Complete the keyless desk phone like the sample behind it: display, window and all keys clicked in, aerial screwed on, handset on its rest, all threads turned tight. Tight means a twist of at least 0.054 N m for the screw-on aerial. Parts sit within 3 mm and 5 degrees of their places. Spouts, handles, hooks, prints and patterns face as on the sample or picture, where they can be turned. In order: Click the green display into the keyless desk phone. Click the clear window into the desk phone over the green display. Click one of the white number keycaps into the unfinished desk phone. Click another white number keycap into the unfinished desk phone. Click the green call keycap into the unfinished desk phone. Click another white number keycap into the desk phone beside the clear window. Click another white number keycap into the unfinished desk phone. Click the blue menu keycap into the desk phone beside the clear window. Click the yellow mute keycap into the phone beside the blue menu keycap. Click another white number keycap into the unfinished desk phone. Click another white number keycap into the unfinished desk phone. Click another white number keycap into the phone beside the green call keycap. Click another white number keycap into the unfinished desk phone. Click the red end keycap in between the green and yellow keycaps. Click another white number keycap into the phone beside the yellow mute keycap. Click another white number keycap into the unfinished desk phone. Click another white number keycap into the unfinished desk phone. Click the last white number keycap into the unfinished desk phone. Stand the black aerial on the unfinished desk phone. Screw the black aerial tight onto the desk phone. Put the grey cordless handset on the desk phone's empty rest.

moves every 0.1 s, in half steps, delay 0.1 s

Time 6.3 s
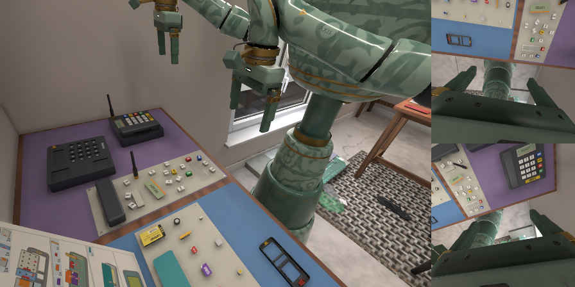C535 R463538423501600500450501587110e530510419 L523552356501600500450501587110e585510321

hold
B500499503
B500496509
B499493518
B499489528
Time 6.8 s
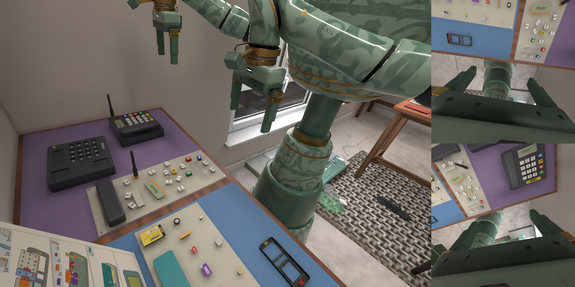C535 R462538421501600500449501586110e529510419 L524552355501600500448501586110e585510321

B499485538
B498482546
B498479554
B498476561
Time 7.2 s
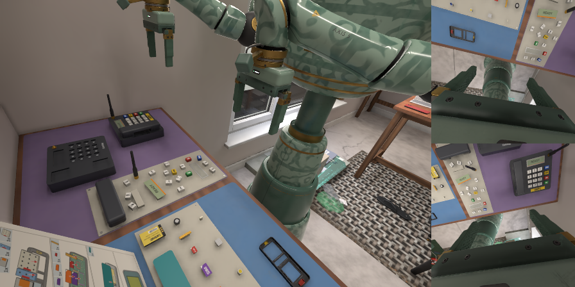C535 R458538411501600500439501579110e526510418 L527552353501600500439501579110e592510326

B498473567
B498471572
B499469577
B499468581
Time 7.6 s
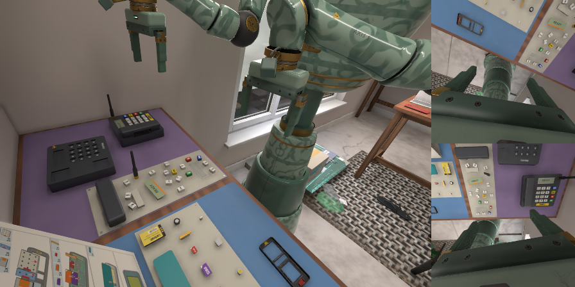C535 R454538394501600500424501565110e519510414 L533552351501600500424501565110e602510337

R500500500 L500500500 B499468583
B498468582
B498467583
B498467582
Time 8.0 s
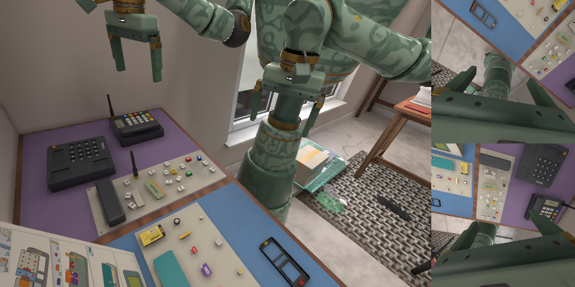C535 R455538369501600501409501542110e511510405 L542552349501600500409501542110e613510356

B499469579
B499470575
B499472572
B498474566
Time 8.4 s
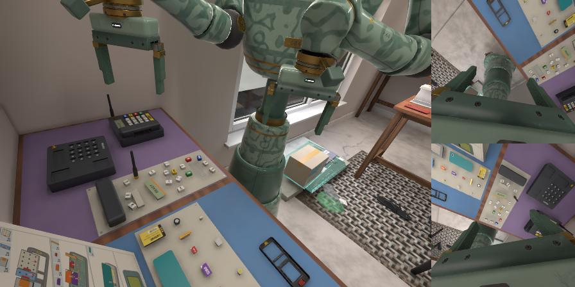C535 R459538351501600501403501523110e507510399 L549552350501600500403501523110e616510369

B498477559
B498479552
B499483544
B499486535
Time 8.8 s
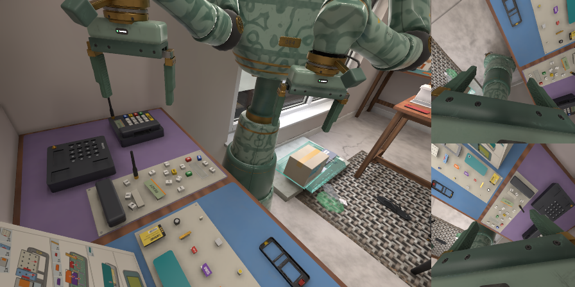C535 R465538338501600501400501506110e505510392 L554552352501600500400501506110e617510382

B499490526
B499493517
hold
hold
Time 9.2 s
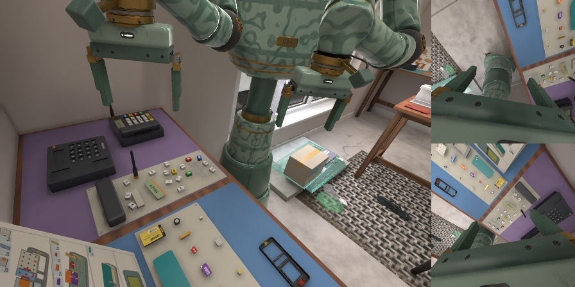C535 R469538332501600501400501499110e504510389 L556552352501600500400501499110e617510388

hold
hold
hold
hold
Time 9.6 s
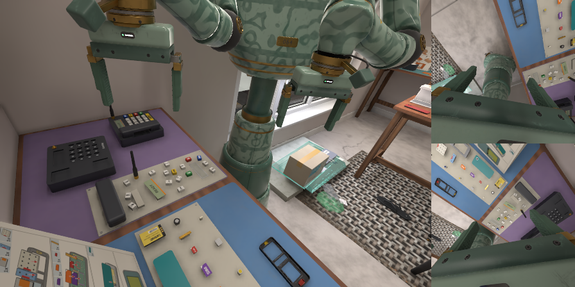C535 R469538332501600501400501499110e504510389 L556552352501600500400501499110e617510388

R499506508500510500500e502504506 L509500506
R494514516500520500484e497512517 L523500508498500501500
R492524527498534501500e484524533 L543500516
R488534538498548501500e473534548 L560498524
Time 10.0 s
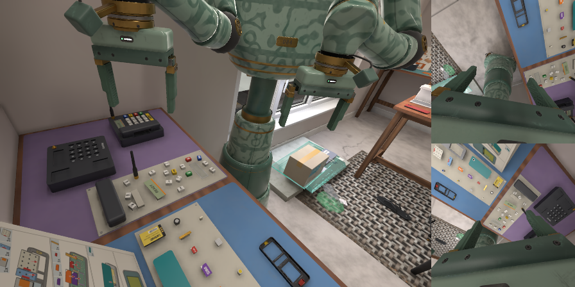C535 R468540334500600501400500510094e504511391 L559552353500600500400500499110e619510389

R487540544500556500500e470534555 L577498529
R485540545500558500500 L587500534
R487540544499556498500 L592502533
R488538542499554498500e486522549 L592502533
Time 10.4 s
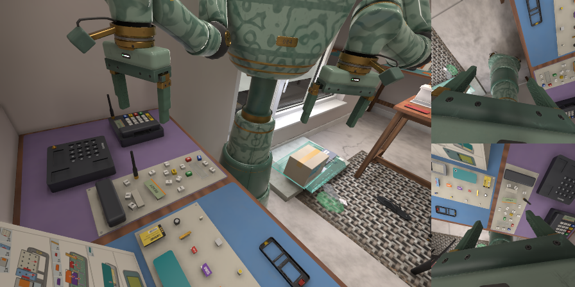C535 R465548344500600500412500548094e499517401 L576552360500600499400500499110e635510396

R491530533500542500500e483518541 L593500535
R493520522500528500500e491510526 L590500535
R495508511500514500500 L592500533
L592502533
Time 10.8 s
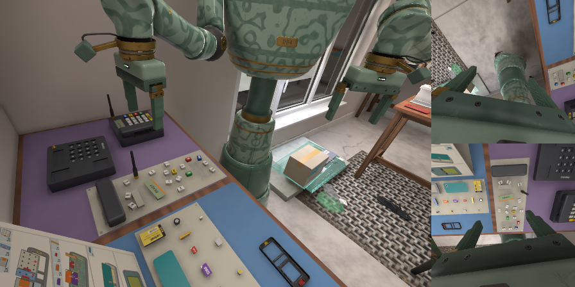C535 R463554350500600500429500570094e497521409 L595552367500600500400500499110e652506407

L592500533e569458564
L589500533
R500500500 L581500531
L572500526
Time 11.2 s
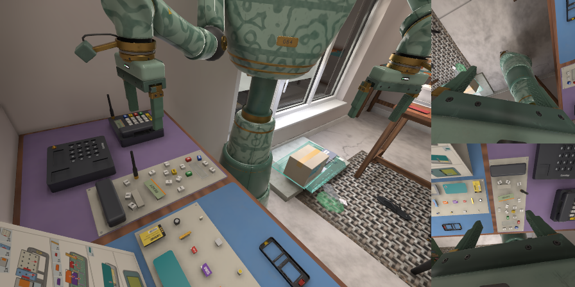C535 R463554350500600500429500570094e497521410 L617552375500600500400500499110e671494422

L551500518
L532500511
L513500505
hold
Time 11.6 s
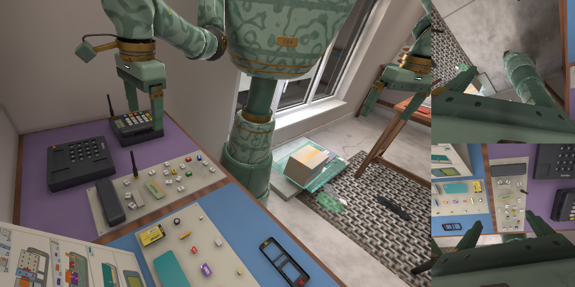C535 R463554350500600500429500570094e497521410 L624552377500600500400500499110e676488427

hold
R500502500 L498502501
R500512500e500514500 L501512502e505504494
R501524502e500528500 L501526502e509510489
R501538502e500540500 L500538500e508522487
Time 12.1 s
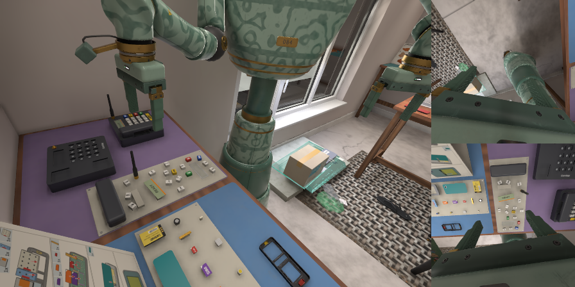C535 R463555350500600500429500570094e497522410 L624553377500600500400500499110e677488426

R500548500e503542500 L500546500e505530489
R498554501e506544501 L498552501e504536492
R498548501e503544500 L500548500e504536492
R500542500e500544500 L500542500e504536492
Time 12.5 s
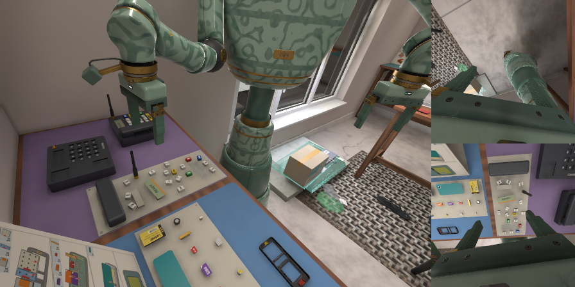C535 R463565350500600500429500570094e498530410 L624563377500600500400500499110e678494424

R500540500e499542498 L500540500e504534495
R500542500e500542500 L500540500e504534495
R500542500e500542500 L501542502e504536495
R500540500e500544500 L498542501e504536495
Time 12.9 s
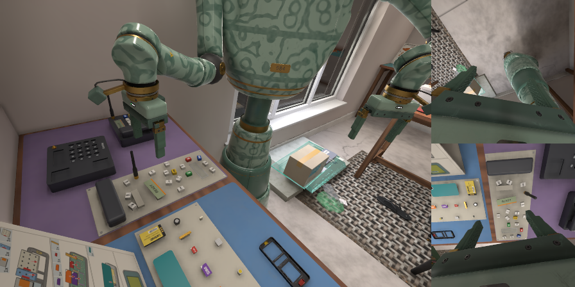C535 R463574350500600500429500570094e498540410 L625572377500600500400500499110e678501423

R500542500e500544500 L498542501e503536493
R500542500e500544500 L500540500e503536493
R498540501e500544500 L500540500e504536495
R500538500e499542498 L500538500e504534495
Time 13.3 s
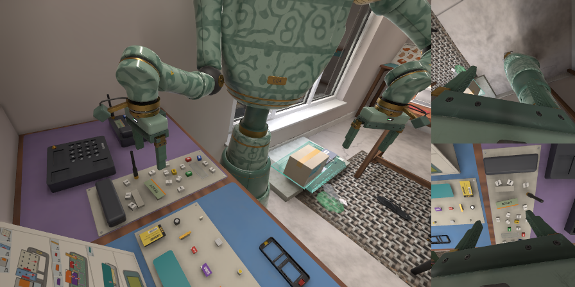C535 R463583350500600500429500570094e498549410 L624582377500600500400500499110e679509421

R500536500e499542498 L500536500e504532492
R500528500e494544499 L500528500e506528491
R500514500e494530499 L500514500e505516494
Le503504498
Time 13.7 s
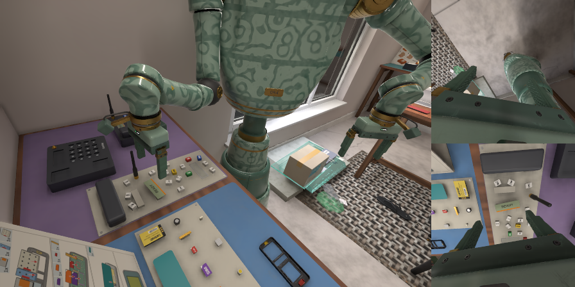C535 R463591350500600500429500570094e497558410 L624589377500600500400500499110e680516420

hold
hold
hold
hold
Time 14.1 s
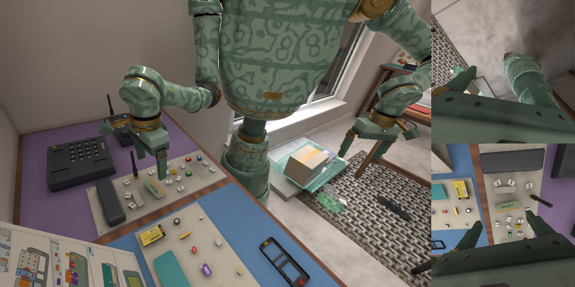C535 R463591350500600500429500570094e497559409 L625589377500600500400500499110e680516420

R497516502e494504509
R493534507499502498500e489506520
R489560512e486508529
R488576514500502500500e493506529
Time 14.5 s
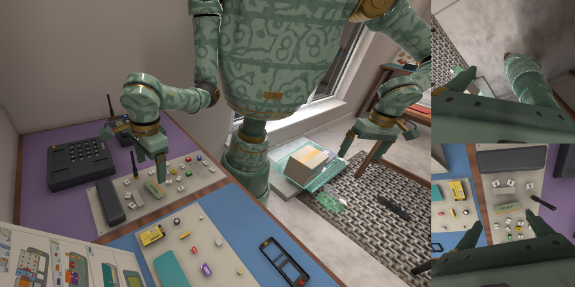C535 R462596351500600500430500571094e495560411 L625589377500600500400500499110e680517420

R491566509e497504519
R497546502e504502509
R498522501e505500504
R500506500
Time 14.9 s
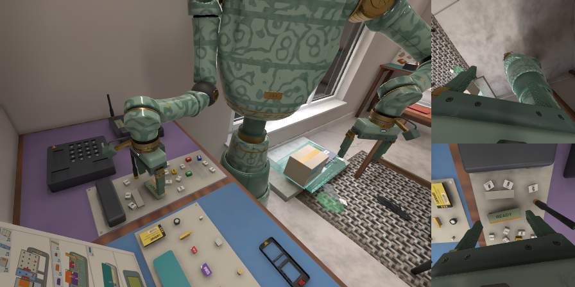C535 R460609352500600500430500571094e495561415 L625590377500600500400500499110e680517420

hold
R500500500
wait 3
R500512500e498502504
R497522500e496502505
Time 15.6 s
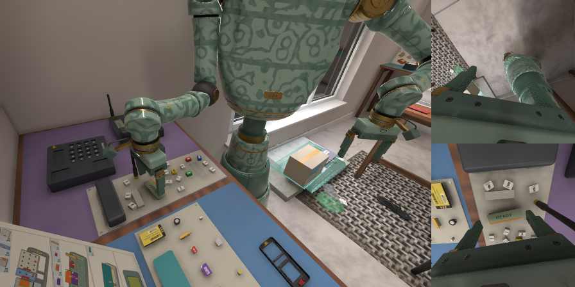C535 R460609352500600500430500571094e495561415 L625590377500600500400500499110e680517420

R497528500e495502506
R498526501e495500506
R500520500e498500504
R500516500
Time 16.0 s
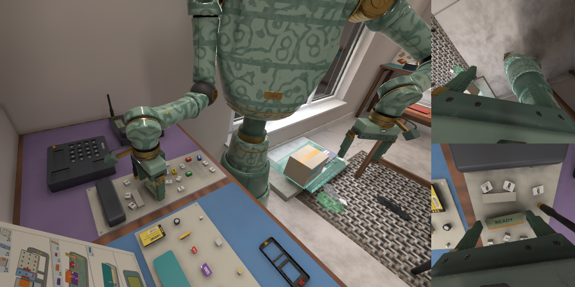C535 R460615352500600500430500571094e494561416 L625589377500600500400500499110e680517420

hold
hold
hold
R501500502498500501485
hold
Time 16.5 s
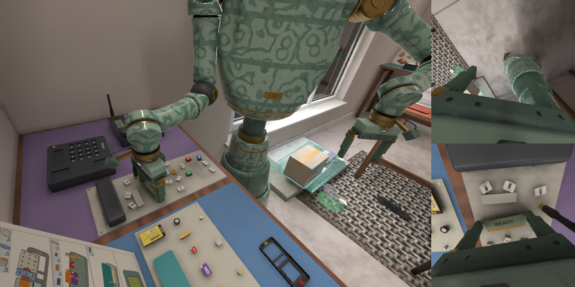C535 R460616352500600500430500572094e494561416 L625590377500600500400500499110e680517420

R500500500500500500500
hold
hold
R498498501500500500495
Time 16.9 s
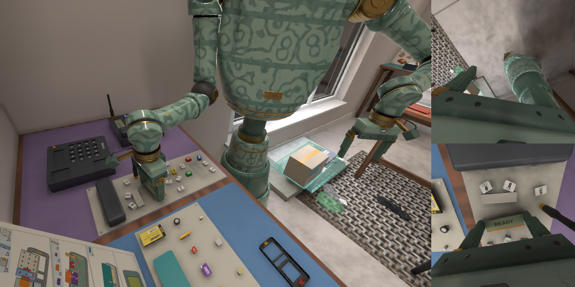C535 R460617352500600500430500572083e494561416 L625590377500600500400500499110e680517420

hold
hold
R500500500
R499494498
R496480498e504500495
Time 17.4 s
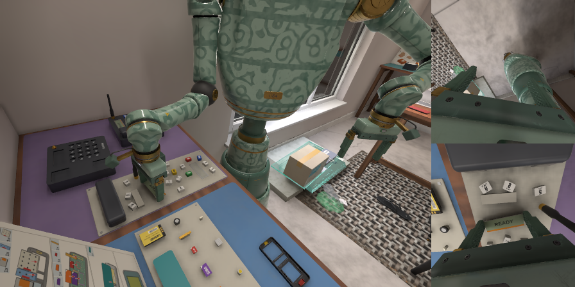C535 R460616352500600500430500572083e494561416 L625590377500600500400500499110e680517420

R478468493498502501500e499498484
R454466483e480496472
R430466473498504504500e458492464
R413468466496506505500e442490460
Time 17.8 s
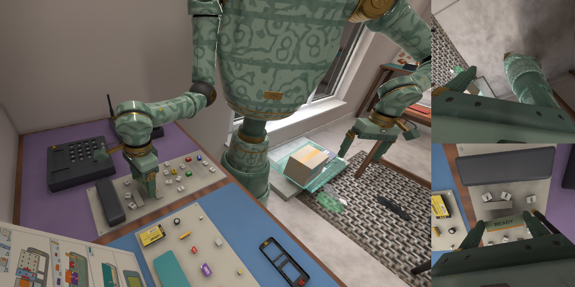C535 R454610349499600499431500572083e493561413 L625590377500600500400500499110e680517420

R401468467495506506500e437486456
R401470470496506505500e439482458
R397474479495506506500e440480464
R397480492495506506500e443480474
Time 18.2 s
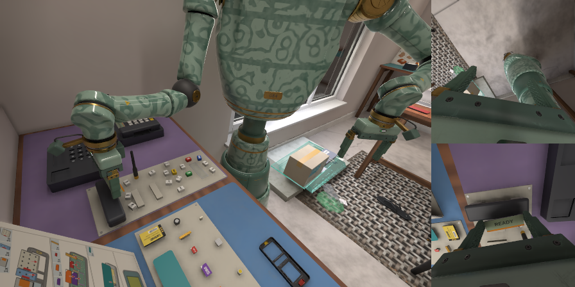C535 R433604343496600496434500576083e480558404 L625590377500600500400500499110e680517420

R406488502496506505500e451482483
R429494506496504505500e469486487
R446496511e490490485
R459498511498502504500e495494486
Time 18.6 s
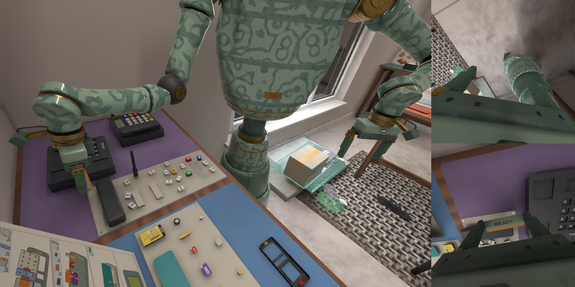C535 R414601343492599493437500578083e469553398 L624590377500600500400500499110e680516420

R451500520498504504500
R428502533498504504500
R417504549496506505500
R415506564496506505500
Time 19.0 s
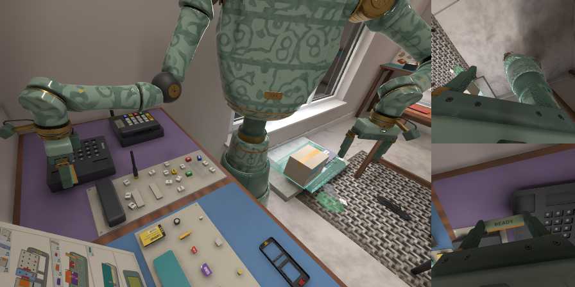C535 R402602348490599492439500579083e466552398 L625590377500600500400500499110e680517420

R421506575497506507500e475498517
R427508580497506507500e479500522
R435510578497506507500e476500529
R442508570499506506500e477498526
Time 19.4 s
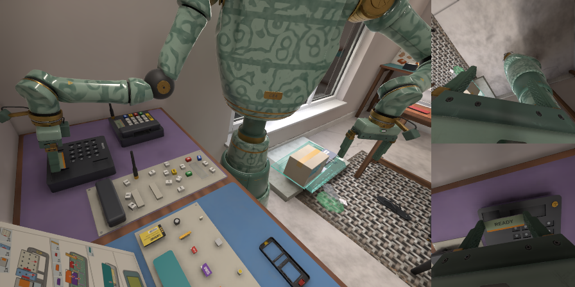C535 R384604366485598489443500582083e458551404 L625590377500600500400500499110e680517420

R456512553498504504500e486496508
R477520530e497496492
R494518512
R500508503
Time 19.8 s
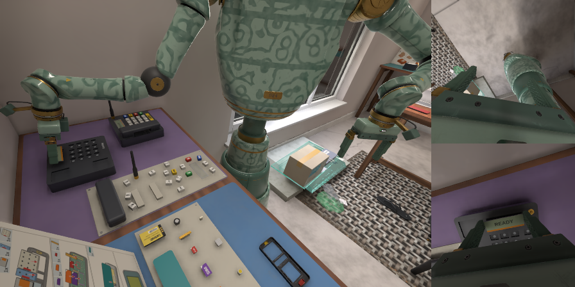C535 R378607373483598488444501583083e456551404 L624590377500600500400500499110e680517420

hold
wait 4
R500500500
hold
hold
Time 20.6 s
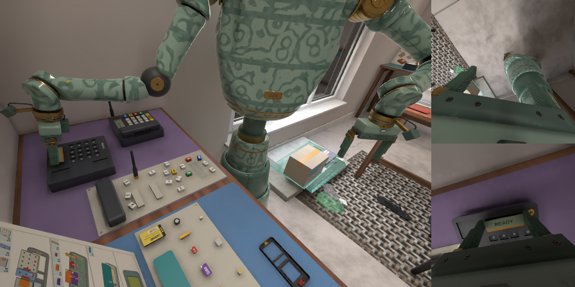C535 R378607373483598488444500583083e456551404 L624590377500600500400500499110e680517420

hold
R497498500501502509500
R497498500501502516500
R499502498499502516500
R500504500495500513500
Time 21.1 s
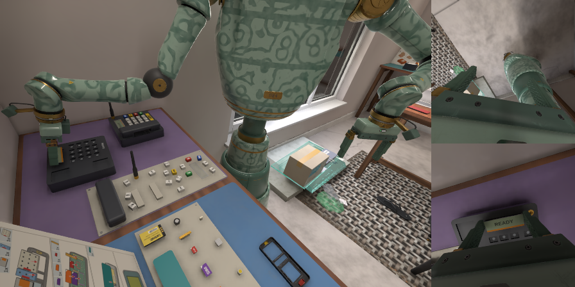C535 R378607373477597489445497584083e459552404 L624590377500600500400500499110e680517420

R500504500497500510500
R501504502
R502502499
R503502498
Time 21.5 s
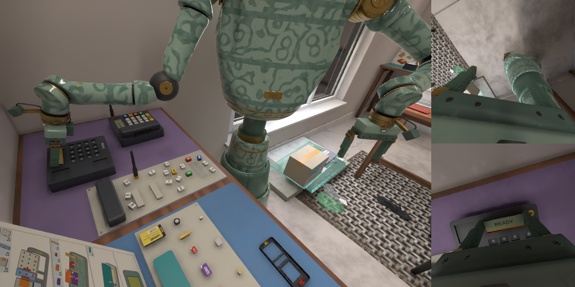C535 R378608373471595487446494584083e463553404 L624590377500600500400500499110e680517420

hold
hold
R503498500
R504500502499500498500
R504502502496500498500
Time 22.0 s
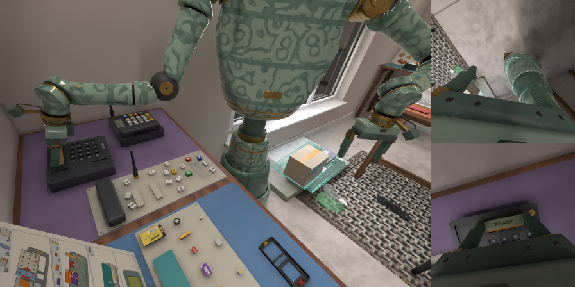C535 R378608373471595488446494584083e463553404 L624590377500600500400500499110e680517420

R503502500494500495500
R501506502497500492500
R501508502500500490500
R500510500504500488500
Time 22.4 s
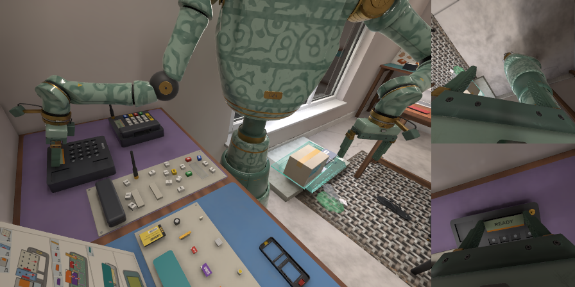C535 R378609373474595485446498584083e462553404 L624590377500600500400500499110e680517420

R500510500506500488500
hold
R500508500502500499510
R500508500500500500506
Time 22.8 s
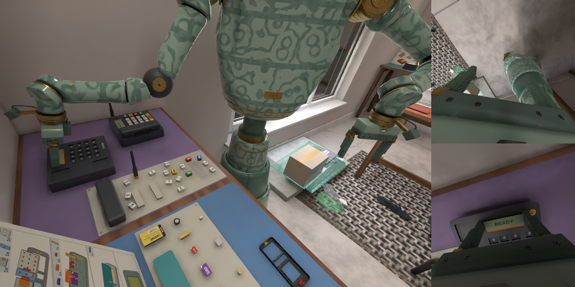C535 R378609373480597487446500584084e458551403 L625590377500600500400500499110e680517420

hold
hold
R501506502503500498500
R506500505509500489500
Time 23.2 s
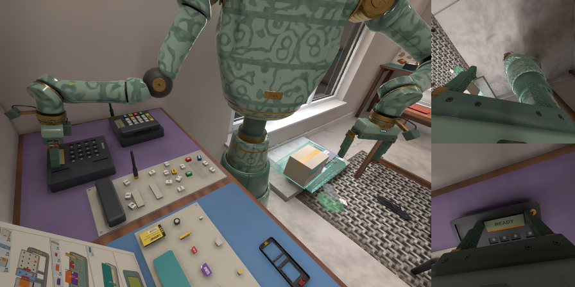C535 R378609373481597487446501584089e458551403 L625590377500600500400500499110e680517420

R511494509515500482500
R509490509511500488500
hold
R501496502502500499500
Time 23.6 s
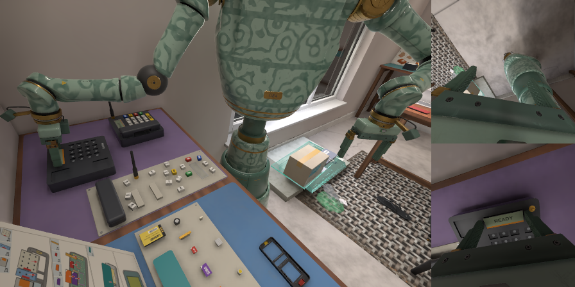C535 R380609374490599493446500584089e454549403 L624590377500600500400500499110e680517420

hold
R500500500500500500460
R500500500500500500460
R500500500500500500460
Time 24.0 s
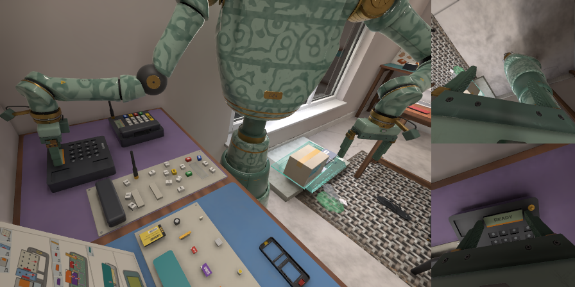C535 R380608374490599494446500584087e454549403 L624590377500600500400500499110e680517420

R498498501500500500484
hold
hold
R500502500
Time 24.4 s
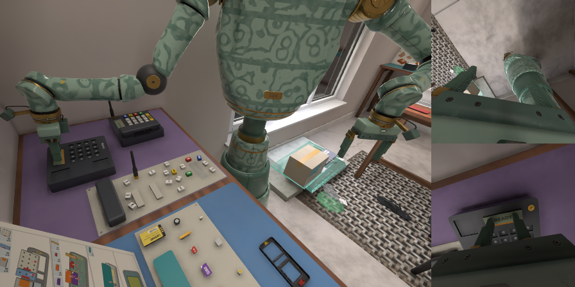C535 R380608374490599494446500584040e454549403 L625590377500600500400500499110e680517420

R500506500
R500508500500500497500
R500508500503500493500
R500510500508500490500
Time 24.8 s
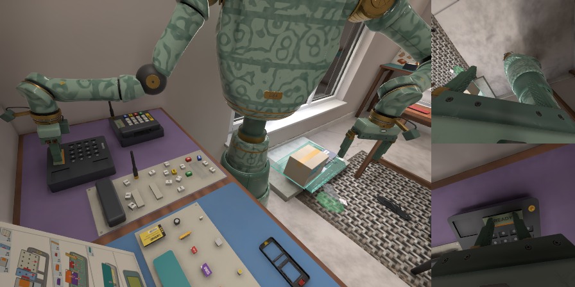C535 R380609374491599494446500584040e453548403 L625590377500600500400500499110e680517420

R500512500510500486500
R500514500508500487500
hold
R501510502
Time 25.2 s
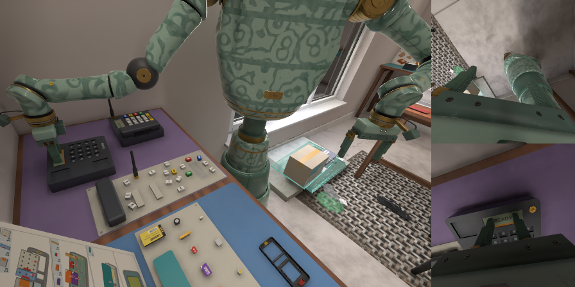C535 R380610374500600500446500584040e447543401 L625590377500600500400500499110e680517420

hold
hold
R501506502
R503498500
R506486501e507510510
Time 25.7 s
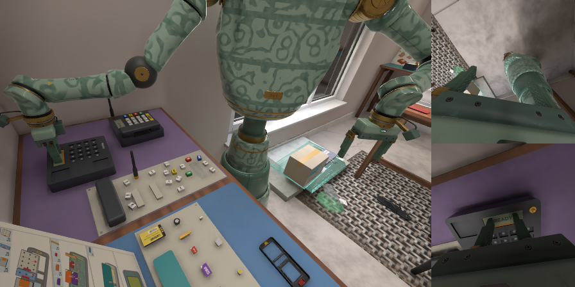C535 R380610374500600499446501584040e447544401 L625590377500600500400500499110e680517420

R513472501501496502493
R537466504500484500500 L501500502
R567468505500470500500
R593480503502460499500e562550554
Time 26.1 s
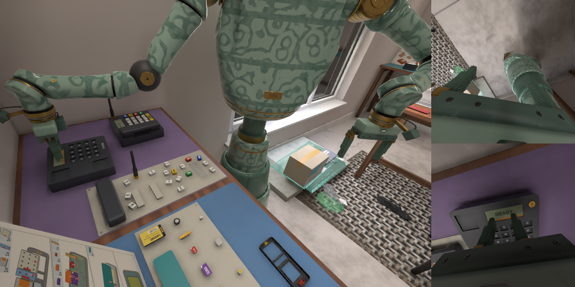C535 R383606375500600500442500581033e450547404 L624590377500600500400500499110e680517420

R607492503500456497500e565548565
R614498506500454497500e566540566
R617500506499452498500e566532566
R616500505499452498500e559524564
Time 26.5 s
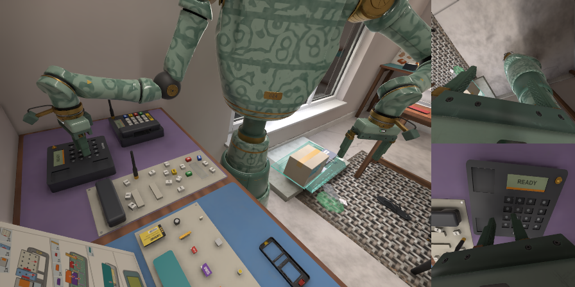C535 R404603376499600500420499560033e465557416 L624590377500600500400500499110e680517420

R616502505500452497500e555518561
R614500506500452497500e551512559
R614500506500452497500e549506556
R614500506500452497500e547502553
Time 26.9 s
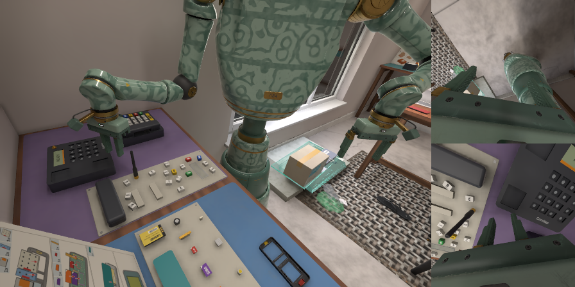C535 R428603376499600500404499529033e477562429 L624590377500600500400500499110e680517420

R614500506499452498500e544500549
R614500506499452498500e541498547
R613500504500454500500e537494542
R613500504500454500500
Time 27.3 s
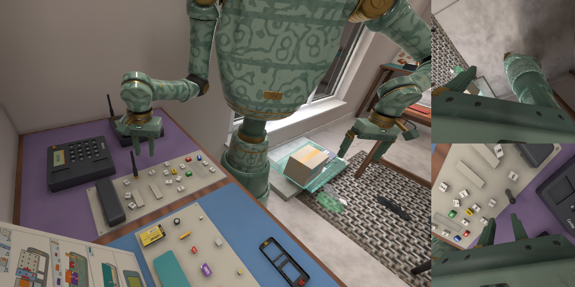C535 R453603377499600500400499494033e487562440 L624590377500600500400500499110e680517420

R613500504500452497500e522492536
R613500504500452497500e513492532
R608504505500454500500e505494528
R597516506499460498500e505496521
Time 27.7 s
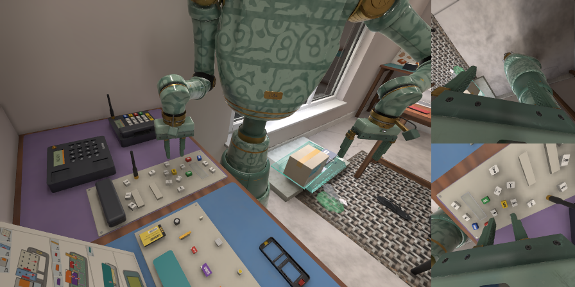C535 R476603378499600500408500460033e493560448 L625590377500600500400500499110e680517420

R578528504499466498500e505496514
R548536503500478497500e500496507
R522534499502490499500e502498503
R504520499500498500500e504500502
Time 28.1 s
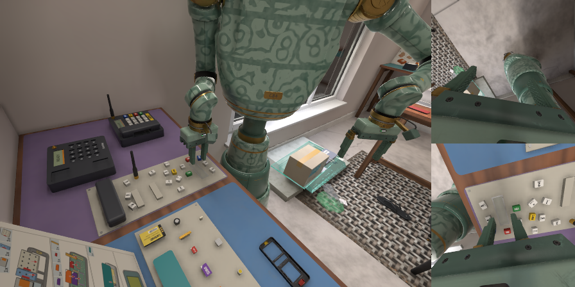C535 R493608379500600500421500439033e493559451 L625590377500600500400500499110e680517420

hold
hold
hold
hold
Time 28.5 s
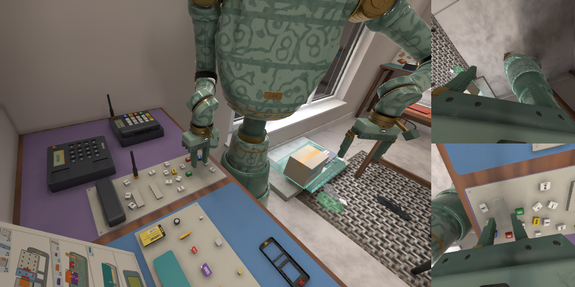C535 R494611379500600500421500438033e494559451 L625590377500600500400500499110e680517420

R500500500
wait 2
R498512504e492500503
R496524505e495498506
R498530504e503498505
R498528501e508498501
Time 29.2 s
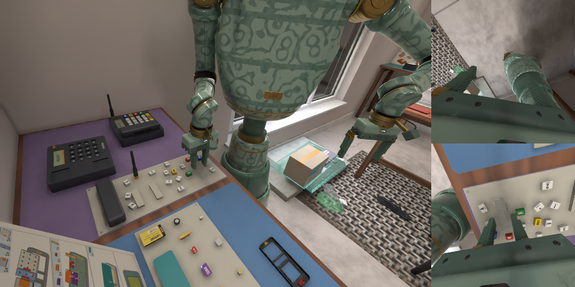C535 R493614380500600500421500438033e493559452 L625590377500600500400500499110e680517420

R501522502
R500516500e493500500
R500508500e488502501
hold
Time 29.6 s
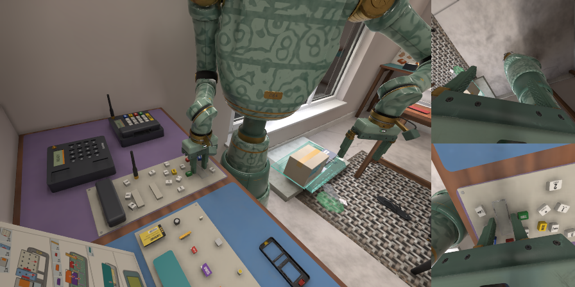C535 R493619380500600500421500438033e494559452 L625590377500600500400500499110e680517420

hold
R500502500500500500490
hold
hold
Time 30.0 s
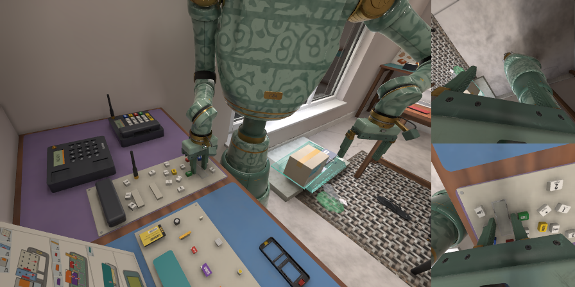C535 R494619380500600501421500438029e493559452 L625590377500600500400500499110e680517420

hold
hold
R497500500498500501495
hold
R499502498500500500500
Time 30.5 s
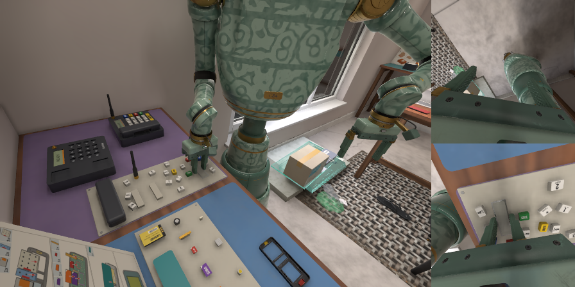C535 R494619380500600500421500438027e493559452 L625590377500600500400500499110e680517420

hold
hold
R498486501
R494470502
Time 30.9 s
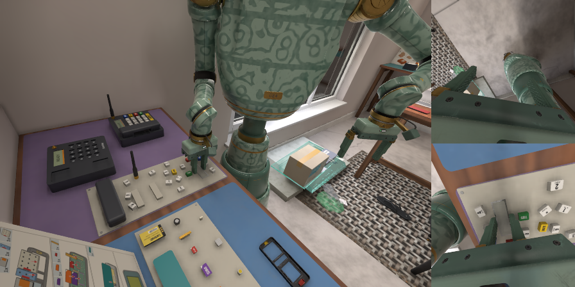C535 R493619380500600501421501438027e493559451 L625590377500600500400500499110e680517420

R481450511
R466440521e451494517
R443442533500502500500e439488528
R422450542e437480539
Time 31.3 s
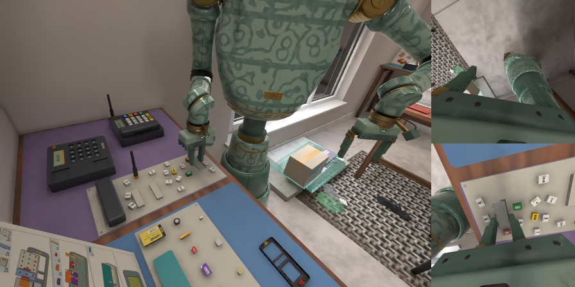C535 R490609382500600500421500438027e488558454 L625590377500600500400500499110e680517420

R413454546502502499500e442476543
R413458546e447472540
R408462540501502502500e464478532
R402466534501504502500e489488520
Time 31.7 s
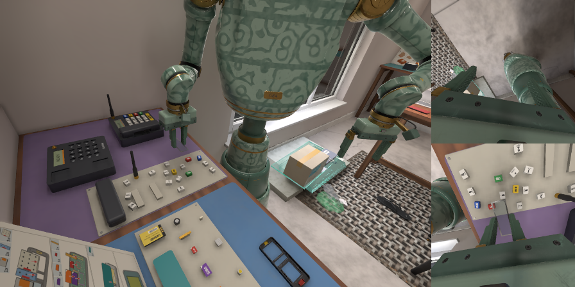C535 R470598392500600500420500439027e474552464 L624590377500600500400500499110e680517420

R399474527e502500503
R396482519501502502500e502508486
R392490510501502502500e488512472
R392496503e476512463
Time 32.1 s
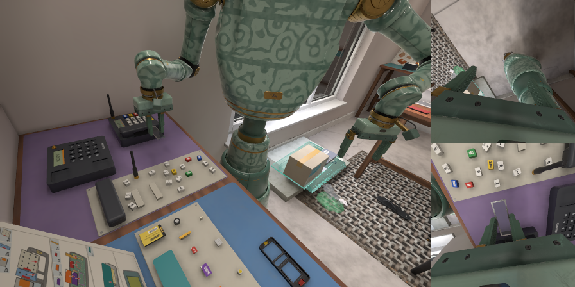C535 R452593397501600500419500441027e474553464 L625590377500600500400500499110e680517420

R391500498501502502500e469512453
R391502494501504502500e466510448
R393504487e462510439
R395506479501502502500e457506432
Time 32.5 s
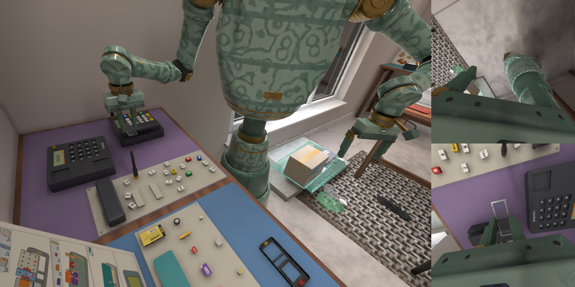C535 R429592397501600500418501443027e468555455 L625590377500600500400500499110e680517420

R396510470e458504422
R399512464501502502500e456500413
R403516456e463496402
R407516448500502503500e464488393
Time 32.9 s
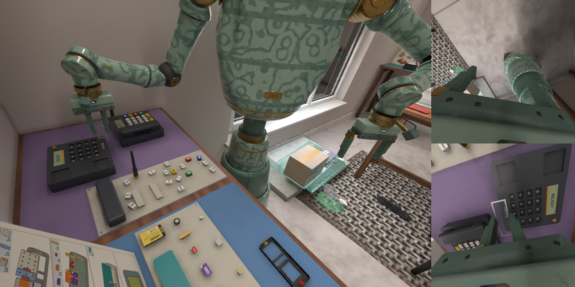C535 R407594391501600500417501444027e458555439 L624590377500600500400500499110e680517420

R409518439500502503500e466478382
R414522440501502504500
R427532448502502503500
R446540462
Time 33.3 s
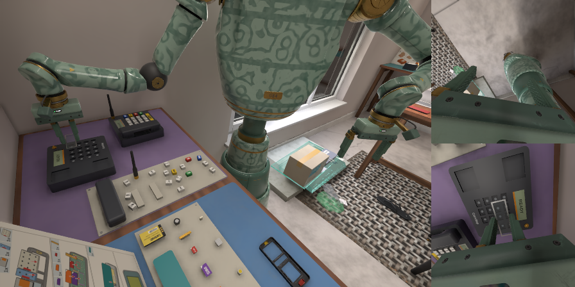C535 R387598380501600500416501445027e450551416 L624590377500600500400500499110e680517420

R471540476
R490534490
R498520497
hold
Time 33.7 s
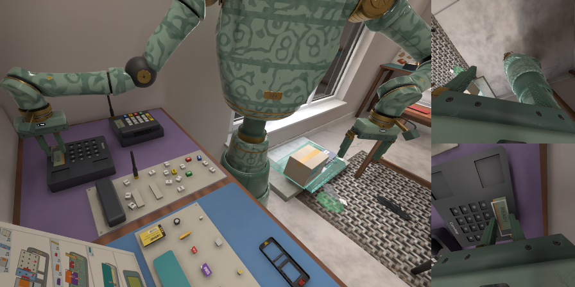C535 R380606375501600500416501446027e445545406 L624590377500600500400500499110e680517420

hold
hold
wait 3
R500504500
R501510502
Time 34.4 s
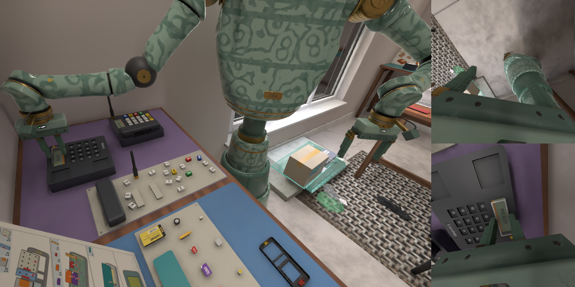C535 R380607374500600500416500446027e445545405 L624590377500600500400500499110e680517420

R501512502e506500488
R500510500e507498485
R500506500
R500504500
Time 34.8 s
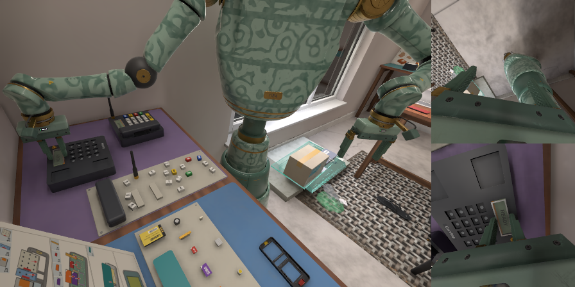C535 R380609374500600500416500446027e446544403 L624590377500600500400500499110e680517420

hold
R500500500498500501510
R500502500500500500506
hold
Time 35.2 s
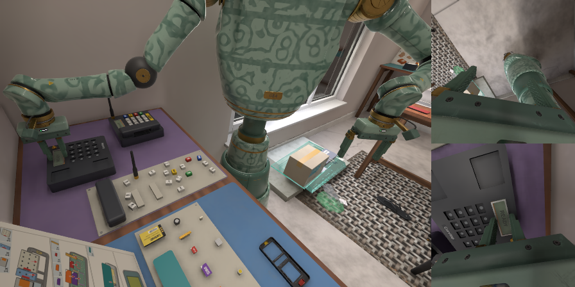C535 R380610374500600500416500446029e446544403 L624590377500600500400500499110e680517420

R500500500500500500500
hold
R500494500
R500488500
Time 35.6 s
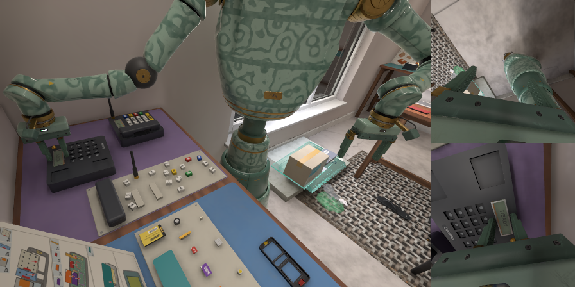C535 R380610374500600500416500446033e446544403 L624590377500600500400500499110e680517420

R500490500
hold
R501498502
R501498502500500500467
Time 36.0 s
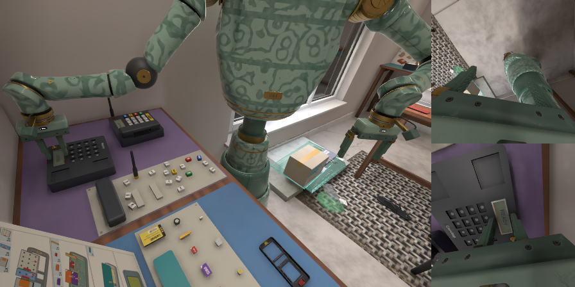C535 R380608374500600500416500446033e446545403 L624590377500600500400500499110e680517420

hold
hold
hold
R498500501
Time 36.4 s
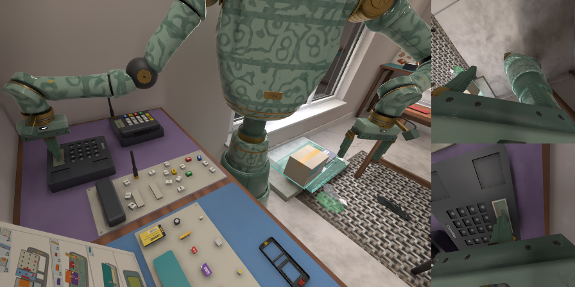C535 R380608374500600500416500446000e447545404 L624590377500600500400500499110e680517420

R498502501
R500506500
R500512500
R500514500
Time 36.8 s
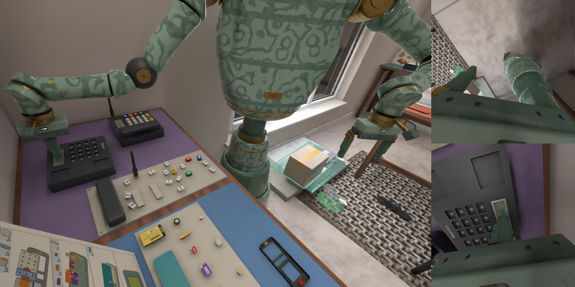C535 R380609375500600500416500446000e446545404 L624590377500600500400500499110e680517420

R500514500
R500518500
hold
R500518500
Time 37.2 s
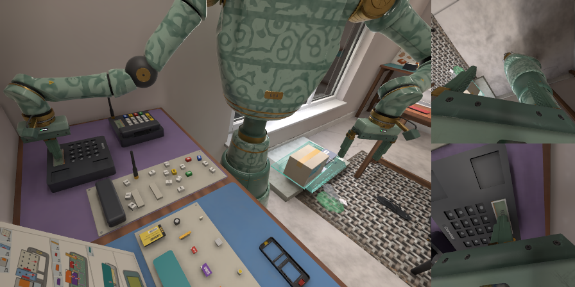C535 R380610375500600500416500446000e446544403 L625590378500600500400500499110e680517420

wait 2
R500510500
R500500500
R503488500
R508476504500498500524
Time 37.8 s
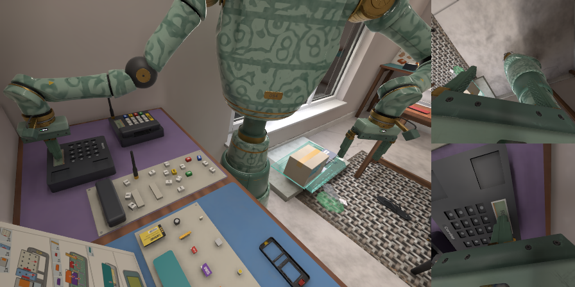C535 R380610375500600500416500446000e446544403 L625590377500600500400500499110e680517420

R530474515500490500500
R553478527500482500500
R575486538500474500500e558552572
R590490545499468498500e561548587
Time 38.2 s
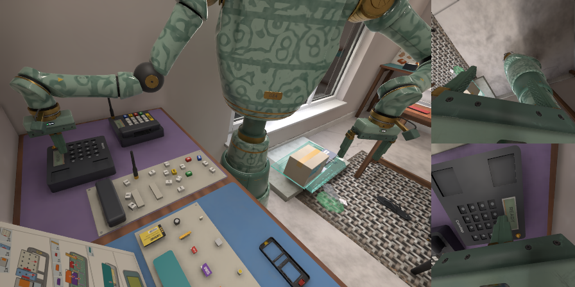C535 R386605377500600500420500440000e452550408 L624590377500600500400500499110e680517420

R600492545499464498500e563540590
R602492538499462498500e562530586
R607494527500462497500e561522577
R606496519500464497500e557514567
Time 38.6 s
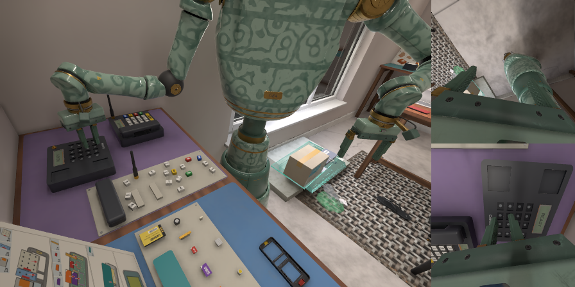C535 R405603386499600500437499422024e466559426 L625590377500600500400500499110e680517420

R595498507500468497500e550508553
R580500500500474497500e541504537
R558500496500482497500e529502524
R541500496499486498500e519500516
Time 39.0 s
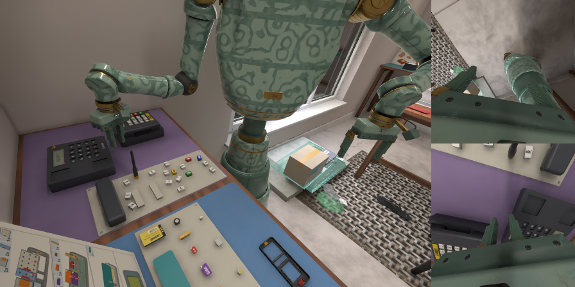C535 R425602388499600500457500410024e477561438 L625590377500600500400500499110e680517420

R548500491500482500500
R567502485500476500500
R583502471500472500500
R592502460499468498500
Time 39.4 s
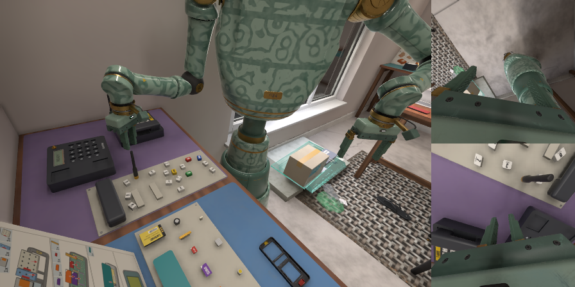C535 R436602386499600500470500405024e482561441 L624590377500600500400500499110e680517420

R593504447499464498500e520502493
R588506441500464500500
R582506435500464500500
R577508432499466498500
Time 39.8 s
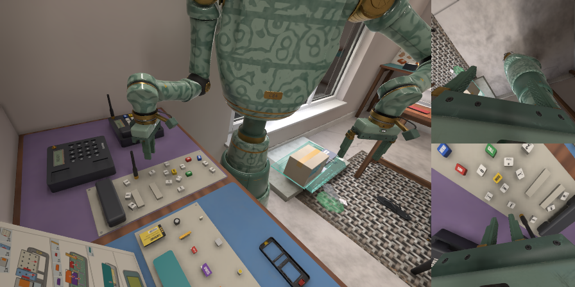C535 R456604375499600500494500400024e487562439 L624590377500600500400500499110e680517420

R565512440499472498500
R552518452500478500500
R529524472500486500500
R512526486
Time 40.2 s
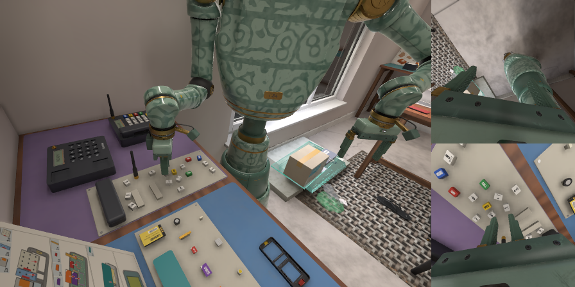C535 R469607363500600500515500401024e491562431 L625590377500600500400500499110e680517420

R503518498
R500506500
hold
hold
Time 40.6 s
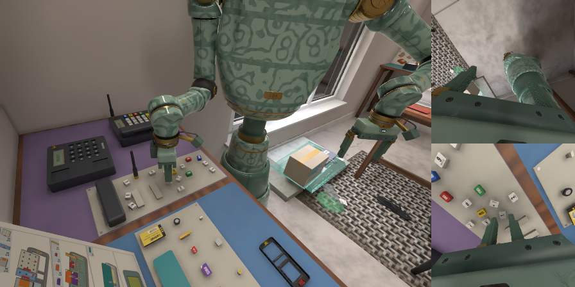C535 R471610361500600500518500402024e494562430 L625590377500600500400500499110e680517420

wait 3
R500510500e493500505
R498520501e492500506
R500526503499500498500e492500506
R501524502e496500505
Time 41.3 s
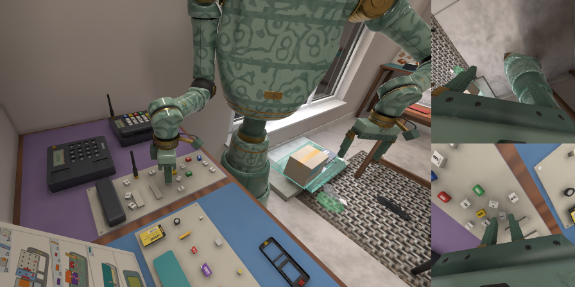C535 R471612361500600500518500402024e493562430 L625590377500600500400500499110e680517420

R500518500
R500514500
hold
hold
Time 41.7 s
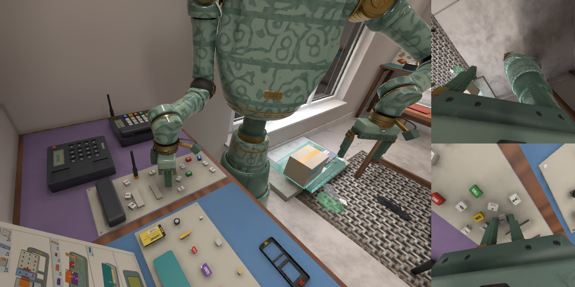C535 R471617361500600500518500402024e492562431 L625590377500600500400500499110e680517420

hold
R500500500500500500476
hold
hold
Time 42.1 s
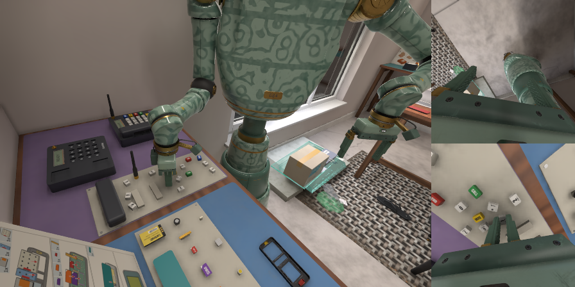C535 R471617361500600500518500402014e493562431 L624590377500600500400500499110e680517420

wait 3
R497486500500498500500
R492470499500492500500
R471458491500476500500
R449452482500460500500
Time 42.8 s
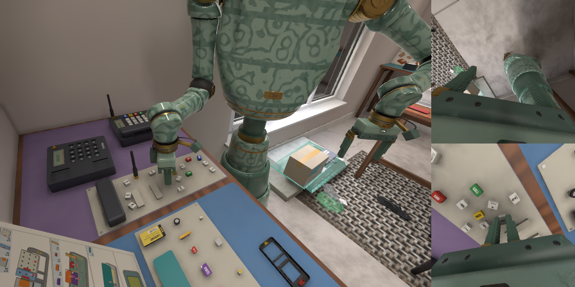C535 R470614361500600500520499402014e491562431 L625590377500600500400500499110e680517420

R428450477500444500500
R413452478501434502500
R405460483501430502500e412480476
R398470491500428500500e442482477
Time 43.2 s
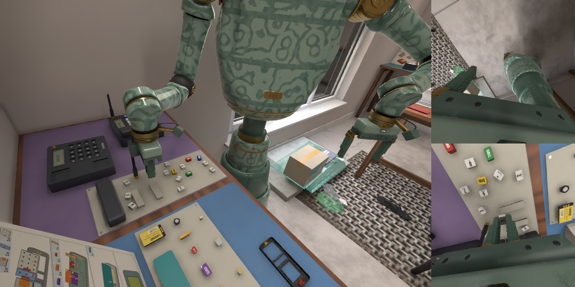C535 R456604357500600500555500417014e470560427 L624590377500600500400500499110e680517420

R395482500500428500500e460486482
R394492509501430502500e466486487
R394500513501432502500e471486486
R394500516500430503500e471486483
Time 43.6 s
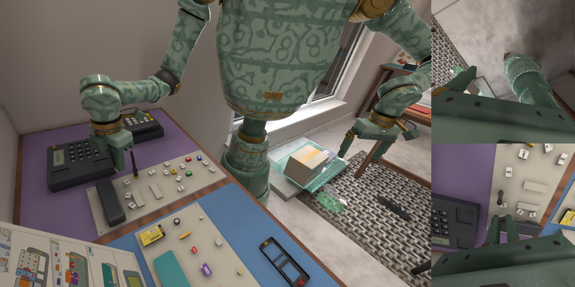C535 R434599356501600500590499456014e460557423 L625590377500600500400500499110e680517420

R394502520500430503500e472486485
R397504528501430502500e474486484
R401508540501430502500e476486490
R407512548501430502500e478488496
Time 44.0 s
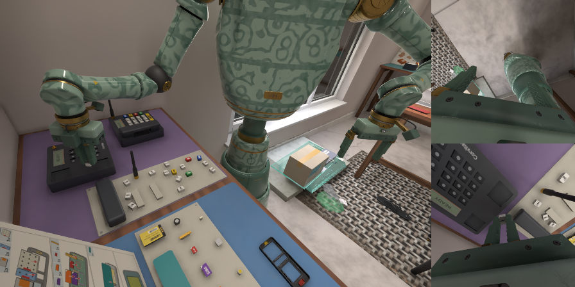C535 R412600361501600500600499505014e453553419 L624590377500600500400500499110e680517420

R421514551501438502500e483490497
R436514545501450502500e489492495
R460518530501468502500e499496491
R483522514501484502500e508502490
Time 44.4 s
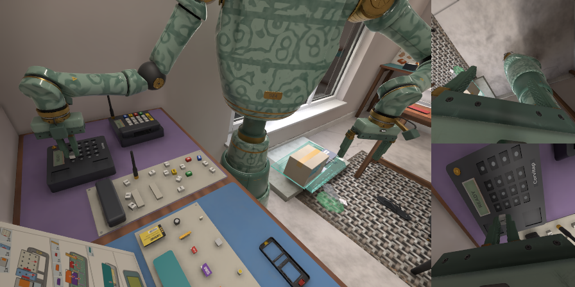C535 R395602370501600500588500548014e449551418 L624590377500600500400500499110e680517420

R498516504
hold
R500500500
hold
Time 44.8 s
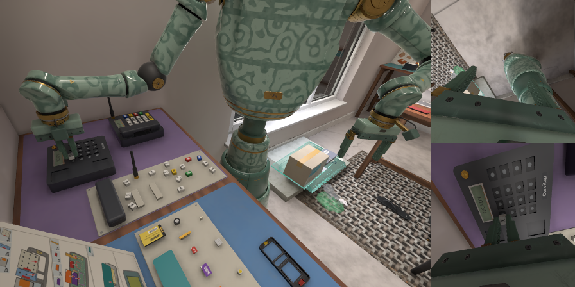C535 R393605372500600500584500554014e450551417 L624590377500600500400500499110e680517420

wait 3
R498506501
R497512502e509502489
R498512501e511504485
R501510502e511504488
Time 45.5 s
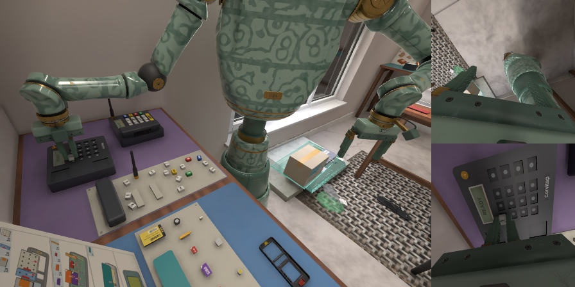C535 R392607372500600500584500554014e451551416 L624590377500600500400500499110e680517420

R500508500e511502488
R498506501e510502486
R498510501e510502486
R500514500e510502486
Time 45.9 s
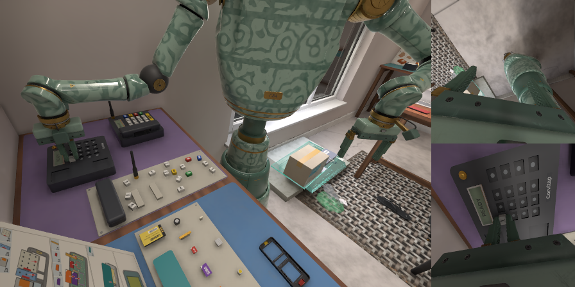C535 R392609373500600500584500554014e453552413 L625590377500600500400500499110e680517420

R499514498e510500486
R500518500e510500486
hold
hold
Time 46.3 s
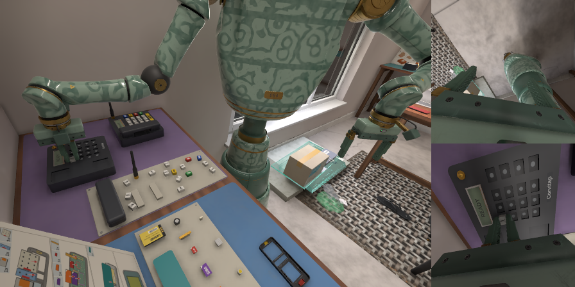C535 R392609373500600500584500554014e454551410 L625590378500600500400500499110e680517420

hold
R497508500
R498502501500500500510
R497500500500500500505
R499500498
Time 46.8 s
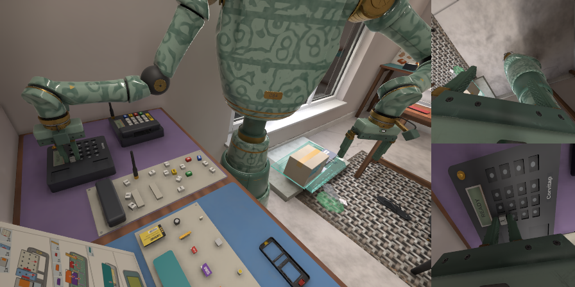C535 R392609373500600500584500554024e454552410 L624590377500600500400500499110e680517420

hold
R501496502
R501484502
R507470503500500500505
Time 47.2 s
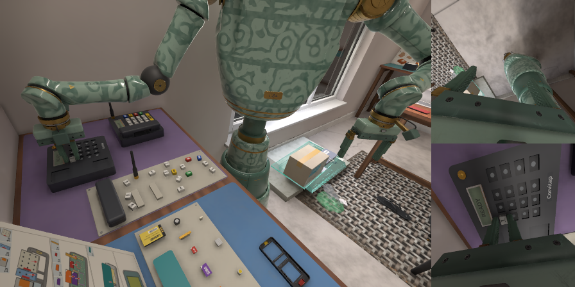C535 R392608372500600500584500554019e454552410 L624590377500600500400500499110e680517420

R519460503
R532460504500498500500
R536470506
R539480507499498498500
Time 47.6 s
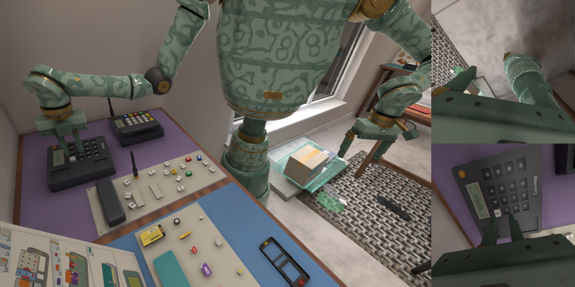C535 R398600373500600500584500555024e456554416 L625590377500600500400500499110e680517420

R560486509499498498500
R585490514500496500500
R604494515500496500500
R609498516500496497500
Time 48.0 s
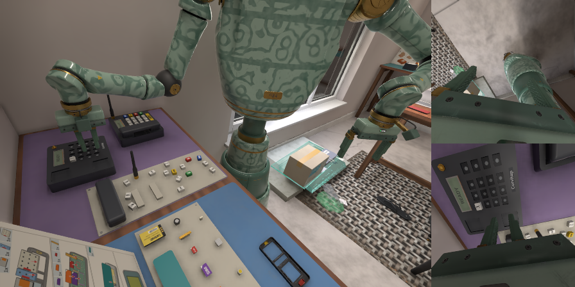C535 R411598375499600500582501557024e462557423 L624590377500600500400500499110e680517420

R611500515500496497500
R611500515499496498500
R612500517499496498500
R612500517502496499500
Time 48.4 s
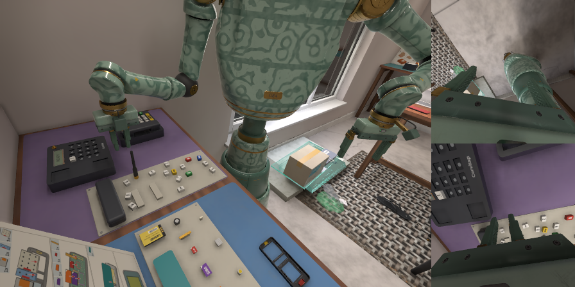C535 R435598378499600499581501559024e476561433 L624590377500600500400500499110e680517420

R612500517502494499500
R611500515e561496545
R611498515499496498500e540490553
R612498517499496498500e517486559
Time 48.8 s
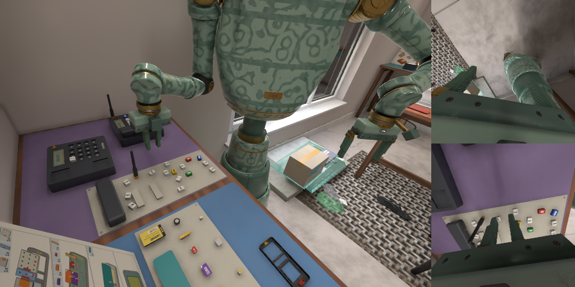C535 R458598382499600500579501562024e490561443 L624590377500600500400500499110e680517420

R609500516500494497500e503484557
R611502515e501484546
R605506514499496498500e504488537
R595512514499496498500e510490528
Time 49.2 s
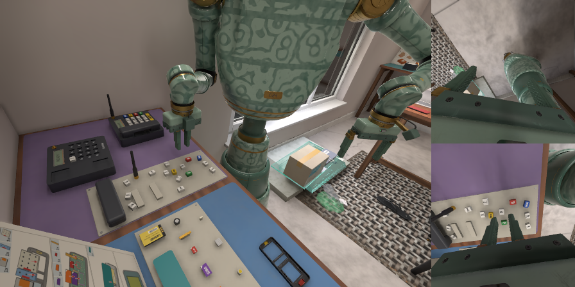C535 R482598385500600500576500565024e493558454 L624590377500600500400500499110e680516420

R568514511e507494517
R542516505502498499500e507496510
R534530503e500496507
R534542503500498500500e494496509
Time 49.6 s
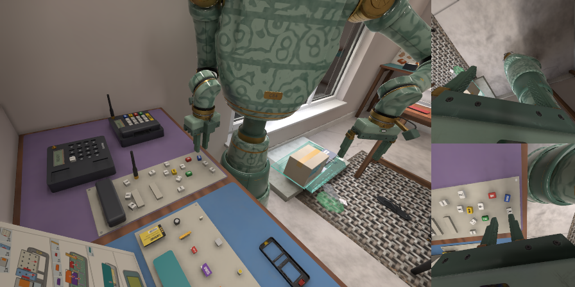C535 R495602387500600500575500566024e495557458 L625590377500600500400500499110e680517420

R522542504e499498508
R511536502499498498500
R503520500
hold
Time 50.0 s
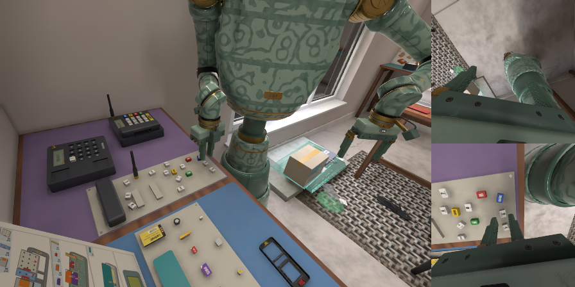C535 R499610388500600500574500567024e495556460 L625590377500600500400500499110e680517420

R500500500
R500500500
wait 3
R500510500e494500499
R500520500e492500499
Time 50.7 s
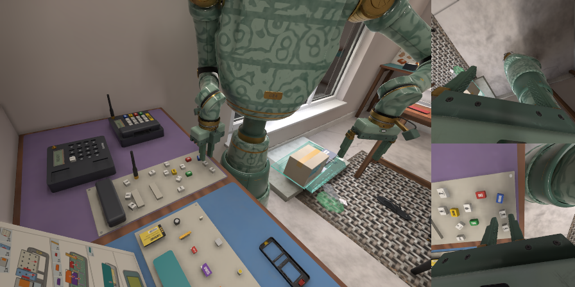C535 R499611388500600500574500567024e495556460 L625590377500600500400500499110e680517420

R498524501e497500500
R500524500
R500520500
R500512500
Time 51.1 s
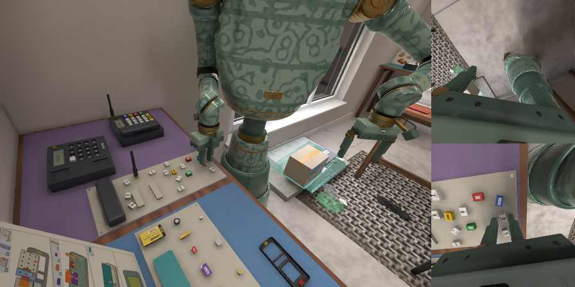C535 R499616388500600500574500567024e495556460 L624590377500600500400500499110e680517420

R498506501
hold
R500500500
R500500500500500500476
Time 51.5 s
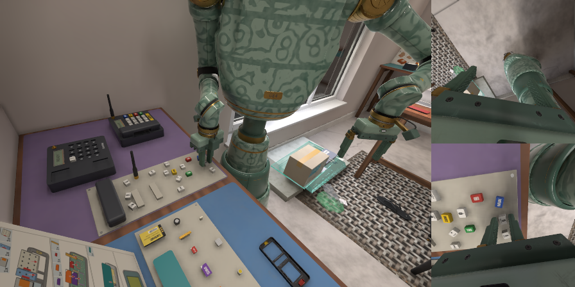C535 R499617388500600500574500567024e496556460 L625590377500600500400500499110e680517420

hold
hold
hold
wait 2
R498486501500502500500
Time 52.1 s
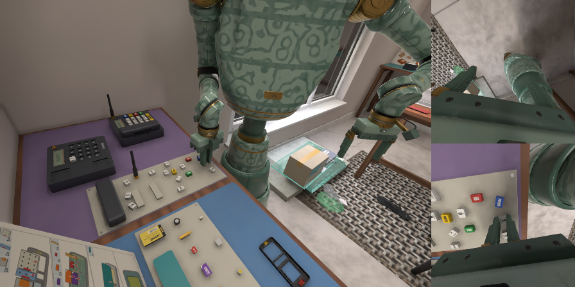C535 R499617388500600500574500567014e496556460 L625590377500600500400500499110e680517420

R496468501500508500500
R481448501500530500500
R464436501502552499500
R448436502502570499500e489504495
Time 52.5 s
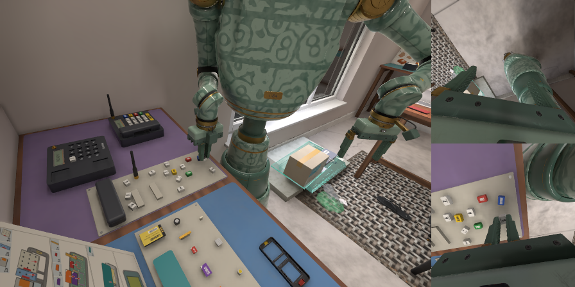C535 R496609388500600499583500555014e495556460 L625590377500600500400500499110e680517420

R433446503502580499500
R419466503502584499500e491506487
R409486503503586500500e487506485
R402496503501584502500e492508479
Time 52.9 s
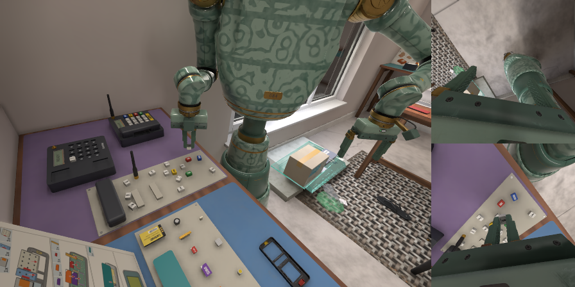C535 R482599388501600500600499500014e494556459 L625590377500600500400500499110e680517420

R401500501501582502500e493510476
R402502503501584502500e491512467
R401500501501582502500e491512460
R399500502500584500500e493514451
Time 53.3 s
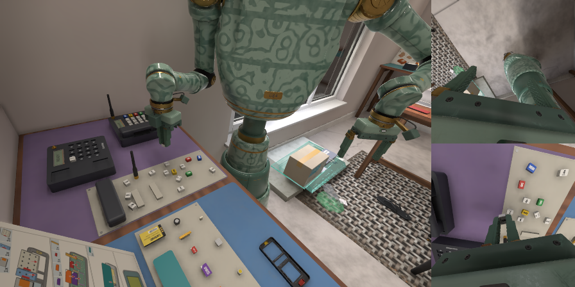C535 R461599388501600500581500442014e492558453 L624590377500600500400500499110e680517420

R399500502501584502500e495516437
R400502504501584502500e489514432
R402502503501584502500e477510433
R401500501501584502500
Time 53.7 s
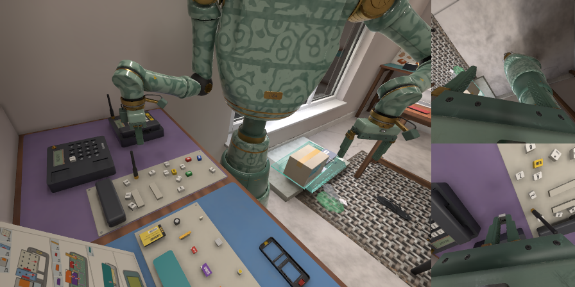C535 R439599389501600500532499405014e490561441 L625590377500600500400500499110e680517420

R401500501501582502500
R399500502501584502500
R400500504501584502500
R399502502502584503500e447484425
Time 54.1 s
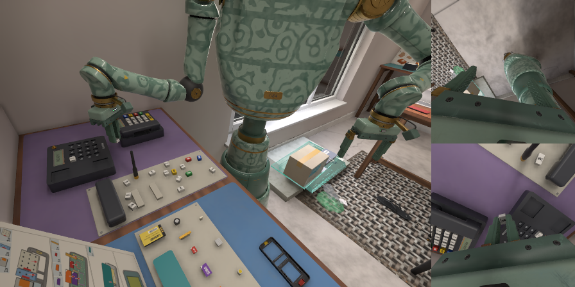C535 R419599389501600499471500404014e481562426 L624590377500600500400500499110e680517420

R402504503502580503500
R412512503501574502500
R428520502501562502500
R456524499502538503500
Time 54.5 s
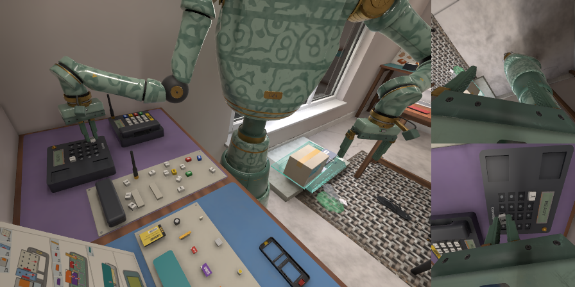C535 R399601390501600499424500436014e470558410 L624590377500600500400500499110e680516420

R477524499502518503500
R493514500501506502500
hold
hold
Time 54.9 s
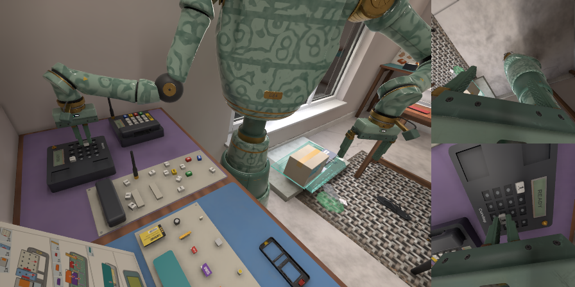C535 R395605390500600500415500447014e466555405 L625590377500600500400500499110e680517420

hold
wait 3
R500508500
R499516498500498500500
R499516498
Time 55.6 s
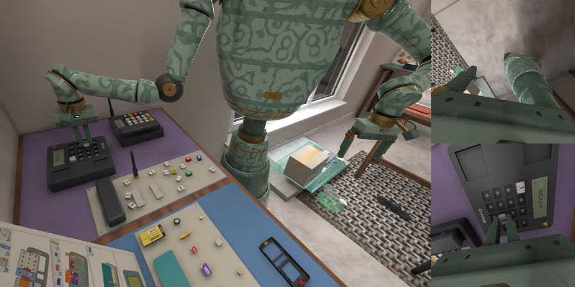C535 R395606390500600500416500446014e466555404 L624590377500600500400500499110e680517420

R498510501
R500508500
R500508500
R500510500
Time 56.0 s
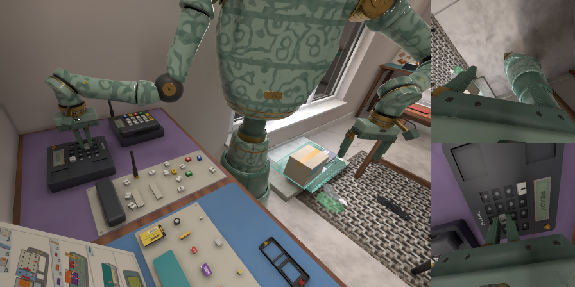C535 R395609390500600500416500446014e466555404 L624590377500600500400500499110e680517420

R500512500
R500516500
R500520500500500500500
R500520500
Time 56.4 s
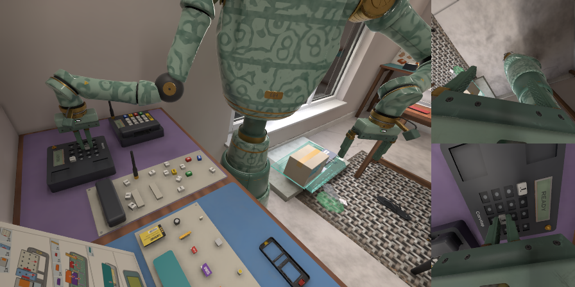C535 R395609390500600500416500446014e466554404 L625590378500600500400500499110e680517420

hold
hold
R500510500
R500502500500500500510
R500500500500500500505
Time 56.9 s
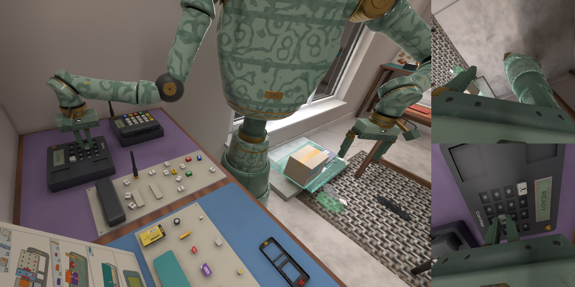C535 R395609390499600500416500446014e466555404 L625590378500600500400500499110e680517420

hold
hold
R500496500
R500486500
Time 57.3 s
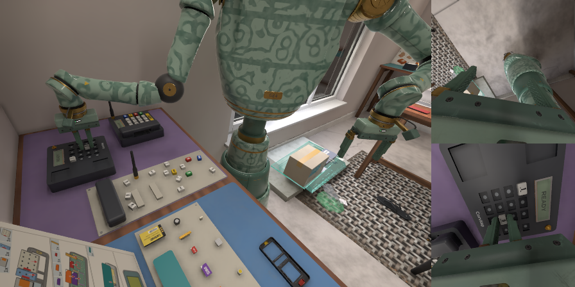C535 R395610390499600500416500446019e467555404 L625590377500600500400500499110e680517420

R503474500e498504514
R503480500e491510536
Re482512554
Re478508562
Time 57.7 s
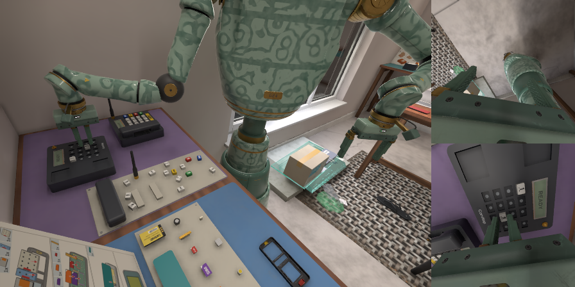C535 R395606389499600500416499446019e466556407 L625590377500600500400500499110e680517420

Re476504563
R504496499499500498510e477502558
R518482497e491504546
R531466495e504504534
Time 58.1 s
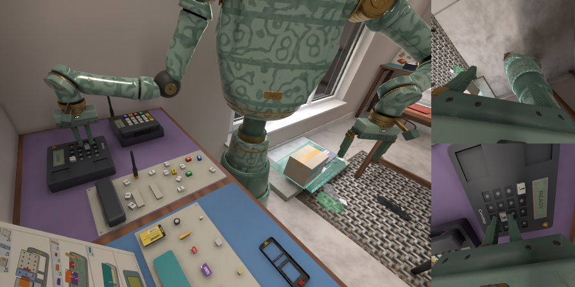C535 R395606390500600501416500446029e462557420 L624590377500600500400500499110e680517420

R535470495
R535480495
R554486489
R578488487
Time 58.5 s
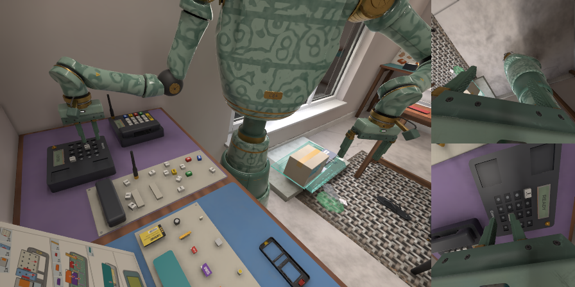C535 R403599388499600500416500446029e466559426 L625590377500600500400500499110e680517420

R598492483e557516529
R605496483499498498500e563514527
R608500480e568512521
R608500480e570508517
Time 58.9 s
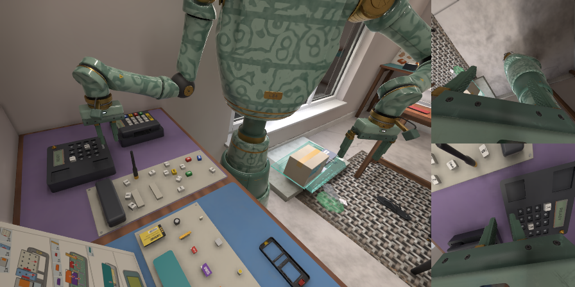C535 R421598385499600500416500445029e475561431 L625590377500600500400500499110e680517420

R608500480500500500500e571504514
R607500481e559500522
R606498480e536498534
R608500480499500498500e517496542
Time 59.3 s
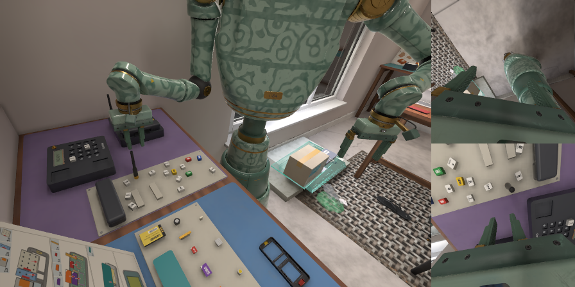C535 R444598381499600500417499445029e490562434 L625590377500600500400500499110e680517420

R607500481e504496541
R605500483e496496532
R598506483500498497500e501496519
R586512484e502498510
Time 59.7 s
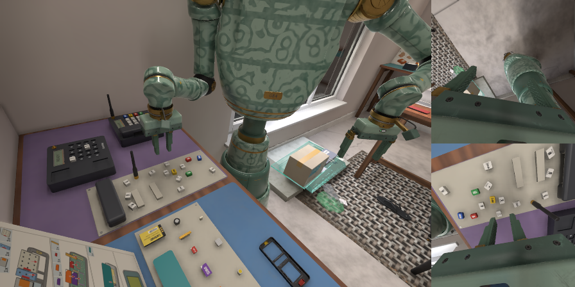C535 R467598377499600500417499445029e492561442 L625590377500600500400500499110e680517420

R561514489e497498507
R539516492499500498500e503500505
R533528494e508500504
R533542494e505500507
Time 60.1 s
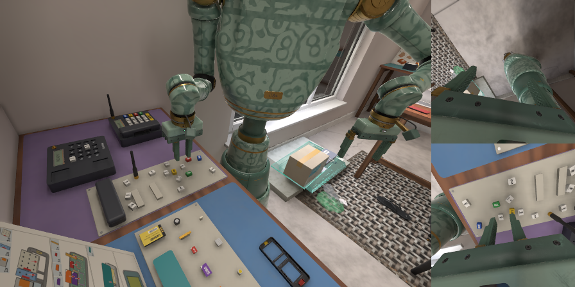C535 R481601374499600500417500444029e493561444 L625590377500600500400500499110e680517420

R522544497e497498507
R509536499e501498504
R502520499
hold
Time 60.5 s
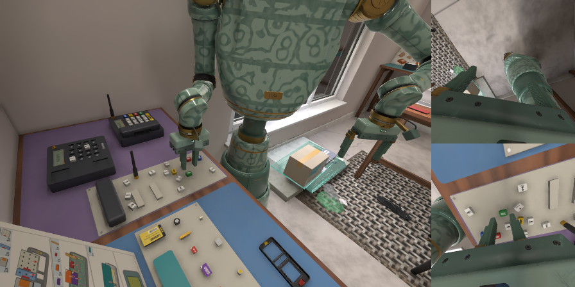C535 R486610373500600500417500444029e493561445 L625590377500600500400500499110e680517420

hold
hold
hold
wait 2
R500510500500498500500e497500502
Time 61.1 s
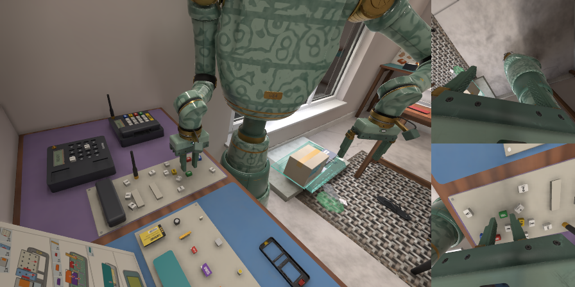C535 R486611373500600500417500444029e494561445 L625590377500600500400500499110e680517420

R498520501500496500500e492500503
R498524501e497500502
R498522501
R500518500e501500502
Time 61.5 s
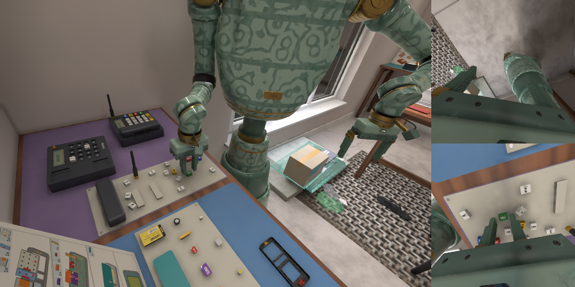C535 R486615373500600500418500443029e493561445 L624590377500600500400500499110e680517420

R500512500e493500500
R500506500e493500500
hold
hold
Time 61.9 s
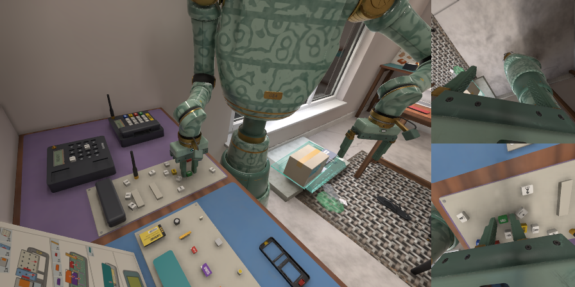C535 R486617373500600500418500443029e492561445 L624590377500600500400500499110e680517420

R500500500500500500471
hold
hold
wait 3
R498484501
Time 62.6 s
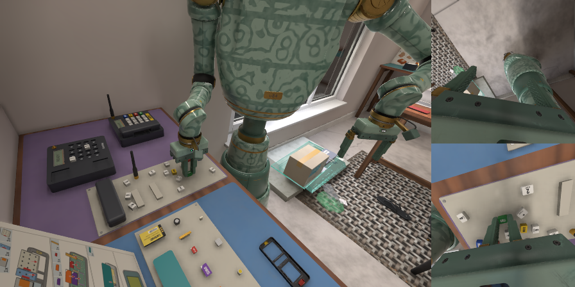C535 R486617373500600500418500443019e492561445 L625590377500600500400500499110e680517420

R494466502500504500500
R480442507500516500500e471500503
R464424511500528500500e456498504
R442422519500540500500e447496505
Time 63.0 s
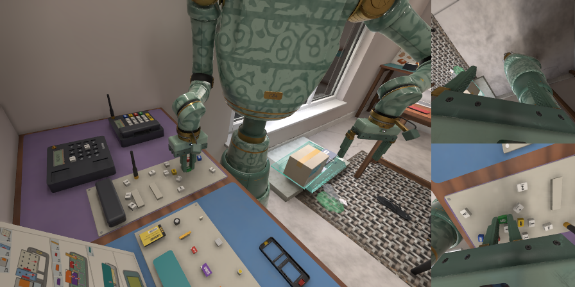C535 R484610374500600500415500447019e489561446 L625590377500600500400500499110e680517420

R424432524502550499500e447494505
R407458528502554499500e462494509
R397482528502552499500e480496509
R393494531500552500500e489498505
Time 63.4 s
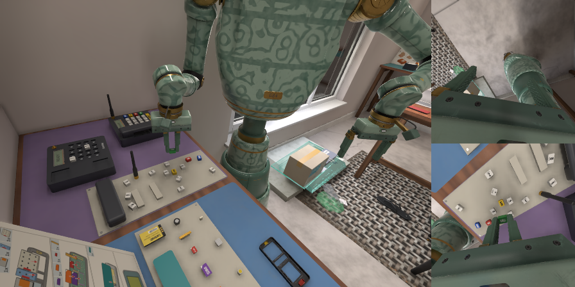C535 R469596378500600500402500478019e480560447 L624590377500600500400500499110e680517420

R391498533501552502500e492500499
R391502533501550502500e489500491
R391502533501550502500e482500485
R391502533501550502500e477500482
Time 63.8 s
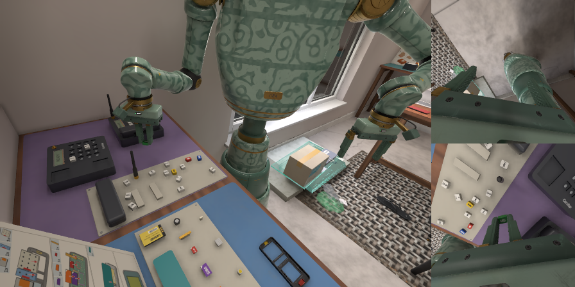C535 R446595385501600500401501515019e477559447 L625590377500600500400500499110e680517420

R391500533501550502500e473500475
R390500531501552502500e467498470
R390502531501552502500e463498465
R393504531501550502500e462496460
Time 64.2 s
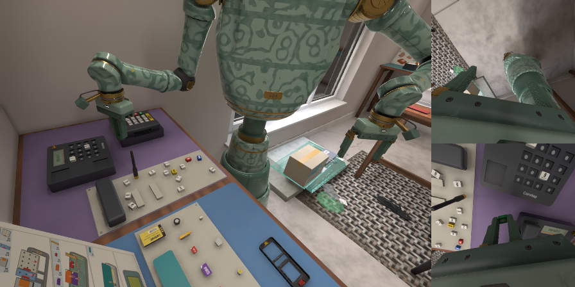C535 R423595391501600500414501551019e471559442 L625590377500600500400500499110e680517420

R393510531501548502500e462494453
R405524528501544502500e471494445
R423538522501538502500e481496445
R453542513502524503500
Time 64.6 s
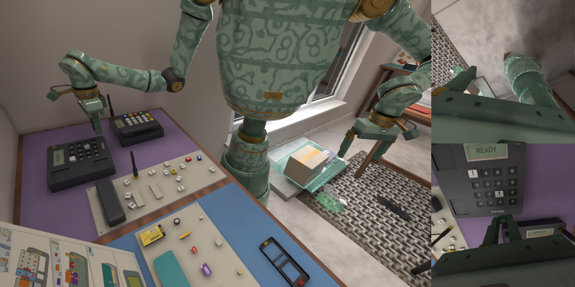C535 R401598398501600500436501577019e463558433 L624590377500600500400500499110e680517420

R481534504502510503500
R496520501
hold
R500502500
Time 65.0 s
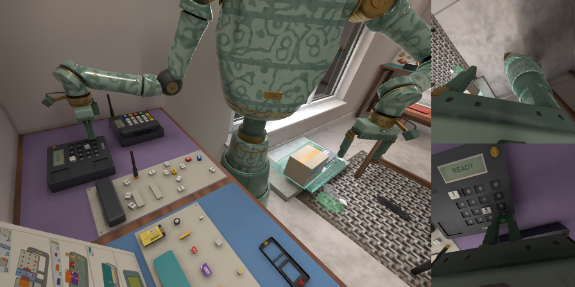C535 R395605399500600500445500584019e463558426 L625590377500600500400500499110e680517420

hold
hold
hold
hold
R501506502497502500500
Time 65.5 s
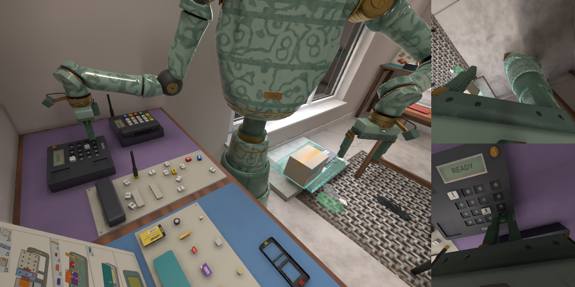C535 R395605399500600501445499584019e463558426 L625590377500600500400500499110e680517420

R500512503
R500514503
R500510500
R500508500
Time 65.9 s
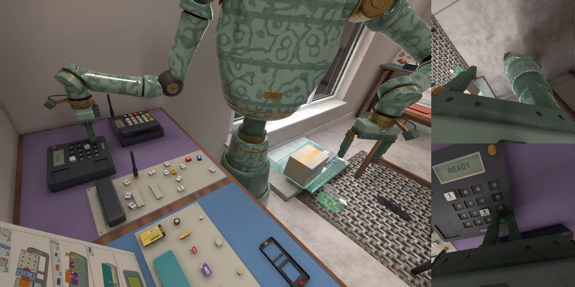C535 R395608400500600499446501584019e464558425 L624590377500600500400500499110e680517420

R500508500
R500510500
R500512500
R500516500
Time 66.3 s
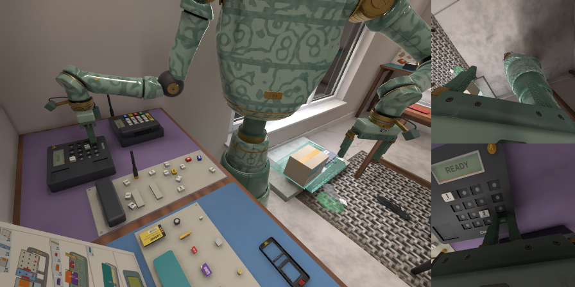C535 R395609400500600499446500584019e464558424 L625590377500600500400500499110e680517420

R500520500
hold
hold
hold
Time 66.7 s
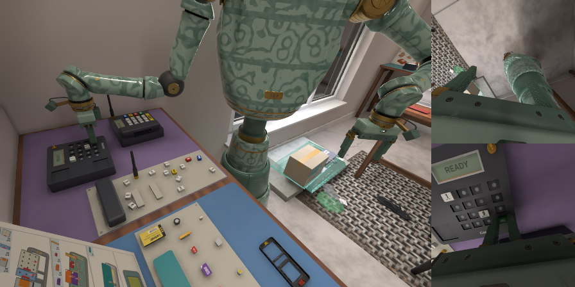C535 R395609400500600499446500584019e464558423 L625590378500600500400500499110e680517420

R500510500
R500502500502500499510
R500500500502500499505
hold
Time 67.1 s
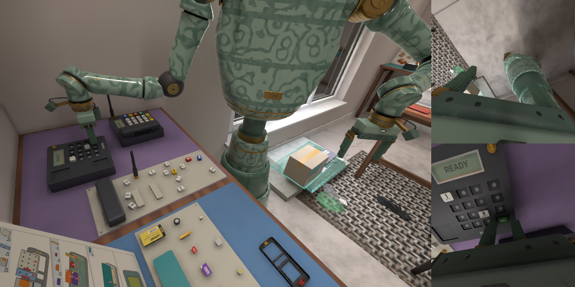C535 R395610400500600500446500584024e464558423 L624590377500600500400500499110e680517420

hold
Re496498512
Re489498530
Re484496543
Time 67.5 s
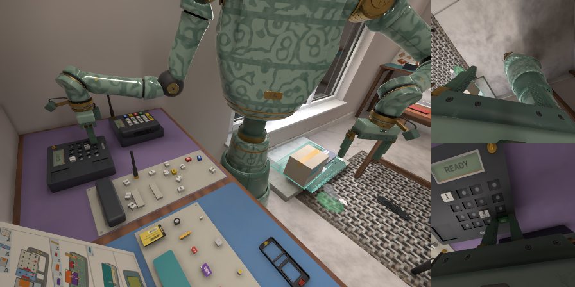C535 R395609399500600500446500584024e464558424 L625590377500600500400500499110e680517420

Re480492548
R500494500e477488548
R503482500e482490540
R508468497498498501500e490494531
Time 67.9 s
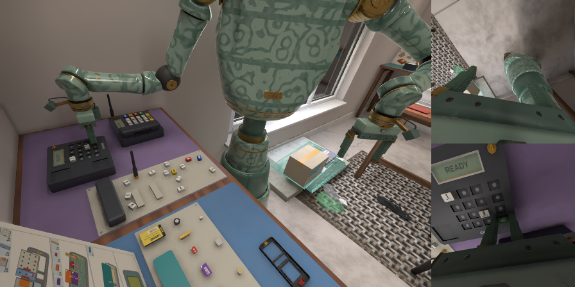C535 R395608400500600501446499584024e460557433 L625590377500600500400500499110e680517420

R520460491
R530462487498496501500
R530474487498496501500
R536484485497496502500
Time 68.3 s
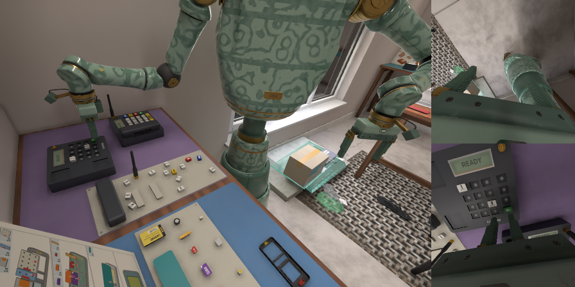C535 R400601397498600500444500583024e459556439 L625590377500600500400500499110e680517420

R553488475495496503500e531510513
R575488464495494503500e541512513
R588492458496490505500e552514508
R595498455496490505500e560514502
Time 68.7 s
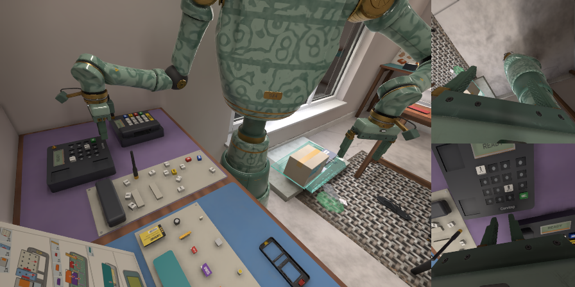C535 R412598391496600497441500581024e466558442 L624590377500600500400500499110e680517420

R597498454493490505500e563514500
R594498453493490505500e562512498
R596498452493490505500e563510495
R593500455495492506500e563506492
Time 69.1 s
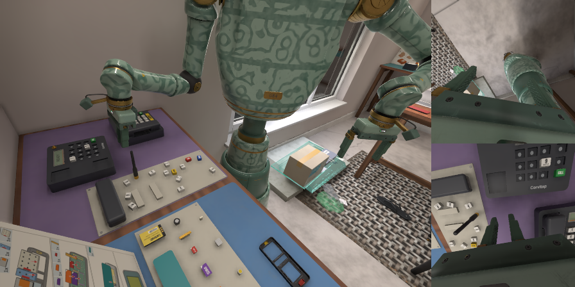C535 R435598380491599492434500575024e482561441 L624590377500600500400500499110e680517420

R585506460495492503500e560504492
R571512465495492503500e542500500
R547514477e521498505
R530518487498496501500e509498509
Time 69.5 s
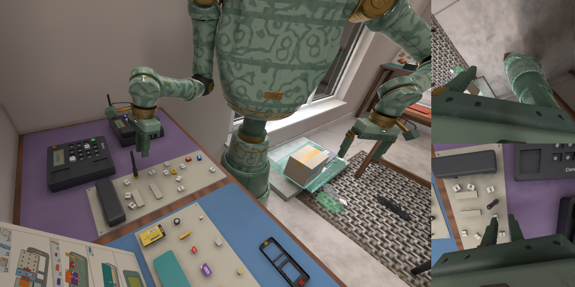C535 R450600373488599489431500572024e491562441 L625590377500600500400500499110e680517420

R528532488498496501500e502498513
R528542488e500498514
R518540490498498501500e501498509
R507530495e499498508
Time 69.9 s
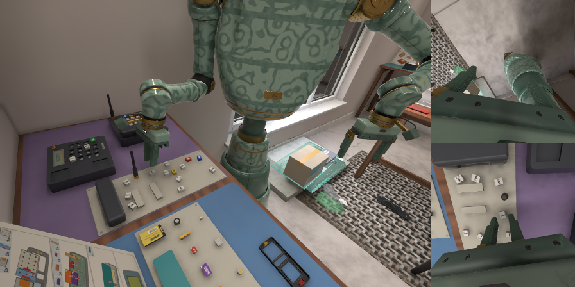C535 R455608371487598488429499571024e492561443 L625590377500600500400500499110e680517420

Re497500507
R500504503499500498500
R500500500
hold
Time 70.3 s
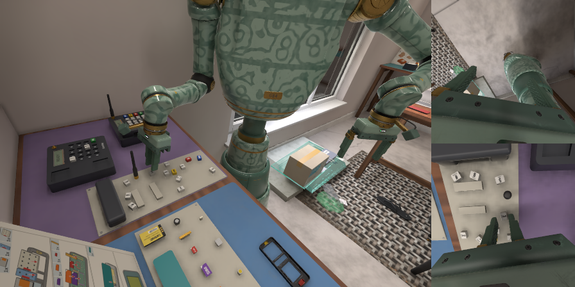C535 R455610371488598488429500571024e491561444 L624590377500600500400500499110e680517420

hold
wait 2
R498510501500502500500e497500502
R498520501500504500500e497500502
R500526503500504500500e501500502
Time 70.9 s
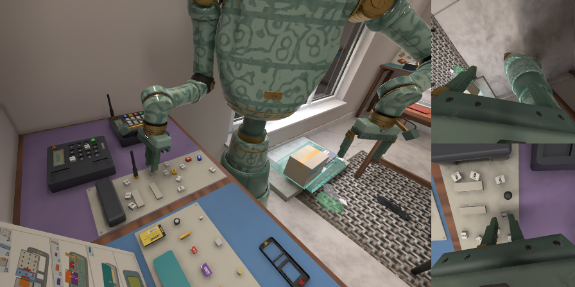C535 R455611371488598488430500571024e491561444 L625590377500600500400500499110e680517420

R500524500
R500518500
R500512500
R498506501
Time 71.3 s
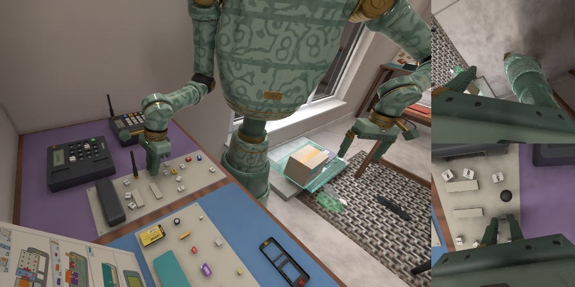C535 R455616371488598488431500572024e492561443 L625590377500600500400500499110e680517420

hold
R500500500
R500500500500500500476
hold
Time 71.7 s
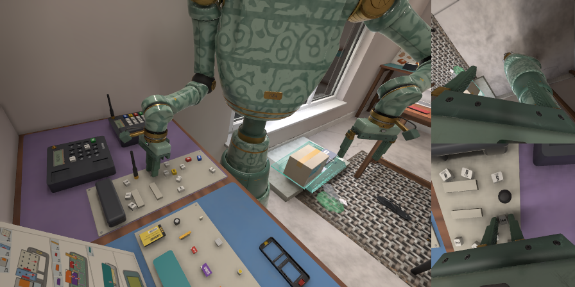C535 R455617371488598488431500572024e492561443 L625590377500600500400500499110e680517420

hold
hold
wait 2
R497484502
R493468507500494500500e498498504
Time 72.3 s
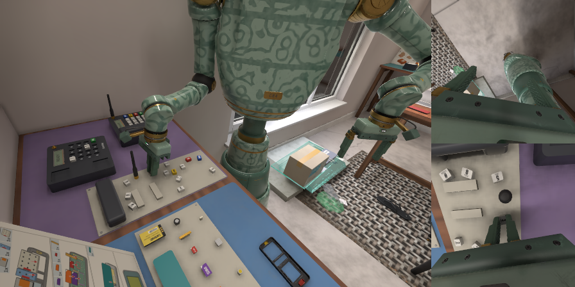C535 R455617371488598488431500572014e492561443 L625590377500600500400500499110e680517420

R473456521501480502500e497498510
R453450538501466502500e490496517
R434448549500454500500e473496521
R419450552502446499500e458494520
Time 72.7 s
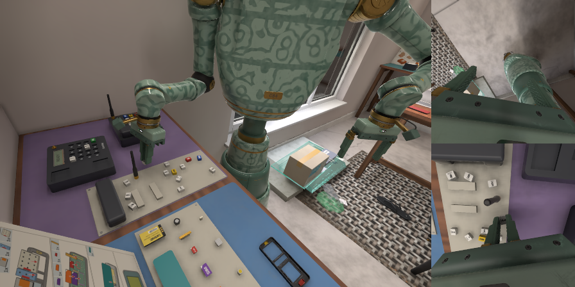C535 R446605378490598485416500555014e489560447 L625590377500600500400500499110e680517420

R410462546503442500500e444496510
R402474537501442502500e437496498
R396488529501444502500e434496485
R393498521501444502500e430492476
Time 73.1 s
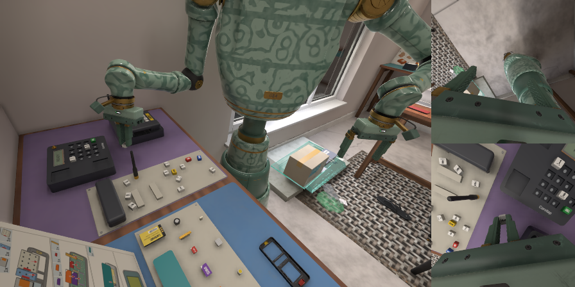C535 R429599385497598483402500521014e480560448 L624590377500600500400500499110e680517420

R389502516501444502500e428492463
R390504511501444502500e427488451
R391506498501444502500e421482440
R395510486501444502500e417472434
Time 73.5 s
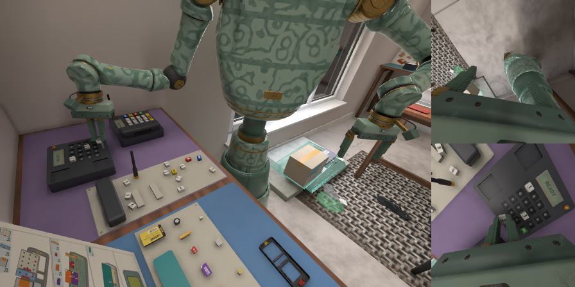C535 R405600388504598483402501480014e464558441 L624590377500600500400500499110e680517420

R406512481501450502500e424466434
R419514479502458503500e437466434
R450520484501474504500e465478444
R475522493501486502500e492492457
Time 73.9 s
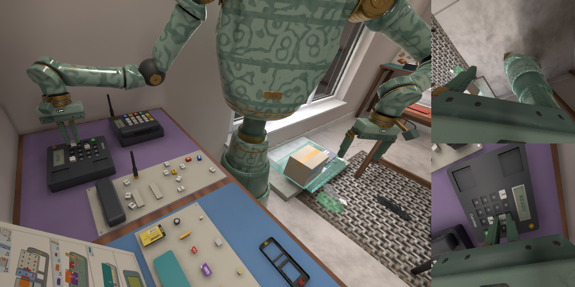C535 R386603384510598485415500448014e446550424 L624590377500600500400500499110e680517420

R493516497501494502500e503500476
hold
hold
hold
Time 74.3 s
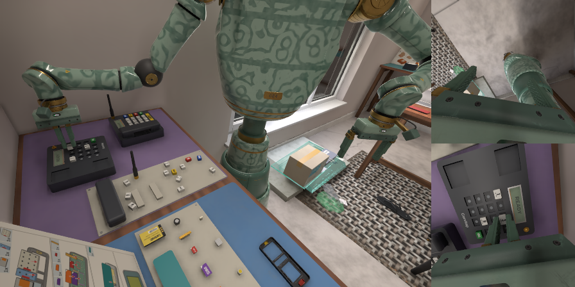C535 R385605383509598485416500446014e447550421 L624590377500600500400500499110e680517420

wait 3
R500506500
R500512500e507502485
R500512500e509502481
R502510499e507502485
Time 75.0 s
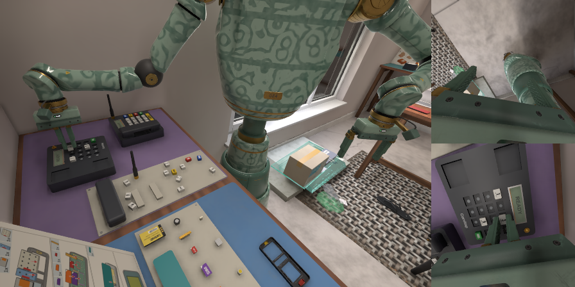C535 R385607383510598485416500446014e447550419 L624590377500600500400500499110e680517420

R502508499e506500488
R500508500e505500487
R498510501e505500487
R498512501e505500487
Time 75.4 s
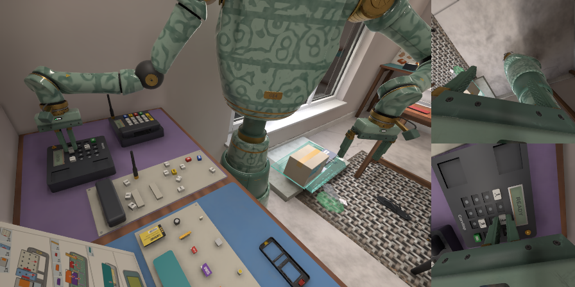C535 R385608383510598485416500446014e448550417 L624590377500600500400500499110e680517420

R498514501501500502500e507500485
R500518500e507500485
Re506502491
hold
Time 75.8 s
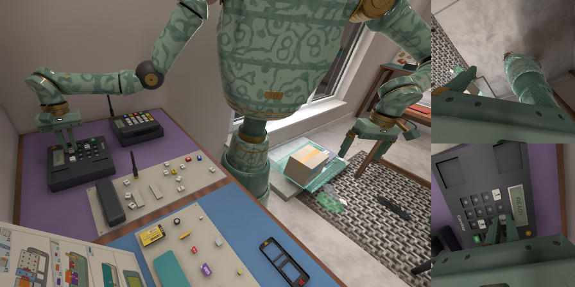C535 R385609383509598485416499446014e449549414 L625590378500600500400500499110e680517420

hold
hold
R500522503
R500524503e505500487
R498524501
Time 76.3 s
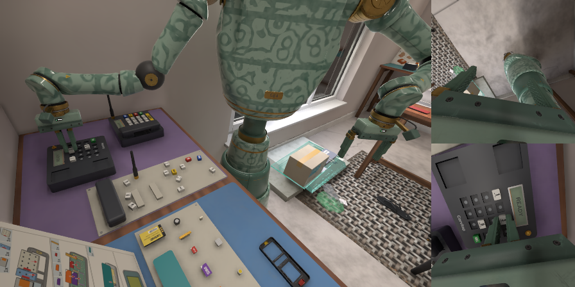C535 R385609383509598485416499446014e449550414 L625590378500600500400500499110e680517420

hold
hold
R498512501
R498502501503500500510e508504494
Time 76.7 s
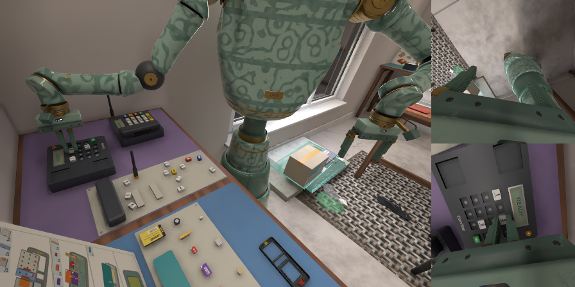C535 R385609383509598485416499446014e449549412 L625590378500600500400500499110e680517420

R498500501503500500505e505502494
R500496500e504500495
R501484502e504500492
R503470500500500500505e506500491
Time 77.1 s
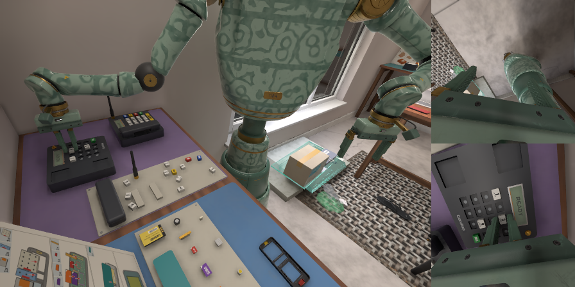C535 R385609383509599486416500446019e450550412 L624590377500600500400500499110e680517420

R506448498500496500500
R515432497500488500500
R538428495501468502500
R565434491502450503500
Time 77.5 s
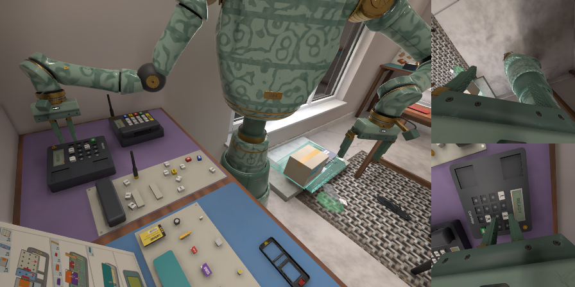C535 R389595383509599487422499437024e451551415 L624590377500600500400500499110e680517420

R586448486504438502500e502512579
R601464483503430500500e497506580
R606482484503428500500
R608492483501430502500
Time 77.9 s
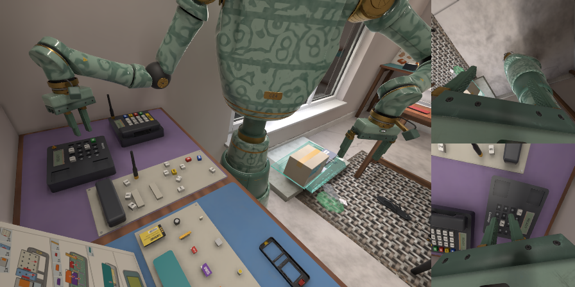C535 R406587380510599494455500411024e452553428 L624590377500600500400500499110e680517420

R608498483501432502500
R609500482501430502500
R607502481500430503500
R607500481500430503500
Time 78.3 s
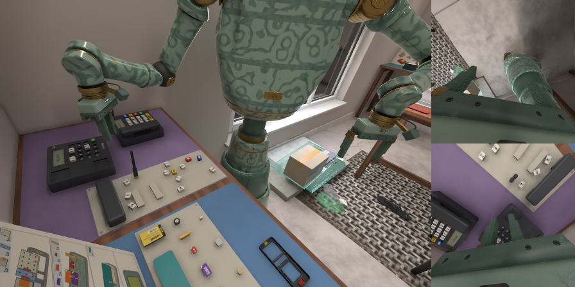C535 R428587376508600501503500400024e455554437 L625590377500600500400500499110e680517420

R607500481500432503500
R607500481498430504500e495496503
R604502481497430502500e495496496
R604508481497430502500e499500488
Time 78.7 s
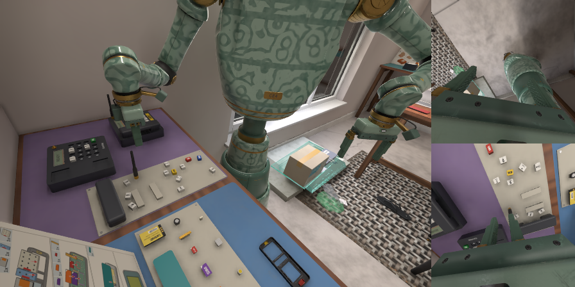C535 R453587371503600503557501418024e454554438 L625590377500600500400500499110e680517420

R601522480497430502500
R597536481496430501500
R583552483496438501500
R568564486496448501500
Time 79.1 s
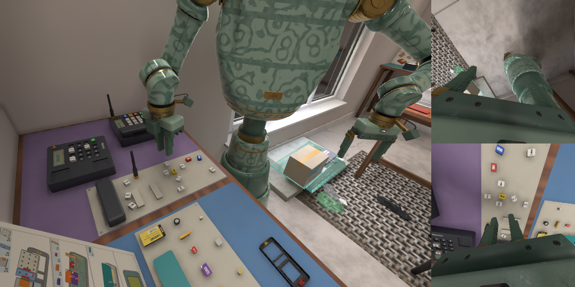C535 R470593367500600502586501449024e457555436 L624590377500600500400500499110e680517420

R543568492497466500500e571524511
R522566497497482500500e572520516
R510554500e554512514
R503538500
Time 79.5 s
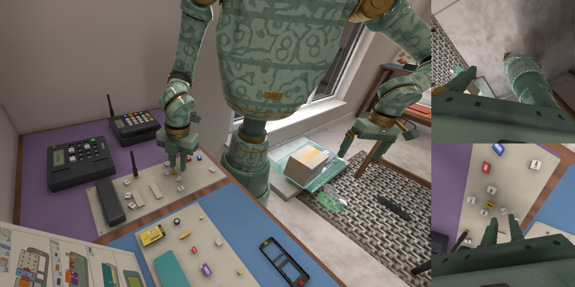C535 R478607366500600500595500469024e470560437 L625590377500600500400500499110e680517420

R500520500500500500500
hold
hold
hold
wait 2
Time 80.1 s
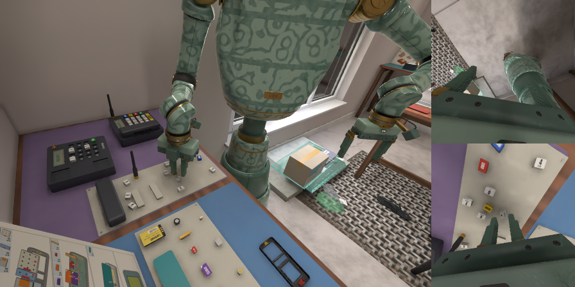C535 R478610366500600500595500469024e474560438 L625590377500600500400500499110e680517420

hold
R498510501
R498520501500502500500
R500524500
R500524500
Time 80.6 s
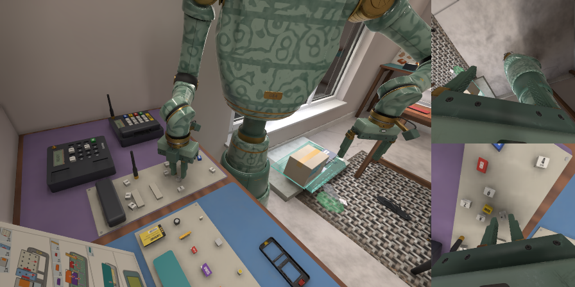C535 R478613366500600500595500468024e476561438 L624590377500600500400500499110e680517420

R500520500
R500514500
hold
hold
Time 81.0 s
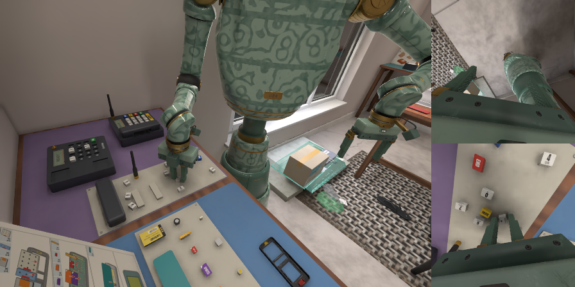C535 R478617366500600500595500468024e478561438 L624590377500600500400500499110e680517420

R500500500500500500476
hold
hold
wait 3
R498484501
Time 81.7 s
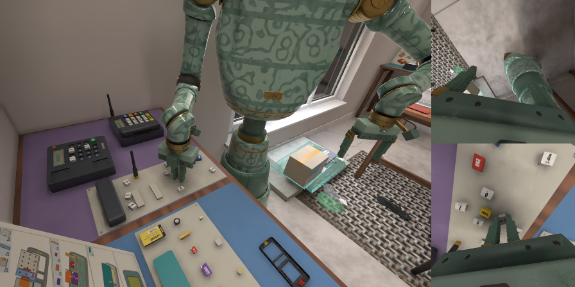C535 R478617366500600500595500468014e478561438 L625590377500600500400500499110e680517420

R497466502
R488444504500494500500e472494502
R477426506500488500500e457492498
R458418510500478500500
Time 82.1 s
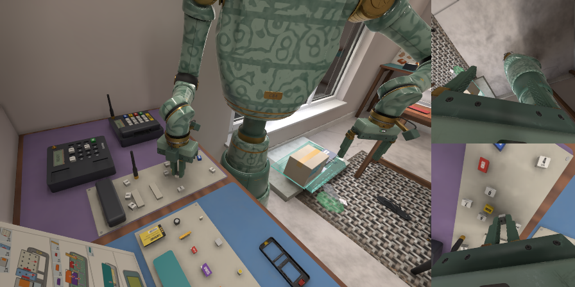C535 R477610366500600500595500470014e475561438 L625590377500600500400500499110e680517420

R442420514502470499500
R421434519502464499500e417468507
R406452522502462499500e444474517
R398474522501464502500e473484521
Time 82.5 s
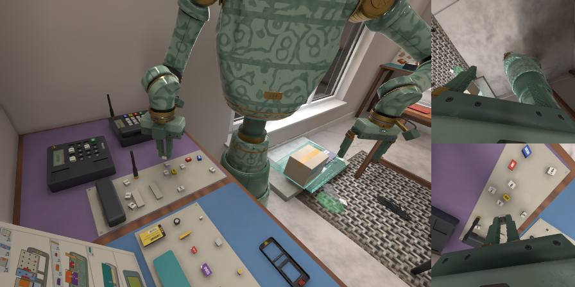C535 R465594369500600500599500489014e459556439 L624590377500600500400500499110e680517420

R394492523501466502500e491492519
R391500523501468502500e499498513
R391502525501468502500e501500504
R391502525501466502500e498500497
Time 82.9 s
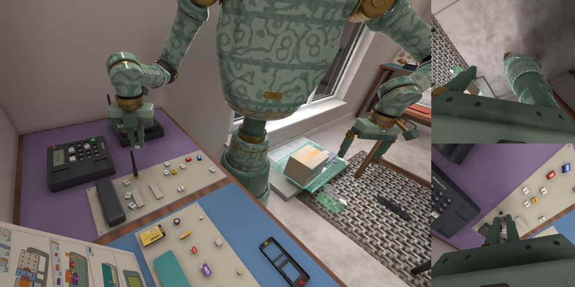C535 R443590373501600500599499515014e455553443 L625590377500600500400500499110e680517420

R390504524501466502500e494500487
R393514521501466504500e499504478
R398528522501466504500e509508467
R416548520501472502500e524516454
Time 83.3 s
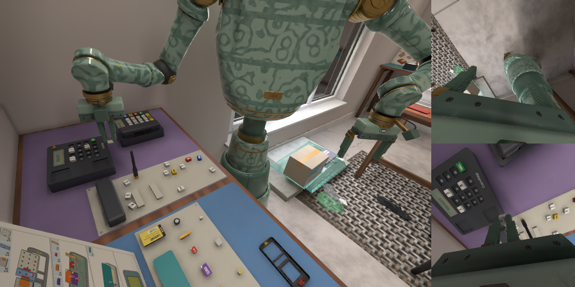C535 R421591378501600500592499539014e455554440 L624590377500600500400500499110e680517420

R437560515501478502500e534520444
R466556507501486502500e539520448
R488542501e536514460
R498524501e523508477
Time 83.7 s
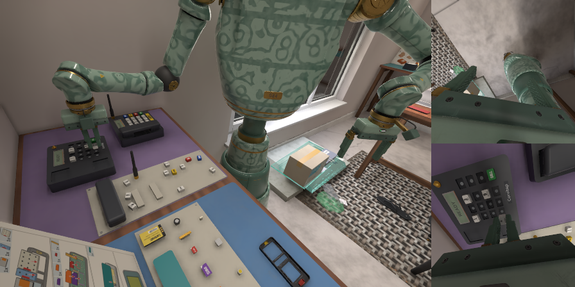C535 R407602382501600500584499554014e460557430 L624590377500600500400500499110e680517420

hold
hold
hold
hold
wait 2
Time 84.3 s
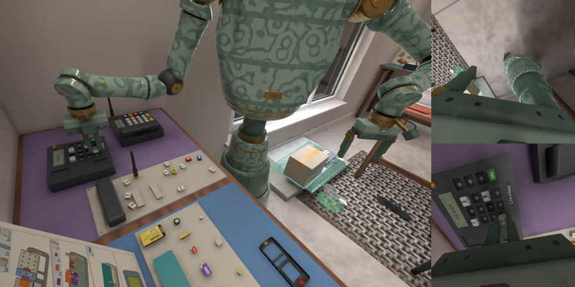C535 R407605382500600500584500554014e463558427 L625590377500600500400500499110e680517420

R500508500
R500514500e514504485
R500514500501500502500e518506480
R500510500e516504484
R500508500
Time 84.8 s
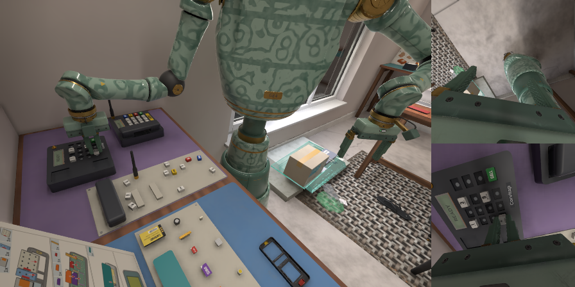C535 R407607382500600500584500554014e465559425 L624590377500600500400500499110e680517420

R500508500
R500512500
R500516500
R500520500
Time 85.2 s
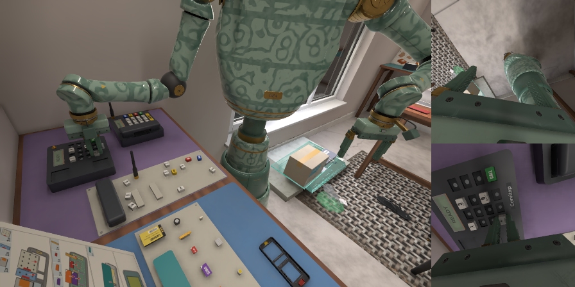C535 R407609382500600500584500554014e466559423 L625590377500600500400500499110e680517420

R500524500
hold
R500524500
hold
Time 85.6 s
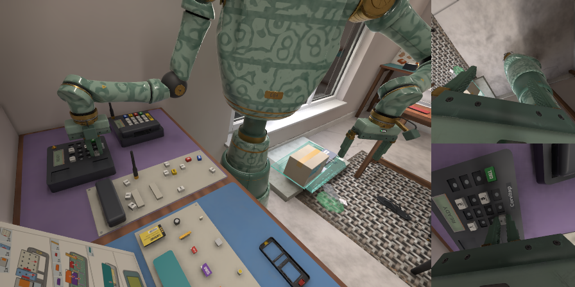C535 R407610382499600500584501554014e467559423 L625590378500600500400500499110e680517420

hold
R500512500
R500504500499498498510
R500502500499500498505
R502496499
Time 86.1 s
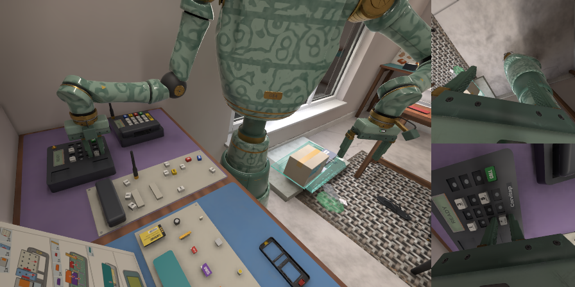C535 R407610382500600500584500554024e467559423 L624590377500600500400500499110e680517420

R503484500
R506474501
R504480502e480494531
Re463488545
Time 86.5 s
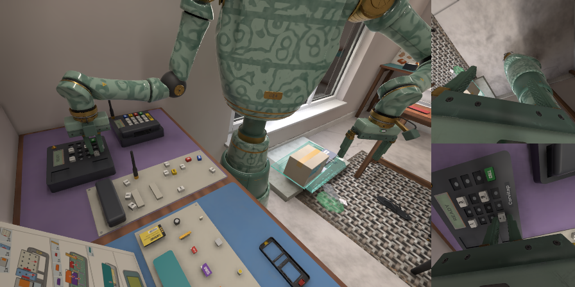C535 R408606382500600500584500554019e466559425 L624590377500600500400500499110e680517420

Re455484551
R500500500500500500505e456480548
R519492503500502500500e475486544
R550478509499504498500e505496545
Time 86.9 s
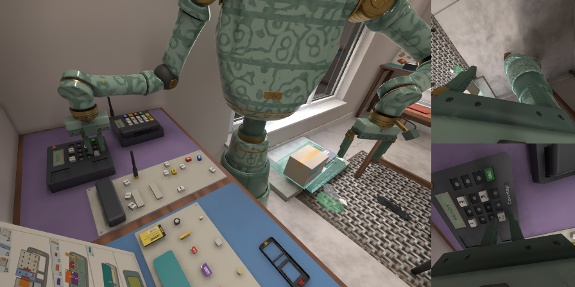C535 R409605382499600501585500553024e457555437 L624590377500600500400500499110e680517420

R580476513499506498500e532508546
R596486516499508498500e551512545
R606494516499510498500
R607498517500510500500
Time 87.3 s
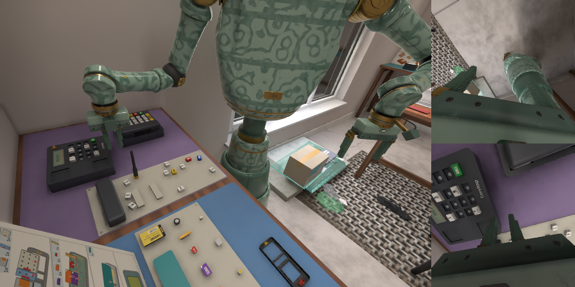C535 R428602385500600500587500549024e466557446 L625590377500600500400500499110e680517420

R609500516500510500500
R609500516499510498500
R609498516499510498500
R605498517500510500500
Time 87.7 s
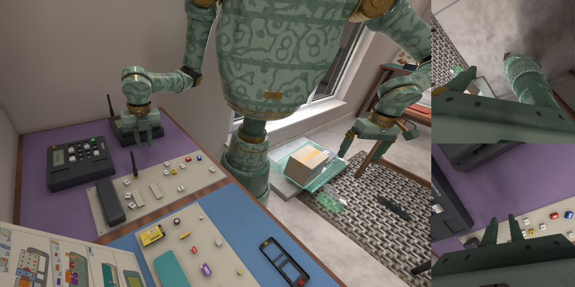C535 R448602388499600499590501543024e478558452 L625590377500600500400500499110e680517420

R606500516502510499500
R606500516500510497500e546486538
R609500516499510498500e519480545
R607502517500510500500e519480541
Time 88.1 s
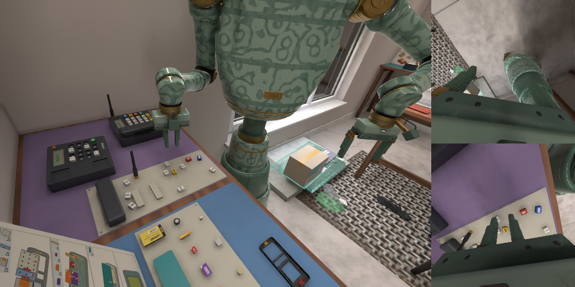C535 R471602391499600500593501536024e493556459 L625590377500600500400500499110e680517420

R596512516500508497500e522482531
R584526512500508497500e516486523
R560536509e500492514
R528536505e496498508
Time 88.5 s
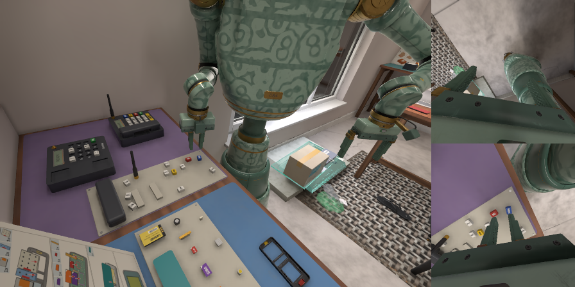C535 R491606395499600500595501530024e497552466 L625590377500600500400500499110e680517420

R508526501e498500504
R501512502e501500502
Re501498502
hold
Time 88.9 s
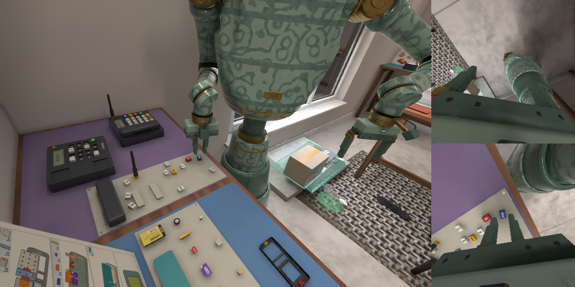C535 R493611395500600500595500530024e496552467 L625590377500600500400500499110e680517420

hold
hold
hold
R499508498500502500500e494502499
R499518498500504500500e492502499
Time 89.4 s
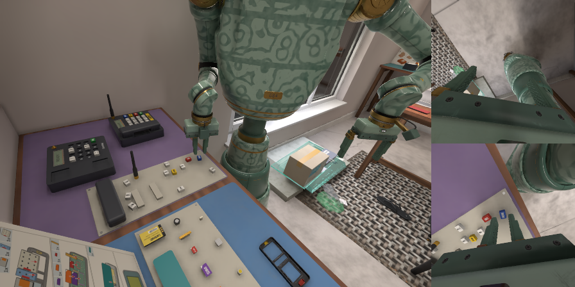C535 R493611395500600500595500530024e496552467 L625590377500600500400500499110e680517420

R499524498e497502500
R500524500
R500520500
R500512500
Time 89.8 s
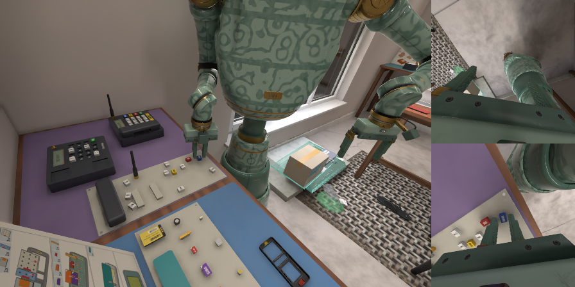C535 R493616395500600500596500529024e496552466 L624590377500600500400500499110e680517420

R500506500
hold
hold
R500500500500500500476
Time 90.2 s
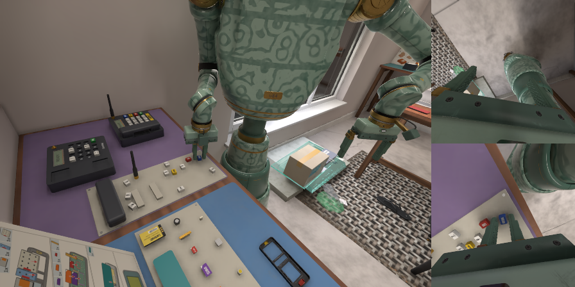C535 R493617395500600500596500529024e496553466 L625590377500600500400500499110e680517420

hold
hold
hold
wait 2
R497486500500502500500
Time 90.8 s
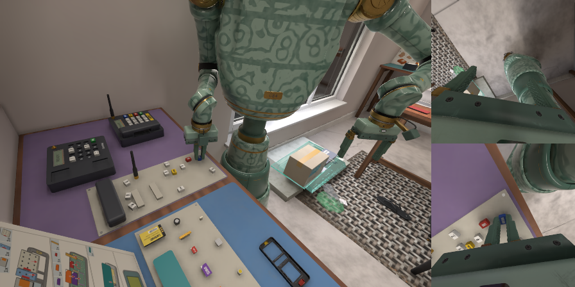C535 R493617395500600500596500529014e496553466 L625590377500600500400500499110e680517420

R493470500500506500500
R480448502500524500500
R461432500500546500500
R440434498500564500500
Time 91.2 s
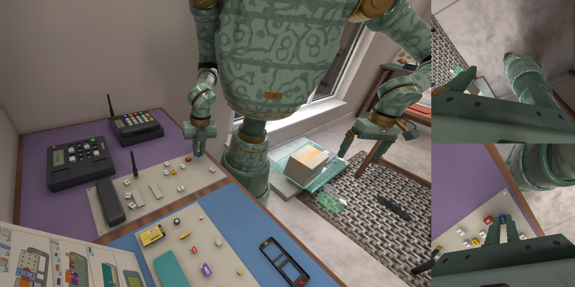C535 R491611395500600500598500521014e496552467 L625590377500600500400500499110e680517420

R420446497502574499500
R406468498502576499500
R398488498500574500500
R396500497500572500500
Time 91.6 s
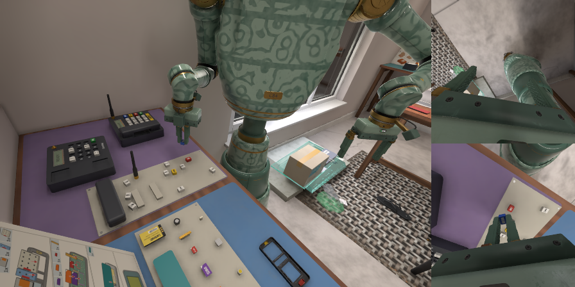C535 R475600394500600500596500471014e494554463 L625590377500600500400500499110e680517420

R394502496501572502500
R394502496501572502500
R393502497501572502500
R392500495501572502500
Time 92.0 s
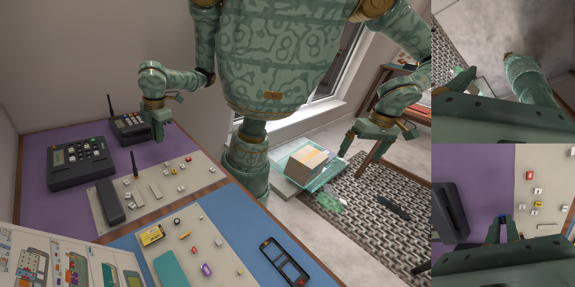C535 R451599393501600500563499422014e490559451 L624590377500600500400500499110e680517420

R392500495501572502500
R393500497501572502500e453508440
R394500496501572502500e451504437
R393500497501572502500e451500430
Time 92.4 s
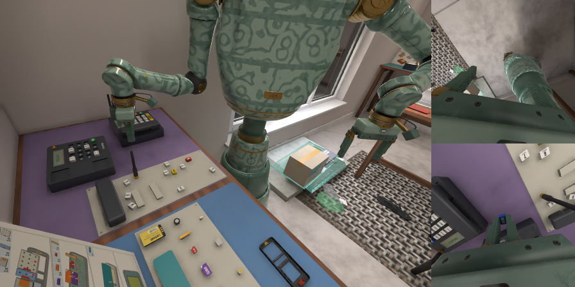C535 R431599392501600500521500402014e482561441 L625590377500600500400500499110e680517420

R393500497501574502500e449496424
R393500497501574502500e445490421
R392500495501572502500e441482419
R390502496501572502500e435472418
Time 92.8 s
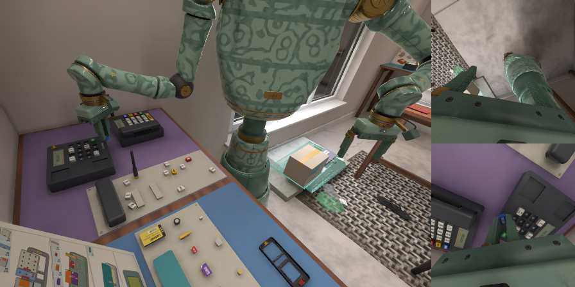C535 R409599392501600500468500405014e471560425 L624590377500600500400500499110e680517420

R394504496502572503500e436462423
R406510498502564503500
R423518498502552503500
R453524499500532503500
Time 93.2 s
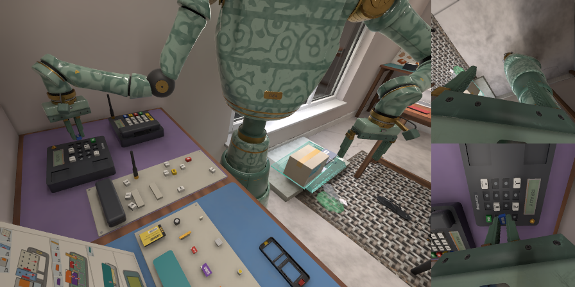C535 R387601391501600500425501434014e457553410 L624590377500600500400500499110e680516420

R477524499500516503500
R493516500
hold
hold
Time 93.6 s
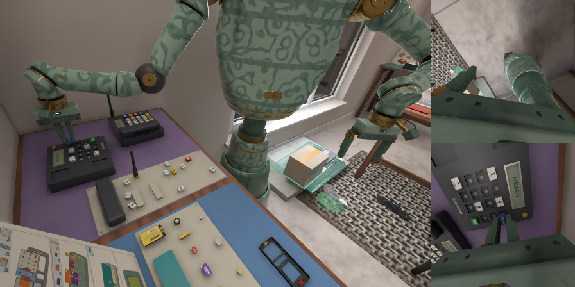C535 R381605391500600499415500447014e452549405 L624590377500600500400500499110e680517420

hold
hold
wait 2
R499506498
R499512498503500500500
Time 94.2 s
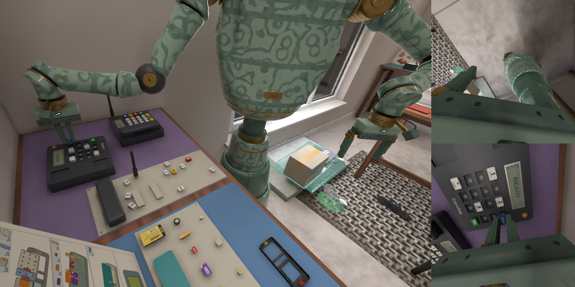C535 R381605391500600500416500446014e452549405 L624590377500600500400500499110e680517420

R499514498
R500510500
R500508500
R500508500
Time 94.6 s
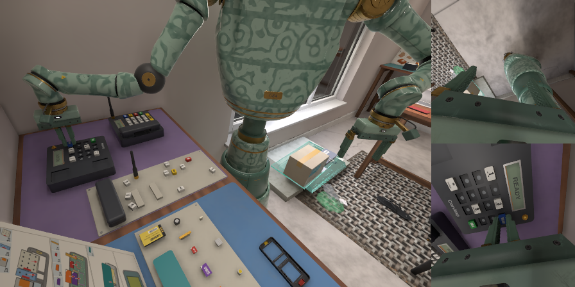C535 R381608390500600501416500446014e452548404 L624590377500600500400500499110e680517420

R500510500
R500514500
R500518500
R500522500
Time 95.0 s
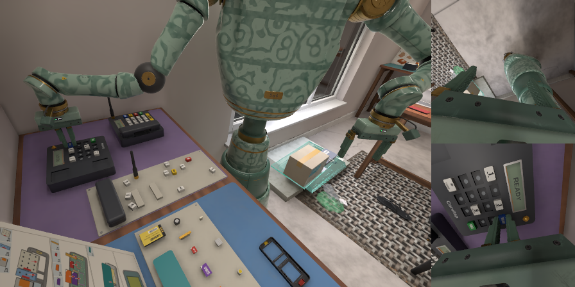C535 R381609390500600501416500446014e452548404 L625590377500600500400500499110e680517420

hold
R500522500
hold
R498522501500498500500
hold
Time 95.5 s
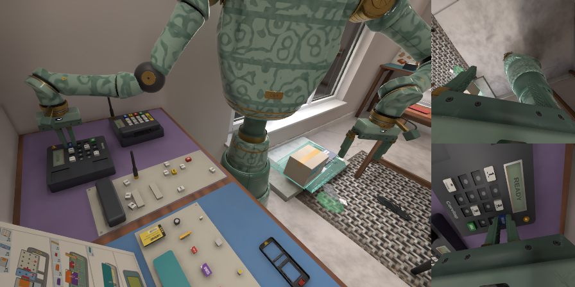C535 R381609390500600500416500446014e451548404 L625590378500600500400500499110e680517420

hold
R498510501
R500502500500500500510
R500500500500500500505
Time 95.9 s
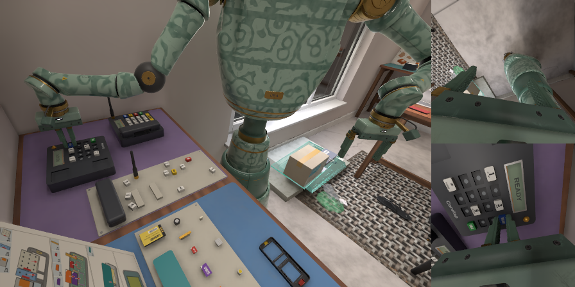C535 R381609390500600500416500446014e452548404 L625590378500600500400500499110e680517420

R500496500
R503482500
R507468500500498500510
R529458497500486500500e524520517
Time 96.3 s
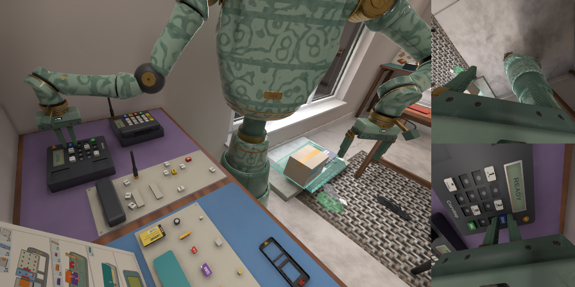C535 R381608390500600500416500446019e452548404 L625590377500600500400500499110e680517420

R553452492500474500500e542532529
R583462486500464500500e560538536
R599478482499456498500e569538542
R608492480500452497500e571534546
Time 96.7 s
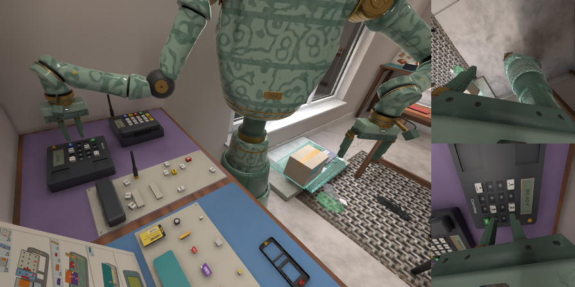C535 R391599388499600500426499433029e461554409 L624590377500600500400500499110e680517420

R611498481500452497500e569528547
R611500481500452497500e568522548
R611502481499452498500e565516547
R609502482499452498500e561512545
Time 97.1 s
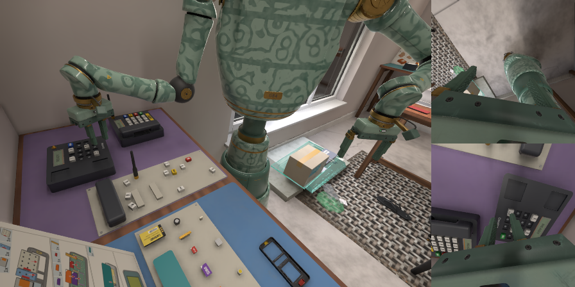C535 R414598384499600501454500411029e476561419 L624590377500600500400500499110e680517420

R612500482500452497500
R609500482500454497500
R609500482500452497500e542500546
R609500482499452498500e514498561
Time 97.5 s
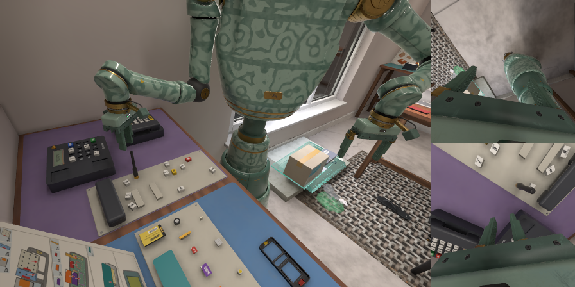C535 R437598380499600501486500401029e489562427 L624590377500600500400500499110e680517420

R608502483499454498500e499496562
R601508483500456497500e499496544
R589512484500460497500e505496528
R564514490499472498500e505496518
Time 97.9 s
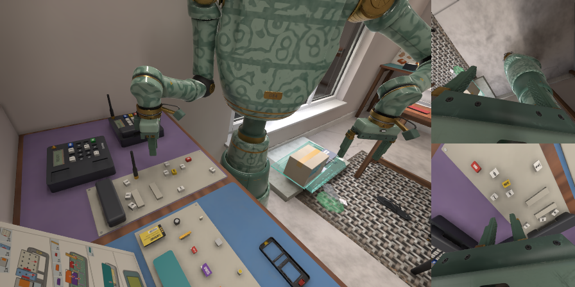C535 R461599376499600501524501403029e492562440 L624590377500600500400500499110e680517420

R541516493499480498500e502498513
R533528494499484498500e498498511
R533540494499484498500e496498512
R524542496500488500500e504498509
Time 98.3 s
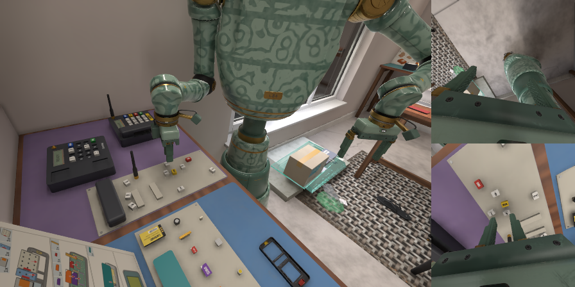C535 R470603374499600500537501407029e492561442 L624590377500600500400500499110e680517420

R512536499e502498506
R503520500
R498506501499500498500
hold
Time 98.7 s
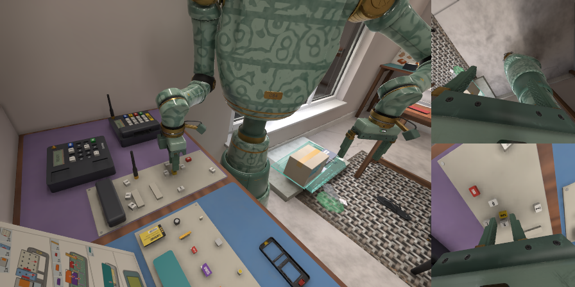C535 R473611374499600501542501409029e492561444 L625590377500600500400500499110e680517420

hold
hold
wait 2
R502510499e498500501
R502520499e498500501
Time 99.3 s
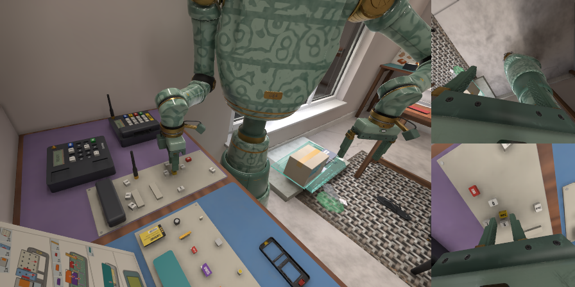C535 R473611374500600500542500409029e492561444 L624590377500600500400500499110e680517420

R500524500e503500500
R500522500e507500500
R500518500e503500500
R500512500e494500502
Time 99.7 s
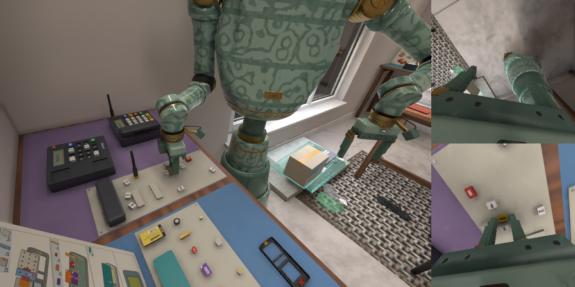C535 R473615374500600500542500409029e493561444 L624590377500600500400500499110e680517420

Re492500503
R498502501
hold
R500500500500500500471
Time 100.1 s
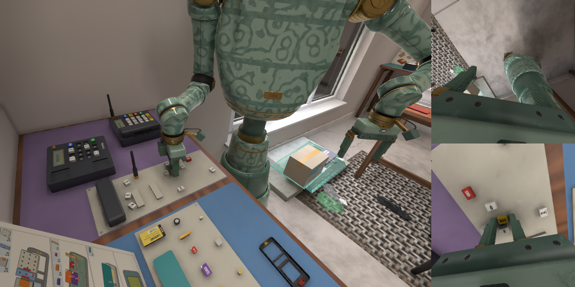C535 R473617374500600500542500409029e492561444 L624590377500600500400500499110e680517420

hold
hold
hold
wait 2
R501484502
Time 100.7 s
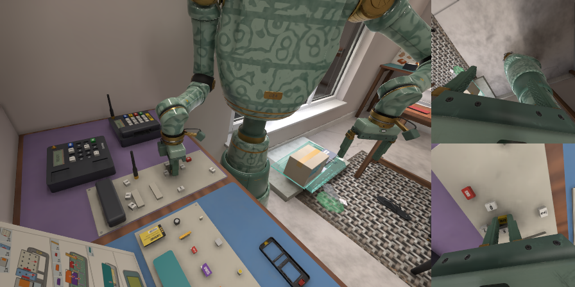C535 R473617374500600500542500409019e492561444 L625590377500600500400500499110e680517420

R497466502500504500500
R486442505500518500500
R476424507500536500500
R460418509502560499500e458500493
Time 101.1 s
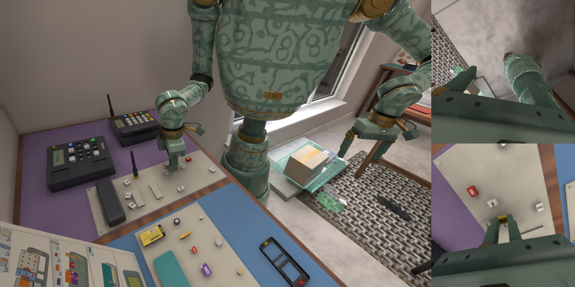C535 R472610374500600500537500407019e489561444 L625590377500600500400500499110e680517420

R445424512502578499500e450500488
R430438515502588499500e456498489
R419454517502590499500e463498489
R412474520500590500500e479500483
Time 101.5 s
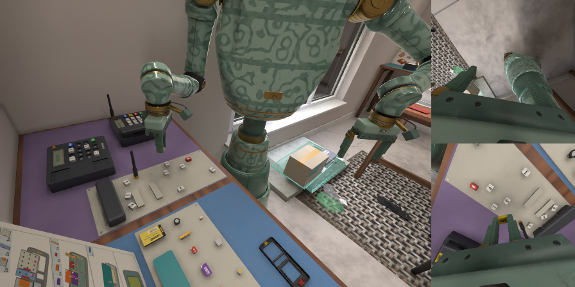C535 R461594377500600500485500401019e481561443 L624590377500600500400500499110e680517420

R404490521500588500500
R400498521500588500500
R398500522501588502500
R397500523501590502500
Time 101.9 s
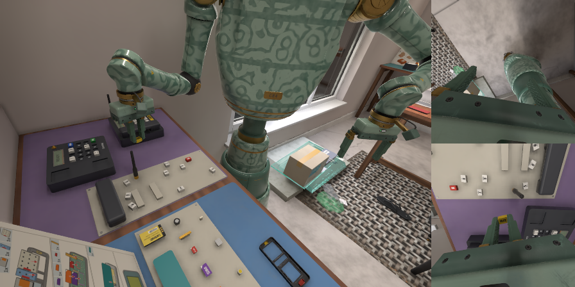C535 R442590381501600499428500430019e478561438 L625590377500600500400500499110e680517420

R397500523501590502500e479498446
R397500523501590502500
R397500523502588503500
R398500522502588503500e468486423
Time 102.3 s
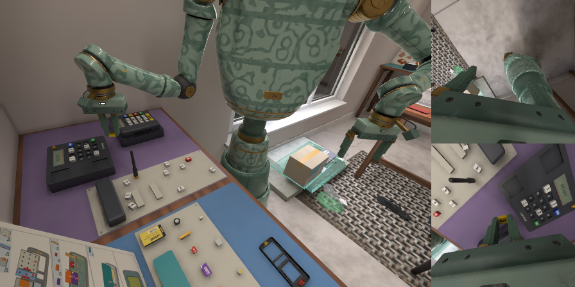C535 R420590386501600499401501490019e474561426 L625590377500600500400500499110e680517420

R398502522501588502500e459478421
R401514523501588502500e457470418
R406528522502588503500e456464423
R421544519502576503500
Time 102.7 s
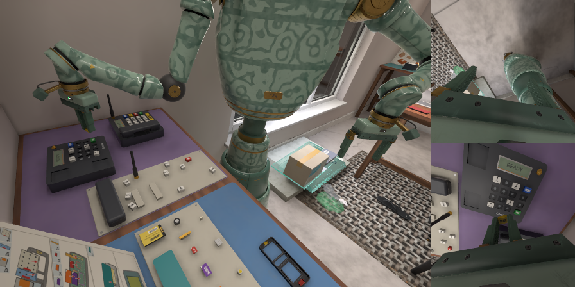C535 R396593391501600500419501559019e463554406 L624590377500600500400500499110e680517420

R439556514502558503500
R463554506501534504500
R484540501500514503500
R497520500
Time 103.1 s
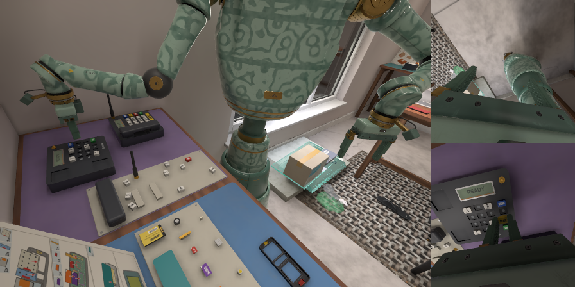C535 R386602393501600500445500583019e458550401 L624590377500600500400500499110e680517420

R500506500
hold
hold
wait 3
R500508500
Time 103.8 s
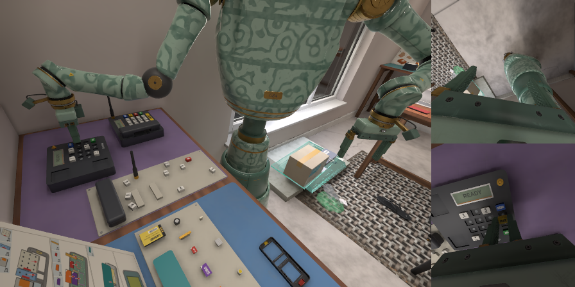C535 R386605393500600500446500584019e458550401 L624590377500600500400500499110e680517420

R498514501
R498514501
R500510500501500502500
R500508500
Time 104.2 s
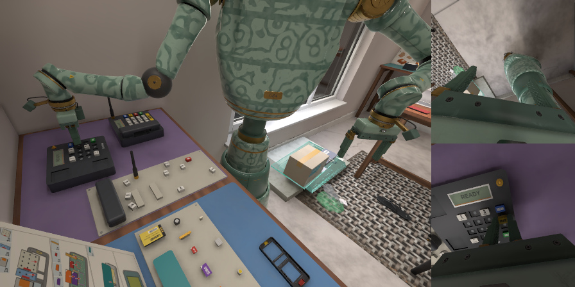C535 R385607393500600500446500584019e458550400 L624590377500600500400500499110e680517420

R500510500
R500512500
R500514500
R500518500
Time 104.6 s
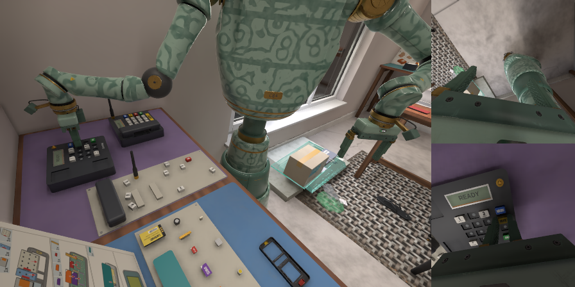C535 R386609393500600500446499584019e458550400 L625590377500600500400500499110e680517420

R500522500
R500522500
R498522501
hold
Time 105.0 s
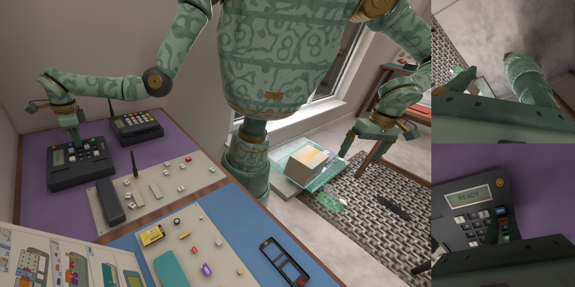C535 R386609393499600500446499584019e458550400 L625590378500600500400500499110e680517420

hold
R498512501
R500502500502498499510
R500500500500498500505
R500496500500500500500
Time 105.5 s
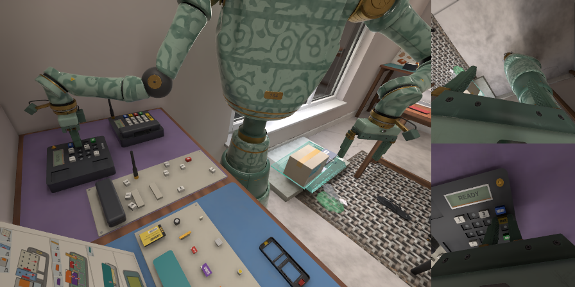C535 R386610393500600501446499584029e458550400 L625590377500600500400500499110e680517420

R504484502
R503476500
R503482500e506492477
Re503476449
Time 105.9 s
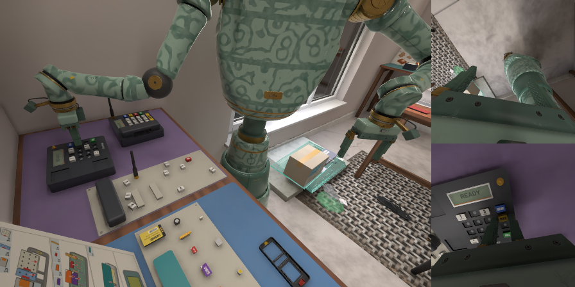C535 R386607393500600501446499584024e459549398 L625590377500600500400500499110e680517420

R500498500e500464434
Re495454433
Re490448436
Re486444442
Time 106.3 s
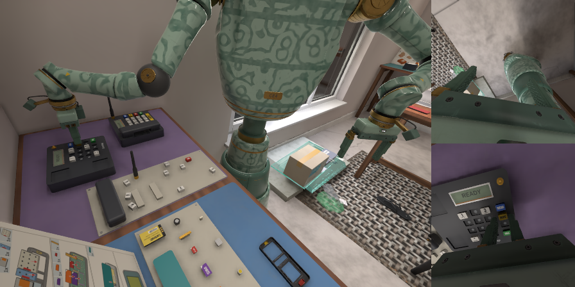C535 R386606393500600500446500584024e459543388 L625590377500600500400500499110e680517420

R501498502502500499505e482442447
R522486499e504454451
R550474494
R576476490501498502500
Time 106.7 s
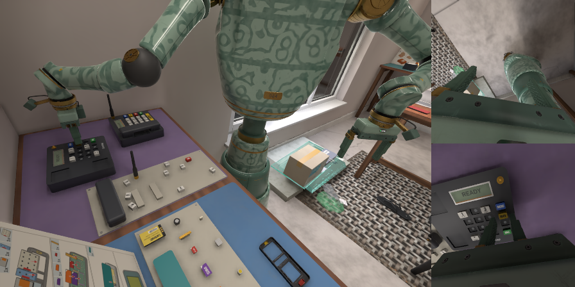C535 R388605393500600500446500584029e457532376 L624590377500600500400500499110e680517420

R591486487
R600494486500498500500
R603498486
R601500488500498497500
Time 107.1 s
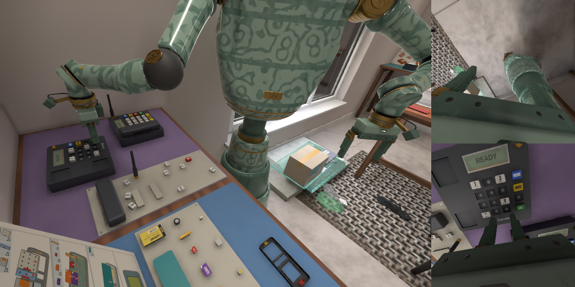C535 R406602390499600500445499583029e474530368 L625590377500600500400500499110e680517420

R604500488500498497500
R603500486500498500500
R601500488500498500500
R601500488e594470498
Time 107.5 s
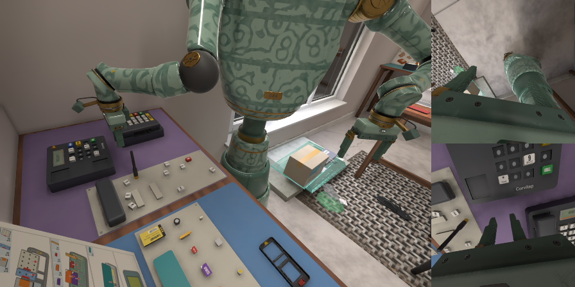C535 R428602388499600500443499582029e495529365 L624590377500600500400500499110e680517420

R601500488499498498500e578446487
R601502488500496500500e568428482
R600506489e553416478
R588516490502498499500e528424478
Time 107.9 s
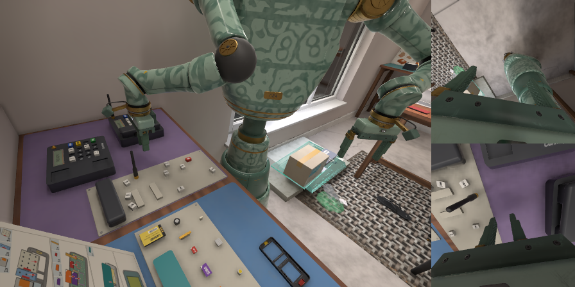C535 R449602385499600500442500581029e513519363 L624590377500600500400500499110e680517420

R569528491e507448483
R543534495500498497500e491474487
R518532497e478492489
R504520499e480498492
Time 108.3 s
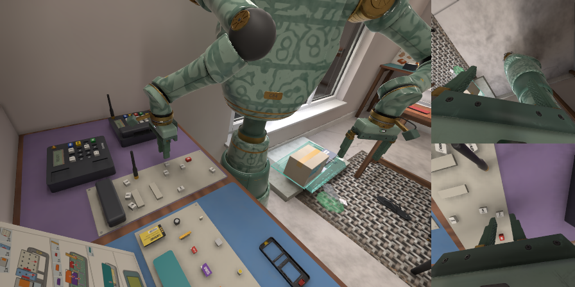C535 R465608383499600500441499581029e517507359 L625590377500600500400500499110e680517420

Re490500497
hold
R500500500
hold
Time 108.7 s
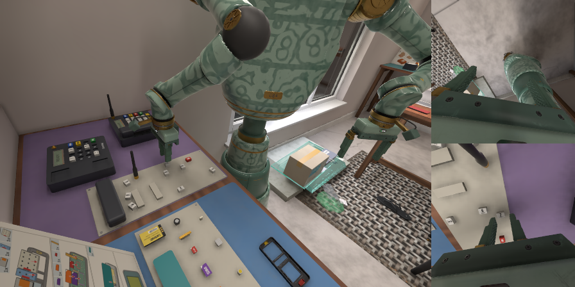C535 R465610383500600500441500581029e514507358 L625590377500600500400500499110e680517420

hold
hold
R502504499500496500500
R505510497500494500500
R504516495500494500500
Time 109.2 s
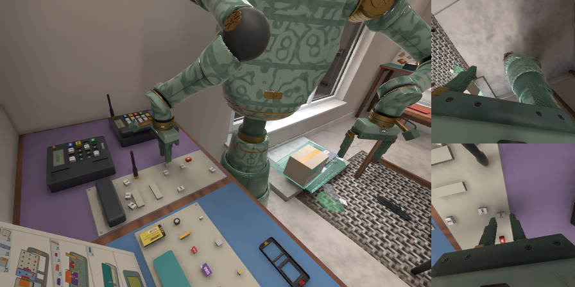C535 R466612382500600500439500579029e515508359 L625590377500600500400500499110e680517420

R502518496500494500500
R500518497
R500518500
R500516500
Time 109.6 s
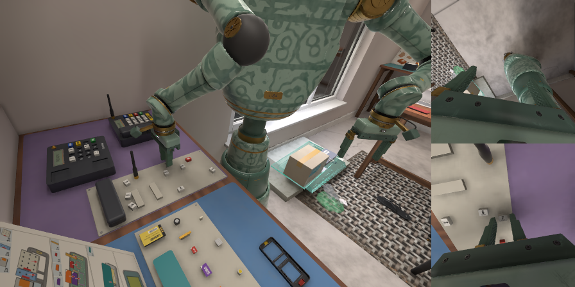C535 R466615382500600501437500578029e515510360 L624590377500600500400500499110e680517420

R500512500
hold
hold
R501498502498500501471
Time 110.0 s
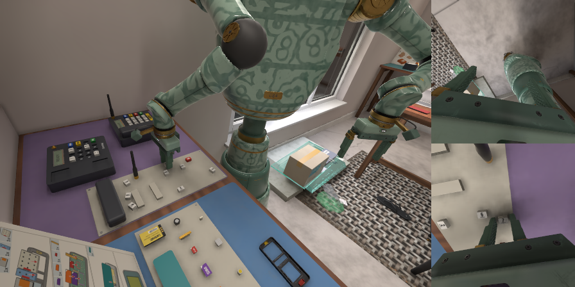C535 R466617381500600501437500578029e514512360 L625590377500600500400500499110e680517420

hold
R500500500
hold
hold
hold
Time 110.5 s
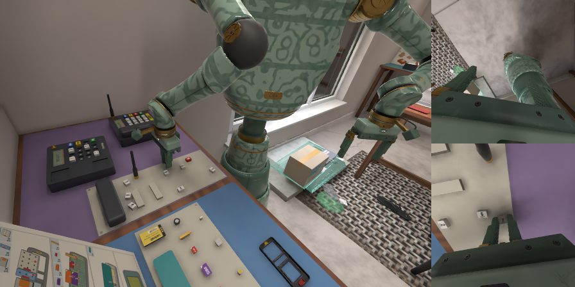C535 R466617382499600500437500578019e515512360 L625590377500600500400500499110e680517420

R498488501
R496472501
R483450500e487464482
R466436500502502499500
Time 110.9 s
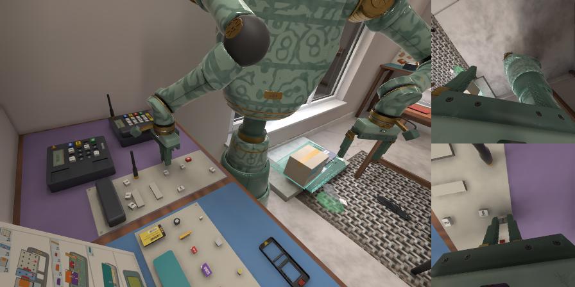C535 R465613381499600500437500577019e515510360 L625590377500600500400500499110e680517420

R443434499502504499500
R426446498502506499500
R412468496500506500500
R403488494500506500500
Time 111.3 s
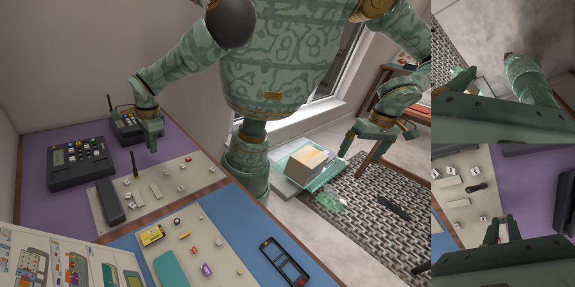C535 R452601381500600500439500579019e506502354 L625590377500600500400500499110e680517420

R399498495500504500500e422518496
R399498495500504500500e430530505
R402498496498504501500e427522507
R402500496500506503500
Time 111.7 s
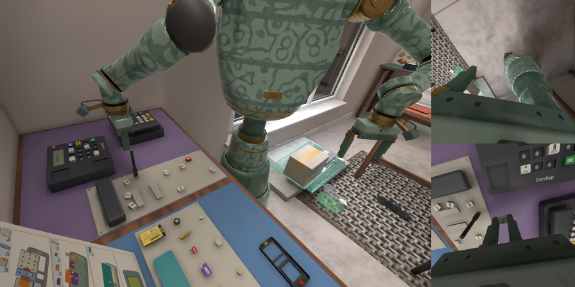C535 R431600380501600501442500581019e488505353 L624590377500600500400500499110e680516420

R400502497
R402504496500504500500
R412510496500504500500
R430518498498504501500
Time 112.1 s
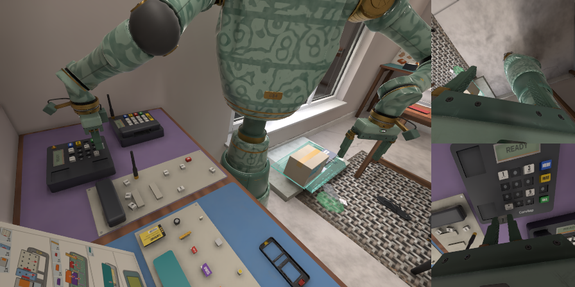C535 R410600379500600501445500583019e471508357 L624590377500600500400500499110e680517420

R457522498
R482522498
R496516498
hold
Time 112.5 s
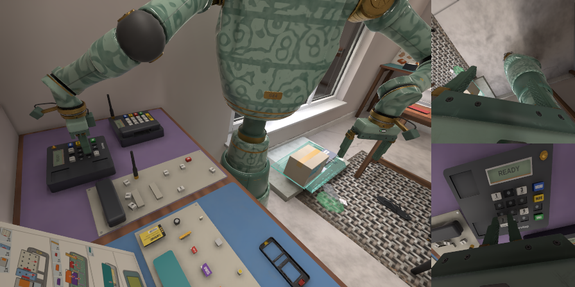C535 R402605379500600500446500584019e463513361 L624590377500600500400500499110e680517420

hold
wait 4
R502508499
R500516497502502499500
R500516497
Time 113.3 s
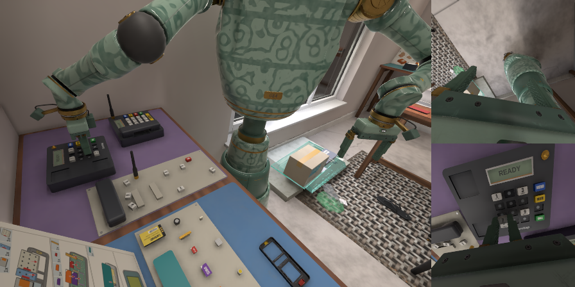C535 R402606378500600500446500584019e463514362 L624590377500600500400500499110e680517420

R500510500
R500508500
R500508500
R500512500
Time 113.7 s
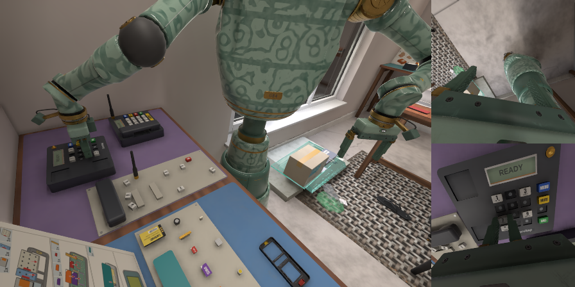C535 R402609378500600501446500584019e463516363 L624590377500600500400500499110e680517420

R500514500
R500518500
R501524502
hold
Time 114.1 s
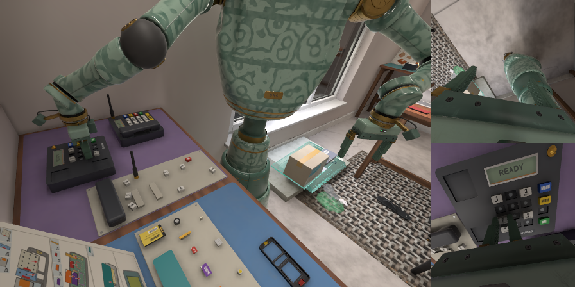C535 R402610378500600500447500585019e463517363 L625590378500600500400500499110e680517420

hold
hold
R501510502
R501502502502500499510
R501500502500500500505
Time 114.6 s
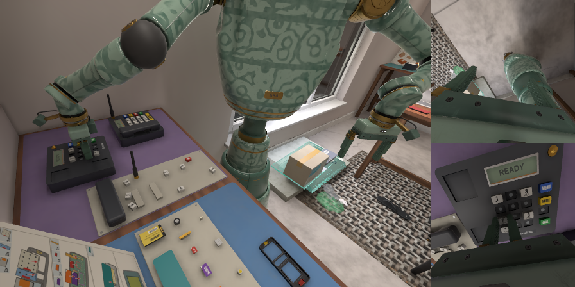C535 R402610378500600500446500584019e463517363 L625590378500600500400500499110e680517420

R501496502
R500484500
R500468500e499474488
R500450500e500460483
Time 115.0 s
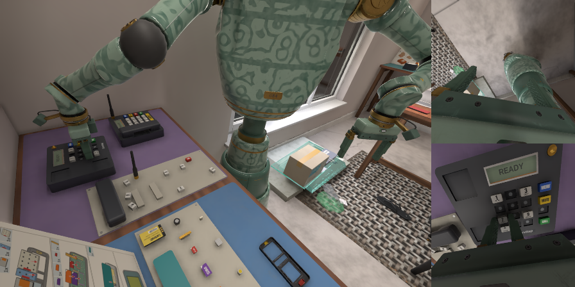C535 R402609378500600500446500584024e463517363 L625590377500600500400500499110e680517420

R500436500e501452480
R501428494
R502428486502502499500
R502430464502506499500
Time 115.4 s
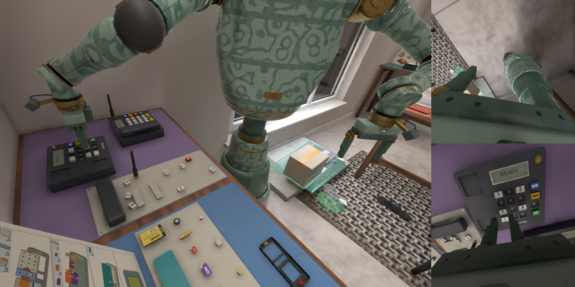C535 R402596377500600500446500584024e464507358 L624590377500600500400500499110e680517420

R506434442500510500500
R507436427500512500500
R510440417500512500500
R517448412500514500500
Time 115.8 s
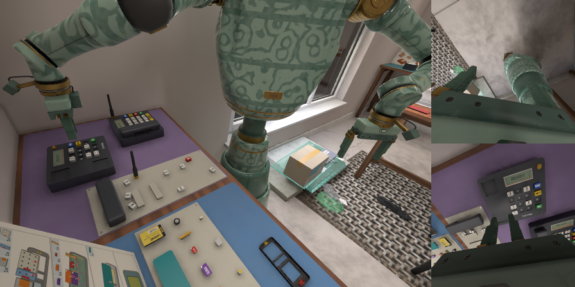C535 R404580364500600500453500588024e471496354 L625590377500600500400500499110e680517420

R526454416500514500500e541472489
R535470431500512500500e540480491
R541484447498510501500e541490493
R536494468
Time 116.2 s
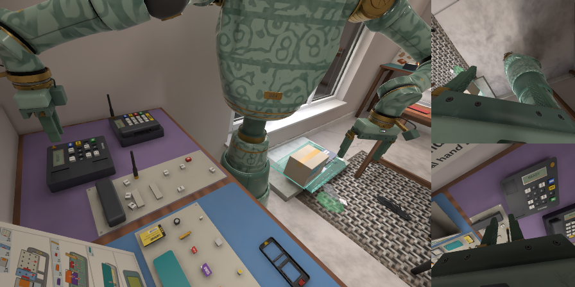C535 R409572349500600501460499592024e477492352 L624590377500600500400500499110e680517420

R531500478500504500500
R544508479500508500500
R566520478500510500500
R581534490500512500500
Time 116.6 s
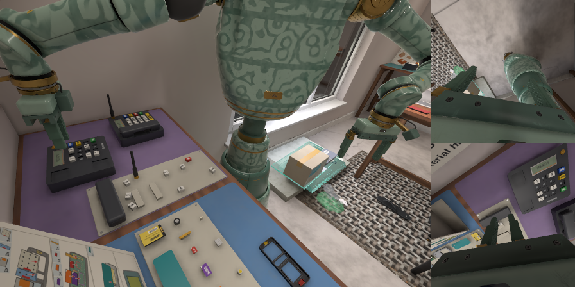C535 R417572343500600501465499594024e485492351 L624590377500600500400500499110e680517420

R587546502499514498500e573522507
R587554512499514498500e571522511
R583558517500512500500
R568562516500510500500
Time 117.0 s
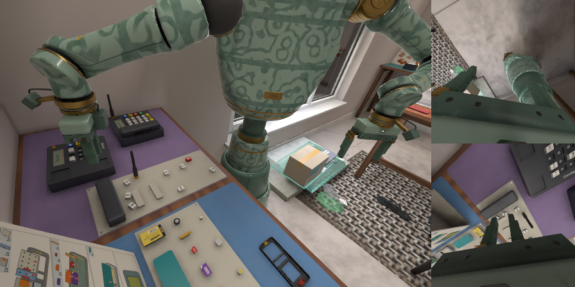C535 R435582342500600500475500597024e501497353 L625590377500600500400500499110e680517420

R552566512500508500500
R529566507
R512564504
R503562500
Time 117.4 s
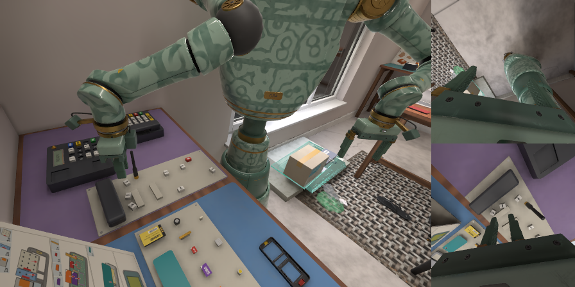C535 R446595345500600501480499598024e510506356 L625590377500600500400500499110e680517420

R500558500
R500548500e485526506
R500536500
R500520500
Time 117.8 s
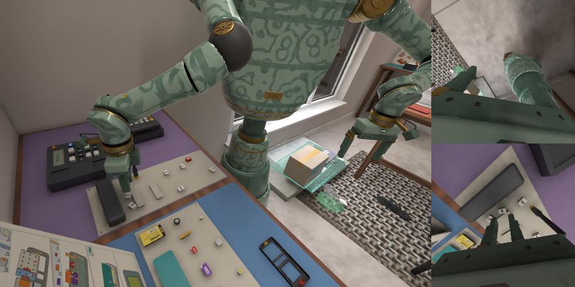C535 R447608345500600501480499598024e507514359 L624590377500600500400500499110e680517420

hold
hold
hold
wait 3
R500508500500504500500
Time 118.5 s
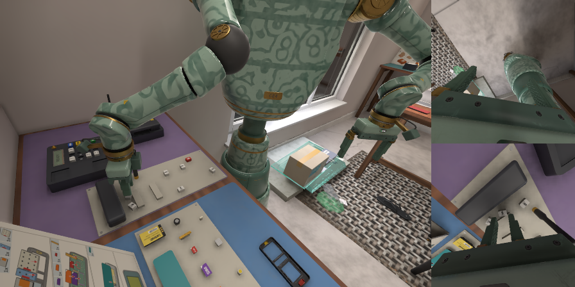C535 R447610345500600501480499598024e506515359 L625590377500600500400500499110e680517420

R500518500500508500500
R498524501
R500524500499504498500
R500518500
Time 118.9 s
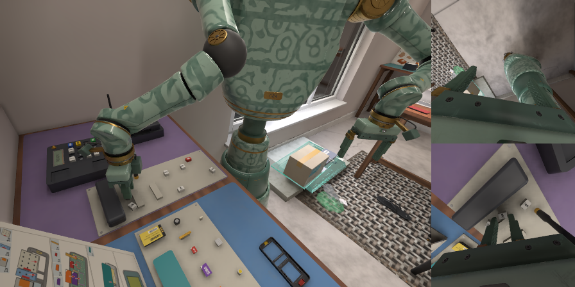C535 R447614345500600501484499599024e505517360 L624590377500600500400500499110e680517420

R500512500
hold
hold
R498500501498500501476
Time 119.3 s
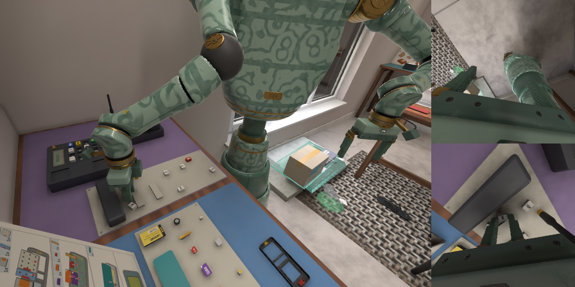C535 R447616345501600500485500599024e504519360 L625590377500600500400500499110e680517420

hold
hold
hold
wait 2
R498486501
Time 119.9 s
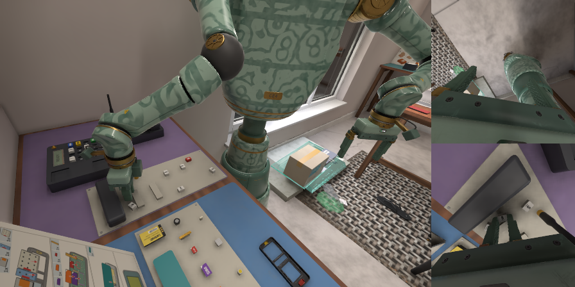C535 R447616345500600500485500599019e504519360 L625590377500600500400500499110e680517420

R496468505502498499500
R481444515502492499500
R466428529500488500500
R447436547500484500500
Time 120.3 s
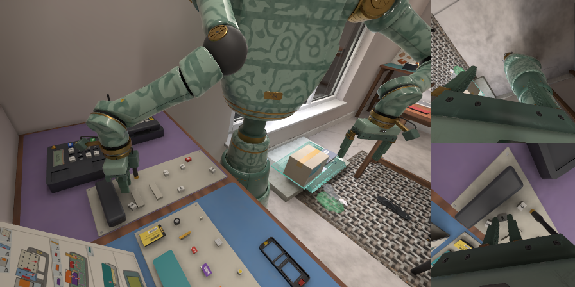C535 R444608347500600500481500598019e505515359 L625590377500600500400500499110e680517420

R431454558502480499500
R419476566502480499500e432496489
R417492570502480499500e423506495
R417500570500482500500e419514503
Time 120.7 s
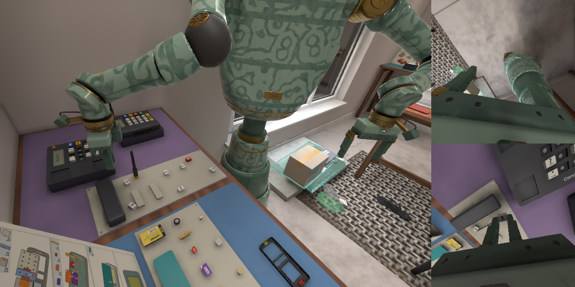C535 R429600359500600500468500595019e496511356 L624590377500600500400500499110e680517420

R417500570501482502500
R417500570500482500500
R417502570500480500500
R424510563500482500500
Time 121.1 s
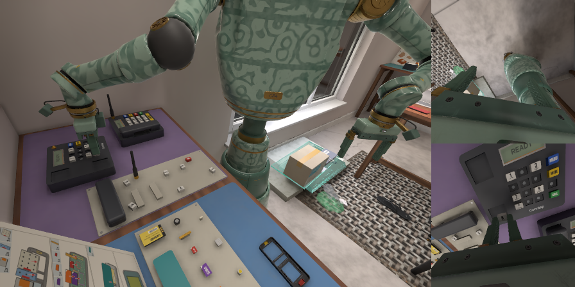C535 R411600374500600500455500589019e478515358 L625590377500600500400500499110e680517420

R436518552500486500500
R461524535500490500500
R483524517
R495514506
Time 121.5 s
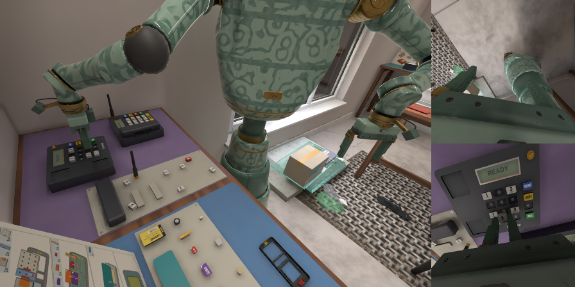C535 R400604384501600500446500584019e464520364 L624590377500600500400500499110e680517420

R498504501
R500500500
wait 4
R500506500
R500512500
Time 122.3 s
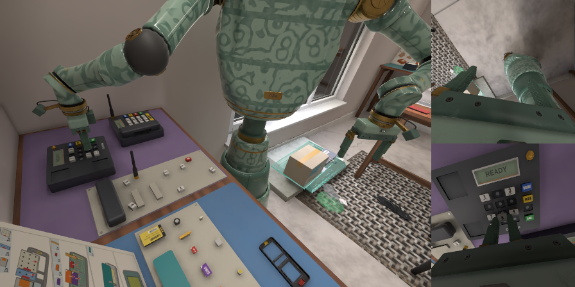C535 R400605384500600500446500584019e464522365 L624590377500600500400500499110e680517420

R500514500501498502500
R500510500
R500506500
R500504500500500500510
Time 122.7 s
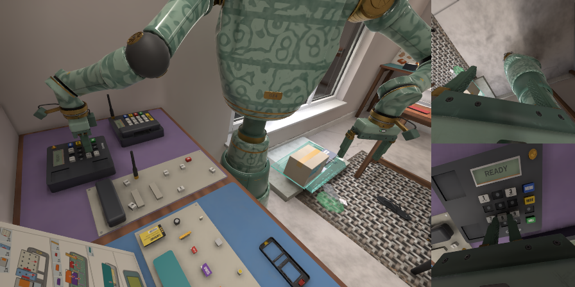C535 R400608384500600501446499584019e464523366 L624590377500600500400500499110e680517420

R500504500500500500505
R500500500
R497494500
R493490497
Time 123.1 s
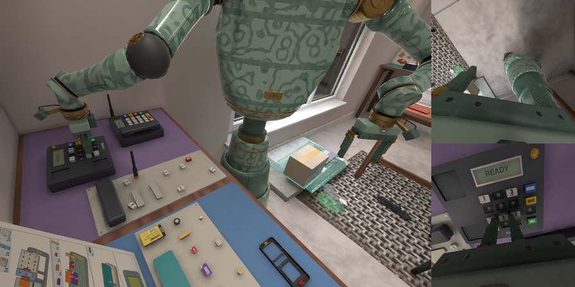C535 R400608384500600501446499584024e464523366 L625590377500600500400500499110e680517420

hold
hold
hold
R498500501500502500483
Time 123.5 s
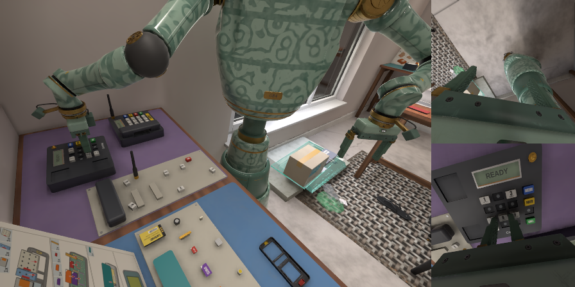C535 R399607383500600501446499584024e464523366 L625590377500600500400500499110e680517420

hold
hold
R500498500
R500500500
R500504500
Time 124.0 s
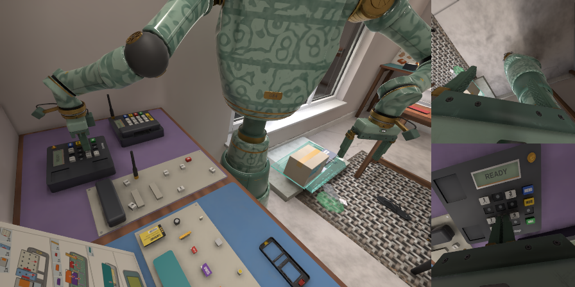C535 R399607383500600501446499584004e463523366 L624590377500600500400500499110e680517420

R500510500
R501514502
R501516502
R501520502
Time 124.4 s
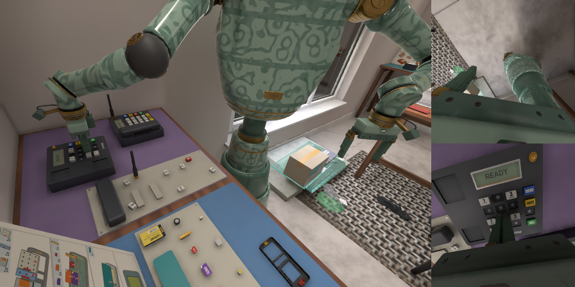C535 R399608383499600500447499585004e463524367 L625590377500600500400500499110e680517420

R501524502
hold
hold
R501512502
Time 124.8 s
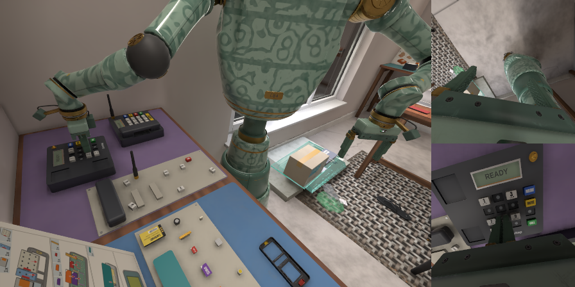C535 R399609383499600500447499585004e463524367 L625590378500600500400500499110e680517420

R501500502
R501486502
R500470500500498500525
R503448493
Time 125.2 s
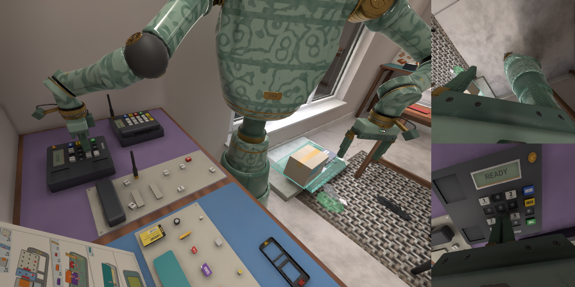C535 R399607383500600500446499584005e464523366 L624590377500600500400500499110e680517420

R503436481500496500500
R507440451500494500500e518450470
R512452426500490500500
R513460408500486500500
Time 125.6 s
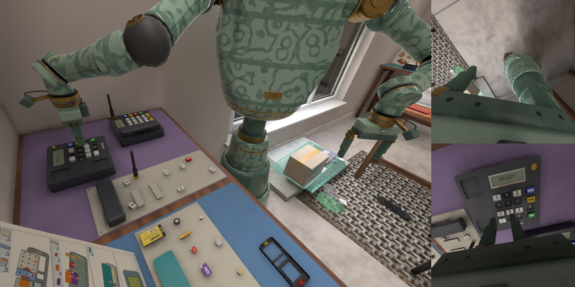C535 R400595376499600500443500582029e466515361 L624590377500600500400500499110e680517420

R517466405500486500500
R527470403500486500500
R538476408500486500500
R542484424500486500500
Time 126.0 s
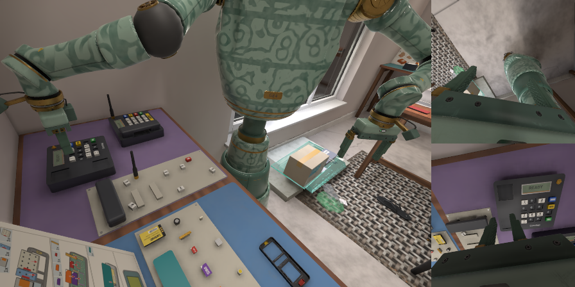C535 R405588356499600500435499576029e473509357 L624590377500600500400500499110e680517420

R543492443499488498500
R535498463499492498500
R529500475500494500500
R542504473500494500500
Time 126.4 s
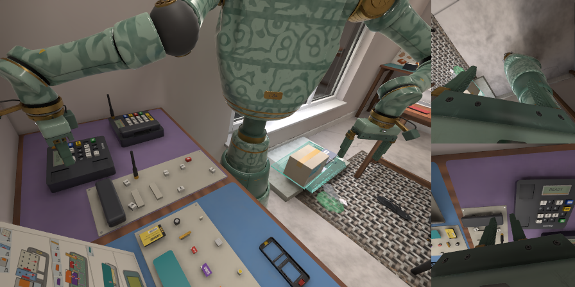C535 R413586345500600500429500571029e480507355 L624590377500600500400500499110e680517420

R562508466500490500500e551494496
R582516467500486500500
R593522476500486500500
R598532490500486500500
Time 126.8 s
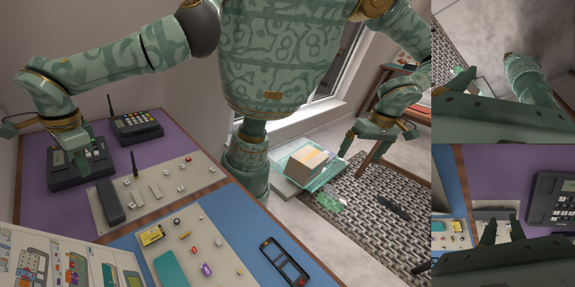C535 R427589338500600501424499565029e491507354 L625590377500600500400500499110e680516420

R597536498499486498500
R589542501499486498500
R576548500500488500500e555516520
R552558500500492500500
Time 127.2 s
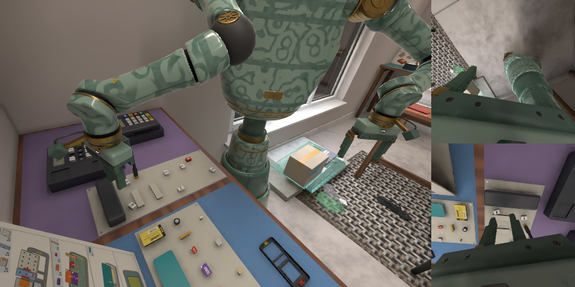C535 R447597337500600500418500557029e508510357 L625590377500600500400500499110e680517420

R526562502
R507550500
R500536500
R498518501
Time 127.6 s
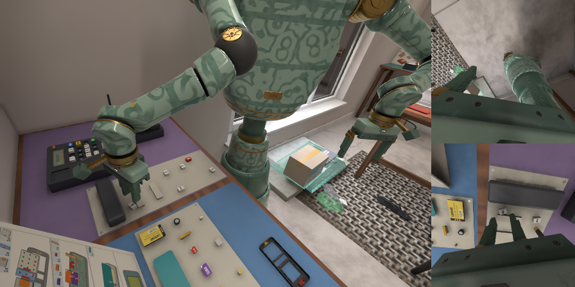C535 R452609337500600500416500555029e511516361 L624590377500600500400500499110e680517420

R501506502
hold
hold
hold
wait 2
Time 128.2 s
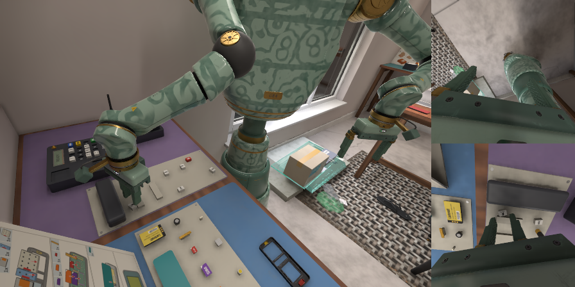C535 R452610337500600500416500555029e510518361 L625590377500600500400500499110e680517420

R500508500500498500496
R497518500500496500500
R498522501
R498522501500498500500
R498518501
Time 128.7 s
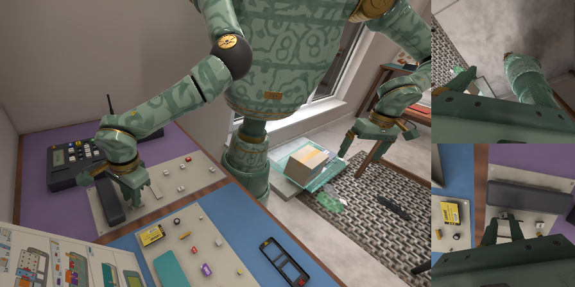C535 R452614337500600500415500553025e509520362 L624590377500600500400500499110e680517420

R500512500
R500506500
hold
R500500500500500500475
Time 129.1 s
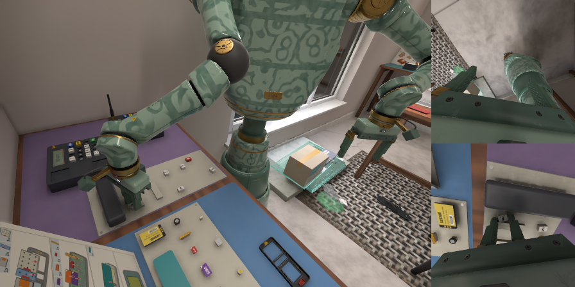C535 R452616337500600500415500553025e507521363 L625590377500600500400500499110e680517420

hold
hold
hold
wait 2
R498486501500498500500
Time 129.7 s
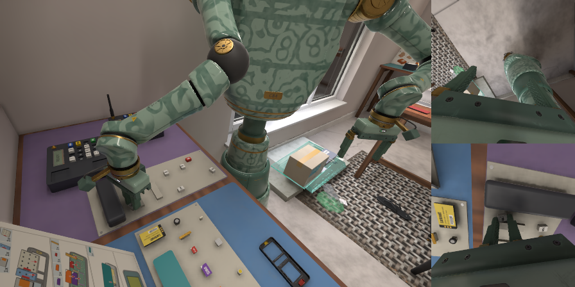C535 R452616337500600500415500553019e507521363 L625590377500600500400500499110e680517420

R496470505500492500500
R488450514500470500500
R476436524500446500500
R466436536502430499500e497464482
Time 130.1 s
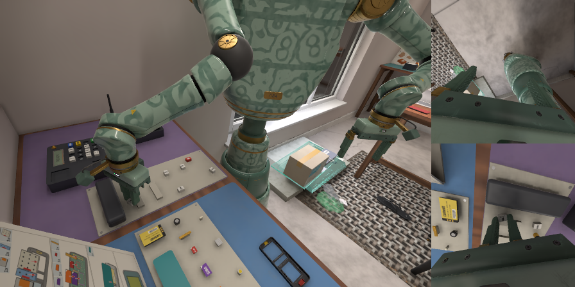C535 R451611338500600500410500544019e509518361 L625590377500600500400500499110e680517420

R459448543502420499500e486470483
R449468553502416499500e471486486
R442484560502416499500
R439494562502416499500
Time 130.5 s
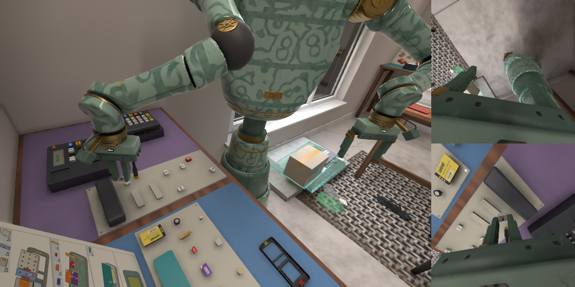C535 R442600347500600500400500490019e507513358 L625590377500600500400500499110e680517420

R439498562502416499500
R437500564503416500500
R437500564501416502500
R438500565500414500500
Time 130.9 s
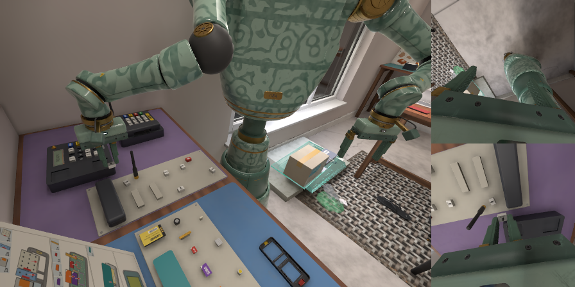C535 R429599360500600500424500435019e496516358 L624590377500600500400500499110e680517420

R440500564500414497500
R437500564502416499500e433512508
R439500562500416500500e433512513
R439500562500414500500
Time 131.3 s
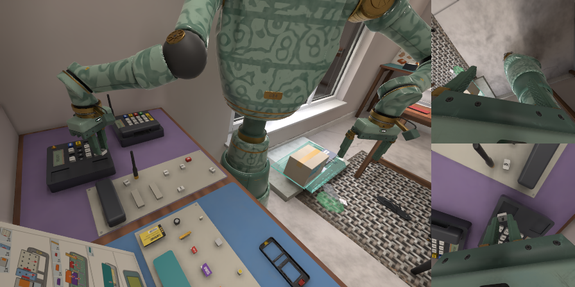C535 R416599374500600500476500403019e483520359 L624590377500600500400500499110e680517420

R439504562500416500500
R444512556500424500500
R454520547500436500500
R471524532500456500500
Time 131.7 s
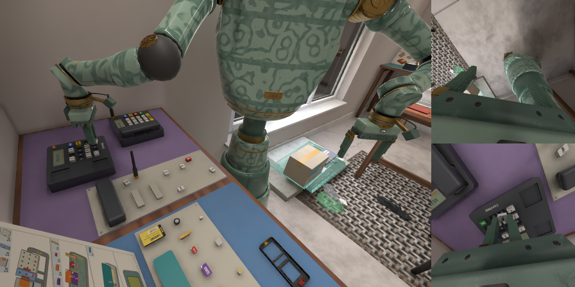C535 R403600387500600500536500407019e469524365 L624590377500600500400500499110e680517420

R487524516500480500500
R496514505500494500500
hold
hold
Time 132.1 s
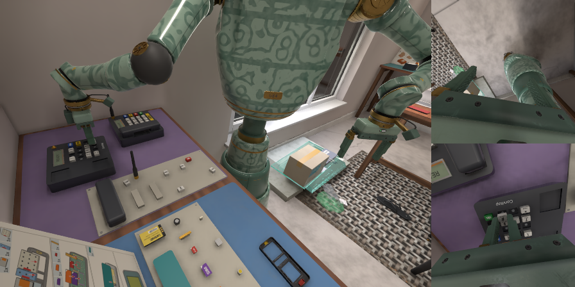C535 R399605391500600500554500416019e465528369 L624590377500600500400500499110e680517420

R502500499500500500500
hold
R500500500
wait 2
R498506501
R498514501
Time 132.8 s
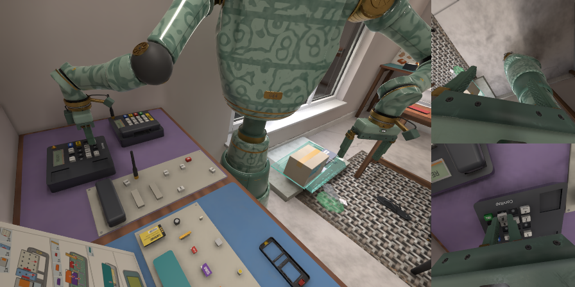C535 R399605391500600500554500416019e465528369 L624590377500600500400500499110e680517420

R498514501
R500510500
R501508502
R501508502
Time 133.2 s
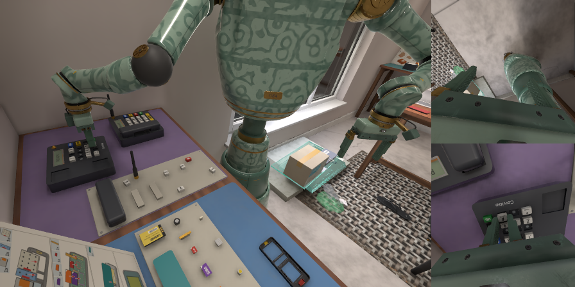C535 R399608391500600500554500416019e465529370 L624590377500600500400500499110e680517420

R500512500
R500514500
R500518500
R500522500
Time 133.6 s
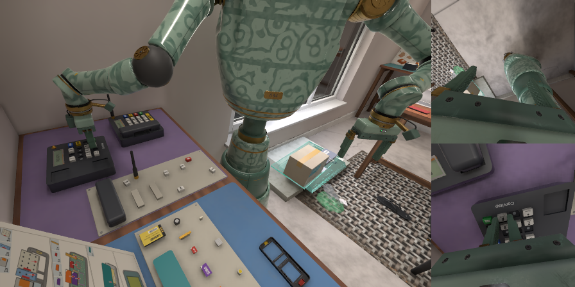C535 R399609391500600500554500416019e464530371 L625590377500600500400500499110e680517420

R500522500
hold
R500522500500498500500
hold
hold
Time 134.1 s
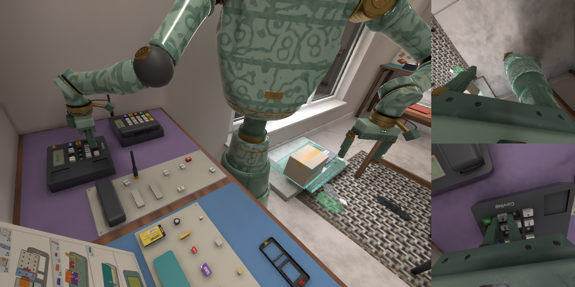C535 R399609391500600500554500416019e464530371 L625590378500600500400500499110e680517420

R500510500
R500502500500500500510
R500500500500500500505
hold
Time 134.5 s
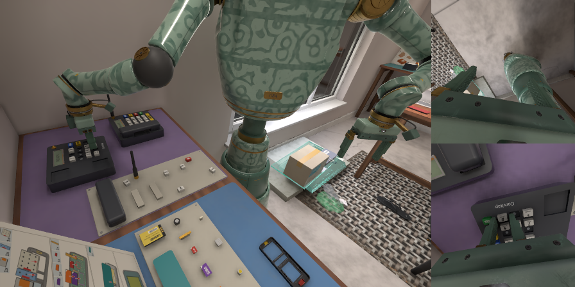C535 R399609391500600500554500416027e465530371 L624590377500600500400500499110e680517420

hold
R500496500
R500484500
R500468500500500500505
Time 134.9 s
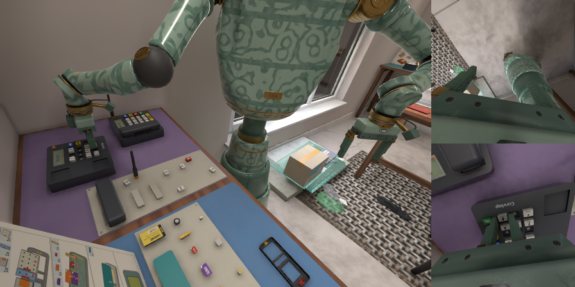C535 R399609391500600500554500416024e465530371 L624590377500600500400500499110e680517420

R500448500
R500434500
R500426493502508499500
R500424483502520499500
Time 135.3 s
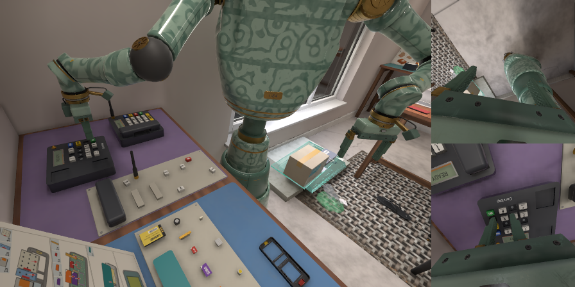C535 R399597391499600500554500416029e465525367 L624590377500600500400500499110e680517420

R501430463500546500500
R501438443498570501500
R503446432498582501500
R502452430500586500500
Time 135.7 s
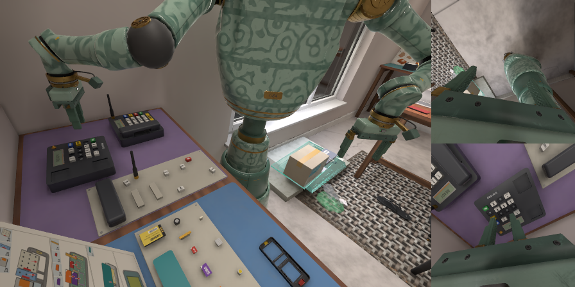C535 R399583382499600500518500402029e467516361 L625590377500600500400500499110e680517420

R504456429500588500500e517472483
R509458430498588501500
R522466433498588501500
R532476441498582501500
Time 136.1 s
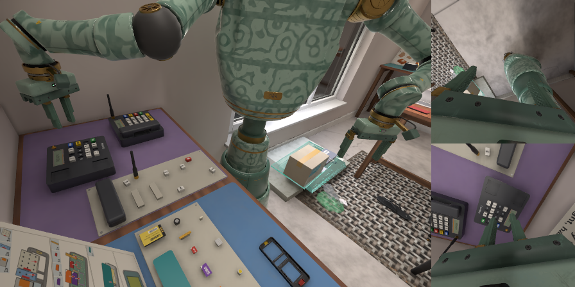C535 R401574367499600500456500410029e472510357 L624590377500600500400500499110e680517420

R531488457500564500500
R527496472500546500500
R532502475500544500500
R539506475498552501500
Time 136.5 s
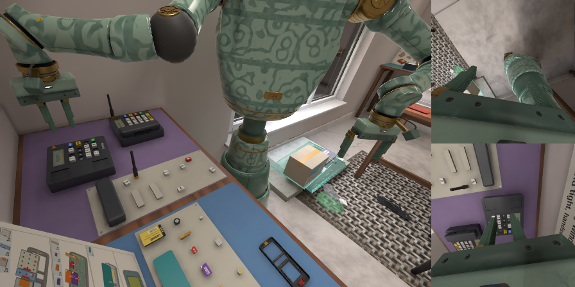C535 R407571358500600501421500438029e479510356 L624590377500600500400500499110e680517420

R553516478497566500500
R565524484498580501500
R570534495498586501500e566528515
R569544505499588498500
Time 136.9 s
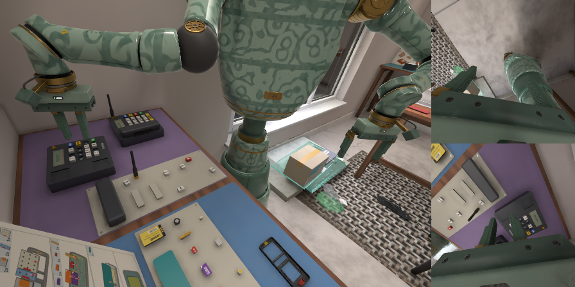C535 R419575354499600500401499485029e490515357 L624590377500600500400500499110e680517420

R568548511499588498500
R570550512500586500500
R564556511500578500500
R553562509500568500500
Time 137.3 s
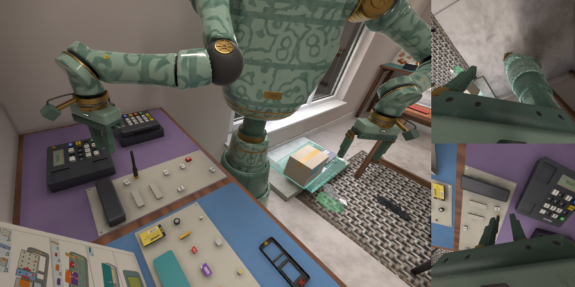C535 R434586356500600500411499546029e505522362 L624590377500600500400500499110e680517420

R533566506500542500500e524530527
R516568501500520500500e506528523
R503566500e495530521
R500562500e489528520
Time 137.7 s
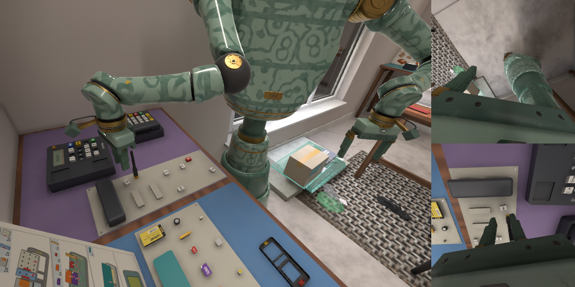C535 R440600357500600501427499569029e511529369 L625590377500600500400500499110e680517420

R498550501
R500536500
R500520500
hold
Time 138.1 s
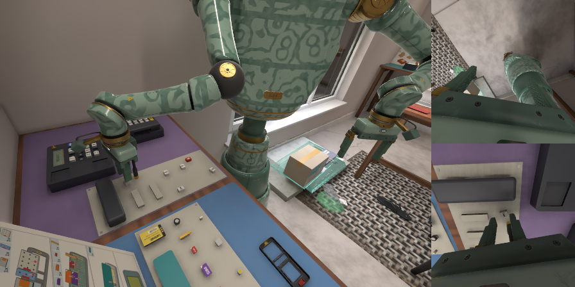C535 R440610357500600501427499568029e509534372 L624590377500600500400500499110e680517420

hold
hold
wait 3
R500510503497500500500
R498522504497498500500
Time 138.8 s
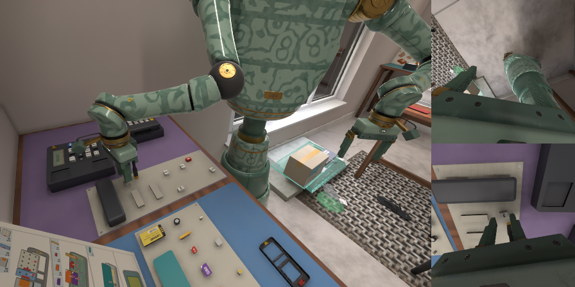C535 R440610357500600500427500568029e508535372 L625590377500600500400500499110e680517420

R498526504
R500524503
R501520502
R500514500
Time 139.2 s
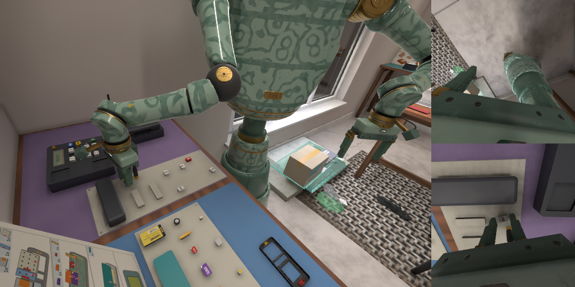C535 R440616357500600500427500568029e507537374 L624590377500600500400500499110e680517420

hold
hold
hold
R501500502500500500471
hold
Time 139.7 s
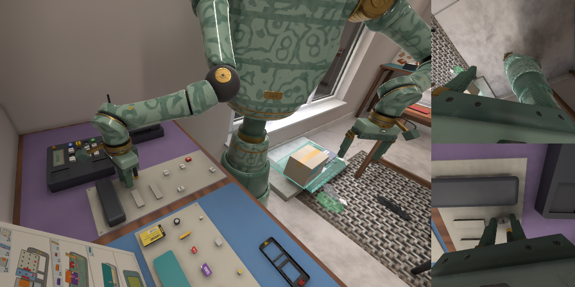C535 R440617357500600500427500568029e507538375 L625590377500600500400500499110e680517420

hold
hold
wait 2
R497486500500498500500
R494470499500492500500
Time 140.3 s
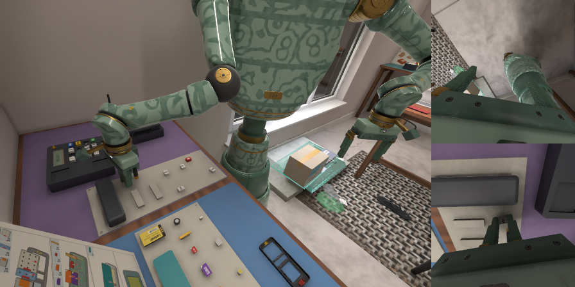C535 R440617358500600500426500568019e507538375 L625590377500600500400500499110e680517420

R482454498500468500500
R466448500500442500500
R452452497502426499500
R446460496502416499500
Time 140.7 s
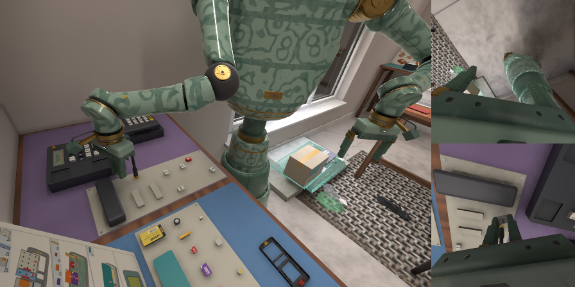C535 R435607357500600499410500543019e505536373 L625590377500600500400500499110e680517420

R447464498500412500500
R448466500500414500500
R446470503501414502500
R445478509501414502500
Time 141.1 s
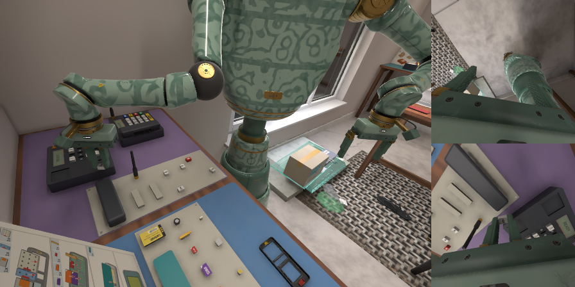C535 R423600357500600500402500482019e496535370 L625590377500600500400500499110e680517420

R447486515500418500500
R454492518500428500500
R463496516500444500500
R472498515500454500500
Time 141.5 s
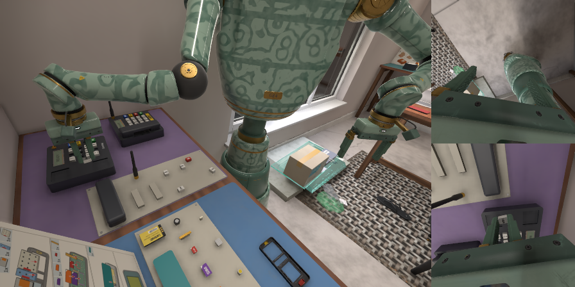C535 R413597360500600500427500432019e486536370 L624590377500600500400500499110e680517420

R468502520500444500500
R457504530500426500500
R454506539500416500500
R456508545500414500500
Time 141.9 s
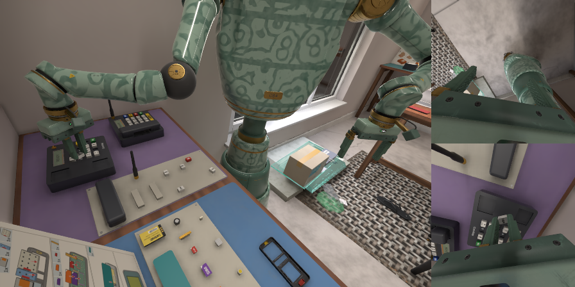C535 R405598365500600500465500406019e479538373 L625590377500600500400500499110e680517420

R461510549500412500500
R465512551500412500500
R468516549500418500500
R471522545500428500500
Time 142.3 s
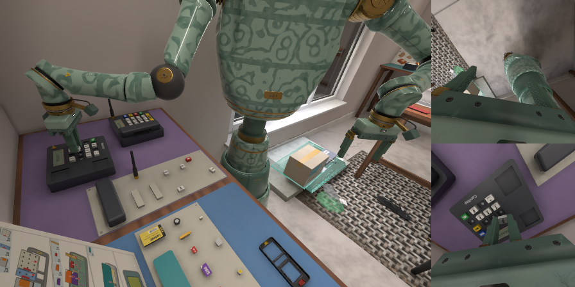C535 R397600375500600500527500404019e471541379 L625590377500600500400500499110e680517420

R482528530500452500500
R492528513500478500500
R500518503
R500506500
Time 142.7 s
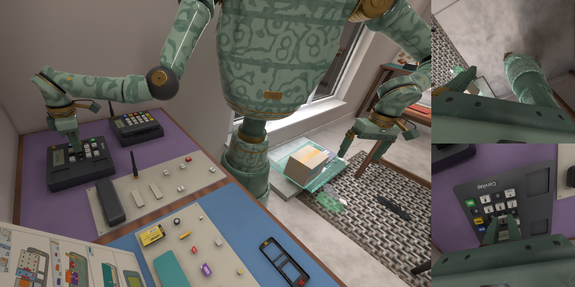C535 R394606380500600500554500416019e466545385 L624590377500600500400500499110e680517420

hold
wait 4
R501504502
R501510504501500502500
R501512504
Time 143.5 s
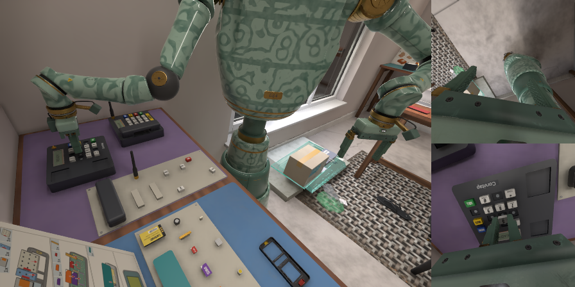C535 R394607381500600500554500416019e466545385 L624590377500600500400500499110e680517420

R501510502
R500508500
R500508500
R500510500
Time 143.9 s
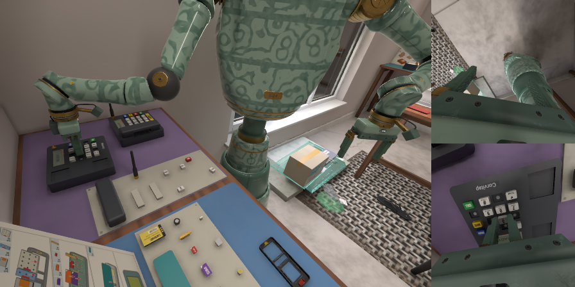C535 R394609381500600500554500416019e466545386 L624590377500600500400500499110e680517420

R500514500
R500518500
R500522500
hold
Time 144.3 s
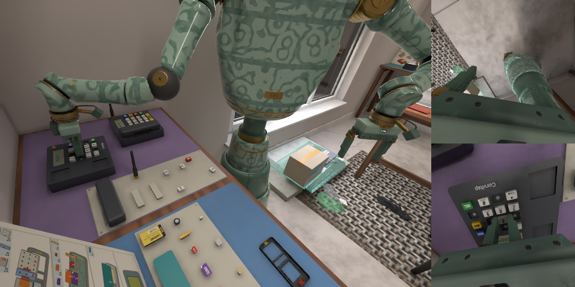C535 R394609381499600500554500416019e466545386 L625590378500600500400500499110e680517420

R500522500
hold
hold
R500510500
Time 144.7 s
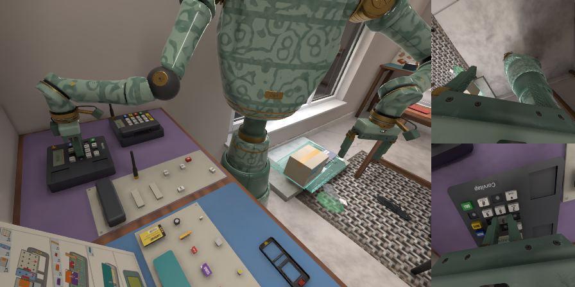C535 R394610381499600500554500416019e466545386 L625590378500600500400500499110e680517420

R500502500499498498510
R500500500500498500505
R500500500500500500500
hold
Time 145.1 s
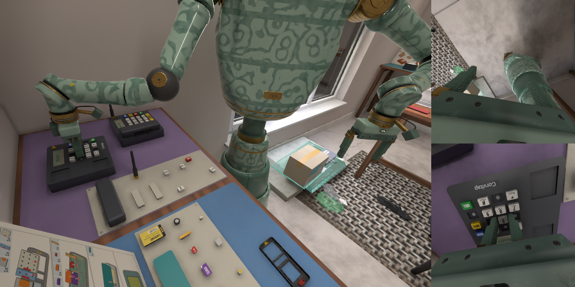C535 R394610381500600500554500416024e466546386 L624590377500600500400500499110e680517420

hold
R498498501e501518529
Re495536559
R501500502e491540577
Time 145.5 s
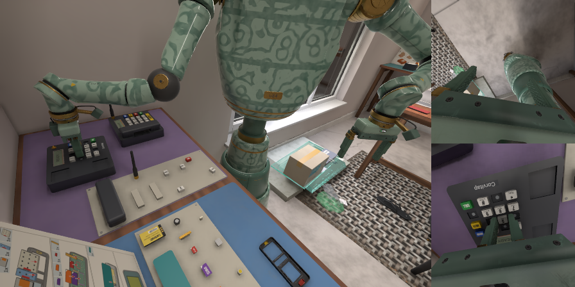C535 R394610381500600500554500416024e466547388 L624590377500600500400500499110e680517420

Re483532580
R502502499e477524579
Re474516577
Re470508575
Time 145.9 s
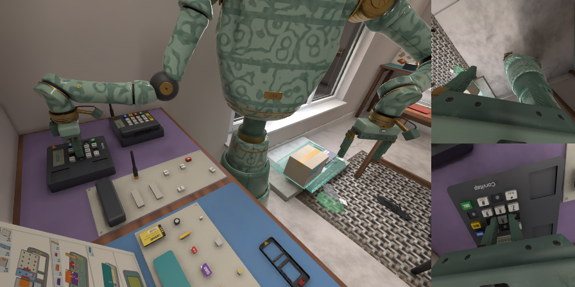C535 R394610381500600501554501416024e463554404 L624590377500600500400500499110e680517420

Re466500570
R501498502e465496566
R503488500e476496546
R507472500
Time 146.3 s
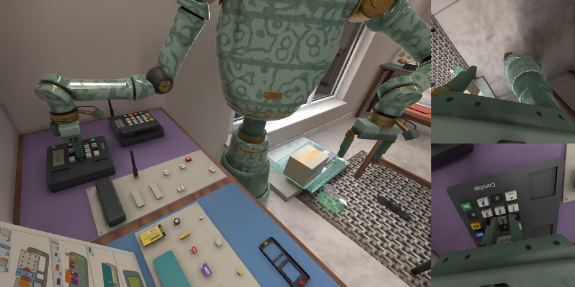C535 R394609381500600501554501416024e456554419 L624590377500600500400500499110e680517420

R520460501
R529458504
R533470506499498498500
R535482505
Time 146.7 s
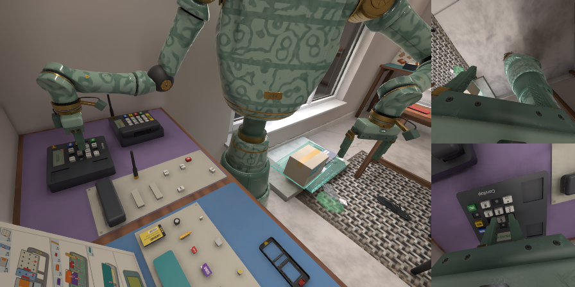C535 R398601381499600500554501416024e455555425 L625590377500600500400500499110e680517420

R553486507
R576488508500498500500
R597492510e550516550
R604496513500498500500e554514550
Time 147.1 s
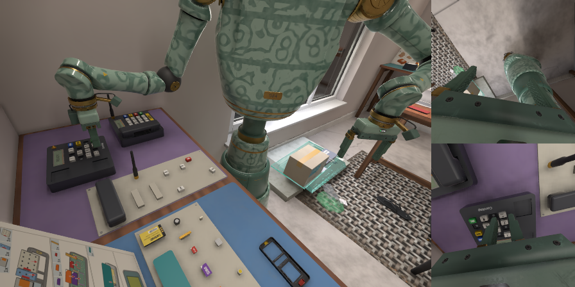C535 R411599383499600500556500417024e461557432 L624590377500600500400500499110e680517420

R607500513499498498500e559512546
R608500512500496497500
R608500512
R608500512499498498500
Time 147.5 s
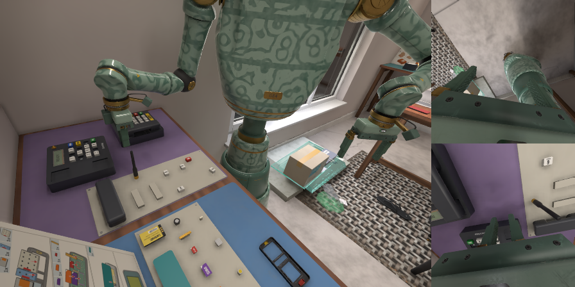C535 R434598385499600500557501418024e473560442 L624590377500600500400500499110e680517420

R608500512499498498500
R608500512
R606500511502496499500e555490537
R605500510e529484545
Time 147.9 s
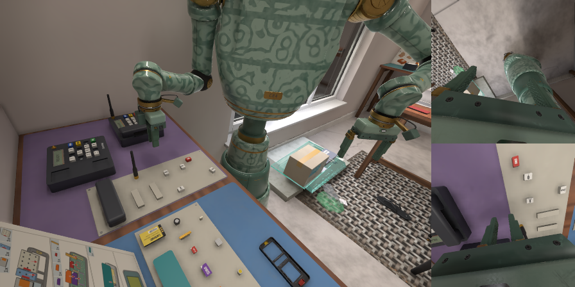C535 R457598387499600500559500419024e489560449 L625590377500600500400500499110e680517420

R597506510499498498500e515484546
R585512509499498498500e510486539
R561514506e507490524
R539514504e506492515
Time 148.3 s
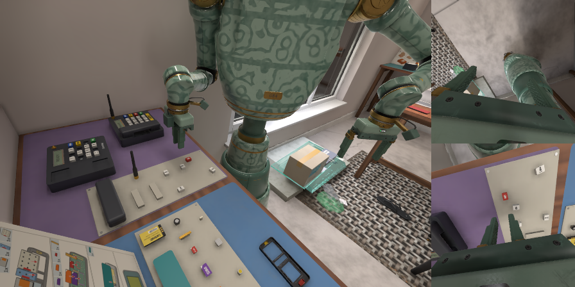C535 R477600390499600500560501420024e494557458 L625590377500600500400500499110e680517420

R532528504e502494513
R532540504499498498500e498494514
R521542502e491496511
R510534500e495498503
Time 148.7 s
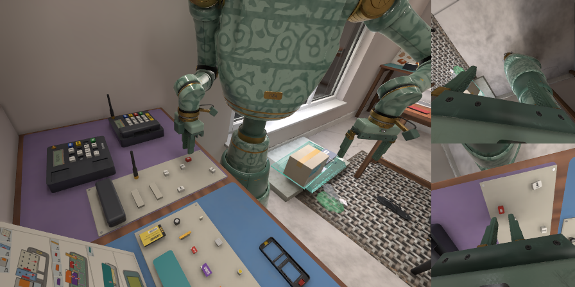C535 R484607390500600500561500421024e495555461 L624590377500600500400500499110e680517420

R503520500e502500499
R500506500500500500500e504500499
hold
hold
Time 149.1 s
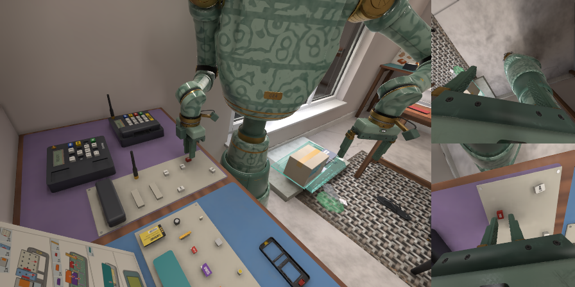C535 R484610390500600500561500421024e494555462 L625590377500600500400500499110e680517420

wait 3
R498504504500502500500
R495510506500504500500
R496514508e499498506
R497516507500502500500e492498506
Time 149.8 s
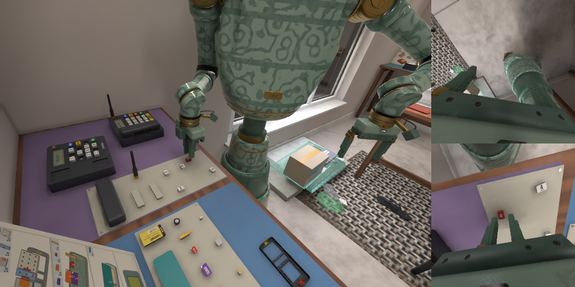C535 R484611391500600500560500420024e495555462 L625590377500600500400500499110e680517420

R496518505
R498518501
R500514500
R500512500
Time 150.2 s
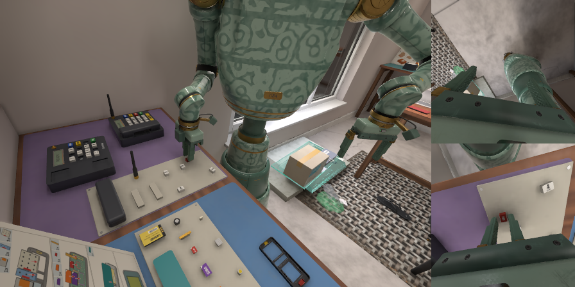C535 R483615392500600500559500419024e495554463 L624590377500600500400500499110e680517420

hold
hold
hold
R500500500500500500476
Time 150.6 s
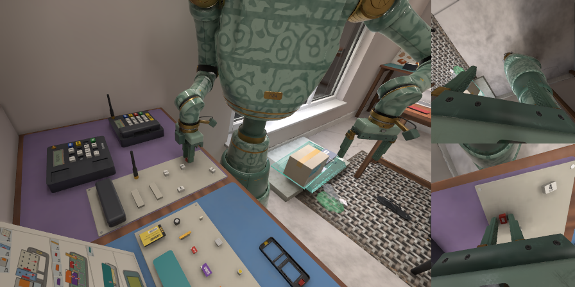C535 R483617392500600500559500419024e495555463 L625590377500600500400500499110e680517420

hold
hold
hold
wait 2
R498486501500502500500
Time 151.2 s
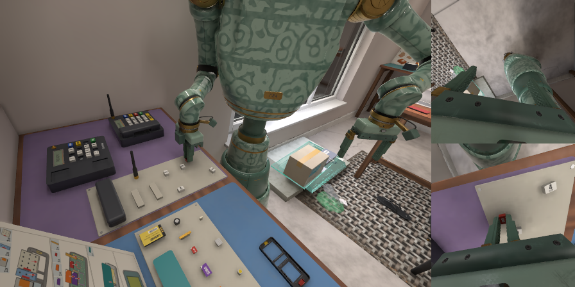C535 R483617392500600500559500419014e495555463 L625590377500600500400500499110e680517420

R494468502500506500500
R478446503500518500500
R458432503502532499500
R436434503502544499500
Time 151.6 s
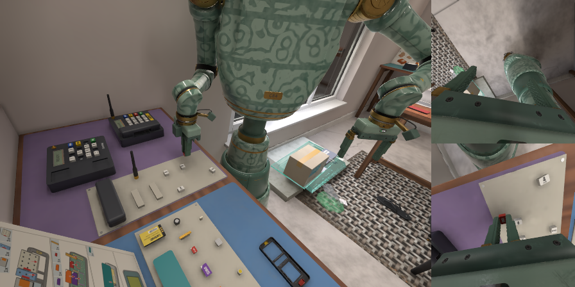C535 R480608392500600500551500414014e494554463 L625590377500600500400500499110e680517420

R417450504500550500500e459506487
R403472504500552500500e464506484
R394490506500552500500e471508476
R391500505500550500500
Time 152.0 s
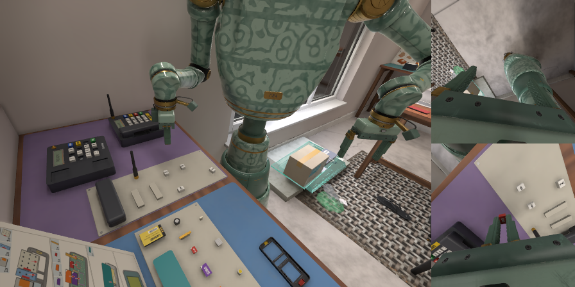C535 R462599393500600500518500402014e486556461 L625590377500600500400500499110e680517420

R391500505501550502500
R393500504501550502500
R394502506501550502500
R391502505501550502500
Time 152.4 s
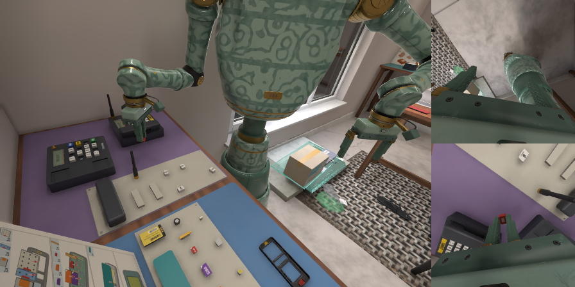C535 R439599394501600500480500402014e480558454 L624590377500600500400500499110e680517420

R391500505501550502500e452502456
R391500505501550502500e449498455
R391500505501550502500e450498450
R394502506501550502500e451496444
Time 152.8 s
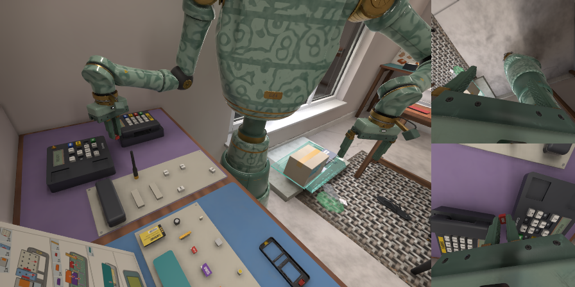C535 R416599395501600500446500416014e470558444 L624590377500600500400500499110e680516420

R396504505501548502500e450490440
R403512504502544503500e456488438
R417520504502538503500e464488442
R449526504501524502500
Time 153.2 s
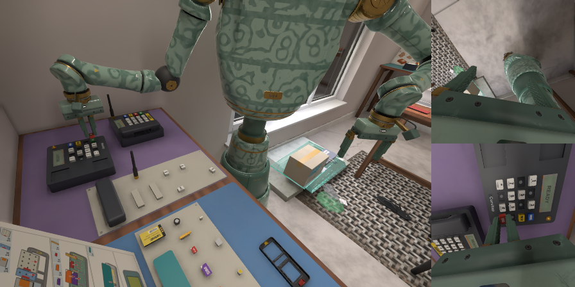C535 R395601396501600500421501439014e460557432 L624590377500600500400500499110e680517420

R477524502500510503500
R493516500
R500506500501500502500
hold
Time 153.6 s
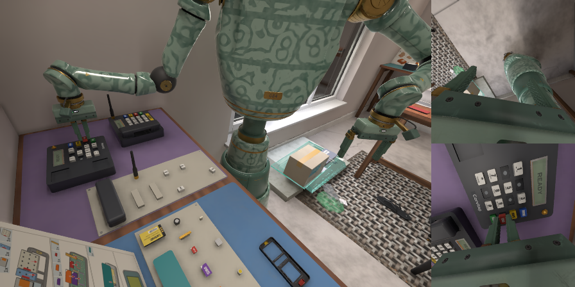C535 R390605396500600500416500446014e457556425 L625590377500600500400500499110e680517420

hold
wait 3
R498504501
R497510502500502500500
R497510502
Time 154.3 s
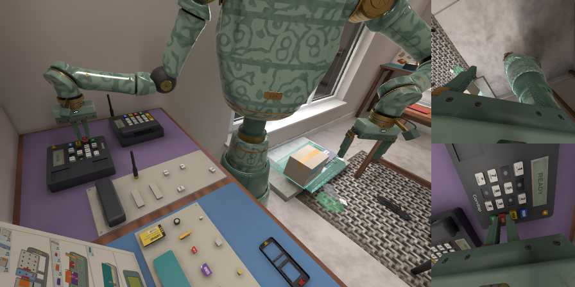C535 R390606396500600500416500446014e457556425 L624590377500600500400500499110e680517420

R498506501
R500504500
R500504500500500500510e505500489
R501504502500500500505
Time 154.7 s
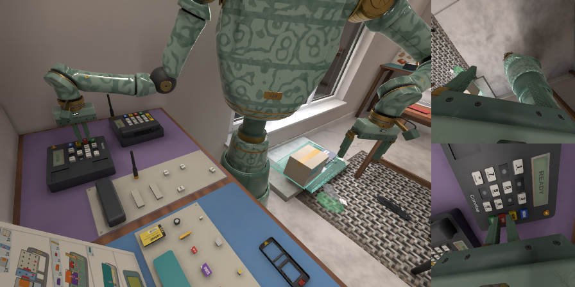C535 R390607396500600500416500446014e458556424 L624590377500600500400500499110e680517420

hold
R500500500
R500498500
R500494500
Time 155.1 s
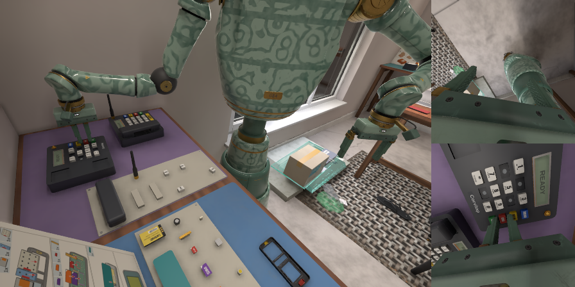C535 R390608397500600500416500446019e458556423 L624590377500600500400500499110e680517420

R500490500
R500492500
hold
hold
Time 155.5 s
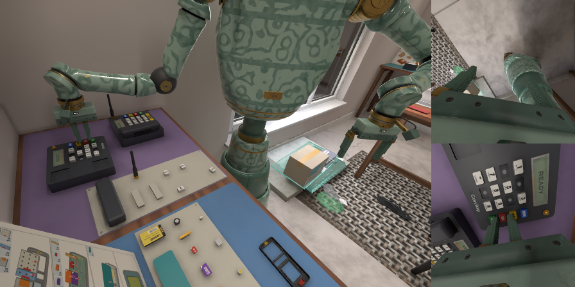C535 R390607396500600500416500446019e458556423 L624590377500600500400500499110e680517420

R500500500500500500488
hold
hold
R500498500
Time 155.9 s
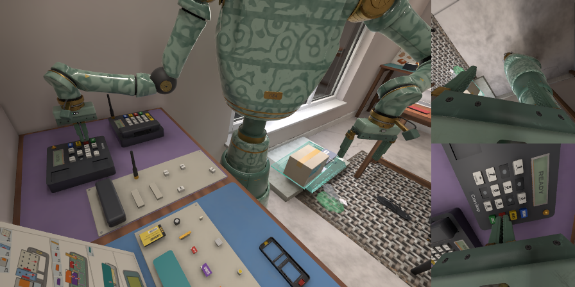C535 R390607396500600500416500446004e458556423 L624590377500600500400500499110e680517420

hold
R500502500
R500508500
R500512500
R500514500
R501518502
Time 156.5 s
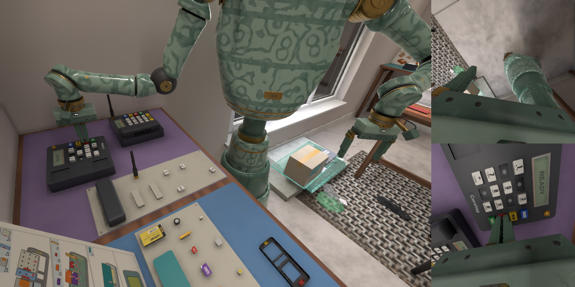C535 R390608396500600500416500446004e458556422 L625590377500600500400500499110e680517420

R501522502
hold
hold
R501510502
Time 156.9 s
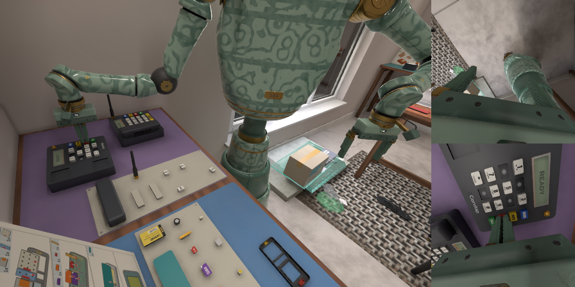C535 R390608396499600500416499446004e458556422 L625590378500600500400500499110e680517420

R501500502
R503488500
R504478499
R504480499e490496531
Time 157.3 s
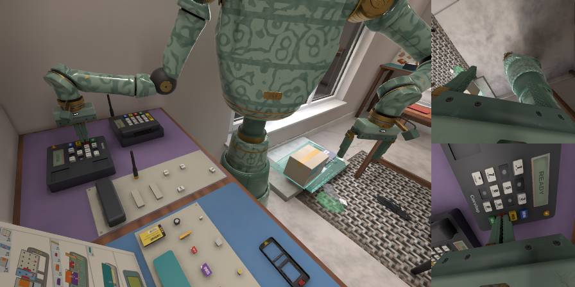C535 R390607396500600500416500446004e458556422 L624590377500600500400500499110e680517420

Re481492545
Re477490548
R510496498499500498520e483490549
R535482490e498498546
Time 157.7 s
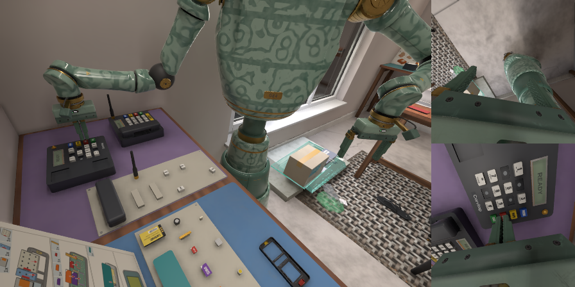C535 R391605396500600501416500446006e455555430 L624590377500600500400500499110e680517420

R561474482e521506537
R582480474e540514526
R594490471e550518519
R597498468500502500500e552518515
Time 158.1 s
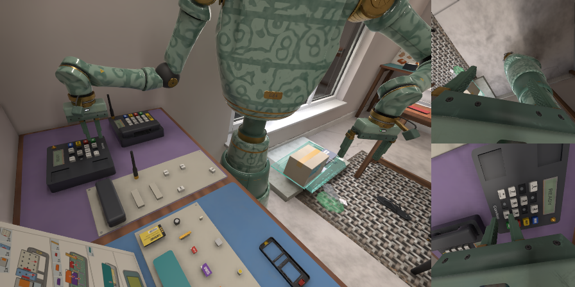C535 R404601392500600500416500446024e458555438 L625590377500600500400500499110e680517420

R600498469
R597498468
R599500467499500498500
R599500467e548510503
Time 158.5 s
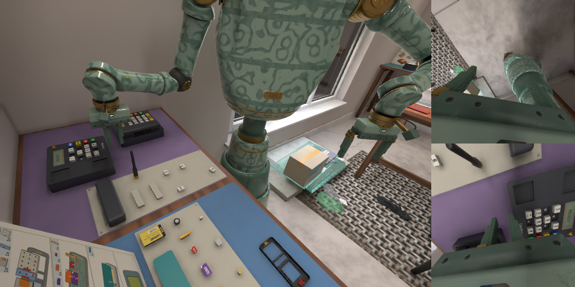C535 R425600385499600501415500447024e469559440 L624590377500600500400500499110e680517420

R599498467499502498500e544508503
R599498470e545508498
R599500470e550508494
R597504468e555506491
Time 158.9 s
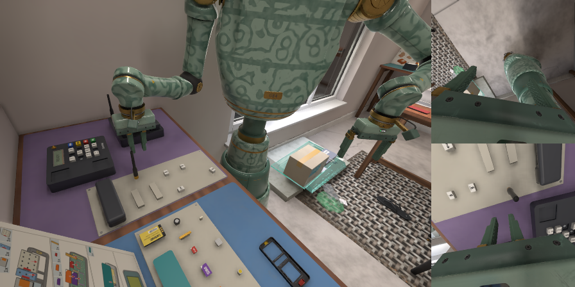C535 R446601378499600500415500448024e480561440 L624590377500600500400500499110e680517420

R591514470e561504486
R578530475e553500492
R557540480e530500501
R529538489e505500507
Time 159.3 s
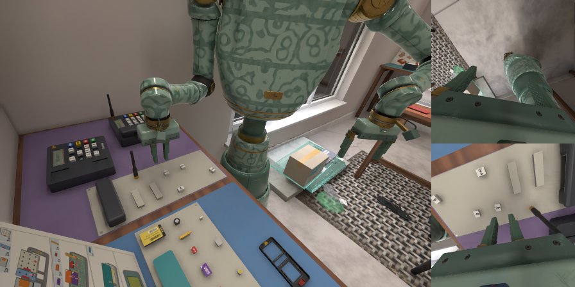C535 R464605372499600501415500447024e491562438 L625590377500600500400500499110e680517420

R510528498e492500510
R501514502e493498507
Re500500503
hold
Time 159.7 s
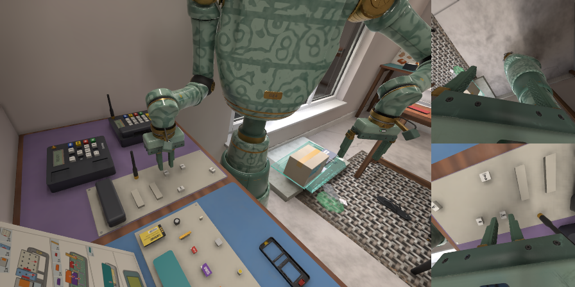C535 R467610372500600501415500448024e491562439 L624590377500600500400500499110e680517420

R500500500
hold
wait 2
R498508501499502498500e500500503
R498518501e501498504
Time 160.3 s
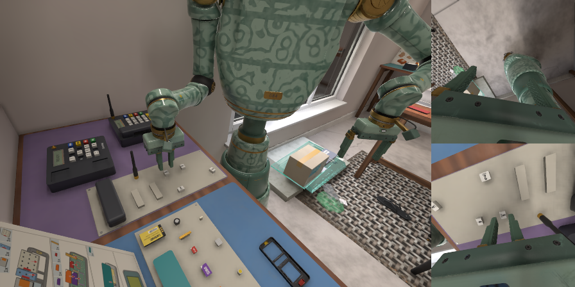C535 R467610372500600500415500448024e492562439 L625590377500600500400500499110e680517420

R498524501500502500500e504498502
R500522500e507500500
R500518500e501500502
R500512500e495500503
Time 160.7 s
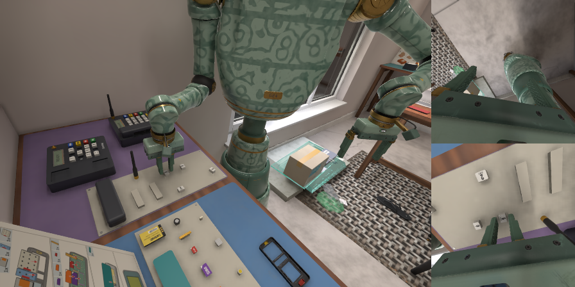C535 R467615372500600500414500449024e492562439 L624590377500600500400500499110e680517420

R498506501e495500503
R500502500e497500502
hold
R500500500500500500477
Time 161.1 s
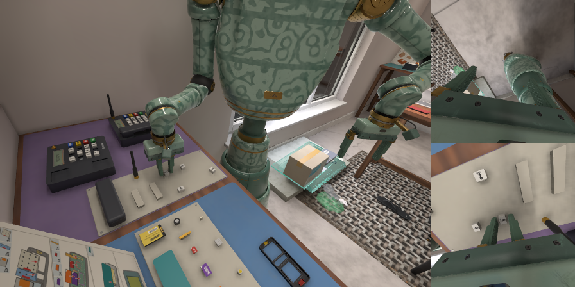C535 R467617372500600500414500449024e491562440 L624590377500600500400500499110e680517420

hold
hold
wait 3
R498486501
R494470502
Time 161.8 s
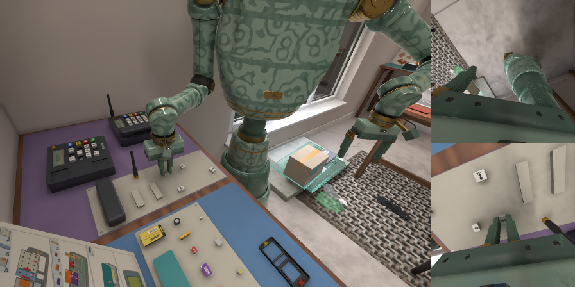C535 R467617372500600500414500449014e491561440 L625590377500600500400500499110e680517420

R481448504
R462432509e436496510
R440434512e419492510
R423446515e418488509
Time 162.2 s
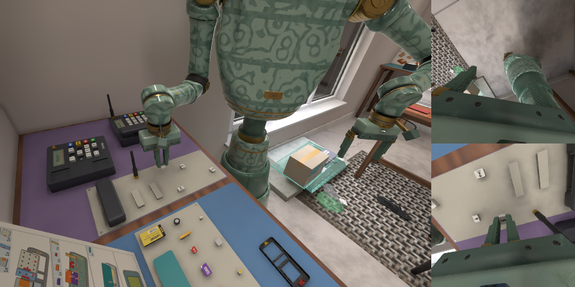C535 R463606373500600500414500449014e484561441 L625590377500600500400500499110e680517420

R409470517500498500500e433488505
R401488518500498500500e448488502
R396498519500498500500e467492494
R396500519e485500479
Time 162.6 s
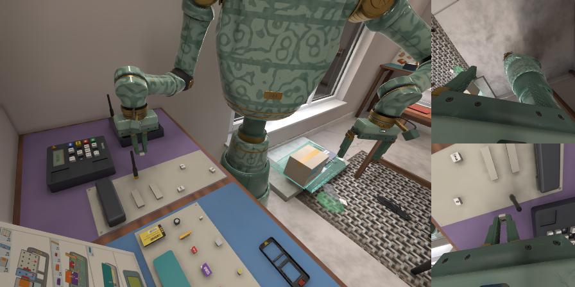C535 R444599376500600500415500448014e469559443 L624590377500600500400500499110e680517420

R399502520e489502471
R399500520e483500465
R397500521502498503500e477496460
R397502521e472494456
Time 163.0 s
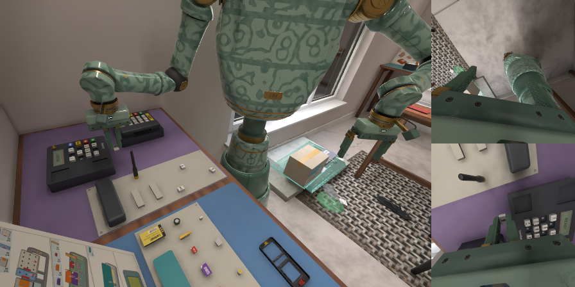C535 R422599380501600499415500448014e465558437 L625590377500600500400500499110e680517420

R396502519e470490450
R399504520e468486444
R409512517501498502500e471486445
R427522514
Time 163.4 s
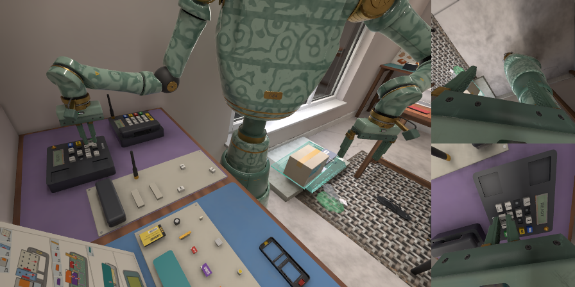C535 R401599384501600499415500447014e458556427 L625590377500600500400500499110e680516420

R452526509
R476524504
R494516502e507500483
hold
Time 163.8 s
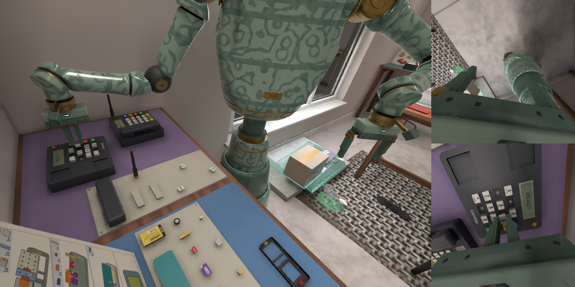C535 R390604387501600500416500446014e454554420 L624590377500600500400500499110e680517420

hold
hold
hold
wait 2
R500506500
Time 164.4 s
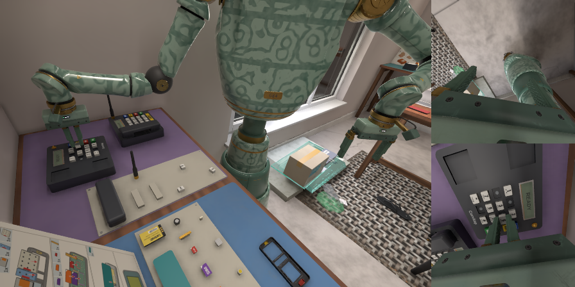C535 R390605387500600500416500446014e455554418 L624590377500600500400500499110e680517420

R502512499
R502512499
R500508500
R501506502
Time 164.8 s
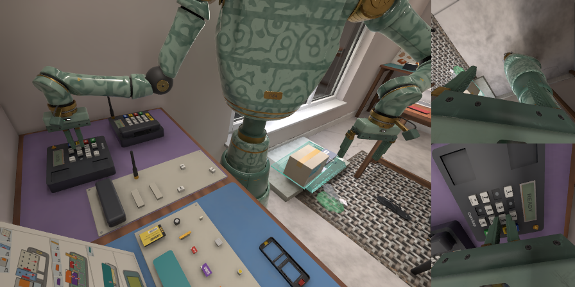C535 R390607386500600500416500446014e456554417 L624590377500600500400500499110e680517420

R501504502500500500510
R500502500500500500505
hold
hold
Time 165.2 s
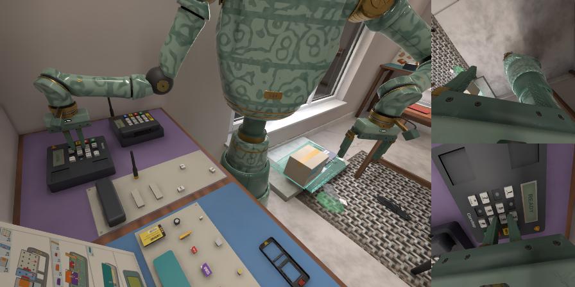C535 R390608386500600500416500446019e456554417 L624590377500600500400500499110e680517420

hold
R500494503
R500490503500500500488
R500492500
hold
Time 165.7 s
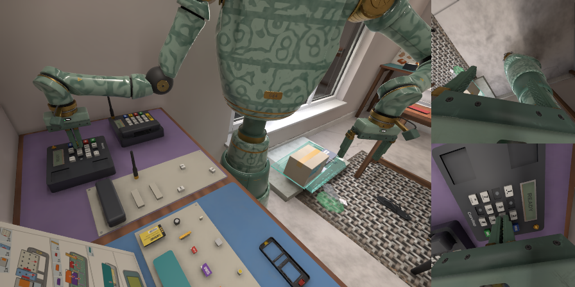C535 R390607387500600500416500446004e456554418 L624590377500600500400500499110e680517420

R500502500
R500508500
R500512500
R500516500
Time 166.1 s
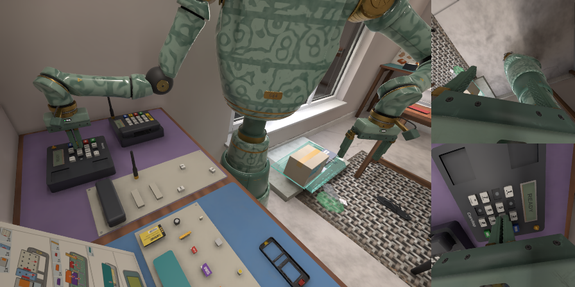C535 R390608386500600500416500446004e456554417 L624590377500600500400500499110e680517420

R500518500
R500524500
hold
hold
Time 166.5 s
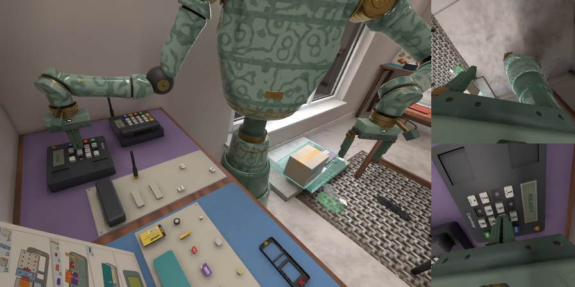C535 R390608386500600500416500446004e456554416 L625590378500600500400500499110e680517420

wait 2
R500512500
R500500500
R503486500
R506474501e498502518
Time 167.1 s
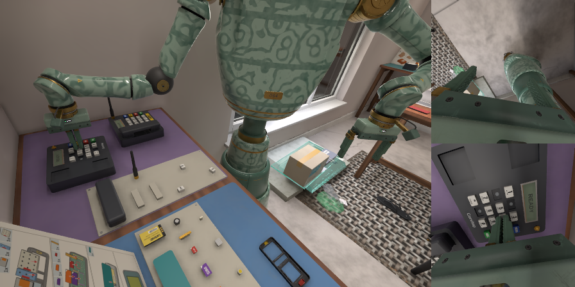C535 R390608386500600500416500446004e456554417 L624590377500600500400500499110e680517420

R506478501e489498532
Re480494541
R500500500e475490542
R514496500500500500520e489496537
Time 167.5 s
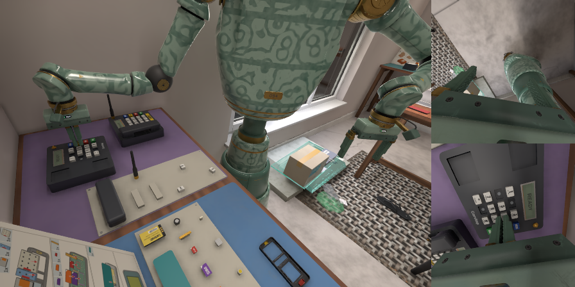C535 R391604386500600500416500446004e452553425 L625590377500600500400500499110e680517420

R545482498
R575474496
R597482496
R609494495499500498500e559522539
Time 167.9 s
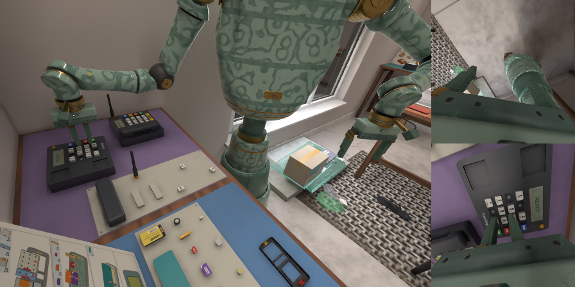C535 R399601386499600500416500446024e456555431 L624590377500600500400500499110e680517420

R613498494e562520537
R613500494e563516531
R615500493e564514528
R615500493e564510526
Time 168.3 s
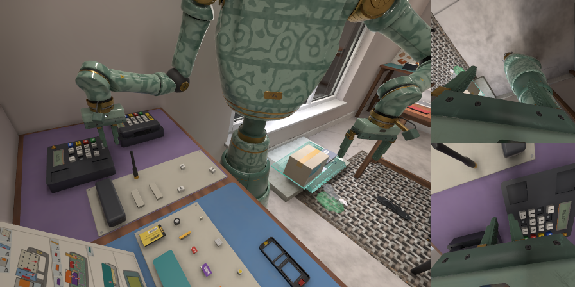C535 R422601385499600500416499446024e469559438 L624590377500600500400500499110e680517420

R612498492e565506523
R613498494499502498500e568502521
R610498494e569502518
R610500494e561498521
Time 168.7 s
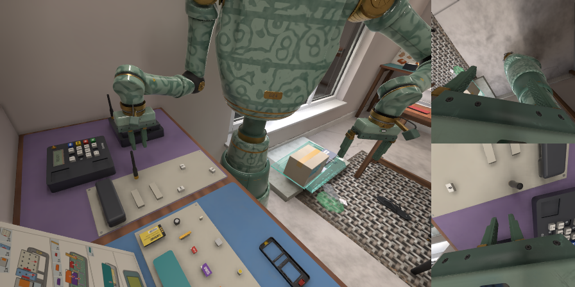C535 R446600383499600500415499447024e484561444 L624590377500600500400500499110e680517420

R612502492e537494528
R606512494e516492533
R591528495e507492527
R570540495e502494520
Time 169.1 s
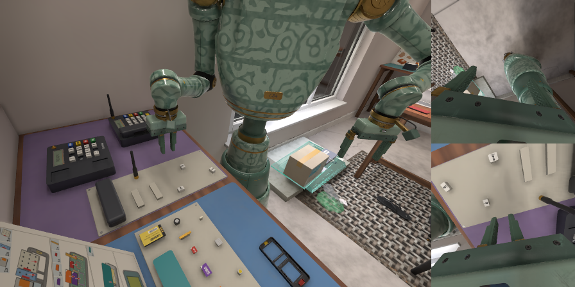C535 R470602382499600500415499447024e493560449 L625590377500600500400500499110e680517420

R538542498e495496513
R514534500e491498509
R503518500499500498500e493500505
Re497500502
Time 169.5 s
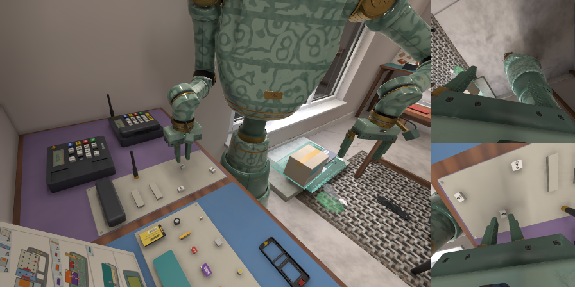C535 R480610381499600501415500447024e492559452 L625590377500600500400500499110e680517420

hold
hold
hold
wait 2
R498508501500498500500
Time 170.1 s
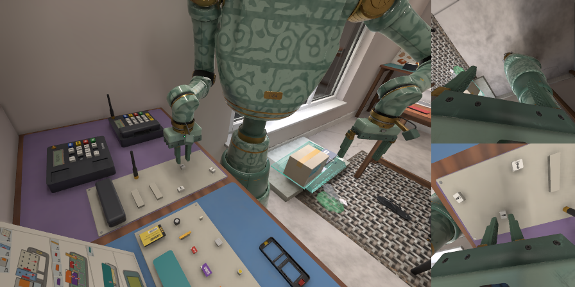C535 R479610381500600500415500447024e492559452 L625590377500600500400500499110e680517420

R497518500
R497524500500498500500
R500522500e496500501
R501518502
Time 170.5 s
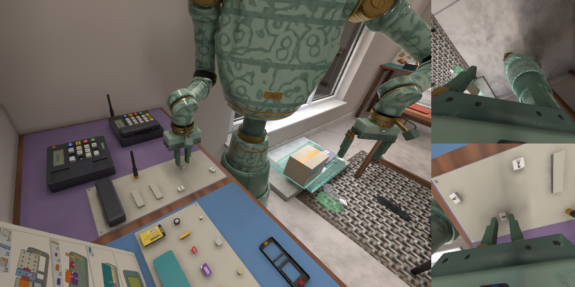C535 R479614381500600500416500446024e493559452 L624590377500600500400500499110e680517420

R498512501
R500506500
hold
hold
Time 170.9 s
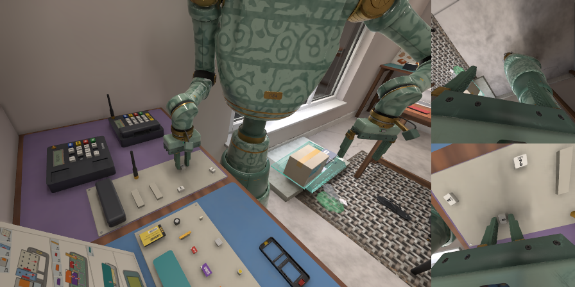C535 R479617381500600500416500446024e493559452 L624590377500600500400500499110e680517420

R498500501500500500477
hold
hold
hold
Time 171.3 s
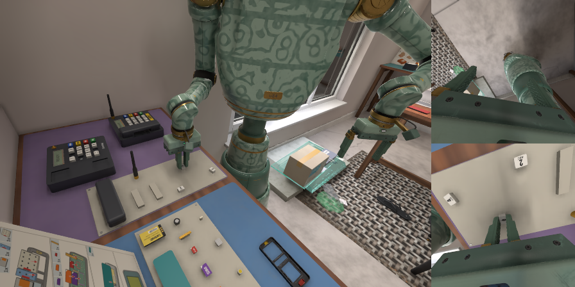C535 R479617381500600500416500446014e493559452 L625590377500600500400500499110e680517420

hold
hold
R500486500
R496470501
R481450501
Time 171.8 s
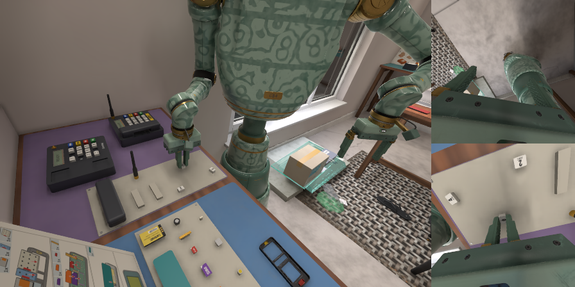C535 R479615381500600500416500446014e493559452 L625590377500600500400500499110e680517420

R463434504e435498502
R443434506e418494501
R424446507e418490499
R410468507e434490497
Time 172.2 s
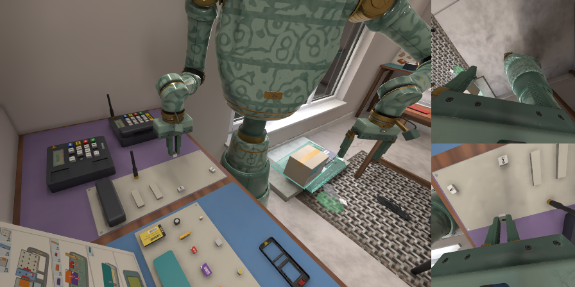C535 R470602382500600500416499446014e481558453 L625590377500600500400500499110e680517420

R401486508e461496493
R398498508e482500485
R397500506e493504476
R396502509501500502500e497508468
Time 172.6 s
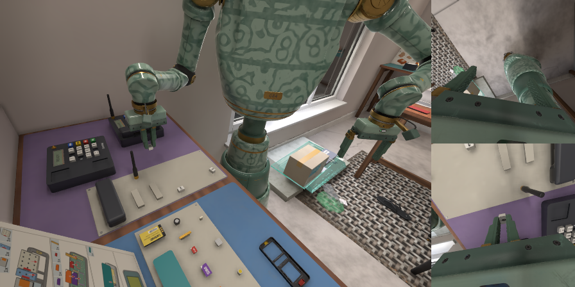C535 R449599383501600500416500446014e472557452 L625590377500600500400500499110e680517420

R398502508e491508462
R398502508e482504461
R396500509e476502456
R396502509e476500451
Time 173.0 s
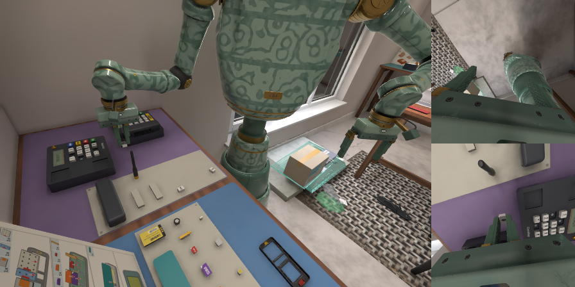C535 R427599385501600500416501446014e469558444 L625590377500600500400500499110e680517420

R398506508e470498447
R410514507e480498443
R427522507e485498447
R455524505502500503500e497500461
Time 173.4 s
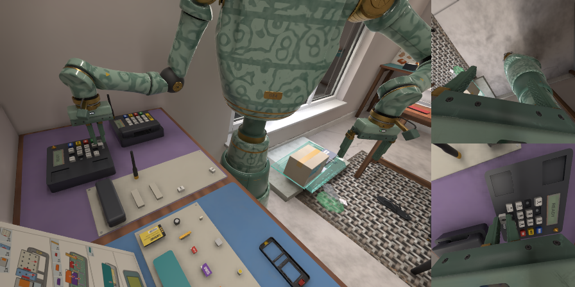C535 R406601387501600499416501446014e462558431 L624590377500600500400500499110e680517420

R480524502e507502471
R496516501e510504483
R500506500
hold
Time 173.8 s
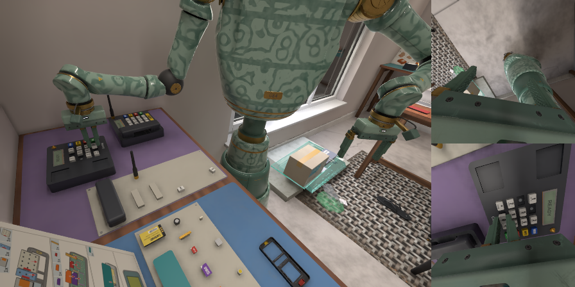C535 R403605387500600500416500446014e463558427 L624590377500600500400500499110e680517420

hold
R500500500
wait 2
R500506500
R501514502
R501514502
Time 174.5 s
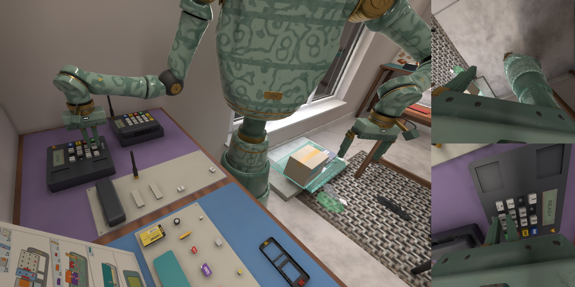C535 R403606387500600500416500446014e464558426 L624590377500600500400500499110e680517420

R500508500
R498504501
R498504501500500500510
R500502500500500500505
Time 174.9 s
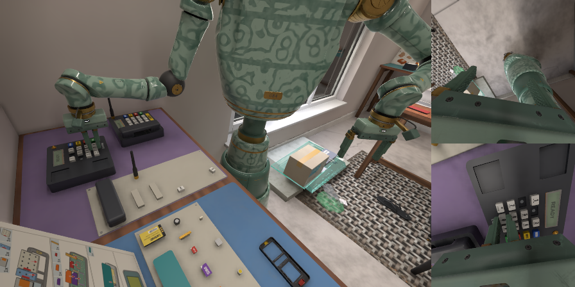C535 R403608387500600500416500446014e465559425 L624590377500600500400500499110e680517420

hold
hold
hold
R498496501
R500490500500500500488
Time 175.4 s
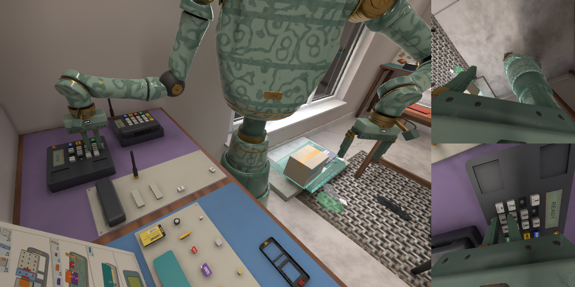C535 R403608387500600500416500446019e465559425 L624590377500600500400500499110e680517420

hold
hold
R500504500
R500508500
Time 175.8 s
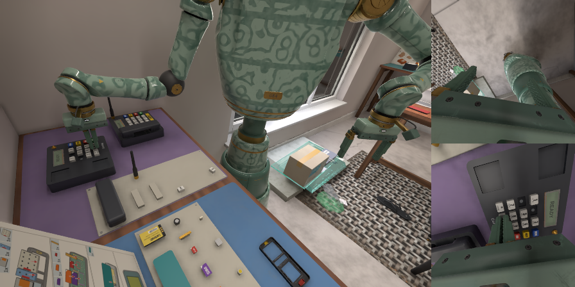C535 R403607387500600500416500446004e465558426 L625590377500600500400500499110e680517420

R501512502
R501514502
R501520502
R501524502
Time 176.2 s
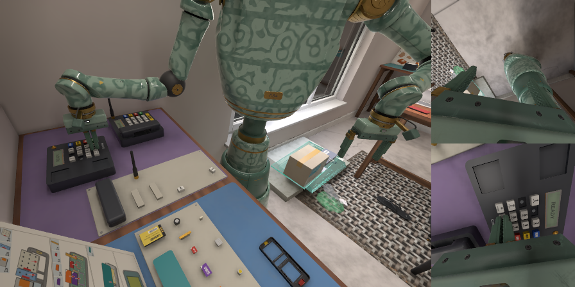C535 R403608387500600500416499446004e465559425 L625590377500600500400500499110e680517420

hold
R500524500
hold
hold
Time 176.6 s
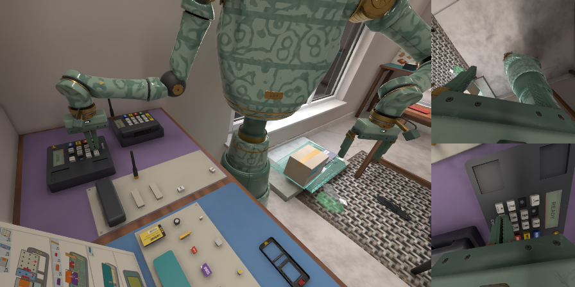C535 R403608387499600500416499446004e465559424 L625590378500600500400500499110e680517420

R500512503
R500500503
R501488502
R508476501500500500520
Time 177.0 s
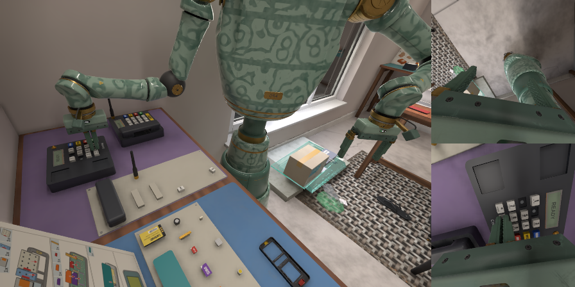C535 R403608387500600500416500446004e465559425 L624590377500600500400500499110e680517420

R533466499500498500500e505500528
R558466496500496500500e518504539
R579476494500494500500e536510538
R596488494499494498500e551512535
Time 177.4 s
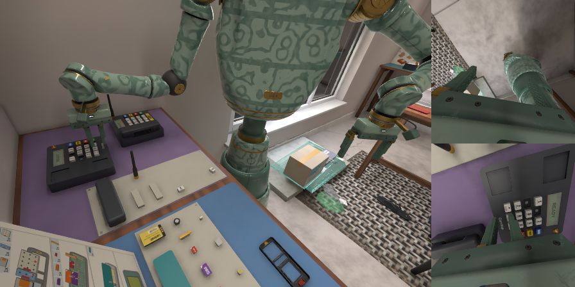C535 R411601387500600500417500444024e469560432 L624590377500600500400500499110e680517420

R605496493499492498500e559510532
R606498491499492498500e564508528
R605500493499492498500e563506524
R603500494500492497500e562502522
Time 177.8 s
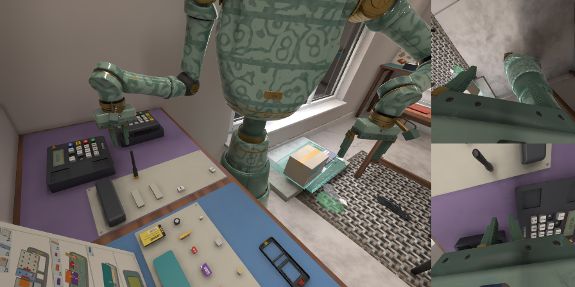C535 R430600385499600500420499440024e479561437 L625590377500600500400500499110e680517420

R602500492502494499500e558498523
R604498491500492500500e541494535
R602498492499492498500e517492545
R605500493499492498500e510492542
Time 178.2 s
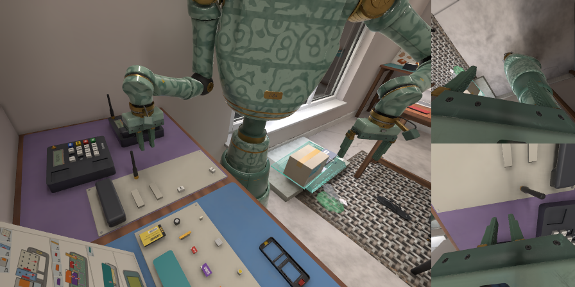C535 R452601383499600500423500436024e491561443 L625590377500600500400500499110e680517420

R605500493499492498500e507492534
R604498491499492498500e503492525
R602498492500492497500e500494517
R600500493500494497500e503498508
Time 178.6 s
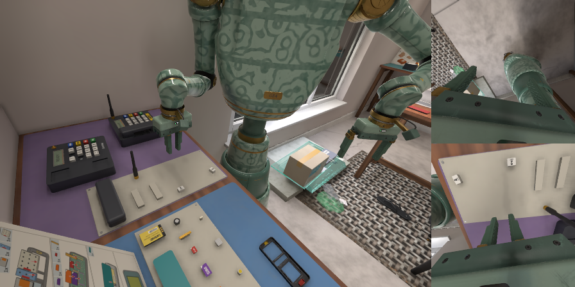C535 R475600382499600500427499431024e493559451 L625590377500600500400500499110e680517420

R603504494499494498500e508500501
R602510492499492498500e502502496
R586526494500492497500e495502493
R567542495502494499500e505500494
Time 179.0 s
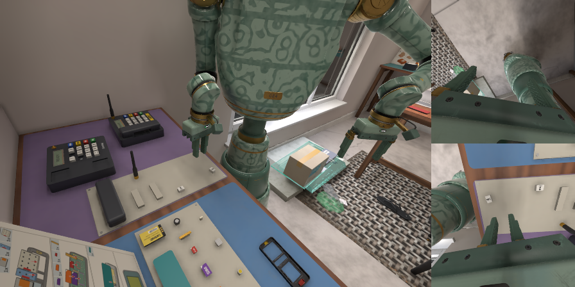C535 R496601380500600500431500428024e494559451 L625590377500600500400500499110e680517420

R539542497e505500497
R516532499499498498500e503500500
R503520500e501500504
hold
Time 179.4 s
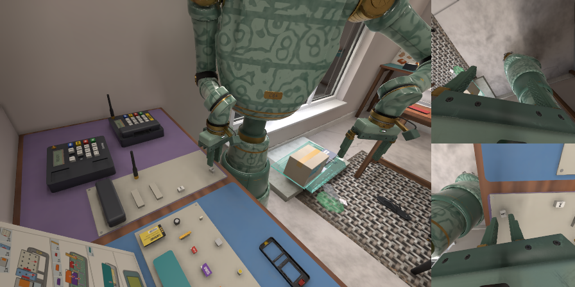C535 R506610380500600501433500426024e494559450 L625590377500600500400500499110e680517420

hold
hold
hold
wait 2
R499508498
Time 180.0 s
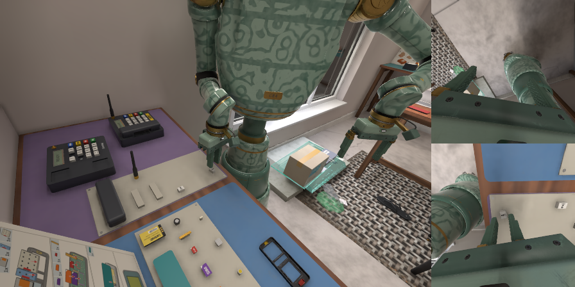C535 R506611380500600500433500426024e495559451 L625590377500600500400500499110e680517420

R499518498500498500500
R499524498e497500500
R498524501e490500500
R498518501
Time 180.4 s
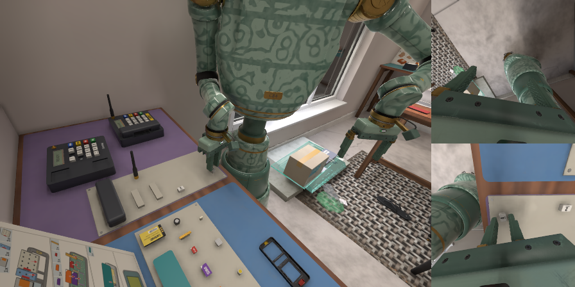C535 R505614379500600500434501425024e495559451 L625590377500600500400500499110e680517420

R498512501
R500506500
hold
hold
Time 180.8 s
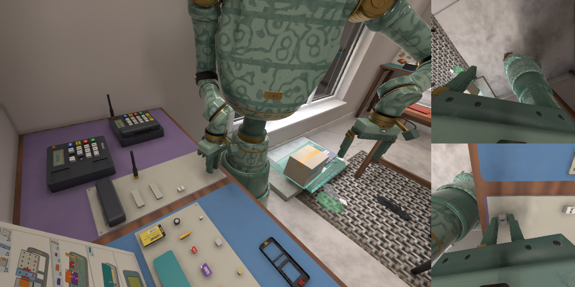C535 R505617380500600500434500425024e494559451 L625590377500600500400500499110e680517420

R500500500501500502476
hold
hold
hold
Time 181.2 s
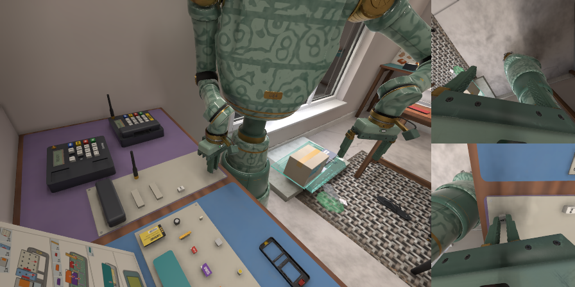C535 R505617379500600501434500425014e494559450 L625590377500600500400500499110e680517420

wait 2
R498484501499498498500
R493466500499492498500
R476444500500470500500e436504489
R458428500501448502500e392502475
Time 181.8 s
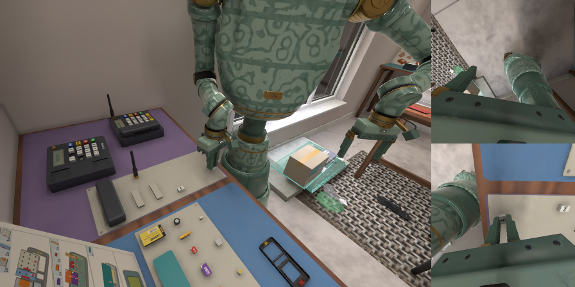C535 R503610379500600500441500419014e489560450 L625590377500600500400500499110e680517420

R433432498501428502500e364492470
R411450499500418500500e362478474
R397472496500416500500e396472495
R393490497501420502500e444476515
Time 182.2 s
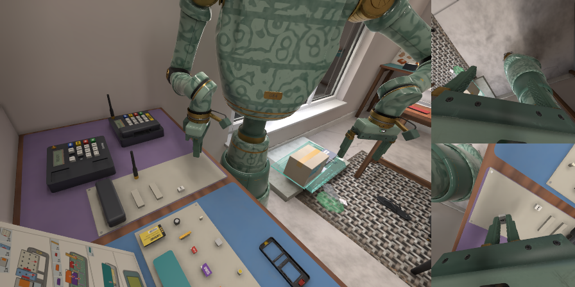C535 R489599379500600500486500401014e467557446 L624590377500600500400500499110e680517420

R387500496501420502500e475484520
R387502496501420502500e484490516
R387500496500422503500e485492510
R388500498500422503500e486492505
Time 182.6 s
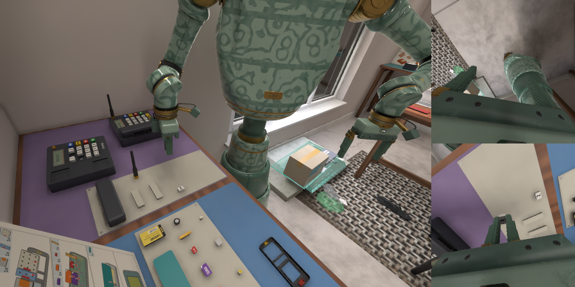C535 R465599378501600500543500410014e459554449 L625590377500600500400500499110e680517420

R388502498500422503500e486494498
R387502496500420503500e489498488
R387502496500420503500e494504477
R387500496501420502500e494504470
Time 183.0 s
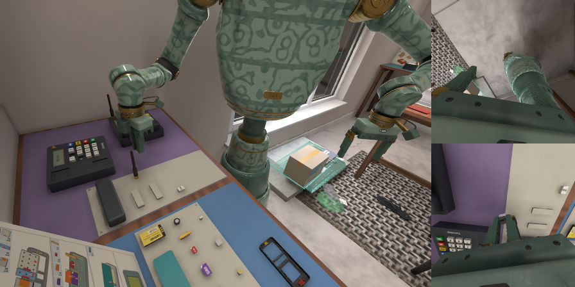C535 R441599377501600500585500448014e456552448 L625590377500600500400500499110e680517420

R390500496501420502500e488502465
R390500496500420503500e481498459
R389502495500420503500e476496456
R392504495501422502500e473492451
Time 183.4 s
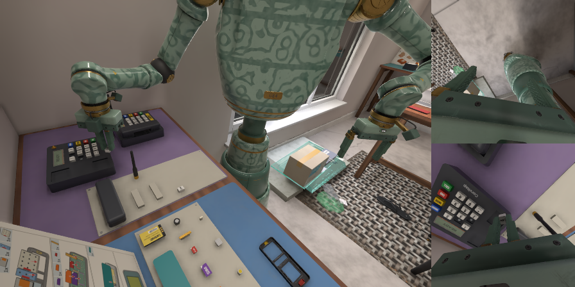C535 R415599376501600500599499510014e451552438 L624590377500600500400500499110e680517420

R400512497501428502500e476490448
R416520495501438502500e483492451
R447526498501460504500e498500460
R477526499501480504500e513508469
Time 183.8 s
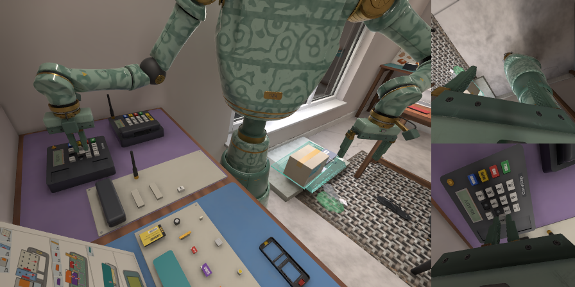C535 R398602376501600500587499550014e447550430 L624590377500600500400500499110e680517420

R493516500e513506484
Re504502492
R500500500500500500500
hold
hold
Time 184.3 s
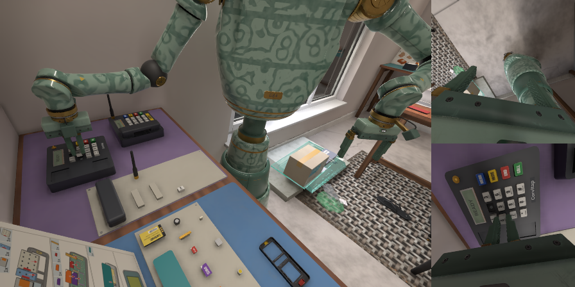C535 R397605376500600500584500554014e449551426 L624590377500600500400500499110e680517420

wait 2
R502506499
R502512499e511508488
R502512499e516508484
R500510500e512506486
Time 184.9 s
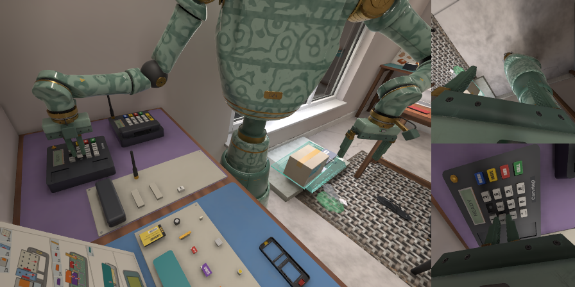C535 R397606376500600500584500554014e451552424 L624590377500600500400500499110e680517420

R500506500e511504488
R500504500500500500510e509504489
R500502500500500500505e505502494
hold
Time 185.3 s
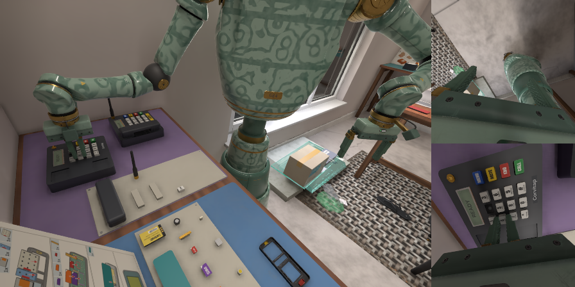C535 R397608375500600500584500554022e453553422 L624590377500600500400500499110e680517420

hold
R500498500
R500494500
R500490500e502502496
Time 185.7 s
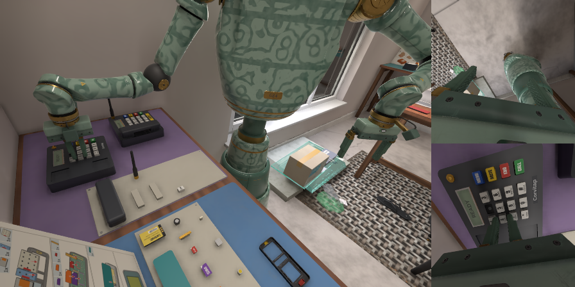C535 R397608375500600500584500554019e453553422 L624590377500600500400500499110e680517420

Re504502495
R500496500
hold
R500500500500500500488
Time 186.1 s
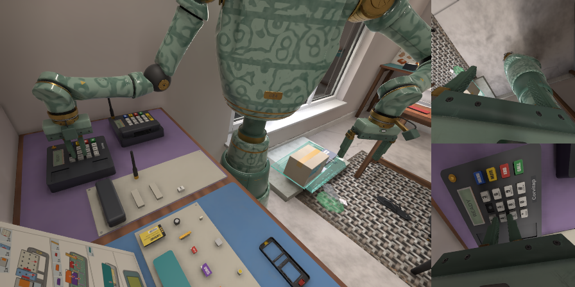C535 R397606375500600500584500554019e453553422 L625590377500600500400500499110e680517420

R501500502
hold
hold
R500500500
R500504500
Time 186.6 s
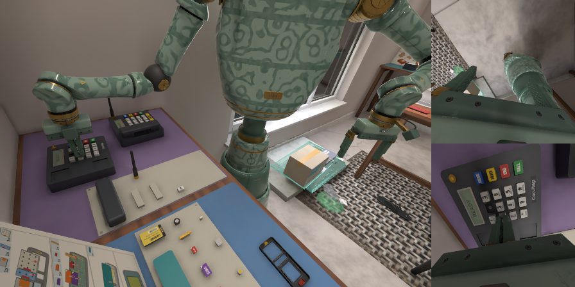C535 R397606376500600500584500554004e453553422 L624590377500600500400500499110e680517420

R500508500e511504488
R500512500e515504482
R500514500e513504481
R498518501e513504484
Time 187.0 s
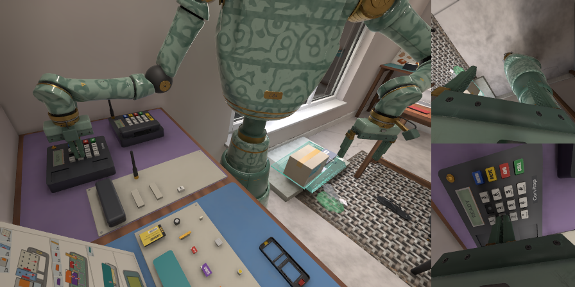C535 R397608375500600500584500554004e455554420 L625590377500600500400500499110e680517420

R500522500e513504484
hold
hold
hold
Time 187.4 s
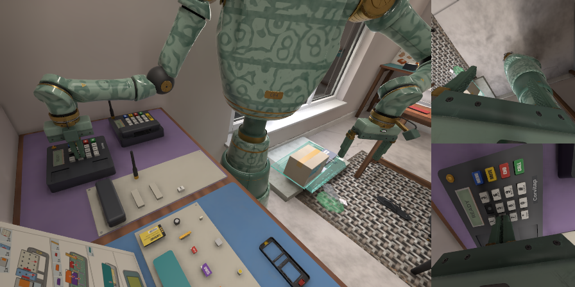C535 R397608376500600500584500554004e456554417 L625590378500600500400500499110e680517420

R500510500
R500500500e508504494
R503486500e511504492
R511474505500500500525e510504503
R535472515
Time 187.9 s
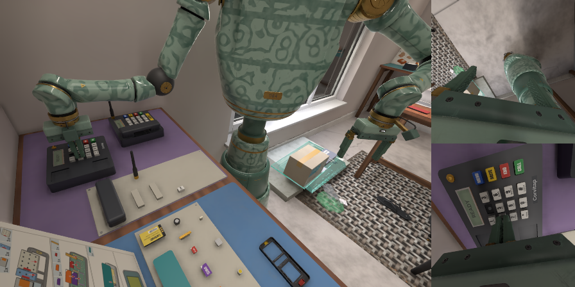C535 R397607375500600500584500554004e457555417 L624590377500600500400500499110e680517420

R560480526
R583486535
R597488537500498500500
R605490534
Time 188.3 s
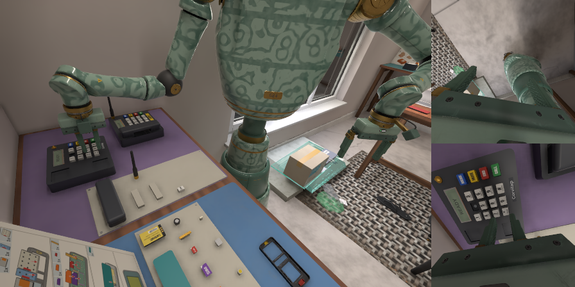C535 R409603380500600500584500554029e465558426 L624590377500600500400500499110e680517420

R608492529499498498500
R610494518
R604496505500498497500
R583498496
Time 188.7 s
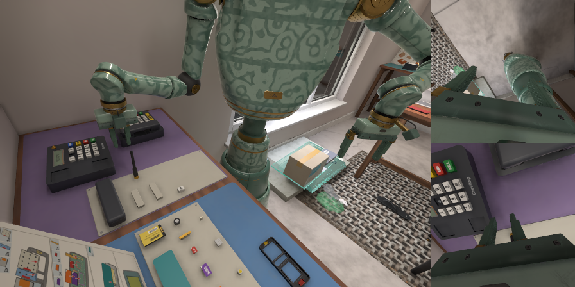C535 R431601386499600500583501556029e480561438 L625590377500600500400500499110e680517420

R559500493
R548500491
R551500486
R567502473500498500500e519500503
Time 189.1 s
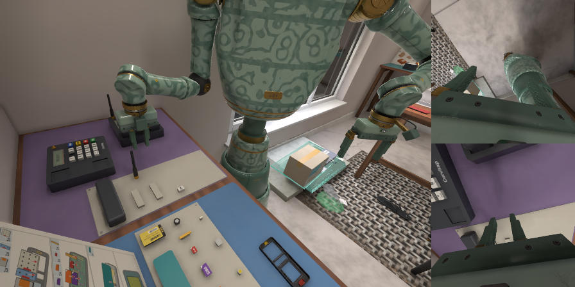C535 R445601385500600500583500556029e488561441 L624590377500600500400500499110e680517420

R585504458e511500502
R589506442499498498500e505502489
R585508430499498498500e504504471
R581512424499498498500e508504453
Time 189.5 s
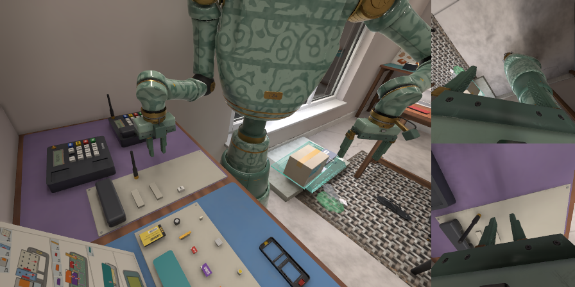C535 R462602376500600500582500557029e492562440 L625590377500600500400500499110e680517420

R574514421e510504444
R564516428499498498500e509502447
R552520442e503500456
R531526464e504500475
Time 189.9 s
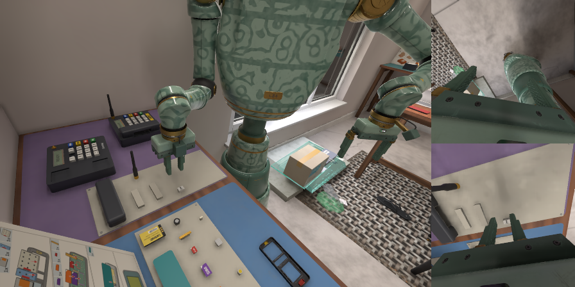C535 R477605360500600501581500558029e493562430 L625590377500600500400500499110e680517420

R513530484e501500492
R504518495
R500506500
hold
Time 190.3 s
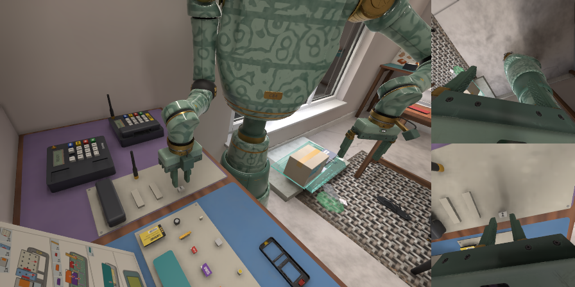C535 R482610355500600501581500558029e493562426 L624590377500600500400500499110e680517420

hold
hold
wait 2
R500508500e497500502
R500518500e497500502
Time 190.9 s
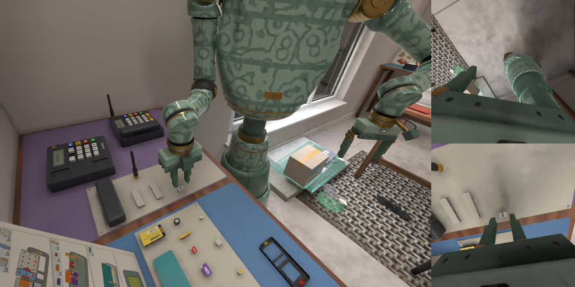C535 R482611355500600500581500558029e493562426 L625590377500600500400500499110e680517420

R497524500e501500502
R499522498498502501500e506500501
R500518500e501500502
R501512502500500500500e494500502
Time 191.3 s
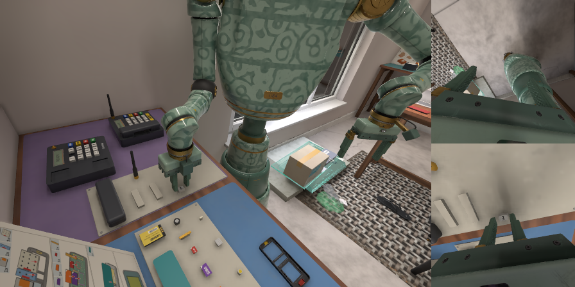C535 R481615355500600500581500558029e494562426 L624590377500600500400500499110e680517420

R498506501e493500500
Re497500500
hold
R500500500500500500471
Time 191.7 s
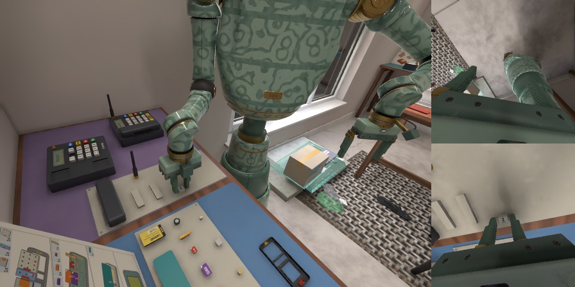C535 R481617355500600500582500558029e493562427 L624590377500600500400500499110e680517420

hold
hold
hold
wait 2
R500484500500502500500
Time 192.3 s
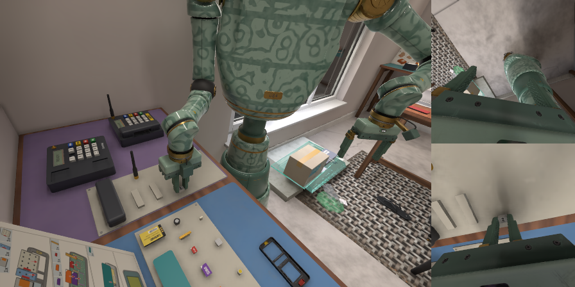C535 R481617355500600500582500558019e493562427 L625590377500600500400500499110e680517420

R496470501500508500500
R481456497500532500500
R463450492500556500500
R451450490500574500500
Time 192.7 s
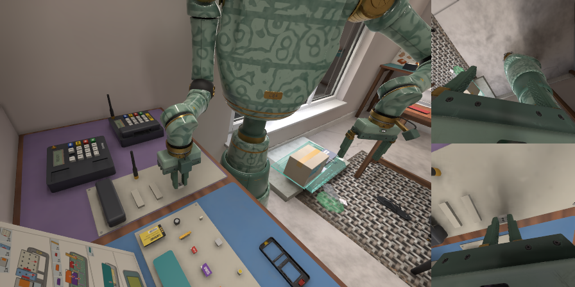C535 R480611355500600500587500549019e492562426 L625590377500600500400500499110e680517420

R446458489500584500500
R446464489500588500500
R445468492500588500500
R443470496500586500500
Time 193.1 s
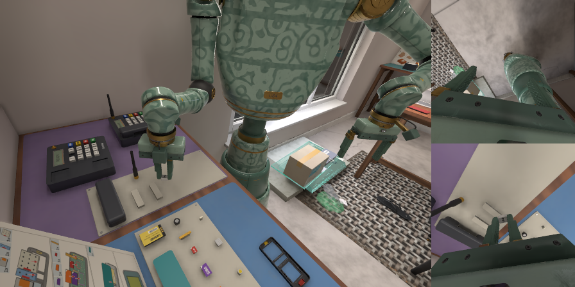C535 R468601352500600500599500484019e492561418 L625590377500600500400500499110e680517420

R442474497500586500500e491496467
R440480501500586500500e493494469
R439486504500586500500
R438490509500586500500
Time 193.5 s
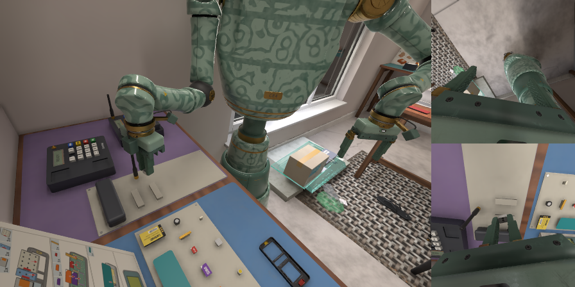C535 R457596352500600500575500434019e491561413 L624590377500600500400500499110e680517420

R436494513501586502500
R434496514501586502500
R434498514500586500500
R435500516500586500500
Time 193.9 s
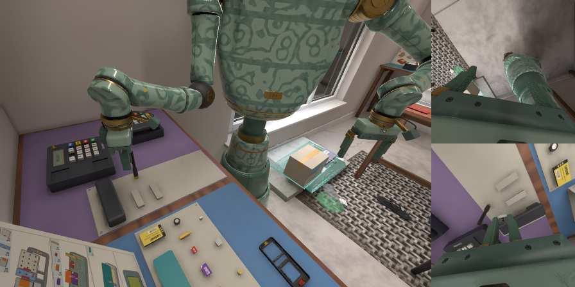C535 R442595354500600500513500401019e491558403 L625590377500600500400500499110e680517420

R434500517501586502500e481490469
R434498517501586502500e474488470
R434500517500586500500e473486468
R435500516500586500500e471484469
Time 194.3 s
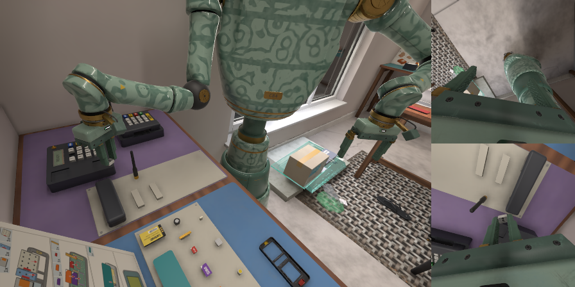C535 R429595358500600500458500409019e487556398 L625590377500600500400500499110e680517420

R435500516501588502500e468482469
R435498516500586503500e466482472
R437500518500586503500
R438502524500588500500
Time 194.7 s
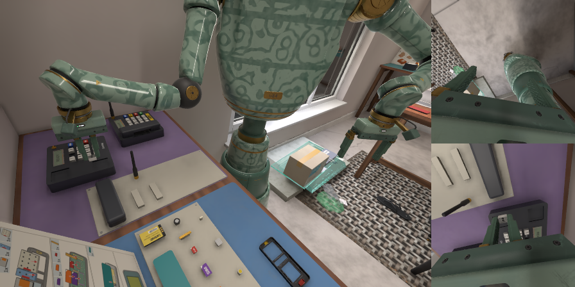C535 R416595361500600500412500453019e480552392 L625590377500600500400500499110e680517420

R439504528500588500500
R443508530501586502500
R446510535501586502500
R449510538500586503500
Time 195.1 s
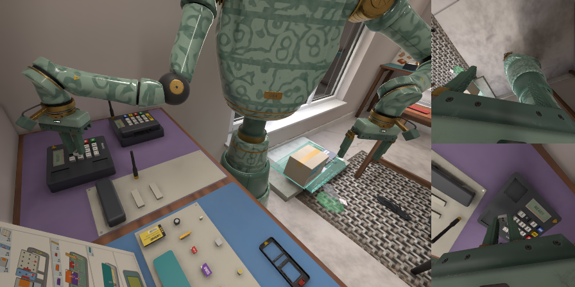C535 R403596366500600500401500515019e472548387 L624590377500600500400500499110e680517420

R448512541498586501500e461490503
R452516539498582501500e460490506
R458522534500572500500
R474528523501546502500
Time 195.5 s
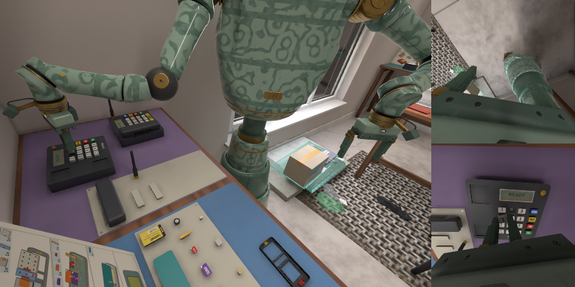C535 R392599375500600500429500570019e464545387 L624590377500600500400500499110e680517420

R490528510501520502500
R498518504501506502500
R498506501500502500500
R500500500
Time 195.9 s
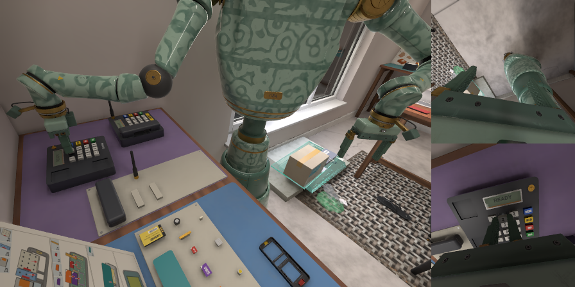C535 R389604377500600500446500584019e461544388 L625590377500600500400500499110e680517420

hold
hold
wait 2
R503508500
R503516500
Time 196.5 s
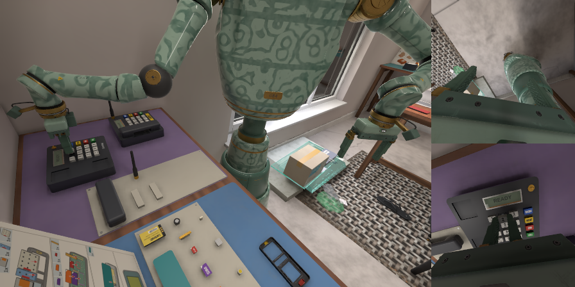C535 R389604377500600500446500584019e461544388 L624590377500600500400500499110e680517420

R503516500
R501510502
R501508502
R500506500500500500510
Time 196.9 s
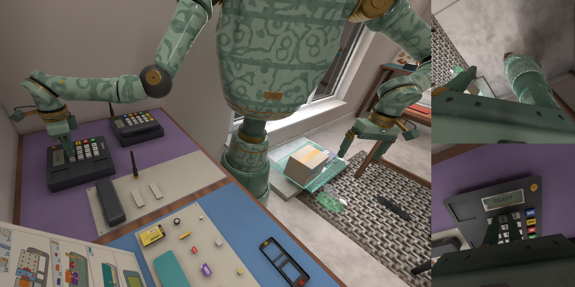C535 R389607378500600500446500584019e461545388 L624590377500600500400500499110e680517420

R500502500500498500505
hold
hold
hold
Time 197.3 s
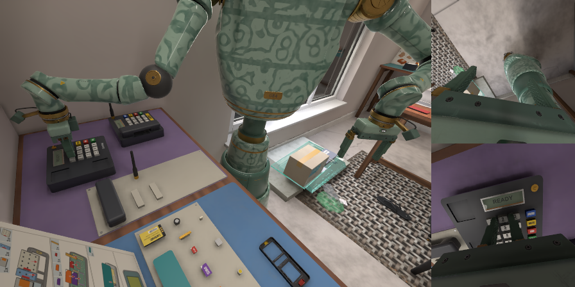C535 R389608378500600500445500584024e461545389 L624590377500600500400500499110e680517420

R500494500
R500490500500502500483
hold
hold
R500502500
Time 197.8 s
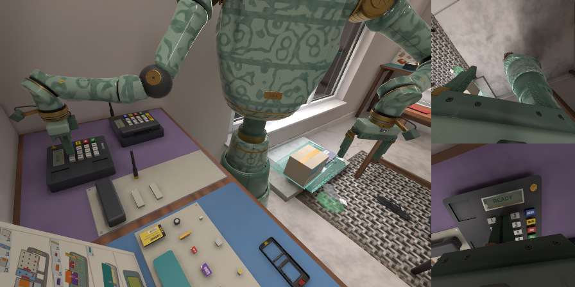C535 R389607377500600500446500584004e461545388 L624590377500600500400500499110e680517420

R500506500
R500512500
R500516500
R501518502
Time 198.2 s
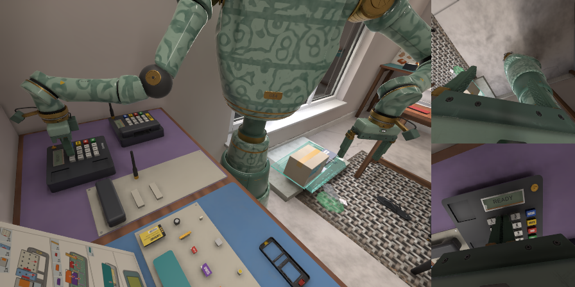C535 R389608377500600500446500584004e461545388 L624590377500600500400500499110e680517420

R501520502
R500522500
hold
hold
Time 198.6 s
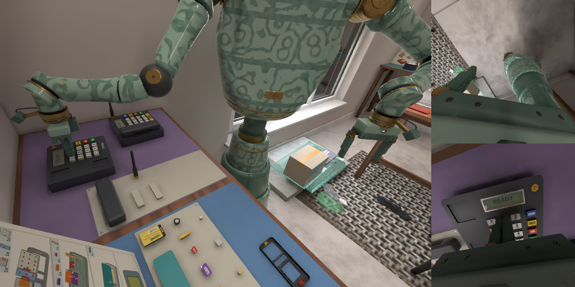C535 R389608377499600500446500584004e460545389 L625590378500600500400500499110e680517420

R501510502
R501500502
R501486502
R503476500
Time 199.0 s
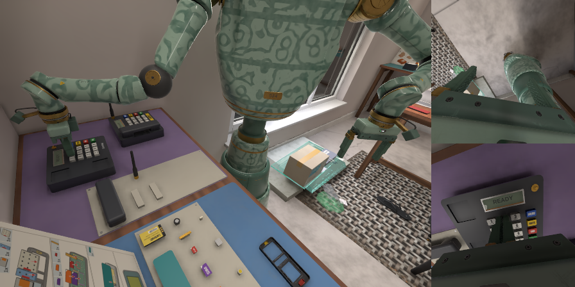C535 R389608377500600500446500584004e461545388 L624590377500600500400500499110e680517420

R501478502e505482472
Re502460447
Re497444436
Re490438441
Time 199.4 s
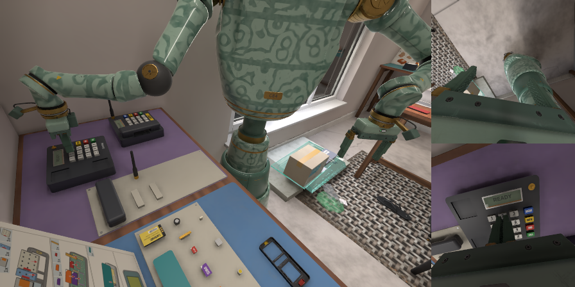C535 R389605378500600500446500584004e461541382 L625590377500600500400500499110e680517420

R500498503e485432447
Re478428454
R500498503e472426461
Re468426471
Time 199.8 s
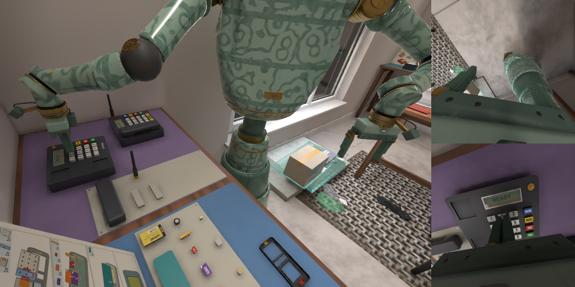C535 R389605378500600499446500584004e457523369 L624590377500600500400500499110e680517420

R504490499502500499519e471428476
R513458498502506499500e494430470
R522428497500512500500e517430461
R534410493500516500500
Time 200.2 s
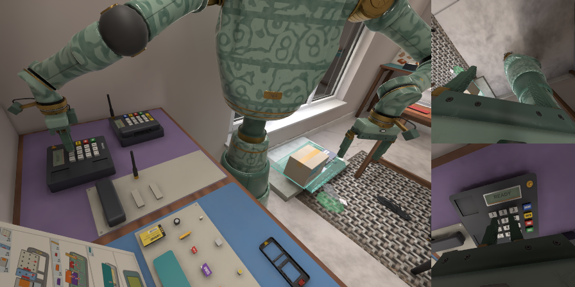C535 R391600377500600500448500586023e453512365 L624590377500600500400500499110e680517420

R545410491500518500500
R561422486500520500500
R576442483502522499500
R591466480502522499500
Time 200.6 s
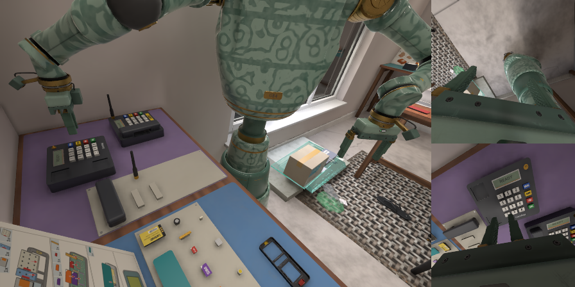C535 R404582374500600500462500592023e467496355 L624590377500600500400500499110e680517420

R599484477500520500500
R600496476500520500500e599484484
R600500476500520500500e595484492
R602502478500518500500
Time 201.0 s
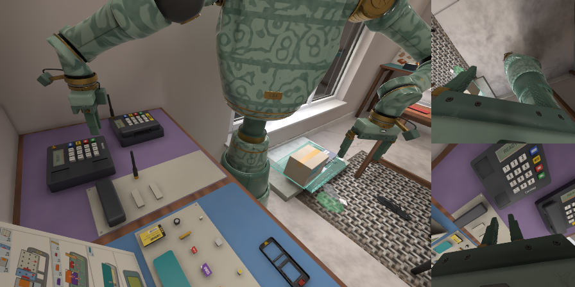C535 R422580370499600500474500597023e483493351 L625590377500600500400500499110e680517420

R597506478500518500500
R582516484499516498500
R562528488499512498500
R533532491
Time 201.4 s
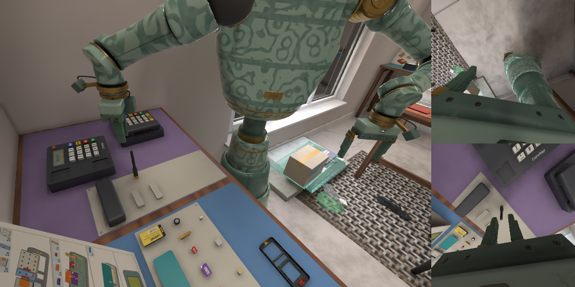C535 R441582366499600500486500599023e503492352 L625590377500600500400500499110e680517420

R514530495
hold
R501504502
hold
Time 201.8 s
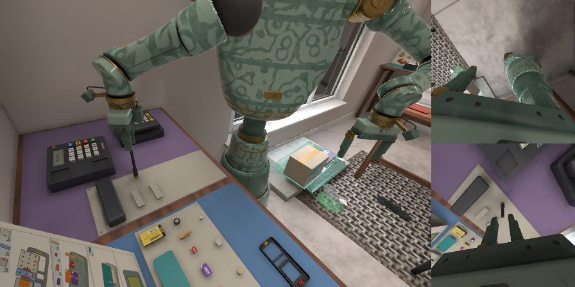C535 R445587365500600500488500599023e507496354 L624590377500600500400500499110e680517420

hold
hold
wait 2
R502508499
R502520496502500499500
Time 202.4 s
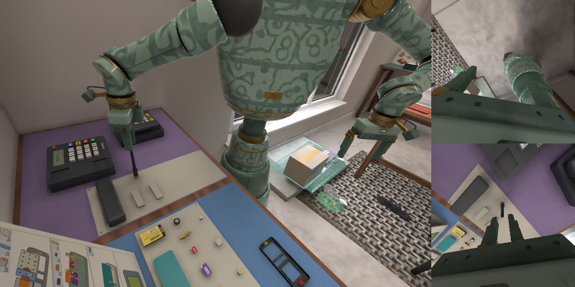C535 R445587365500600500488500599023e507496354 L625590377500600500400500499110e680517420

R502534496
R502544499e493530505
R500550500e492532506
R498550501e490534507
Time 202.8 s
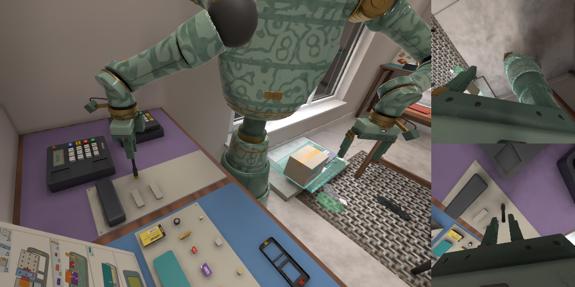C535 R445595364500600501488499599023e507501354 L624590377500600500400500499110e680517420

R500540500
R500526500
R500512500
hold
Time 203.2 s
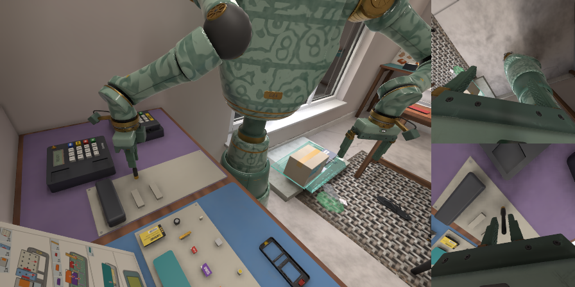C535 R445603364500600501488499599023e505507356 L624590377500600500400500499110e680517420

hold
R498498501500500500478
hold
hold
hold
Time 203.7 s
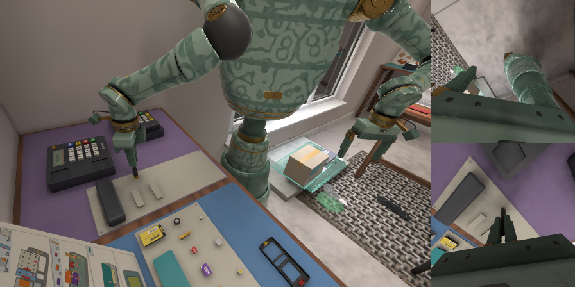C535 R445603364500600500488500599008e505507356 L625590377500600500400500499110e680517420

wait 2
R501486502
R498468501
R486446505500504500500
R471432511500506500500
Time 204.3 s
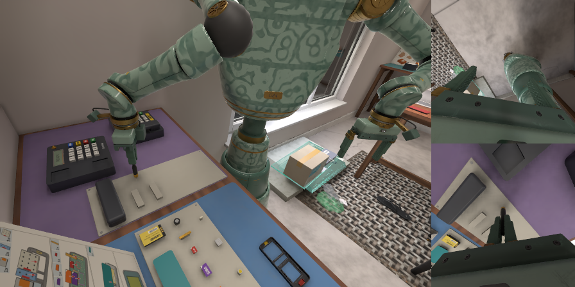C535 R445600364500600500488500599008e505505355 L624590377500600500400500499110e680517420

R447430515500508500500
R427440522500510500500e431460482
R411464526500512500500
R405486528500512500500
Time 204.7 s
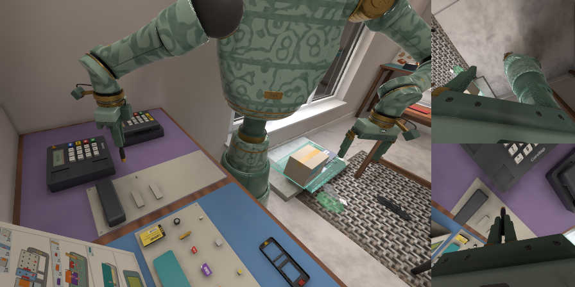C535 R432585368500600500494500600008e492496351 L625590377500600500400500499110e680517420

R399496530500512500500
R397498531500510500500
R397498528501510502500e402512520
R397500528501512502500
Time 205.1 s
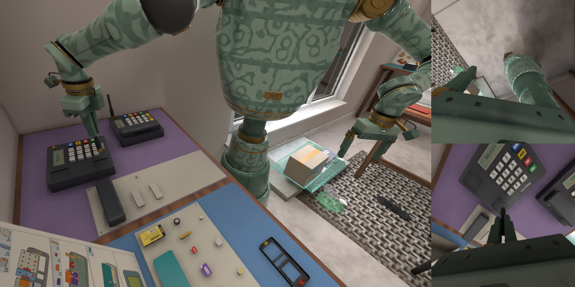C535 R413584373501600500502500600008e476498353 L624590377500600500400500499110e680517420

R399500530498512501500
R399500530498510501500
R399502530498510501500
R400504528501510502500
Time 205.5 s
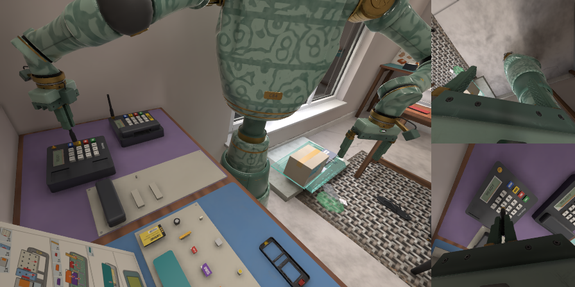C535 R391584380501600500510500599008e456501360 L624590377500600500400500499110e680517420

R410512524500510503500
R426520520500508503500
R454526511498506501500
R478526503
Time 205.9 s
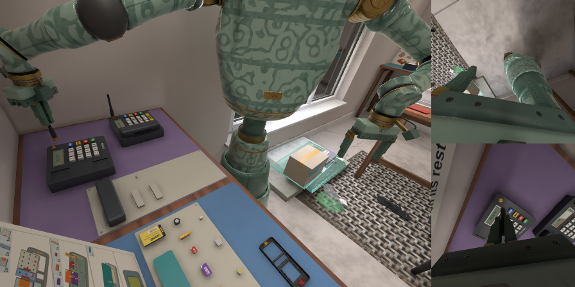C535 R372586385501600501517499599008e440507373 L624590377500600500400500499110e680517420

R494518499
hold
hold
hold
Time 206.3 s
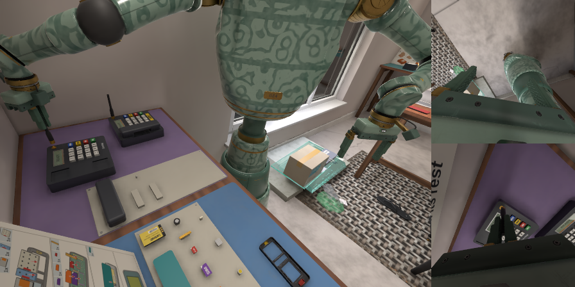C535 R369590386500600500518500598008e437510376 L624590377500600500400500499110e680517420

hold
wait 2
R500504497
R499510496
R498510497
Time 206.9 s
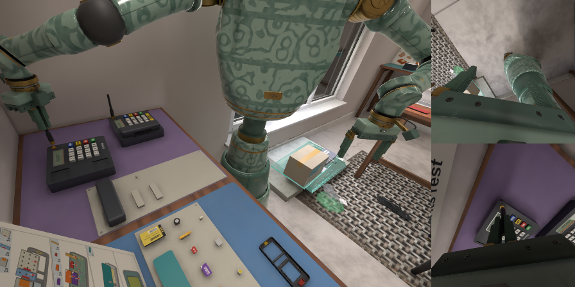C535 R369591385500600500518500598008e437510376 L624590377500600500400500499110e680517420

R499508498
R500506500
R500506500
R501506502
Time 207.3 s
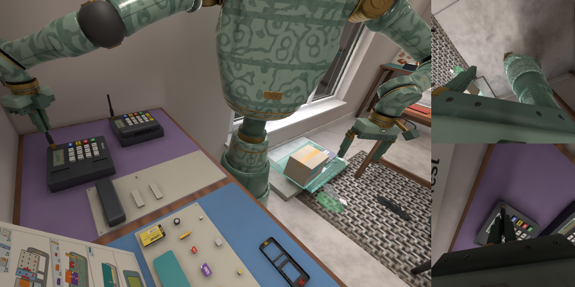C535 R369592385500600500518500598008e437512378 L625590377500600500400500499110e680517420

R501508502
hold
R498504501
hold
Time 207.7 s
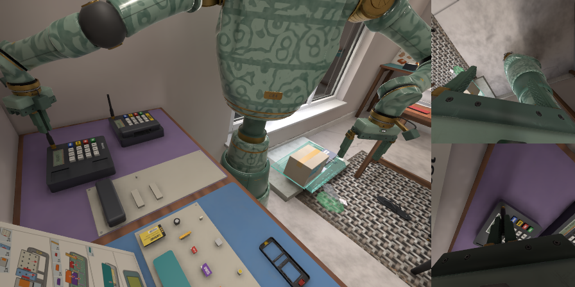C535 R369593385500600499518501598008e437512378 L625590377500600500400500499110e680517420

hold
hold
R498504501503502500500
R500504500503506500500
R498504501503510500500
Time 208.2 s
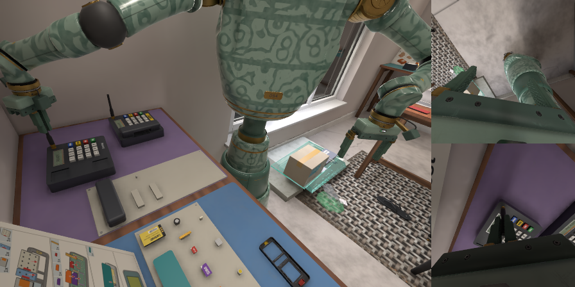C535 R369593385500600499519501598008e437512378 L625590377500600500400500499110e680517420

R498504501503510500500
hold
hold
R498500501500500500500
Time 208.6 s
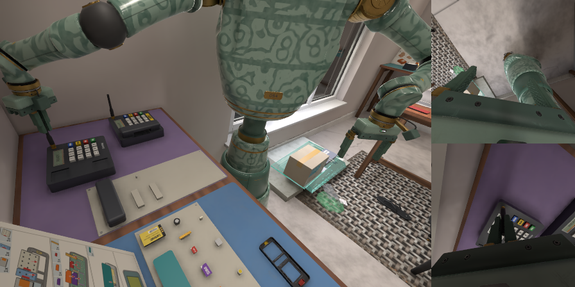C535 R369593385500600499525501597008e437512378 L625590377500600500400500499110e680517420

hold
hold
hold
R500500500
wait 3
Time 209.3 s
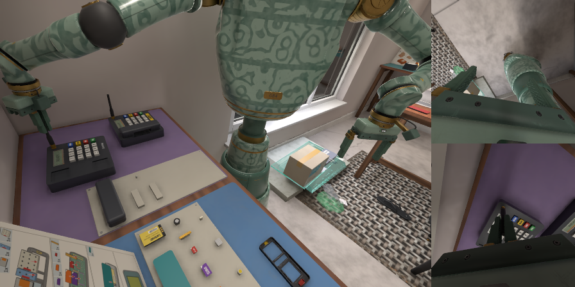C535 R369593385500600499525501597008e437512377 L624590377500600500400500499110e680517420

R498500501500498500510
R498502501502488499506
R500502500503472500500
R500502500502440499500
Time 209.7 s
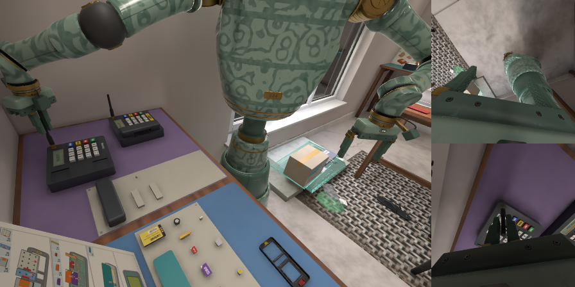C535 R369593385500600500519500598014e437512378 L624590377500600500400500499110e680517420

R500500500502412499500
R500500503499398498500
R500498500499396498500
R500498500502394499500
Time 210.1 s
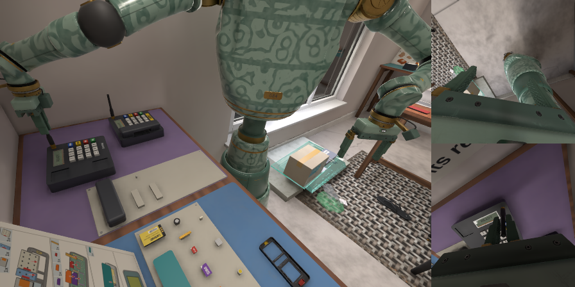C535 R369594385500600500456500590014e436511378 L624590377500600500400500499110e680517420

R500500500502394499500
R501500502500396497500e493484500
R501498502499396498500
R500498500499394498500
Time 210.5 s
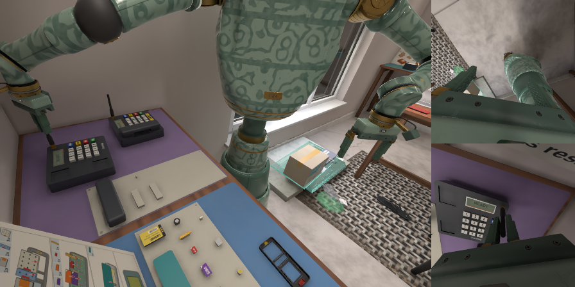C535 R369594385500600500406500534014e435509378 L624590377500600500400500499110e680517420

R500500500502396499500
R501500502502394499500
R500498500499396498500
R500498500499396498500
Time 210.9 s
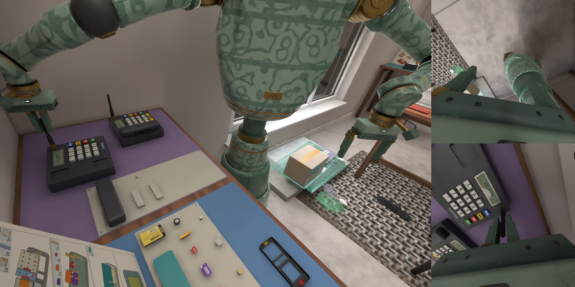C535 R369594385500600500409500459014e434507377 L624590377500600500400500499110e680517420

R498500501500394500500
R501500502502394499500e488482504
R501498502500398497500
R500498500499410498500
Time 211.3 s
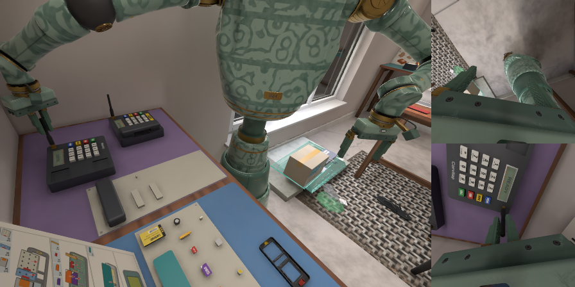C535 R369594385500600500463500407014e433503378 L624590377500600500400500499110e680517420

R500500500500430500493
R500500500500472500500
R501500502500514500500
R501500502501558502500
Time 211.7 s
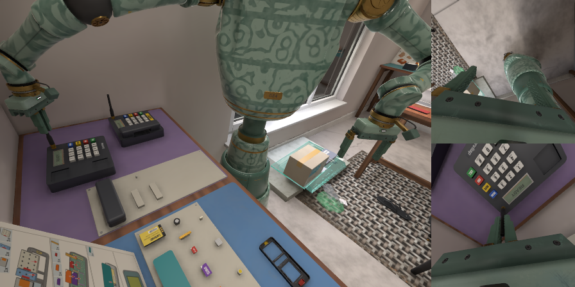C535 R369594385500600499500499400008e431501379 L624590377500600500400500499110e680517420

R501500502501590502497
R500500500501604502500
R500500500503606500500
R500500500501604502500
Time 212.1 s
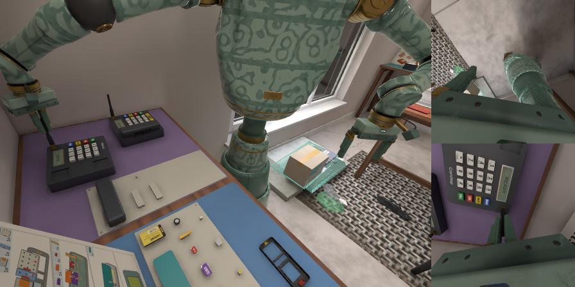C535 R369594385500600499439499420007e433503378 L624590377500600500400500499110e680517420

R500500500501604502500
R500500500503606500500e509510499
R500498500503606500500
R500498500501606502500
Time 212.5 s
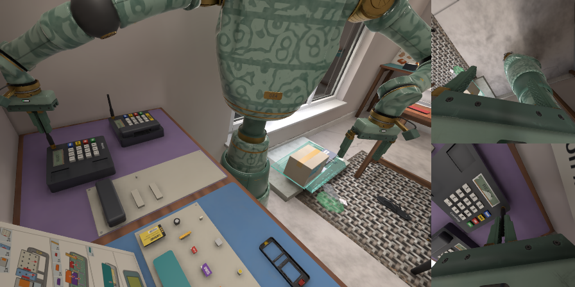C535 R369594385500600499401500485007e434507378 L624590377500600500400500499110e680517420

R500498500501606502500
R501498502501606502500
R501498502501604502500
R501498502501604502500
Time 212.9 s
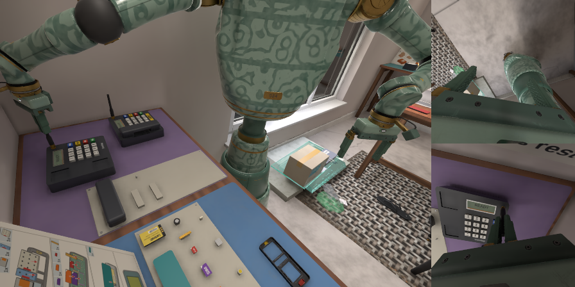C535 R369594385500600499419500558007e436510378 L624590377500600500400500499110e680517420

R500498500501606502500e503506500
R500498500501606502500
R500498500501602502500
R498498501501590502500
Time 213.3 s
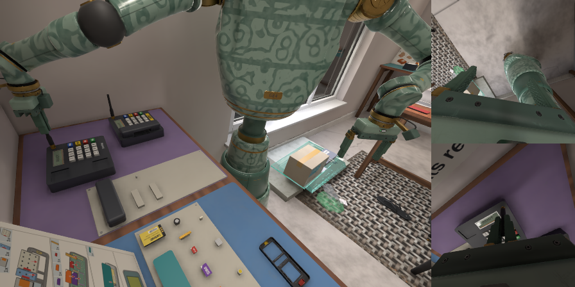C535 R369594385500600499482501598007e436511378 L624590377500600500400500499110e680517420

R498498501501572502500
R500498503502542503500
R500498503501516502500
hold
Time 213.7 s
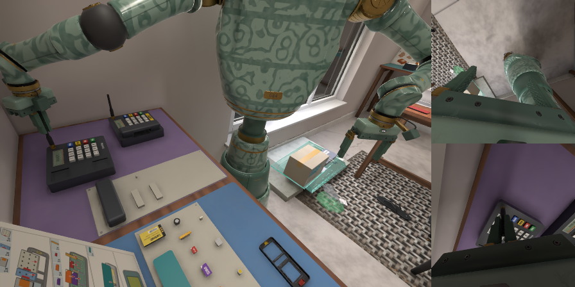C535 R369594385500600499526501597007e437513378 L624590377500600500400500499110e680517420

hold
R500498500503486500506
R500498500503468500500
R500498500502438499500
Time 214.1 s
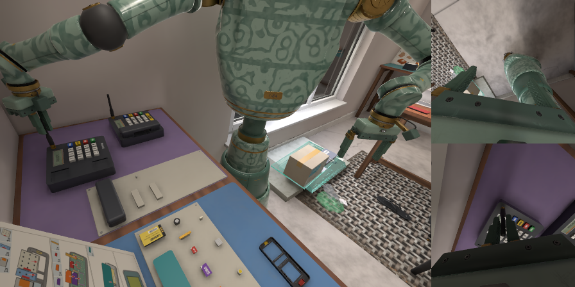C535 R369594385500600500519500598013e437513378 L624590377500600500400500499110e680517420

R500500500500412500500
R500500500500398500500e495486496
R501500502502394499500
R501498502502396499500
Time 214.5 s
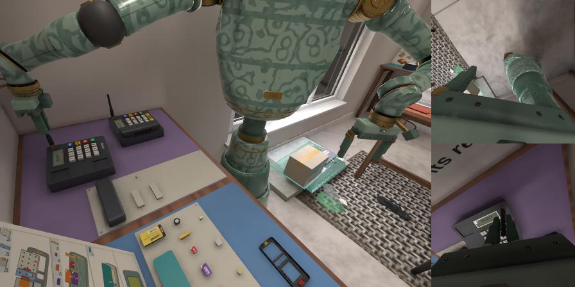C535 R369594385500600500457500590013e437511378 L624590377500600500400500499110e680517420

R501500502500396497500
R498500501500394497500
R500498500499394498500
R500498500499394498500
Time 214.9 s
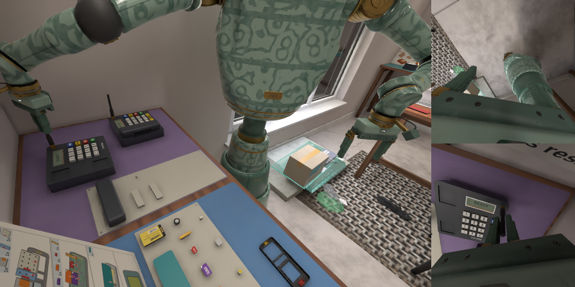C535 R369594385500600500406500534013e435509378 L624590377500600500400500499110e680517420

R501498502502394499500
R500500500502396499500e493482500
R500500500499396498500
R500500500499396498500
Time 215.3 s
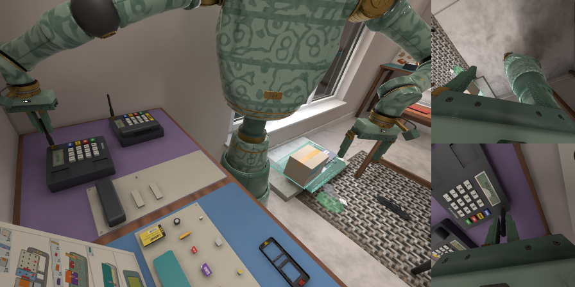C535 R369594385500600500409500459013e434506378 L624590377500600500400500499110e680517420

R501500502502396499500
R501498502502394499500
R500498500499398498500
R500500500499410498500
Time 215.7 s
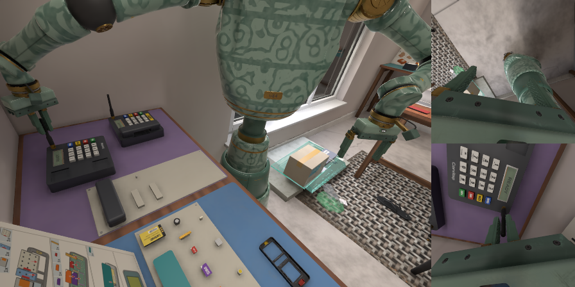C535 R369594385500600500464500407013e433503378 L624590377500600500400500499110e680517420

R500500500500432500493
R500498500500470500500
R501498502500514500500
R501498502500558500500
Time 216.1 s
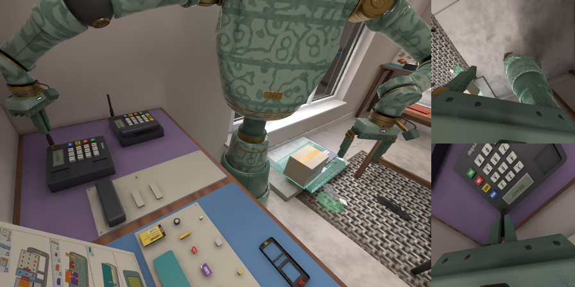C535 R369594385500600499496499400008e432502379 L624590377500600500400500499110e680517420

R501498502501590502500
R501498502501602502497
R501498502501606502500
R500498500501606502500e503510498
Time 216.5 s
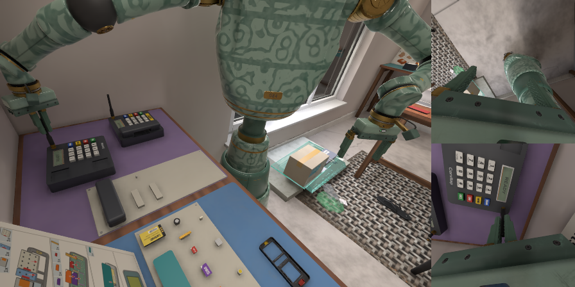C535 R369594385500600499440499420007e433504378 L624590377500600500400500499110e680517420

R500498500501604502500
R500498500501604502500
R500498500501606502500
R500498500501606502500
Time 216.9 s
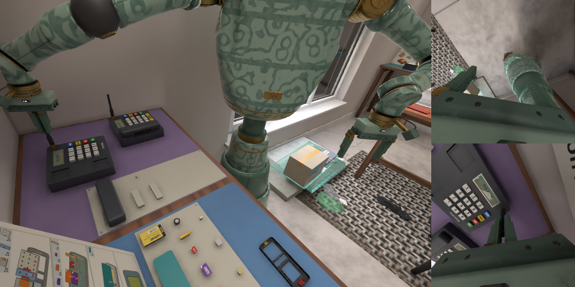C535 R369594385500600499401500485007e434507378 L624590377500600500400500499110e680517420

R501498502501606502500
R501498502501606502500
R500498500501606502500
R500498500501604502500
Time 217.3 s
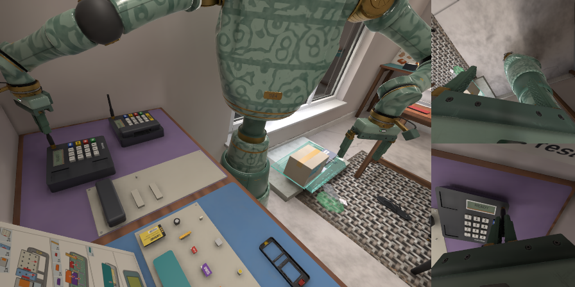C535 R369594385500600499419500559007e436510378 L624590377500600500400500499110e680517420

R500496500501604502500e504504499
R501498502501606502500
R501498502501604502500
R501498502501590502500
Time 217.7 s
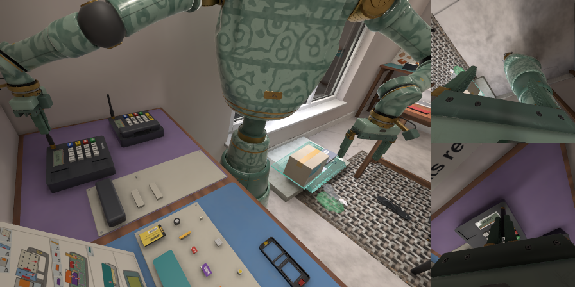C535 R369594385500600499482501598007e436512378 L624590377500600500400500499110e680517420

R500498500501572502500
R500498500501542502500
hold
hold
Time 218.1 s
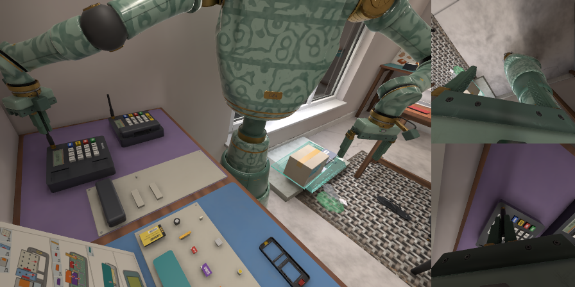C535 R369594385500600499526501597007e437513378 L624590377500600500400500499110e680517420

hold
hold
hold
R500496500
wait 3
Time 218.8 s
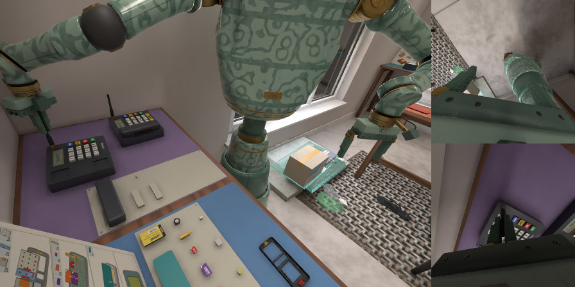C535 R369594385500600499525501597007e437513378 L624590377500600500400500499110e680517420

R501496502501488502506
R501496502503470500500
R500498500502438499500
R500500500500412497500
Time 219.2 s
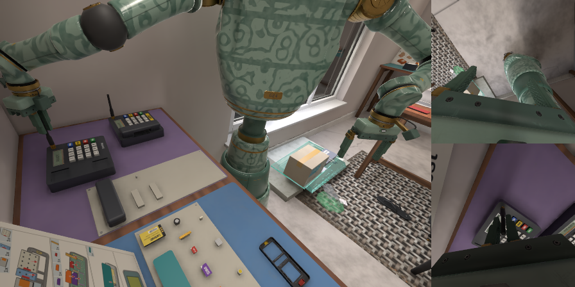C535 R369593385500600500510500600013e437513378 L625590377500600500400500499110e680517420

R498500501499398498500e496484498
R500500500500394500500
R501498502502394499500
R503498500500396497500
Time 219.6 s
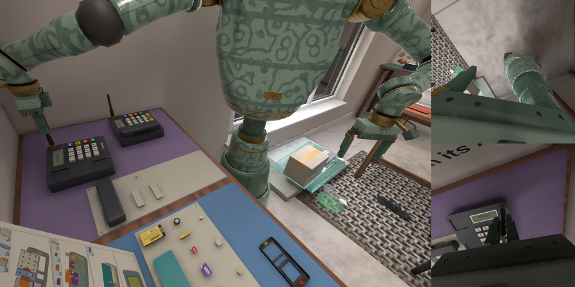C535 R369593385500600500440500580013e436511377 L624590377500600500400500499110e680517420

R500498500500396497500
R498500501499394498500
R501500502500394500500
R501500502500394500500e492482499
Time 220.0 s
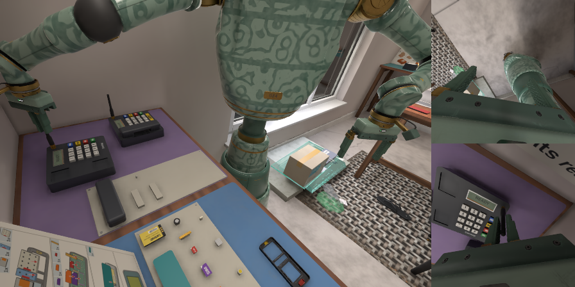C535 R369593385500600500401500516013e435509378 L624590377500600500400500499110e680517420

R500498500502394499500
R500498500500396497500
R500500500500394497500
R500500500500394500500
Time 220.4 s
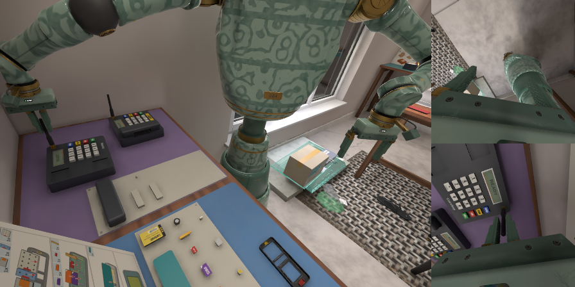C535 R369593385500600500418500442013e434505378 L624590377500600500400500499110e680517420

R500498500499396498500
R501498502500398497500
R501500502500410500500
R500500500500430500493
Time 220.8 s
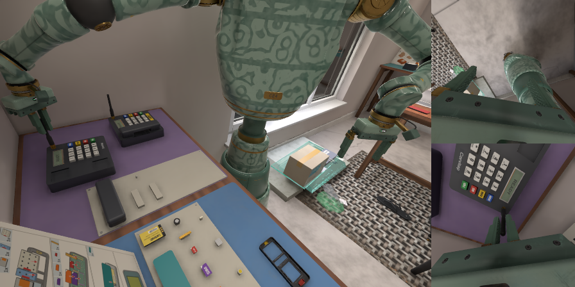C535 R369593385500600500481500402013e432503378 L624590377500600500400500499110e680517420

R500498500500472500500
R500498500500514500500
R500498500500558500500
R501498502501588502497
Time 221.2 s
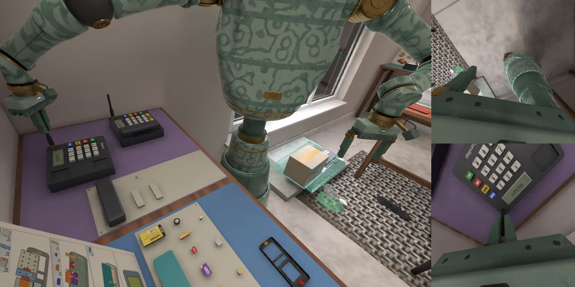C535 R369593385500600499491499400008e432502378 L624590377500600500400500499110e680517420

R501498502501604502500e505512497
R501498502501606502500
R500498500501604502500
R500498500503604500500
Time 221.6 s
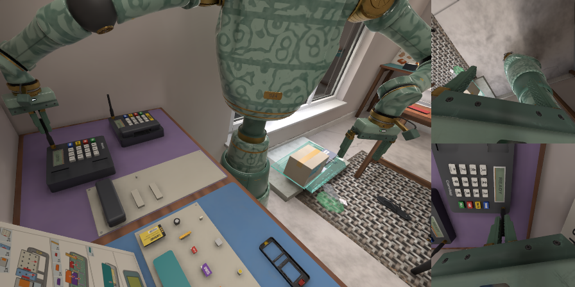C535 R369593385500600499425499433008e433504378 L624590377500600500400500499110e680517420

R500498500503606500500
R501498502501606502500
R501498502501606502500
R501498502501604502500
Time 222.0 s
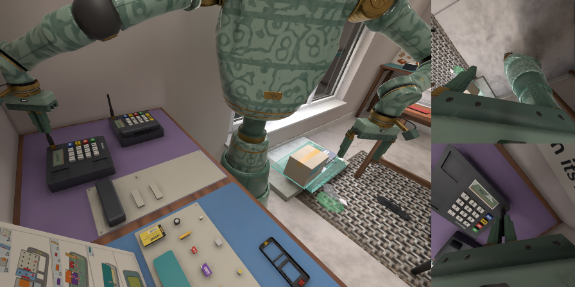C535 R369593385500600499400500505008e435508377 L624590377500600500400500499110e680517420

R502498499501604502500e502506499
R501498502501606502500
R502498499501606502500
R502498499501606502500
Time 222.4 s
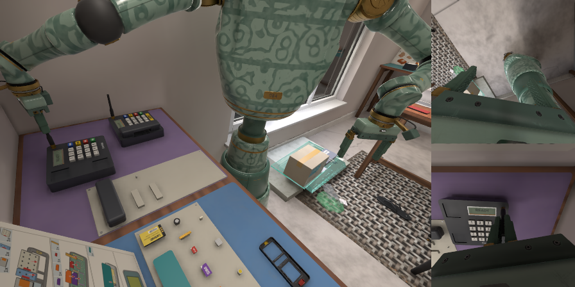C535 R369593385500600499432500573008e436510378 L624590377500600500400500499110e680517420

R502498499501604502500
R503500500501602502500
R503500500501590502500
R502500499501572502500
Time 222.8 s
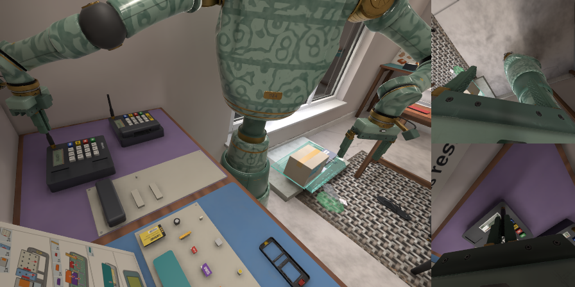C535 R369593385500600500499500600008e437512378 L624590377500600500400500499110e680517420

R502500499501542502500
R502498499501516502500
hold
hold
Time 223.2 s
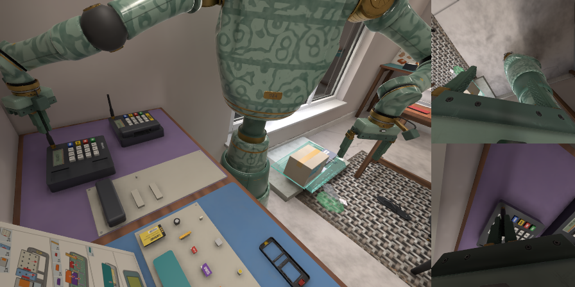C535 R369593385500600499526500597008e437513378 L624590377500600500400500499110e680517420

R502500499501486502505
R502500499502468499500
R500498500502438499500
R500498503500410500500e495486496
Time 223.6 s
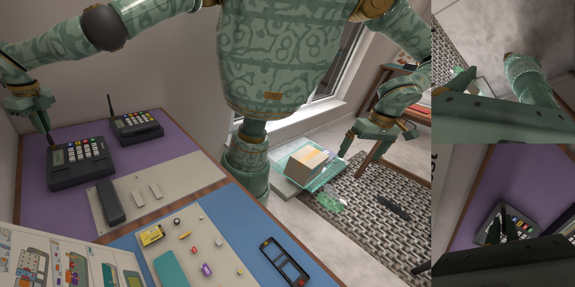C535 R369593385500600500510500599013e437513378 L625590377500600500400500499110e680517420

R500500503500396500500
R500500500502396499500
R500498500502394499500
R500498500500394497500
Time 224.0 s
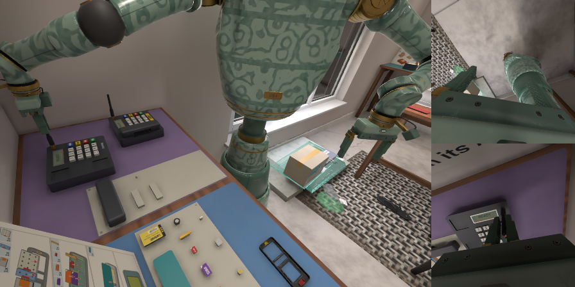C535 R369593385500600500440500580013e437511377 L624590377500600500400500499110e680517420

R501500502500396497500
R501500502499396498500
R500498500499394498500e494482499
R500498500500394500500
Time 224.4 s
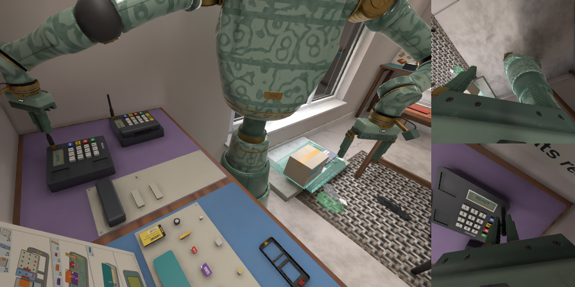C535 R369593385500600500401500516013e436509377 L624590377500600500400500499110e680517420

R500500500500394500500
R501500502502396499500
R500498500502396499500
R500498500500394497500
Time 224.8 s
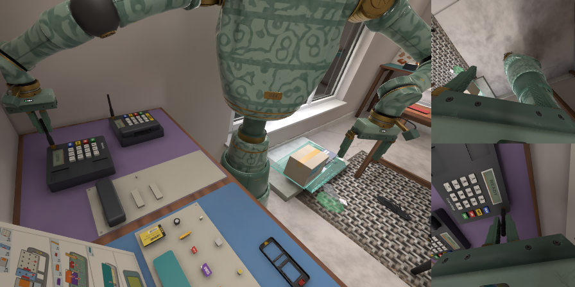C535 R369593385500600500418500442013e434506377 L624590377500600500400500499110e680517420

R500500503500394497500e489480505
R501500502499398498500
R500500500500412500500
R500498500500430500494
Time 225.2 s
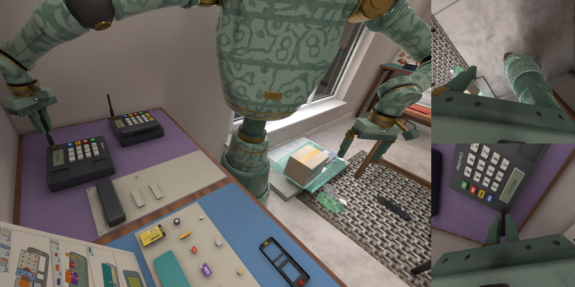C535 R369593385500600500480500402013e432502378 L624590377500600500400500499110e680517420

R500498500500470500500
R501500502500514500500
R500500500500560500500
R500500500501590502500
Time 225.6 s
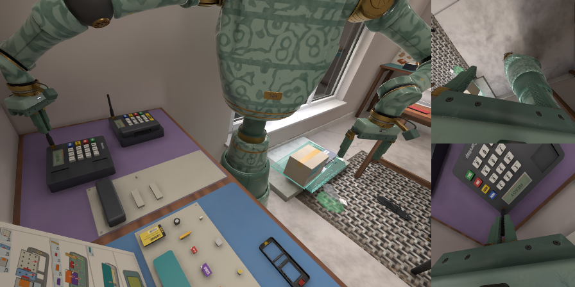C535 R369593385500600499483499402008e432502378 L624590377500600500400500499110e680517420

R500500500501602502497
R501498502501606502500
R501498502501606502500
R501498502501604502500
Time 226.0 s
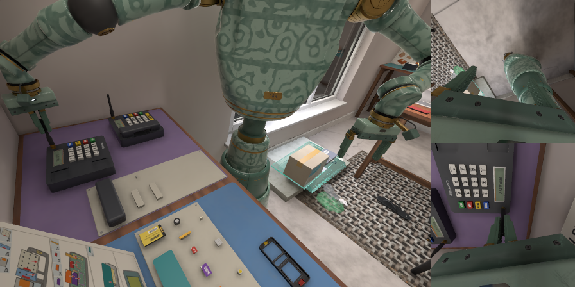C535 R369593385500600499426499433008e434505377 L624590377500600500400500499110e680517420

R500498500503606500500e506510501
R500498500501606502500
R501498502501606502500
R501498502501604502500
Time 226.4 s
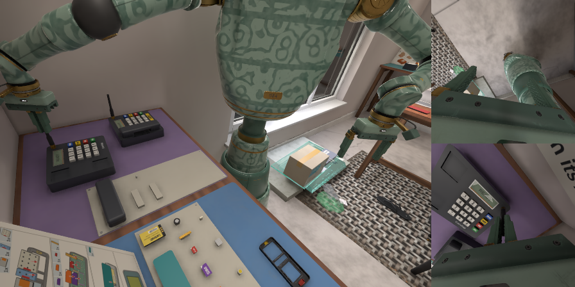C535 R369593385500600499400500504008e435507377 L624590377500600500400500499110e680517420

R502498499501604502500
R502498499501606502500
R502500499501606502500
R503500500501606502500
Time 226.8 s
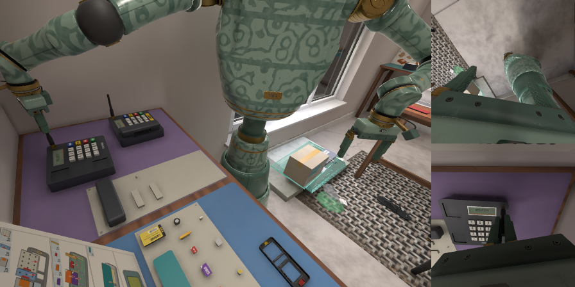C535 R369593385500600500431500573008e436510378 L624590377500600500400500499110e680517420

R502500499501604502500e504504499
R502500499501602502500
R502498499501592502500
R503498500501574502500
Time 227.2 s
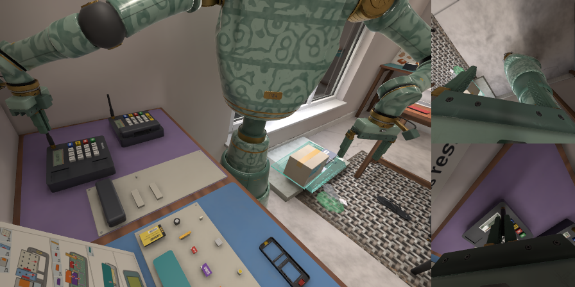C535 R369593385500600500500500600008e437512378 L624590377500600500400500499110e680517420

R502500499501542502500
R502500499
hold
hold
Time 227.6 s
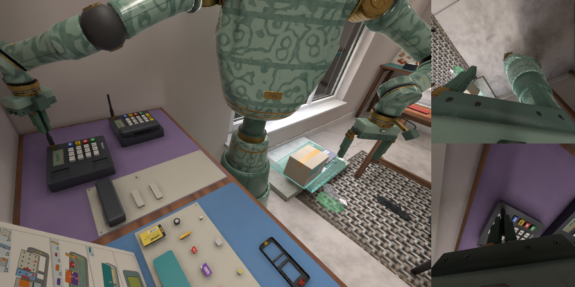C535 R369593385500600499526501597008e437513378 L624590377500600500400500499110e680517420

R502498499501486502505
R502498499503468500500
R502500499503436500500
R501500502500410500500
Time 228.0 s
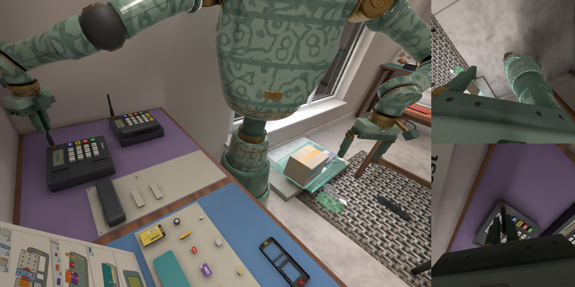C535 R369593385500600500510500599013e437513378 L625590377500600500400500499110e680517420

R501500502499398498500
R500498503502396499500
R500498500502396499500e493486497
R500498500502394499500
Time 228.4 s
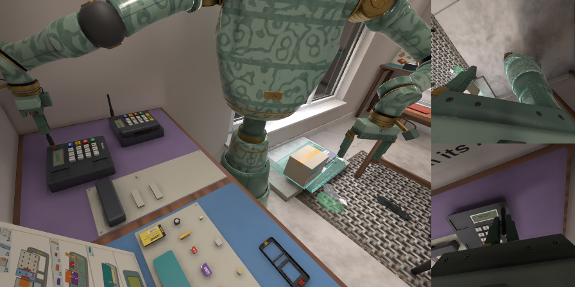C535 R369593385500600500440500580013e437512378 L624590377500600500400500499110e680517420

R500500500499394498500
R500500503499394498500
R500500500500394497500
R500498500502396499500
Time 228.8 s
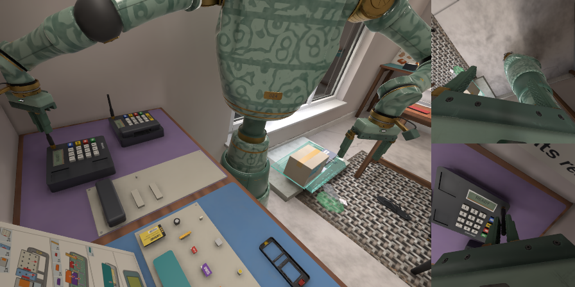C535 R369593385500600500401500515013e435509377 L624590377500600500400500499110e680517420

R500498500500394500500
R501500502499394498500
R501500502500396497500e492482503
R500498500502396499500
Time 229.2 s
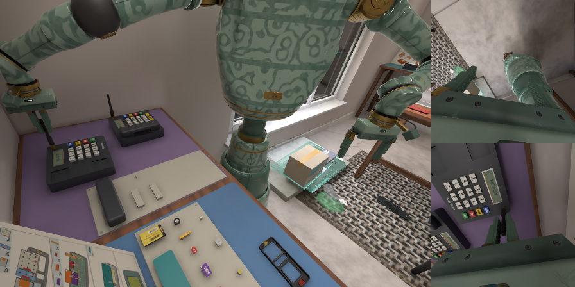C535 R369593385500600500419500442013e434507377 L625590377500600500400500499110e680517420

R500498500500396500500
R500500500499398498500
R501500502499410498500
R500500500500430500494
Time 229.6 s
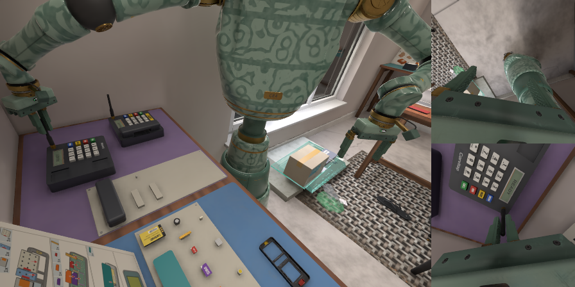C535 R369593385500600500481500402013e433503378 L625590377500600500400500499110e680517420

R500498500500472500500
R500498500500514500500
R500498500500558500500
R500498500501588502500
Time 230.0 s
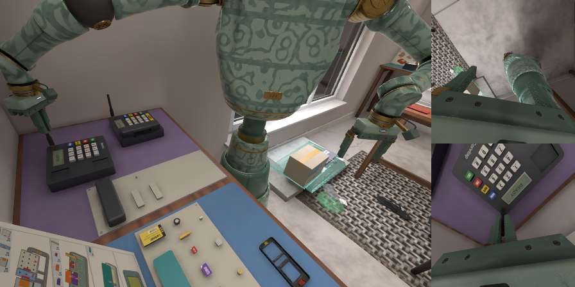C535 R369593385500600499491499400008e432502378 L624590377500600500400500499110e680517420

R500498500501604502497
R501498502501606502504e503510498
R501498502501604502500
R501498502501604502500
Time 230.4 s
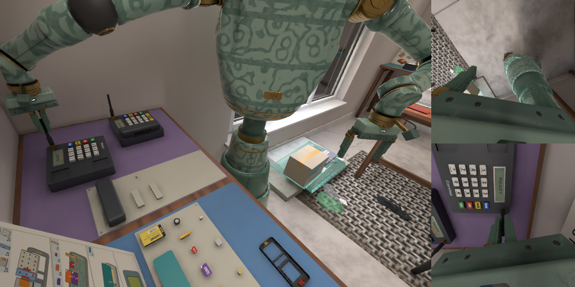C535 R369593385500600499425499434007e434505378 L624590377500600500400500499110e680517420

R500498500501606502500
R500498500501606502500
R501498502501604502500
R501498502501604502500
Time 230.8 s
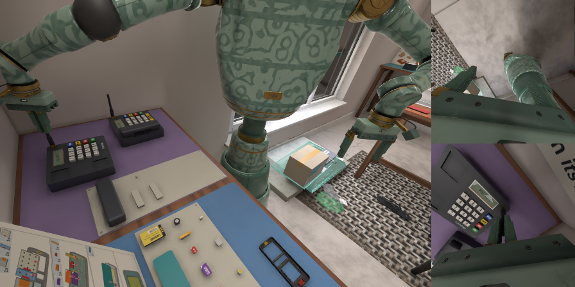C535 R369593385500600499400500504008e435508377 L624590377500600500400500499110e680517420

R500498500501606502500
R502498499501606502500
R502498499501604502500e502504499
R503498500501606502500
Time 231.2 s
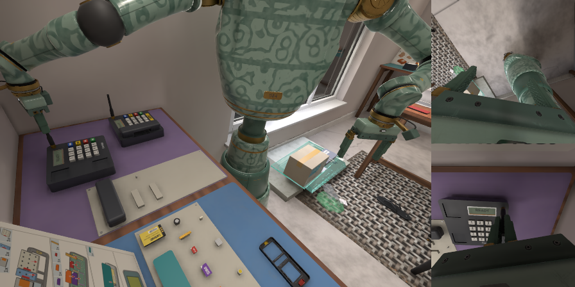C535 R369593385500600500431500573008e436511378 L624590377500600500400500499110e680517420

R503498500501606502500
R503500500501602502500
R502500499501588502500
R502500499501572502500
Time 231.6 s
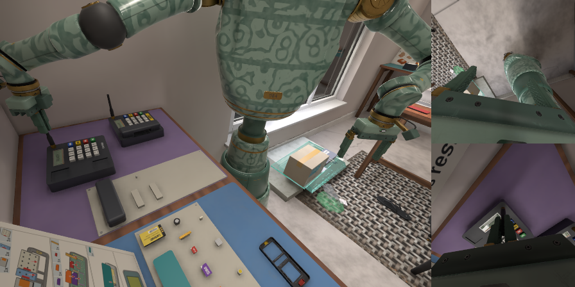C535 R369593385500600500500500600008e437512378 L624590377500600500400500499110e680517420

R502498499501542502500
hold
hold
R502500499500486500510
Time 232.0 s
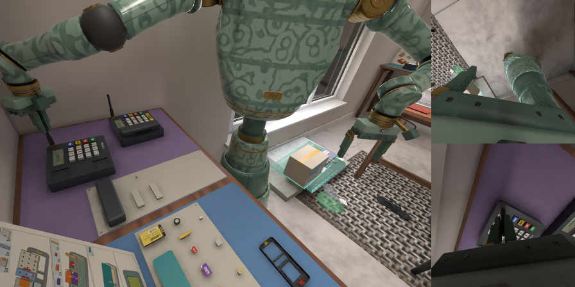C535 R369593385500600500526500597008e437513378 L624590377500600500400500499110e680517420

R502500499500468500506
R502498499502438499500
R501498502502412499500
R500500503500398500500
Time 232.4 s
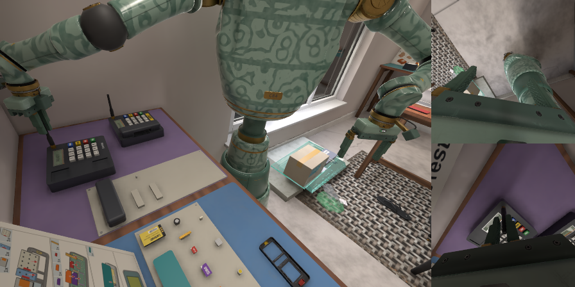C535 R369593385500600500493500600014e437513378 L625590377500600500400500499110e680517420

R498500501500396500500e495486496
R500500500502394499500
R500498500500394497500
R501498502500394497500
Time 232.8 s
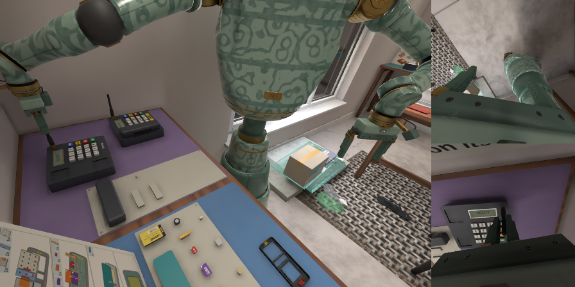C535 R369593385500600500426500567014e436511377 L624590377500600500400500499110e680517420

R501498502500396500500
R500500500500396500500
R500500500500394497500
R498498501500396497500
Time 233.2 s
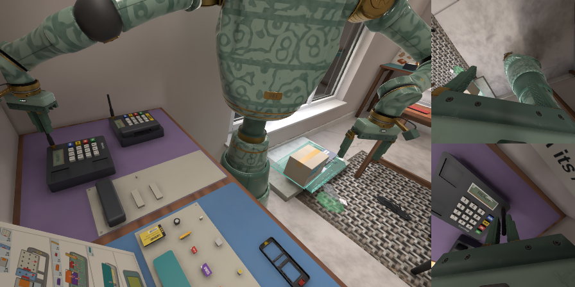C535 R369593385500600500400500496014e436509377 L625590377500600500400500499110e680517420

R500500500499396498500e496480501
R501500502500394500500
R501498502500394500500
R501498502502396499500
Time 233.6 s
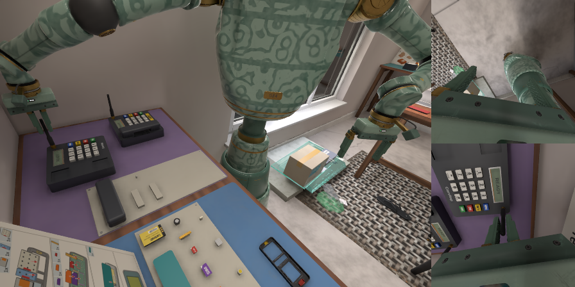C535 R369593385500600500431500427014e434505378 L624590377500600500400500499110e680517420

R500500500500398497500
R500500500500410497500
R500498500500430500493
R500498500500472500500
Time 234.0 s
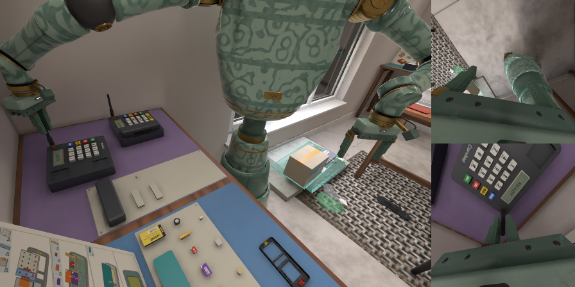C535 R369593385500600500494500400014e433503378 L624590377500600500400500499110e680517420

R500500500500514500500
R500500500500558500500
R500500500501590502497e503508498
R501498502501602502500
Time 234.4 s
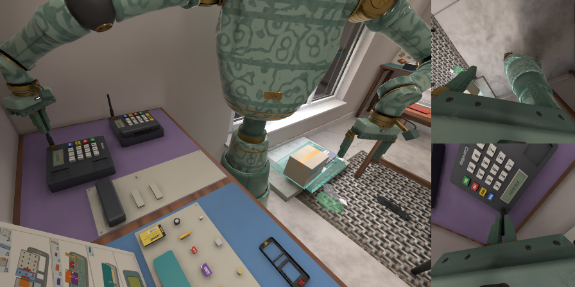C535 R369593385500600499474499403008e433503378 L624590377500600500400500499110e680517420

R501498502501604502500
R501498502501604502500
R500498500501604502500
R500498500503604500500
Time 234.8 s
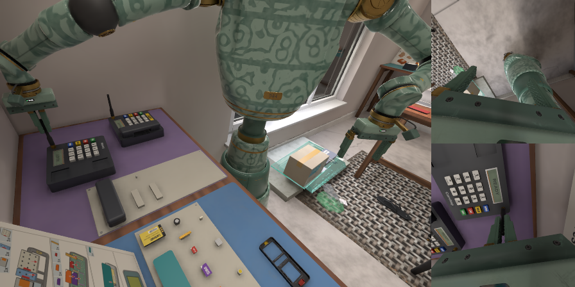C535 R369593385500600499414499448007e434506377 L624590377500600500400500499110e680517420

R500498500503602500500
R501498502501588502500
R501498502501572502500
R502498499503544500500
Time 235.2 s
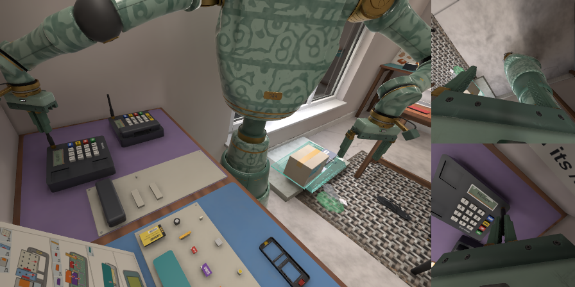C535 R369593385500600499401500515007e435509377 L624590377500600500400500499110e680517420

R502498499
hold
hold
R502498499500518500500
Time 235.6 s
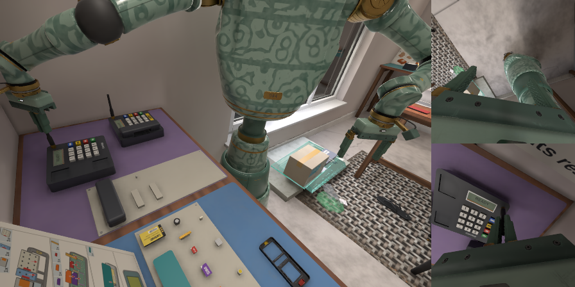C535 R369593385500600500404500528008e436510377 L624590377500600500400500499110e680517420

R502498499500536500500
R502498499501542502500
R502498499501540502500
R502498499500532500500
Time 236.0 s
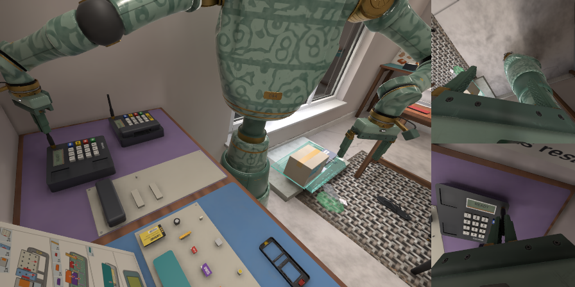C535 R369593385500600500415500553008e436511377 L624590377500600500400500499110e680517420

R503500500500524500504e500498500
R503500500500516500500
R502498499500510500500
hold
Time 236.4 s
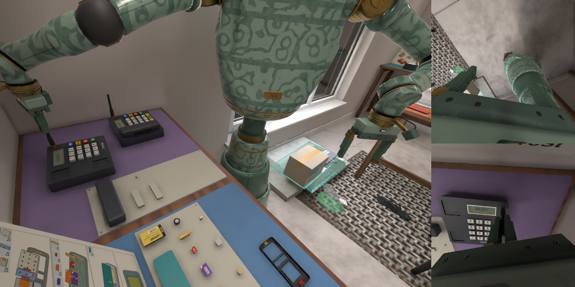C535 R369593385500600500422500563008e436511378 L624590377500600500400500499110e680517420

R502498499501502502500
hold
hold
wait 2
R503500500498502501490
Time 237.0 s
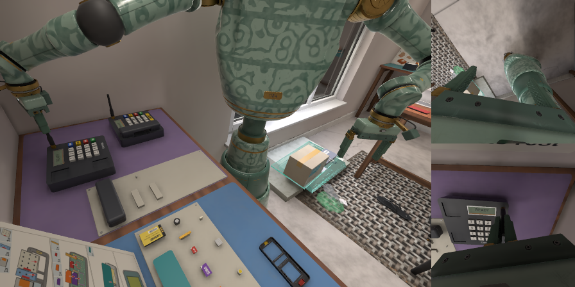C535 R369593385500600500423500564008e436511378 L624590377500600500400500499110e680517420

R503500500498508501500
R502498499500516500500
R502498499501522502500
R502498499501528502500
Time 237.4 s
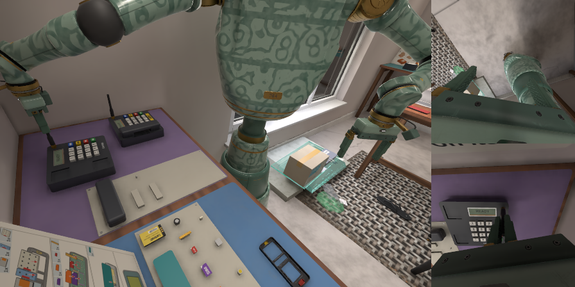C535 R369593385501600500429500570008e436511378 L624590377500600500400500499110e680517420

R502500499500532503500
R502500499500532503500
R502498499501530502500
R503498498501524502500
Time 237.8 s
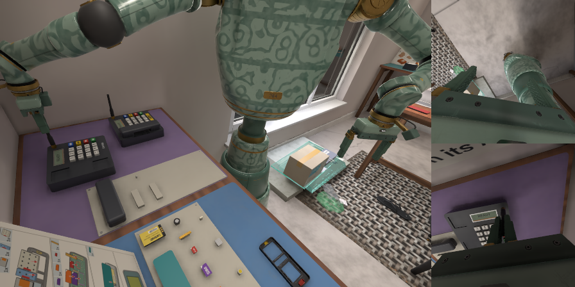C535 R369593385500600500448500586007e436512378 L624590377500600500400500499110e680517420

R503500498501518502500
R503500498500510500500
hold
hold
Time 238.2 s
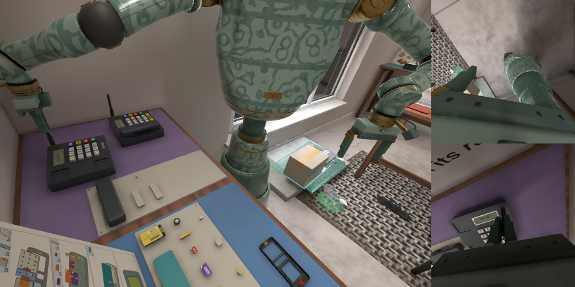C535 R369593385501600500456500590008e436512378 L624590377500600500400500499110e680517420

R502498499
hold
hold
hold
R500498500
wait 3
R501498502500500500513
hold
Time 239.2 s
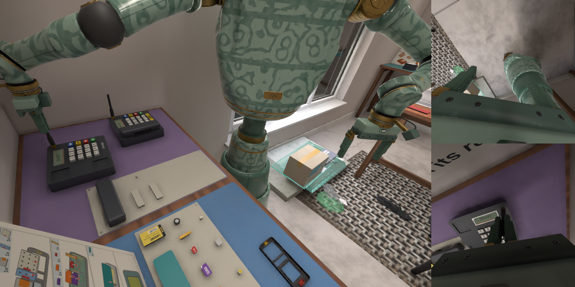C535 R369593385501600500456501590007e436512378 L624590377500600500400500499110e680517420

hold
R500492500501500502500
R502478499501500502540
R503460498
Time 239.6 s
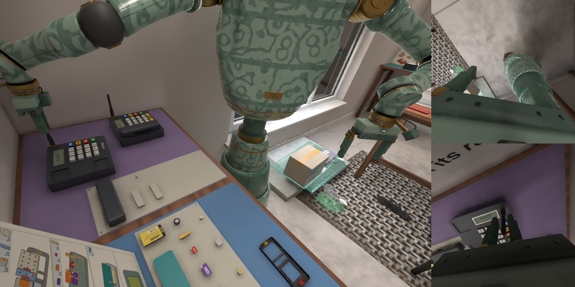C535 R369592385500600500456500590035e437511377 L624590377500600500400500499110e680517420

R502442499
R504434499500498500500
R509438499500496500500
R531452495502484499500
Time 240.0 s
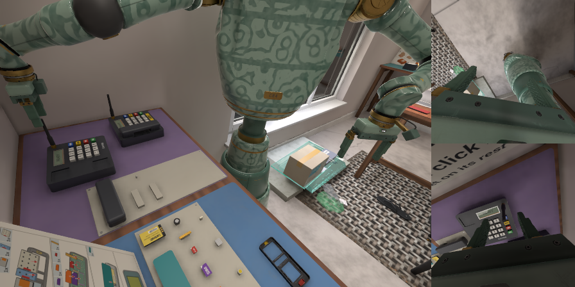C535 R370582385500600500455500589060e438505373 L624590377500600500400500499110e680517420

R559468490502468499500
R581478483502456499500
R593480476499448498500
R597484468500446497500e580458451
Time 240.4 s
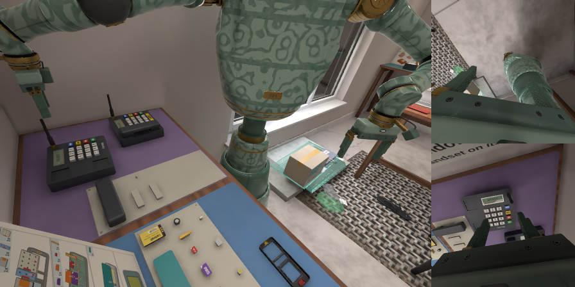C535 R380574383500600501438499578060e448498364 L624590377500600500400500499110e680517420

R596490459502444499500e585462458
R594496449502444499500
R591498441500444497500
R587502439500444497500
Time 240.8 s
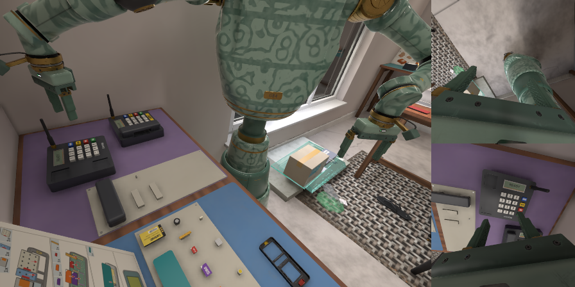C535 R400571374499600500412499548060e466490354 L624590377500600500400500499110e680517420

R583506437500442497500
R577516436502442499500
R572530432502442499500e565502496
R563544434502440499500e553514499
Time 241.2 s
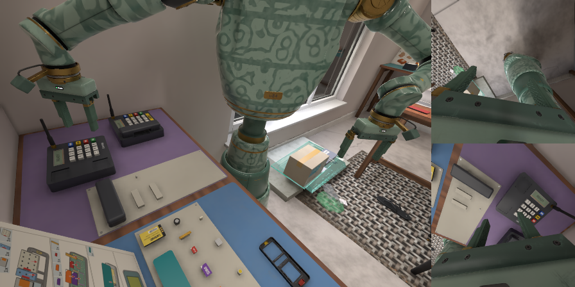C535 R418573361500600501400500507060e484488351 L624590377500600500400500499110e680517420

R553556433499440498500
R543568436499444498500
R536574436499446498500
R530578445500452500500
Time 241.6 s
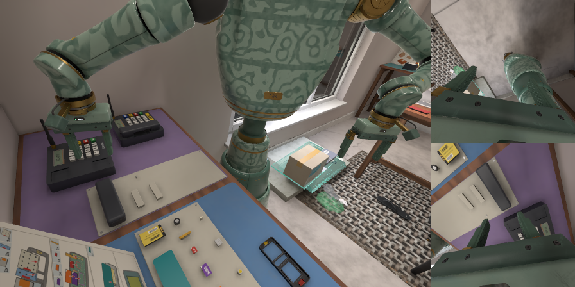C535 R430585346500600501406500465060e493493351 L625590377500600500400500499110e680517420

R523578457500462500500
R513564474500476500500
R504546488497490500500
R498526497
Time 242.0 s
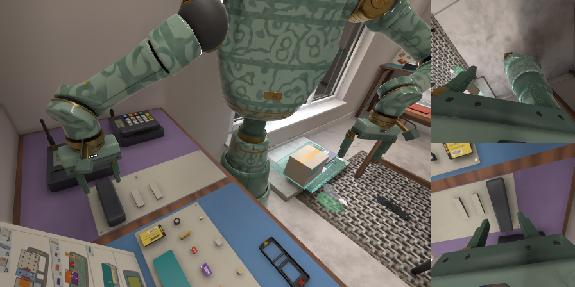C535 R435600337500600502420501440060e493505353 L625590377500600500400500499110e680517420

R498510501
R498500501500500500500
hold
hold
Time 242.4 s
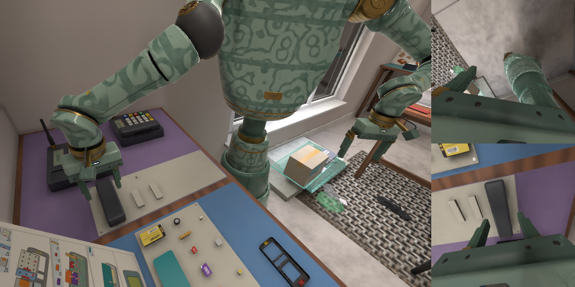C535 R435604336500600501421501439060e492507354 L625590377500600500400500499110e680517420

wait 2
R501488502
R500476503498500501500
R495476511498502501500e503476493
R492486520500504500500
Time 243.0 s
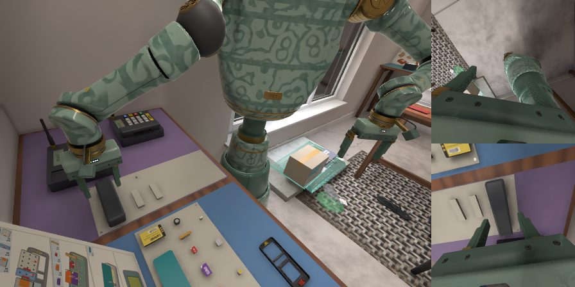C535 R435601337500600500421500439060e493506354 L624590377500600500400500499110e680517420

R490500524500506500500
R490514524500506500500
R494524516
R497524507
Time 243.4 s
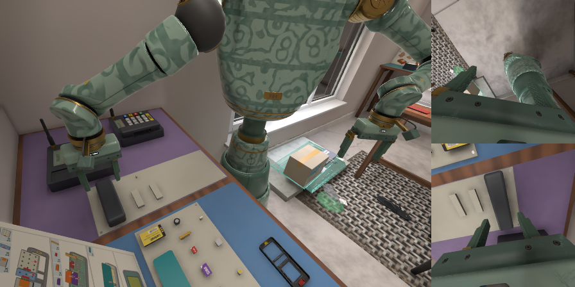C535 R433601341500600500419500442060e492504353 L624590377500600500400500499110e680517420

R500516503
hold
hold
hold
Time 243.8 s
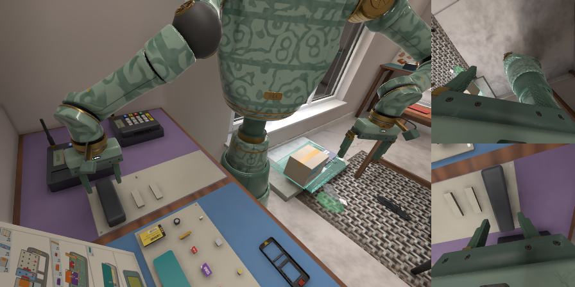C535 R433605342500600500418500442060e491507354 L625590377500600500400500499110e680517420

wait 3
R502506496
R504514492
R505522494
R505526494
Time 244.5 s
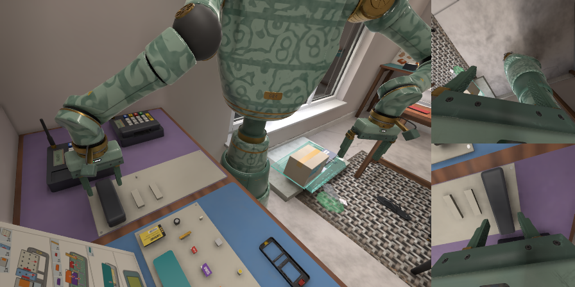C535 R433607341500600500419500442060e491508354 L625590377500600500400500499110e680517420

R502526496
R500526500
R500522500
R500516500
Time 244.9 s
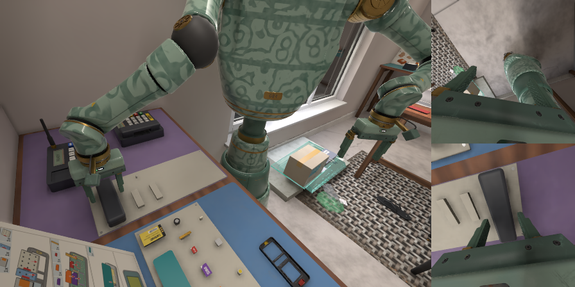C535 R434612340500600500418500442060e490513356 L624590377500600500400500499110e680517420

hold
hold
R500500500500500500474
hold
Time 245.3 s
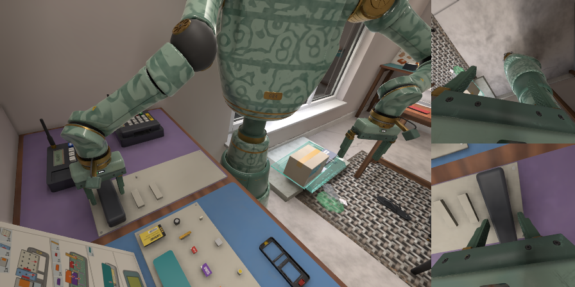C535 R434614340500600500418500442060e490514357 L625590377500600500400500499110e680517420

hold
hold
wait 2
R498484501
R497470502500506500500
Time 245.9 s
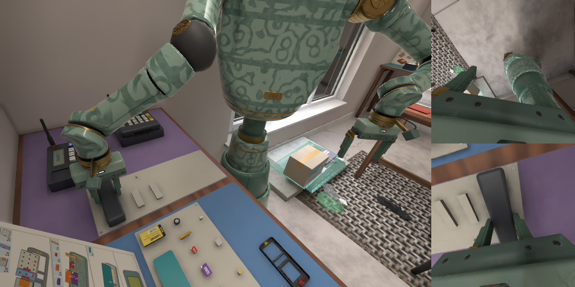C535 R434614340500600500418500442043e489514357 L624590377500600500400500499110e680517420

R490458510500524500500
R483454517500544500500
R476454522500556500500e490466490
R473460524500562500500
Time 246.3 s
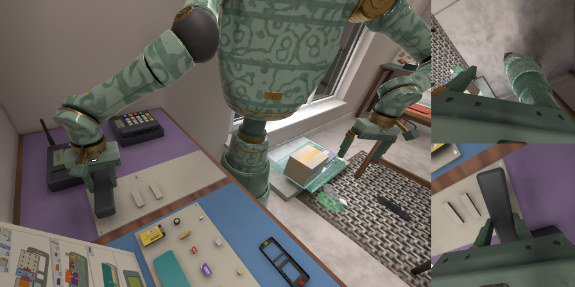C535 R431604343500600500406500467043e490508354 L625590377500600500400500499110e680517420

R468468527500564500500
R466476529500564500500
R463486531500562500500
R460492533500562500500
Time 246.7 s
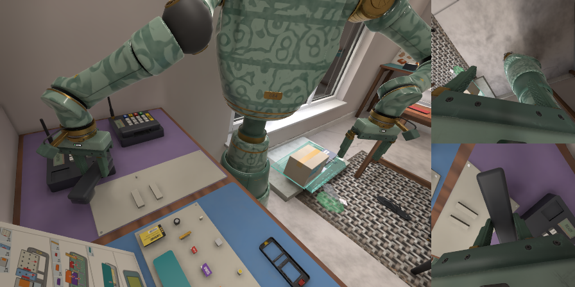C535 R425599348500600500400500508043e487505354 L624590377500600500400500499110e680517420

R458498537498562501500e463504504
R458500537498562501500e462504505
R458500537500564500500e461508508
R458500534501562502500e465512510
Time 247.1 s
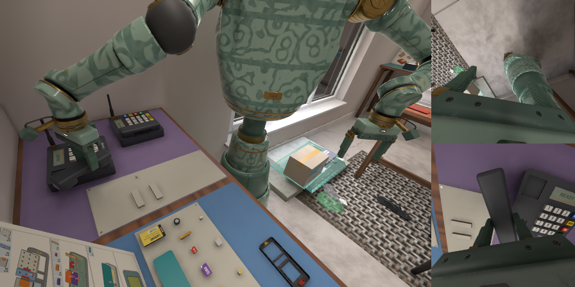C535 R415599356500600500415500552043e479506354 L624590377500600500400500499110e680517420

R460504533500560503500e466514511
R463510531498556501500e465516512
R474516523500540500500
R486520512500520500500
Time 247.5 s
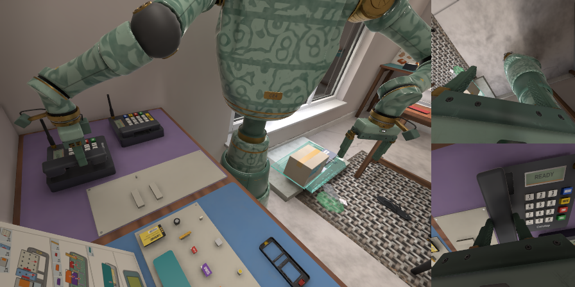C535 R407601363500600500444500583043e472509357 L624590377500600500400500499110e680517420

R495514503
R501504502498502501500
R501498502
hold
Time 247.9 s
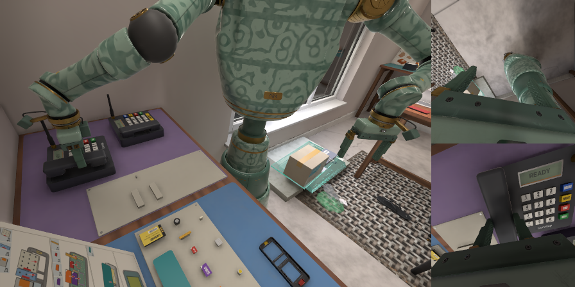C535 R406603364500600500449500586043e470512358 L624590377500600500400500499110e680517420

hold
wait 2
R503506505502498499500
R506514508502494499500
R505514507
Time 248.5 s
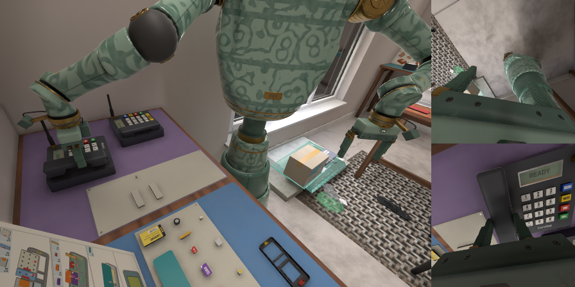C535 R407604364500600501447500585043e470513359 L624590377500600500400500499110e680517420

R501510502
R500506500
R501506502
R501506502
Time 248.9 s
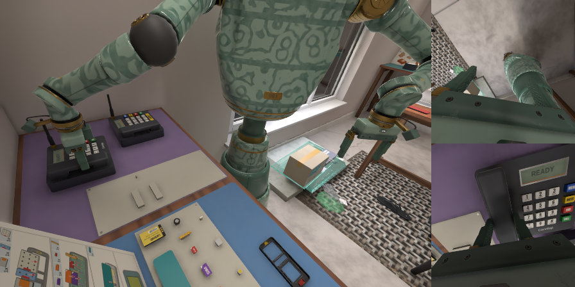C535 R407606364500600501446500584043e470514359 L624590377500600500400500499110e680517420

R500504500
R500502500
hold
hold
R500502500500500503517
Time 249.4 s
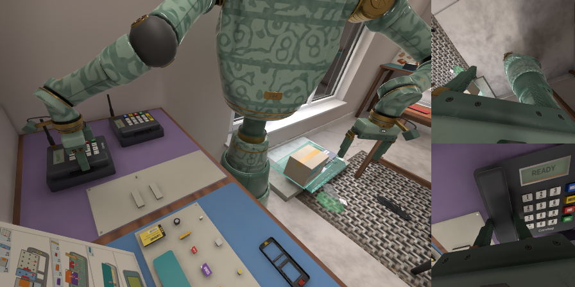C535 R407607365501600501446500584043e469515360 L625590377500600500400500499110e680517420

R500500500
hold
R500496500500500500500
R500488500
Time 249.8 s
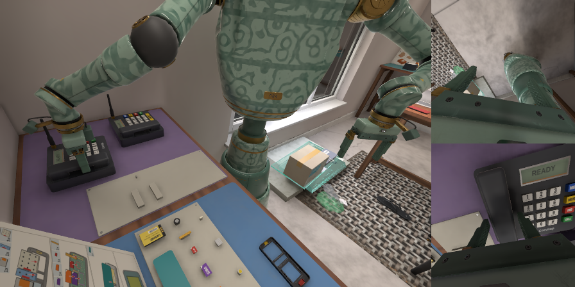C535 R407607365500600500446500584060e470515359 L624590377500600500400500499110e680517420

R498474501
R500454503
R501434504
R500426510
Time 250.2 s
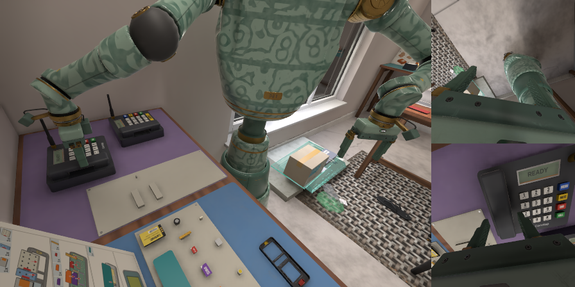C535 R407600365500600500446500584060e471511358 L624590377500600500400500499110e680517420

R500428514e501444484
R500448514
R501468512
R499484506
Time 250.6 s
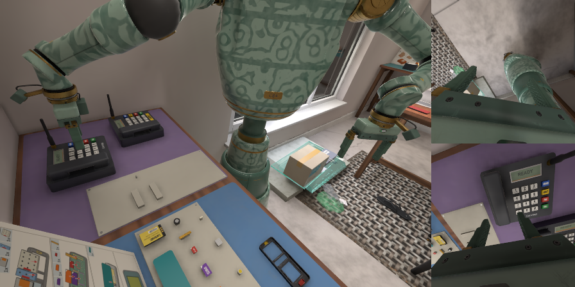C535 R407587367500600500446500584060e472501354 L625590377500600500400500499110e680517420

hold
hold
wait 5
R498502501
hold
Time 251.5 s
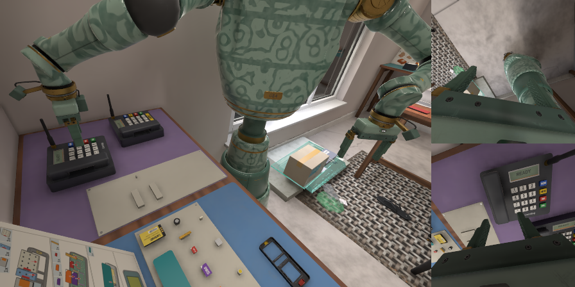C535 R407586368500600501446500584060e472499354 L624590377500600500400500499110e680517420

hold
hold
hold
hold
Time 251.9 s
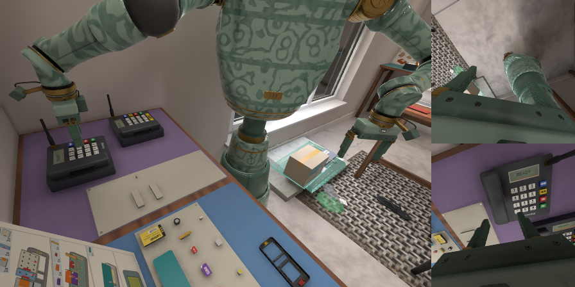C535 R407586368500600501446500584060e471500354 L624590377500600500400500499110e680517420

hold
hold
hold
hold
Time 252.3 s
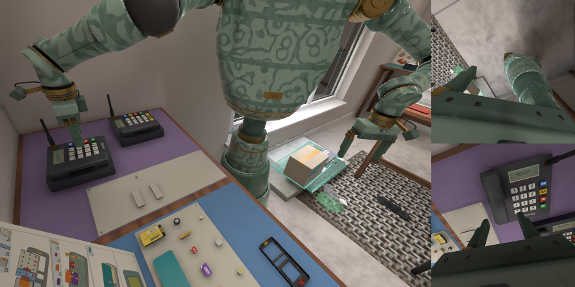C535 R407586368500600501446500584060e471500354 L624590377500600500400500499110e680517420

done
